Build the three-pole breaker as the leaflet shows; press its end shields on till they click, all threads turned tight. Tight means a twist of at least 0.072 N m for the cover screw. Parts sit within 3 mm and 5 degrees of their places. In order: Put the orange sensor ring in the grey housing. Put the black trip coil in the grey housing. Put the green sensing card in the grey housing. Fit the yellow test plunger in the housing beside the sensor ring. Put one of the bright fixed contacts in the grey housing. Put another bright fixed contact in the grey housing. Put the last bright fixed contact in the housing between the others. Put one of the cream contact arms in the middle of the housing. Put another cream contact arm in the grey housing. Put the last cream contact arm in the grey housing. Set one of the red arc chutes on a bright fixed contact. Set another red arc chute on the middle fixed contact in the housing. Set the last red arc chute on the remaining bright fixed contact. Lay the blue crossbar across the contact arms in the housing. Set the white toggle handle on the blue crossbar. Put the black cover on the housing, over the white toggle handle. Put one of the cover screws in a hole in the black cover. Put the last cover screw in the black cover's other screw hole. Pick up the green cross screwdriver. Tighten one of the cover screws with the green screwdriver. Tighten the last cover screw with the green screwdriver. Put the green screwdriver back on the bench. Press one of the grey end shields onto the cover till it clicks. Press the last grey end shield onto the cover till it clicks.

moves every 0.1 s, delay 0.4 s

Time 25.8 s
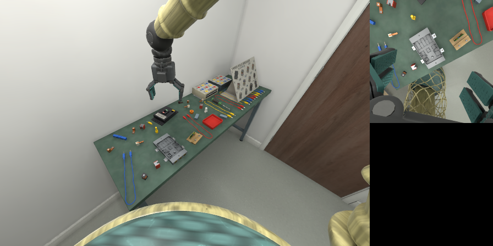C543 R479575375500600500600500494112e552461299

hold
B500500497
B500500490
B500500480
B500500470
B500500461
R502500500 B500500453
B500500445
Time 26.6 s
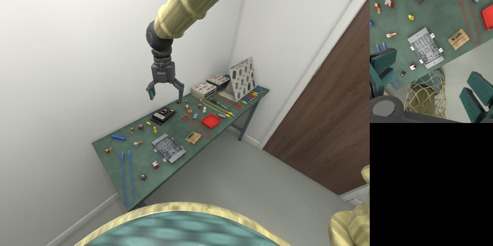C543 R479575375500600500600500494112e552461299

B500500438
B500500431
B500500427
R501499500 B500500424
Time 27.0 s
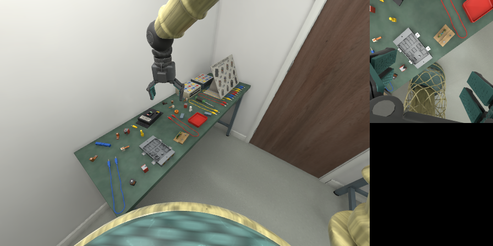C543 R480575375500600500600500494112e553461299

B500500421
B500500421
B500500420
B500500423
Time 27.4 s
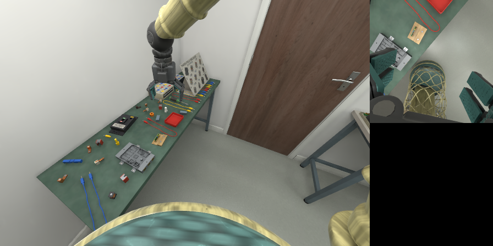C543 R480575375500600500600500494112e553461299

R499500499 B500500426
B500500430
B500500434
B500500442
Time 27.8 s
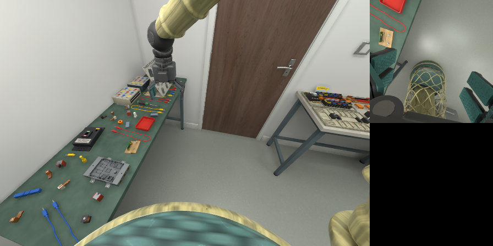C543 R480575375500600500600500494112e553461299

B500500449
B500500457
R498500500 B500500466
B500500475
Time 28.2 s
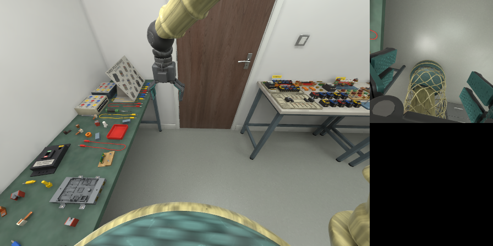C543 R480575375500600500600500494112e551461300

B500500485
R498500500
B505500500
B512500501
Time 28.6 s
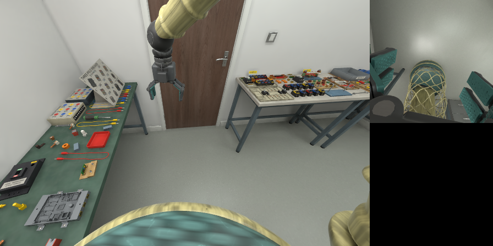C543 R480575375500600500600500494112e552461299

B520500500
B527500500
B535500500
B542500500
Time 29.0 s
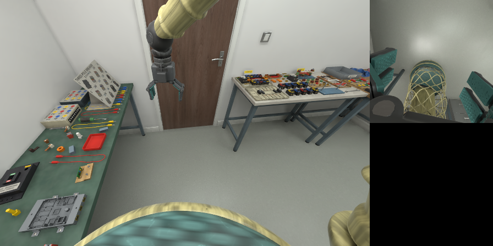C543 R479575375500600500600500494112e552461299

B548500500
B553500500
B558500500
B562500500
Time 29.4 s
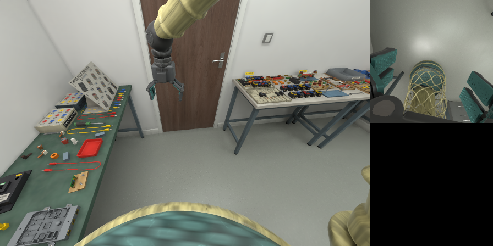C543 R479575375500600500600500494112e552461299

B566500500
B567500499
B568500499
B570500500
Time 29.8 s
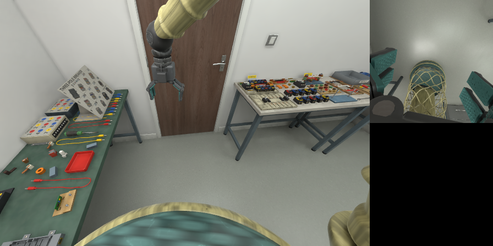C543 R479575375500600500600500494112e552461296

B568500500
B566500500
B563500500
B560500500
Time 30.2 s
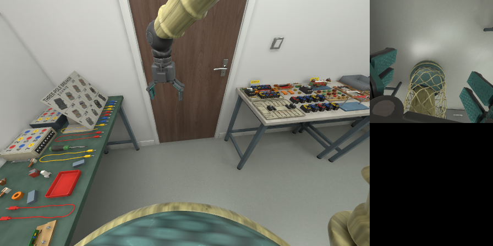C543 R479575375500600500600500494112e552461295

B556500499
B551500499
B545500500
B539500500
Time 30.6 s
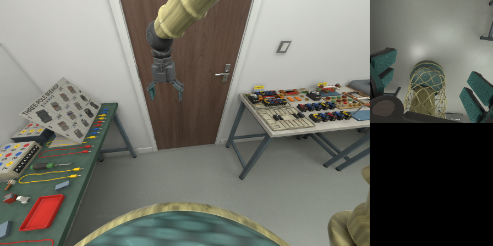C543 R479575375500600500600500494112e552461299

B532500500
B524500500
B516500500
B508500500
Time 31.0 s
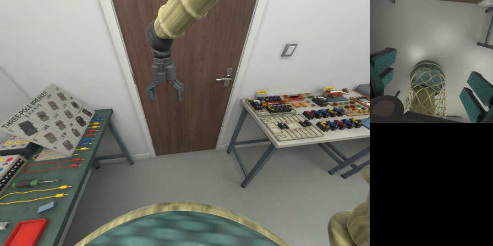C543 R479575375500600500600500494112e552461299

B502500502
B500500508
B500500517
B499500525
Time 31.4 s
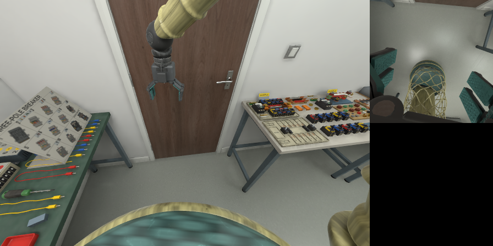C543 R479575375500600500600500494112e552461299

B499500533
R498499499 B500500540
B500500547
B500500554
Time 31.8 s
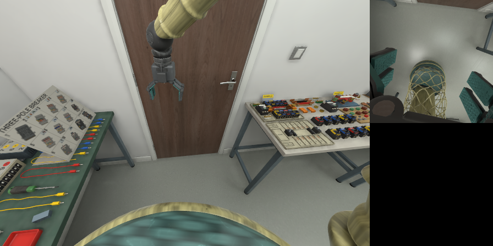C543 R479575375500600500600500494112e552461299

B500500560
R499500499 B500500564
B500500570
B500500575
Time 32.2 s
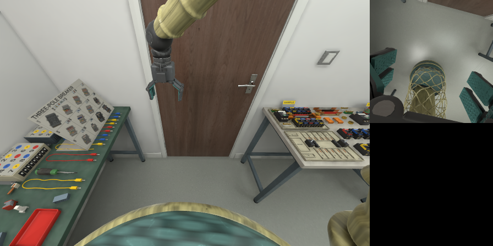C543 R479575375500600500600500494112e552461299

R499500500 B500500577
B500500580
B500500580
B500500581
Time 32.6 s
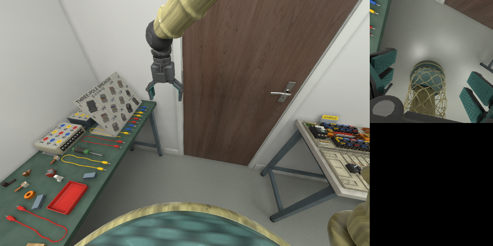C543 R479575375500600500600500494112e552461299

B500500581
R499500500 B500500581
B500500579
B500500576
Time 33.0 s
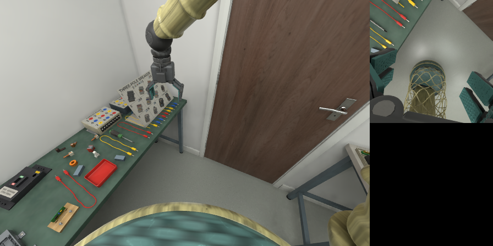C543 R479575375500600500600500494112e552461299

B500500572
B500500568
B500500564
B500500558
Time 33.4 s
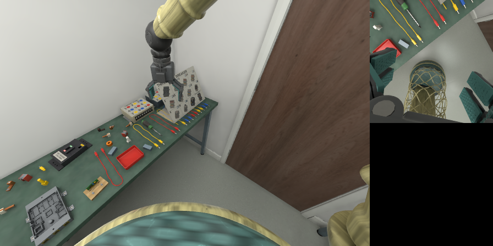C543 R479575375500600500600500494112e552461299

R501499499 B500500551
B500500545
R501500500 B500500538
B500500530
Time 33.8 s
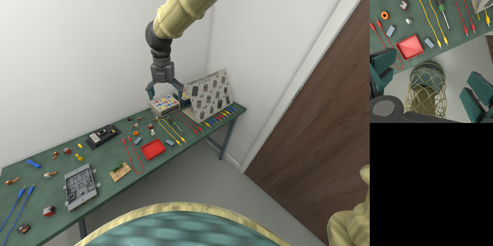C543 R479575375500600500600500494112e552461299

R501500500 B500500522
B500500514
R502499500
hold
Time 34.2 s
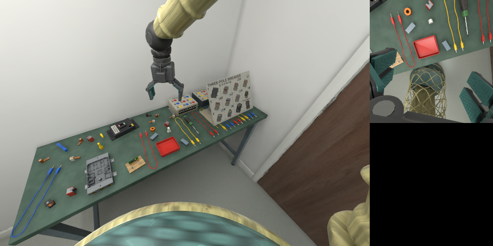C543 R479575375500600500600500494112e552461299

hold
hold
hold
R496508504500492500460
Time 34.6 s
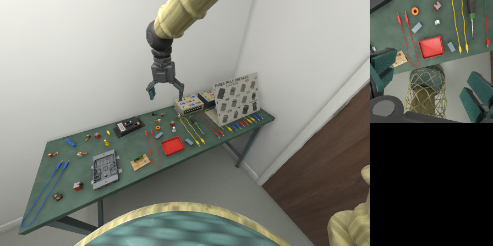C543 R479575375500600500600500494112e552461299

R493517508500482500460
R489528514500473500460
R485535517500466500460
R482540519500461500480e504536545
R481542520500459501500e504541547
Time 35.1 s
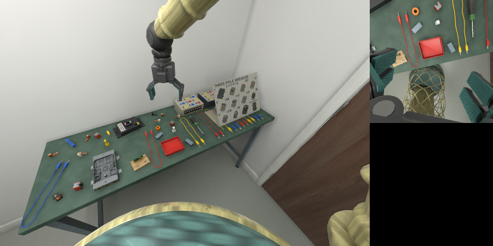C543 R479576376500600500600500499107e552462301

R482543521500458501500e502543544
R482542520501457500500e500545541
R481542520501457500500e498547539
R481543521501457501500
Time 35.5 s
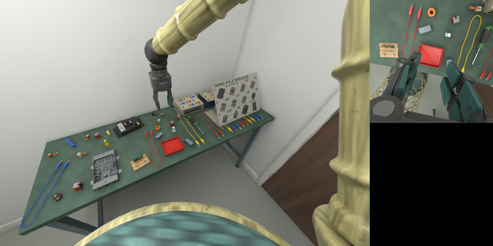C543 R472593384500600500585500553046e554479322

R481544521500457501500
R481543520500457501500
R481542520501457501500e491550526
R482540520501459501500e491550523
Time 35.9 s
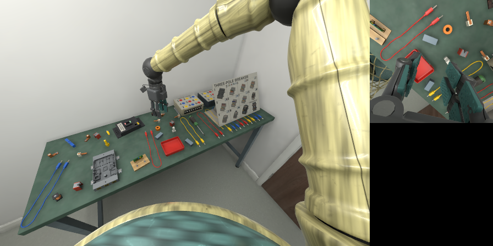C543 R465609392501600500543500590046e553494336

R485535517501465500500e490542517
R487528513501471500500e491533512
R490519509501480501500
R495511506501488501500
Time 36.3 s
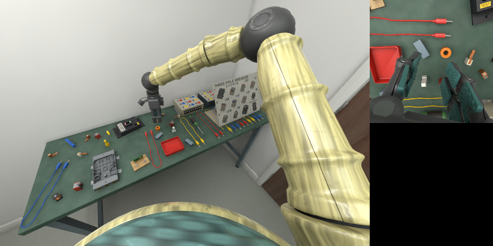C543 R455631402500600499470501596046e548522351

R498505503
hold
hold
R500499499500500500500
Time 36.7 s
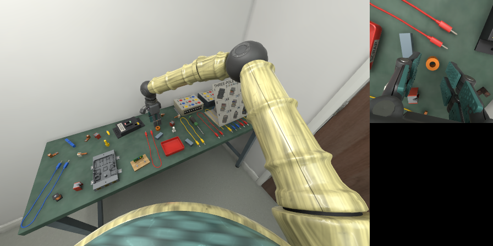C543 R451641407500600499439501579046e545532355

R501501500
R503510501
R505520502
R504525502
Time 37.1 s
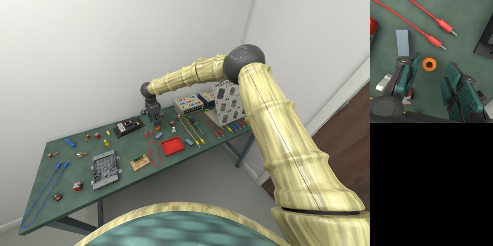C543 R450643408500600500435500576046e545533355

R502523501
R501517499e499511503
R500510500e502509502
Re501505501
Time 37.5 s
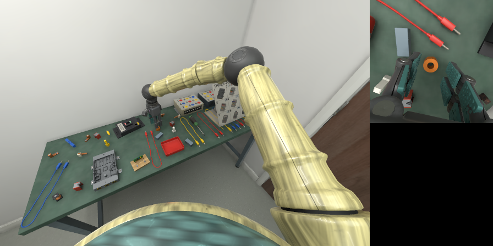C543 R451647409500600500435500576046e545536356

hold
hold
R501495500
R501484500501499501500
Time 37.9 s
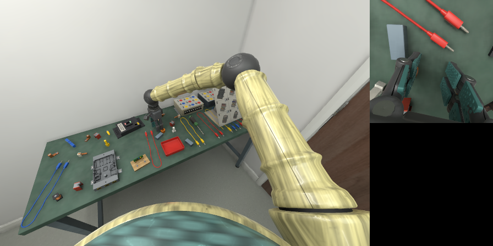C543 R452654409500600500435500576046e544540358

R502477499501496501500
R504477495500492501500
R509485492500485500500
R514492490500478500500e521496500
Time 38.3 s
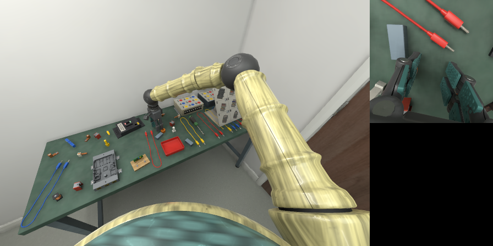C543 R452652409501600500435501576046e545538356

R515495488500475500500e523500501
R514496488500476500500
R510496491499481500500
R506498495499489500500
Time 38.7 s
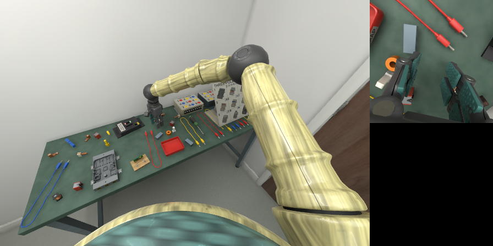C543 R455644406500600501422500563046e551533356

R503500497500495500500
R501500499
hold
hold
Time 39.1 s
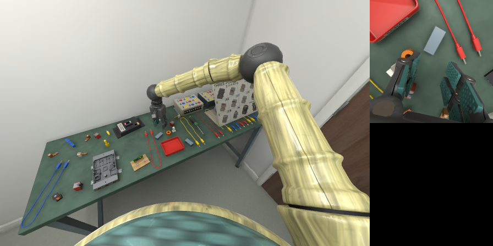C543 R460642402500600500406500535046e558533356

hold
hold
R505500498500507500500
R511501497500515500500
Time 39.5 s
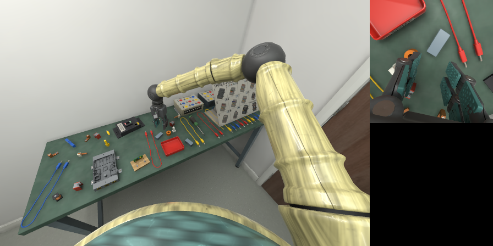C543 R461643402500600500406500533046e559532356

R516501495500521500500e510491496
R519501494499525500500e511490496
R518500495499524500500e510490496
R515502496500520499500
R510509497500513499500
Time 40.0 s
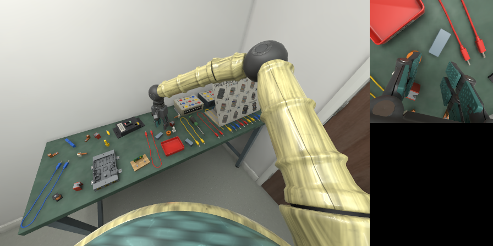C543 R464643401500600500412500547046e561530355

R505515499500507500500
R502521499
R500523500
R500518500e497511504
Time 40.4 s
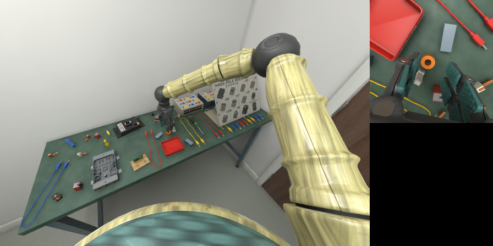C543 R471643399500600500430500571046e564526353

R500511500e499509503
R500505500
hold
hold
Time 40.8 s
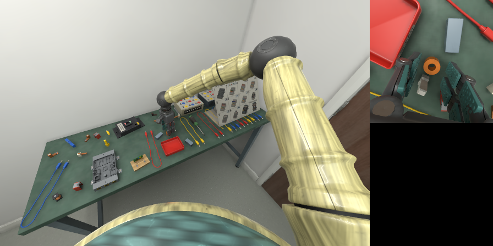C543 R472652399500600500435500576046e562529354

hold
hold
R499499500
hold
hold
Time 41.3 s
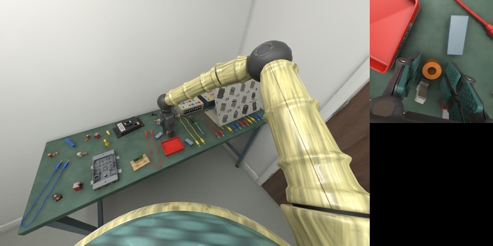C543 R472655399500600500434500575046e562531355

hold
R500500499500500500476
hold
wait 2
R500494500
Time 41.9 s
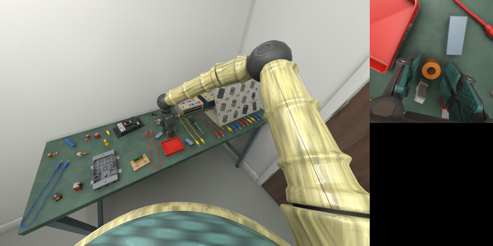C543 R472655399500600500434500575046e562531355

R500483500500500500493
R500472500500500500504
R501467498e508482493
R505464491500497500500e514480491
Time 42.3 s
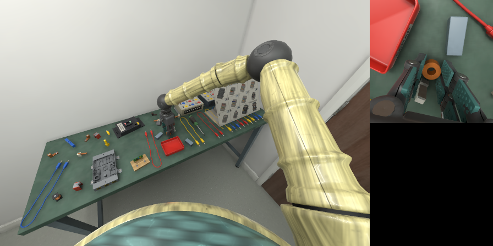C543 R472655398500600500434500575029e562531355

R510463480500493500500e520476488
R516463469500489500500e527472484
R520465460499486500500e532472481
R521470459499486500500e531477482
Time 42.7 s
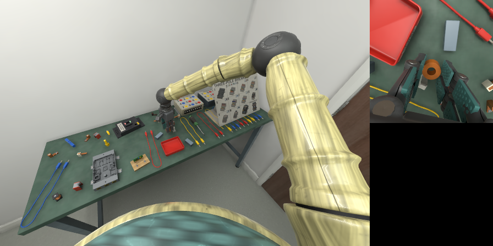C543 R472644398500600500434500575029e564525353

R519475464499488499500e528481484
R514481473499490499500
R509489483499493500500
R504495491
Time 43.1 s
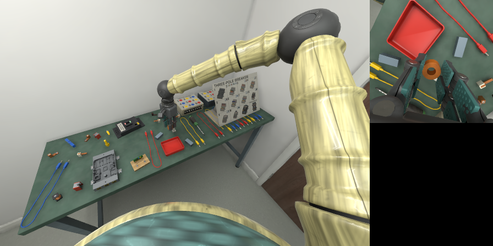C543 R478628386499600501424499564029e576512346

R502498497
hold
hold
B500500501
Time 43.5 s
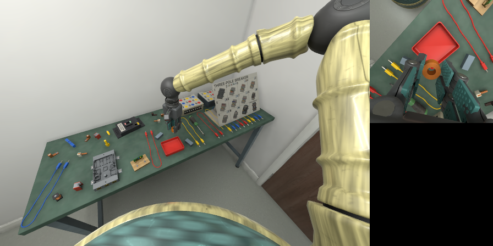C543 R485620373500600501414499552029e586506340

B500500507
B500500517
B500500529
R497500500500499499500 B500500541
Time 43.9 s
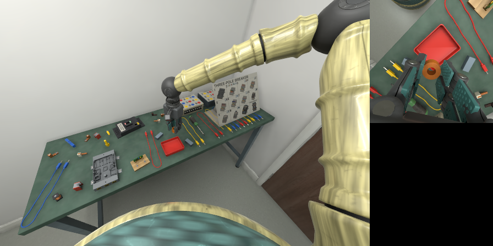C543 R486620373500600500414500552029e586506340

B500500551
B500500559
B500500566
R499500500 B500500572
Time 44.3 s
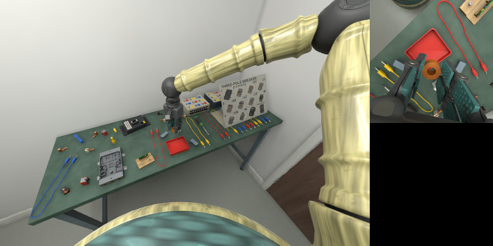C543 R485620373500600500414500551029e586506340

B500500576
B500500577
B500500576
R500499499 B500500573
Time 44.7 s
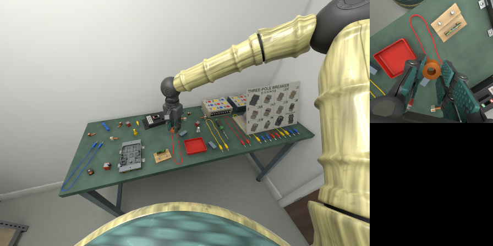C543 R485620373500600500414500551029e589506337

B500500568
B500500561
B500500553
B500500544
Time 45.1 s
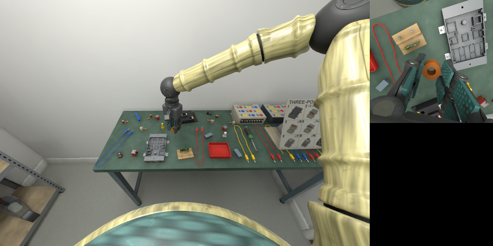C543 R485620373500600500414500551029e585506340

R501499500 B500500533
B500500521
R502500500 B500500509
hold
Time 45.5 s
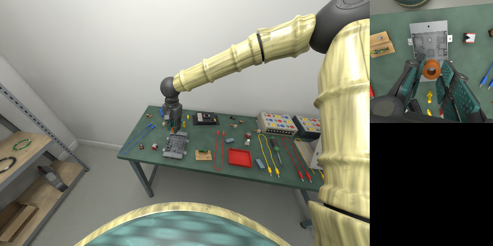C543 R485620373500600500414500551029e585506340

hold
hold
hold
R504509495500496500500
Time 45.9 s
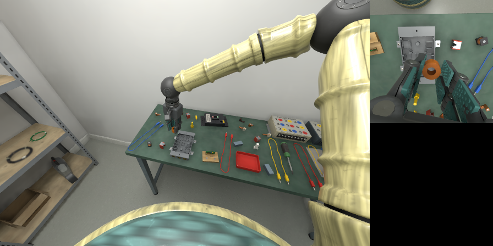C543 R485620373500600500414500551029e586506340

R509520490500491500500
R514531485500487500500
R516537482500485500500e512518507
R515537482500485500500e511520508
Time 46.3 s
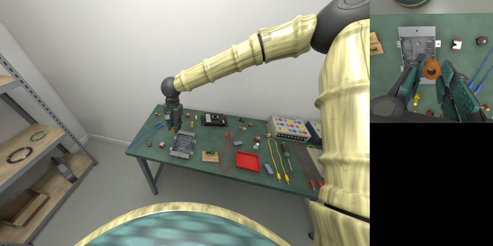C543 R486621372500600500413500549029e587506340

R513533485500487500500e508516506
R507523491500492500500e503512505
R502514496e500508504
R500507499e498503502
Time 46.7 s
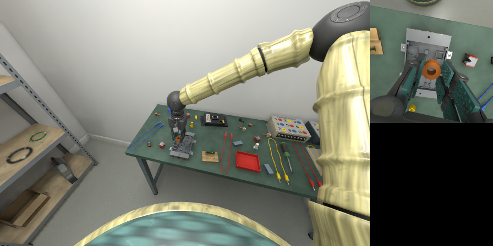C543 R493636365500600500404500529029e590514343

hold
hold
hold
hold
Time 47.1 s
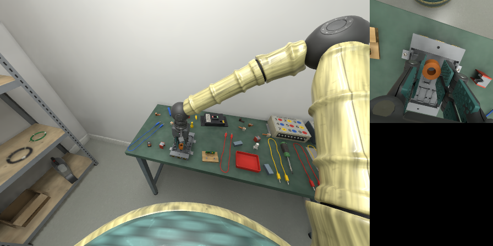C543 R495644363500600500403500523029e591517344

R499502500
R499504501
R498505501
R498505501
R499505500
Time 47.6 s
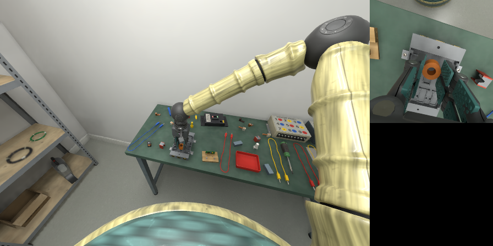C543 R495644363500600500403500523029e591517344

R500505500
R500506500
R499506500
R499505500
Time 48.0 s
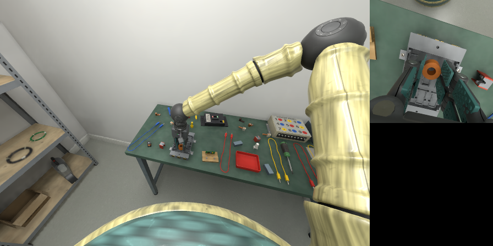C543 R494646363500600500403500523029e589518345

R500505500
R500505500
R500505500
R500505500
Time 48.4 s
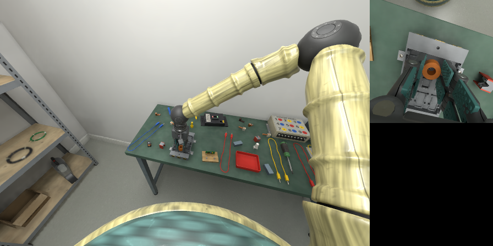C543 R494648363500600500403500523029e588519346

R500505500
R500504500
R500500500
hold
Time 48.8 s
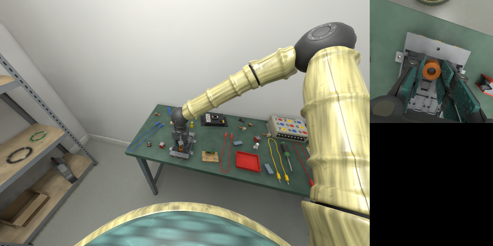C543 R494651363500600500403500523029e587521347

hold
hold
hold
hold
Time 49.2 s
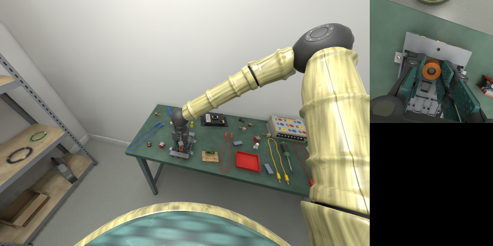C543 R494651364500600500403500523029e587521347

R499500500500500500510
R499500500500500500507
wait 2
R499497500
R499487500
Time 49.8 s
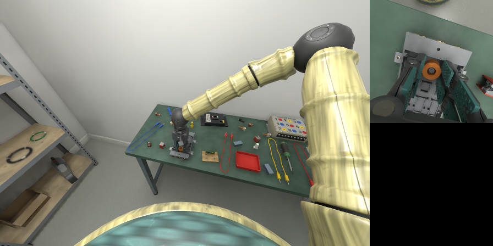C543 R494651363500600500403500523032e587520347

R498478500500501500500
R493477501500505500500
R484482503499511500500e489492499
R469492506499519500500e473497505
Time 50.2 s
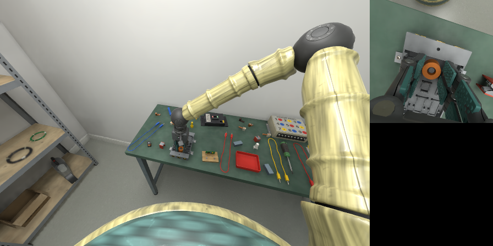C543 R494651363500600500403500523036e587520347

R457499508500527499500e456498509
R446502510500535499500e443498509
R441501511500539500500e439499507
R440501511500540500500e437499503
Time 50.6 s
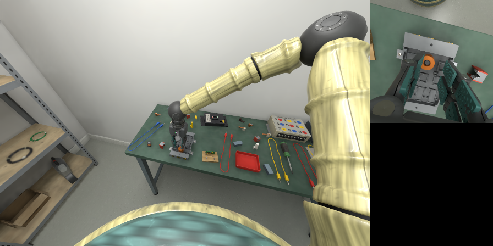C543 R490642364500600500405500531036e586515345

R443501511501538500500e440499500
R450501510501533501500
R460500508501526501500
R474500505501518501500
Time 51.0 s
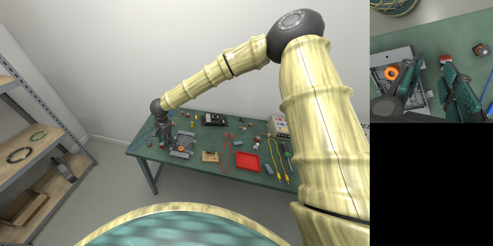C543 R468642368501600499432501573036e563514348

R486500503500510501500
R494500502500504500500
hold
hold
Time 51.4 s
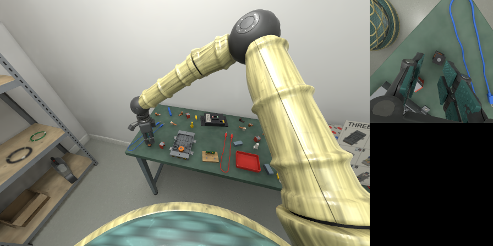C543 R445642372500600499478501598036e537514347

hold
hold
R501500500
R502500500
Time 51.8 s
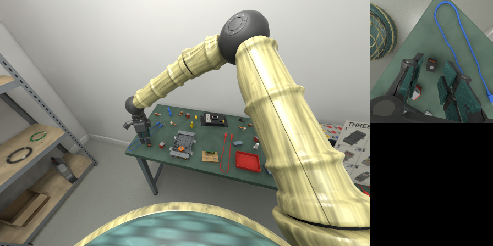C543 R442642373500600499485501599036e535515346

hold
hold
hold
R502509501
R505518502e501510505
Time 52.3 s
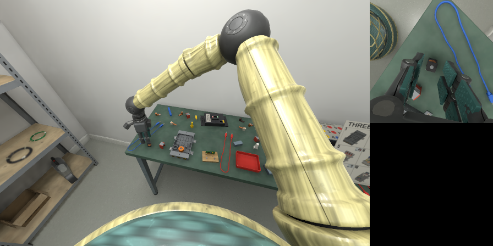C543 R443642373500600499484501599036e536514347

R504521502500501501500e500513506
R501519502e497511505
R500514500e496508503
R500509499e497505502
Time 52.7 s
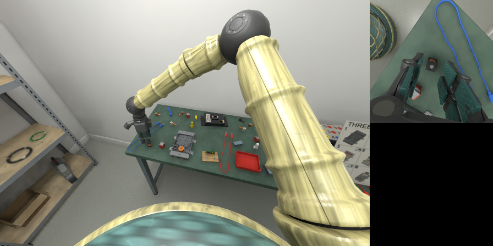C543 R443645374500600499484501599036e536517348

Re499502501
hold
hold
hold
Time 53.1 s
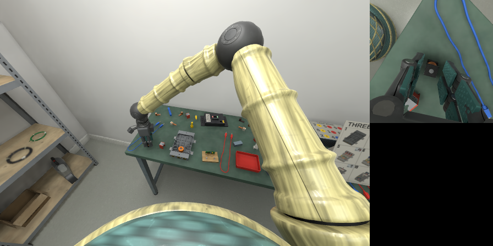C543 R444653374499600499485501599036e535520349

R500500500
R500500500500500500479
hold
hold
hold
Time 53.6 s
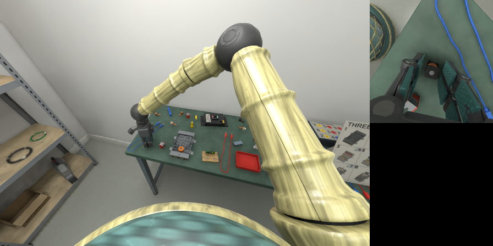C543 R444653374499600499485500599036e535521349

R500498500
R500487500
R501476500500501500493
R506471498500506500504
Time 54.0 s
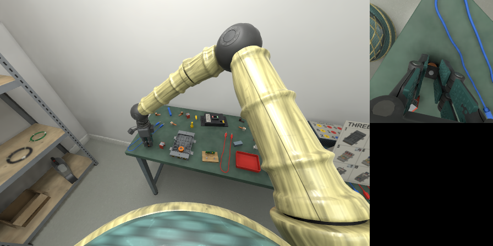C543 R444653374499600499485501599021e535521349

R514475496500512499500e513478490
R525484495500522499500e515476489
R534493494499532500500
R542497492499540500500
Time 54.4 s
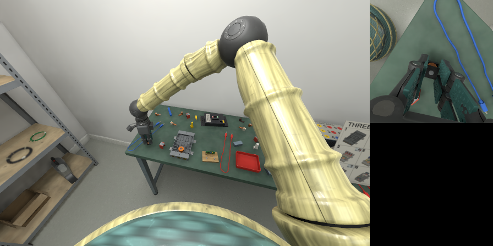C543 R445645374499600500489500599021e537515347

R547498490500544499500
R550498489500546499500e508465476
R549498489500547499500e507469477
R549498490499547500500e503470476
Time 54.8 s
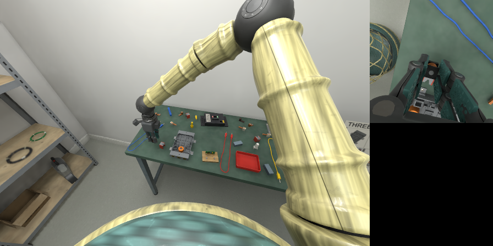C543 R457640371499600500526501597021e542506343

R549497491499546500500e500471476
R547497491500544499500e498475477
R543498491500540499500
R535501493499533499500
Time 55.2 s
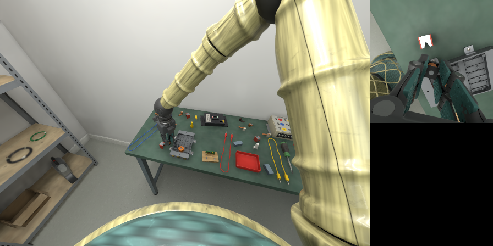C543 R478640367499600500582501557021e546491333

R524503495499523499500
R513508497500513499500
R505512498500506499500
R501509499
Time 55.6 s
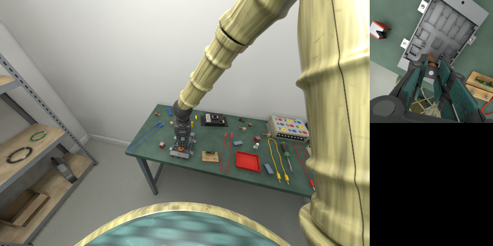C543 R500639363499600500600501491021e546478322

hold
hold
hold
hold
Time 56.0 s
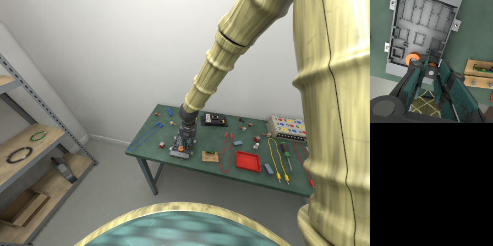C543 R503643362500600500598500478021e543479321

hold
R499500500
hold
hold
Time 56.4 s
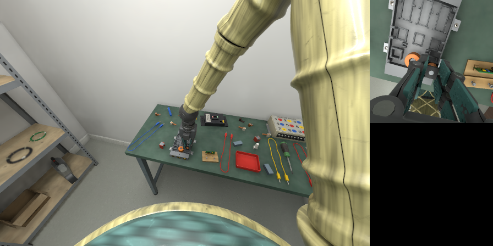C543 R503643362500600500598500478021e542479322

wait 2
R499501500
R499503500501500501500
R499505499
R499505499
R499505499
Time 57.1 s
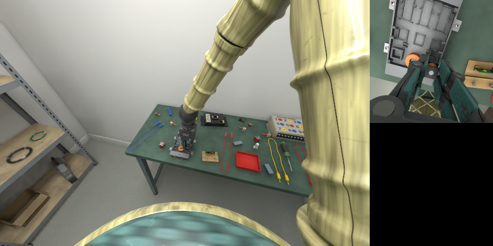C543 R503643362500600500598500478021e542479322

R499505500
R500505500
R500505500
R500505500
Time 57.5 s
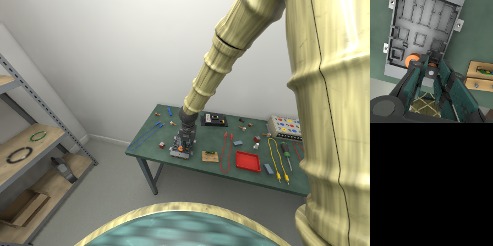C543 R503645362499600501598501478021e540481323

R500506500
R500506500
R500505499
R500504499
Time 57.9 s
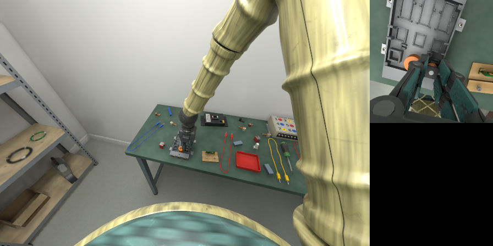C543 R503648362499600501598501478021e539482324

R500500500
hold
hold
hold
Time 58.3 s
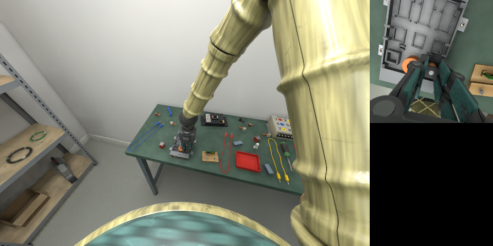C543 R503650362499600501598501478021e538483325

hold
hold
R500500500500500500510
R500500499500500500505
hold
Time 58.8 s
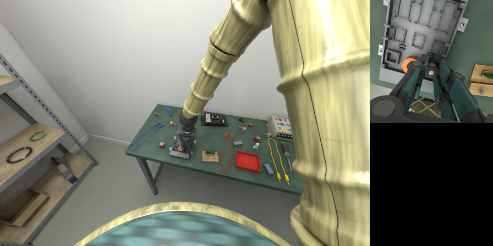C543 R503650362499600501598501478021e538483325

hold
R500496500
R500486500
R501478500
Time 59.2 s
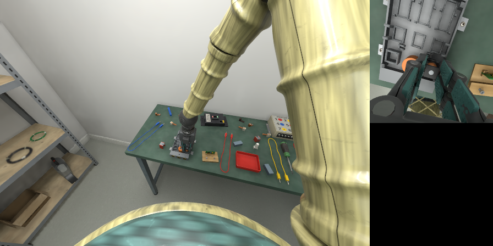C543 R503650362499600501598501478026e538483325

R506478501500499500500
R514484502500498500540
R526493503500496500540
R538500504500495500539
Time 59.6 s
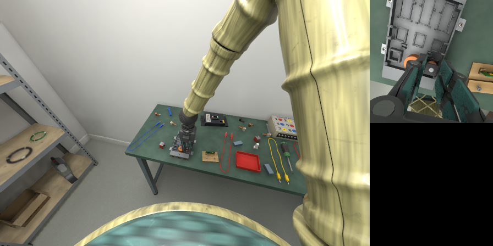C543 R503644362499600501598501478026e541480322

R549503505499494500500e543503504
R552504506499493499500e547505504
R548504506500494499500e540504502
R536503504500495499500e529503499
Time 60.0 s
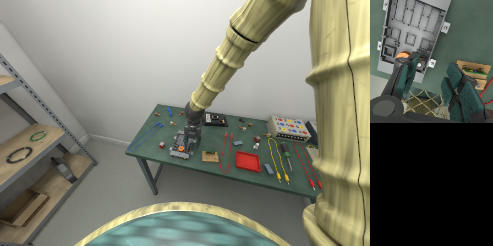C543 R511640363499600501598501483062e548477320

R523501502e518502499
R514501501500498499500e509501499
R506500501e502500500
Re499500500
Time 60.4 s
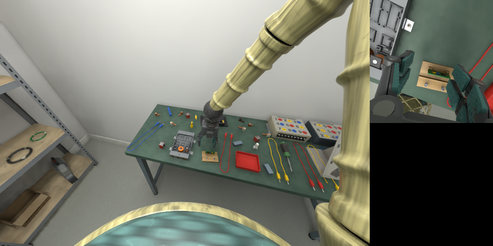C543 R534642366499600500600501493068e570479321

hold
hold
R498509496
R496519492
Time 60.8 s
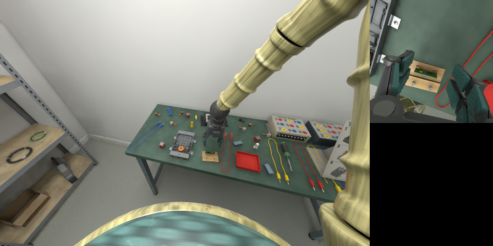C543 R538642366500600500600500494068e573479321

R496523494
R498521497
R500515499
R500510499
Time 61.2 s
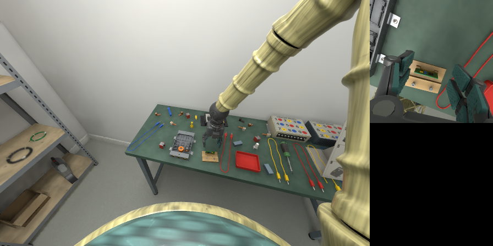C543 R537646365500600500600500494068e569481324

hold
hold
hold
R500500500
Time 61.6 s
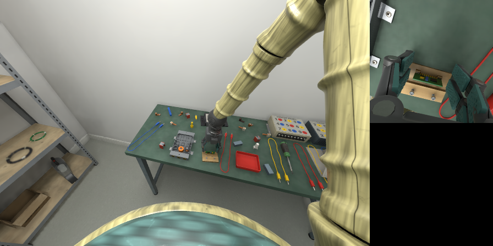C543 R536653364500600500600500494068e565484327

R500500500500499500481
hold
hold
hold
R500498500
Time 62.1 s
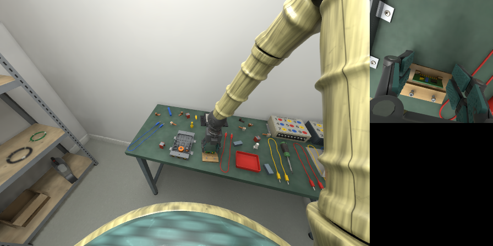C543 R536654364500600500600500495068e564485328

R499490500
R499480500500501500495
R500470499500502500500
R499463497500503500500
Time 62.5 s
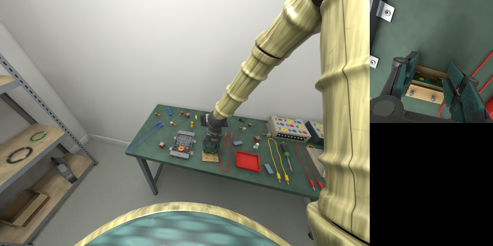C543 R536654364500600500600500495053e564485328

R498456493499507500500
R498453490499510500500e516472463
R498458490500510500500e514476466
R498465492500509500500e509480472
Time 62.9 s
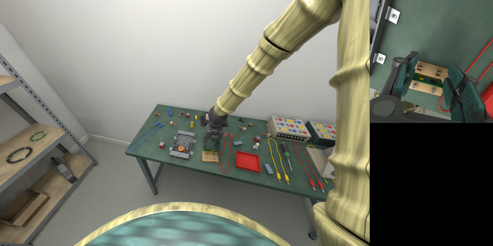C543 R536646364500600501600500494053e568480322

R498477495499506500500e505487481
R498487497499504500500
R499494499
hold
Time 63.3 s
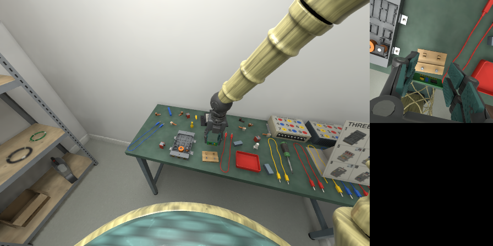C543 R536625360500600501598500480053e574466305

hold
hold
B500500505
B500500519
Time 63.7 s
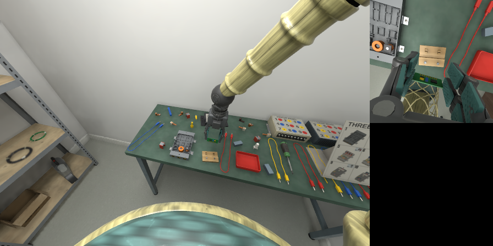C543 R535619359500600500597500475053e575464301

R499500500 B500500537
B500500551
B500500557
R498500500 B500500555
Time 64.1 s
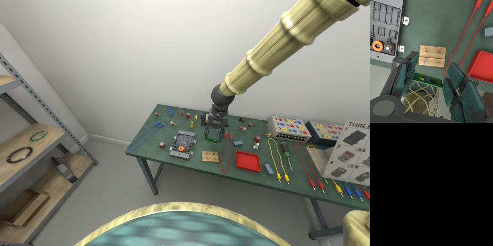C543 R535619359500600500597500475053e574464303

B500500546
B500500529
R502499499
R503499499
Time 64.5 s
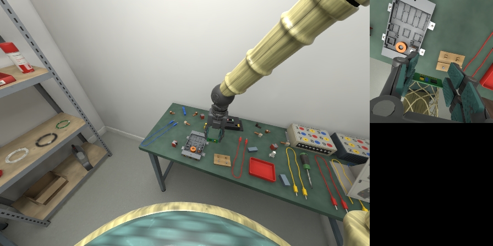C543 R535619359500600500597500475053e573464303

hold
hold
hold
hold
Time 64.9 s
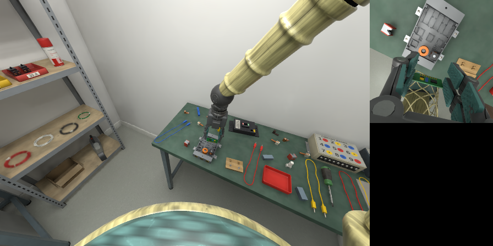C543 R535619359500600500597500475053e575464301

hold
R499509506500503500500
R497520512500506500500
R496532519500509500500
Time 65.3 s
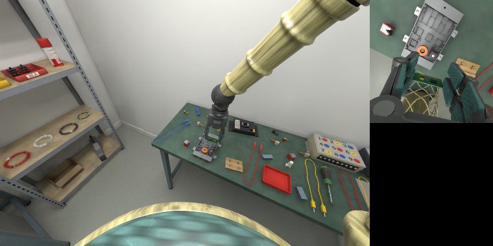C543 R535619359500600500597500475053e575464301

R496538523500511500500
R496538520501510500500
R497533515501507500500
R498523509501504500500e491517519
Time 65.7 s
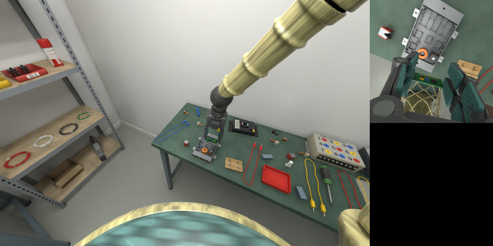C543 R535624361500600500596500471053e572466306

R499514503
R500506500
R500501499
hold
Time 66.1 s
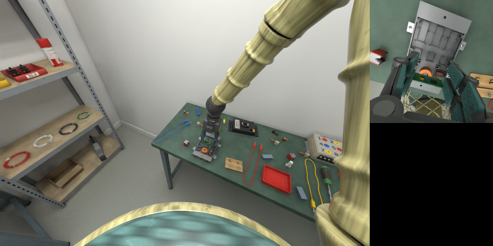C543 R533640370500600499590500457053e562477320

R500500500
hold
R500502500
R500504500
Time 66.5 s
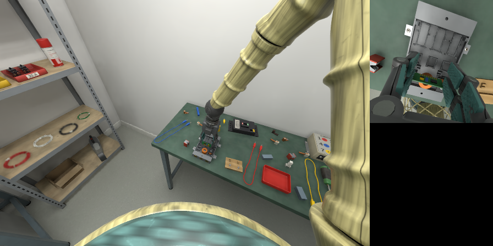C543 R533643370500600500590500456053e561479323

R500506501
R501506501
R501506500
R500505499
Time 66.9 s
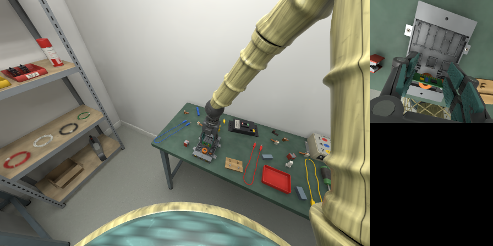C543 R533644370500600500590500456053e561479323

R499505499
R500505500
R500506500
R500506500
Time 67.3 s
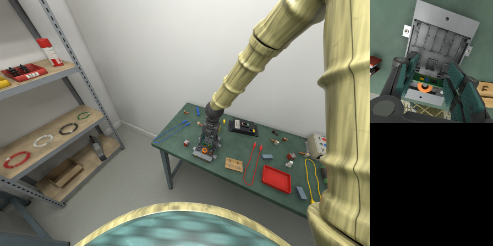C543 R533647371500600500590500456053e560482325

R500506500
R500505500
R500505500
R500505500
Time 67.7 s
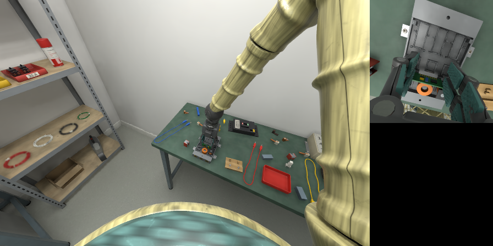C543 R533649371500600500590500456053e559483327

R500500500
hold
hold
hold
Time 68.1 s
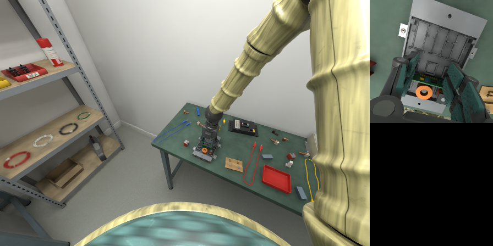C543 R533651371500600500590500456053e559485328

hold
hold
R499500500500500500510
R499500500500500500505
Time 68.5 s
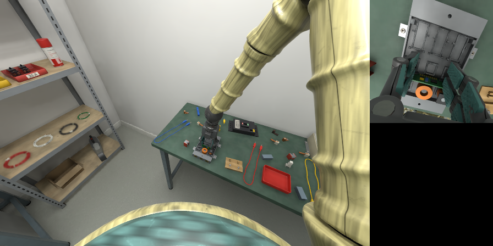C543 R533651371500600500590500456053e558484328

hold
R500492500
R500481500
R502476503
R505478507500500500468
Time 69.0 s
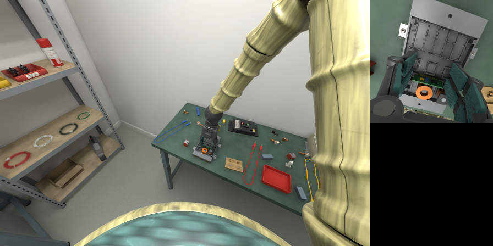C543 R533651371500600500590500456059e558484328

R512486518
R520494529
R526498539500501500500e530515510
R531499546e533519513
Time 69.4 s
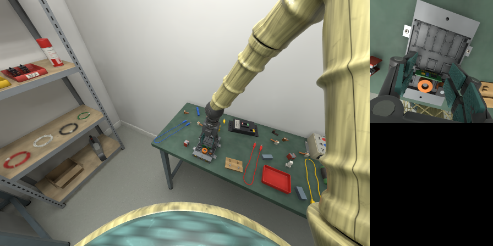C543 R533645371500600500590500456058e561480324

R533498549
R532498549
R528499543
R524499536
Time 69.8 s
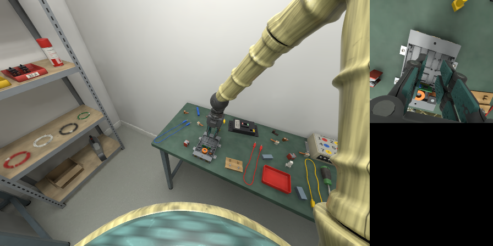C543 R541641383500600500590500456026e571482325

R517499525
R510499515
R504499507
hold
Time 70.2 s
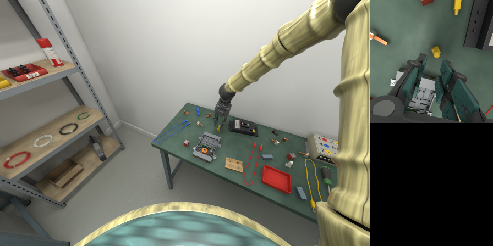C543 R556640406500600499590500455026e584494332

hold
R496507496
R494515493e498507505
R495520495e499510507
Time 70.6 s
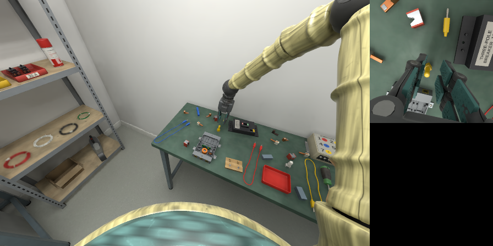C543 R561640412500600500590500455026e586496333

R498519498e498511508
R499515499e498508507
R499508500e499505504
R500504500e499502502
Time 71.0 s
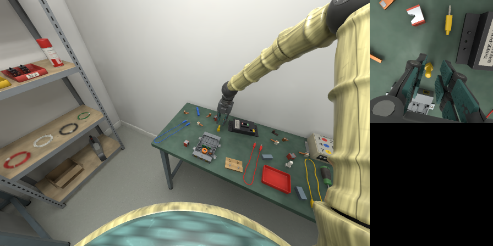C543 R559643411500600500590500455026e585497334

hold
hold
hold
R499499500500499500482
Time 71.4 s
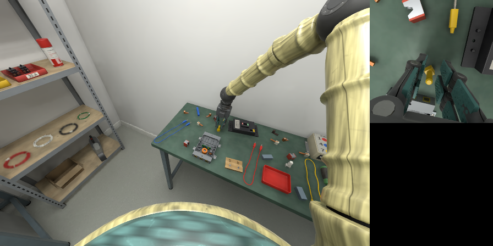C543 R559650410500600500590500455026e584500337

hold
R500500500500500500500
hold
R500494499
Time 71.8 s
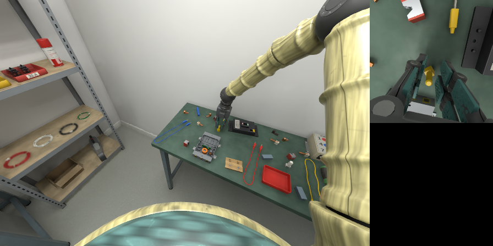C543 R559650410500600500590500456020e584501337

R500483499500500500497
R497475498500499500500
R493473494500497500500
R486478486500492500500
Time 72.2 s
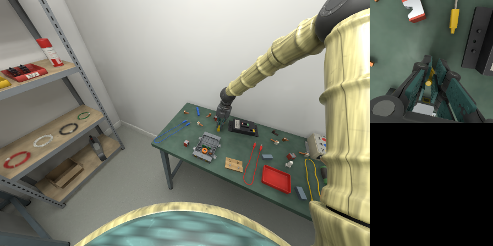C543 R559650410500600500590500456010e584501337

R476487476500487500500
R467494466499482500500e493485490
R461496460499478500500e491486490
R457497457500476500500e487485490
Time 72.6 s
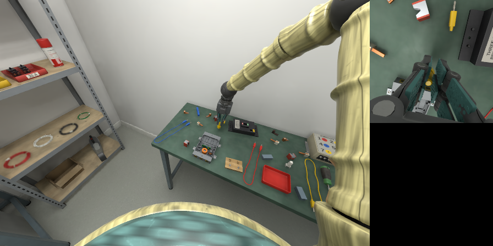C543 R557640408500600500591500459010e585495332

R457496457500476500500e485486490
R459496458499477500500e485487492
R461497461499479500500e485489493
R467499467499482500500
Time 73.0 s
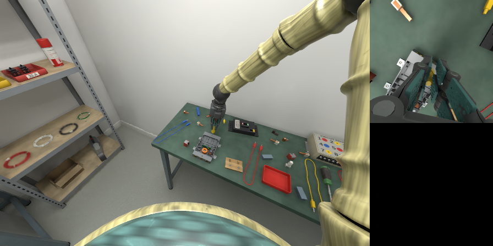C543 R542637393500600500599500487010e581487327

R476503475499486501500
R486507485499492501500
R494511494
R498510498500499500500
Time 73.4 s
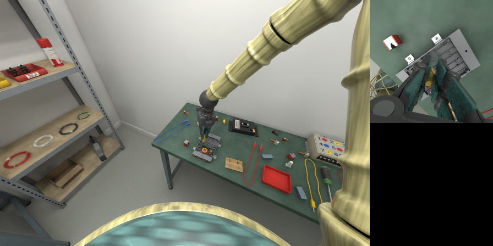C543 R523635373501600500597499524010e571480323

hold
hold
R500499500
hold
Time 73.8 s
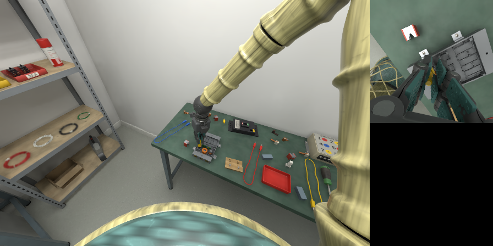C543 R519639369500600500595500531010e568481324

R499501500
R499503500
R500505501500499501500
R500506501
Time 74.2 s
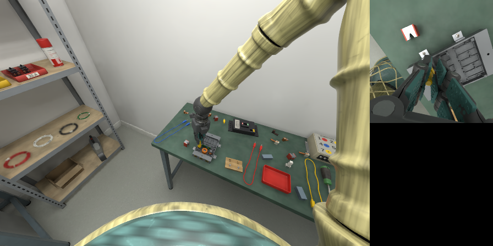C543 R519639369500600500595500532010e568481324

R500506500
R499505500
R499505500
R500506500
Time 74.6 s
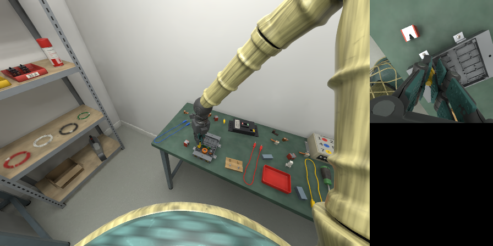C543 R519641369499600500595501533010e568483326

R500500500
hold
hold
hold
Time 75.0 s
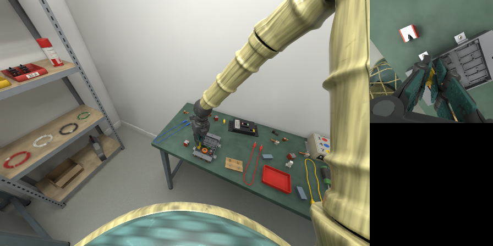C543 R519643369499600500595501533010e567484327

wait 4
R500501500
R500502500
hold
R500501501
hold
R499501501
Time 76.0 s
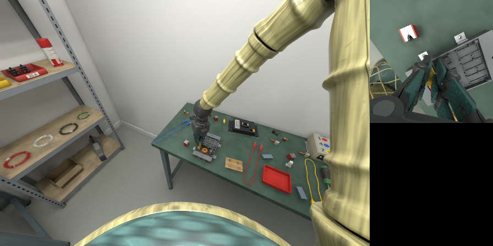C543 R519643369499600500595501533010e566484327

hold
R498500500
hold
R499499499
hold
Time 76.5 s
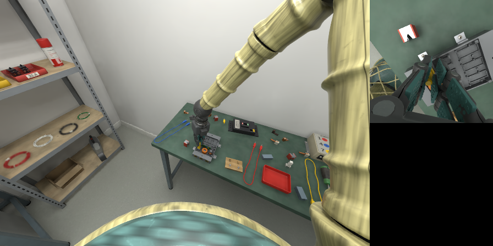C543 R519644369499600499595501533010e566484327

hold
R500500499
R500500500
hold
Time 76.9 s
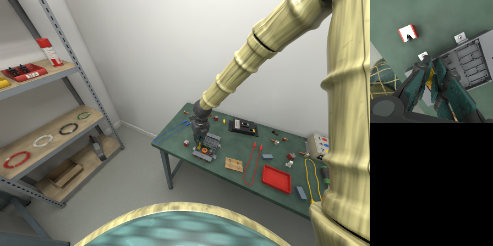C543 R519644369500600500595500533010e566484327

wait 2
R499503500
R499505500
R499506500
R500505500
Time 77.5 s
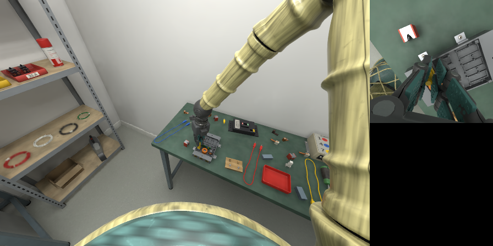C543 R519644369499600500595501533010e566484327

R500505500
R500506500
R500500500
hold
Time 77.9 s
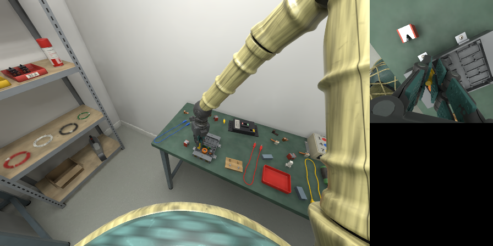C543 R519645369499600500595501533010e565485328

hold
hold
hold
hold
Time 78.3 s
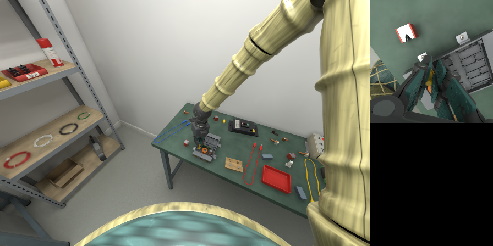C543 R519646369499600500595501533010e565485329

R499500500500500500506
hold
hold
hold
R500499500
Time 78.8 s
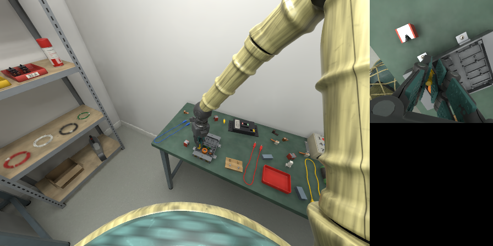C543 R519646369499600500595501533012e565485328

R500491500
R500480500
R502476504
R504480510500499500511
R508490524500498500500
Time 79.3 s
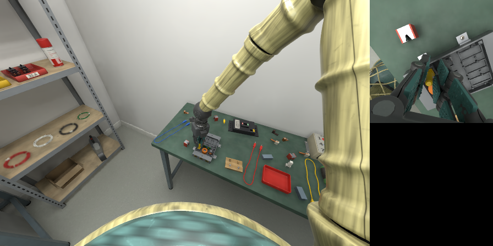C543 R519646369499600500595501533017e565485328

R513498537500498500500
R518504548500498500500e523524517
R521505556500498500500e524529520
R522505558500497499500e521531520
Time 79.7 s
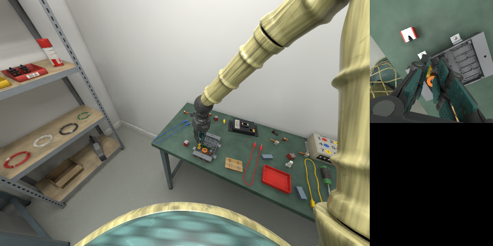C543 R520637373499600500594501534023e572482325

R522505559501497499500e517532520
R522504559501497500500
R522504560501497500500
R522505560501497500500
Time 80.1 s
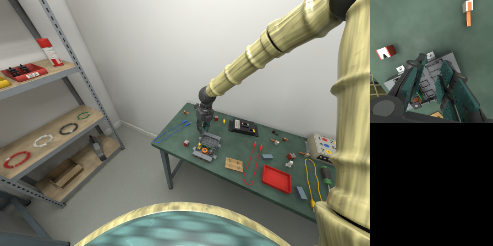C543 R527638392499600499593501536028e579491331

R522505560e504538520
R519504553502498499500e501535518
R516504545502498499500
R511502532501498500500
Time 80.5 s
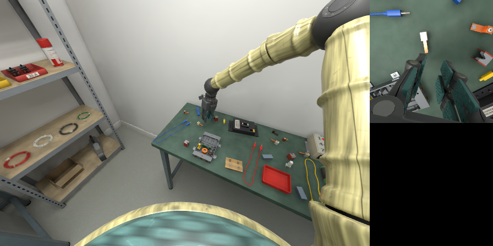C543 R537640418500600499591501540028e586506340

R506501520
R502500510
hold
R499499501
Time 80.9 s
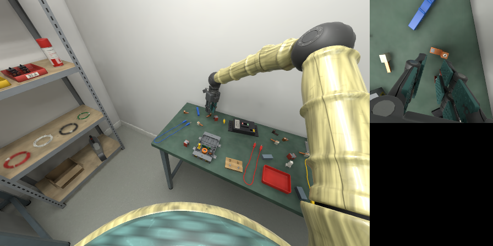C543 R546642441500600499590500543028e587522348

hold
hold
R498506504501499500500
R495516509501498500500
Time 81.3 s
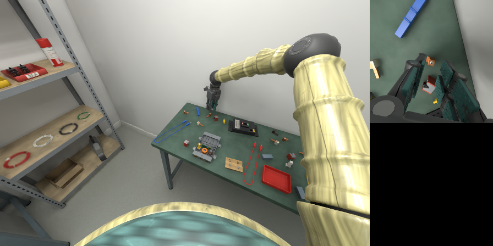C543 R547642447500600499590501544028e586526350

R495523509
R497525506
R499518502500499500500
R499511500
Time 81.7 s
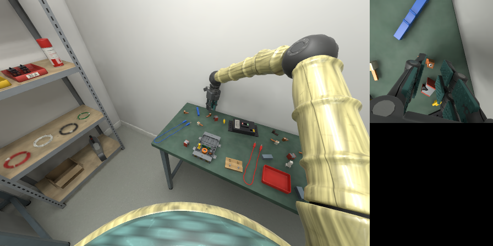C543 R546645449500600501589500545028e585529351

R499505500
hold
hold
hold
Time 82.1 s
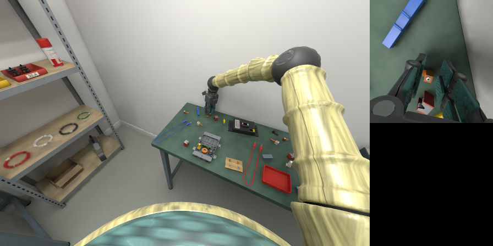C543 R546654450500600500589500546028e583535354

hold
R500500500500500500480
hold
hold
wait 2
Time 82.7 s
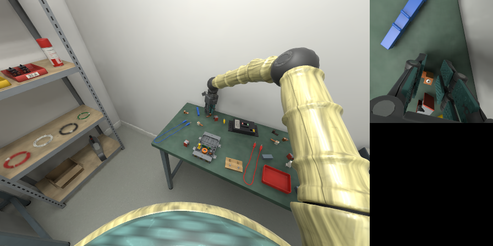C543 R546654450500600500589500546028e583535354

R500491499500500499494
R500479499
R499471494500499500500e507481492
R499472486500496500500e512478489
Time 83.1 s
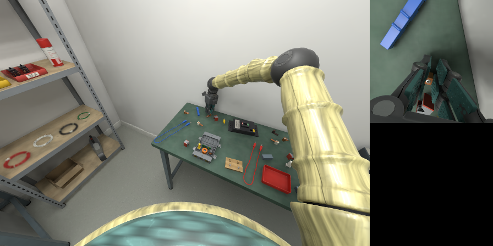C543 R546654450500600500589500546013e583535354

R499482470500492500500
R498492454499488500500
R497496442499485500500
R496497435499483500500e524468476
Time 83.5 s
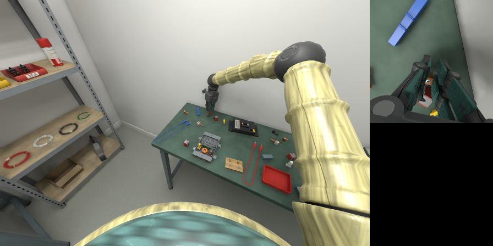C543 R546647449500600501588499547013e584530352

R497498433499481500500e525471475
R498499432499481500500e522473475
R497498434498482500500
R496498435498483500500
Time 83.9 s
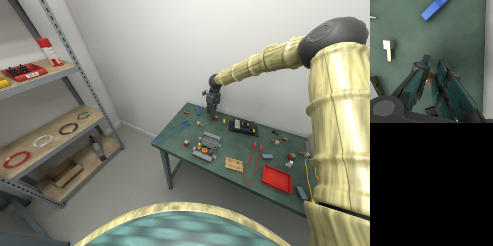C543 R545642427501600501577499564013e594512341

R497500447499486500500
R498504460499489500500e509490489
R499508476499493500500
R500512490499497500500
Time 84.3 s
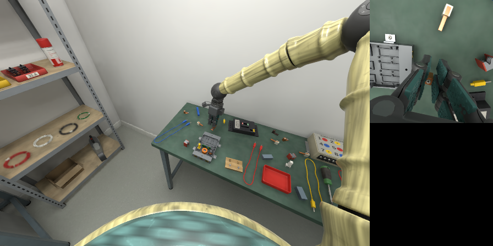C543 R544641398500600501556499583013e601500330

R499510497
hold
hold
hold
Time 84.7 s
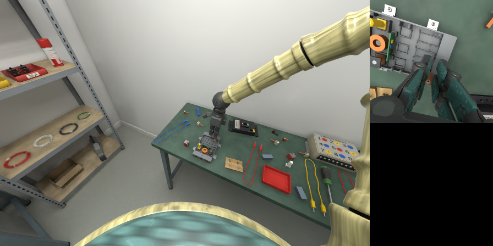C543 R543644383500600501544499590013e603498328

R500500500
R500502500
R501504499
R501505499
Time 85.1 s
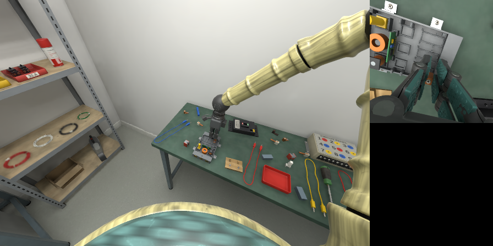C543 R543645383500600500544500590013e602498329

R501505500
R500505500
R500505499
R500506500
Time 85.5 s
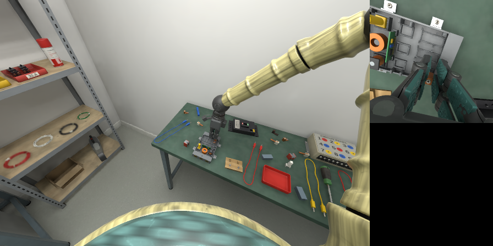C543 R544647383500600500544500590013e602499329

R500505500
R500505500
R500505500
R500505500
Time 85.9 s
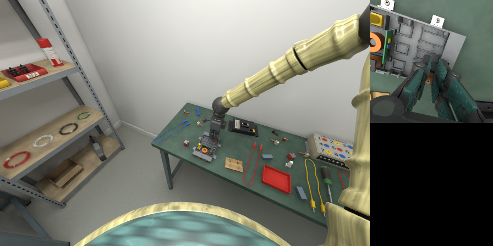C543 R544649383500600500544500590013e601500331

R500500500
hold
hold
hold
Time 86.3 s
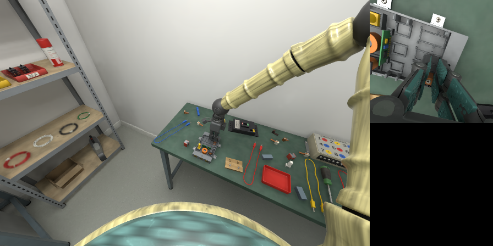C543 R544651383500600500544500590013e600501332

hold
hold
R500500500500500500510
R500500500500500500505
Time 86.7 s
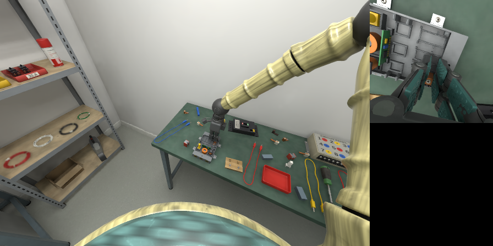C543 R544651383500600500544500590013e600501331

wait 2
R499496500
R499485500
R499475497500501500510
R496470491500504500500
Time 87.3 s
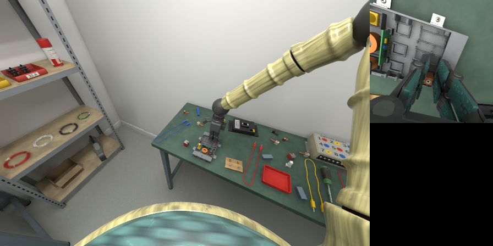C543 R544651383500600500544500590018e600501331

R491468483500507500500e501477480
R484466472499512500500e494470476
R481466464499515500500e487465473
R481469465500514500500
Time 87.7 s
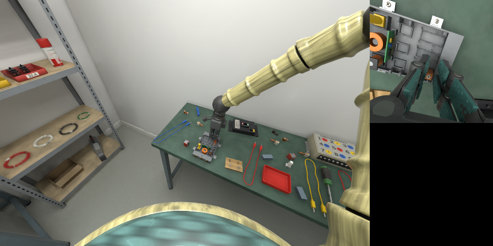C543 R544645382500600500544500590018e602497328

R485475472500511500500
R490484481499508500500
R494491489499505500500
hold
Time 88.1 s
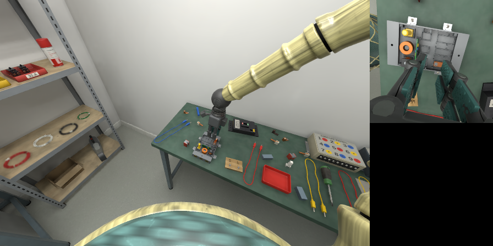C543 R538631371500600500559500581028e599484317

R499499499
hold
hold
B500500498
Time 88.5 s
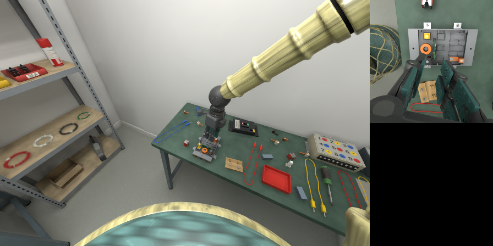C543 R533623362500600501569500573028e594475310

B500500487
B500500469
R502500499 B500500453
B500500443
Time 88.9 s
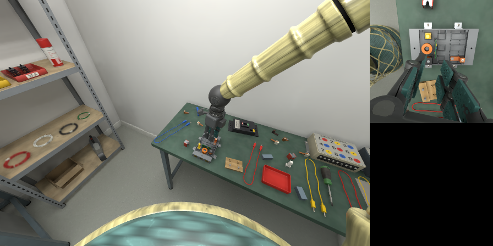C543 R533622362500600500569500573028e594475310

B500500439
B500500443
B500500454
B500500470
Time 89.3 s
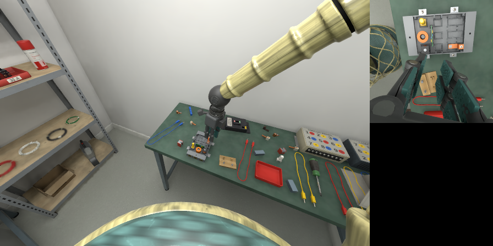C543 R534623362500600500569500573028e596475307

B500500487
R497500501
hold
hold
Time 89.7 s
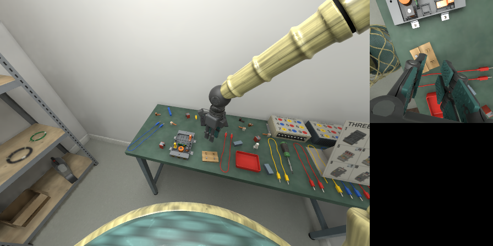C543 R533622362500600500569500573028e595475309

hold
R509502508500501500500
R518505517500502500500
R529508527500503500500
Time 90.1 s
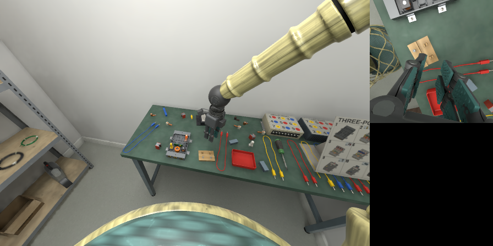C543 R533622362500600500569500573028e594475310

R537510535500505500500
R541511538500505500500e526522510
R544512541500505500500e526524510
R546513543501506500500e523524510
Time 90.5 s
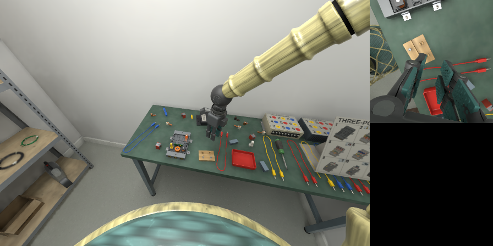C543 R539624367500600500570500571028e599479312

R545513543501506499500e520525511
R544512542501505499500
R546512542501505499500
R546512542501506500500
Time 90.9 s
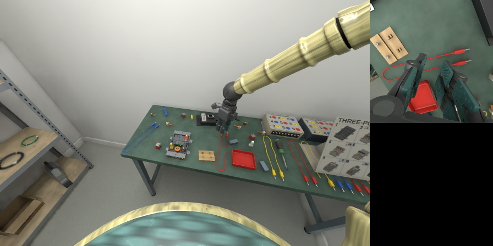C543 R554628382499600499575501566028e608486315

R545512542501506500500
R544512542501505499500e512530514
R543511541501505499500
R536510536501505499500
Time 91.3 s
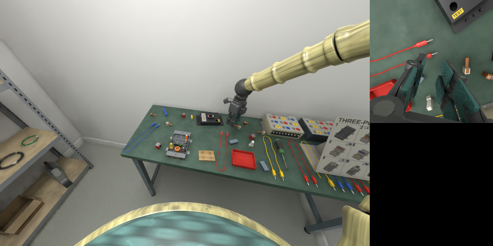C543 R577635403500600500581501559028e618501322

R528507529501504500500
R519504521
R511502512501501499500
R505501505
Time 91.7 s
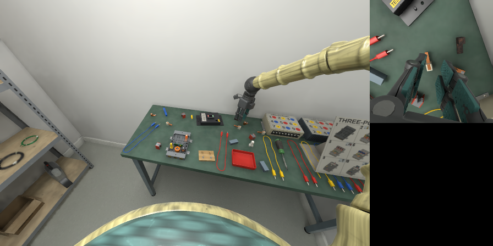C543 R594639419500600499585501553028e622511326

hold
hold
hold
hold
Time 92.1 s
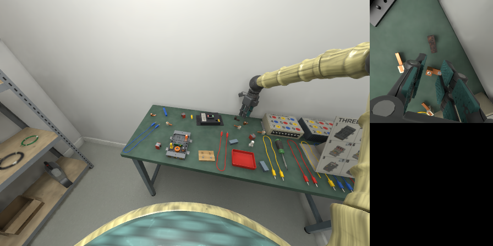C543 R604642429500600499587501549028e622519330

hold
R501510496500501500500
R502521492
R502526493e504511503
R501523497e503513505
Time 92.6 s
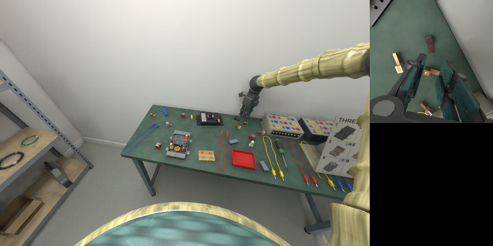C543 R604642429500600500587500549028e622519330

R499517499e501511505
R499510500
hold
R500501499
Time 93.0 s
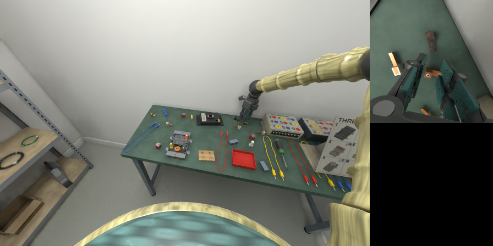C543 R605651427500600500587500548028e623523332

hold
hold
hold
hold
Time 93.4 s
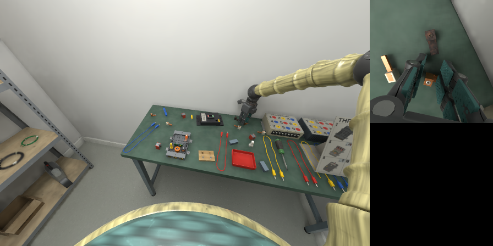C543 R605655427500600500587500549028e623525333

R500499500
hold
R500499499
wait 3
R499499500500500500480
hold
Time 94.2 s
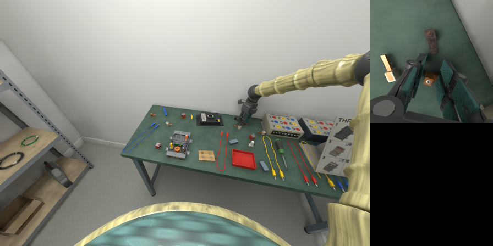C543 R605655426500600500587500548028e624525332

hold
R500500500
R500494500
R500482500500500500494
R499472496500502500500
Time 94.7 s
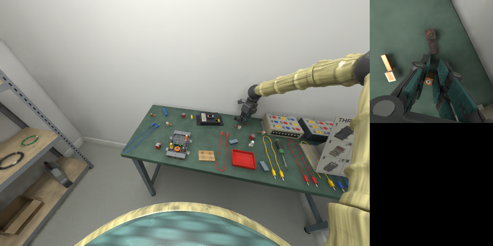C543 R605655426500600500587500548013e624524332

R497468489500505500500
R494471477500511500500
R492477461499518500500e501464476
R489481449499523500500e499459471
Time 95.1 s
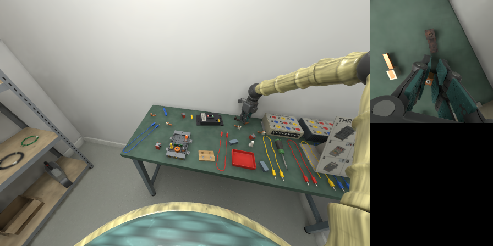C543 R605650426500600500588500548013e624520330

R488482442499526500500e494455469
R487482439499527500500e489454468
R487481438499528500500e484454468
R488481439499528500500e480455468
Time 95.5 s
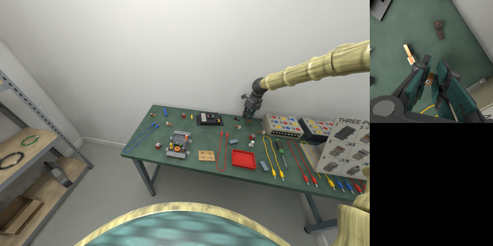C543 R603640416500600501594500533013e624509323

R488482438498528500500e476457467
R488482439498528500500e473460467
R487482440499528500500e471461466
R488483445499525500500e472466468
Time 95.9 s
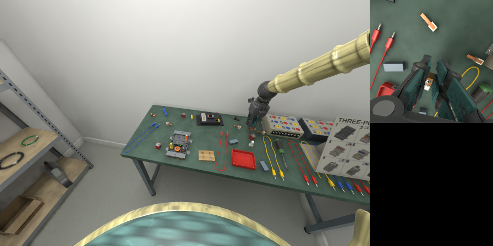C543 R598632391500600501600500494013e620489309

R490486452499522500500e474472472
R492490465499516500500e481481479
R495494478499510500500
R498497488499506500500
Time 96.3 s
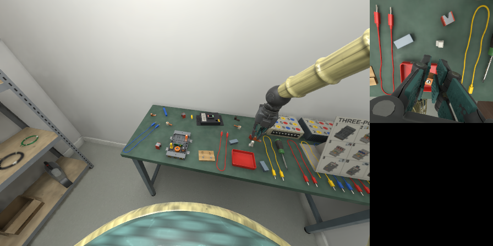C543 R593623361500600501586501449013e605466290

hold
hold
R499500500
hold
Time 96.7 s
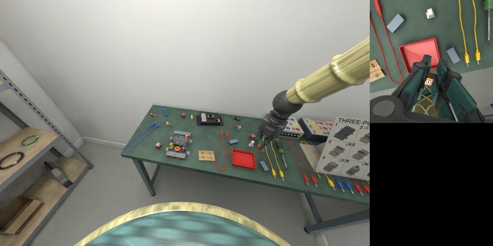C543 R590620347500600501573500432013e599460283

hold
hold
B500500510
B500500527
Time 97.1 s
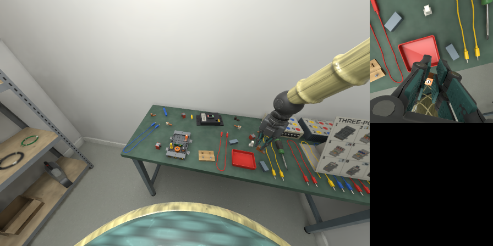C543 R590619346500600500572500431013e599460283

R498499501 B500500544
B500500554
R498500501 B500500560
B500500558
B500500550
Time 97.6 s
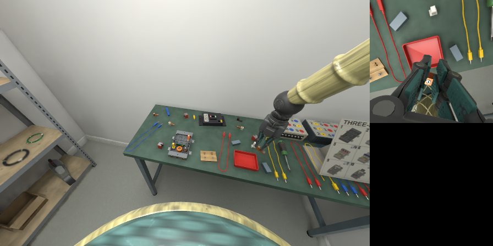C543 R590619347500600500572500431013e598460285

R500499500 B500500535
R501499499 B500500517
hold
hold
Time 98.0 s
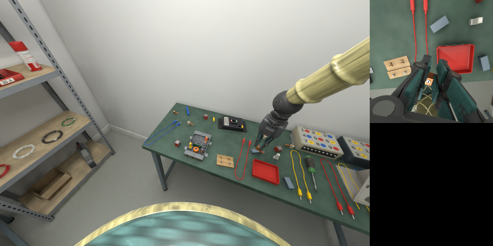C543 R589620347500600500572500431013e599460283

R500500499
hold
R500499500
hold
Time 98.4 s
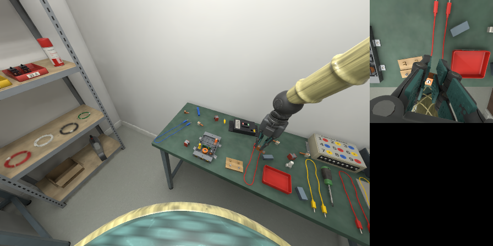C543 R590619347500600500572500431013e599460283

hold
hold
R490503507500507500500
R478508516500514500500
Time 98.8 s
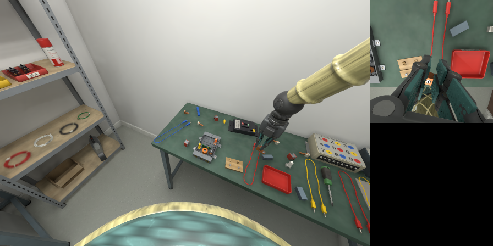C543 R590619347500600500572500431013e599460283

R466513526500521500500
R458516531500528500500
R454518534500532500500
R451519536501533500500e447517540
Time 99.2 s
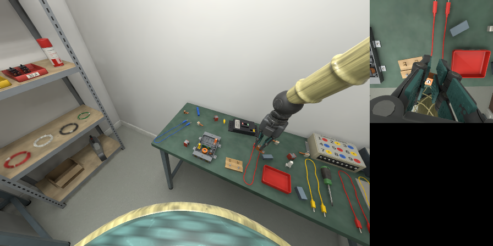C543 R587621349500600500567500426013e593461289

R450520538501534501500e448519536
R449520538501535501500e444522534
R450519537501534501500
R453518535501531500500
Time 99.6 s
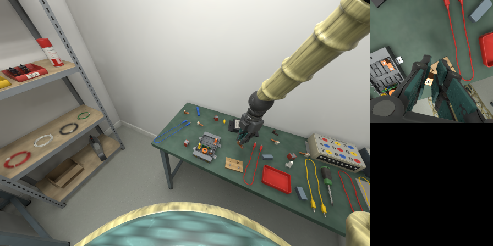C543 R571627360501600499536499407013e575464302

R462518528501526500500
R472517521501519501500
R486515512501511501500
R496513505
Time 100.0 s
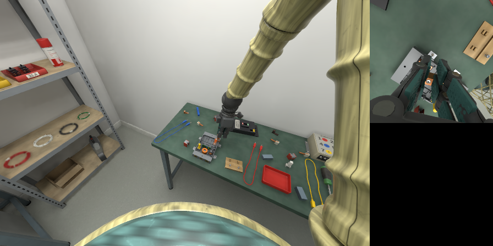C543 R547637378500600499479499402013e544477319

R500508501
hold
hold
hold
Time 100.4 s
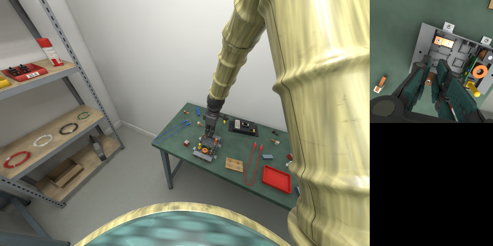C543 R536643386500600499457500410013e535483324

R501502500
R501504500500501500500
R500505500
R500505500
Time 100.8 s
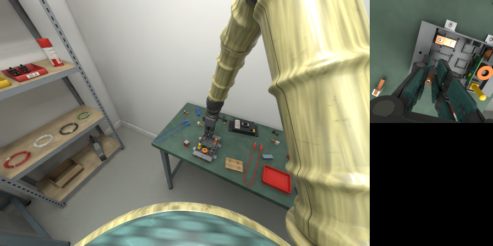C543 R536646386500600500456500410013e535484325

R500505500
R500505500
R500505500
R500505499
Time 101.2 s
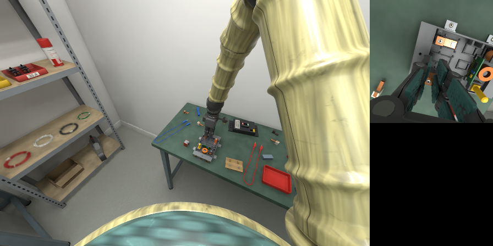C543 R536647386500600500455500411013e535485326

R500505499
R500506500
R500506500
hold
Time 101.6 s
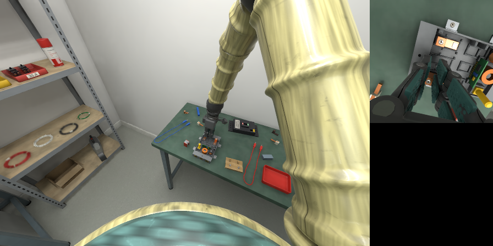C543 R537650386500600500455500411013e535487328

R500500500
hold
hold
hold
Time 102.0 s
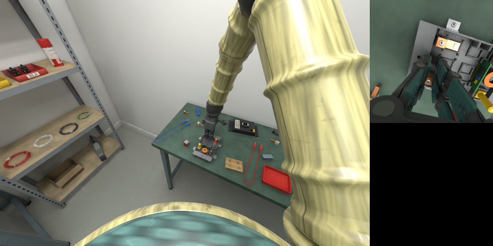C543 R537652386500600500455500410013e535488329

hold
hold
R499500500500500500510
R499500500500500500505
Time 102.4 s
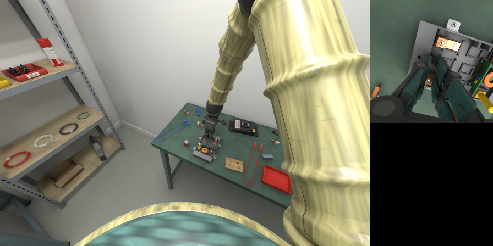C543 R537651386500600500455500411013e535488329

hold
hold
R500493499
R500481499
R499475502501497500510
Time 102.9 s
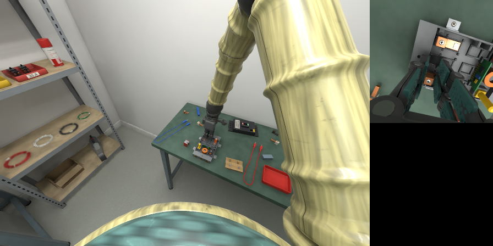C543 R536652386500600500455500411018e535488329

R497478506501492500500
R493487511500483500500
R488495518499473499500
R484500524499464500500
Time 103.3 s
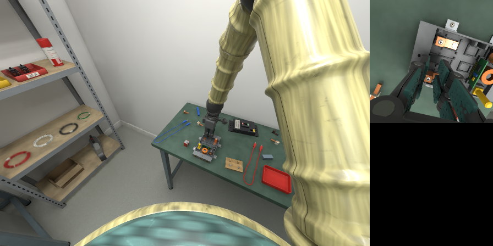C543 R536646386500600500456500410018e535484325

R481501528500457500500e522513515
R481500530500454500500e525514516
R480500530500453500500
R480500531500452501500
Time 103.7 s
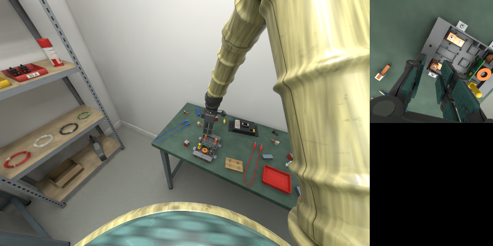C543 R532641392500600500487500401028e538485326

R480501531501453501500
R480501531501453501500
R479501530500453500500
R479500530500453500500e520529519
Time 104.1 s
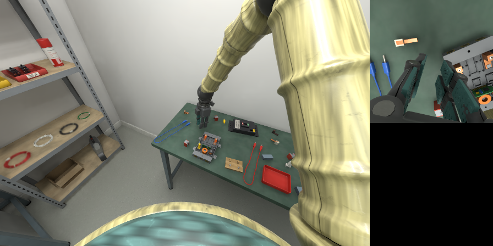C543 R525642404500600500546500411028e546490332

R480500530501453501500e520531519
R481501530501453501500e515533518
R480501530501453500500e509535517
R479500530501453500500e505536517
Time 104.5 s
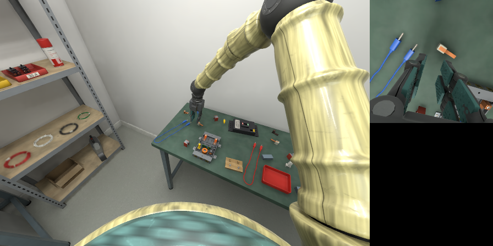C543 R515642419500600499596500473028e557504343

R480500530500453501500e501536516
R480501530500452501500e496537515
R480501530501453501500e491537514
R480501528501456500500e488535511
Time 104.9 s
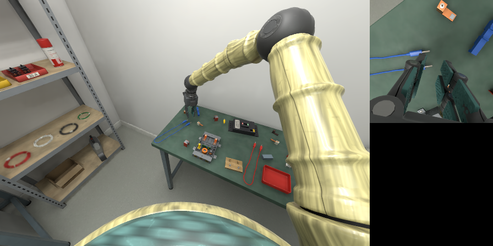C543 R507642431500600500593500536028e561516349

R483500525501461500500
R487501518501470501500
R491500512501481501500
R495500506501490500500
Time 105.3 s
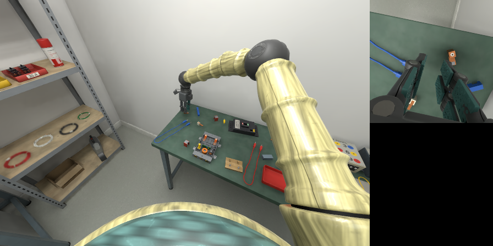C543 R497642446500600499539501592028e558536357

hold
hold
hold
hold
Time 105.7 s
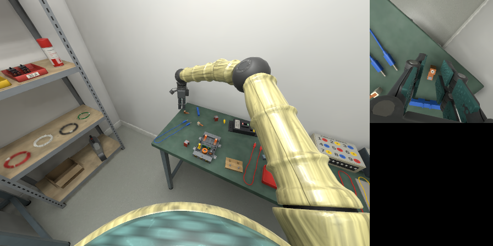C543 R493642453500600499502501600028e554544359

R504510501
R508520503500501500500
R507525502
R503524501500501500500
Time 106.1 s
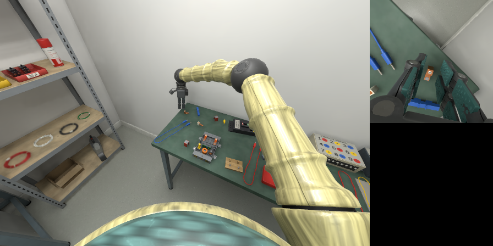C543 R492642453500600499499501600028e553544359

R501517500
R500511499
hold
R500501500
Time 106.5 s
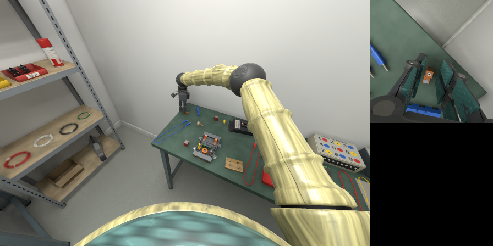C543 R495652454500600499500501600028e553550360

hold
hold
R500499500500500500480
hold
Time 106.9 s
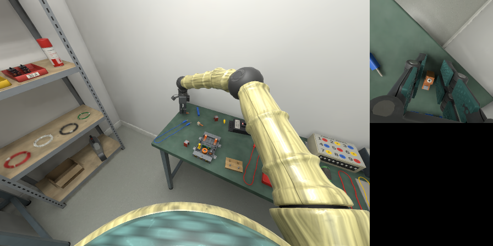C543 R495655454500600499501501600028e553551360

hold
hold
R500498500
R500488500500500500494
R499477499e505487497
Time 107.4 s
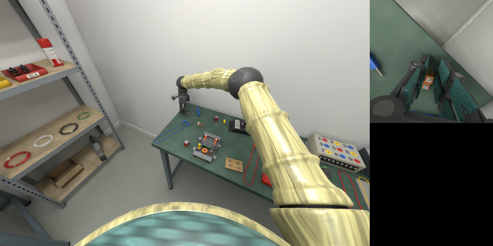C543 R495655454500600499501501600013e553551360

R496469493500503500500e507479496
R493469485500506500500
R486472472500512500500
R479478458499517500500
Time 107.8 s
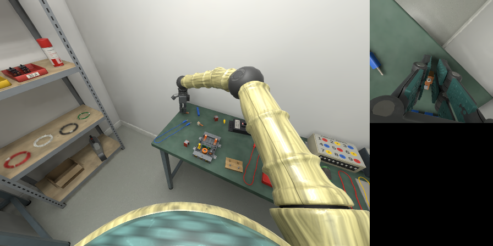C543 R495653454500600499501501600013e553550360

R475479451499520500500
R473478448499522500500e494454482
R473478446499523500500e490455480
R473479446499523500500e486456479
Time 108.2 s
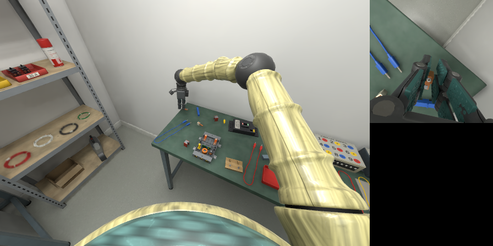C543 R490640445500600500514500599013e556532355

R472478446499523500500e482457477
R473479447499522500500e480460475
R477482454499520500500e481467477
R481485463499516500500e483473480
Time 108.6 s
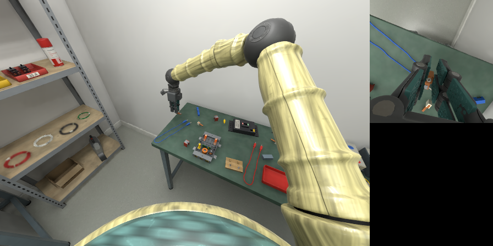C543 R479630422499600501546500589013e552511346

R486490475498511500500
R491494485499507500500
R496497494
hold
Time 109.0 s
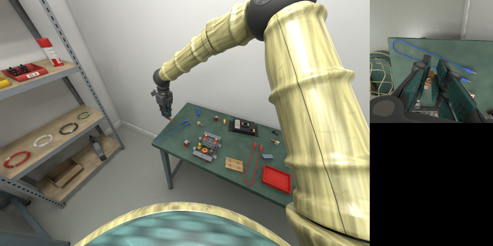C543 R470622403500600501569499572013e546498338

hold
hold
hold
hold
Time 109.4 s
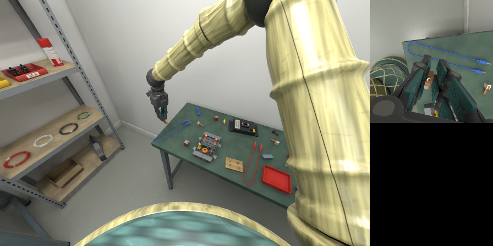C543 R466619395500600500577500564013e542492333

R499500500
hold
hold
hold
B500500499
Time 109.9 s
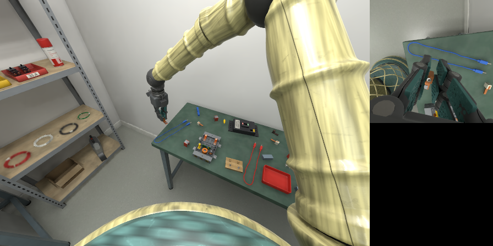C543 R466619395500600500577500564013e542492333

B500500490
B500500473
R502499500 B500500457
R503499500 B500500445
B500500440
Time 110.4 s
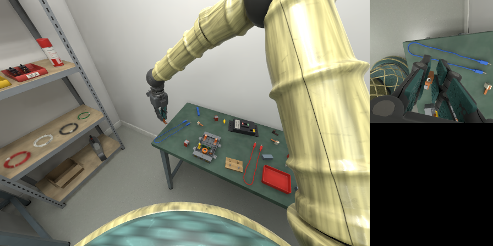C543 R465620395500600500577500564013e542492333

R500500500 B500500441
B500500451
B500500466
R498500499 B500500483
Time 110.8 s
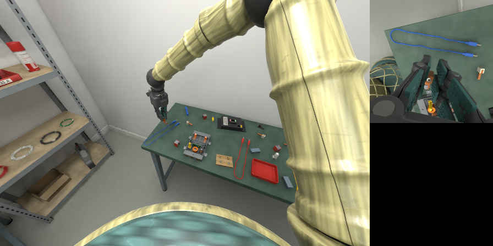C543 R466619395500600500577500564013e541492333

R497500499
hold
hold
hold
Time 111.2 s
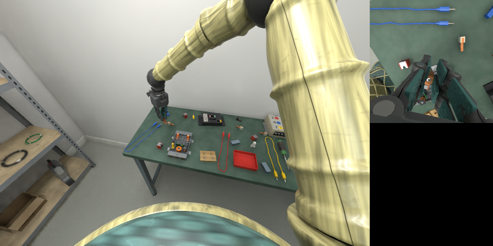C543 R466619395499600500577501564013e542492334

R509506499500508500500
R519514498500517500500
R530522496500526500500
R538526496500532500500
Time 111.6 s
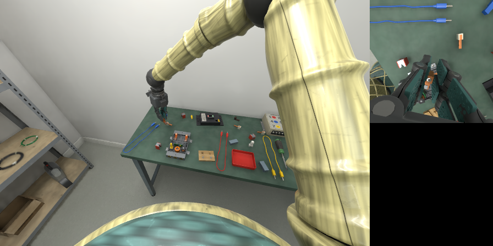C543 R465620395500600500577500564013e541492333

R543530495500537499500
R543531495500537499500e496499499
R536530496500531500500e497503502
R527527497500522500500e495506504
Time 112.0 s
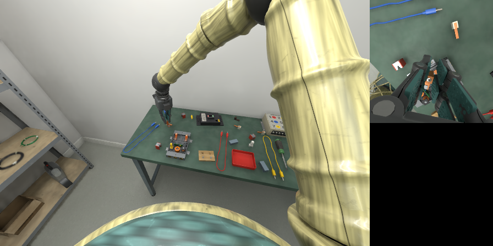C543 R473625394499600500590500544013e541491332

R514520499500512499500
R504513499
R500506499
R500502499500500500500
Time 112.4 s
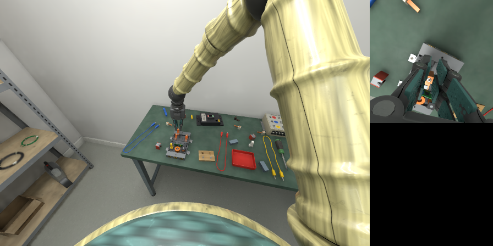C543 R491639393499600500600501493013e540490332

R500500500
hold
hold
hold
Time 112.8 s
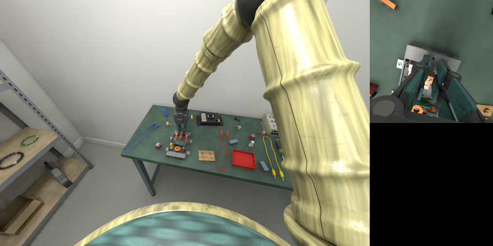C543 R494646392500600500598500482013e538493333

hold
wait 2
R501501500
R500503500
R500505500499500501500
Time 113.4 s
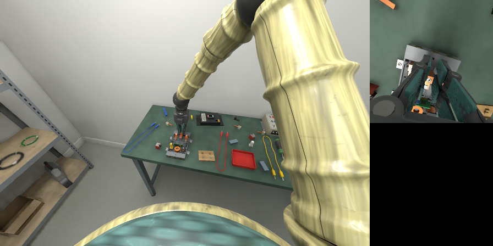C543 R494646392500600500598500482013e538493333

R500505500
R500505500
R499505500
R499505500
R500505500
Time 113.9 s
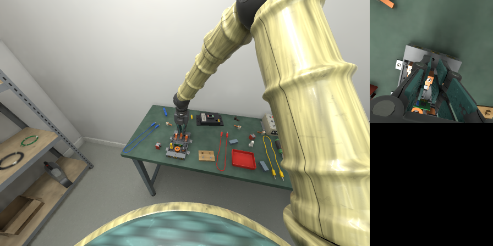C543 R495648392499600499598501482013e539495335

R500505500
R500505500
R500506500
hold
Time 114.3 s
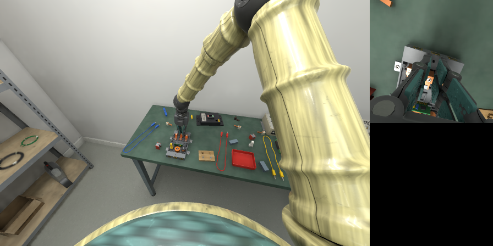C543 R494650392499600499598501482013e538496335

R500500500
hold
hold
hold
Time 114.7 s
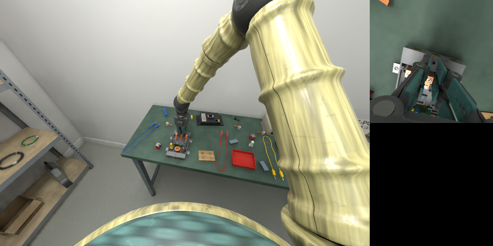C543 R494652393499600499598501482013e537497337

hold
hold
R501500499500500500510
R501500499500500500505
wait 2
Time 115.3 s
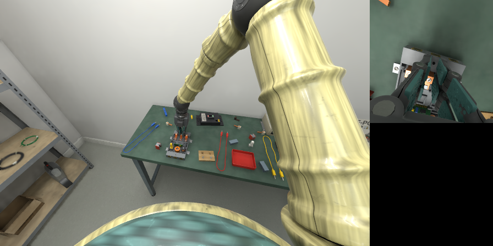C543 R494651393499600499598501482013e537497336

R500496500
R500485500
R502477500500499500500
R509476500500497500500
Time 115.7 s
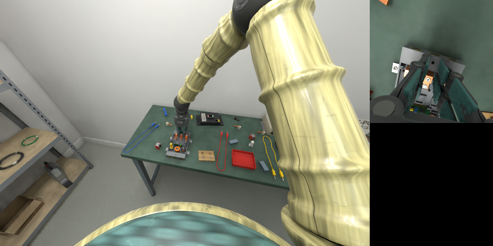C543 R495651392499600499598501482018e537497336

R519482501500494500510
R534490503500488500500
R547496503500484500500
R557498503500481500500e555501501
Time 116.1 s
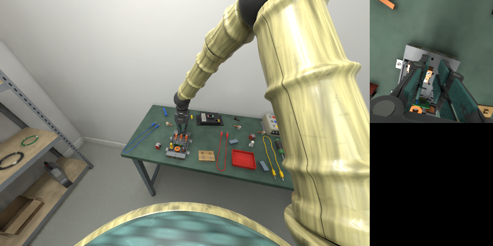C543 R496643393499600499599501484018e541492333

R561498503500478500500e561503499
R564498504500477499500e562504496
R564497504500478499500
R564497504500478499500
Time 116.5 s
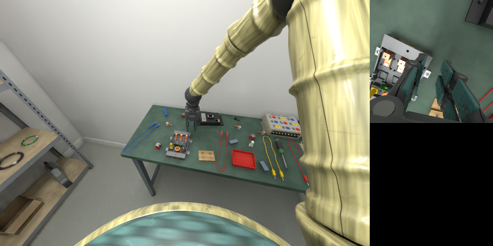C543 R512641394499600499600501503028e553490332

R564497503500477500500
R564497504500477500500
R564497504500478499500e558513482
R564497504501478499500
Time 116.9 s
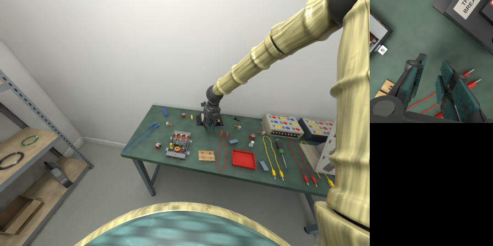C543 R540640396499600499593501536028e580491331

R563497504501478500500
R563497504500477499500
R563497504500477499500e547520477
R563497504500478499500e546522476
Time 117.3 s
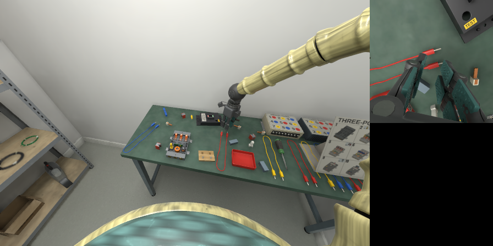C543 R568639398500600499575501566028e607496324

R562498503500479500500
R559498503500479500500
R551499503501481499500
R538504503501486499500
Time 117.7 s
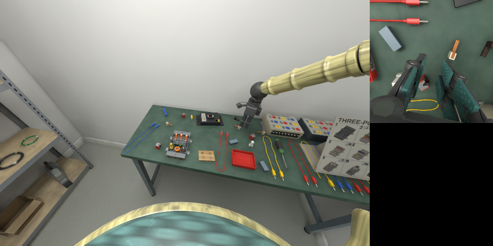C543 R597637400500600500548500587028e630504314

R525509502500491499500e513515496
R511513501500495499500
R502512501
R499506500
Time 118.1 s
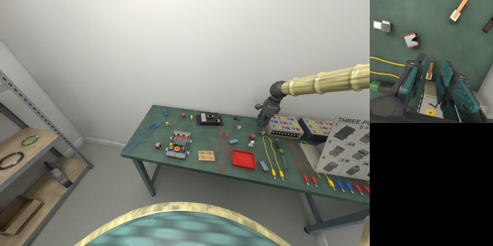C543 R623638401499600500519500598028e648514304

hold
hold
hold
R499500500
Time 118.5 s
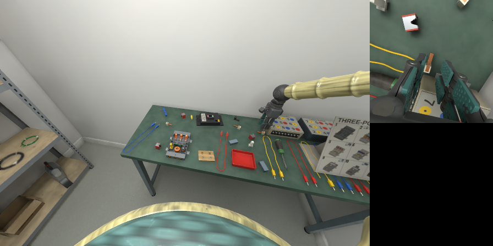C543 R626643402500600500514500599028e649518304

hold
R498499500
R497499500
hold
hold
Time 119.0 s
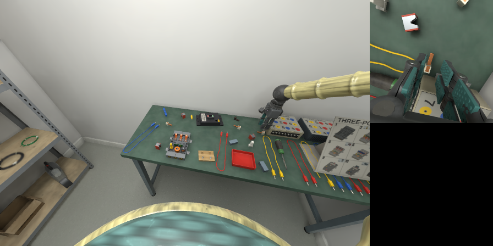C543 R626643402500600500515500599028e649518305

hold
R503511498
R506523496
R505528496
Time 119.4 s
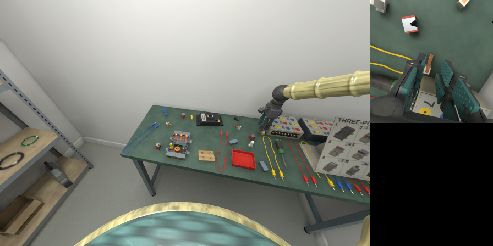C543 R625643402500600500515500599028e649518305

R502527498
R500519499
R499511500e502509503
R500504500e502506501
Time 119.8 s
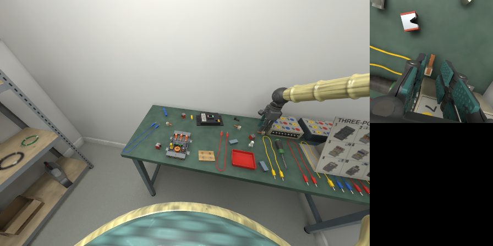C543 R627649401500600500515500599028e650521307

R500501500
hold
hold
hold
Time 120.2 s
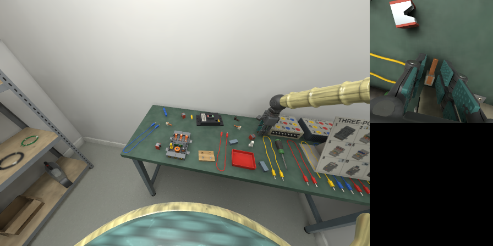C543 R627657401500600500515500599028e650525309

hold
hold
R501499499
hold
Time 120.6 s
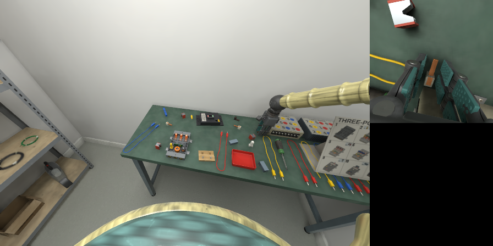C543 R627657401500600500515500599028e650525309

hold
hold
R499499500500499500480
R499499500
R499500500500500500500
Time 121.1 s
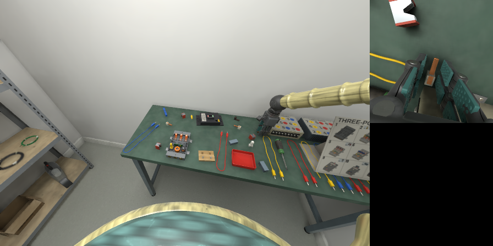C543 R628657400500600500515500599028e650525309

hold
R500498500
R500488500
R499475500500500500504
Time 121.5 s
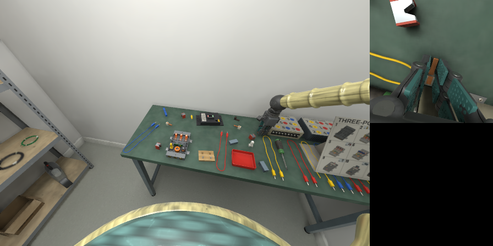C543 R628657401500600500514500599013e650525309

R496463499500501500500
R492458498500503500500e499480486
R481463497499506500500e494479491
R468472495499510500500e487477499
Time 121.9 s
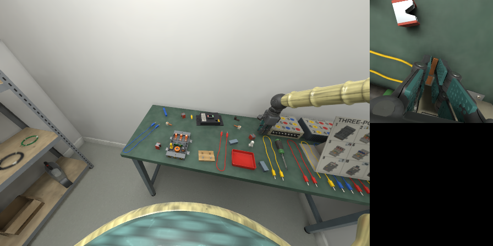C543 R628652401500600500514500599013e650522306

R452485493500516500500e477475509
R441495491500520500500e469475516
R437500489499521500500e464476520
R437500490500521500500e461477520
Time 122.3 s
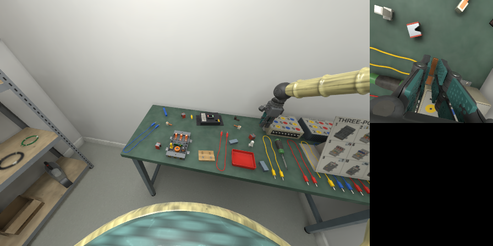C543 R620636399500600500523500597013e647512303

R436500490500521501500
R436501489500521501500
R435501489500522500500e449479521
R436500490499522500500e448482519
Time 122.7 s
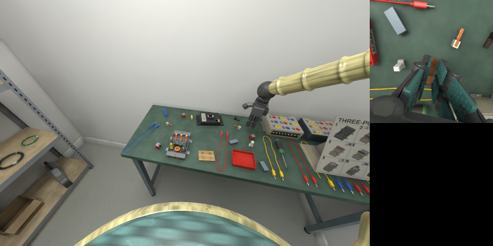C543 R597635395501600500549499587013e636503308

R436500490499522501500e444482517
R437500490500521501500e443484515
R436500490500521501500e441486513
R436500490500521501500e440488510
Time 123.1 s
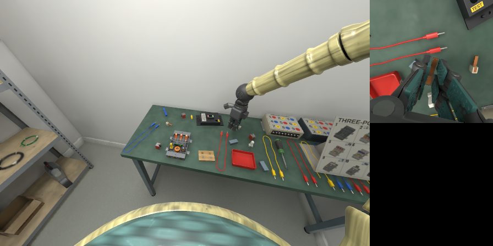C543 R565635390501600500577499563013e608491319

R436501490500521500500e439490507
R436501490500522500500e438492505
R436500490500522501500e439494502
R436500490500521501500e440496499
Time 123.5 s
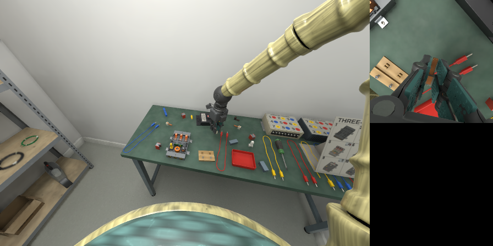C543 R537636385500600500594500535013e581484324

R441502490500519500500e444499497
R449505492500517500500e452503498
R463514495500513501500
R479523497500507501500
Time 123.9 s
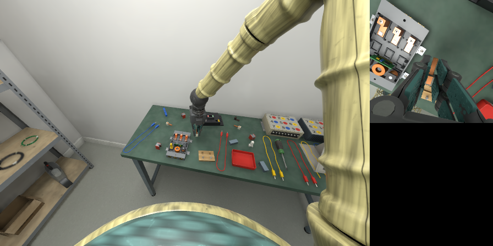C543 R512636381500600500600500506013e560482325

R491522499500503501500
R498516500
R500508500
R500502500501500500500
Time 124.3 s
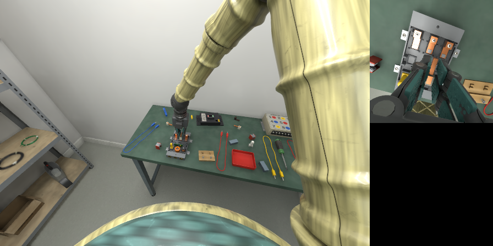C543 R492642377501600499599499483013e535485326

hold
hold
R500501500
R500503500
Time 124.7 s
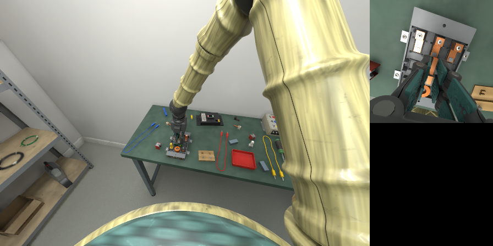C543 R491647377500600500598500482013e533488328

R500505499
R499506499500501500500
R499505499
R499505500
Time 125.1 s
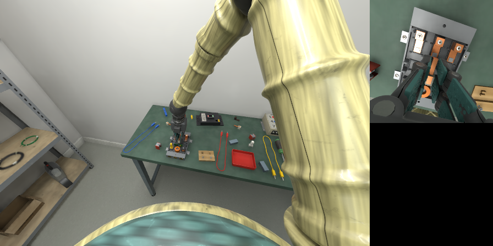C543 R491647377500600500598500482013e532488328

R500505500
R500506500
R500505500
R500505500
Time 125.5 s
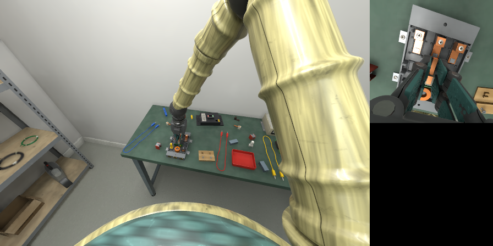C543 R491650377500600500598500481013e531489329

R500505499
R500506499
R500505500
R500500500
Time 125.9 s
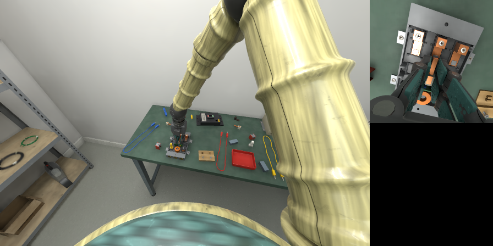C543 R491652377500600500598500481013e530491330

hold
R500500500
hold
hold
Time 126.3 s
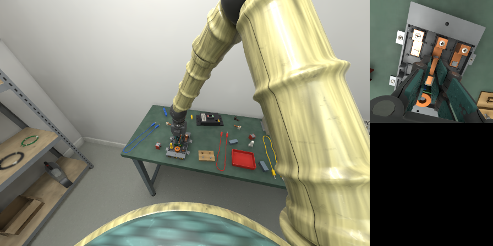C543 R491653377500600501598500481013e529491331

hold
R500500500500500500510
R500500500500500500505
hold
hold
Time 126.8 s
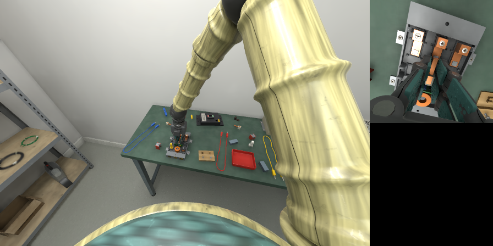C543 R491653377500600500598500481013e530491330

R500493500
R500481500
R500468499501497500500
R499460497502492500500
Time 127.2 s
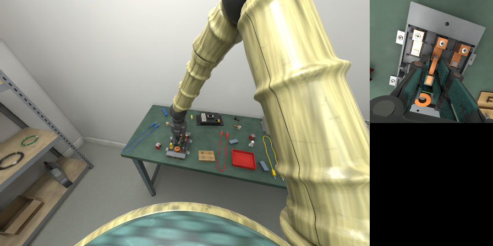C543 R491653377500600500598500481018e530491330

R499461494504484500505
R498468490507475500500
R497473488510467501500e518477478
R496476486511462502500
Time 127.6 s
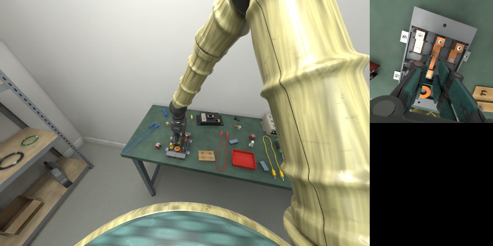C543 R491645377500600501599500483018e532486326

R496478486510462504500
R497480487509466505500
R498485491506474504500
R498490494503483503500
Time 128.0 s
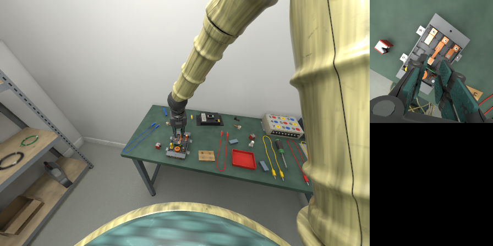C543 R490629372496599513596500527023e542472314

R498495497502491502500
hold
hold
hold
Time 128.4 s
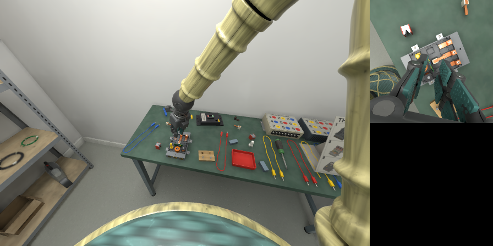C543 R489621367482596520574500567023e556469311

hold
hold
hold
B500500494
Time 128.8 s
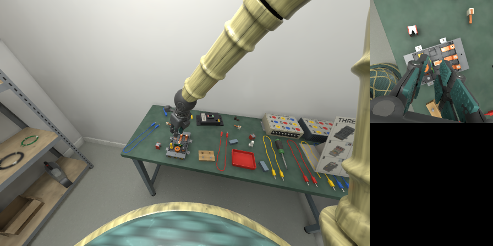C543 R489620367480596520571500570023e557469311

B500500483
B500500470
R502499500 B500500458
B500500449
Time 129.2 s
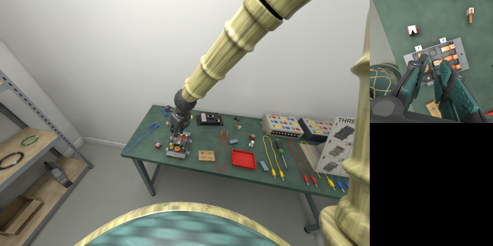C543 R489620367480596520571500570023e557469311

R501500499 B500500441
B500500433
B500500427
R501499500 B500500425
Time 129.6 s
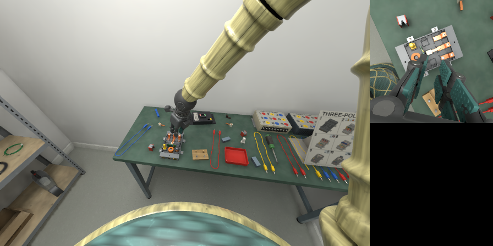C543 R489620367480596520571500570023e557469311

B500500424
B500500424
B500500428
B500500433
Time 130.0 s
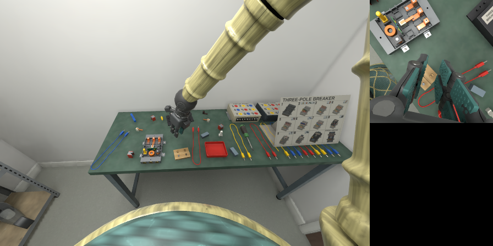C543 R489620367480596520571500570023e560469309

B500500440
R499500500 B500500449
B500500459
B500500470
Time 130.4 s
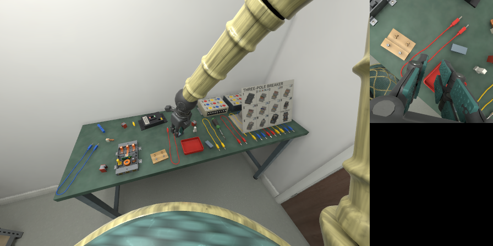C543 R489620367480596520571500570023e560469309

R498500500 B500500482
hold
R498500500
hold
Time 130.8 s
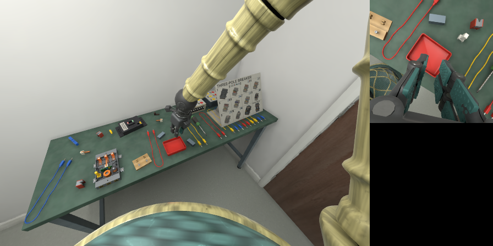C543 R489620367480596520571500570023e557469311

hold
hold
R492504510501495501500
R484508522502490502500
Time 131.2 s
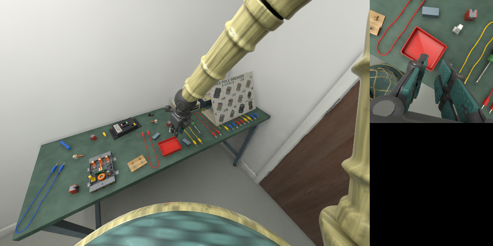C543 R489620367480596520571500570023e557469311

R476513536503485504500
R469516545504480505500
R466518549504477506500e524556549
R463518552503476507500e516560547
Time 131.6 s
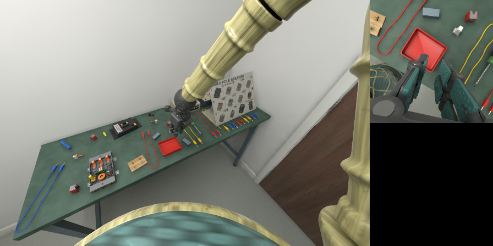C543 R487621368479596520569500572023e558470313

R462518553503476508500e509563544
R463518552503476508500e502564539
R463519552503476508500e494566535
R463519551502477508500e483565531
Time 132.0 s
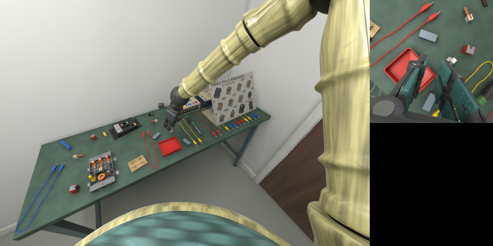C543 R472628389466593515542500591023e568497337

R467516545501479508500e480561525
R472512537501483507500
R481508525501489505500
R488505515501493503500
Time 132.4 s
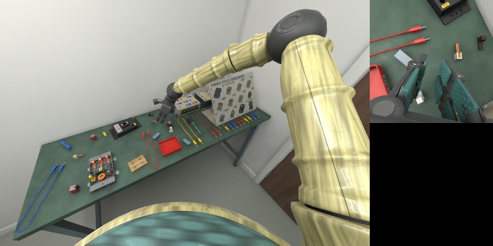C543 R456636412453588502506501600023e564525353

R494502507
hold
R500499500500500500500
hold
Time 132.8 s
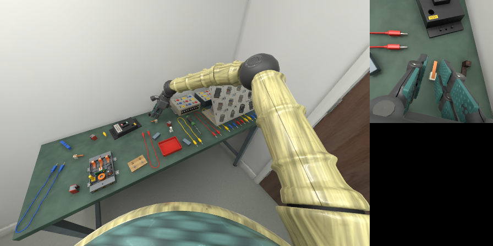C543 R446641425447584491485501599023e559542358

hold
R491504498
R482509497
R481515497
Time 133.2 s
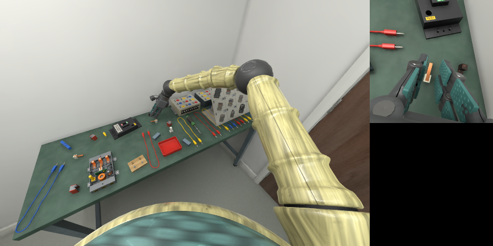C543 R445642427447584490482500598023e557545359

R485519498
R492520498
R498518499
R500513500
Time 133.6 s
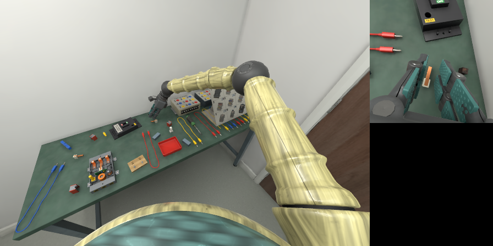C543 R440645426447584490482501598023e552548360

R500508500
R500504499
hold
hold
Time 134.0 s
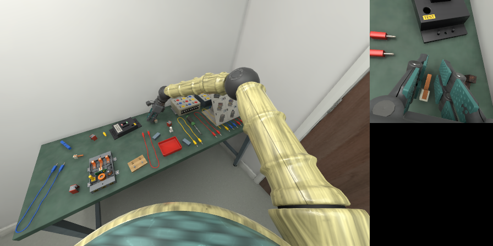C543 R437652426447584490482500598023e550552360

hold
hold
hold
hold
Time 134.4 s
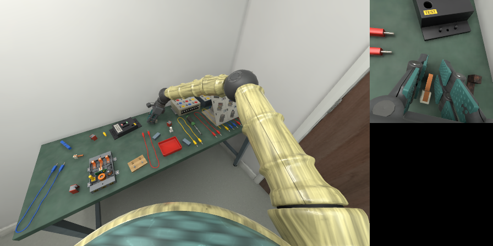C543 R437655426447584490482500598023e550554360

R500500500
hold
R500500500500499500500
hold
hold
R500499500500500500477
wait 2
R500500500
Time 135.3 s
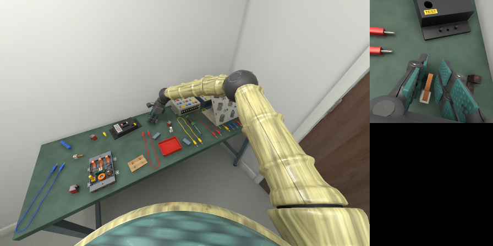C543 R437655426447584489481500598023e550554360

hold
Re492490498
Re487483496
Re484483496
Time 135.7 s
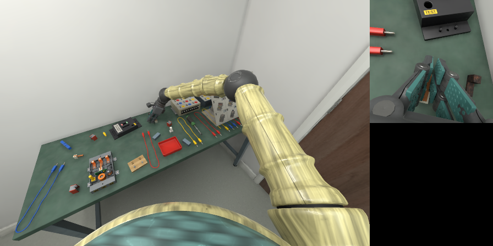C543 R437654426447584489481500598007e550554360

Re484483495
Re484485495
Re483486495
R500492500
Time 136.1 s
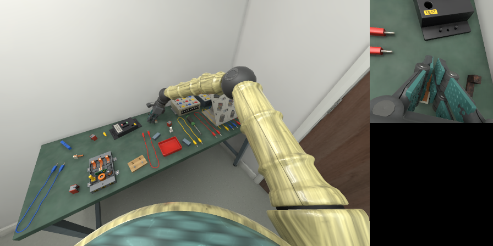C543 R438655426446584489481500598007e547551360

R500481500e497482495
R503473497500503500500e505475494
R507470492500506501500e511467492
R516474484500513502500
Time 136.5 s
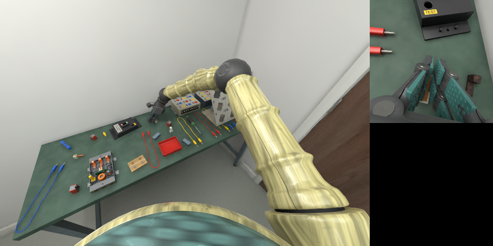C543 R437654426446584489481500598006e539544358

R527480474500522502500
R536484466500528503500
R540483461500533503500
R542484459500534503500
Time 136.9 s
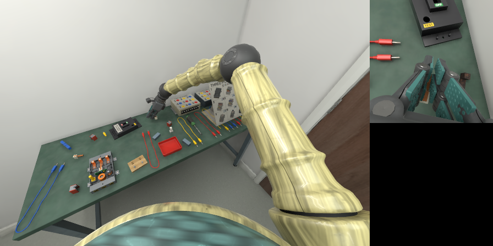C543 R441642422444583496492500600006e544528353

R542484458501535503500
R543484458501535502500
R544484458501535502500
R543485459502535501500e487460464
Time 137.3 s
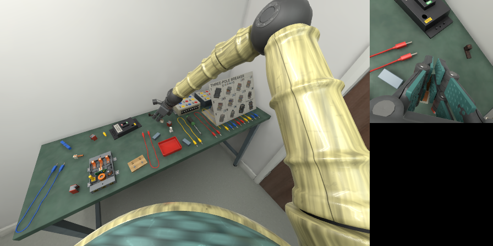C543 R458634406444580524539500592006e556502342

R541486460503534501500e481465466
R536487464503531500500e476470468
R530489469502527500500e475476473
R522493478501519500500e478483480
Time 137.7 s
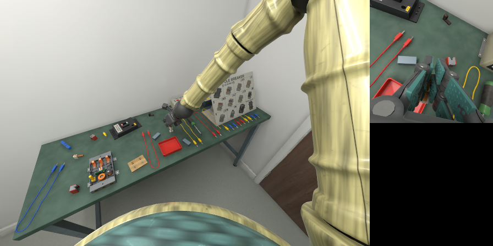C543 R477627388461576552581501559006e557482326

R513496487501512500500e484490487
R505499494500506499500e490496493
R500500498e495499498
R499500500500500500500e498500500
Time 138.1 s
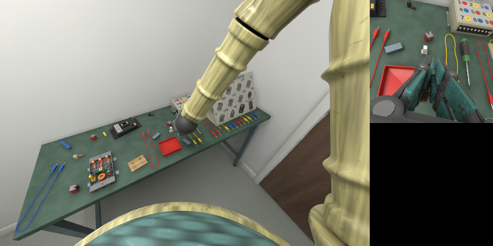C543 R492622375484574566597501524006e549472315

R499500501
hold
hold
hold
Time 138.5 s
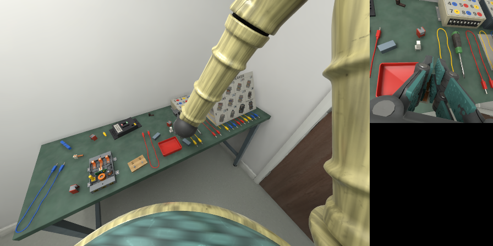C543 R493622373488574567598500518006e547471313

hold
R498500500
hold
hold
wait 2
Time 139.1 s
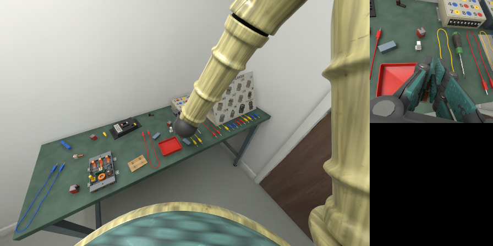C543 R493622373487573567598500518006e547471313

B500500503
B500500513
B500500525
R498500500 B500500537
B500500547
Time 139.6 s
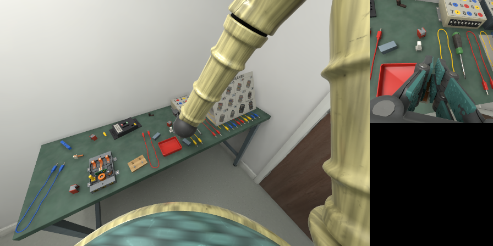C543 R493622373487573567598500518006e546471313

B500500556
B500500563
R499500500 B500500570
B500500574
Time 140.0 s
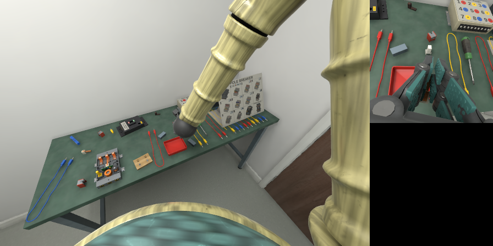C543 R492622373487573567598500519006e544471314

B500500577
B500500577
B500500575
B500500572
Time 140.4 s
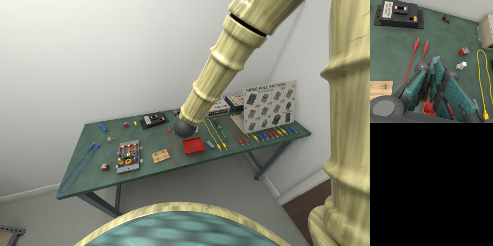C543 R492622373487573567598500518006e546471313

B500500566
B500500559
B500500551
B500500541
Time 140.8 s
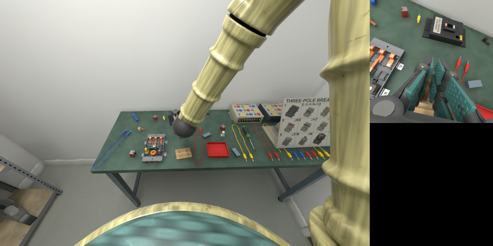C543 R492622373488574567598500518006e546471313

B500500529
R501499500 B500500519
R502499500
hold
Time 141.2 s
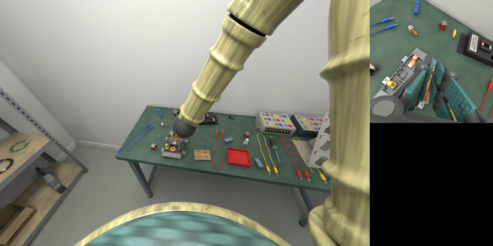C543 R492622373488574567598500518006e545471313

R501500499
hold
hold
R501501500500501500500
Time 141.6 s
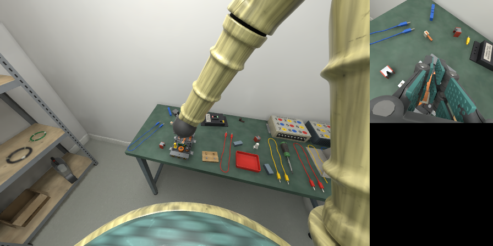C543 R493622373488573567598500518006e546471313

R507508503498506500500
R514518508495512499500
R522529512491519499500
R526535514490523500500
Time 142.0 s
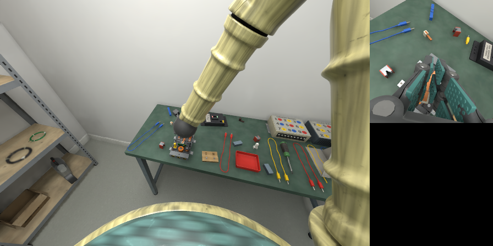C543 R493622373487573567598500518006e547471313

R523536512492520500500
R516533508494515500500
R508524503497508500500
R502515500
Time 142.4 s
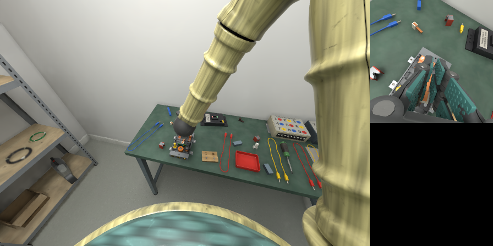C543 R499629376499578562600500501006e540474315

R501507499
hold
R500500500
hold
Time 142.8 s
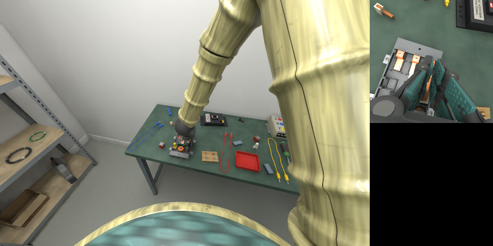C543 R506643380512584553598500479006e531482322

hold
R499502500
R499504500501501501500
R499505500
R499506500
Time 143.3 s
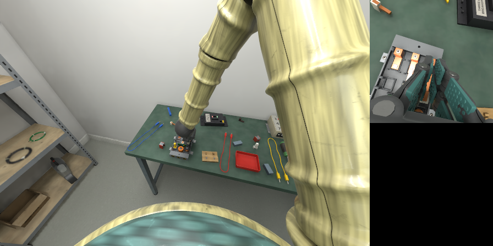C543 R506645380512584553598500479006e532484324

R499506500e502506506
R499505500e502505505
R500505500e501505504
R500505500e500505504
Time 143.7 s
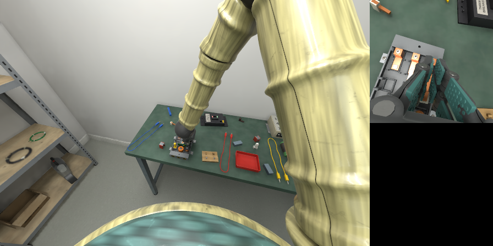C543 R506647380512583554598501478006e533486326

R500506500e501505505
R500506500e500505505
R500498500e499498498
Re499496496
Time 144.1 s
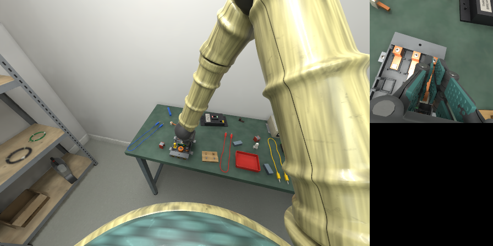C543 R506649380512583554598501478006e533488328

hold
hold
hold
hold
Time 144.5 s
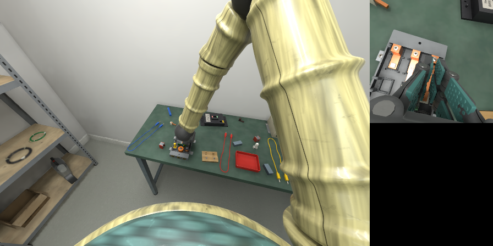C543 R506650380512583554598501478006e533488328

R499500500
R499501500
R499502499
R500501499
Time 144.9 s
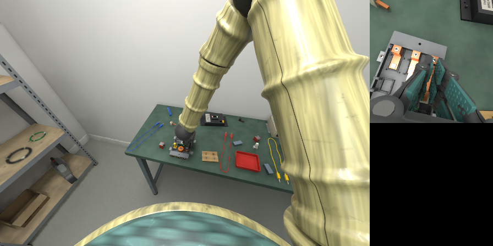C543 R506650380512583554598501478006e533488328

hold
hold
hold
R500500500
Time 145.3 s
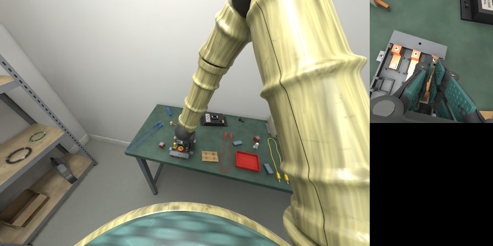C543 R506650380512583554598500478006e532489329

hold
R499499501
R499499500
hold
R499500499
R499500499
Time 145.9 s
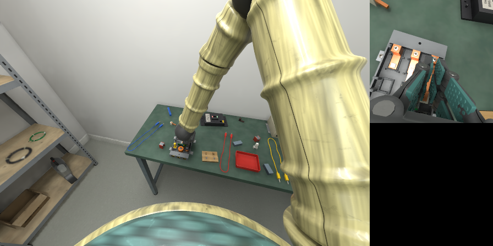C543 R506651380512583554598501478006e533489329

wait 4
R500501500
R500503500
R500505499
R500500500
hold
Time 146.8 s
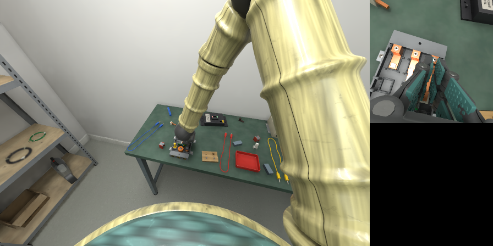C543 R506651380512583554598501478006e532489329

hold
hold
hold
hold
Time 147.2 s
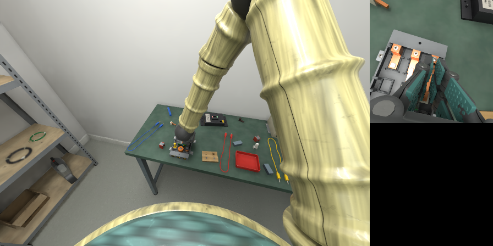C543 R506651380512583554598501478006e532489329

R500500500500500500510
R499500500500500500506
hold
hold
R501499500
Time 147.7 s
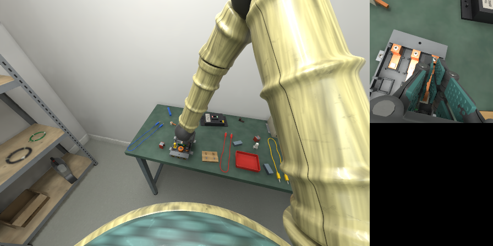C543 R506651380512583554598501478007e533489329

R501490500e504492494
R500478500500500500510e517485491
R497475503500505500500e511485490
R494481509500512500500e502493494
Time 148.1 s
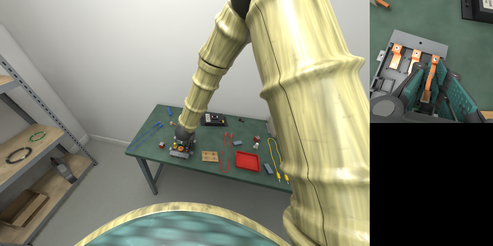C543 R505651380512583554598501478012e532489329

R487490518500521499500e496507505
R482497526500531499500e486519514
R479501531500539500500
R476502533500543500500
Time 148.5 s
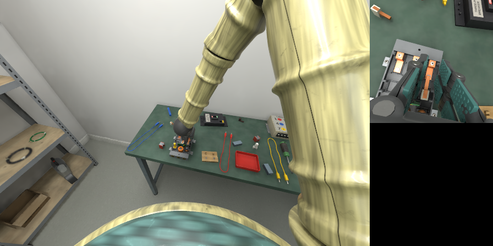C543 R504642382516583553595501470022e536484326

R473502534499546500500
R473502535499547500500
R474502535500546500500
R474502534501544500500e477554521
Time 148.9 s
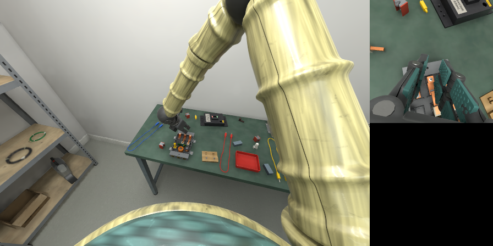C543 R497641393539583540571501429022e531491331

R475501531501541500500e486558522
R477500529501537500500e501564525
R484501524501529500500e509559522
R492502516501519500500e508541514
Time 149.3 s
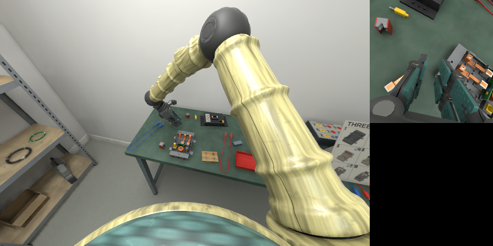C543 R484642410555584499500499400022e520519345

R496501508501511500500e505523507
Re503509503
hold
hold
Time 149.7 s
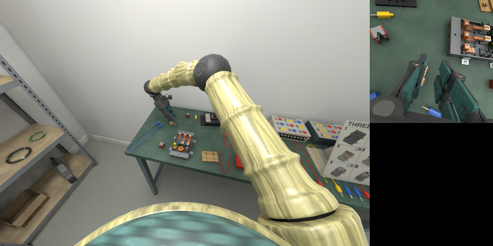C543 R476642419549584476459498409022e520539352

R500499500
hold
R502501499
R511507496
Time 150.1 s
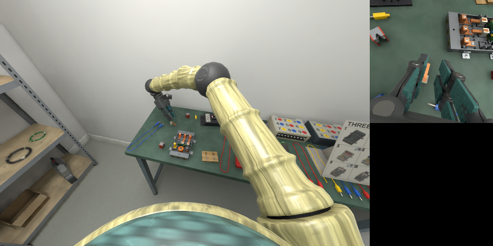C543 R475642421548584474453499412022e522546354

R519514493
R517521494
R509525496
R502521499
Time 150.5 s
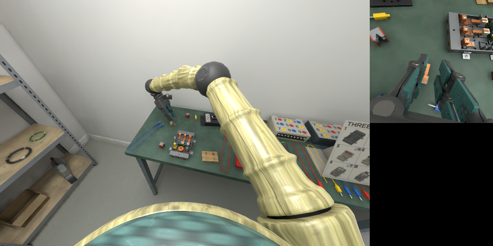C543 R476643420548584474453499412022e522545354

R500513500
R500506500
hold
hold
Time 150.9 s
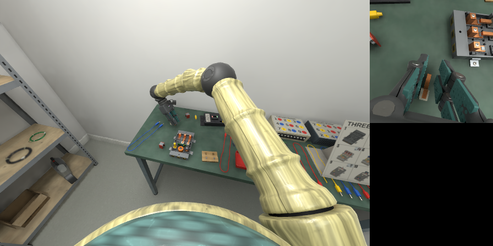C543 R482652418548584474453499411022e527547356

hold
R500499500500499500477
hold
hold
hold
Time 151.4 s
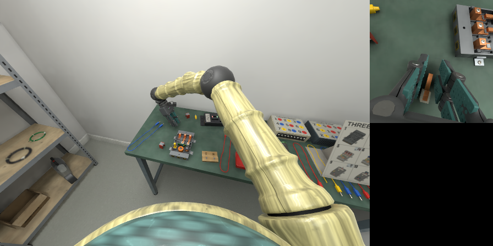C543 R482654418548584474453499412022e527549356

hold
hold
R500493499
R500481499
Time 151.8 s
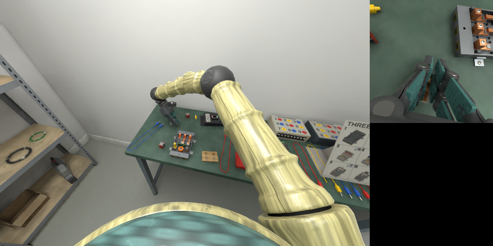C543 R482654418548584475454499411007e527549356

R501473498501498500500
R502473495500493500500e502472494
R502480490499485500500e503469492
R503489484500475500500
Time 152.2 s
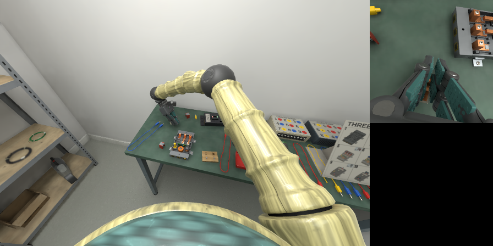C543 R482651418548584475454499411007e528546356

R505495477500466500500
R506496472500459500500
R507496470500456500500
R507496470500455500500
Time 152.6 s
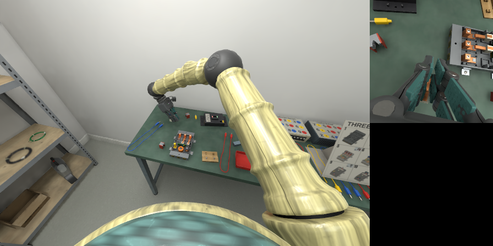C543 R483643415552584483470500405007e529537354

R506497470499454500500
R505497469499454500500e523463482
R505497470499456500500
R504496472499460500500
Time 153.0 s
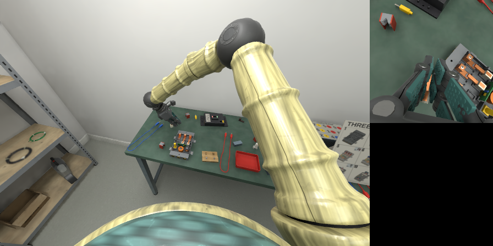C543 R486641402550584523541501409007e538514346

R504500477499466500500
R503506484499476500500
R502511490500485500500
R501514496500493500500
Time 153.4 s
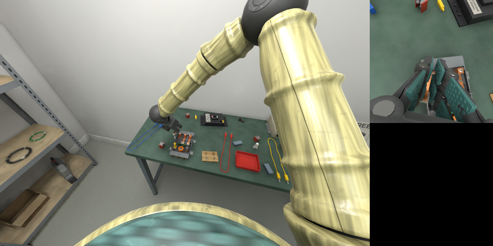C543 R488639390529584547585500448007e545502341

R500512499
hold
R500501500
hold
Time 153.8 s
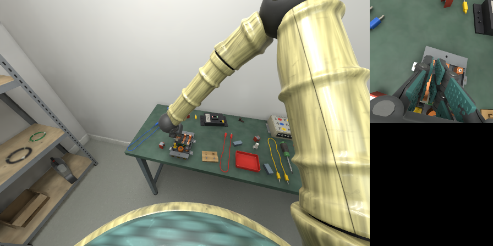C543 R489643383512584553598499479007e553499339

hold
R500501501
R500503501500501500500
R500505501501502500500
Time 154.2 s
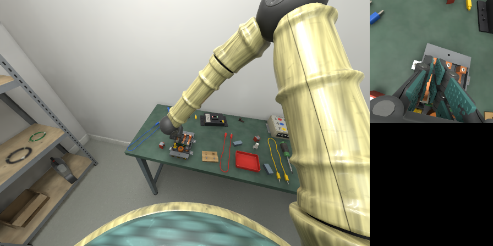C543 R489645383512584553598499479007e552500340

R500505501
R500505501
R500505501
R500506500
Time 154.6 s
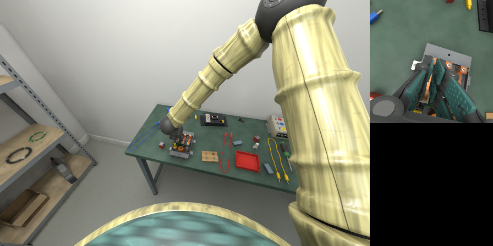C543 R489646384513584554597500478007e552501341

R500505500
R499505500
R499505500
R500499500
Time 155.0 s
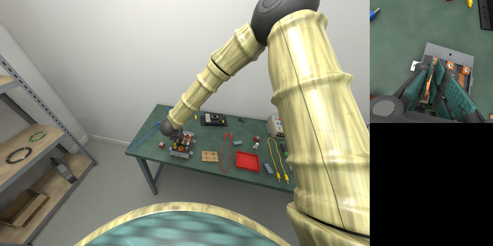C543 R489648384513583554597500477007e551503342

hold
hold
hold
hold
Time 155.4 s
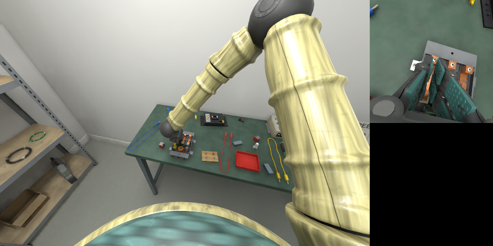C543 R489650384513583554597500477007e550504343

hold
hold
R500501499
R500502499
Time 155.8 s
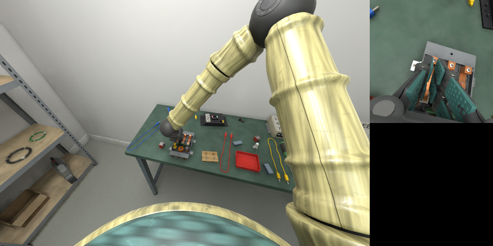C543 R489649384513583554597500477007e550504342

hold
R501500500
hold
hold
R500500501
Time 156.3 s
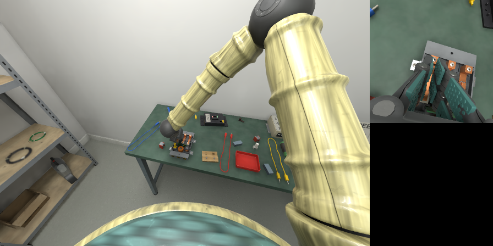C543 R489650384513583554597500477007e550504342

R499500501
R499500500
R499500499
hold
hold
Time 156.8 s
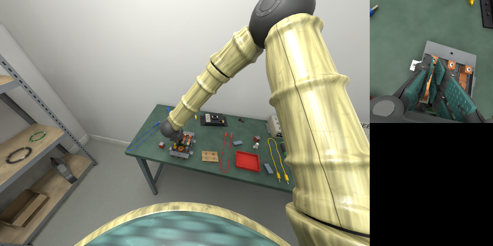C543 R489650384513583554597500477007e550504343

R500499499
hold
R500500499
R500500500
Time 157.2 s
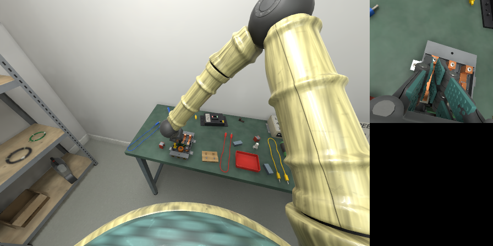C543 R489650384513583554597500477007e550504342

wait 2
R500501500
R500503500
R500505500
R500504500
R500500500
hold
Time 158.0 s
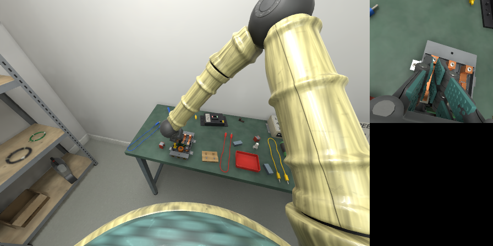C543 R489651384513583554597500477007e550504343

hold
hold
hold
hold
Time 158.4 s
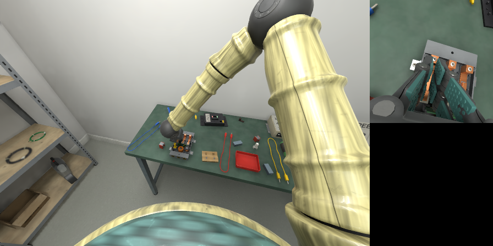C543 R489651384513583554597500477006e550504343

R500500500500500500510
R500500500500500500506
hold
hold
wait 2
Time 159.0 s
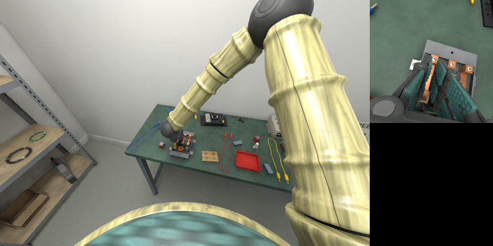C543 R489651384513583554597500477016e550504343

R499494500
R499482500
R497475499499501501525
R495476498496502501500
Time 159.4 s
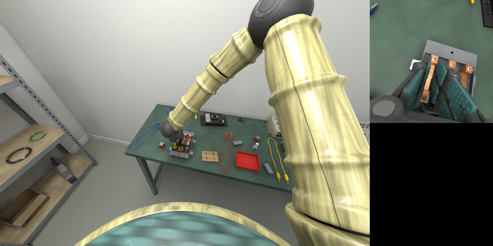C543 R489651384513583554597500477012e550504343

R489482497491503502500
R481489495486504504500
R475492492482505506500
R471491490479506507500
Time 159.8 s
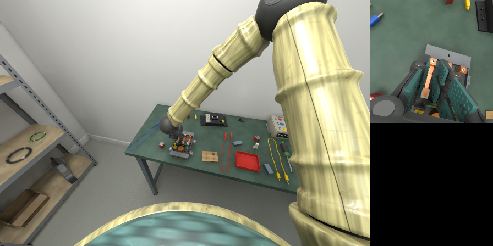C543 R488643384513584552597500477024e552500340

R470491490478506508500
R473493491480505508500
R478499493484504506500
R485508495489503504500
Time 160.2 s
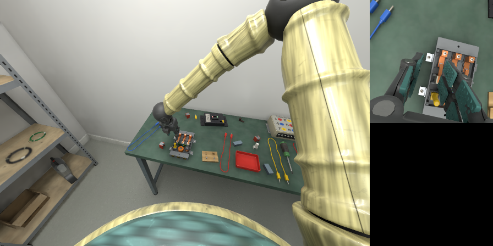C543 R480638381510594531595500470037e556499339

R490515497493502503500
R496516499
R500512500
hold
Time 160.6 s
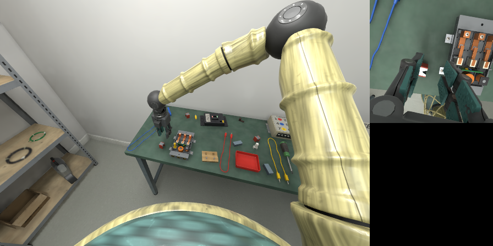C543 R469636377502600504593500463037e564511346

R500501500
hold
hold
R496508496500497500500
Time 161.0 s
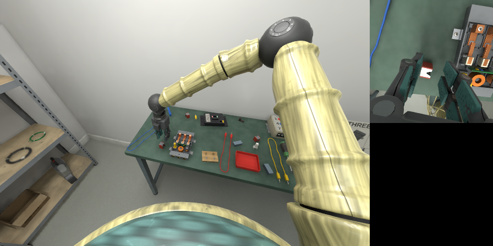C543 R467642377500600500593500462038e564518350

R493516494500495500500
R494520496
R497518499500499500500
R500514499
R500508499
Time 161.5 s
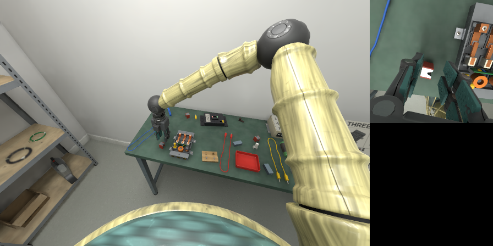C543 R466644376500600500594500465037e563519350

R500504500
hold
R500500500
hold
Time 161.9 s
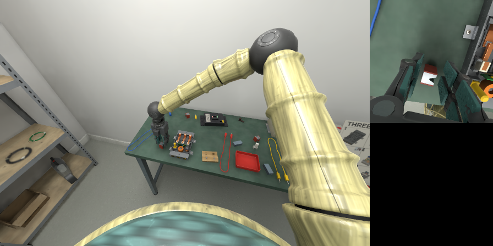C543 R465651375500600500594500467038e560524352

R500499500500500500478
hold
R500500500
hold
R500498499
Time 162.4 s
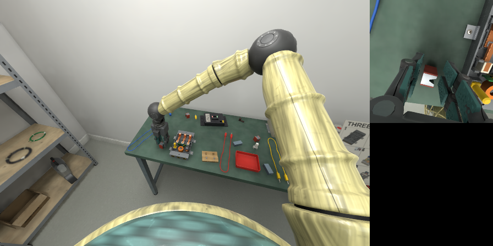C543 R465652375500600500594500467037e560524353

R500488499500500500493e501491496
R500477500e504486494
R503473501500504500500e508483492
R507475502500510500500
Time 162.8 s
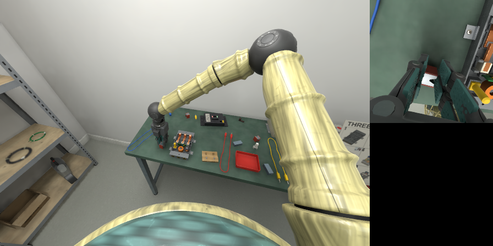C543 R465652375500600500594500467022e560524353

R512483505500519500500
R518492507500528500500
R524496509500536500500e508483491
R528496510500541500500e507480489
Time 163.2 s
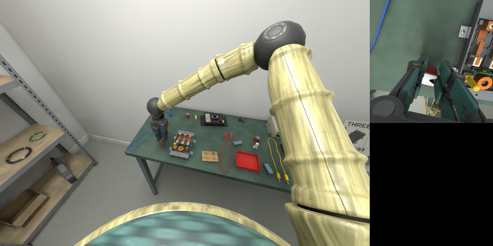C543 R466642375500600501593500462022e563517349

R530495511500544500500e507480488
R530496511500544499500e506480488
R528496510500541499500e503482489
R525497509500538500500e501483489
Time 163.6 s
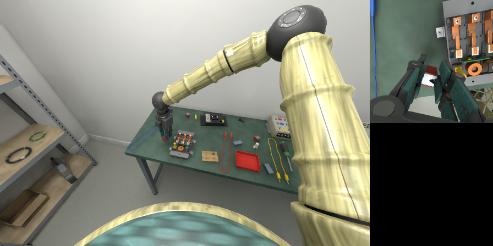C543 R475639379500600500566500425022e567509345

R519499507500530500500
R514501505500521499500
R508507503500512499500
R503510501500505500500
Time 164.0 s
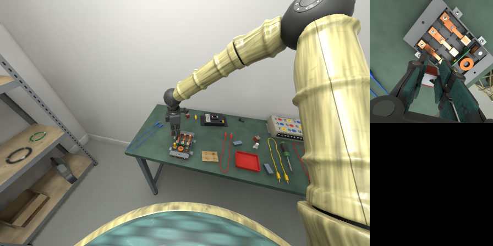C543 R488637384500600500507500400022e569501340

R500507500
hold
R500500499
hold
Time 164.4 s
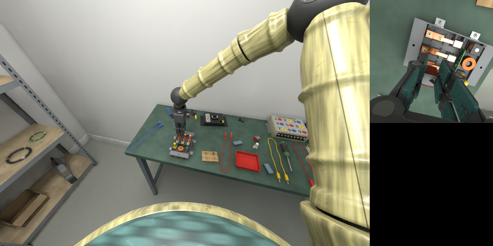C543 R493638386500600500480500402022e569500339

hold
hold
R500501500
R500503500
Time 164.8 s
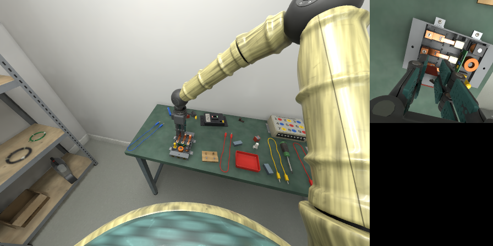C543 R493640385500600500479500402022e568501340

R500505500501500500500
R500505500
R500505500
R500505500
R500506500
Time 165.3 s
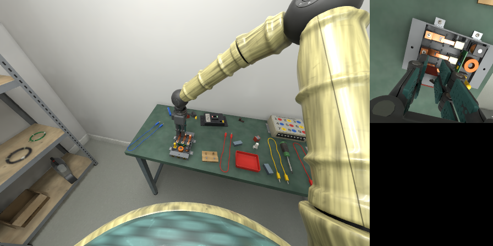C543 R493641386500600500479500402022e568501340

R500505500
R500505500
R500505500
R500506499
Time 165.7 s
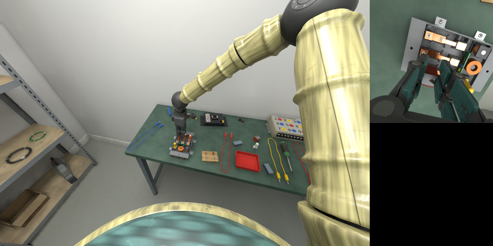C543 R493643386500600501479501402022e567502341

R500506499
R500505500
R500498500
hold
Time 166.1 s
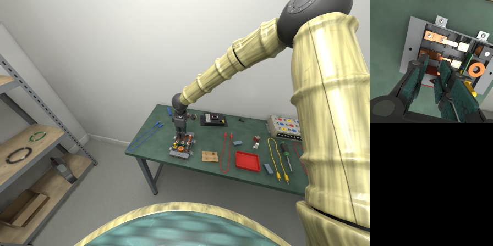C543 R493646386500600501479501402022e567504342

hold
hold
hold
hold
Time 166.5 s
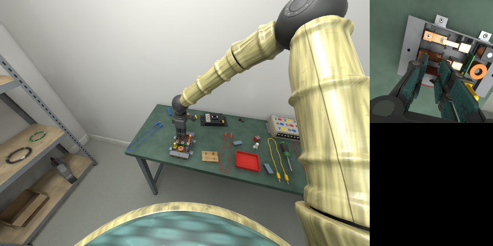C543 R494647385500600500479500402022e567505342

R500500500
R500501500
R500502500
R501502501500501500500
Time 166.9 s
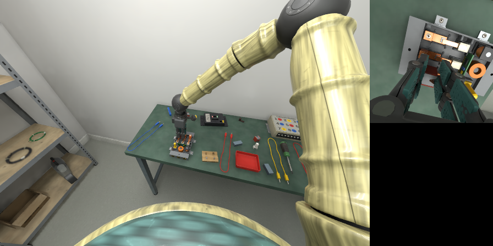C543 R494647385500600501479501402022e567504342

hold
R500500501
hold
R499500501
hold
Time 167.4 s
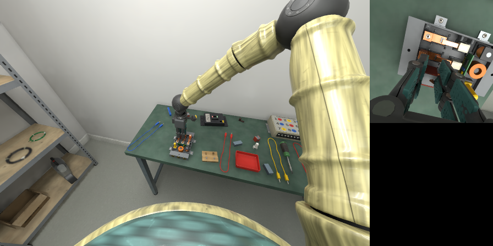C543 R494647385500600500478500402022e567505343

R499500500
hold
R500499499
hold
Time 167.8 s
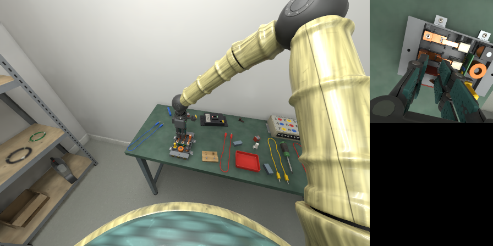C543 R494647385500600500478500402022e567505343

R501500500
R501500501
hold
hold
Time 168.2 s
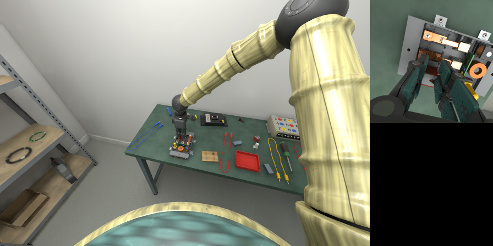C543 R494647385500600501478501402022e566504342

R499500501
hold
hold
hold
hold
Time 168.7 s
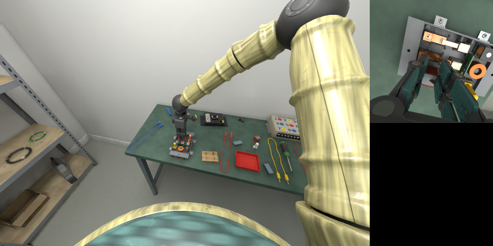C543 R494647385500600500478500402022e567505343

R500502500
R500505500
R500506500
R500500500
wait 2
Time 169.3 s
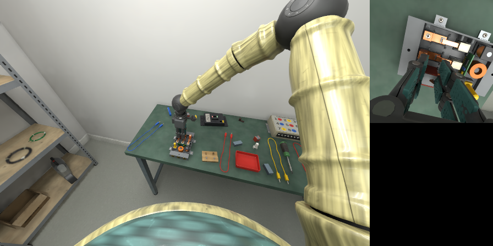C543 R494648385500600500478500402022e566505343

hold
hold
hold
R500500500500500500510
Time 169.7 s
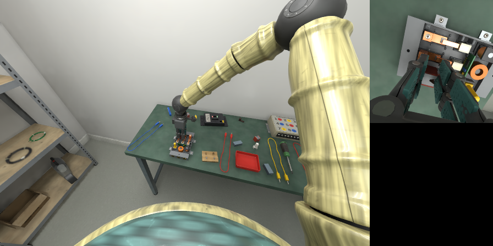C543 R494648385500600500478500402022e566505343

R500500501500500500506
hold
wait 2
R499491499
R500480500
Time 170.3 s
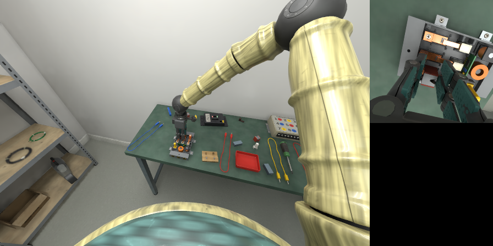C543 R494648386500600500478500402028e567505343

R501477504500502500500
R503480510500506500509
R505488522500512500500
R508497535500519500500e496506504
R512503546500526500500e492512509
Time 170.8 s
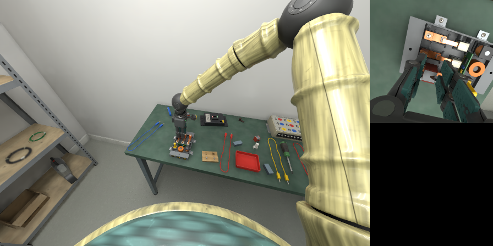C543 R494644386500600500478500402028e568503341

R514504555500531500500e490517512
R515505560500533500500e489521513
R516505559500533500500e488523514
R514504552501529500500
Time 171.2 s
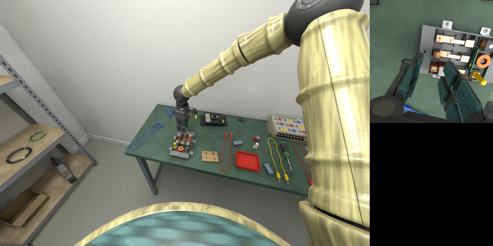C543 R496639395500600500460500408037e569503341

R511502544501525499500
R508501531501518499500
R505501520501511500500e498512505
R502501510501505500500e502508503
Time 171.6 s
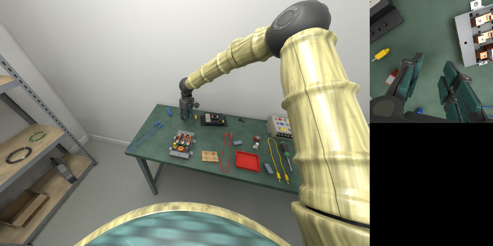C543 R503641423500600499419499442037e564515348

R501501503501502500500
hold
hold
R498507505501498500500
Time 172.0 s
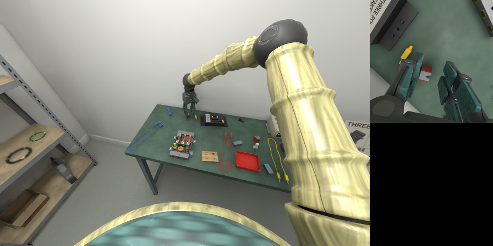C543 R506641436500600499407500463037e563520351

R496516509500497500500
R497520507
R498519503
R500513501
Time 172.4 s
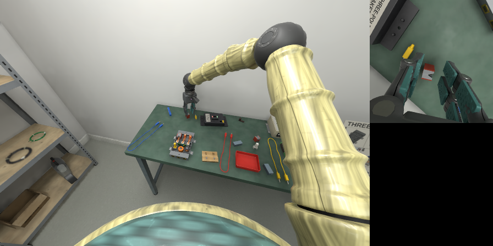C543 R506642436500600500407500464037e563520351

R500508499
R500504500
hold
hold
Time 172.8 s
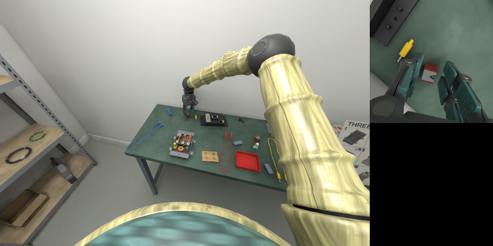C543 R505650439500600500408500461037e561529354

hold
hold
R500500500500500500479
hold
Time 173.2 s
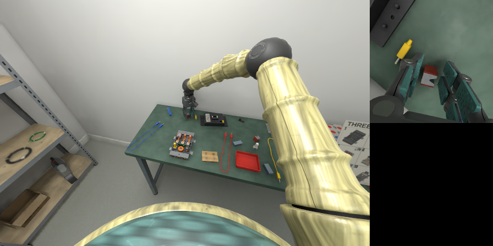C543 R505652439500600500408500461037e561529354

hold
hold
R500497499
R500487499500500500493
R499475498500499500500
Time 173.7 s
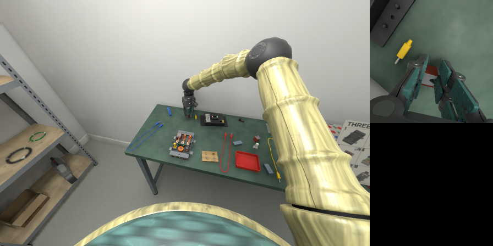C543 R505652439500600500408500461022e561529354

R499471491500495500500e504477491
R498474479500490500500
R497483462500481500500
R496491447500473500500
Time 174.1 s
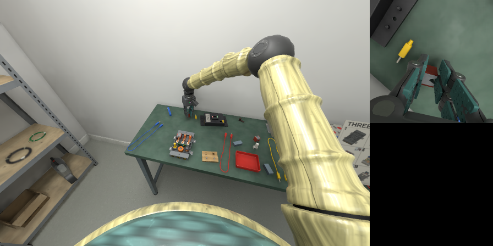C543 R505646438500600500408500461022e562526353

R496494437499469500500e521471482
R495493433499467500500e520472481
R495494434499467500500e520476482
R496495438499469500500
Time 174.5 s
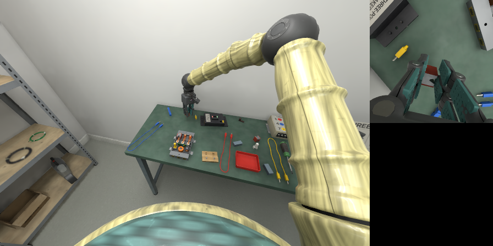C543 R504639426500600501419500442022e566516349

R497499450499475500500
R498504463499482500500
R498509479499489500500
R498513492
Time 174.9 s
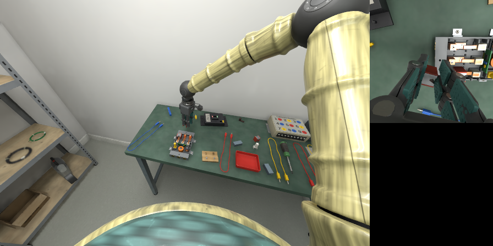C543 R503636398500600501456501410022e574503341

R499509499499499500500
hold
hold
hold
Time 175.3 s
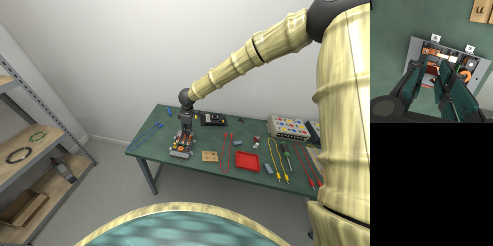C543 R502638384500600501478501402022e579500338

R500501500
R500503500
R500504499
R500505499
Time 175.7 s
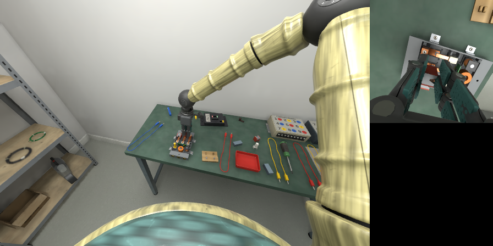C543 R502640384499600500479500402022e578501339

R499505499
R499505499
R500505500501500499500
R500506500e493499501
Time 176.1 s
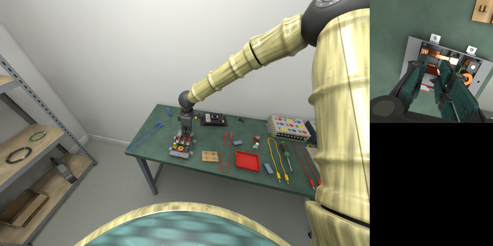C543 R502642384500600500478500402022e578502339

R500505500500500500500e495500501
R500505500e498502502
R500505500
R500506500
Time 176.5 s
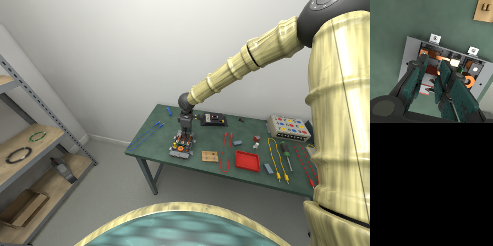C543 R502644384500600501479501402022e576503340

R500506500
R500500500
hold
hold
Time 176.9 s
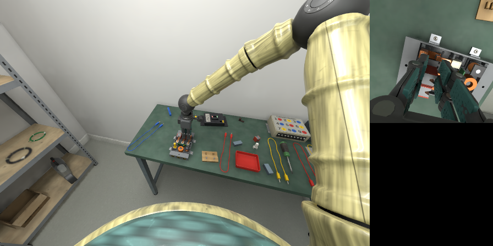C543 R502647384500600500478500402022e575504341

hold
hold
hold
hold
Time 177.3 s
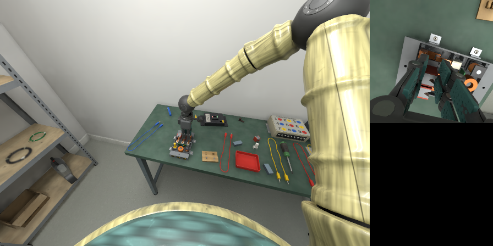C543 R502647383500600500478500402022e575504341

hold
R500501500
hold
R499501501
hold
R499500500
hold
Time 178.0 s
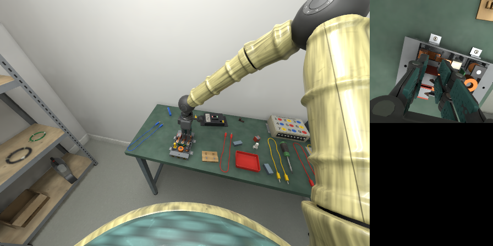C543 R502647383500600500478500402022e575504341

R500500499
hold
R501500500
hold
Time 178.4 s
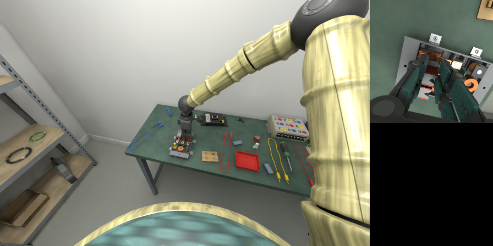C543 R501647383500600500478500402022e575504341

hold
R500499501
hold
R499500501
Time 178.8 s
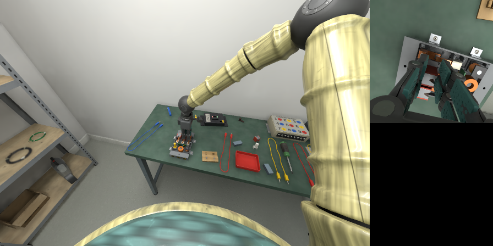C543 R502647383500600501478501402022e575504341

hold
hold
hold
R500501500
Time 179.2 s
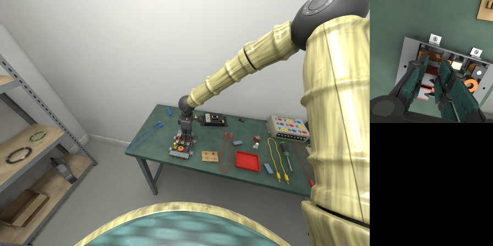C543 R502647383500600500478500402022e575505341

R500503500
R500505500
R500505500
R500500500
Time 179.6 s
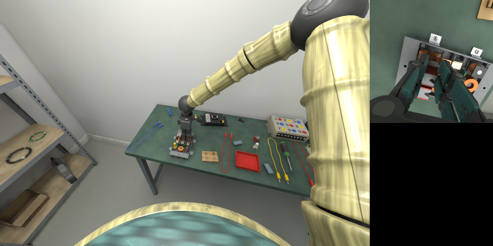C543 R502648384500600500478500402022e575505342

hold
hold
hold
hold
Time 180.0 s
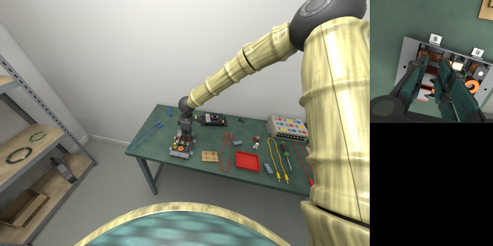C543 R502648384500600501478501402022e575505342

hold
R500500500500500500510
R500500500500500500506
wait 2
R499498500
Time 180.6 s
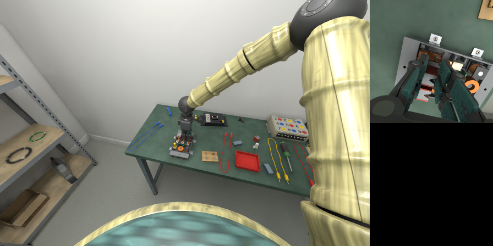C543 R502648383500600500478500402022e575505342

R499488500
R501478500500501500500
R507476500500505500500
R515481500500511500509
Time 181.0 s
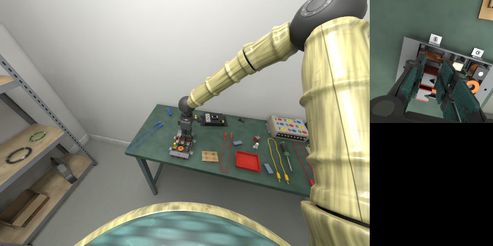C543 R502648383500600500478500402028e575505342

R528491500500520500500e511484486
R541498500500529500500e512483485
R551501499500536500500e515484484
R559502500500542499500e516483482
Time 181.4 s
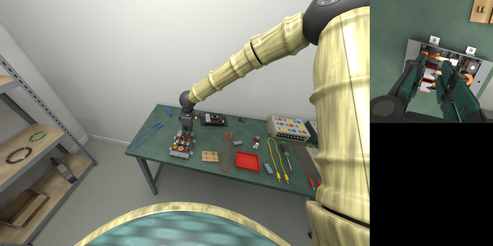C543 R504640384500600501473501404028e578501339

R562502500500544499500e515484482
R562501500500544500500e514485482
R562501500500544500500e512486484
R561501500500543499500
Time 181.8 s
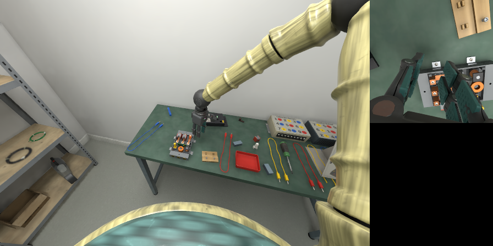C543 R523639384500600501432500427037e584494332

R561501500500543499500
R561501500500544499500e518496487
R561502500500544499500e523500488
R561502500500543499500e529504487
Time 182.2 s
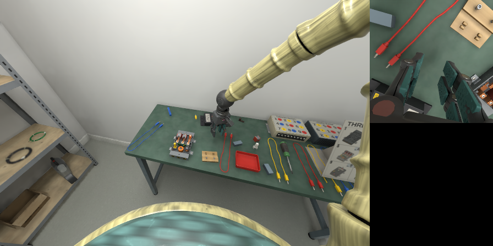C543 R554640384500600500400500494037e593487323

R561501500500543499500e531505487
R559501500500542499500e528505488
R552501500500537499500e526507489
R541502500499529499500e522507490
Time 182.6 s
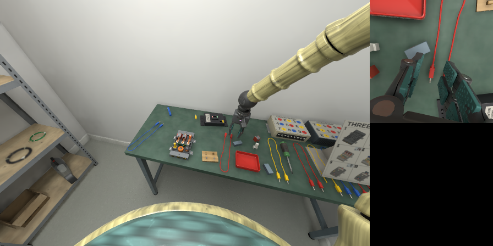C543 R578641384500600500414500551037e601486319

R528501500500520499500
R517500500500512499500
R506499500500506499500
hold
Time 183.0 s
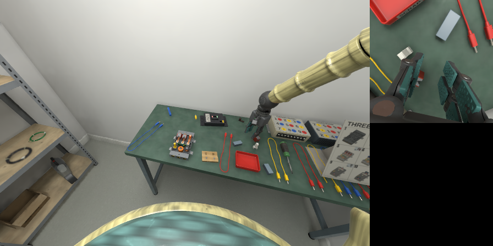C543 R604641385500600500462500593037e617489311

hold
R503508500500499500500
R505517501
R504521501
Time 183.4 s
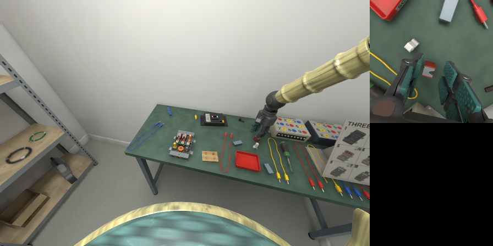C543 R609642385500600500474500596037e618489311

R501519501
R499513499
R499507499
R499504499
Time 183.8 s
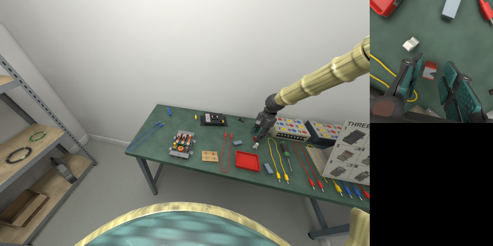C543 R610646385500600500473500596037e619492313

hold
hold
hold
hold
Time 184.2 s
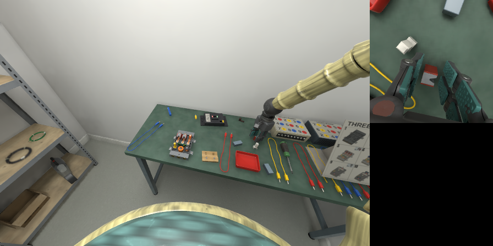C543 R610652385500600500473500596037e619496316

hold
R500499500500500500479
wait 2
R499500500
hold
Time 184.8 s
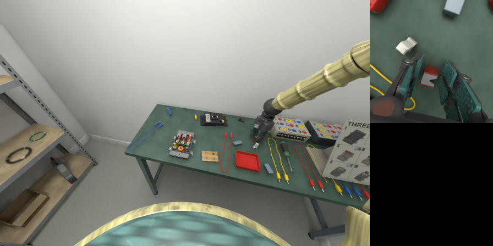C543 R610652385500600500473500596037e619496316

R500500500500500500493
R500493500
R500481500
R495473500500497500500
R488471500500492500500
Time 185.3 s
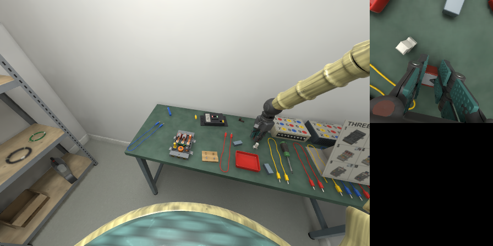C543 R610652385500600500473500596022e619496316

R477479499500483500500e496488492
R463489500500472500500
R451496499499464500500
R443497499500458500500
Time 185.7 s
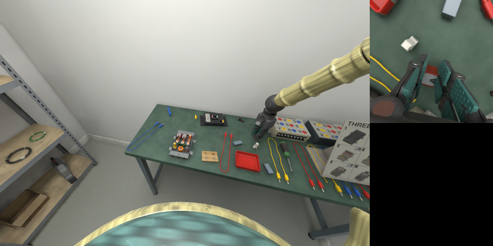C543 R610645385500600500471500596022e620492312

R439497498500454501500
R439497498500454501500e493507512
R438497499500454501500e490508515
R437497500500453501500e490510516
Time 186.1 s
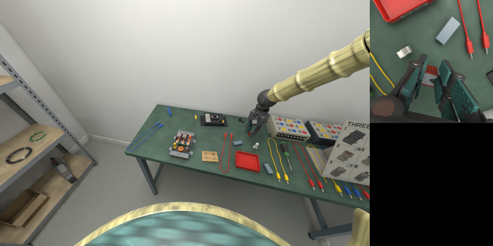C543 R595639385501600500437501577022e617489311

R438497499500453501500e489513518
R439497498499454501500e488514519
R439497498499454501500e486515521
R438498499500453501500e483516522
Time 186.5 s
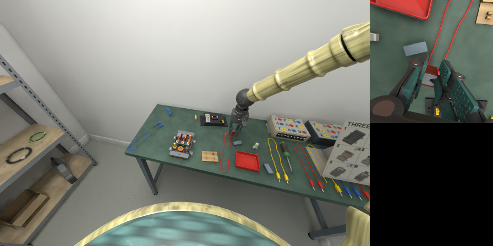C543 R568638384501600500402501518022e613492317

R440498499500455501500e481516522
R443497499500458501500e481516521
R452499499500464501500e482515519
R463503499500472501500e485514516
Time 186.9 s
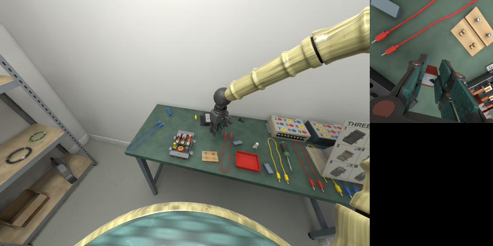C543 R537636383501600500419501441022e604498328

R477508499500482501500e489512512
R489512500500491501500
R497511500
hold
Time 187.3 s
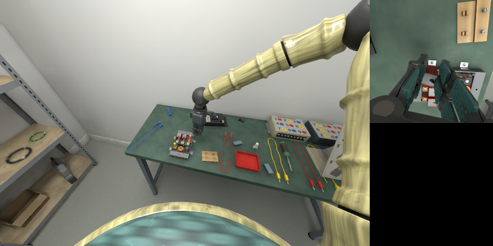C543 R515636382501600500466501406022e596505336

hold
hold
hold
R500501500
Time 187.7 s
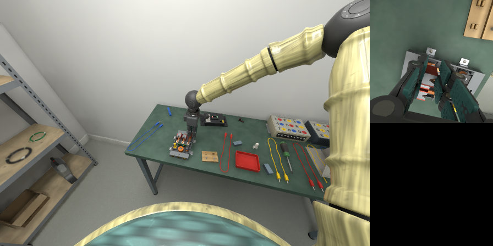C543 R510640382500600500478500402022e594508339

R499502500
R499504500500500499500
R499505499
R499506499
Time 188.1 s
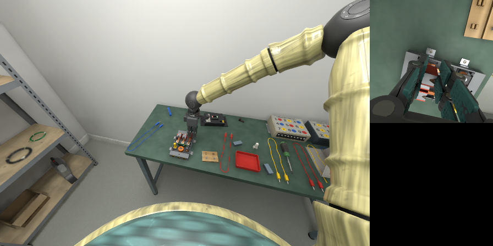C543 R510640382500600500478500402022e594508339

R499506500
R500506500
R500505500
R500505500
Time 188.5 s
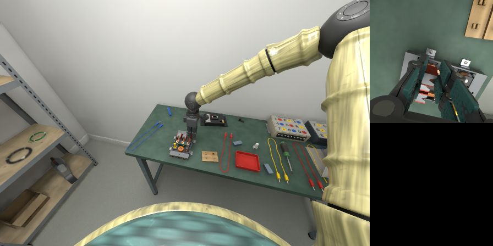C543 R510642382501600500478500402022e592509339

R500505500
R500506499
R500505499
R500505500
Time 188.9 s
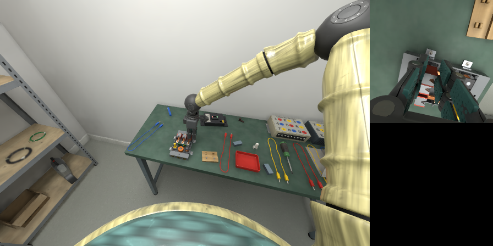C543 R510645382501600500478500402022e592510340

R500505500
R500506500
R500505500
R500500500
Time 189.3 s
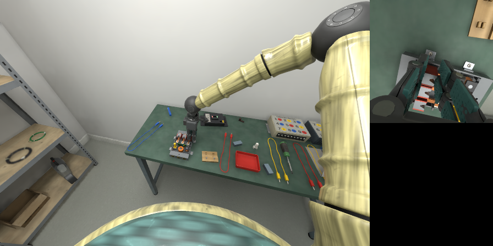C543 R510647382501600500478500402022e591512342

hold
hold
hold
hold
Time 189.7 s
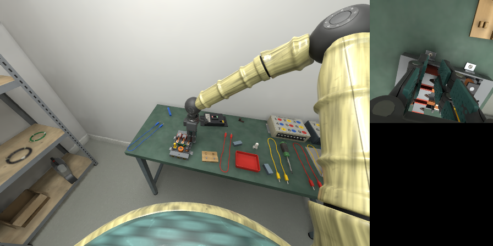C543 R510649382500600501478501402022e591512342

hold
R499500500500500500510
R499500500500500500506
hold
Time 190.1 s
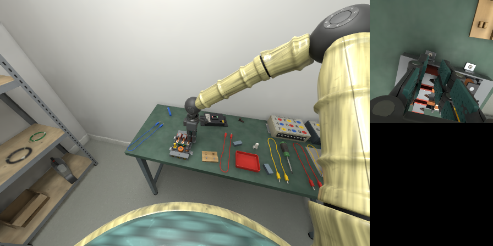C543 R510648382501600500478500402022e591512342

hold
R500495500
R500483500
R498475503501501500500
R494477510500504500500
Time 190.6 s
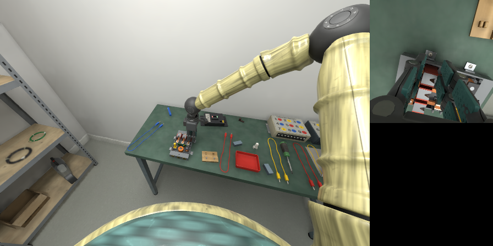C543 R510648382501600500478500402028e591512342

R487487520500509500500
R479497535500516499500
R472502547500521499500
R467503553500524500500e458518520
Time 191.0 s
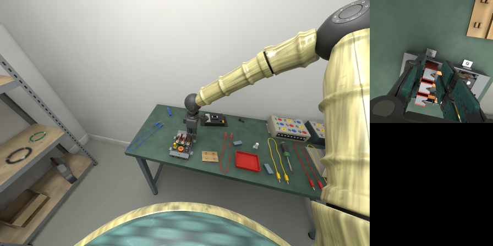C543 R509642382500600501477501403028e592509340

R465503558501526501500e454520519
R464504560501527500500
R464504559501527500500
R463504559501528500500
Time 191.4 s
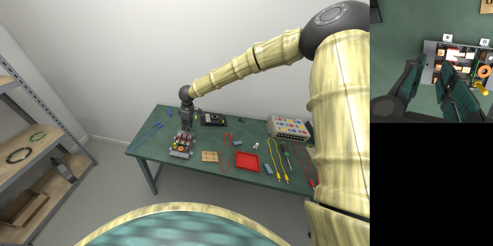C543 R499639399501600500453500412028e578514346

R466504556501526500500
R470503550502522500500
R476502540502518500500
R484502526502512500500
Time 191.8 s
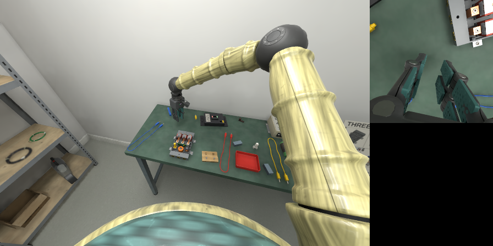C543 R485641422501600499425500434028e562524352

R491501515502507500500
hold
hold
hold
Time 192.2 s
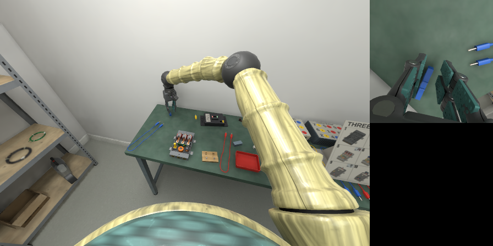C543 R472642443501600498407500464028e542540357

R502510495e503499500
R504521490e505499500
R504526490e504504501
R503524495e502509502
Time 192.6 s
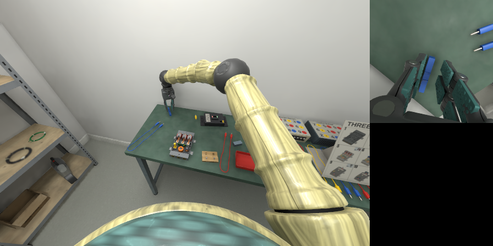C543 R470642447501600500405501469028e538544357

R501518498
R500512500
hold
hold
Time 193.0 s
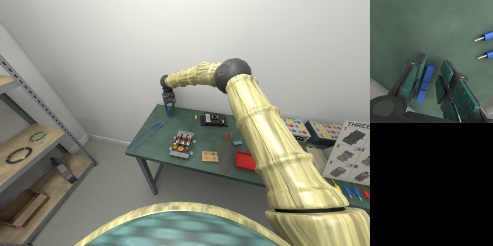C543 R471650444501600500405501469028e539544358

R500499500
hold
R500500500500501500480
hold
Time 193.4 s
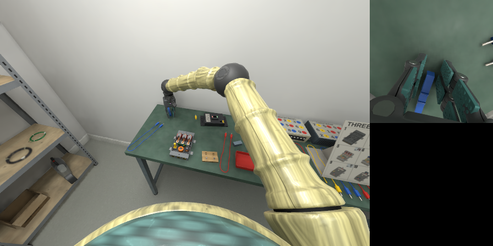C543 R471656443501600500405501469028e539548358

hold
hold
R500497500
R500487500500500500494
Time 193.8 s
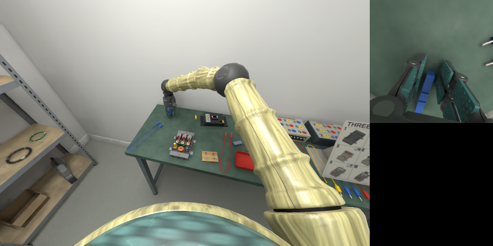C543 R472656444501600500405501470015e539548358

R501476498500499500500
R504472492500497500500
R508474484500493500500
R515483470499487500500e527465491
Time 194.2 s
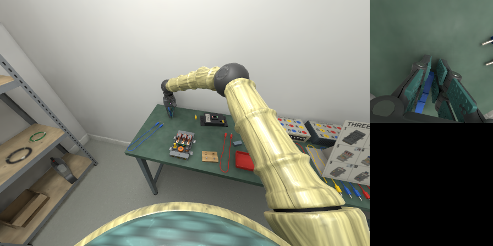C543 R472655443501600500405501470013e539546358

R522491456499482500500
R527495446499479500500
R530495441499476500500
R531496440499475500500e544468484
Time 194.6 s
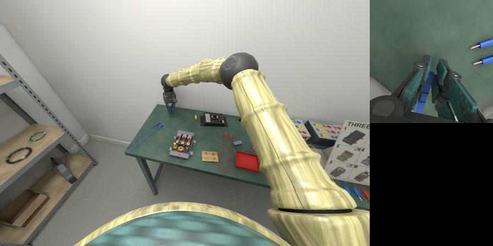C543 R474644438501600501407501463013e547533355

R530496441498475500500e541472483
R530496440498475500500
R530497440499476500500
R530496443499477500500
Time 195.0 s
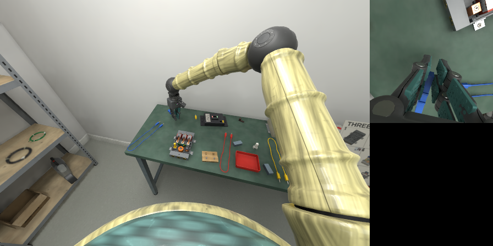C543 R486641415501600501425501434013e566517349

R528497446499477499500
R522499456499481499500e525488485
R516502468499487500500e516493490
R508508482498493500500
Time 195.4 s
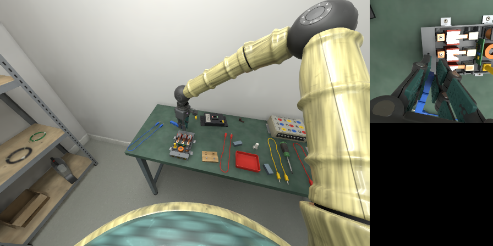C543 R499640389500600501453501411013e584507341

R503511493499497500500
R501508498
hold
hold
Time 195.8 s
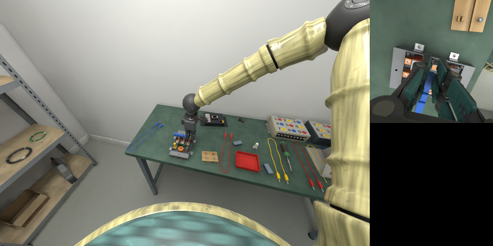C543 R509640372500600501477501403013e592504337

R500500500
hold
hold
R500501500
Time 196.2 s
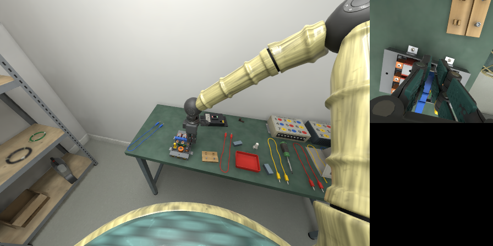C543 R509642371500600500478500402013e592505337

R500503500
R499505500
R499506500
R499506499
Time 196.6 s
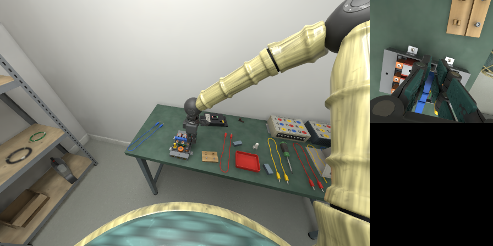C543 R509643371500600500478500402013e592505337

R499505499501500500500
R499505500
R499505500
R500506500
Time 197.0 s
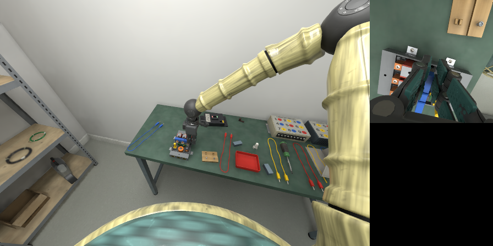C543 R509645371500600500478500402013e591506339

R500505500
R500505500
R500505500
R500505500
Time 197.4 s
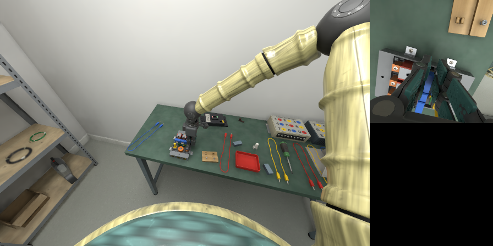C543 R509648371500600501478501402013e589507339

R500500500
hold
hold
hold
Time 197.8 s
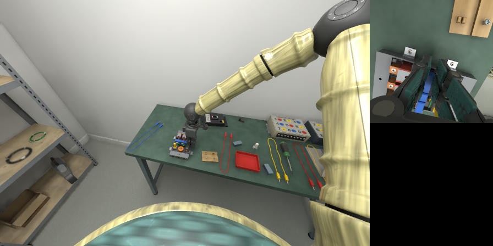C543 R509649371500600501478501402013e589508340

hold
hold
R500500500500500500510
R500500500500500500506
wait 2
R500497500
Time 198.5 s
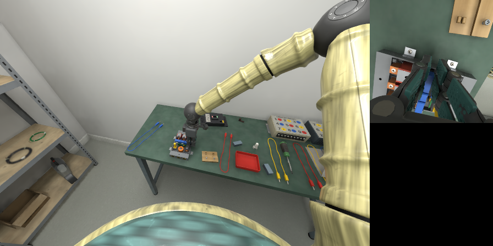C543 R509649371500600501478501402013e589508340

R499487500
R501477500
R508477499500503500500
R517483498500508500507
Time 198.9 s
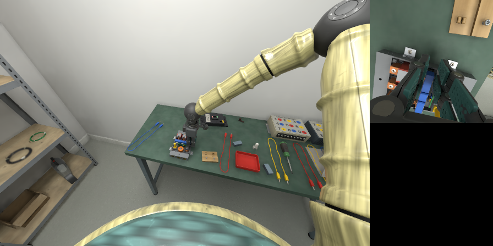C543 R509649371500600501478501402019e589508340

R532491498500515500500
R545498496499520500500
R556501496499525500500e533490477
R562502495500528500500
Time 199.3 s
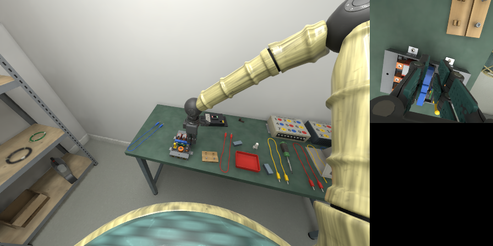C543 R510642371500600501476501403019e593504337

R563501495500529500500
R563501495500529499500
R565501495500530499500
R565501495500530499500e530493469
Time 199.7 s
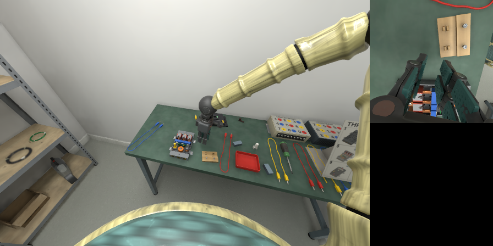C543 R532640370500600501444500417026e609498325

R564501495500529499500e528495470
R564501495499529499500e527497470
R564501495499529499500
R561501495500528499500
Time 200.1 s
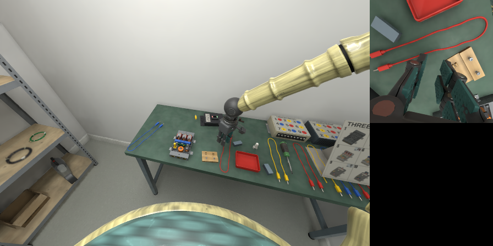C543 R561640368499600501414500450026e626496311

R555501496500525499500
R543500497500520499500
R529500498500514499500
R517499499500508499500
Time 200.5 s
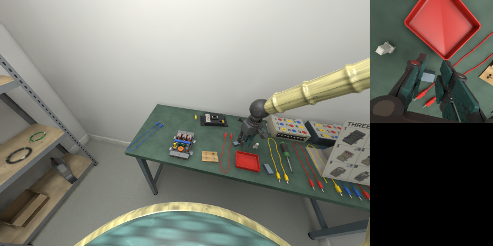C543 R589641366499600500400499491026e639496297

R507500500
hold
hold
hold
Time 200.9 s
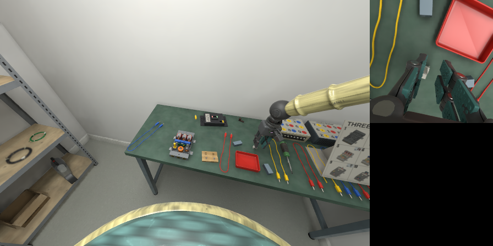C543 R604642365499600501401499517026e644497291

R499507505
R498515509
R498520508
R499518503500499500500e494506516
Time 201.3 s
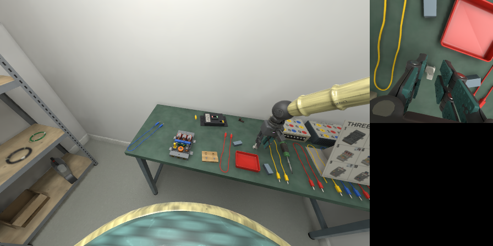C543 R606642365499600500402499520026e644496291

R499513500e495504511
R499508499e498503506
Re499502502
R500501500
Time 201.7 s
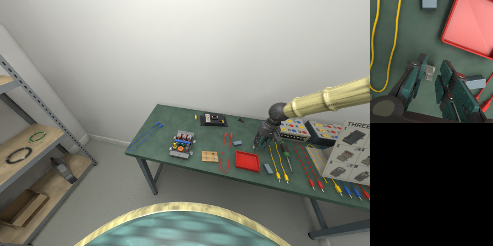C543 R606647367500600500402500520026e643500296

hold
hold
R499499500500500499482
hold
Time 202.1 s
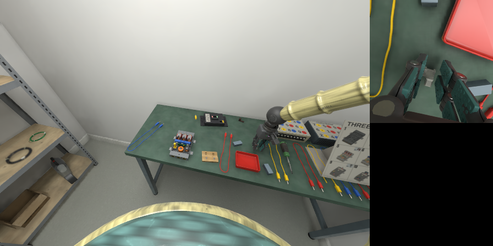C543 R606652367499600500402499519026e641501300

R500500500500500500500
R500500499
R500498499
R499487500500500500496
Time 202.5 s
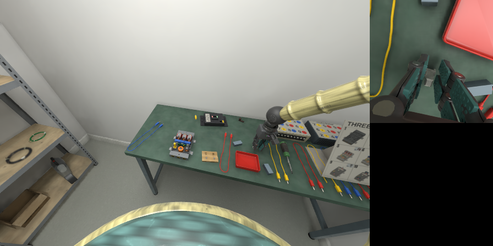C543 R606651368500600500402500519011e641500300

R498475500500500500504
R490472500500497500500
R480476501500492500500
R463486504500484500500
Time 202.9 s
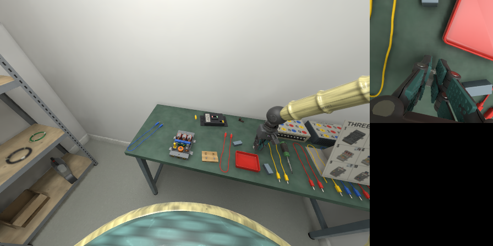C543 R606649367500600500402500519011e641500298

R448494505499478500500
R437498504499474500500
R433498504500473500500
R431498504501472501500e469500532
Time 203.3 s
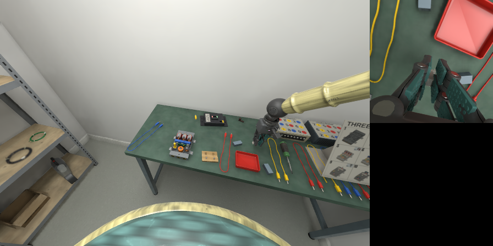C543 R600640368500600501401500510011e641496295

R431498505500471501500e468502532
R431498505500471501500e467505532
R431498505500471501500e466507531
R432498505500472502500e466508530
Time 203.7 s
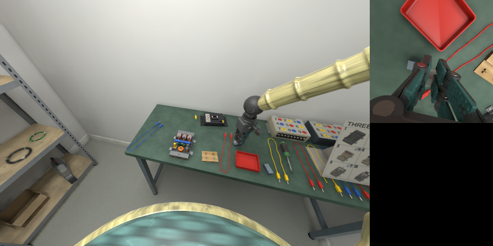C543 R573639369501600500404501471011e630495306

R431498504500472502500
R431498505500471501500
R432498505500472501500
R440498505500475501500
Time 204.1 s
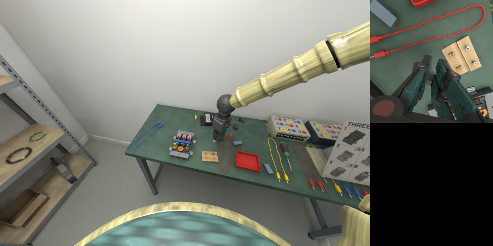C543 R543638371501600500426501433011e614496320

R451499503500480501500e469510518
R465499502500486501500
R479499502500491501500
R491499501
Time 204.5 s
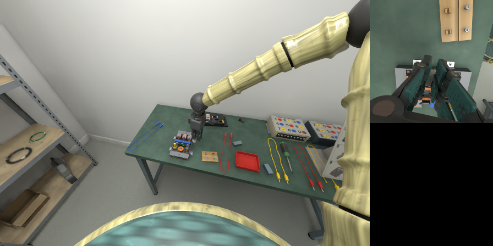C543 R510637373501600500464500407011e594502335

hold
R500500500
hold
hold
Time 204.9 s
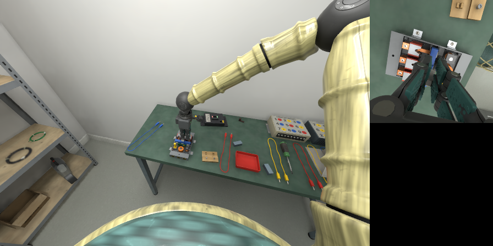C543 R499637373500600499479499402011e587505339

R500502501
R500504501501500500500
R500506500
R500506500
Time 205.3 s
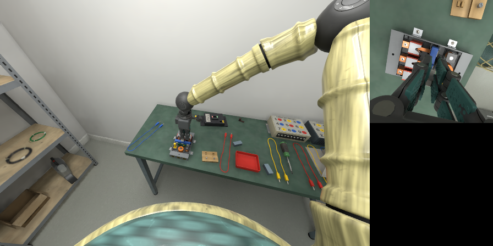C543 R499637373500600499479499402011e587505339

R500505500500500499500
R499505500
R499505500
R500499500
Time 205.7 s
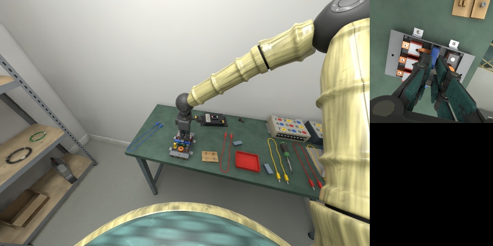C543 R499639374500600500479500402011e586506340

hold
hold
hold
hold
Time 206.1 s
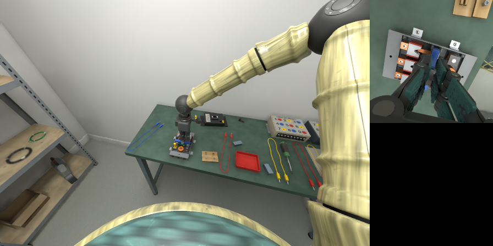C543 R499641374501600500478500402011e585506340

hold
hold
R499501500
R499502500
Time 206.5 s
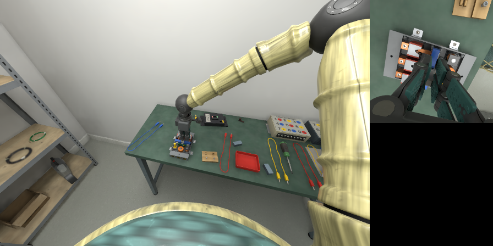C543 R499640374501600500479500402011e585506340

hold
R500500499
hold
hold
R500500500
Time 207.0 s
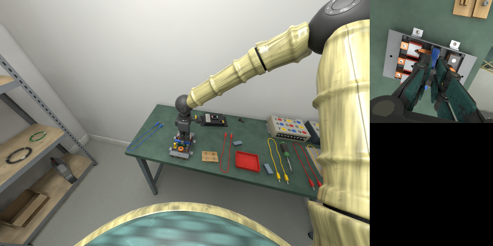C543 R499641374501600500479500402011e585506340

R501500500
hold
R500500501
R499500501
R498500501
R498499500
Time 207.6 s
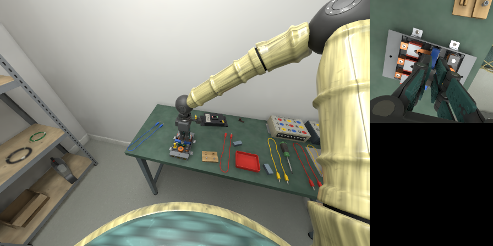C543 R499641373501600500479500402011e585506340

R499499499
hold
R501500499
hold
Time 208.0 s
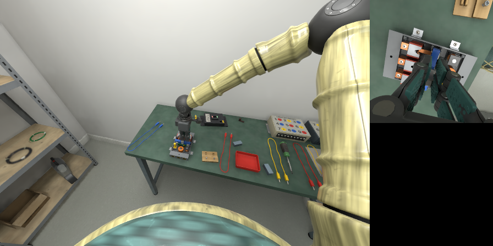C543 R499641374501600500479500402011e585506340

R500500500
hold
hold
R500501500
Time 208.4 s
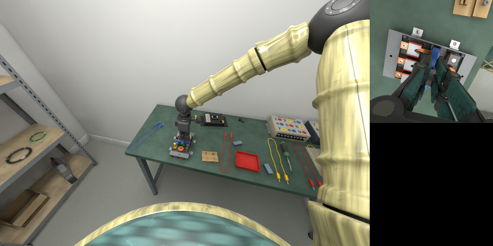C543 R499641373501600500479500402011e585506340

R500503500
R500505500
R500505500
R500505500
R500500500
hold
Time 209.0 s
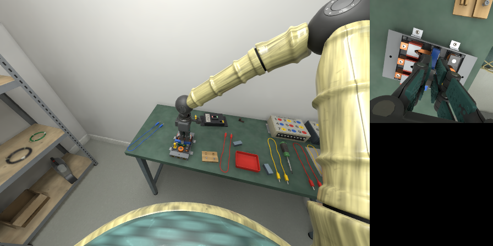C543 R499642374501600500479500402011e585507341

hold
hold
hold
hold
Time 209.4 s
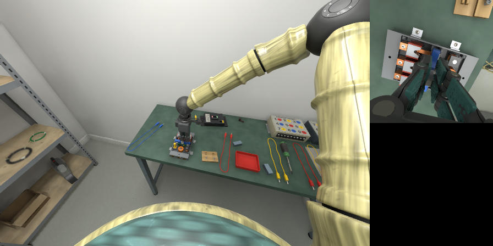C543 R499642374500600500479500402011e585507341

R499500500500500500510
R499500500500500500506
hold
hold
R500497499
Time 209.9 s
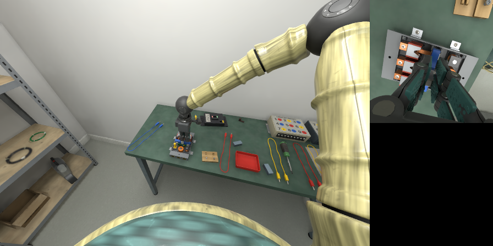C543 R499642374500600500479500402015e585507341

R500486499
R502476501500499500540
R507476507500493500540
R515482514500486500540
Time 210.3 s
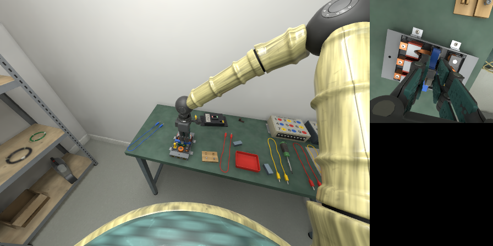C543 R499642374501600500479500402017e585507341

R526490526500476501522
R536496535500467501500
R541499538500463500500e544534500
R541499539500462500500
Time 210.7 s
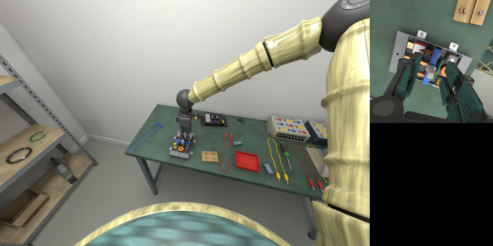C543 R501633376500600501486501401055e589504338

R540498539500462500500
R540498538500462500500
R539498538500462500500
R539498538500462500500
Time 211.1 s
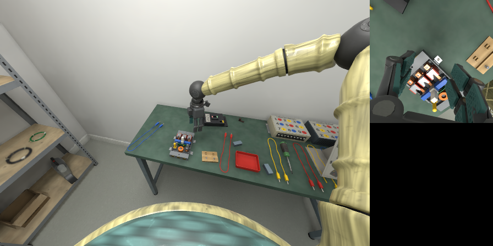C543 R519631393499600500542501409065e610518337

R539498538501462500500
R537498536501464500500
R534498533501467500500
R524498524501476499500
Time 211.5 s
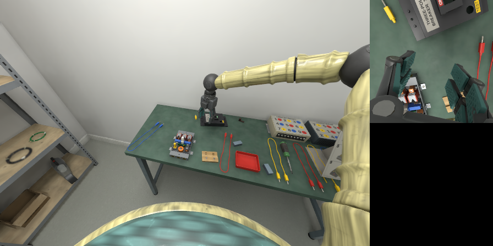C543 R535630408499600499581500441065e619527336

R514499515501486499500
R505499507501493500500
hold
hold
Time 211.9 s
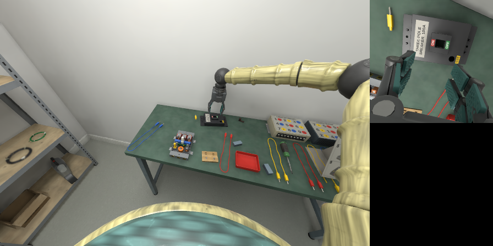C543 R551629424499600499600501491065e625537336

R499500499500500499500
hold
R499504502
R499514505
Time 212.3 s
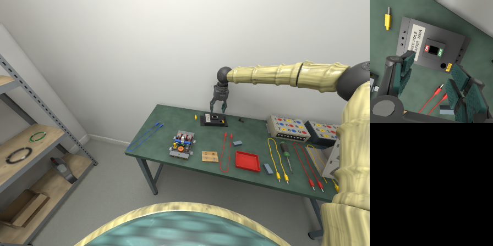C543 R553629426499600500600501498065e625538337

R499525509
R499532512
R499534510
R499529506
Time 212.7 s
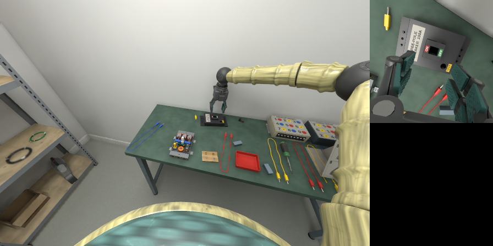C543 R553631427500600500600500498065e625538337

R499521502
R500513501
R500508500
hold
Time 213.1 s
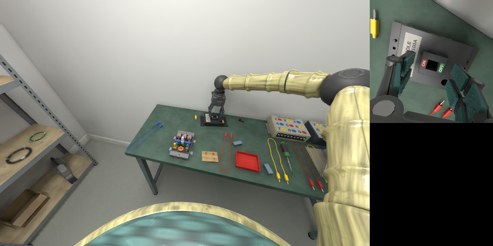C543 R553646431500600499600500498065e621547342

hold
hold
hold
R500500500500500500476
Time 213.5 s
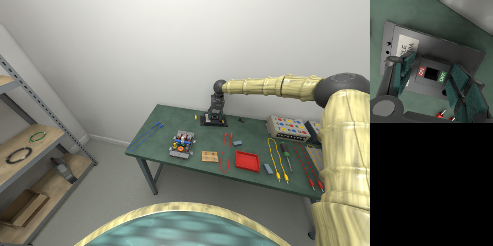C543 R553650432500600500600500498065e620549343

hold
hold
R499500499
R499499500
R499490500
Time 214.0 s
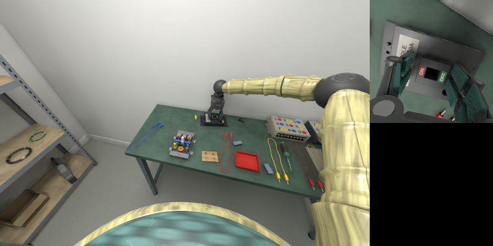C543 R553650432500600500600500498059e620549343

R499478500500500500492
R495470497500504500500e499481496
R488469494500510500500
R476476490500519500500
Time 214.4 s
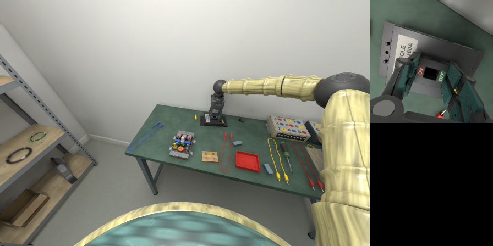C543 R553650431500600500600500498047e620548342

R465485485500528500500
R456488481500535500500e471466505
R451487479499540500500e463460505
R450486478499541500500e464467505
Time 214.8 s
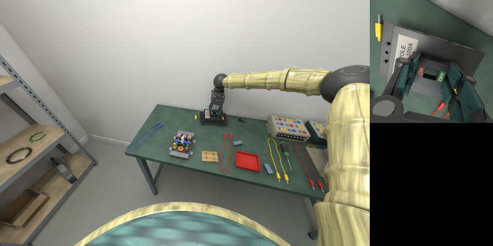C543 R549637430500600500599500487047e619540341

R450488478500541500500
R452488479500541500500
R450488478500542500500
R450488479500541500500e464479502
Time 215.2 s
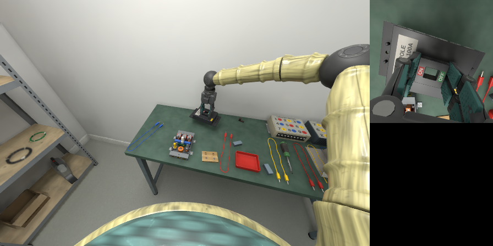C543 R532633422500600500582500443047e609529342

R453489479500539500500
R464492484500531500500
R473495488500523500500
R484502492500514500500
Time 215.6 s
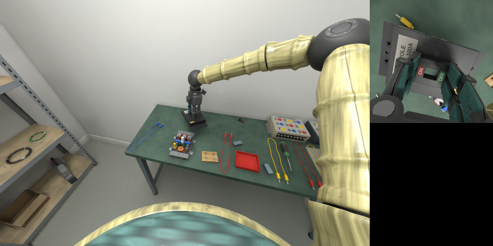C543 R510628413500600500532500405047e593517343

R492507497500506501500
R498507500500502501500
R500503500
hold
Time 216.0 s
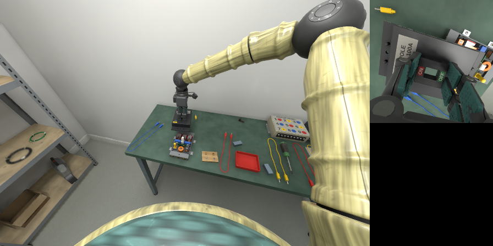C543 R493625405500600500482501402047e577509343

hold
R502499489
R504500478
R504499473
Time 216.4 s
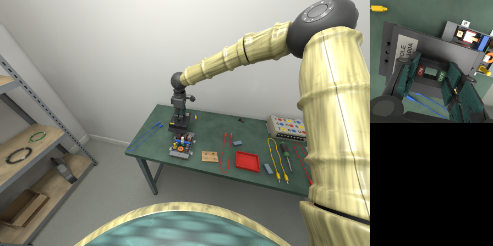C543 R492628404499600500478500402047e577510344

R503499471499500499500
R504500472e503487491
R504500472e503487490
R503499471e504488491
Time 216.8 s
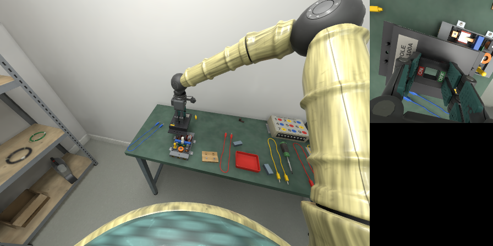C543 R493628399500600501478501402047e578507342

R503499471e504489492
R503502474e503491493
R503505478e501494495
R502511486
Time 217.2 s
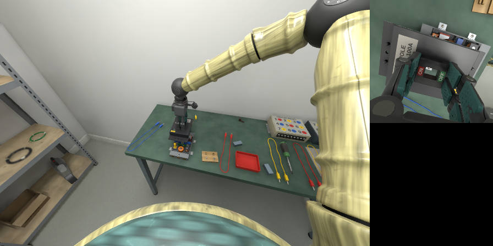C543 R495627386500600500478500402047e581500337

R501516494
R500516499
R500513500
R500506500
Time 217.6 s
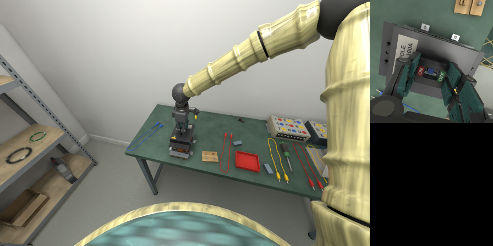C543 R496629375500600500478500402047e581498336

hold
hold
R500501500
R500503499
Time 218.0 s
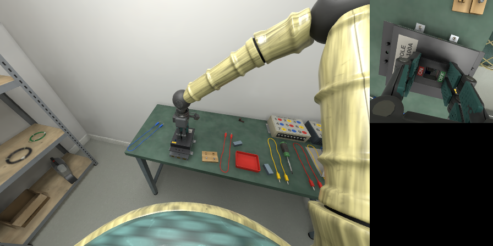C543 R496636374500600500478500402047e580500337

R500505499
R499505500
R499505500
R500505500
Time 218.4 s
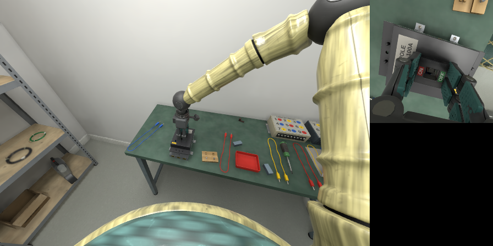C543 R496636374500600500478500402047e580501338

R500505500
R500504500
R500505500
R500505500
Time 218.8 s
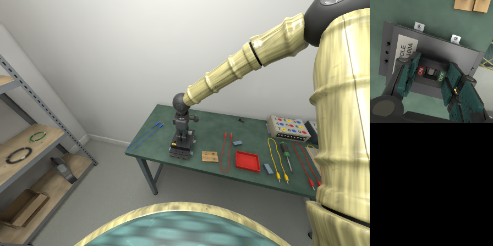C543 R496639374500600500478500402047e579502339

R500505499
R500505499
R500505499
R501506500
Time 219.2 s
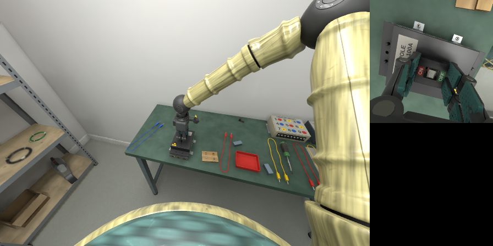C543 R496641374500600500478500402047e578503340

R501506500
R500499500499500500500
hold
hold
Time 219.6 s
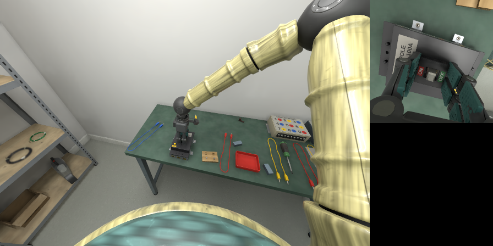C543 R496644374499600500478500402047e578505341

hold
hold
hold
R501500500500499499510
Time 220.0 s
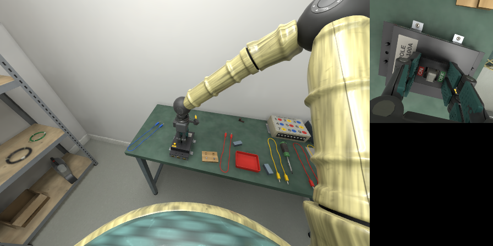C543 R496644374499600500478500403047e578505341

R501500500500499499509
hold
hold
R499496500
R499485500
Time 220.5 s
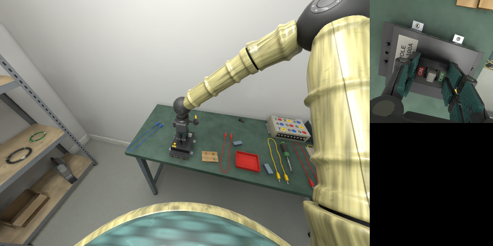C543 R496644374500600500478500402058e578505341

R501476499500499500500
R507476496500494500500
R515483492500487500465
R524494487500477500500
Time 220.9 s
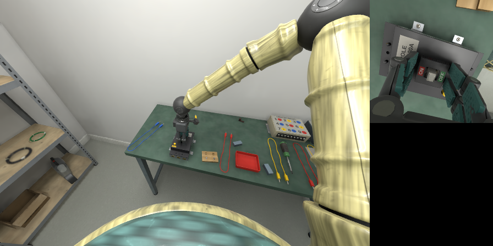C543 R496641374500600500479500402057e579503340

R534503483500468500500e538505491
R543507479500461500500
R547508476500456500500
R546508476499456499500
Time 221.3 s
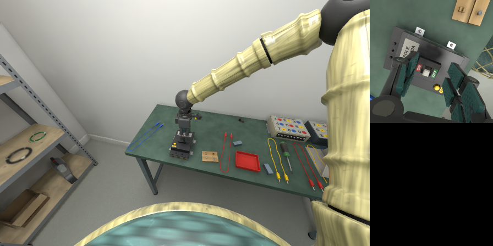C543 R501634372500600500493500400045e585501337

R543508478499459499500
R534507482500468500500
R524507487500477500500
R512509493500487499500
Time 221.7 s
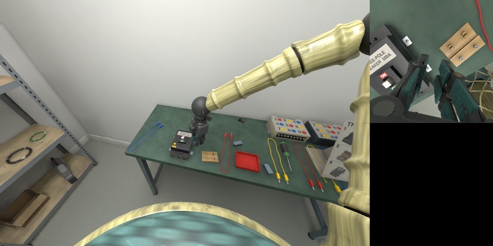C543 R520637363500600501551501414022e606505332

R505511497499495499500
hold
R500501500500500500500
hold
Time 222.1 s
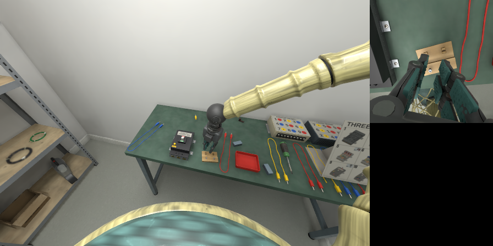C543 R533641356500600501584501445022e624511325

hold
R496510498
R493519496
R494523497
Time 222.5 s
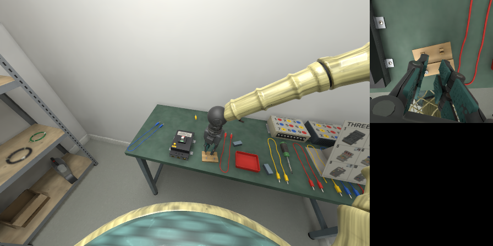C543 R534643356500600501584500446022e624512325

R497520499
R499515499
R500509500
R500504500
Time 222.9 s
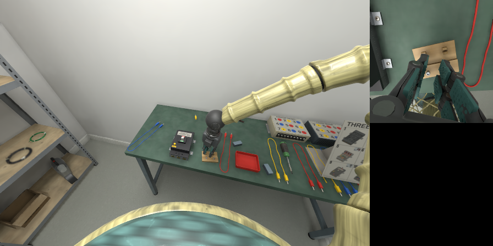C543 R532649354500600501584500446022e621515329

hold
hold
hold
hold
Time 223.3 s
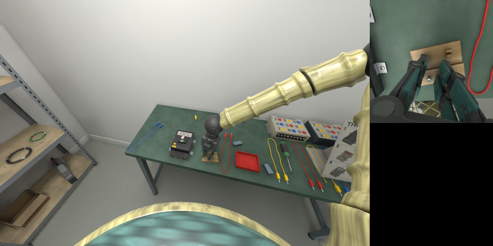C543 R532654354500600501584500446022e619517331

R500500500500500500478
hold
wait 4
R500500499
hold
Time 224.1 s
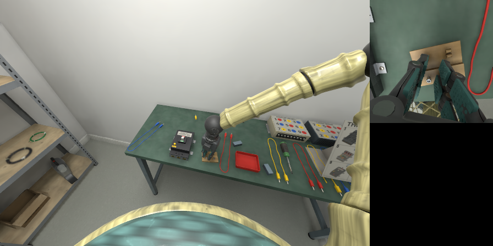C543 R532654354500600501584500446021e619518332

R500498500
R500487500
R499476501
R495471506500498499500
R489473515500496499500
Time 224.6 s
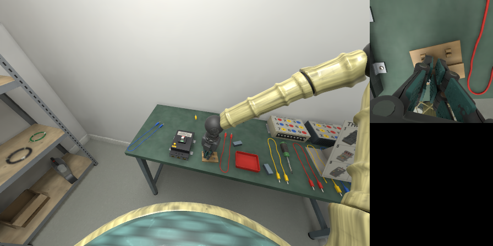C543 R532654354500600501584500446007e620517331

R480477530500493500500
R473482542500491500500
R468484549500490500500
R465483552500489500500
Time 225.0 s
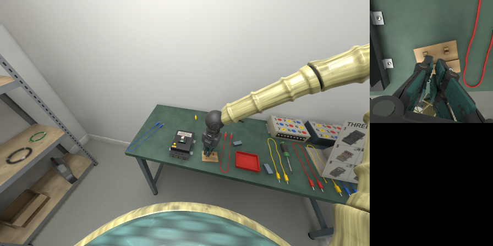C543 R531646355500600501585500447007e620513328

R465483552500488501500
R467484551501489501500e470509519
R472493544501490500500
R476503536501492500500
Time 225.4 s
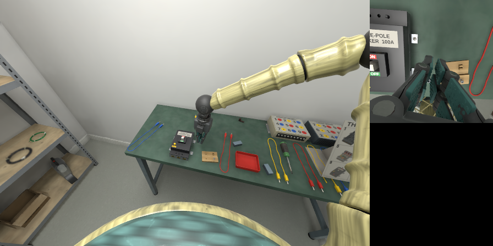C543 R520637372501600500591499458007e612513333

R484519523501495501500
R492529512501497501500
R498527505
R500518501
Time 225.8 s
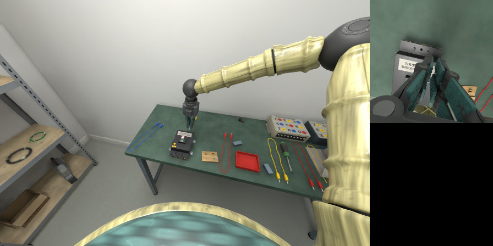C543 R506630393501600500597499474007e599518342

R500508499
R500503499
hold
hold
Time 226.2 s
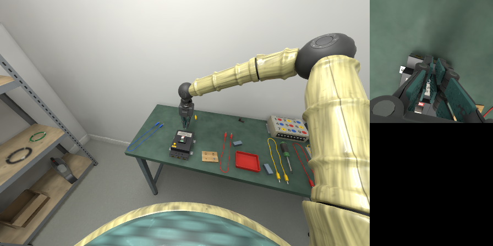C543 R501641400500600500598500479007e593527348

hold
R501502500
R502504500501500500500
R502505501
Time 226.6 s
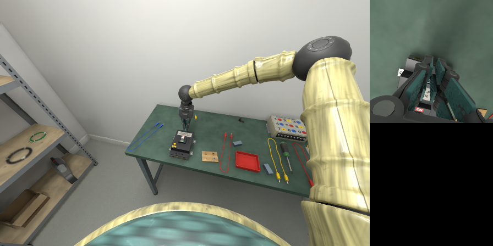C543 R501643400500600500598500479007e593527348

R501505501
R500505500
R500505500
R500505500
R500505500
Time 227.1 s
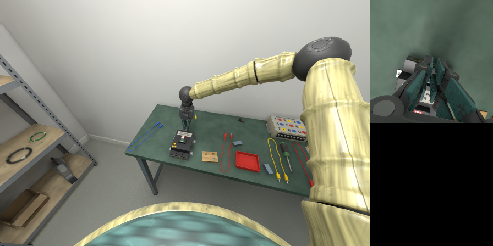C543 R502644400500600501598500479007e593528348

R500505500
R500506500
R500506500
R499505500
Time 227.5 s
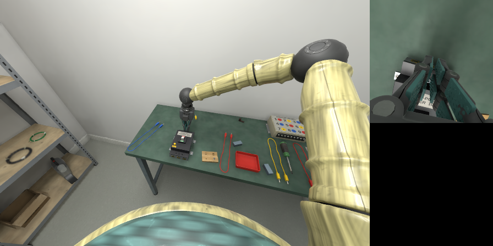C543 R502647401500600501598500479007e593530349

R499505499
R500500500
hold
R500500500
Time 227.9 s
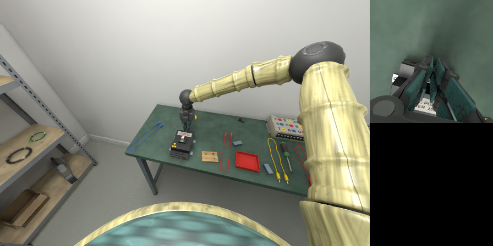C543 R502649401500600501598500479007e592531350

hold
hold
hold
hold
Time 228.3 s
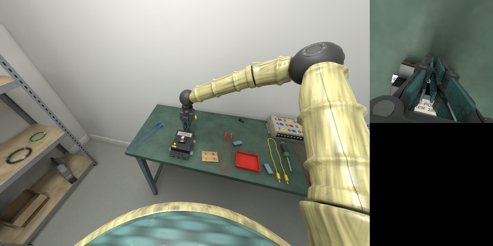C543 R502649401500600501598500479007e593531350

R499501499
R499502499
R498502500
R498501500
hold
R499500499
R500500499
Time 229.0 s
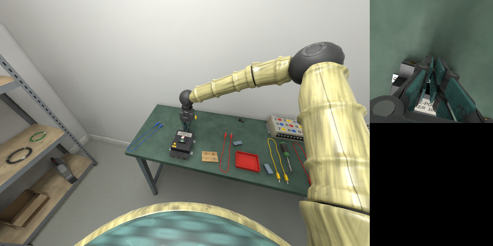C543 R502650401500600501598500479007e592531350

hold
R501500500
hold
R500500501
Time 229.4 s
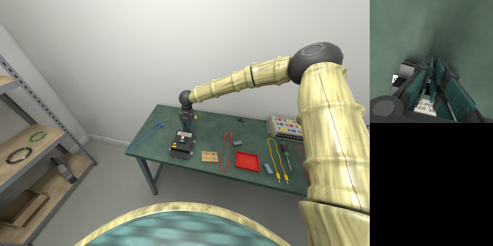C543 R502650401500600502598501479007e592531350

hold
R499500500
hold
hold
hold
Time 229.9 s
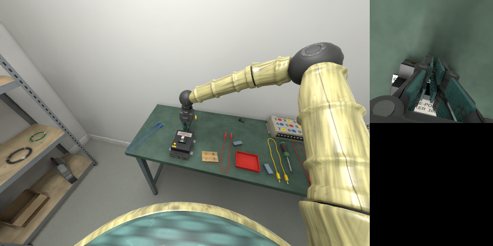C543 R502650401500600501598500479007e592531350

hold
hold
R499502499
R499503499
R500500500
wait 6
R499501499
R499502499
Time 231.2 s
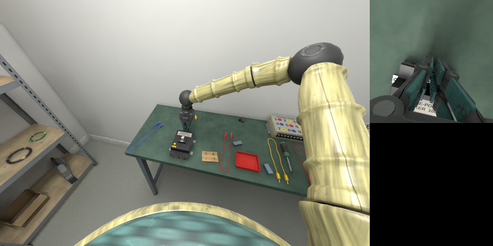C543 R502650401500600501598500479007e592531350

R497502500
R496502500
R496502499
hold
R498502498
hold
R499502499
R499502500
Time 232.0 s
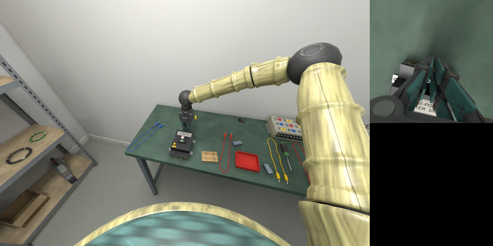C543 R501650401500600501598500479007e591531350

R499502501
R498502501
R497502502
R496502501
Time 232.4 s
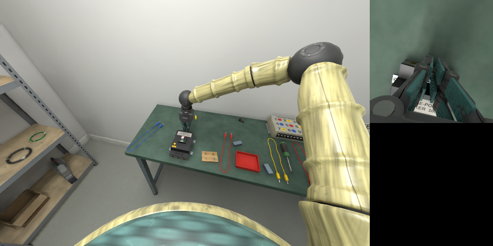C543 R502650401500600502598500479007e592531350

hold
R497502499
hold
hold
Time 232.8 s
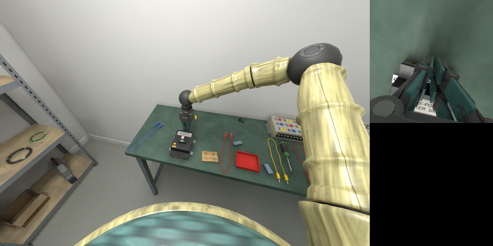C543 R501650401500600501598500479007e592532350

R498489500
R498476500
R499466500
R500465499
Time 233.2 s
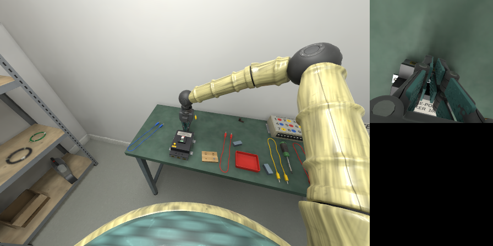C543 R501650401500600501598500479007e592531350

R498475500499500500500
R497491500498501500500
R498510500
R500523500
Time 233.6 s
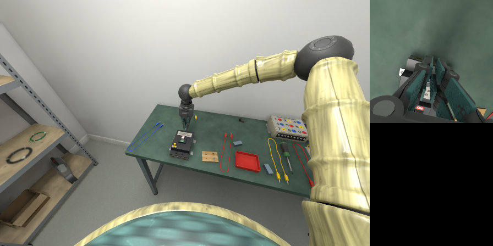C543 R501637401500600502598501479007e594525347

R500524500
R500517500
R500508500
hold
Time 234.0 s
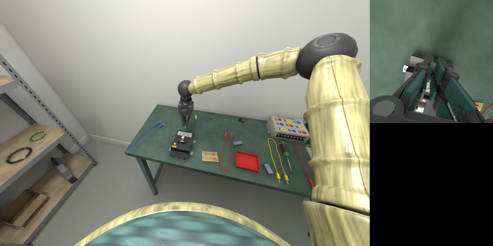C543 R501639401500600500598500478007e593527348

hold
hold
R501502499e499499500
R502504499e500500500
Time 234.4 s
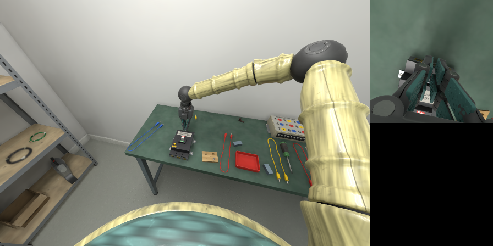C543 R501644401500600500598500478007e593530349

R503504500e501500500
R502505500
R501506500
R500506500
R500505500
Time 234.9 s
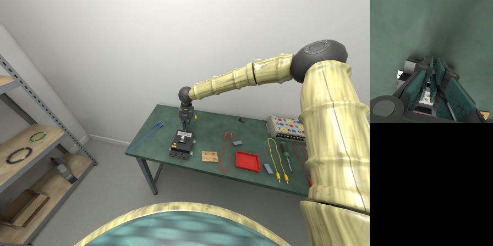C543 R501645401500600500598500478007e593530349

R500505499
R500505499
R499505500
R499505500
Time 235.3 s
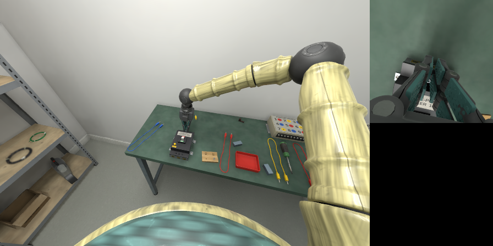C543 R502648401500600500598500478007e593531350

R500500500
hold
hold
hold
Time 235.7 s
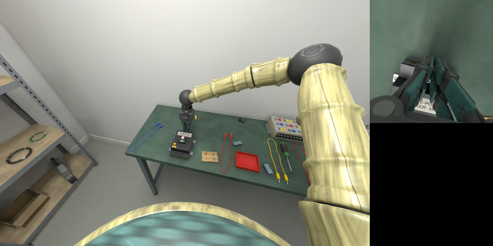C543 R502649401500600500598500478007e592532350

hold
hold
R499500500
R499501500
R499501499
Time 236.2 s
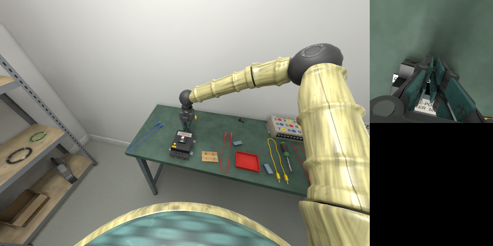C543 R502649401500600500598500478007e593532350

R498501498
R498500497
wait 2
R500501499
R500501499500500501500
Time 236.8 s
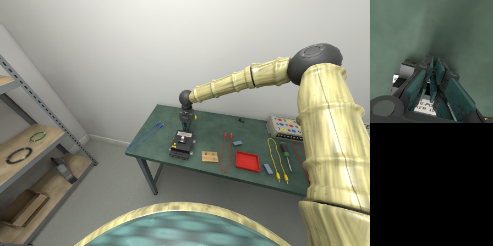C543 R501650400500600500598500478007e592532350

R499500500
hold
hold
R498500500
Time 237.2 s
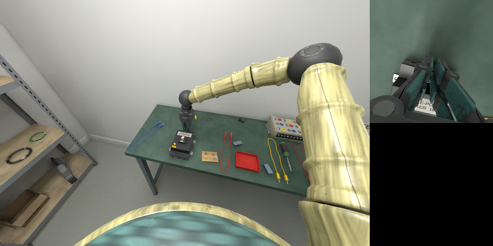C543 R502650400500600500598500478007e592532350

hold
hold
R498500499
hold
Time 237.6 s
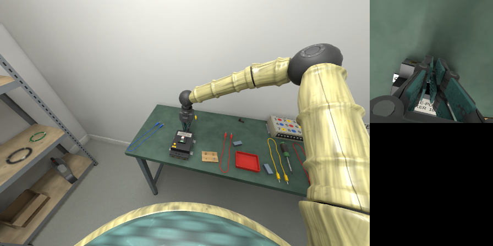C543 R501650400500600500598500478007e592532350

hold
R499501499
R499503499
hold
R499500500
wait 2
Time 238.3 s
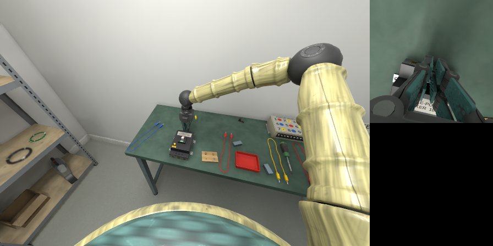C543 R501650400500600501598501478007e592532350

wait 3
R498500499500500500510
R498500499500500500506
hold
R500505501
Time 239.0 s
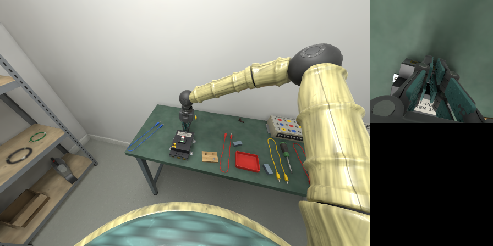C543 R502650400499600500598501478007e593532350

hold
hold
hold
hold
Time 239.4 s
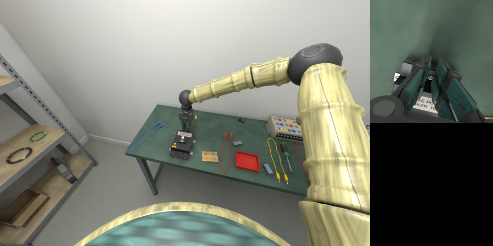C543 R501649400499600500598501479013e593532350

R501490500
R501478500
R504471496500504499500
R510474489500509499508
R519485479500517500500
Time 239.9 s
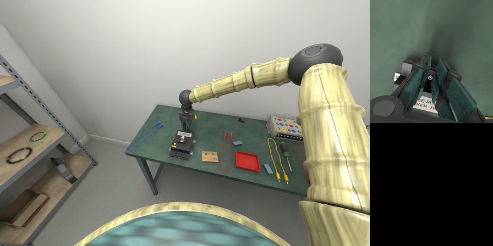C543 R501649400499600500598501479013e593532350

R529497468500525500500
R536503460500531500500
R541505454500536499500e527474474
R542506452499538499500e526473472
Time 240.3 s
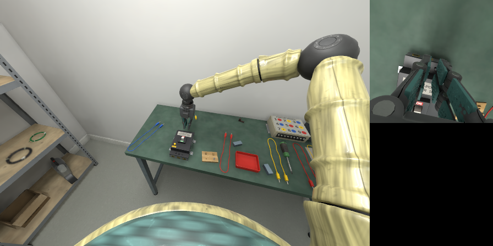C543 R504639398500600500596500472015e596525346

R543506451499538499500
R543506452499538499500
R542506454499537499500
R536505459499532500500
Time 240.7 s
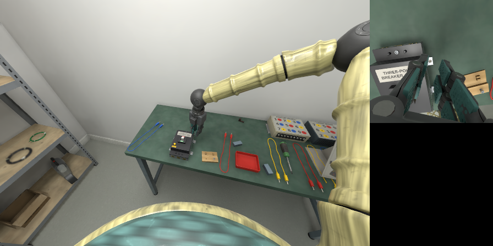C543 R518639381500600501574501433021e608515337

R529504466499527500500
R521503477499519499500
R512502487499511499500
R505501495
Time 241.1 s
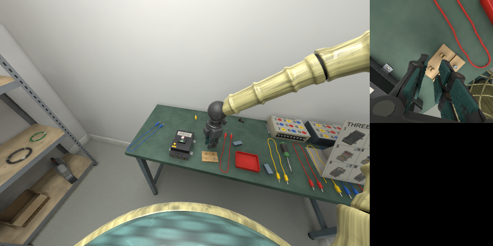C543 R537642361500600500526500403021e619505324

R501500498500501499500
hold
hold
R496509501
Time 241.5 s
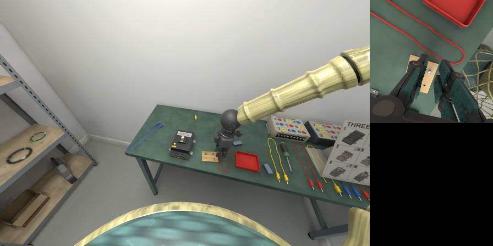C543 R547643350500600499495499400021e627502316

R492518501
R493521501500500501500
R496519500
R500514499
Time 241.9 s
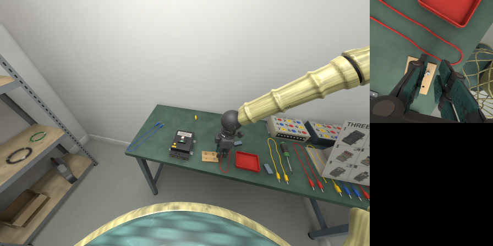C543 R547644349501600500495500400021e625502318

R500508500
R499504500
hold
hold
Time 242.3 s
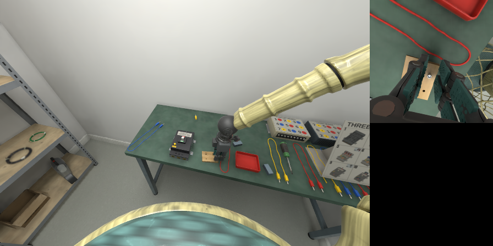C543 R545652349500600500495500400021e622507323

hold
hold
R500499500500500500478
hold
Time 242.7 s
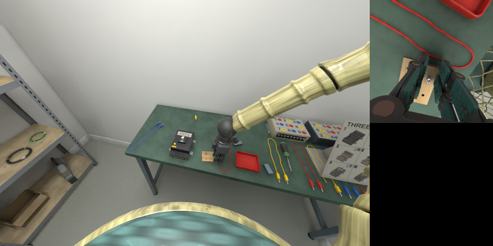C543 R545654349500600500495500400021e621507324

hold
hold
R499498500
R499488499
R499477499500501500500
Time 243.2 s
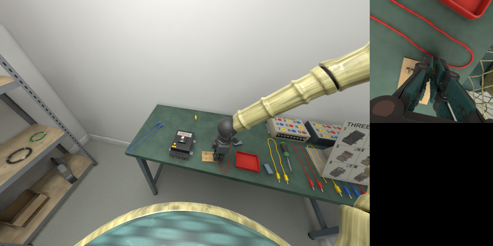C543 R545654349500600500495500400008e621507324

R493473500500506500500
R485476500500513499500
R474482501500523499500
R463487501500532500500
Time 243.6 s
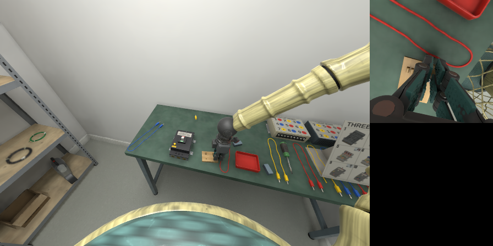C543 R545652349500600500495500400007e622506322

R455489501500539500500e450479514
R451488502500544500500e442476512
R450488502500546500500e440476508
R450488501500546501500e440477503
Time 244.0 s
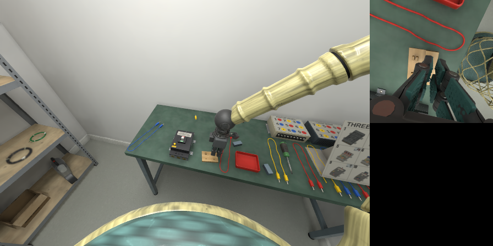C543 R539642349500600500474500403007e617498320

R451487501501545501500
R452489501500544500500
R457494501500539500500
R465502501500532501500
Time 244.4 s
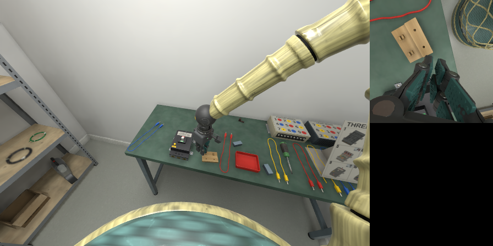C543 R518637350501600500421500438007e593489325

R477516501501522501500
R487527500501513500500
R494526500500506500500
R498518500
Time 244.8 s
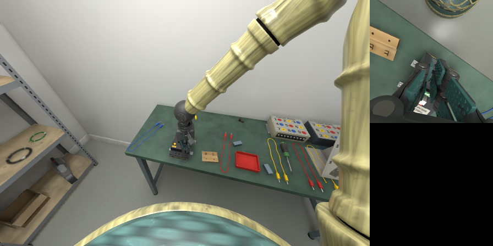C543 R498632350500600500400500498007e566480324

R502509500
hold
hold
hold
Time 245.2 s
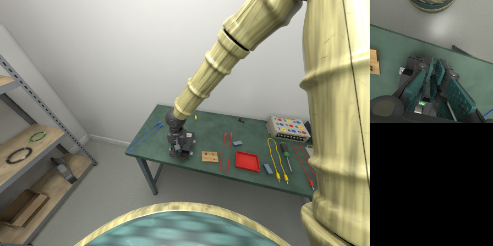C543 R490642350500600500402500522007e550484327

hold
R499502499e492498498
R498504498501500500500e488498498
R498505498501500499500e489500499
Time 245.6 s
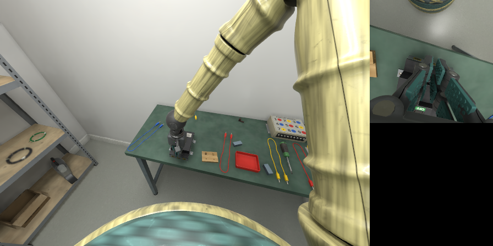C543 R490644350500600500402500522007e549484327

R499505499
R499505500
R499505500
R500506499
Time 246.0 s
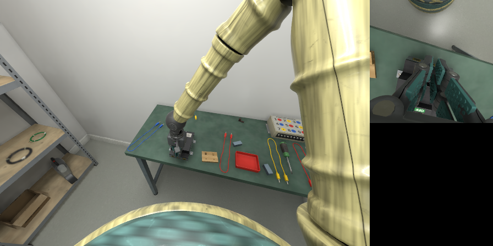C543 R490645350500600501402500522007e546484327

R500506499
R500500500
hold
hold
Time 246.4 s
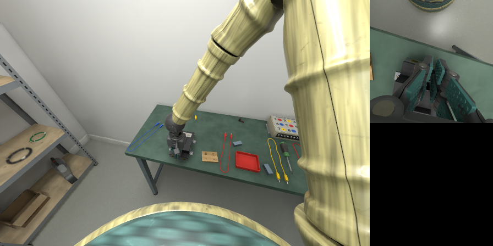C543 R490647350500600501402500522007e544485327

hold
hold
hold
hold
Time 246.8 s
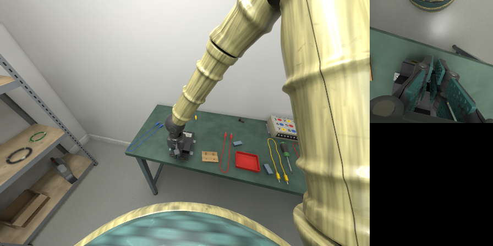C543 R490647349501600501402500522007e544485327

hold
R500502500
R501502499
hold
R502502500
hold
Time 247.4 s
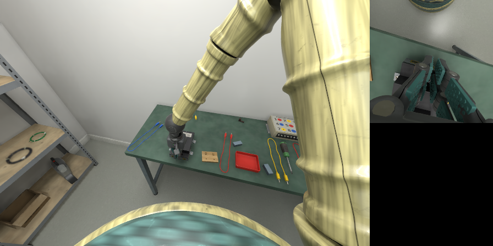C543 R490648350500600501402500522007e543485328

hold
R498500500
hold
R499500500
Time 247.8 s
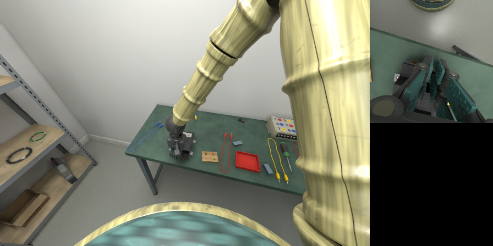C543 R490648349501600501402500522007e543485328

R500499499
hold
R500500499
hold
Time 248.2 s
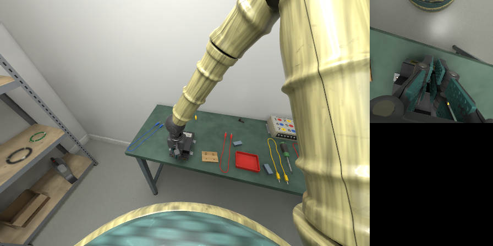C543 R490648350501600501402500522007e543485328

R501500500
hold
R500500500
hold
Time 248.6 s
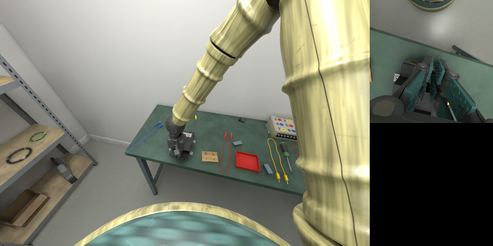C543 R490648349500600501402500522007e543485328

hold
hold
R500500500
R500502500
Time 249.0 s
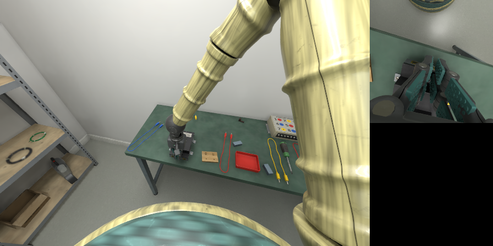C543 R490648349500600501402500522007e543485328

R500505500
R500506500
R499505500
R500499500
hold
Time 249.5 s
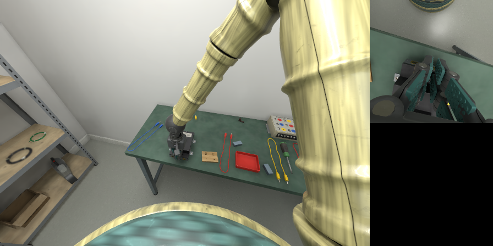C543 R490649349500600501402500522007e543486328

hold
hold
hold
hold
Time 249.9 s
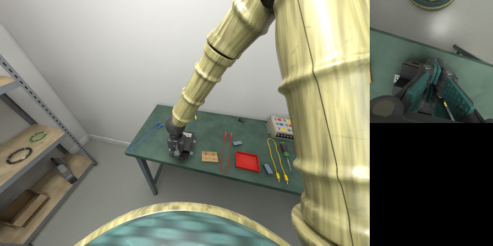C543 R490649350501600501402501522000e542486328

R500494500
R500488500500500500522
R500486500
R500489499
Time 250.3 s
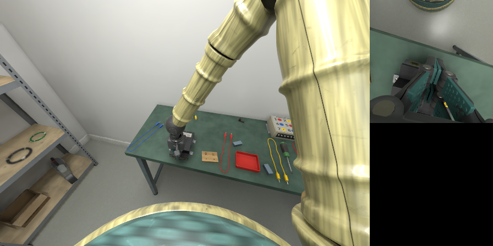C543 R490649349501600501402500522000e542486328

hold
R500499500
hold
R500499500
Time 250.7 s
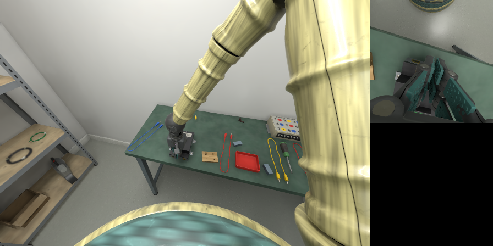C543 R490645350500600501402500522022e546483327

hold
hold
hold
R500490502
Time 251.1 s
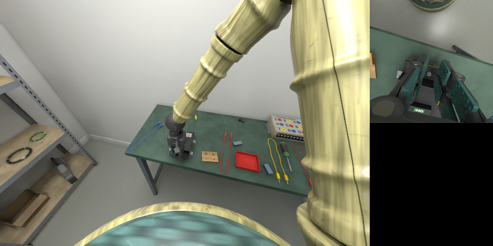C543 R490644349501600501402500522022e546483326

R499479505500498500532
R499470512500495500500
R499467518500493500500
R499469521500492500500
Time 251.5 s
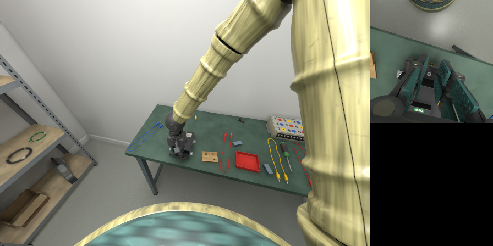C543 R490642350501600501402500522022e548482326

R498474519500492500500e523500499
R498481514500495500500e515500499
R499489508500497500500e509500499
R500495504e504500500
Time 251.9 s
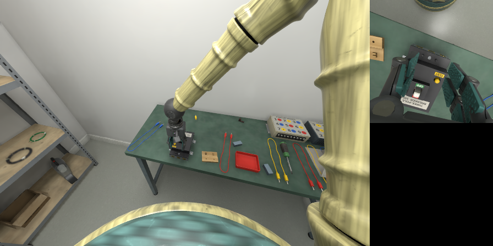C543 R489629356500600501401500512054e561481324

Re501500500
hold
hold
B500500499
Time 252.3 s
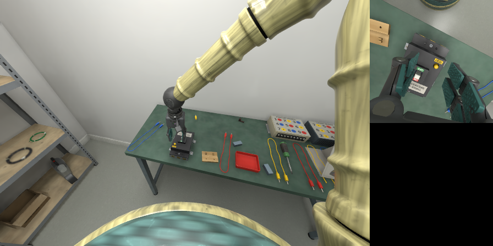C543 R489623361500600501400500507054e565481324

B500500490
B500500475
B500500458
R502500499 B500500445
R502500499 B500500438
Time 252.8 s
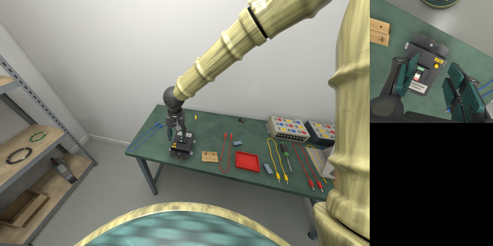C543 R489623361501600501400500507054e566481324

R501499500 B500500436
B500500440
B500500451
B500500465
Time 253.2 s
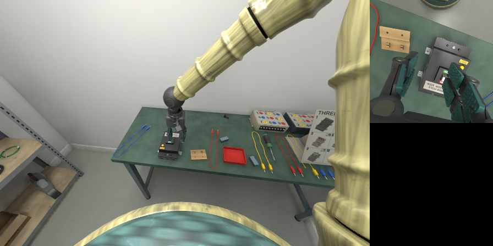C543 R489623361500600501400500507054e563481325

R498501500 B500500482
hold
R498500500
hold
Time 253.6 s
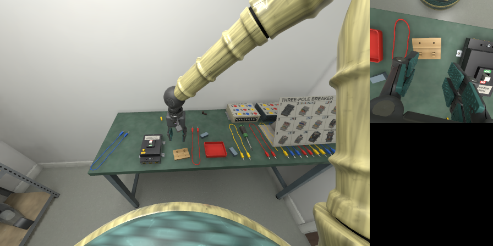C543 R489623361500600501400500507054e566481324

hold
R511501504
R524503510500499500500
R538505516500498500500
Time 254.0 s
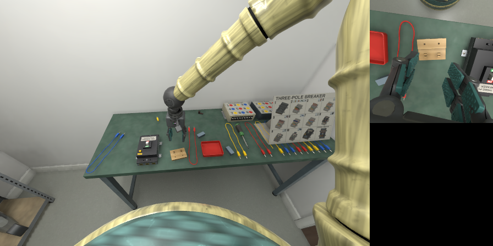C543 R489623361500600501400500507054e566481324

R548507520500498500500
R553508523500498500500
R556507524500497500500e545512497
R558507524500497500500e544513495
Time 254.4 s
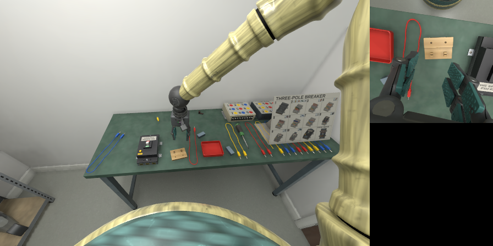C543 R496624364500600501400500505054e570482324

R558508524500498500500e543515495
R558508525500498499500
R558507524500498499500
R558507524500497499500
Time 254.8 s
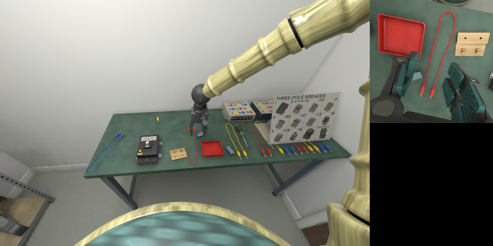C543 R523628376499600501400499501054e594488324

R558508524500497499500
R558508525500498500500
R558507525500498500500e530518492
R557507525501497499500e526518493
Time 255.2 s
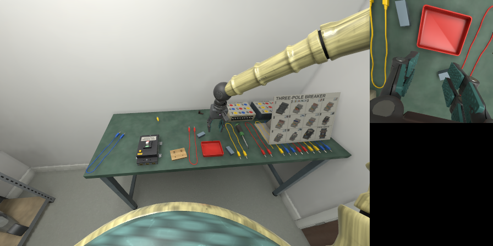C543 R546631385500600500400500498054e609494322

R554507524501497499500e524519494
R548506521
R539505517500498499500
R526503512
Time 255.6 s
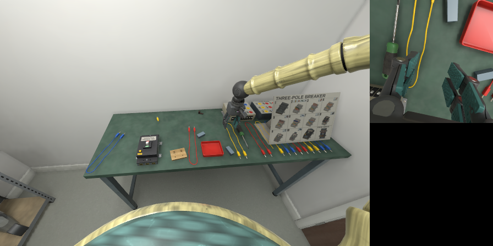C543 R574635398500600500400500493054e628506318

R515501507
R506500503
hold
hold
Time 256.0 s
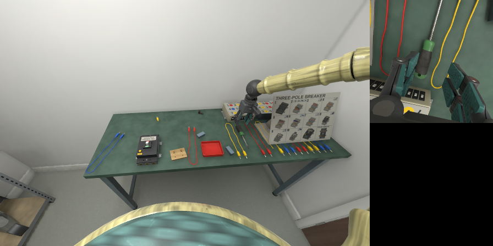C543 R591637405500600500400500491054e634512316

R498499500
hold
hold
hold
hold
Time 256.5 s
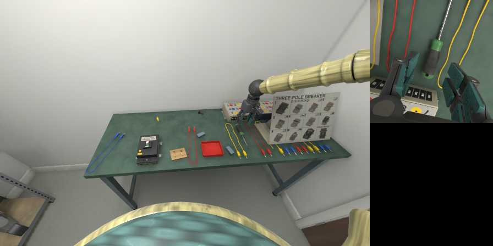C543 R594638406500600500400500491054e636513316

hold
R499511500
R499523501500499500500
R500529502
R500530502
R499527500
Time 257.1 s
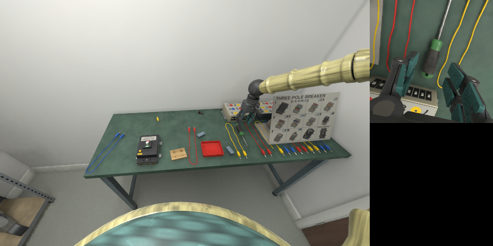C543 R593638406500600500400500491054e636513316

R499524500
R500517500
R500511499
hold
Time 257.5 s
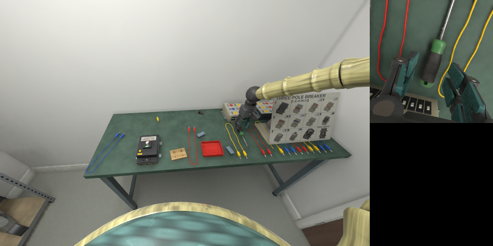C543 R593651407500600500401500490054e634521322

R499501500500499500500
hold
hold
R500499499
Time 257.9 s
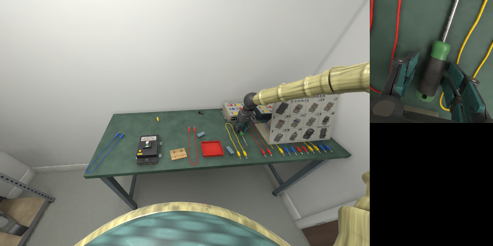C543 R593657407500600500401500490054e634523324

hold
R499499500500500500471
hold
R500500500
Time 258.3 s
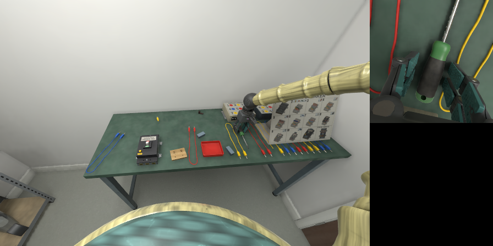C543 R593658407500600500401500489054e634524324

hold
hold
R499500500500500500491
R499493500
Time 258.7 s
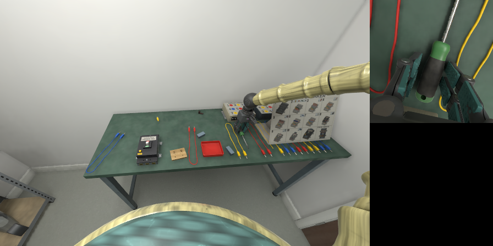C543 R593658407500600500401500489032e634524324

R500482500e500488494
R498471499
R493467498501499500500
R482473496501496500500
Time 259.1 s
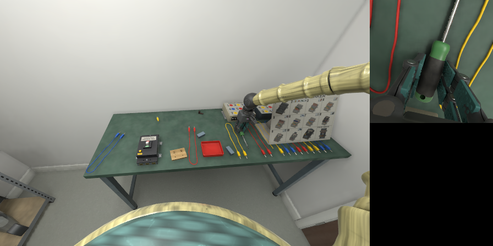C543 R593657407500600500401500489032e634523324

R467482493502492500500
R452489490503489500500
R442490487504487501500
R437490485504486502500
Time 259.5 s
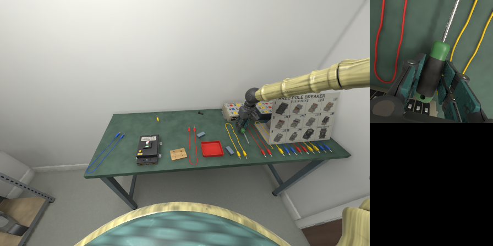C543 R591646407500600501401500488032e634516320

R436490485504486502500e475485509
R435491485504485503500e473486510
R434490486504485503500e473489510
R435490486504485503500
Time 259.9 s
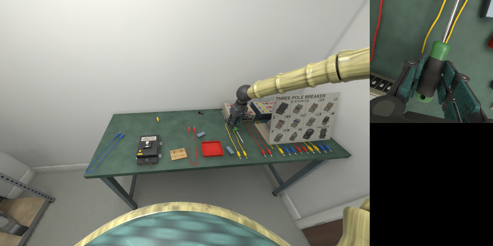C543 R570641401499600506404501471032e626510322

R435491485504485503500
R435491486504485503500
R435490485504485504500
R435490486503485504500
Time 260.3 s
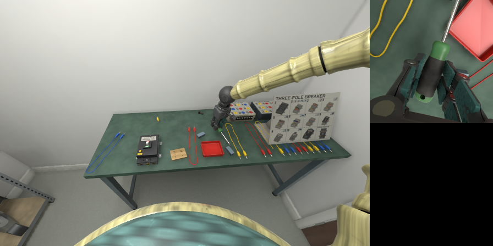C543 R545637396494599512412500452032e617504325

R436491485503485504500e469497513
R435491485503485505500e467498512
R435490485503485505500e469501512
R435490486503485505500e470505513
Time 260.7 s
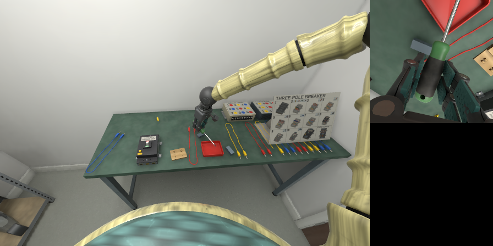C543 R516633389487598516425501434032e603501330

R436490487503486505500e470507513
R435491486502486505500e470511514
R435490486502485505500e470513514
R435490485502485505500e469515515
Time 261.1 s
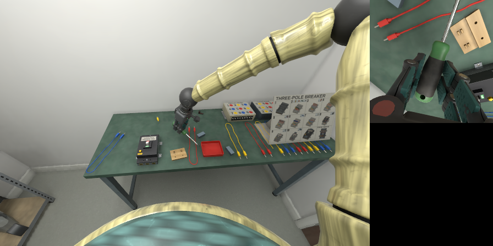C543 R485629381477596516444500417032e585501337

R436491485502485505500e469517515
R435490485501485506500e469520515
R435490486501485506500
R435490486501485506500
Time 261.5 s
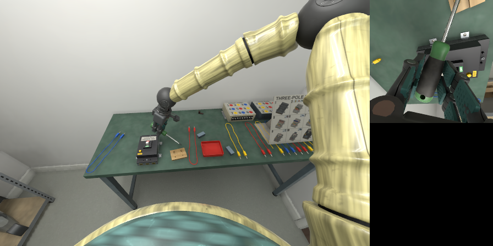C543 R456624374467594513464500407032e571506343

R436490486500486506500
R439492486500486506500
R445495488500487505500e466527509
R457505491500490504500e469524506
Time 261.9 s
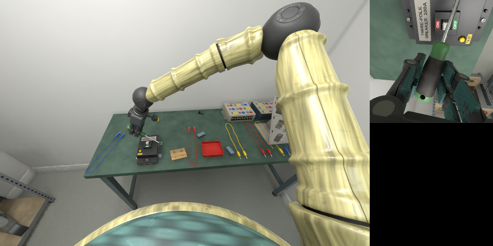C543 R428620367458591506487500401032e556516349

R471518494500494503500e477524506
R485524497500497502500e487520505
R495521500e493515504
R500513501
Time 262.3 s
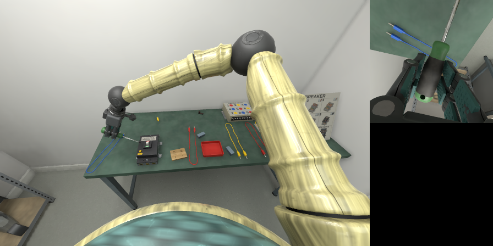C543 R402618361452588496507500400032e541528353

hold
hold
hold
hold
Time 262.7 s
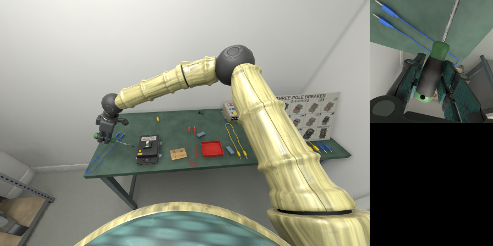C543 R396627359450587494512500401032e537535355

hold
R502500501
hold
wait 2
R500509500
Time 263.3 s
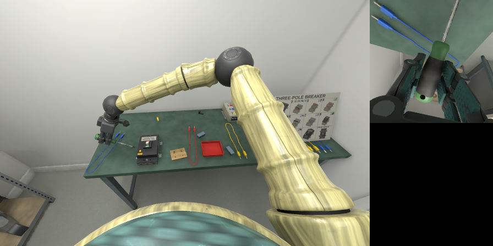C543 R396627360450587494511500401032e537535355

R500517500
R500521499
R502520499
R507513500
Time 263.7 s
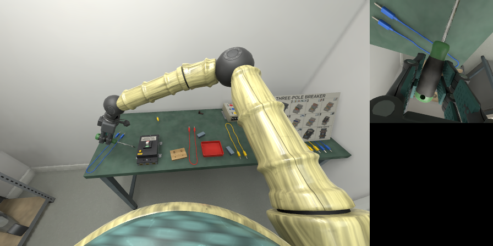C543 R397628360450587494511500401032e537535355

R511504501
R513495501501500497500
R513487501501500493500
R516479501501500489500
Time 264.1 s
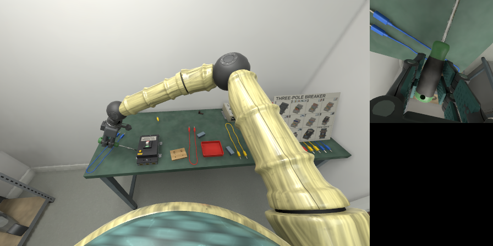C543 R398637360450587494511500401032e537540356

R524474503501500485500e498467489
R531473504502499483500e498463487
R534474504502499482500e499465486
R535479503502500482500
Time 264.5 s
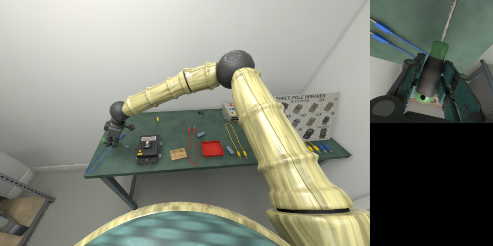C543 R402635360453588495511500401032e539537356

R535484503502500483500
R533489503501500485500
R529493503501500487500
R521497503501500490500
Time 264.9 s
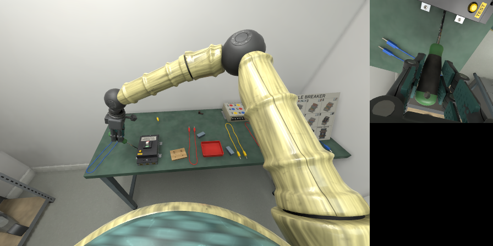C543 R414624362473596497511500401031e539523351

R512499501501500493500
R506499500
hold
R501499500500500498500
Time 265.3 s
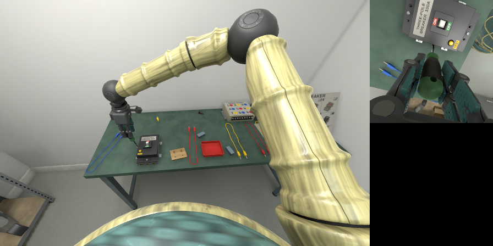C543 R429618363495600500511500401031e541513346

hold
hold
hold
R500500500
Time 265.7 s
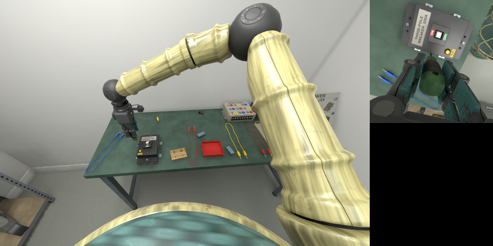C543 R432618364499600500511500401031e541512346

hold
hold
R500488499
R501475500
R502463502e507483492
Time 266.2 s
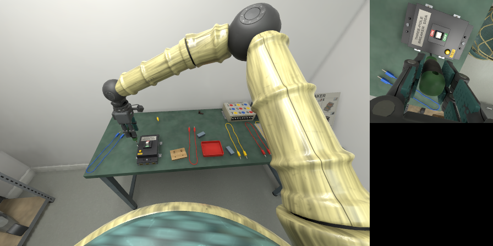C543 R431618364499600500511500401031e540512346

R503459506500502500500e510482491
R509463517500505500500e513486493
R516473528500508500500e515493497
R521488537499510500500e516500501
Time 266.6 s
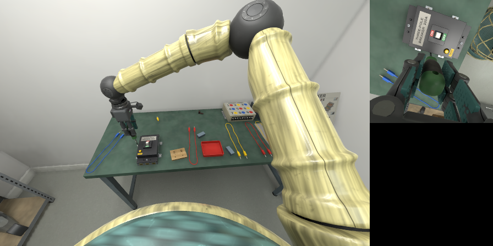C543 R432611364500600500511500401031e542508344

R523500540500511500490
R517514531500509500500
R511524519501506499500
R504523508
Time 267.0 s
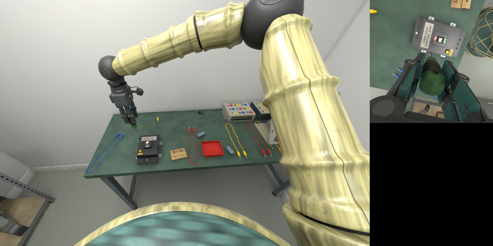C543 R437597373500600500502500400031e548504343

R501516502501501500500
R501508499
hold
hold
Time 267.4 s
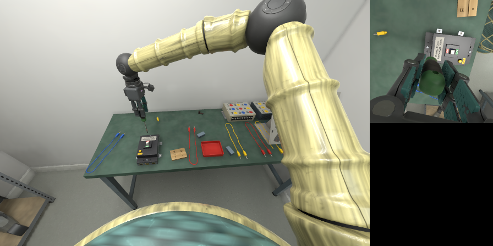C543 R443603384500600500491500400031e550508345

R498499499
R499499500500497500500
R502501503499484500500
R504502506499468501500
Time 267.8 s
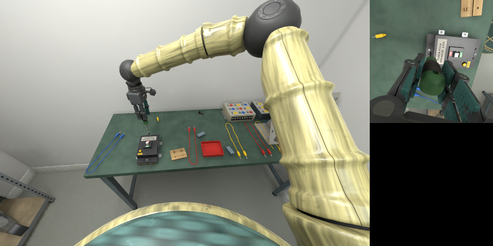C543 R444607385500600500490501401031e550510346

R503502506499456501500e511520510
R502501503500450500500e509519509
R500500502500448500500
R500500502500448500500
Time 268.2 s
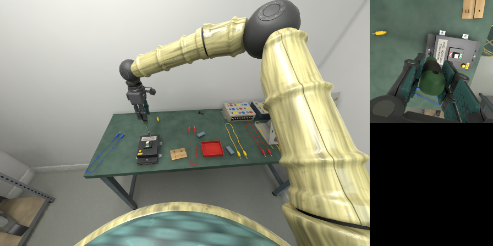C543 R444607386500600500500500400031e551512347

R501501503500448500500
R500500503500448500500e504518507
R498499502500448500500
R498500502499448500500
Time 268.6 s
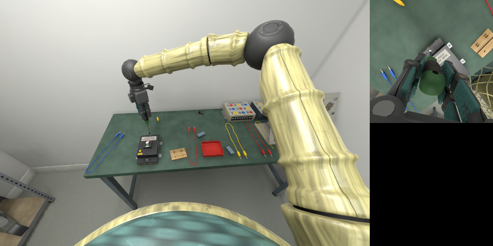C543 R445608387500600500567500425031e555521351

R499501502499449500500e502515505
R498500502500448501500
R497499500500452501500
R497500500500458500500
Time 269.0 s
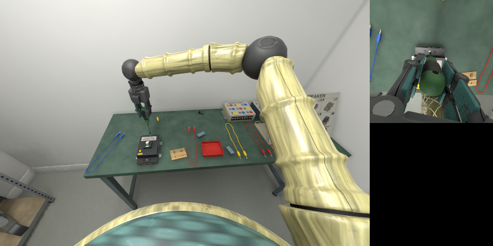C543 R444608389501600500600499495031e557529355

R498500500500472500500
R499500500500488500500
hold
hold
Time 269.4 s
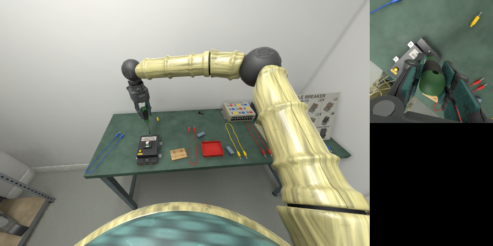C543 R444608389500600500575500566031e558536357

R500500500
R501501498
R502502495
R501503496
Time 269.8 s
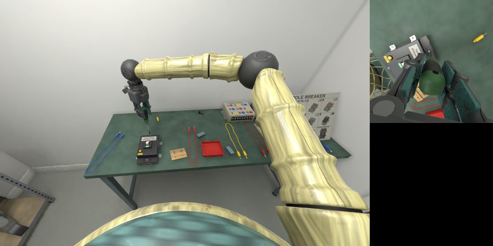C543 R443608389501600500556500583031e558538357

R500504499
R499506500500499500500
R500508499500502500500
R501506499500517500500
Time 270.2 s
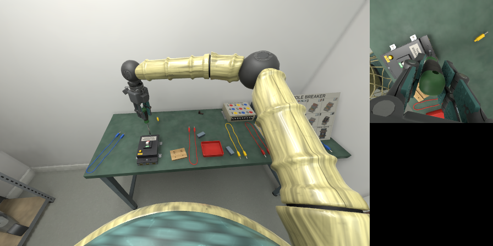C543 R444609388501600500556499583031e558538357

R502503500500532500500
R501503499500543499500
R501503499500549498500
R501503498500550498500e494483495
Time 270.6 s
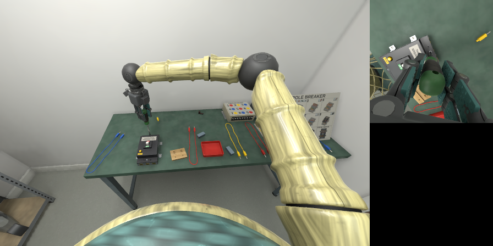C543 R444612388500600500564500577031e559539358

R501503498500551499500
R500503498499552499500
R500503498499552499500
R499503498499552499500
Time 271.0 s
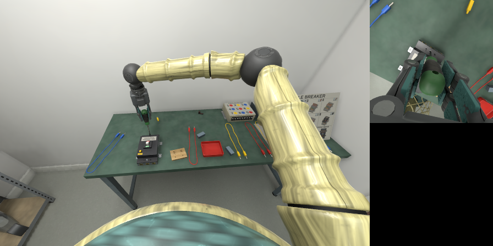C543 R444612388500600500598500517031e558533356

R499503498499553499500e491482493
R499503498499553500500
R498503498500553500500
R498503499500554499500
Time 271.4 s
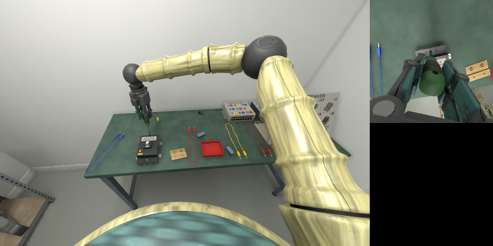C543 R444612387500600500587500451031e557528354

R498503499499554499500e486480490
R498503499500554500500
R498503499500555500500
R498503500500556500500e482478487
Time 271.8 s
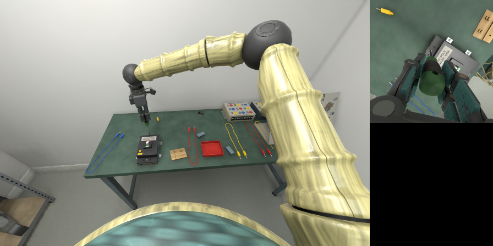C543 R444612387500600500525500403031e553520351

R498503501500556499500
R497503500500557499500
R498503500500557500500e476477482
R499503501500556500500
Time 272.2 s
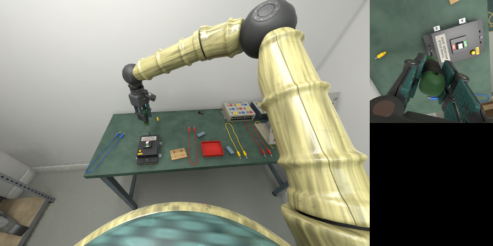C543 R443612387499600500437499422031e546508344

R499503501500556500500
R499503501501556499500e470480478
R499503500501556499500
R499503500501556499500
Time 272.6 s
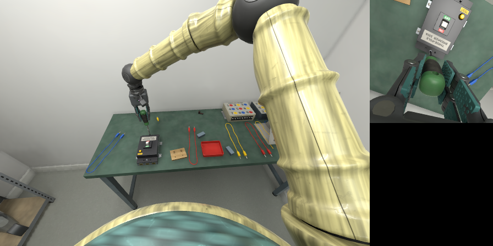C543 R443612387499600500401499486031e539500339

R499503501501549499500e487495492
R500503501500539499500e504505506
R501503501500521500500e508505508
R501503500500507501500
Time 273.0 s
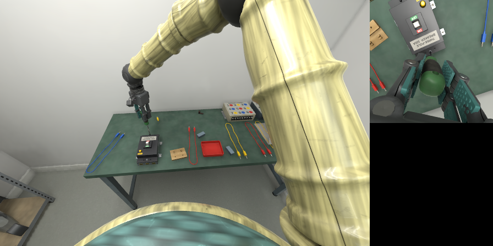C543 R443612388499600500431499572031e525490328

R501503500
hold
R500502501
R500499500e502502502
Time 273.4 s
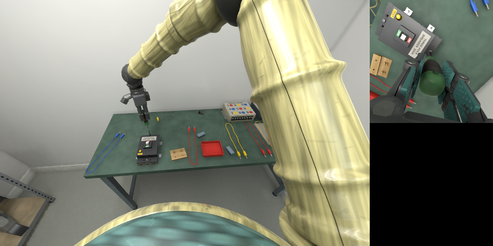C543 R443612388500600500462500592031e527491329

R499495500500496499500e510506507
R496493501500482500500e526519521
R494495502500466500500e529526526
R497499501500454500500
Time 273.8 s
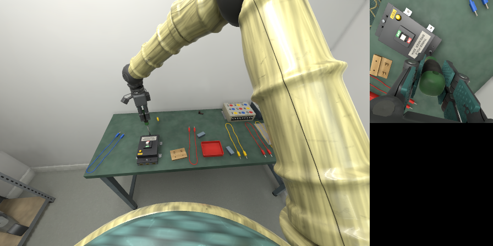C543 R443612388500600500462500592031e528491330

R498500498500447501500
R499499496500445501500
R501499497500444500500
R502500498499444500500
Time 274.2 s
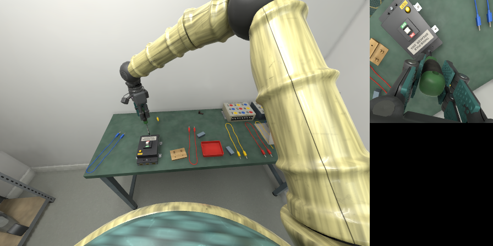C543 R441610388500600501431500573031e535498336

R501501498499444500500e516523513
R502500498500445501500
R503500498500446501500
R503500499500447500500
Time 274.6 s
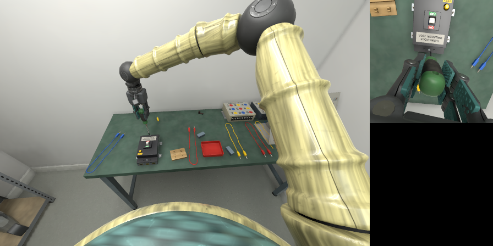C543 R442610387500600501400500497031e545508344

R502500499499447500500
R502500499499447500500e509517507
R503500500500446500500
R502500500500448501500
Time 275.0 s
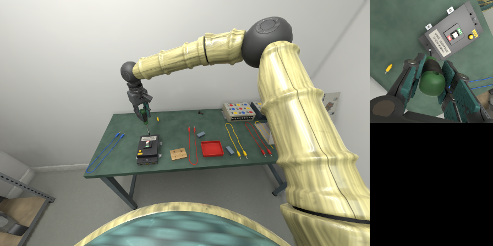C543 R443610387499600500443500418031e553520351

R502500501500449500500
R502500501500449500500
R501500501500450500500
R500499501500449500500
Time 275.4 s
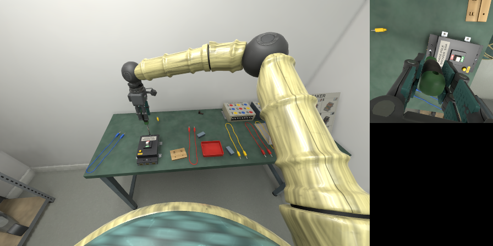C543 R444610387500600500511500401031e556526353

R500500501500449500500
R500500502500449500500
R499500501499449501500
R499500501499449500500
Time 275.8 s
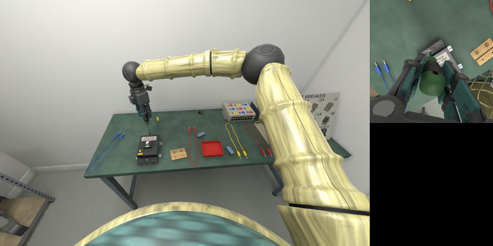C543 R445610387500600500583500444031e559535356

R498500501500450500500
R498500501500449500500
R498499500500453501500
R498499500500459501500
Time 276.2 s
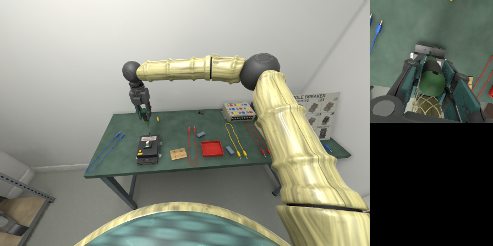C543 R445610388501600499598500518031e560541358

R499500500500474500500
hold
hold
R500499499501500500500
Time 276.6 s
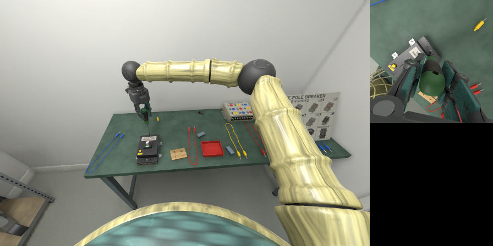C543 R444610388500600500568500573031e560545359

hold
R500500500500500500500
R501501500
R502503500
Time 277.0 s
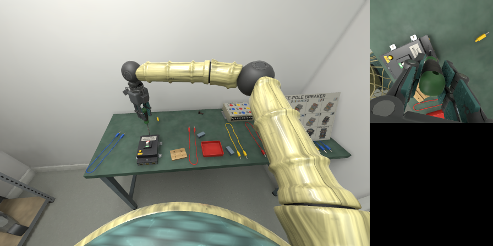C543 R444610388501600500556499583031e559546359

R502506500
R501508500500501500500
R501507499500513500500
R502506499500529499500
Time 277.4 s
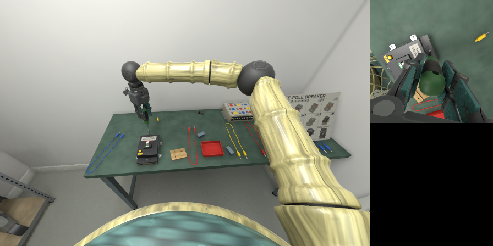C543 R444611388501600500556499583031e560546359

R502507499500542499500
R501507499499549499500
R501507498499550498500
R501507498499551498500
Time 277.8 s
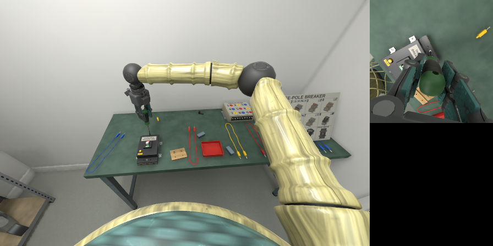C543 R444612388500600501567500574031e560547360

R501507497499552499500
R500507497499552499500
R499507498499552499500
R498507498498552499500
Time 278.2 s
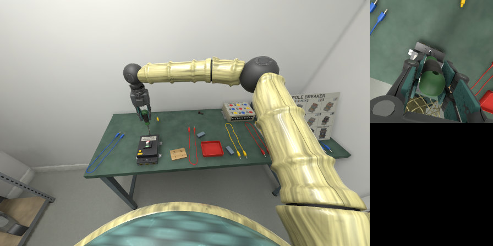C543 R445612388500600501599500512031e560542359

R497507498498551499500
R497507498499552499500
R497507499499551500500
R497507500499553500500
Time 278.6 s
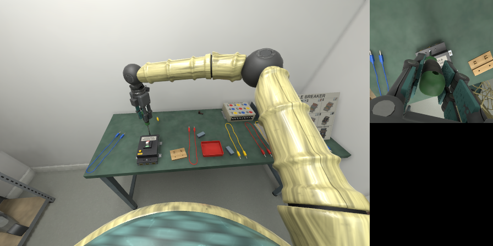C543 R445612387499600501579501439031e560537357

R497507500499554500500
R496507500500553500500
R496507501500553500500
R497507502500554501500
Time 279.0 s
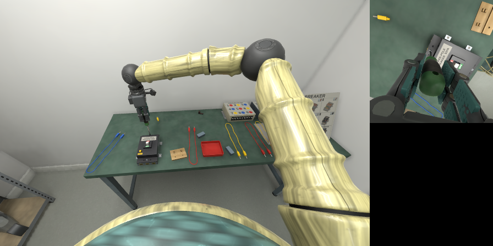C543 R443612387500600500503500400031e556528355

R497507502500554501500
R497507502501554501500
R498507502501554501500
R498507502501555501500
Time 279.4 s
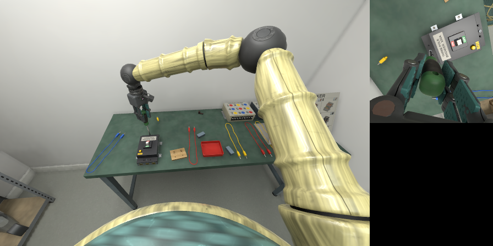C543 R442612387501600500437500422031e552523352

R498507502501556501500
R498507502501556501500
R499507502502556501500e482478485
R499507502502554501500e481478484
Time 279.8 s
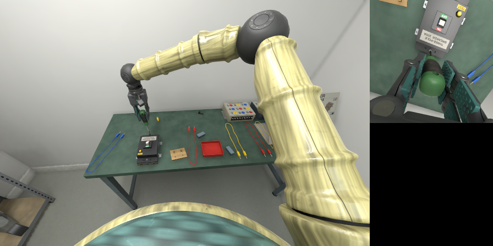C543 R442612388501600499400501493031e547515349

R500507502502547501500e483482486
R499507502502534501500e487487490
R499507502501517501500e493494495
R499507501e498498498
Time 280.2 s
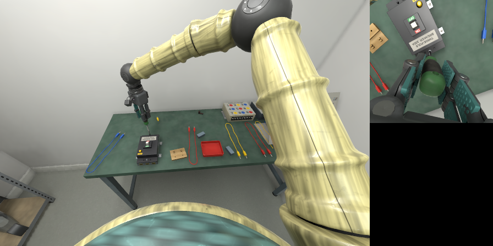C543 R442612389501600499428501570031e540505343

Re501500500
hold
R499504501
R500498501
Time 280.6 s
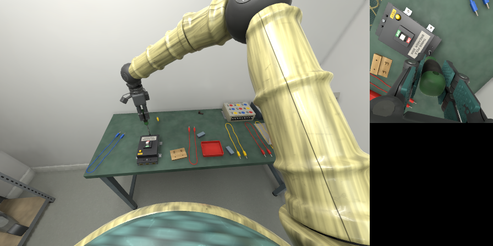C543 R442612389501600499461502592031e535500338

R499494501502493501500
R496492501501477502500
R496495500500462501500
R498499500500452500500
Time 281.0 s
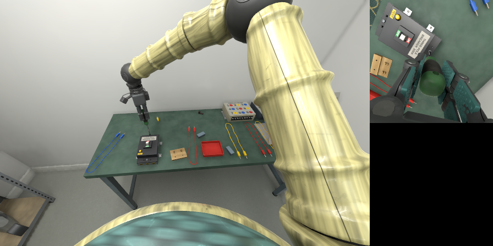C543 R442612389501600499461501592031e535500338

R499500498500446500500
R499500496500444501500
R500500497500444501500
R501500497499446500500e513520511
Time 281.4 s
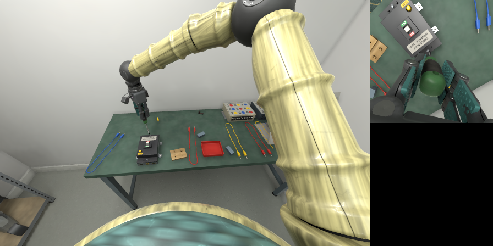C543 R441609389500600501427499568031e539502340

R501500496499447500500
R501500496500447500500
R503500497500446500500
R503500498500446500500
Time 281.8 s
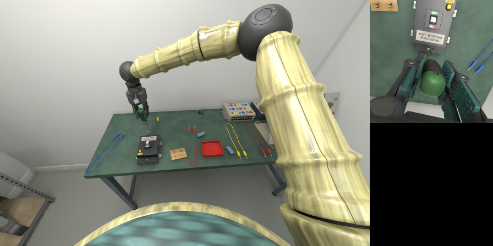C543 R441609388499600501400499491031e547512347

R503501499500447501500
R503500499500447501500
R504500499500447500500
R504500499500448500500
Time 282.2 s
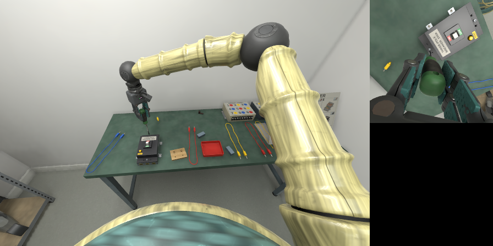C543 R442609386500600500438500421031e552521351

R503500500499449500500
R502500501500448500500
R502500501500449500500
R501500501500449500500
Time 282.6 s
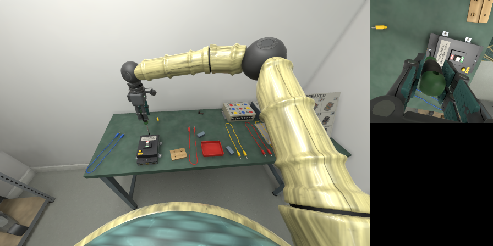C543 R444609386499600500514500401031e557529354

R501500501500449500500
R501500502500449500500
R500499502500449500500
R499499502500449500500
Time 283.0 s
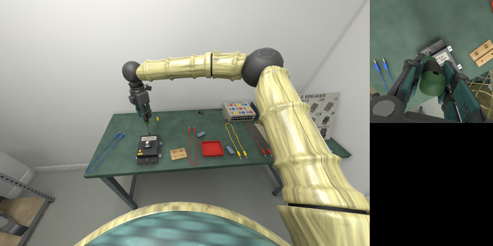C543 R445609387500600499585500448031e560538357

R499500501500449500500
R498500501500450501500
R499500501500454500500
R499500501500461500500
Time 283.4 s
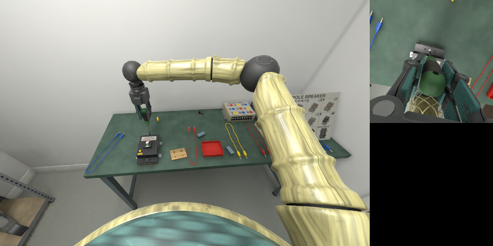C543 R445609388501600500597499522031e560543358

R498499501500477500500
R499500500500493500500
hold
hold
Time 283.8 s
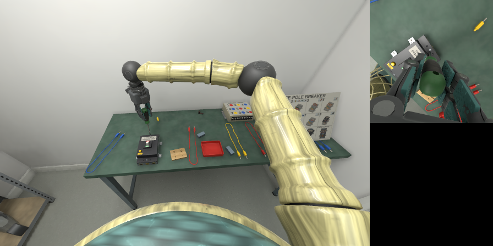C543 R445610388501600500566499575031e560546359

R500502500500500500500
R500504501
R500507501
R500508500500503500500
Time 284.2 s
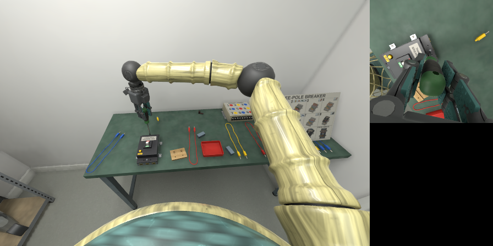C543 R444610388501600500556500583031e560547359

R501506499500516500500
R502506499500532499500
R502506498500543499500
R502506498500549499500
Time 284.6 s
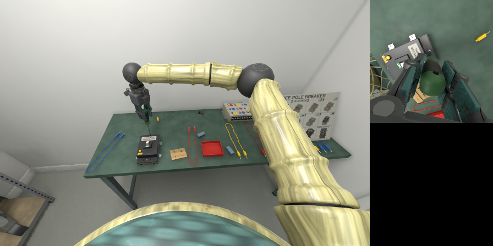C543 R444612389500600500556500583031e560548360

R502506498499551499500
R501506497499551499500
R501506497499552499500
R500506496499552499500
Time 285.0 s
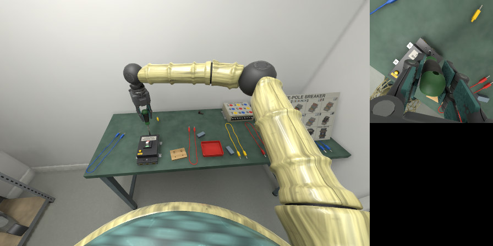C543 R445612388500600501590500545031e561546359

R499506497499551499500
R498506497498551499500
R497506498498552499500
R496506498499552499500
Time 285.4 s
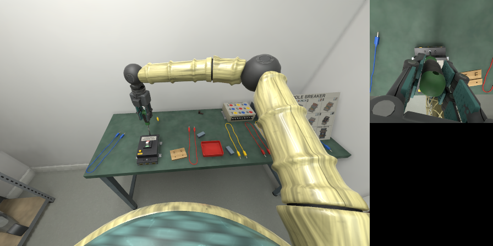C543 R445612387499600501595501469031e561541358

R496506498499551500500
R496506499499551500500
R495506500499551501500
R495506500500553501500
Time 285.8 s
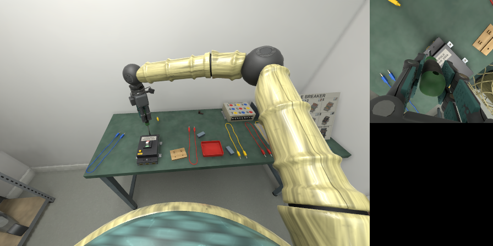C543 R444612386500600500537500407031e558533356

R495506501500553501500
R496506502500553501500
R496506503500555502500
R496506502501554502500
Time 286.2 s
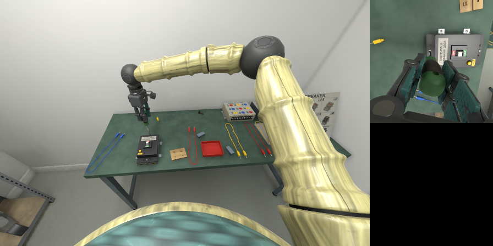C543 R443612386501600500461500408031e554526354

R496506502502554501500
R496506503502554502500
R497506504501556502500
R498506503502556502500
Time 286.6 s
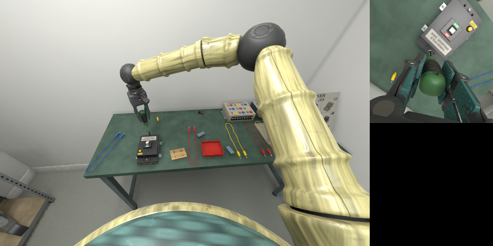C543 R442612387501600499410501456031e550521351

R498506503502557502500
R498506502503553502500
R499506502503546502500
R499506502502532502500
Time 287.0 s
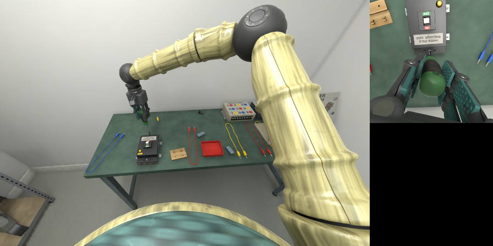C543 R441612389502600499407502536031e544513347

R499506502502516502500
hold
hold
R500500501
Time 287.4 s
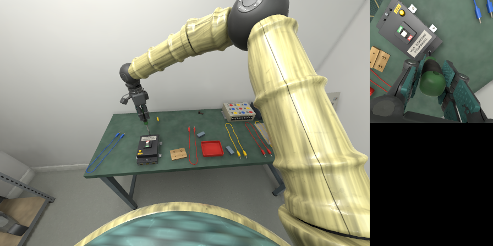C543 R442612389502600499455502589031e538504342

R500495501502497503500
R499493501502483503500
R500494500501468501500
R499497498500455500500
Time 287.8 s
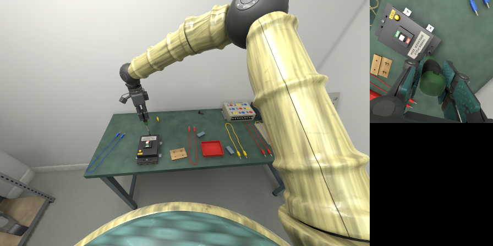C543 R442612389502600499462502592031e537503340

R499499498499448500500
R499500497499445500500
R500500496500444501500
R500500496500445501500
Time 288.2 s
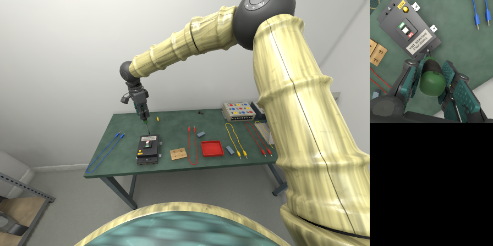C543 R441610389500600501425499567031e543506343

R501500496500447500500
R501500496500446500500
R501500497499447500500
R503500497499447500500
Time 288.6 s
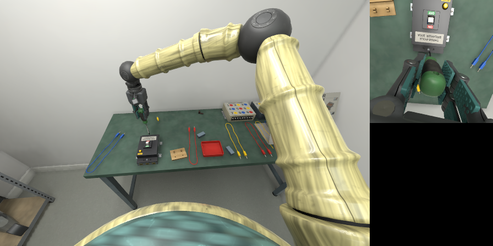C543 R441610387499600500401499490031e549516349

R504500498500446500500
R503500498500447501500e509514505
R503500499500449501500
R503500500500449500500
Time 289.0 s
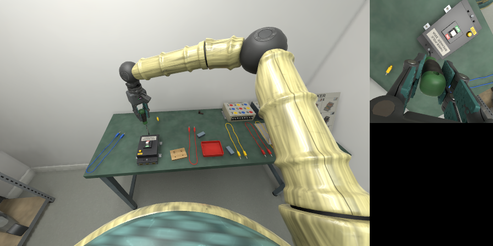C543 R442610386500600500432500427031e553523352

R503500500499449500500
R503500501500450500500
R502500501500450500500
R502500501500449500500
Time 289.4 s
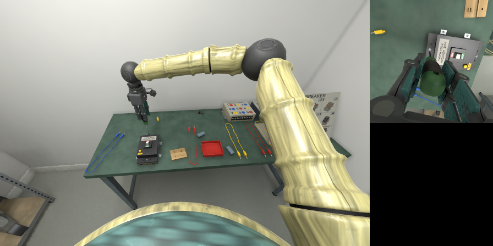C543 R444609386499600500505500400031e557530355

R501500502500449500500
R502500502500449500500
R501500502500449500500
R500500503500449500500
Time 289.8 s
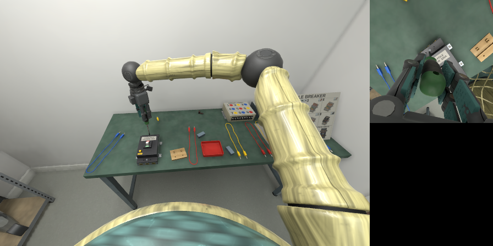C543 R445610386500600499573499432031e560537357

R499500503500449500500
R498499502500449501500
R498500502500452500500
R498500502500457500500
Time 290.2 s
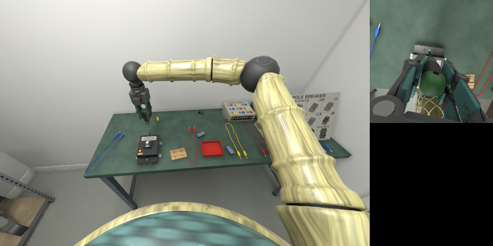C543 R445610388501600500599499512031e561543359

R498499501500469500500
R499500500500485500500
R500500499
hold
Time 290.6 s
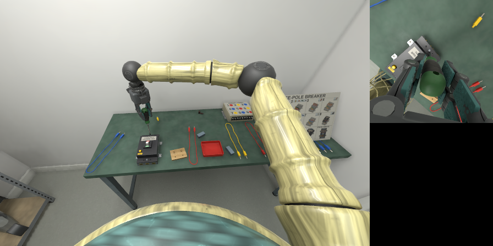C543 R445610389501600500572499570031e560547359

hold
hold
R499502500
R499504501
R500507501
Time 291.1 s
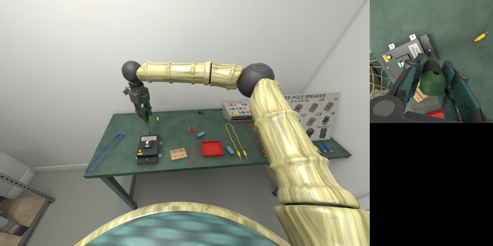C543 R444610389501600500556499583031e560548360

R500508500500502500500
R501506499500516500500
R502505499500532499500
R502505498500543499500
R502505498500549499500
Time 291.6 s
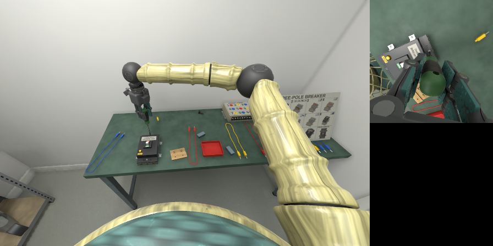C543 R444612389500600500556500583031e560549360

R502505497500551499500e501495499
R502505497499551499500
R501506498499543499500
R501506498499529499500
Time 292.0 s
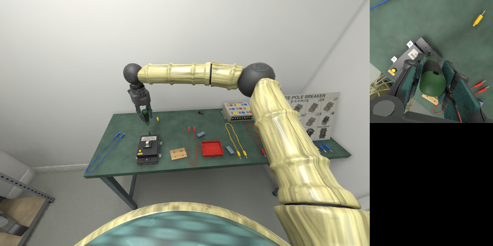C543 R445612388500600501589500545031e561546359

R500505498499520499500
R500506499499518499500
R500506499499517499500
R500506498499517499500
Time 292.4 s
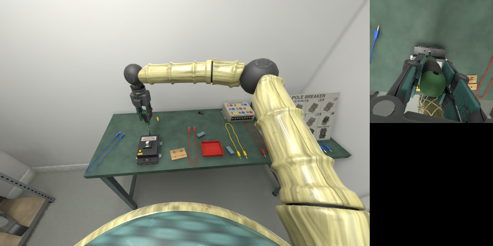C543 R445612388500600501598500479031e561543359

R500506498499518499500
R499506498499530500500
R498506497499544500500
R497506498499550500500
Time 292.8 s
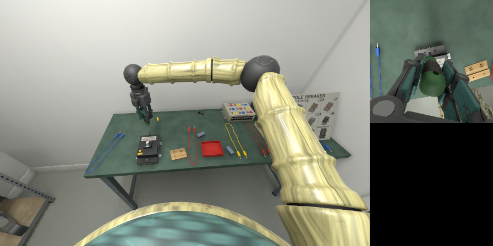C543 R445612387500600501589500454031e561541358

R496506498499550500500
R495506499499552500500
R495506499499552500500
R495506500499552501500
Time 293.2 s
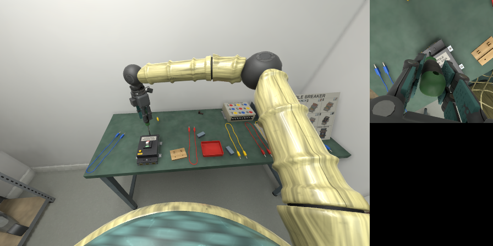C543 R445612387500600501562501421031e560538358

R496506501500553501500
R496506501500553501500
R496506502500554501500
R496506502501554501500
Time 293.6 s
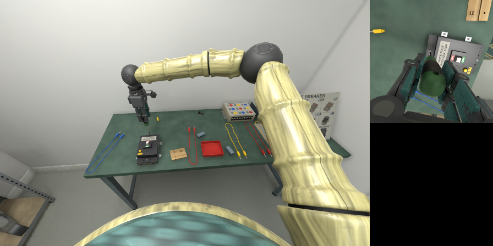C543 R443612386501600500490500401031e556532356

R496506503501554501500
R497506503501553501500
R498506503502554502500
R498506503502554502500
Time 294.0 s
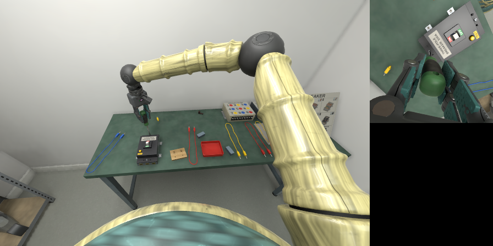C543 R442612387501600499415501447031e551523352

R498506503502555501500
R498506503502555501500
R499506503502550501500
R500506502502542501500
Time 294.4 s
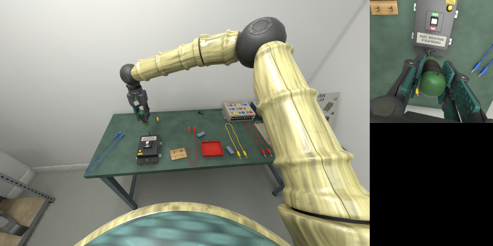C543 R442612388501600499401501515031e548517350

R500506502502526501500
hold
hold
R500500501
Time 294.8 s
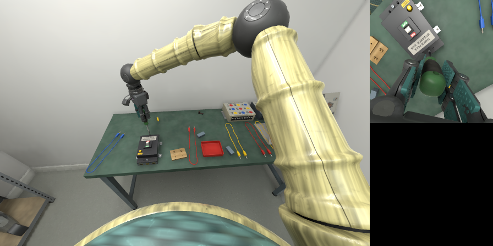C543 R442612389501600499442502581031e542509345

R500494501502498502500
R499492501501484501500
R499493500501467501500
R499497499500455500500
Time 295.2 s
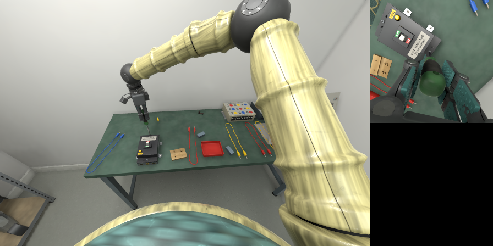C543 R442612389501600499461501592031e540506343

R499500498500448500500
R499500496500446500500
R499500495499446501500
R499500496499447501500
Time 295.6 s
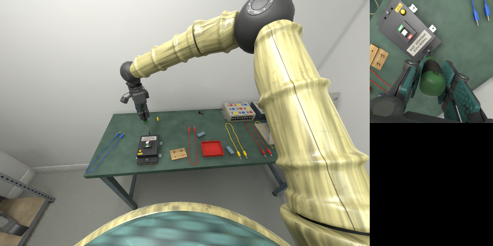C543 R442610389500600501439499580031e544507344

R501500497500447500500
R502500496500447500500
R502500496500447500500
R503500498500447500500
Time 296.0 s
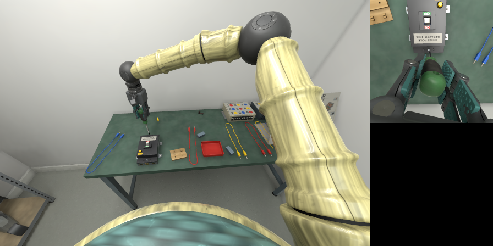C543 R441610387499600500400499501031e551519351

R503500498499446500500
R503500498499448500500
R503500499500449501500
R503500500500449501500
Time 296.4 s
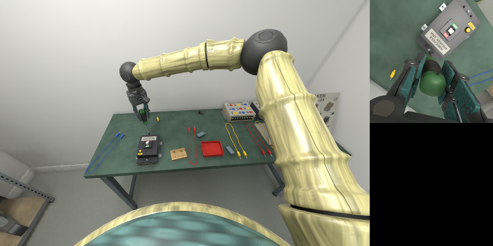C543 R442610386500600500423500436031e555525353

R504500501500449500500
R502500501500449500500
R502500501500449500500
R502500502500449500500
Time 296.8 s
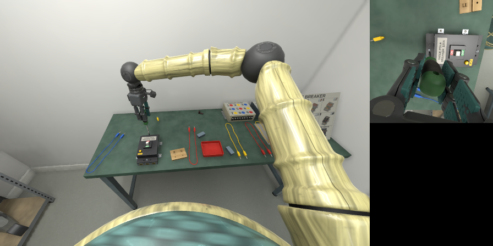C543 R444610386499600500503500400031e559535356

R502500502500449500500
R500500503500449500500
R500500503500449500500
R499499503500449500500
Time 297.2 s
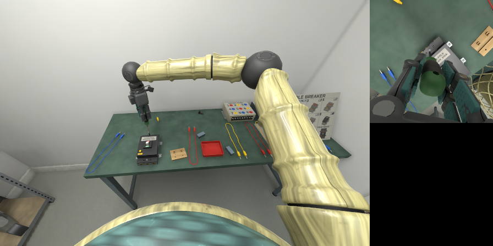C543 R445610386500600500565500424031e561539357

R499500503500449500500
R499500502500450500500
R498499502500452501500
R497499502500456500500
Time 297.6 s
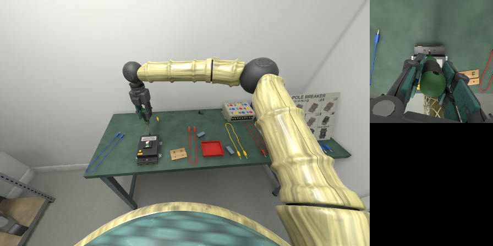C543 R445610388500600500600500501031e561545359

R498500501500467500500
R499500499500484500500
R500500499
hold
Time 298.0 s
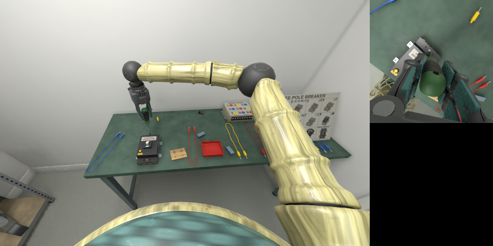C543 R445610389500600500578500563031e561548359

hold
hold
R499502500
R499504500
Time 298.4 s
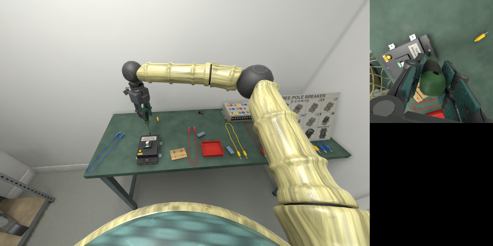C543 R444610389501600500556499583031e560550360

R499507500
R500508499500503500500
R501506499500516500500
R502505499500532500500
R502505498500543499500
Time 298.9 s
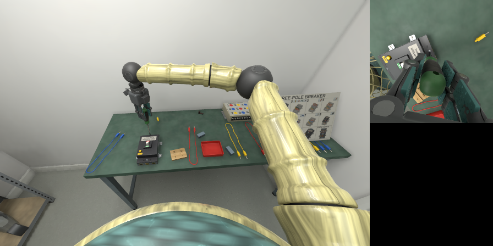C543 R444612389501600500556499583031e560551360

R502505498500549499500e501496499
R502505497499551499500
R502505497499551500500
R501505497499552500500
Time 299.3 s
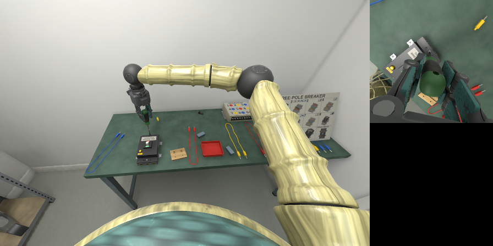C543 R444613389500600501585500553031e560549360

R500505497499552499500
R499505497499552499500
R498505497499552500500
R498505497499551500500
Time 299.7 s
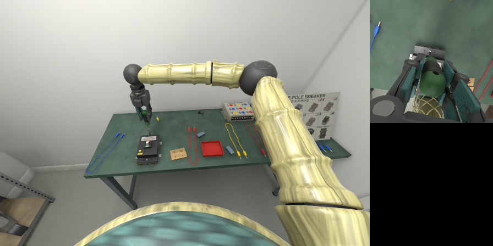C543 R445612388500600501599500488031e561546359

R497505498499551500500e497495499
R496505498499551500500e496495499
R496505499499551501500e495491498
R496505499499552501500
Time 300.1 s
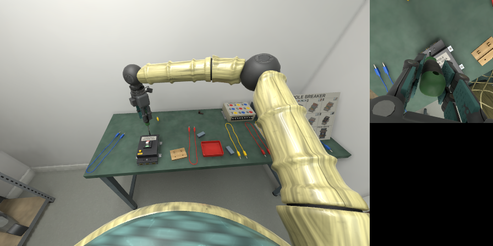C543 R445612387500600501562500422031e560540358

R496505500500552501500
R496506501500551501500
R497506502500552501500
R497506502500553501500
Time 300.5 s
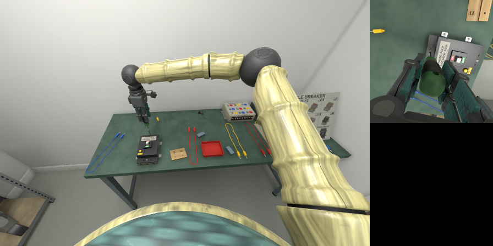C543 R444613386501600500490500401031e558536357

R497506502501554501500
R498506502501554501500
R499506503501554501500
R499506503501553501500
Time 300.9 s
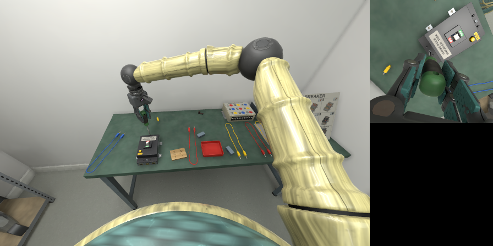C543 R442613387501600499416500445031e554528354

R499506503502554500500
R499506502502554500500
R500506502502552500500
R500506502501546500500
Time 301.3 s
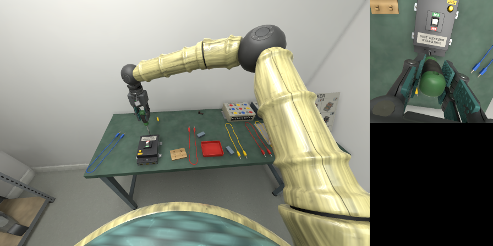C543 R442613388500600499401500513031e551522352

R500506502501537500500
R500506501501521500500
hold
hold
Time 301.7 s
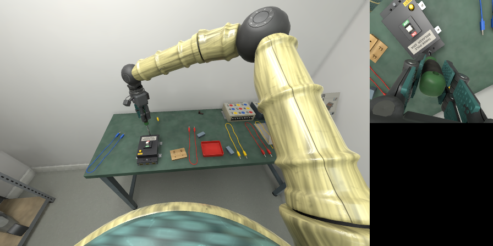C543 R442613389500600499445501584031e545512347

R500500501
R500495501501497501500
R499493501501484501500
R498494500501468500500
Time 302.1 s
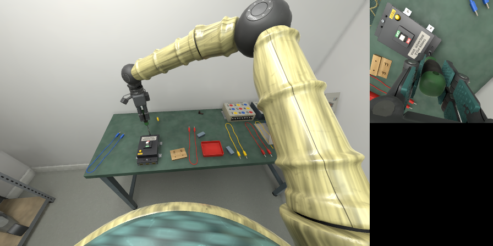C543 R442613389501600500462501592031e544509345

R498498499500456500500
R498500498500450500500
R499500497500447500500
R499499496500447500500
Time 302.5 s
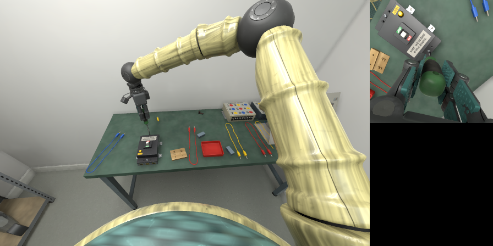C543 R442611389500600501446499584031e546510345

R500500496499447501500
R501500496499446500500
R502500497500446500500
R502500497500447500500
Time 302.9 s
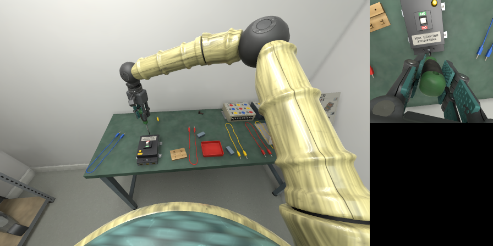C543 R442610388500600501401500514031e551520351

R502500498500448501500
R502500498499448501500
R503500499499449500500
R503500500500449500500
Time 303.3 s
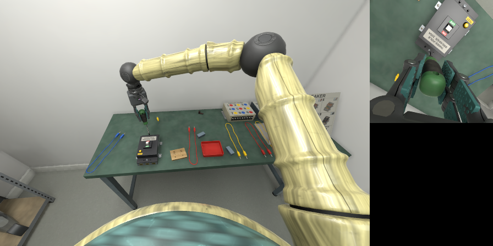C543 R442610386500600500422500437031e555528354

R503500500500449500500
R503500500500449500500
R503500500500449500500
R502500501500449501500
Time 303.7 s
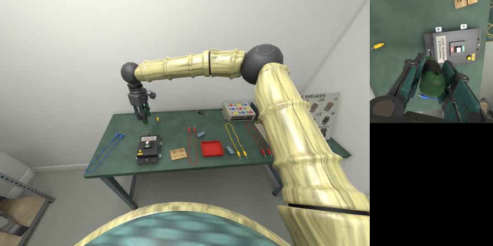C543 R444610386500600499489499401031e559535356

R502500502500449500500
R501500503500450500500
R500500503500449500500
R500499502500449500500
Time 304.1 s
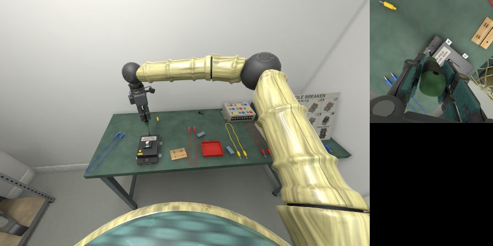C543 R445610386500600500554500416031e560539358

R500499502500450500500
R499500503500449500500
R498500503500450500500
R498500502500451500500
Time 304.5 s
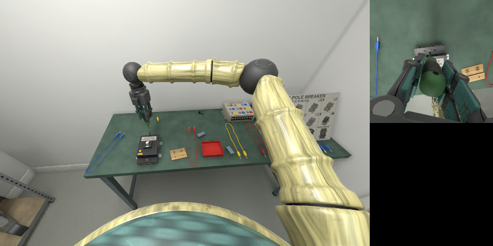C543 R445610387500600500598499478031e561545359

R498500501500455500500
R498500501500464500500
R498499500500480500500
hold
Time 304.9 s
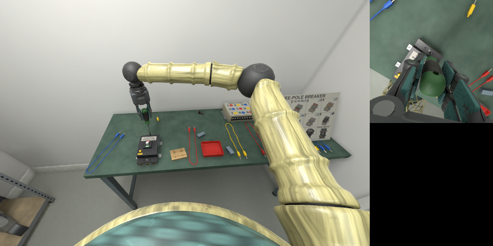C543 R445610389501600500580499560031e561549360

hold
hold
R500502500
R500504499
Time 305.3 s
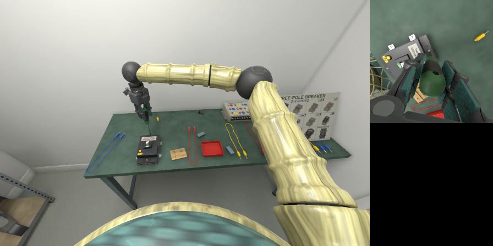C543 R444610389501600501556499583031e560551360

R500507499
R500508499500502500500
R501506499500516500500e501506501
R502505499500532500500e503502500
R502506499499543500500
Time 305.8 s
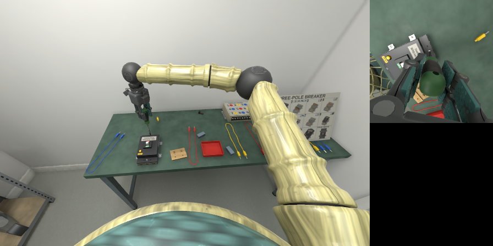C543 R444612389501600501556499583031e560551360

R502506498499549499500
R501506497499551499500
R501506497499552499500
R501506497499552499500
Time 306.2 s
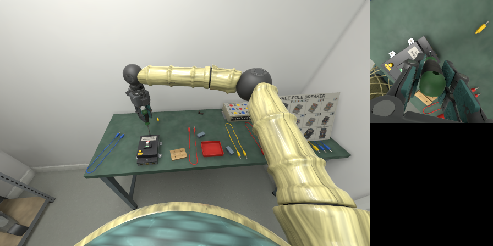C543 R444613389500600501580500561031e561551360

R500506497499551499500e499496499
R499506497498551500500
R499505498498552500500
R498505498499548500500
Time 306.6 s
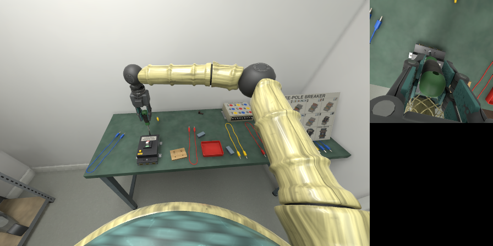C543 R445613388500600501600500498031e561547360

R500500500500491500500
R500500501
hold
hold
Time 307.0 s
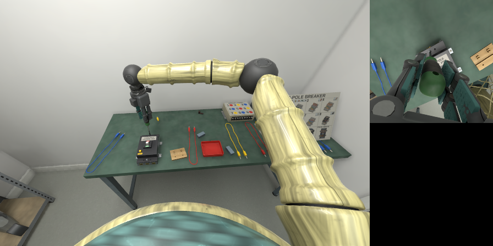C543 R445613387500600500563500423031e560542358

hold
R499502500500511500500
R499505500500520500500
R499505500500515500500
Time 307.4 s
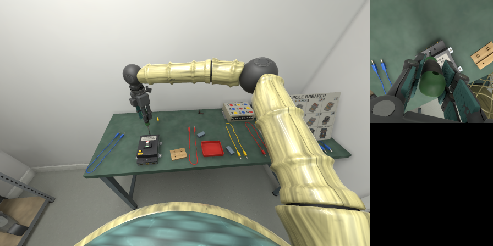C543 R445613387500600500575500434031e560544358

hold
hold
R500505500
R500503500
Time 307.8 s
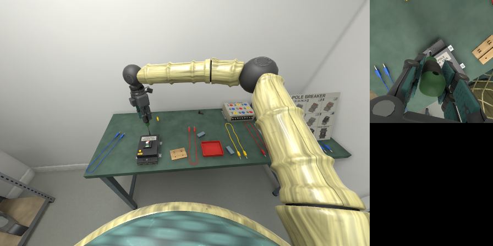C543 R444613387500600500564500423031e560543359

R500493500
R500481500
R500465497500497500500
R500463492500491500500
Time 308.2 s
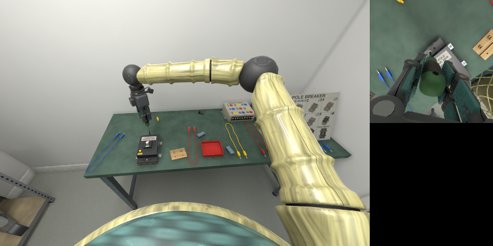C543 R444613387500600500561500421031e560542359

R501471487500483500500
R502483482500475500500
R503492475500466500500
R503496469500460500500
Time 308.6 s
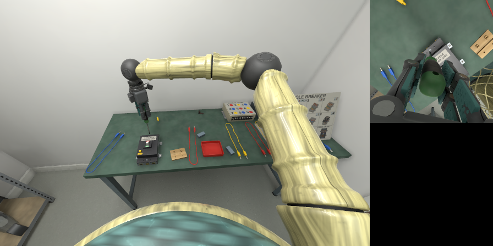C543 R445603386500600500564500423031e561536357

R503498467499457500500e509510502
R504498467499456500500e508513503
R504499467499456500500
R504498466499455500500
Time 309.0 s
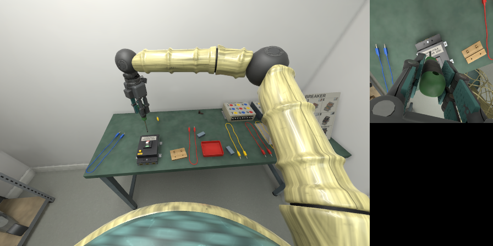C543 R446596377500600501590501457031e564536356

R503498466499456500500
R503499468500458500500
R503503473500464500500
R502509478499470500500
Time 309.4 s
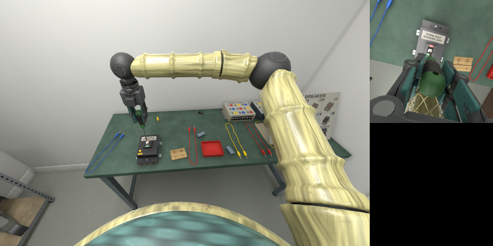C543 R447595362499600501597501522031e568540357

R501519485499480500500
R500527492500489500500
R500524496500495500500
R500517498e498512502
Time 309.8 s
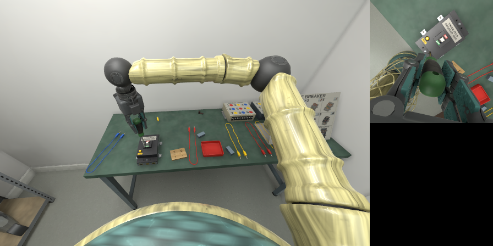C543 R449596350499600501572500569031e569542358

R500507499e499507501
R500502500500500500500
hold
hold
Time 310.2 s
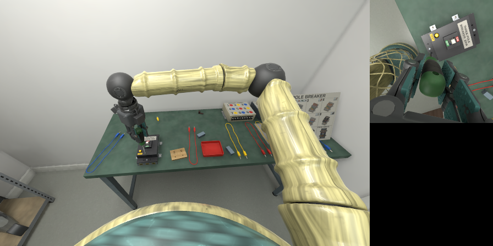C543 R449605346499600500556500583031e569548359

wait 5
R498506499
R497512498
R497513499
R499510500500503500500
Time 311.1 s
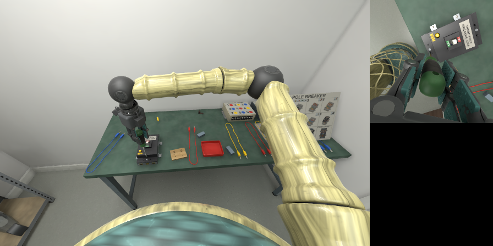C543 R449607346499600500556500583031e569550359

R501506499500516500500
R502505498500532499500e501498500
R501505498499543499500
R501505498499549499500
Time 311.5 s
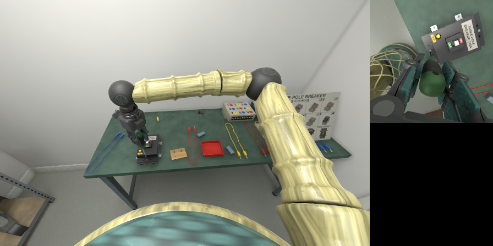C543 R448611345500600500556500583031e568552360

R501505498499552499500
R501505497499552499500e497491498
R500505497499552499500e499494499
R499505497499551499500
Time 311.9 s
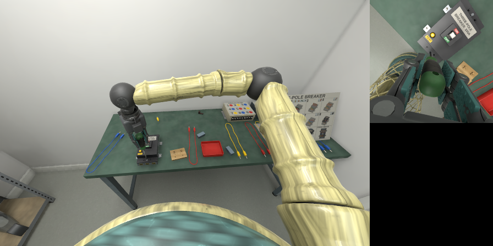C543 R449612345499600501585500553031e568551360

R499505498499552499500
R499505498499552500500
R498505498499551500500e496491498
R498506499499551500500
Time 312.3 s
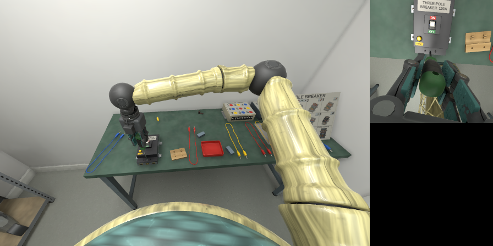C543 R449612344499600501595501469031e567544358

R497506499499551500500
R497506500499551500500
R497506500499552500500e496489497
R498506501500552500500e496490497
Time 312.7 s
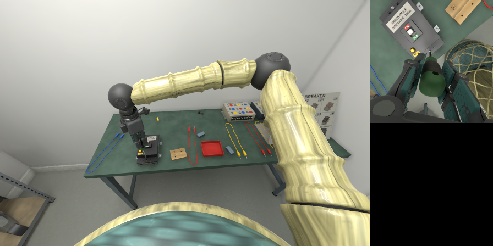C543 R448612343500600501546501411031e566537357

R498506501500552500500e497487496
R499506501500552500500
R499506501500553500500
R499506502500554500500
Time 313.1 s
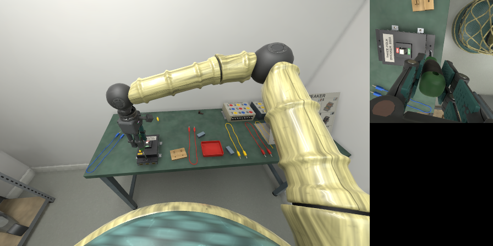C543 R447612344501600500471501404031e563531355

R499506502501554500500e493482493
R500506501501554500500
R500506502501555500500
R500506502500554500500
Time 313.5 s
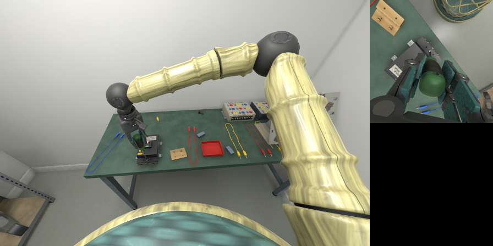C543 R447612344500600500417500445031e562524353

R501506502500553499500
R501506501501552499500
R501506500501547499500e489479488
R501506500501537499500
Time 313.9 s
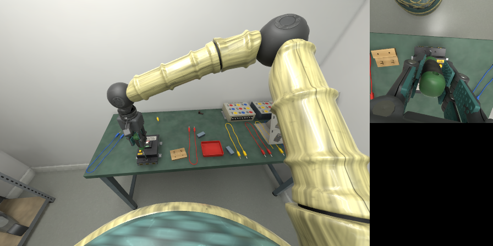C543 R447612345500600499406500533031e559513348

R501506501500520499500
hold
hold
R500500500
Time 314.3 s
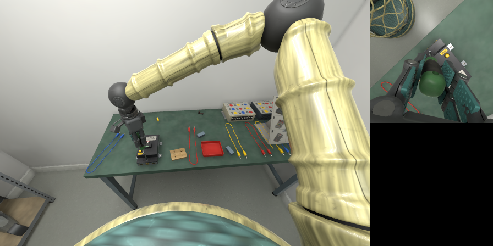C543 R447612345499600500446500584031e556505343

R500494500501498499500
R499492499500484499500
R498494498500467500500
R499498499500456500500
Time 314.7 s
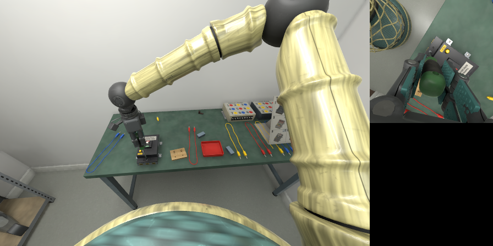C543 R447612346499600499461500592031e556502342

R499499499500450500500
R499500498499447500500
R499500497499447500500
R499500497500447501500e508527512
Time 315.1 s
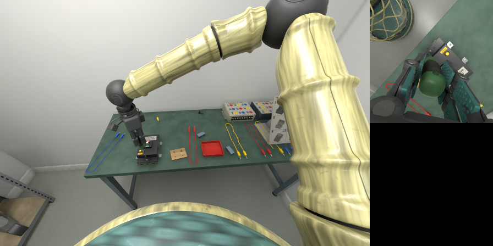C543 R447609345500600500433500574031e558507344

R500500497500446501500
R501500498499447500500
R501500498500447500500
R501500498500447500500
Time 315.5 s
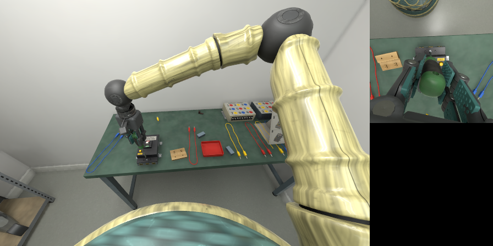C543 R446609344501600500400501503031e561518350

R502500498500448500500
R502500498499449500500e506521507
R502500499499450500500
R502500500500449500500
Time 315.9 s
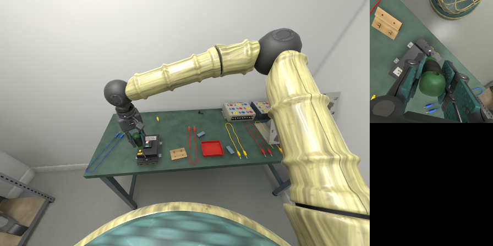C543 R447609343500600500429500430031e564527353

R502500501500449500500
R502500501500449500500
R502500501499450500500e504519505
R502500501499449500500
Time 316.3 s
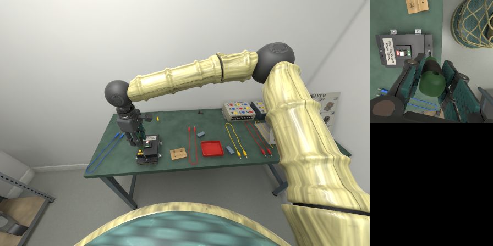C543 R448609343500600500499500400031e566535356

R501500501500449501500
R500500501500449501500
R500500502500449500500
R500500503500449500500e501515503
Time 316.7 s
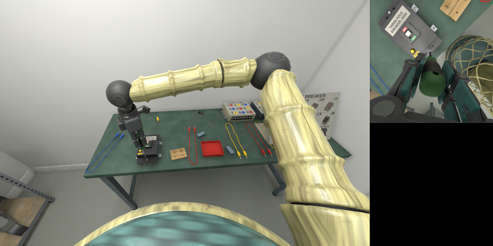C543 R449609343500600500569500428031e567543358

R499500502500450500500
R499500502500449500500
R499499502500450500500
R498500501500456500500e499511502
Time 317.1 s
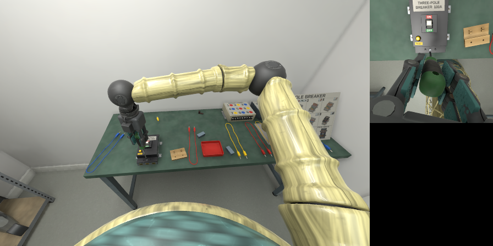C543 R449609344500600500599500488031e568546359

R498500500500465500500
R499500500500481500500
R500499500500494500500
hold
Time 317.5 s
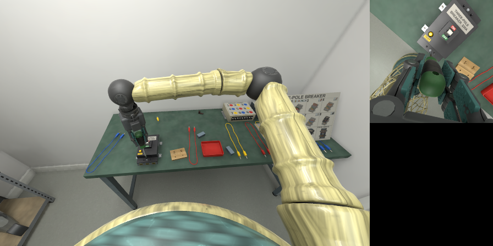C543 R449609345500600500580500560031e568552360

hold
R499503499
R499506499
R499508500
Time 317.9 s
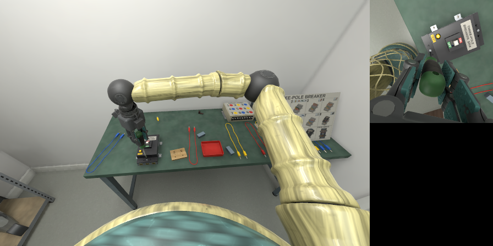C543 R448609345500600500556500583031e567554360

R500509500500502500500
R501507500500516500500
R501508499500532500500e503501500
R501508499500543500500e502500500
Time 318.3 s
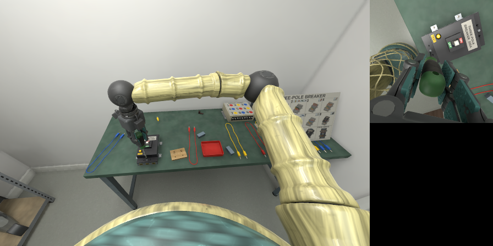C543 R448611345500600500556500583031e567555360

R501508499500549500500
R501508499500551500500
R500508498500552499500
R500508498500552499500e500495499
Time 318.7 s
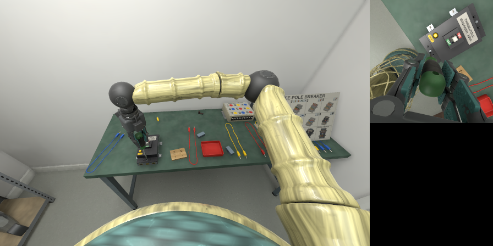C543 R448612345500600500574500567031e567554360

R500508498500552499500
R500508498500552500500
R499508498499552499500
R498508498499552499500e496493499
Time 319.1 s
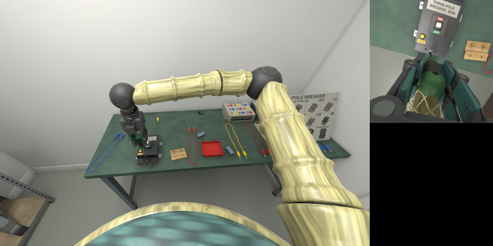C543 R449612345500600500600500498031e567550360

R498508499499551499500e496494499
R498508500500552500500e496491498
R498506499499552500500e498491498
R498506499499552500500e498491498
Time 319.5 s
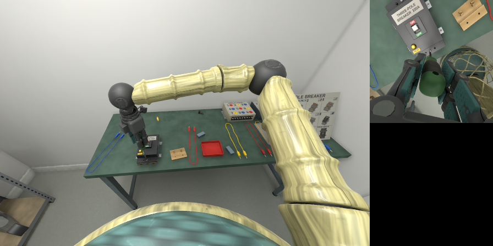C543 R448611344500600501562501422031e566543358

R498506500499552500500e498491498
R498506501499551500500
R499506501500552501500
R499507501500552500500
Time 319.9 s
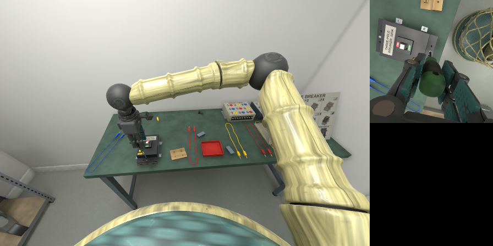C543 R447612343501600501490501401031e565537357

R499507501500553500500
R499507501500554500500e496486495
R500507501500553500500e496487495
R500507501500553500500e495484494
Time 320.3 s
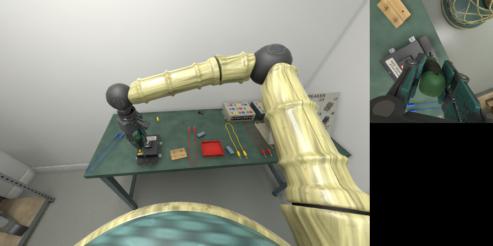C543 R447612344500600500430500429031e564532356

R500507501500554499500e494482493
R500507501500555499500
R501507501500554499500
R502507501500547500500
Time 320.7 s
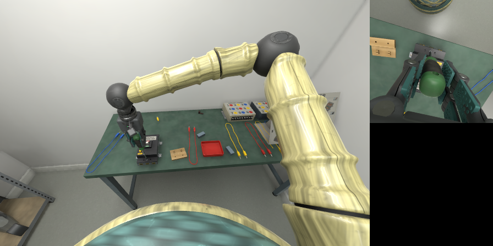C543 R447612344500600500400500501031e562525353

R502507501500538499500
R501507500500522499500
hold
hold
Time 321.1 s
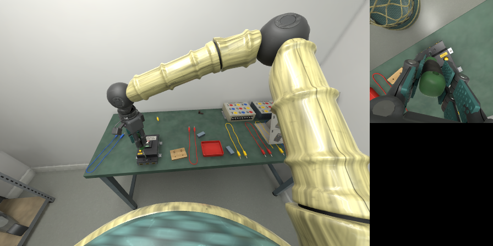C543 R447612345499600500432500573031e560515349

hold
R501500500e500503502
R500494500499498499500
R499492500499484499500
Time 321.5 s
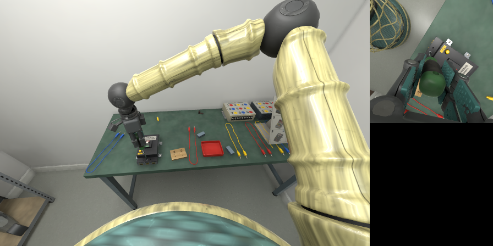C543 R447612345499600500461499592031e559510346

R498494500500468500500
R499498499500456500500
R499499499500450500500
R499500498500448500500e506525511
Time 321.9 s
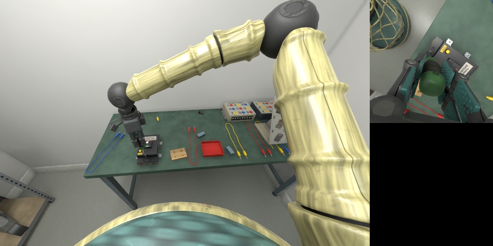C543 R447610345500600500457500590031e560511346

R499500498500446501500
R500500498500446501500
R501500498500447500500
R501500497500448500500
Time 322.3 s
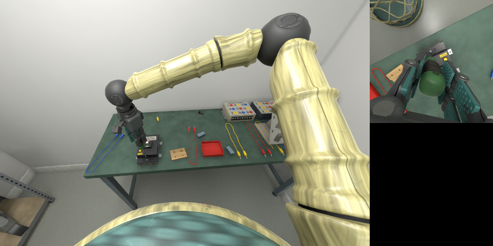C543 R446610344500600500415500552031e561517349

R501500497499448500500e504521507
R502500499500449500500
R502501500500450500500
R502500499500449500500
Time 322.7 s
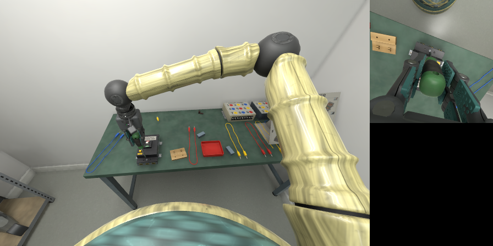C543 R447609344500600500407500464031e564529354

R502500499500449500500e504518505
R502500500499449500500
R502500501499450500500
R501500501500449500500
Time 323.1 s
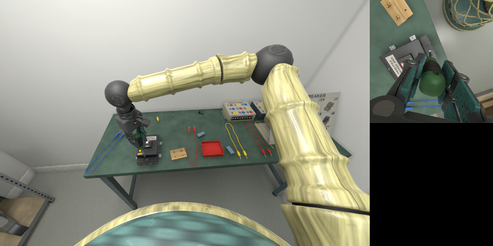C543 R447610343500600500451500413031e565535356

R501500501500449500500e502515503
R501500501500449500500
R501500502500450501500
R500500502500449501500
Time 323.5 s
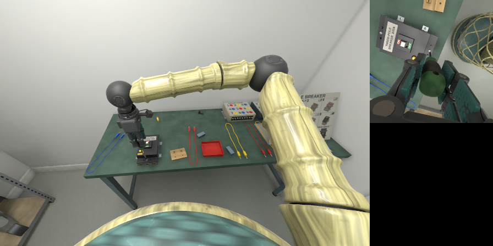C543 R448610343500600500526500403031e567542358

R500500501500448500500e501515503
R499499502500449500500
R499500502500450500500
R499500501500449500500
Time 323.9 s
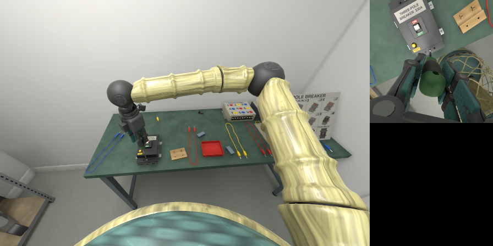C543 R449609344500600500586500448031e568548359

R499499501500450500500e498510501
R498500501500454500500
R498500501500462500500
R499499500500479500500
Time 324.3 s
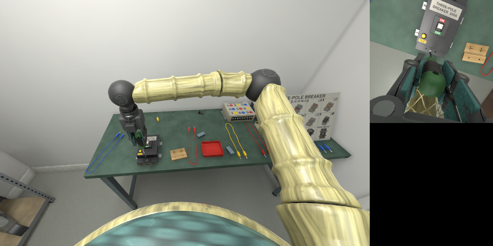C543 R449610345500600500597500524031e568553360

R500500499500494500500
hold
R500500500500500500500
R500500500
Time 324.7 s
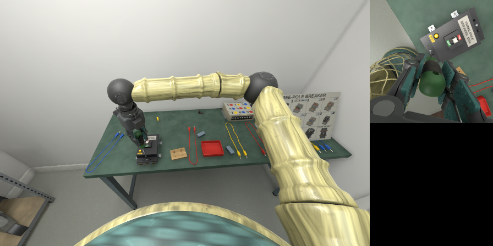C543 R448609345500600500560500580031e567556360

R499502500
R499505501
R499508501
R500508500500504500500
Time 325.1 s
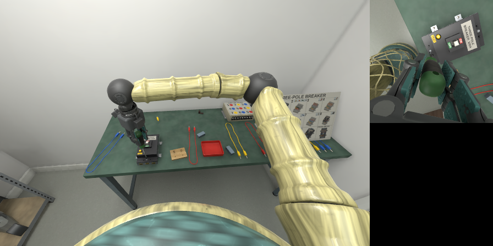C543 R448609345500600500556500583031e567556360

R501506499500518500500e502505501
R502505499500533499500
R502505499499544499500
R502505499499550499500e501496499
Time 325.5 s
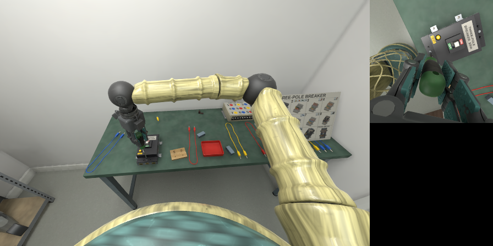C543 R448612346500600500557500583031e567557361

R501505498499551499500e500496499
R501505497499551499500e500494499
R501505497499551499500e499493499
R500505497499552499500e498492499
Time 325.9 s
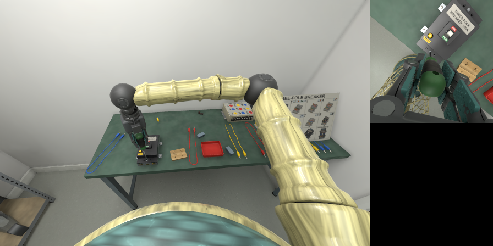C543 R448613346499600501591501542031e568557361

R500506497499552499500e498492499
R499506497499552500500e498493499
R499506497499552500500e498493499
R498506498499551500500e498493499
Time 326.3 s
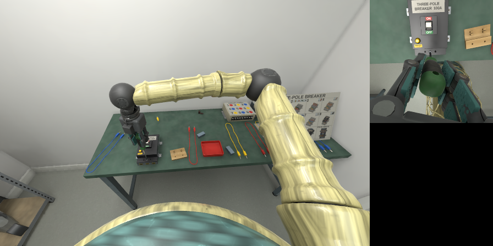C543 R449612345500600501591501458031e568551360

R498506498499551500500e499494499
R498506499499551500500
R498506499499552500500
R498506499500552500500e497491498
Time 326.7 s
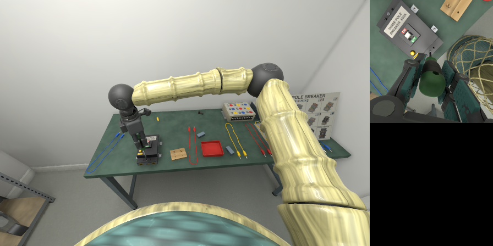C543 R449612344500600501544501410031e567548359

R497506500500551500500
R498506501499552500500
R498506501500552500500
R499506501500551500500e498489497
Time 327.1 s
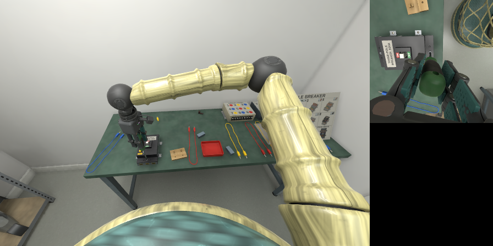C543 R448612343501600501460501408031e565541358

R499506501500551500500e498490497
R499506501500552500500e497487496
R499506501500552499500e496486496
R500506501500552499500e495484495
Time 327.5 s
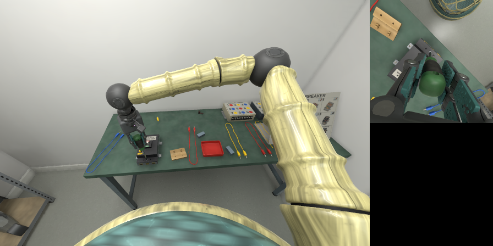C543 R447612344500600500407500463031e564535356

R500506501500553499500e495483494
R501506501500553499500e494481493
R501506501500548499500e494484494
R501506500500540499500
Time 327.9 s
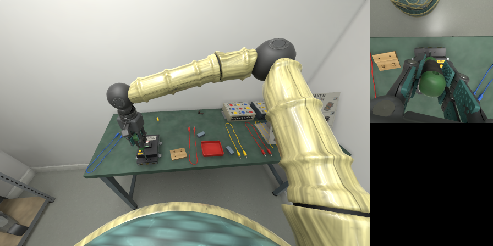C543 R447612344500600500408500539031e563528354

R500506500500524498500
hold
hold
hold
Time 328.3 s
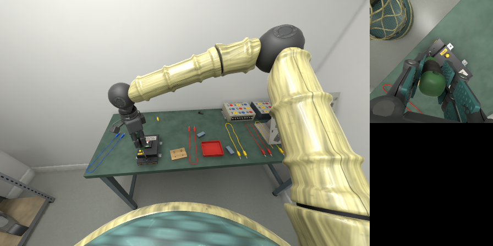C543 R447612345499600500449499586031e563522352

R501500499
R501494499500498499500
R500492499499484499500
R498493498499468500500
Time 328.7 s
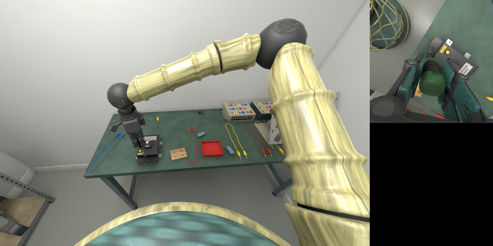C543 R447612345499600500461499592031e561519350

R499498498500456500500e504519508
R499499498500450501500
R500500497500448501500
R500500497500447500500
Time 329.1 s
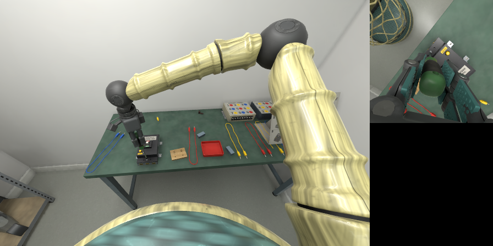C543 R447610344500600499440501580031e562520351

R500500498500448500500e503520507
R501500499500449500500
R502500499499449500500
R502500498499449500500
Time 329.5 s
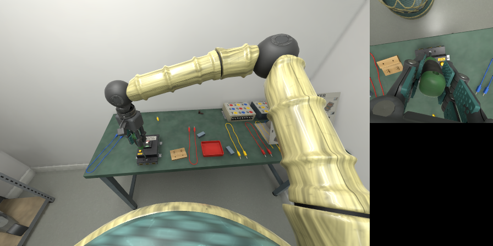C543 R447610343500600500403500524031e564527354

R502500499500449500500e505519505
R502500500500449501500
R502500501500449500500
R502500500500450500500
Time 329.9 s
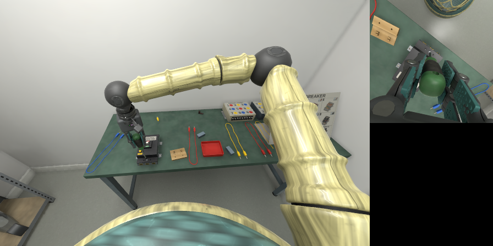C543 R447610343500600500420500440031e565537357

R501500500500450500500e502515503
R501500501500450500500
R502500502499449500500
R501500502499448500500
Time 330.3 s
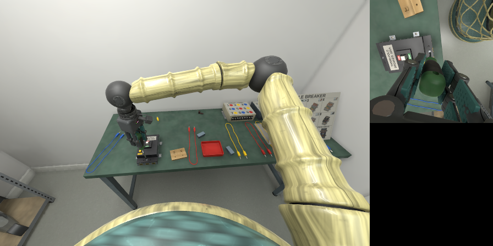C543 R448610343500600500485500401031e567543358

R500500502500449500500e501515503
R500500502500449500500
R500500502500449500500
R499500502500449500500
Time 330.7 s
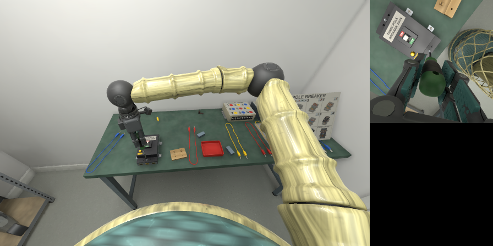C543 R449610343500600500550500414031e567548359

R499499502500449501500e499511501
R498500502500449501500
R499500502500449500500
R498499501500450500500e496509501
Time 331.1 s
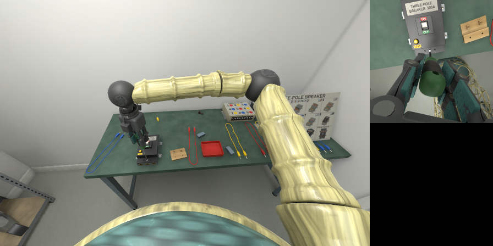C543 R449610344500600500596500474031e568553360

R498500500500455500500
R498500500500461500500
R499500500500476500500
hold
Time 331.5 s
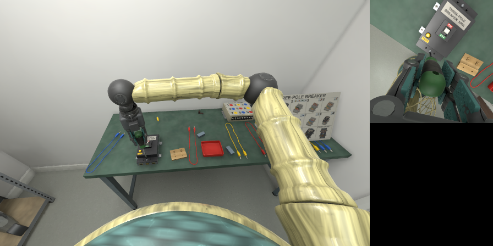C543 R448609345500600500587500549031e567557360

hold
hold
R500501500
R499504500
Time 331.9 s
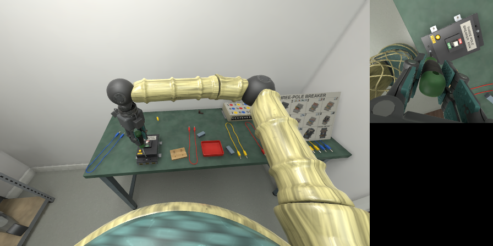C543 R448609346500600500556500583031e567559361

R499507500
R500508500500502500500
R501506500500516500500e502506501
R502504500500532500500
R502504500500543499500
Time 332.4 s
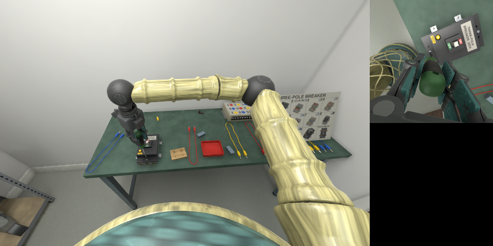C543 R448611346500600500556500583031e566560361

R502504499500550499500
R502504498500551499500e501496499
R502504498500551499500e500496499
R502504498499552499500e499494499
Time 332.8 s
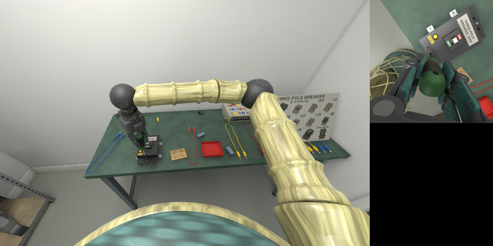C543 R448614346499600500574500567031e567562361

R501504498499551499500e499493499
R501504497499552499500e499493499
R500504496499551499500e497492499
R499504496499551499500e497494500
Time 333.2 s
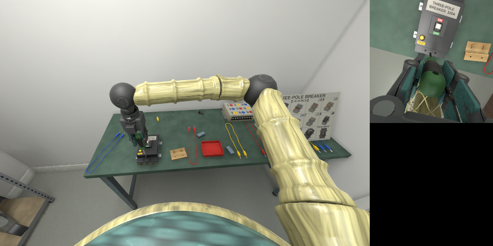C543 R449612345499600501599501488031e568557360

R499504497499552499500
R498505497499552499500
R498505497499551500500e498494499
R498505498499551500500e498495499
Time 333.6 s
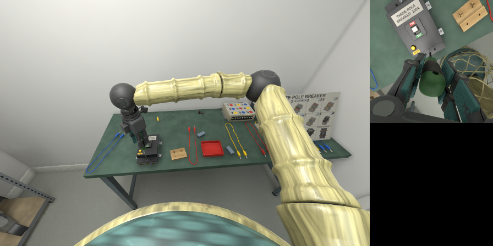C543 R449612344499600501563501422031e568553360

R498505499499552500500e499494499
R498505499499552500500
R498505499499551500500
R498505500499552500500
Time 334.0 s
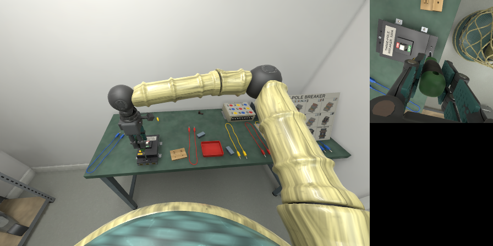C543 R448613343500600502500502400031e567549360

R498505500499552500500e497491498
R498505500499551500500e497492498
R499505501499552500500e498492498
R499505501499553500500
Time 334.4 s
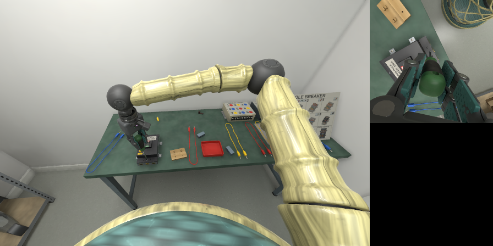C543 R448612343500600501430501429031e566544359

R499505501499552500500
R500505501499551499500
R500505501499551499500e496487496
R501505501499548499500e496490497
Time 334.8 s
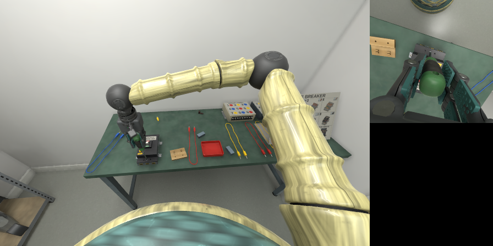C543 R447612343500600501400500499031e565538357

R501505501499542499500e496488496
R501505500499527499500e495492497
R500505499499511498500e496499500
hold
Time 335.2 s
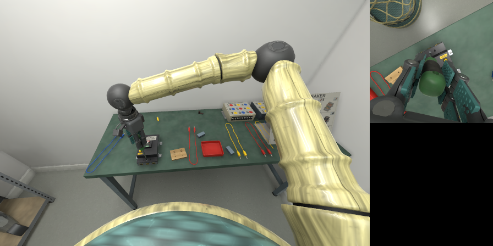C543 R447612344499600501434499575031e564530355

hold
R501499499
R501494499499497499500
R499493499499483499500
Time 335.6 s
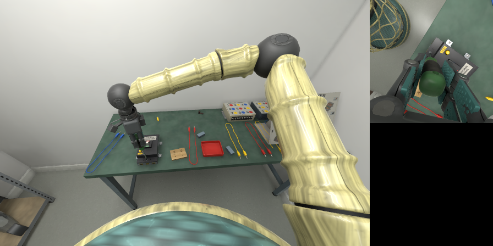C543 R447612344499600501462499592031e563527354

R498495499500468500500
R498498499500457500500e502517506
R499499498500450500500
R500500498500448500500
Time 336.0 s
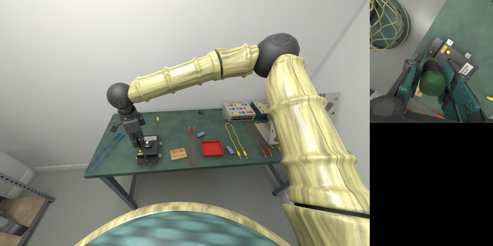C543 R447611344500600500460500592031e564527353

R501499497500448500500
R501500497500449500500e503518505
R501500498499450500500
R502500499499449500500
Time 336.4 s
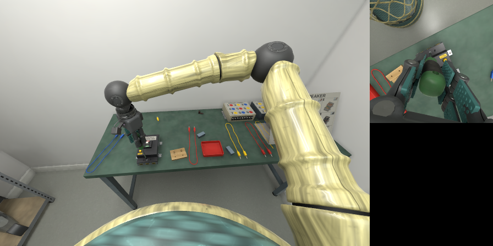C543 R446610344500600500415500552031e564533355

R502500499500448501500
R502500499500450501500e503515503
R503500500500449500500
R503500501500449500500e503516503
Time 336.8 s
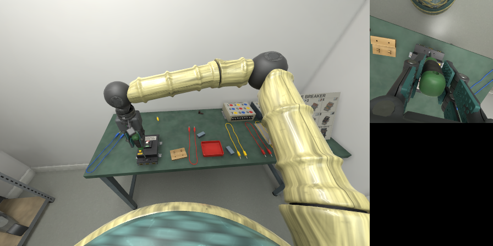C543 R447610343501600500406501467031e565541358

R502499501500449500500
R502500501499449500500
R502500502499449500500
R501500502500449500500e502513502
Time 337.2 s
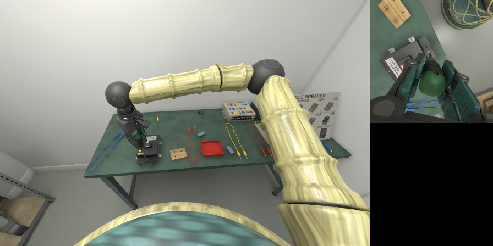C543 R448610342500600500447500415031e566545359

R501500502500449500500
R501500502500449500500
R500499503500449500500e500509501
R499500502500450500500
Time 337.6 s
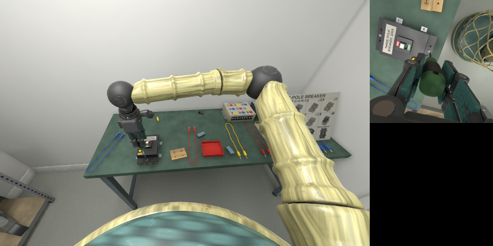C543 R449610343500600500522500402031e568551360

R499501502500449500500
R498500502500449501500e499509501
R498499502499449501500
R498499502500449500500e498511502
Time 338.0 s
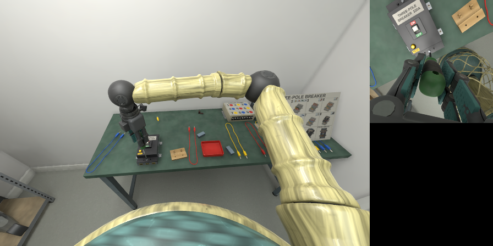C543 R449609344500600500584500446031e568555360

R497500501500450500500
R497501500500453500500
R498501499500460500500
R499499500500475500500
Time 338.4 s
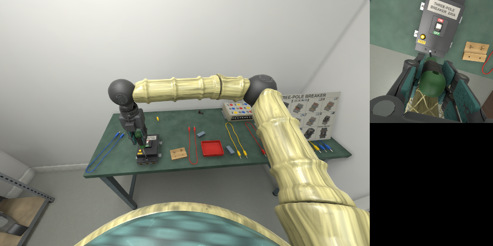C543 R449609345500600500598500520031e568559361

R500499500500491500500
hold
hold
R499503500e499505500
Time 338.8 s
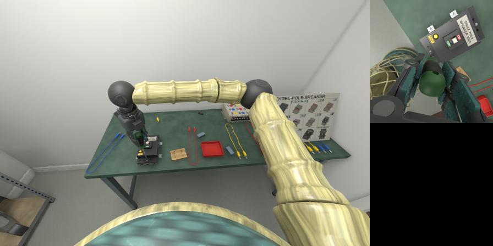C543 R448611346500600500562500578031e566563361

R499506500e498507500
R499508500
R500507500500503500500
R501507499500516500500
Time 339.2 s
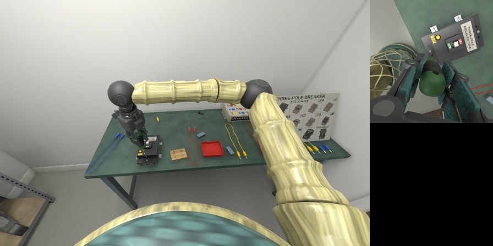C543 R448611346500600500556500583031e566564361

R502506500500532500500e503500500
R502507500500543499500e501499500
R502507499499549499500e502500500
R503507498500551499500e503499500
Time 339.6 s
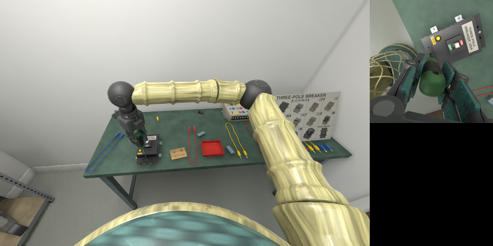C543 R447612346499600500560500580031e566563361

R503507498500552499500e503498500
R502507498499552499500
R501507498499551499500
R500507497499551499500e498495499
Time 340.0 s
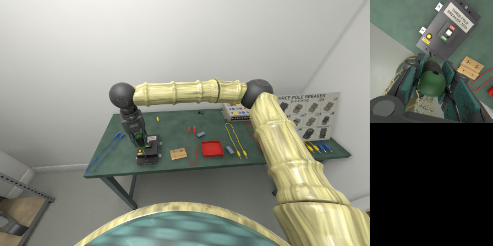C543 R448613346499600501593500536031e567563361

R500507496499551499500e500499500
R500507496499551500500e500499500
R499507497499552500500e500497500
R498507497499551500500e499497500
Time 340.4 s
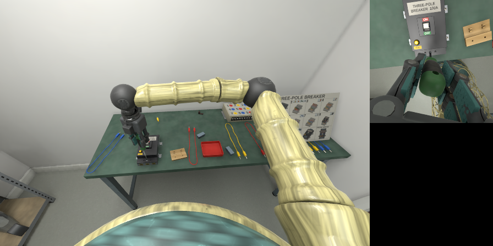C543 R449613345499600501587501451031e568559361

R498507498499551500500e497494499
R498507498499552500500e497494499
R498507498499552500500e497495499
R497507499499552500500e499497500
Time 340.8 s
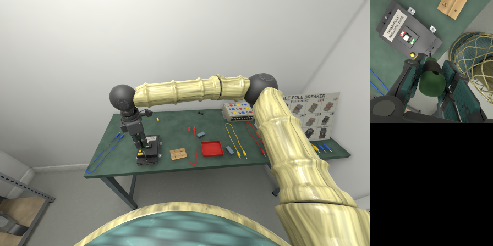C543 R449613344500600502528502404031e567556361

R497507499499551500500
R498507500499552500500
R498507500500551500500e500493499
R498507501500552500500e498494499
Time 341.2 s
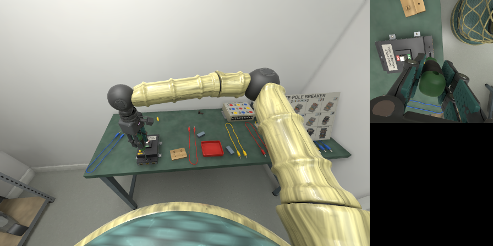C543 R448612343500600501461501408031e566552360

R499507501499552500500e499495499
R499507501500552500500e500494499
R500507501500552500500
R500507501499552499500
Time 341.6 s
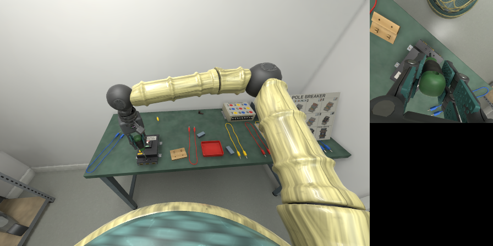C543 R447613343500600501405501469031e565546359

R500507502499551499500e496488497
R500507501499548499500e497492498
R501507501500543499500e497492498
R501507500499527499500
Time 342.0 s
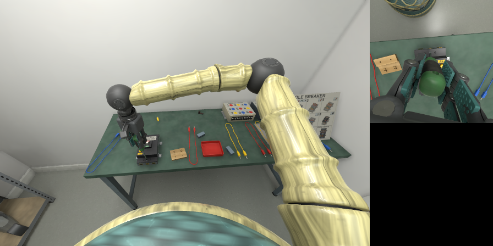C543 R447613344499600500407499537031e565543358

R501507500499510499500
hold
hold
R501501500
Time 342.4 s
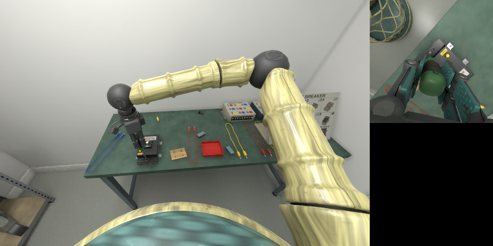C543 R446613344499600501453499588031e565537357

R500495500499498499500
R499493499499484498500
R498494498500468499500
R499498498500457500500e500514504
R500499498499452501500
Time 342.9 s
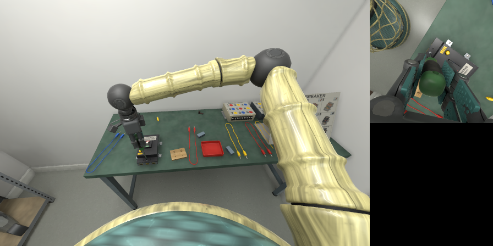C543 R447613344499600501461499592031e565536357

R501500498500450501500
R501500498500449500500e501514503
R501499498500449500500
R501500498500450500500
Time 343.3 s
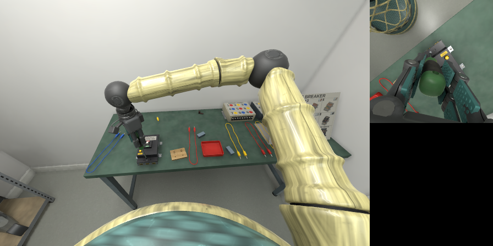C543 R446610344500600500421500561031e565541358

R502500499500450500500e502514503
R502500499500449500500
R502500500499449500500
R503500501500450500500e504513502
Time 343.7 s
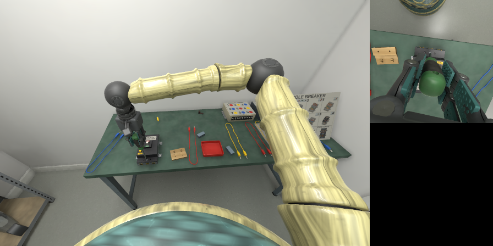C543 R447610343500600500400500497031e565545359

R503500501500449501500
R502500501499449500500
R502500501500450500500
R501500501500450500500e501510501
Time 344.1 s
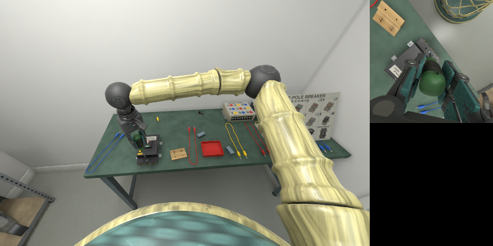C543 R448610342501600500430500428031e566550359

R501500502500449500500
R500500503500448500500e499510501
R500499503500449500500
R500500502499449500500
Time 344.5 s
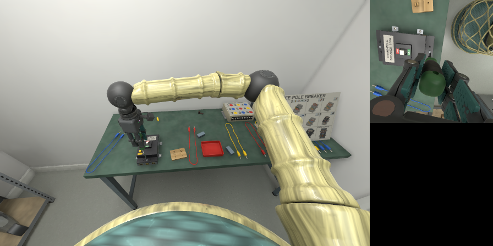C543 R449610343500600500510500400031e568556360

R499500502499449500500e499509501
R498500502500449501500
R498500502500450501500e499509501
R498499501500449500500
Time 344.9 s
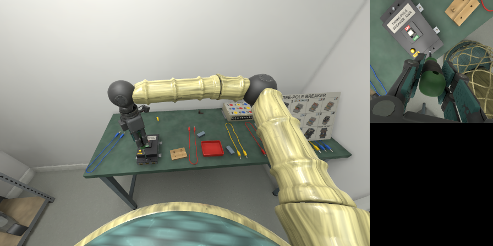C543 R449610345500600500577500436031e568559361

R498500501500449500500e497507501
R497500501500449500500
R498500500500453500500
R498500499500459500500e499506501
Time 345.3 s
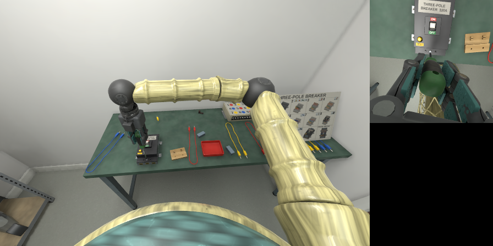C543 R449610345500600500600500499031e567562361

R499499499500474500500
R499500500
R500501500500498500500
hold
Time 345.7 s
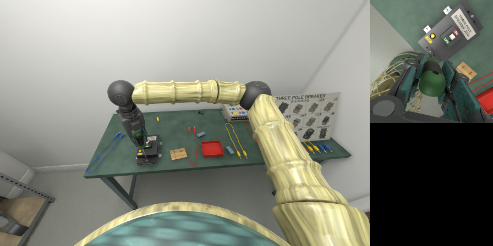C543 R448611346500600500568500573031e566566361

R500499500
hold
R499501500
R499503500
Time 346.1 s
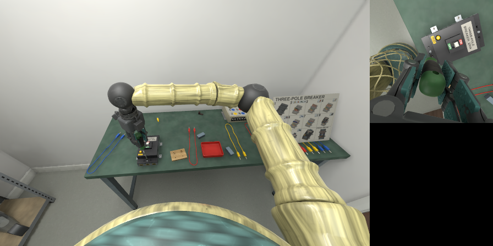C543 R447612346500600500556500583031e565568361

R500506500
R500508500500501500500
R500507500500513500500
R501506500500530500500e503504500
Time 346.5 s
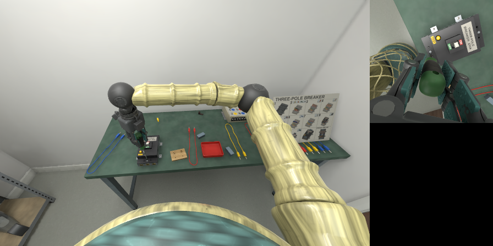C543 R447613346500600500556500583031e565568361

R502506500500542500500e505504500
R503507500500548500500e504501499
R503507499500551500500e504499500
R502507498500552500500e503500499
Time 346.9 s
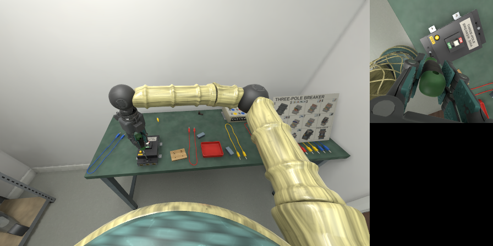C543 R447614346500600500567500575031e565568362

R502507498500552499500e503499500
R502505497499551499500e501500500
R501505497499551499500e499497500
R500505497499551499500e499497500
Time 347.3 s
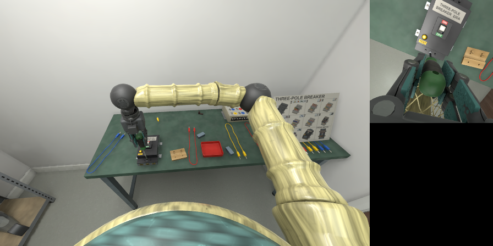C543 R448614346499600501600501502031e567566361

R500505496499550499500e498498500
R500505497499550500500e500501500
R499505497499551500500e499500500
R498506497499551500500e498498500
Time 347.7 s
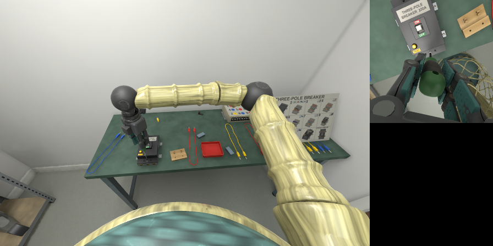C543 R449614345500600501573501431031e567565361

R498504497499552500500e499497500
R498505497499551500500e499498500
R500500500500500500500
hold
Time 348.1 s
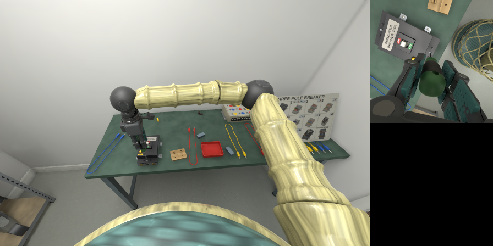C543 R449615344500600501515501401031e567563361

hold
hold
hold
R499500500500502500500
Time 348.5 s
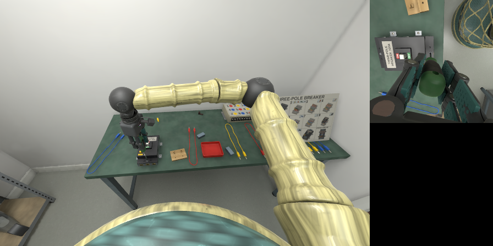C543 R449615343500600501486501401031e567561361

R499502500499511500500e498503500
R499504500499519500500
R500505500499514500500
R500505500
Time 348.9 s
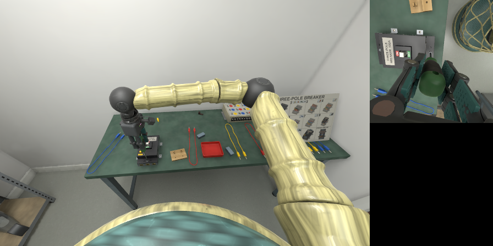C543 R449615343500600501485501401031e567561361

hold
R500505500500501500500
hold
hold
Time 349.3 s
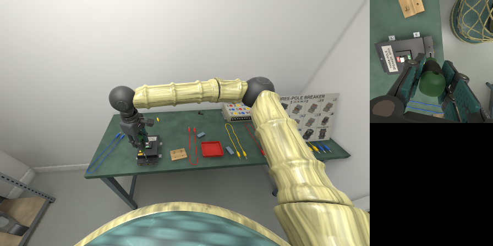C543 R449614344500600500468500405031e567561361

R500492500
R501479501499501500500e500490499
R507465502499502499500e505484498
R516465503500504499500e514484497
R532478508500507498500
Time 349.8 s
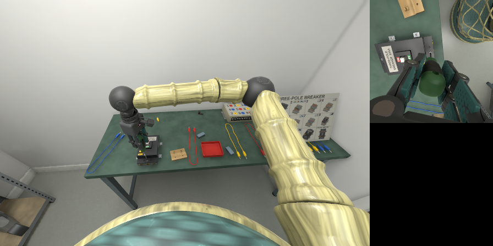C543 R449614344500600501467501405031e567560361

R547491513498510497500
R558501516497512496500e554500489
R564504517498514496500e556505486
R566505517498515496500e559505482
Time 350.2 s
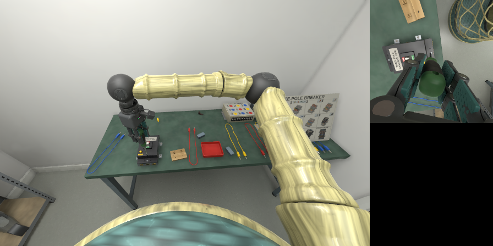C543 R452603344501600500464500407031e570556360

R566505517497514496500e557491477
R566506517497514495500e555481473
R565505517497514496500
R565505517497514496500
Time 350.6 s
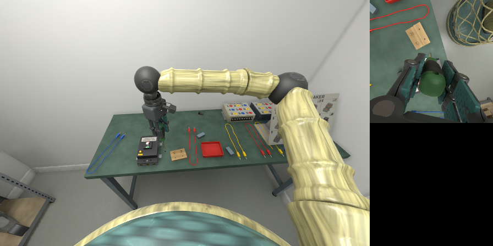C543 R480602352506600496445500416031e599555353

R566505518497515496500e548504470
R566505518496515497500e545507469
R566505517496514497500e543498466
R565504517496514497500e537489466
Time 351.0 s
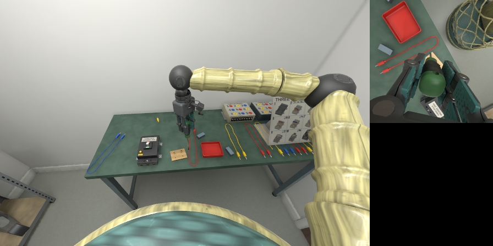C543 R509605360510599490429500430031e624551341

R565504517496514497500e534495467
R565505518496514497500e530503470
R565506518496514497500e528506471
R566505518496514497500e523495472
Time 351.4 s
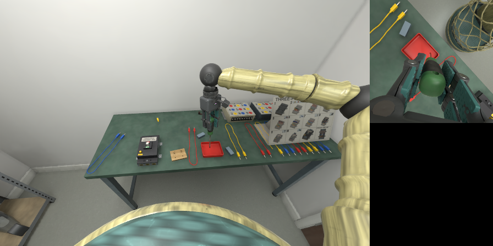C543 R538607368510598482415499447031e643551327

R564505517497514498500e520492473
R560505517497514498500e517500478
R555509515497512498500
R540520512497508499500
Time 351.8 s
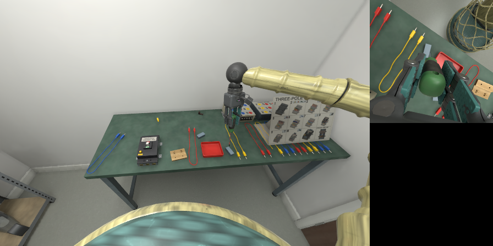C543 R563609375509596474406499465031e653552317

R524528507498505499500
R509526503
R501518501
R499508500
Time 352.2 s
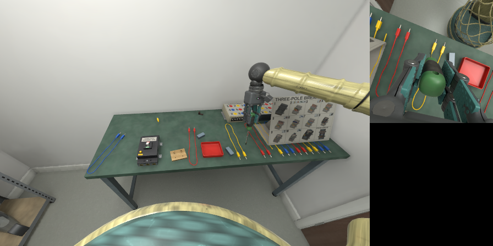C543 R592613383504594467401500486031e661553306

hold
hold
hold
hold
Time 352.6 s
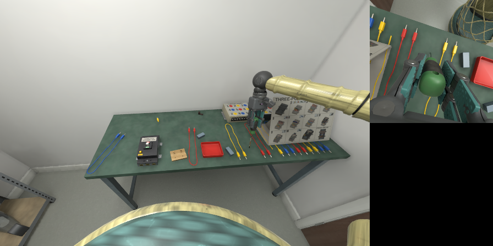C543 R596623384504594465401500489031e662556306

hold
R499499500
R498499500
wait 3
R499503504501501500506e499507501
R499508510503501500500
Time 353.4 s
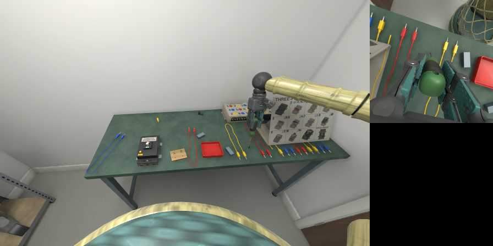C543 R596623384504594466401500489031e662556306

R498513519505500501500
R497517527507500501500
R496525530509500500500
R497530530511500500500
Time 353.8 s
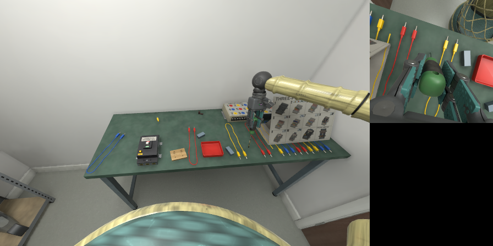C543 R596623386504594467401500490031e661555307

R497532526511500501500
R497535522511500501500
R498537518511500501500e501517501
R498536513510500501500e504519497
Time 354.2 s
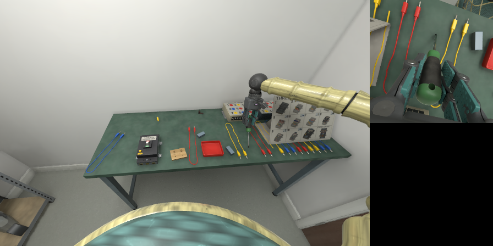C543 R595631397503597476401500490031e659557311

R499532508508500501500
R499526504507500501500
R499519501505500500500
R499511500504500500500
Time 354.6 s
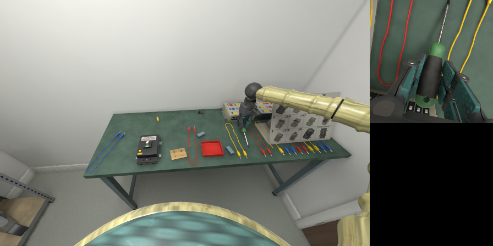C543 R593648407501600492401500490031e657566313

R500506500
hold
hold
R499500500
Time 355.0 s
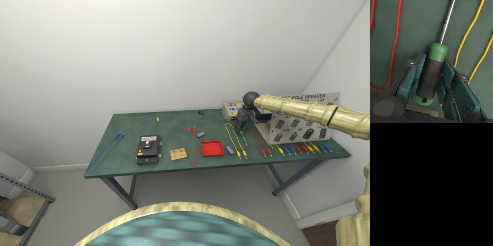C543 R593657408501600498401500490031e658569313

hold
R500500500500500500500
hold
R500500500500500500513
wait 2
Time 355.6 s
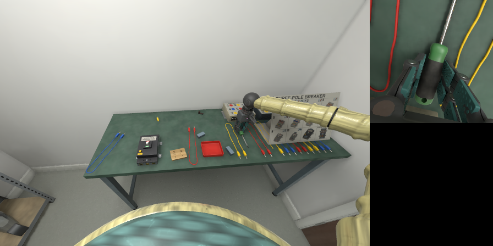C543 R593658408500600500401500490031e658569312

hold
R499495500
R499486500
R499477498500499500500
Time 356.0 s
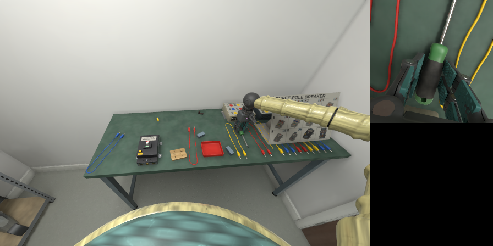C543 R593658408500600499401500490044e658569312

R496472494
R491474487498497500494
R484484475496494499500
R477493464495492499500
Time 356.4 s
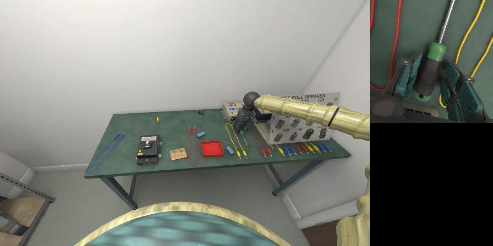C543 R593655408500600499401500490044e658568312

R471498454494491499500e503501496
R469500449493490499500
R467501448492489498500
R469501451492489498500
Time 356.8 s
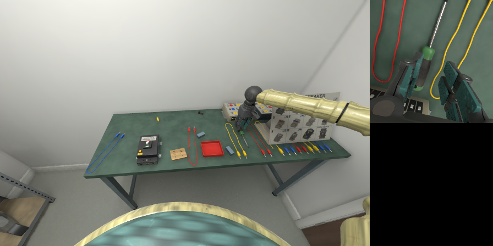C543 R590645402501600497401500485038e660563310

R473500459494491498500
R480500468495493499500e497501504
R487500479496496500500
R493500488497498500500
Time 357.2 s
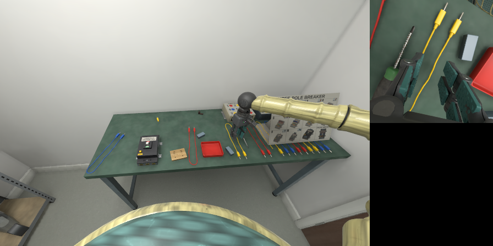C543 R577646381504599488405501470038e661563308

R497500495
R498500498
hold
hold
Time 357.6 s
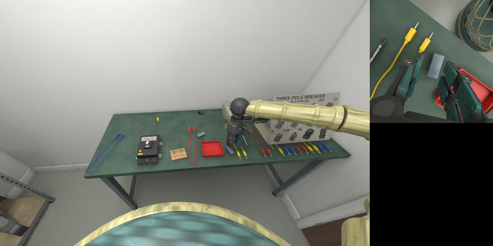C543 R568645366508598482408500460038e660562310

R500510499
R499519498
R499519499
R499515499
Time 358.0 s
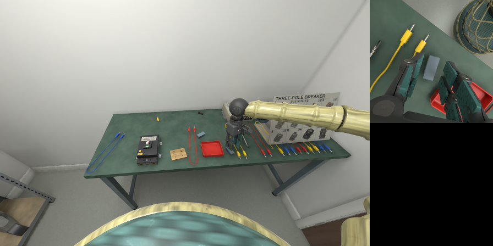C543 R567645365508598481409500459038e660562310

R499512499
R500510499
R500509500
R500508500
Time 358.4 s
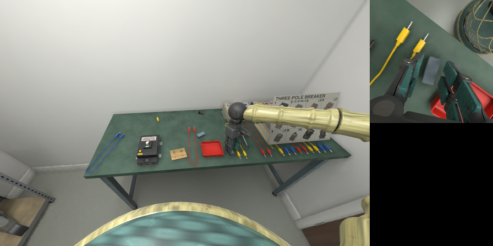C543 R567652364508598481409500459038e659565311

R499504500
hold
hold
R500500500500501500478
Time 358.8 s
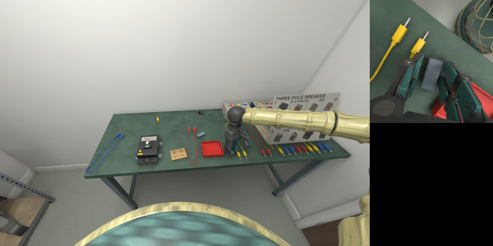C543 R567656364508598481409500459038e659566312

hold
hold
hold
hold
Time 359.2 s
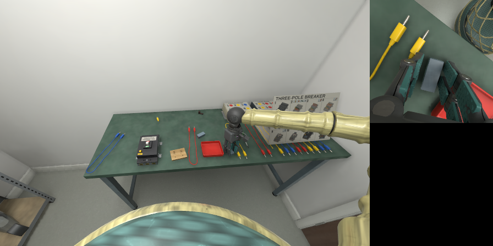C543 R567657364508598481409500459038e659567312

hold
R499487499500500500490e501499498
R499475501
R498471507
R497474516
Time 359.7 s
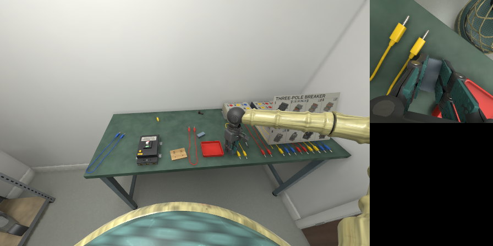C543 R567657364508598481408500460023e659567312

R494484532500499499500
R493495546e479499526
R491500554
R491501554
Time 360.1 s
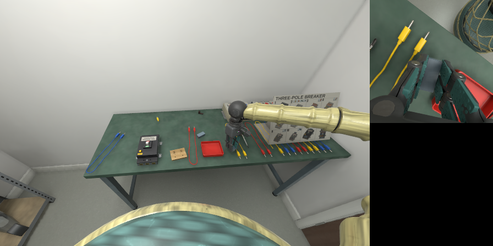C543 R567646368508598481408499460023e658563312

R492504544
R494508532
R497512517
R499513506
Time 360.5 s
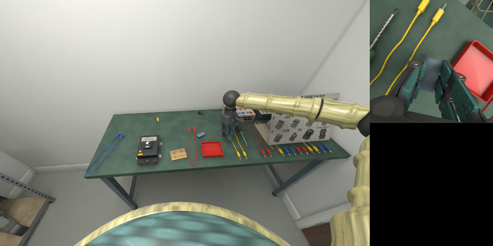C543 R563646386508598480409500459023e650563321

R500509500
hold
R500500500
hold
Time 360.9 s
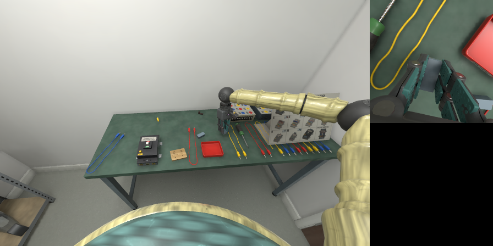C543 R561650398509598481409500459023e641565330

hold
hold
R500500499
hold
hold
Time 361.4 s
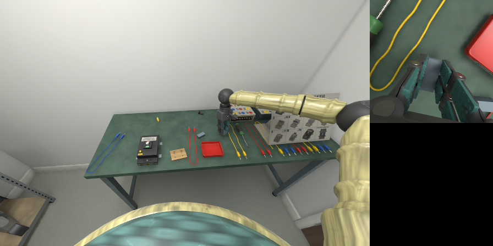C543 R561651399509598481409500459023e641565330

hold
R500501500
R499503500
R499505500
R499505500e500506500
R499505499499499501500
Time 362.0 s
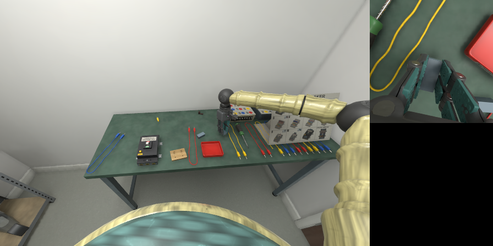C543 R562651398509598481409500459023e641565330

R500505499
R500504500500500500500
R499506500
R499505500
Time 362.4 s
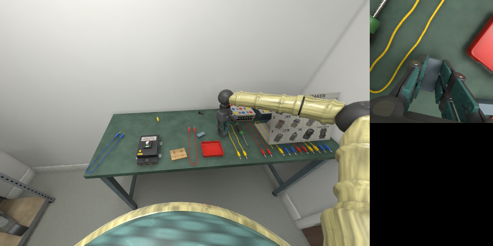C543 R561652398509598481409500459023e641565330

R500505500
R500505500
R499506500
R499505500
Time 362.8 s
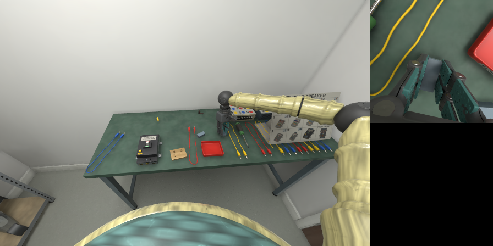C543 R561655398508598481409500458023e641567330

R500500500
hold
hold
hold
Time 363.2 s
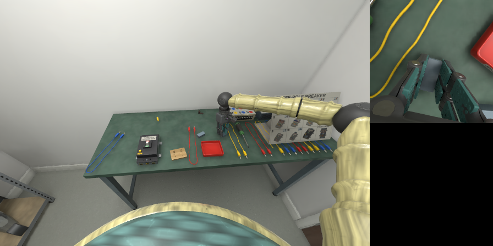C543 R561657399508598481409500459023e641567331

hold
hold
R499500499500500500510
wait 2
R500499500
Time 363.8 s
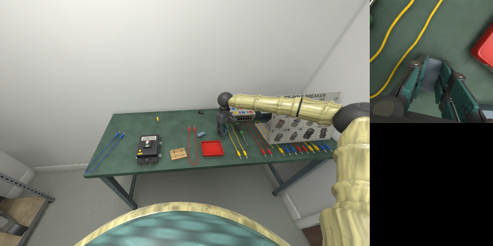C543 R561656398508598481409500459023e641567331

hold
R500491500
R499480500
R500473500500497500500
R500474500501493500533
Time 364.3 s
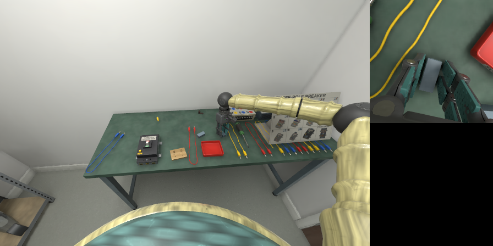C543 R561657398508598481409500459033e641567331

R501482501502486501500
R503491502502477502500
R504496502503468503500e507502494
R504497502504462504500
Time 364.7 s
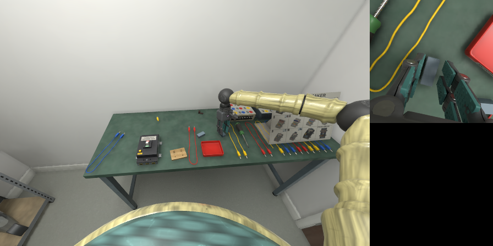C543 R561649398508598481410500457033e641564330

R505498502503459504500
R505498502503457505500
R505498503502456506500
R505498502501457506500e512505488
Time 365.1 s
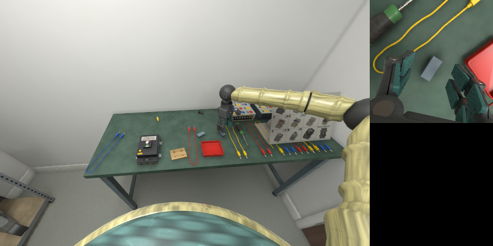C543 R563644399511599490435499424066e645562326

R504498502500462505500e510507490
R504498502499467505500
R502498501499476504500
R501499500500485502500
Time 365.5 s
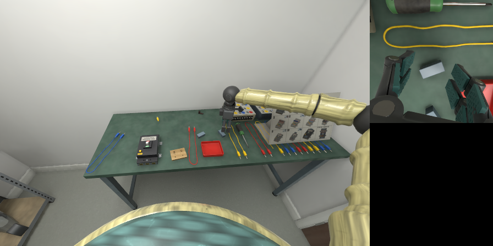C543 R565644400507600499494500400066e650562322

R500499500500492501500
hold
R500500500
hold
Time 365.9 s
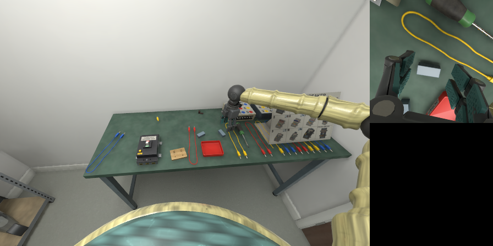C543 R567642401501600500535500406066e652563320

hold
R497508500
R493520499
R493527499500499500500
R496528499
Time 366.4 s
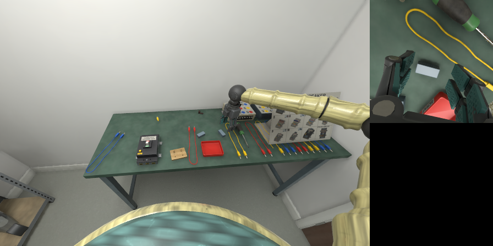C543 R567642401500600500541500409066e652563319

R498522499
R499514500
R499507500
hold
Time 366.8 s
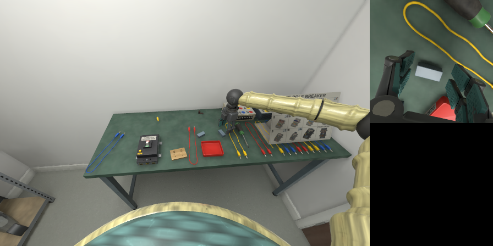C543 R565650401500600500542500409066e651566321

hold
R500499500500500500473
hold
hold
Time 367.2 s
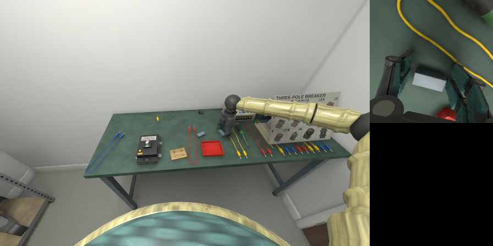C543 R564657401500600500542500409066e650569322

hold
hold
R500491500e502501498
R500479500
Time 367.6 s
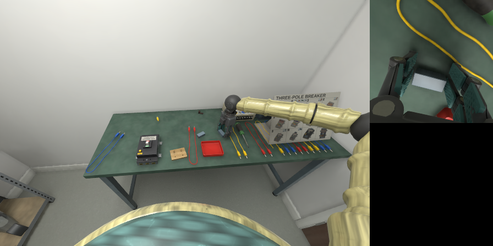C543 R565657401500600500542500409053e650569322

R495473497500502500500
R488471494500505499500
R476479488500510499500
R463488482500517500500
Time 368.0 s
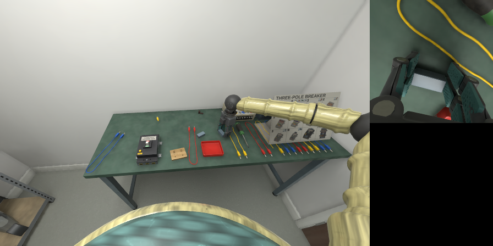C543 R565656401500600500542500409053e650569322

R452494476500522500500e484497516
R445495473499525500500e479497520
R442495471499527500500e473496524
R443494472500527500500e471495524
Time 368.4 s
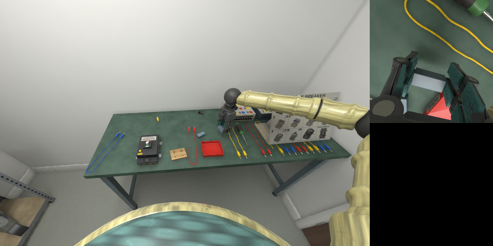C543 R559645398500600500534500406053e649564322

R443495472500526500500e468496525
R442496471500527500500e465498526
R442495471500527501500
R442495471500527501500
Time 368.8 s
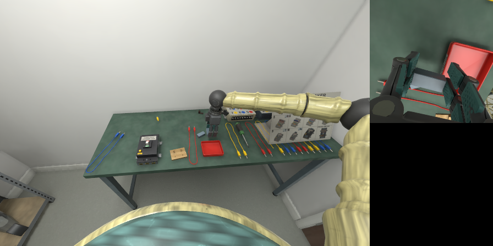C543 R536642386500600500498500400053e640562331

R443495471500527500500e455497525
R443495472500527500500
R443495472500526501500
R442494471500527501500e449495520
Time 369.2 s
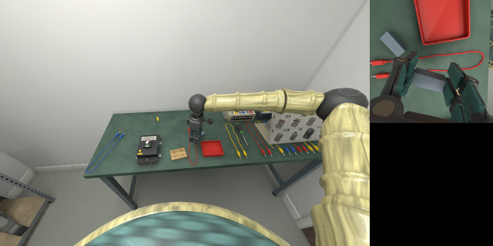C543 R508640372500600501454501411053e620559344

R442494471500527500500e444499519
R442495471500527500500
R445496473500526501500
R450496475500523501500
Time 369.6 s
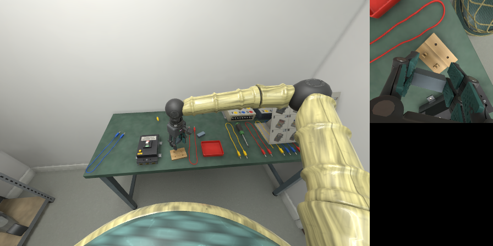C543 R486638360500600500426501433053e603557352

R461501480500519500500
R473509486500513500500
R485514492500507501500e486513503
R495514498500503501500e497514502
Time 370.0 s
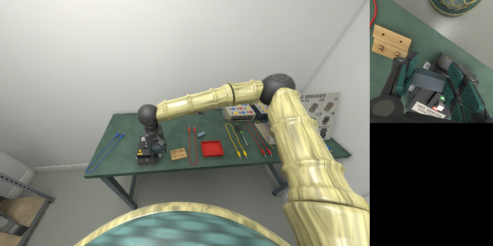C543 R462636348501600500405501468053e579556359

R500510500e500508501
hold
hold
hold
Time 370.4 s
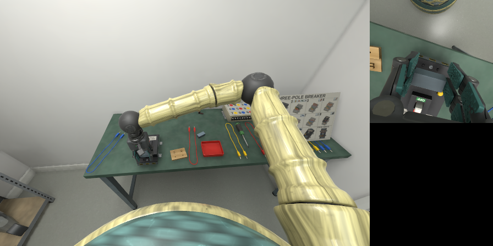C543 R448640341500600500401500489053e564559361

hold
hold
R499500499
R500503499
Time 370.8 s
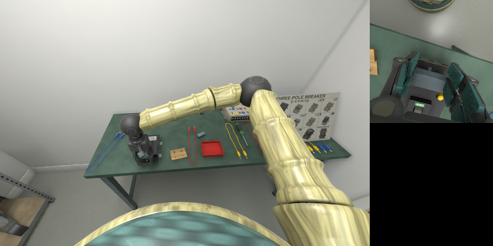C543 R448642341500600500401500489053e564560361

R500505499
R500505500501501500500
R500505500
R500506499
R500506499
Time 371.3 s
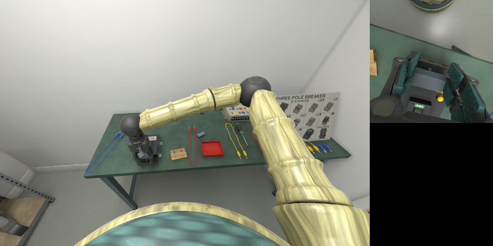C543 R448643341500600500401500489053e564560361

R500505500
R500505500
R500505500
R500505500
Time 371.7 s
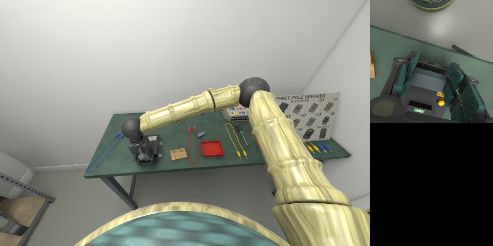C543 R448646341500600501401500490053e563561361

R500505500
R500505500
R500506500
R500506500
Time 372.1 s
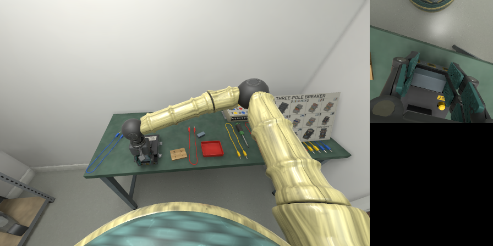C543 R448648341500600501401500490053e563562361

R500500500
hold
hold
hold
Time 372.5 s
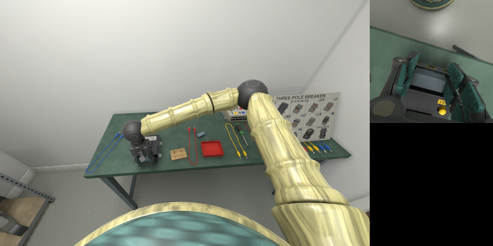C543 R448650341500600501401500490053e563564361

hold
hold
R500503500
R500505500
R500508500
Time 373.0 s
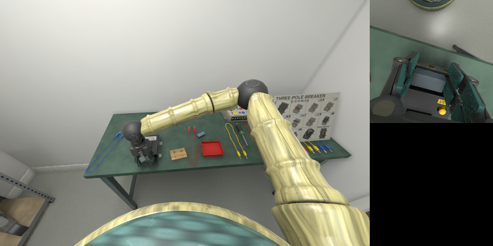C543 R448650341500600501401500490053e563563361

R500510500
R500512500
R500514500
hold
hold
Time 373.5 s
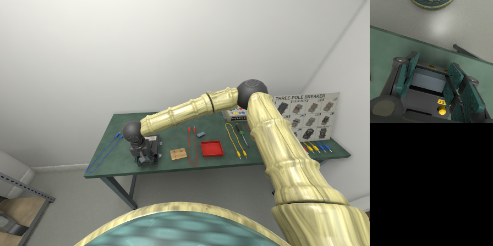C543 R448650341500600502401500490053e562563362

R501510500
R501506500
R501502500
R501499500
R500498500
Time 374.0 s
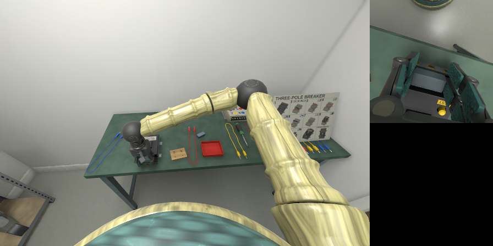C543 R448650341500600502401501490053e562563362

hold
hold
R500500500500500500500
hold
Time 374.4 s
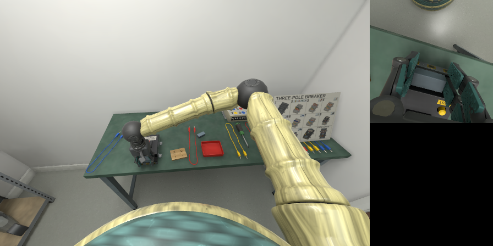C543 R448650341500600502401501490053e562563361

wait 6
R500500500500500500510
R500500500500500500509
hold
hold
R500497500
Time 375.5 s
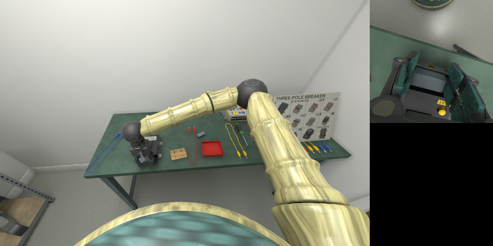C543 R448650341500600502401501490053e562563361

R500485500499500500500
R501473500498499500500
R505469503499494500500
R509473507500487500505
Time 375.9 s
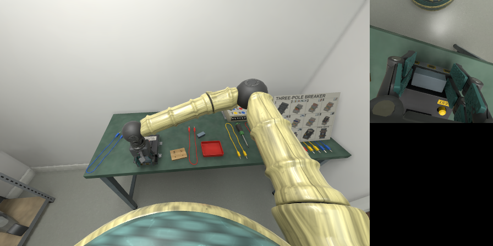C543 R448650341500600502401501490062e562562361

R516485513500477500500
R523496518499468500500e527502497
R528501521499462500500e532509497
R530503523500459500500
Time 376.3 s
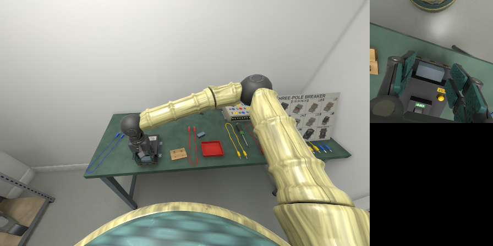C543 R449641341500600501401500486062e565557361

R531504524500457500500
R531503524500457500500
R531502524500457500500e532505492
R530503523500458500500e529507492
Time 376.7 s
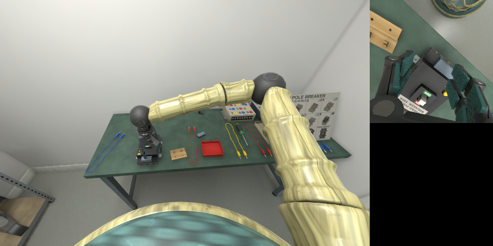C543 R458637349500600500417500444067e576557359

R530503523500458500500e527506492
R530502523500458500500e528504491
R530503523500458500500
R530503523500458500500
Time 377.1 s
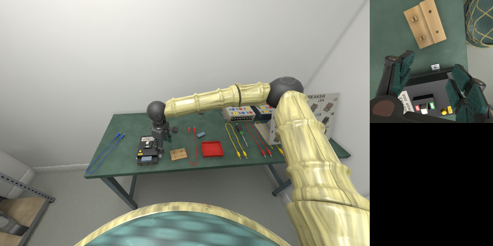C543 R474638361499600500475500403067e593560356

R529502523501459500500
R529503522501459500500e520504491
R529503523500459500500e520506491
R529503523500459500500e519505491
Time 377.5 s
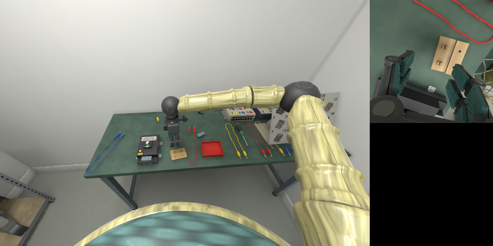C543 R485640370499600500531500405067e602561353

R529503523500458500500e518504491
R529502522501458500500e516501491
R529502523501459500500e516502491
R529502523500460500500e516504491
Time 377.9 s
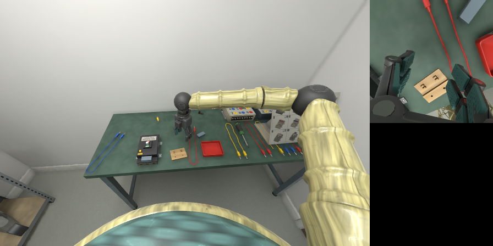C543 R498641380499600500581500441067e613562349

R528503521500461500500e514504492
R524502518501465500500e511501493
R517501514501475500500e508502495
R510501508500485500500
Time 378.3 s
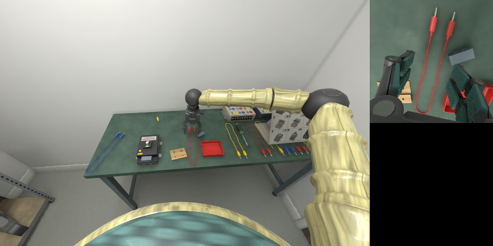C543 R511642390499600500600501501067e620564345

R504500504500492499500
R501501501
R500499500501500500500
hold
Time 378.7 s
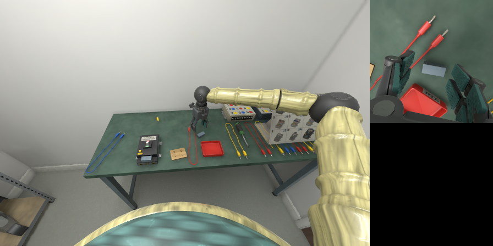C543 R522643399499600500587501549067e626565342

R500501499
R500511498
R501522496
R502528497500499500500
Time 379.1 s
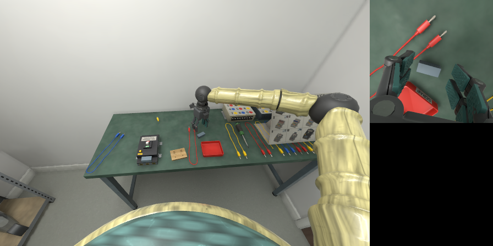C543 R523643400500600500584500555067e626566341

R502528498
R500520499
R499512500
R499506500
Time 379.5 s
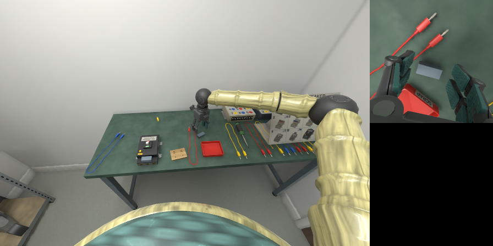C543 R523648399500600500584500555067e627568341

hold
hold
R500499500
hold
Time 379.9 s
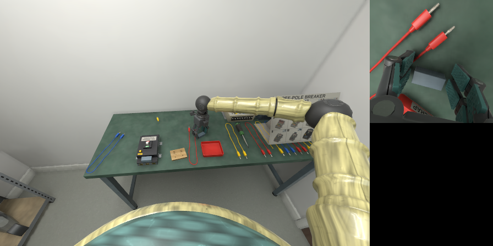C543 R524657399500600500583500556067e626572342

hold
R500500500500500500473
hold
hold
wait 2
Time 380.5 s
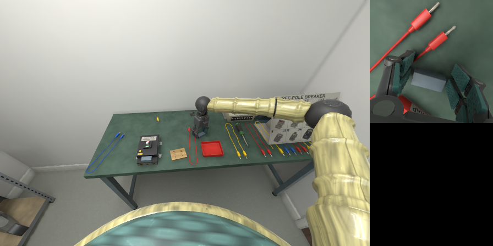C543 R524658399500600500583500556067e626572342

hold
R499494500
R499482500e503494498
R496472499500501500500
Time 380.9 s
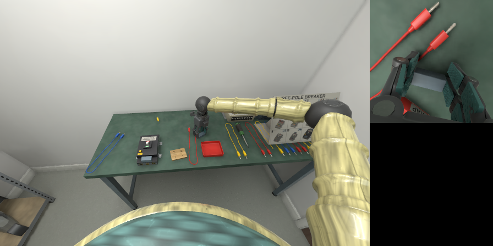C543 R524658399500600500583500556053e626572342

R488470498500502500500
R473474498500504499500
R456484496499507499500
R442490495499510500500e458497523
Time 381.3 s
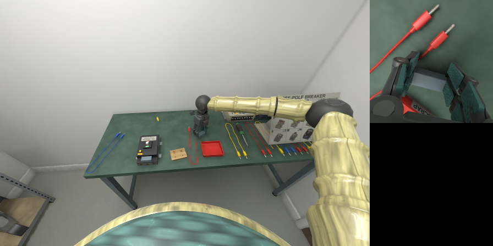C543 R524652398499600501583500555053e626569341

R435491495500511500500e452499524
R433490494501511500500e448499523
R433491494501512500500
R432491493500512500500
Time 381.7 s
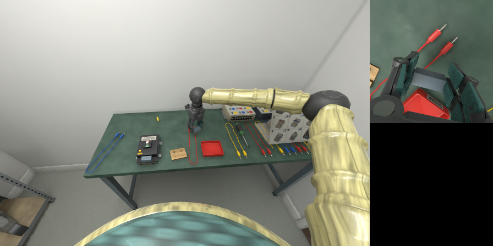C543 R509643397500600500588500548053e613564348

R433491494500511501500
R435490494501511501500
R439491494501510500500e444500509
R447496495500509500500e451504506
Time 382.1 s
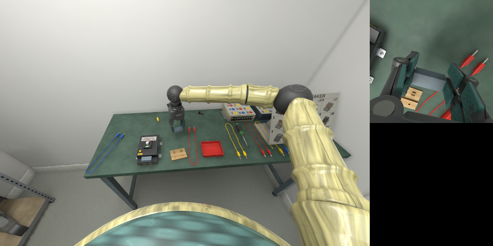C543 R483640395500600500594500534053e595564356

R462507496500507501500e466505503
R478514498501504501500e479508502
R491516499e491510501
R498513500e499506500
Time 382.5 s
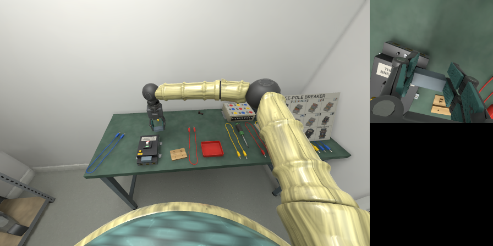C543 R452636391501600500599499516053e564563361

R500507500
hold
hold
hold
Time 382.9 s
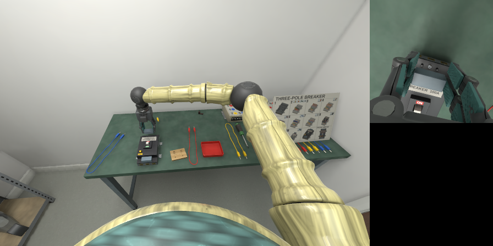C543 R443641390500600500599500511053e558566362

hold
R501500500
R501500500
hold
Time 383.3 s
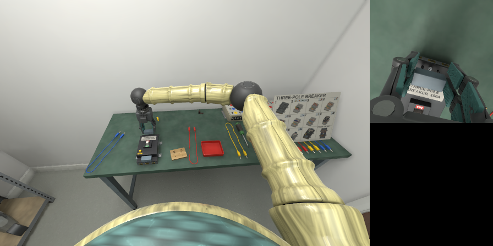C543 R443641390500600501599500511053e558565362

hold
R500500500
R500502500
R500504500500501500500
R500505500
R500505500
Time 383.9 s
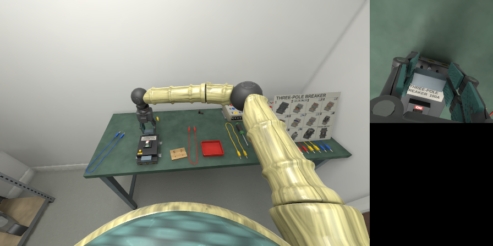C543 R444642391500600501599500511053e559565362

R500505500500500501500
R500505500
R500505500
R500506500
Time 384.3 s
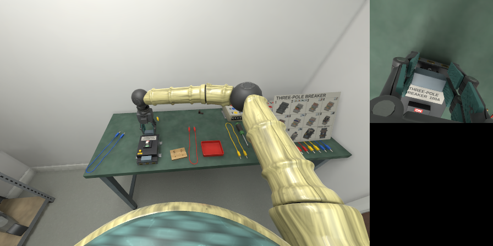C543 R444644391500600501599500510053e558566362

R500506499
R500505499
R500505500
R500506500
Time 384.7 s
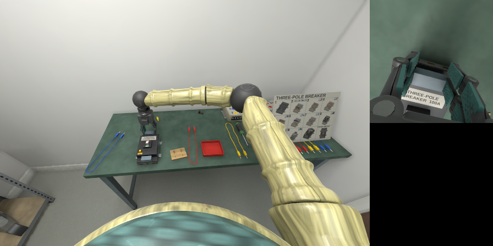C543 R444646391499600500599501510053e559568362

R500506500
R500505500
R500500500
hold
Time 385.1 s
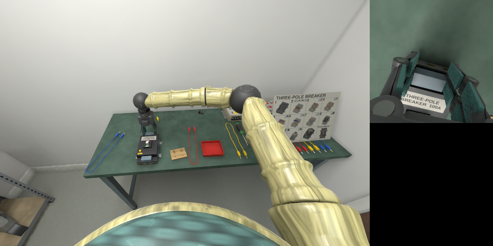C543 R444648391499600501599501510053e559569362

hold
hold
hold
hold
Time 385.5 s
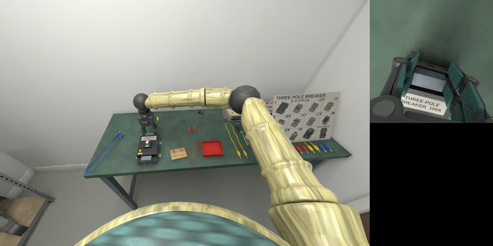C543 R444649391499600500599501510053e559569362

R500502500
R500505500
R500507500
R500510500
R500512500
R500513500
R500513499
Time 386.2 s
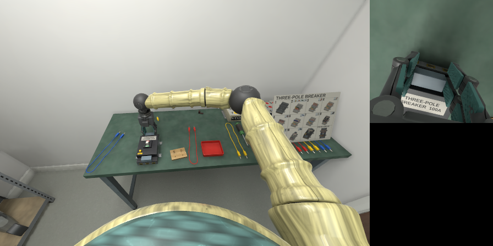C543 R444649391499600500599501510053e558570362

hold
hold
R500509499
R500505499
R500502499
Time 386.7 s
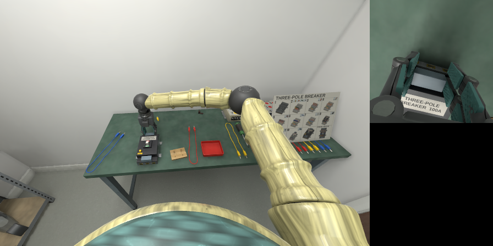C543 R443650391499600500599501510053e558570362

R500499499
R500498499
hold
hold
R500499499
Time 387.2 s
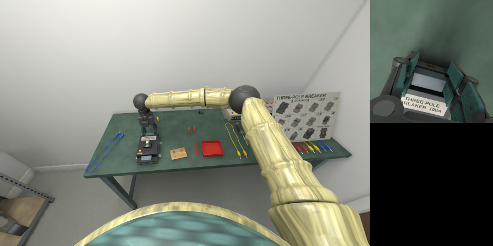C543 R444649391499600500599501510053e558569362

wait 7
R500500500500500500510
R500500500500500500509
hold
hold
R500497500
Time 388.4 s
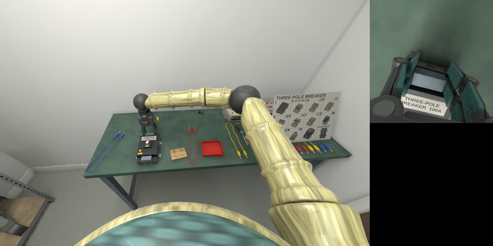C543 R444649391499600500599501510053e558569362

R500485499
R500473499500500500540
R501462498500500500540
R501455495500500500540
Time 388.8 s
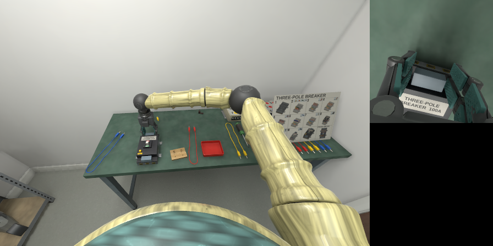C543 R444649391499600500599501510062e558569362

R503452487500500500525
R505454478
R508459468
R510464462e517479495
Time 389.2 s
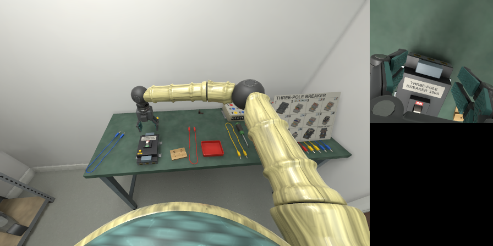C543 R444636390499600501599501510099e560563361

R510466459e515481495
R510468460e512481495
R509470462
R508475468
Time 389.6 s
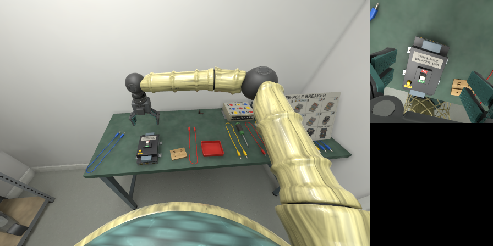C543 R447617379499600501600501510111e565551360

R505483477
R503490486
R501496494
hold
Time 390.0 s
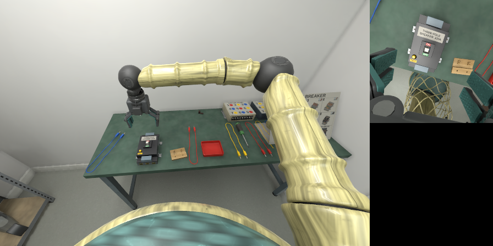C543 R451603363499600502600501510111e571542358

hold
hold
hold
R499500499
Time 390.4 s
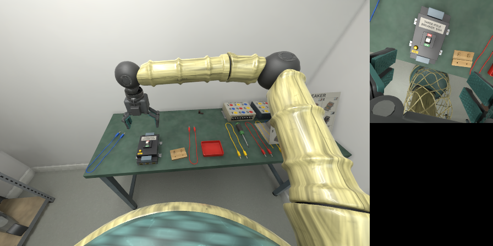C543 R452600357499600501600501510111e573538356

hold
hold
hold
hold
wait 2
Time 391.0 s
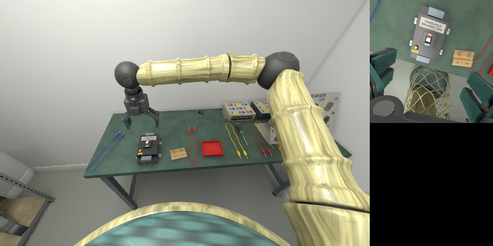C543 R452600357499600501600501510111e573539356

hold
hold
hold
hold
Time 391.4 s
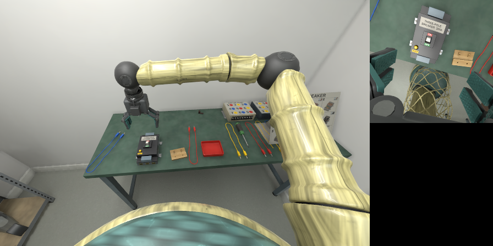C543 R452600357499600501600501510111e573539356

hold
hold
hold
hold
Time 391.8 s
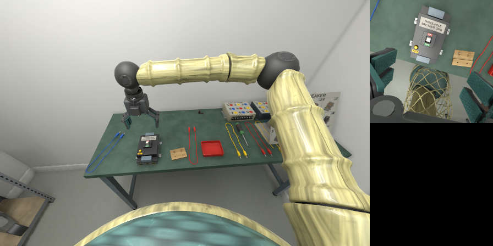C543 R452600357499600501600501510111e573539356

done
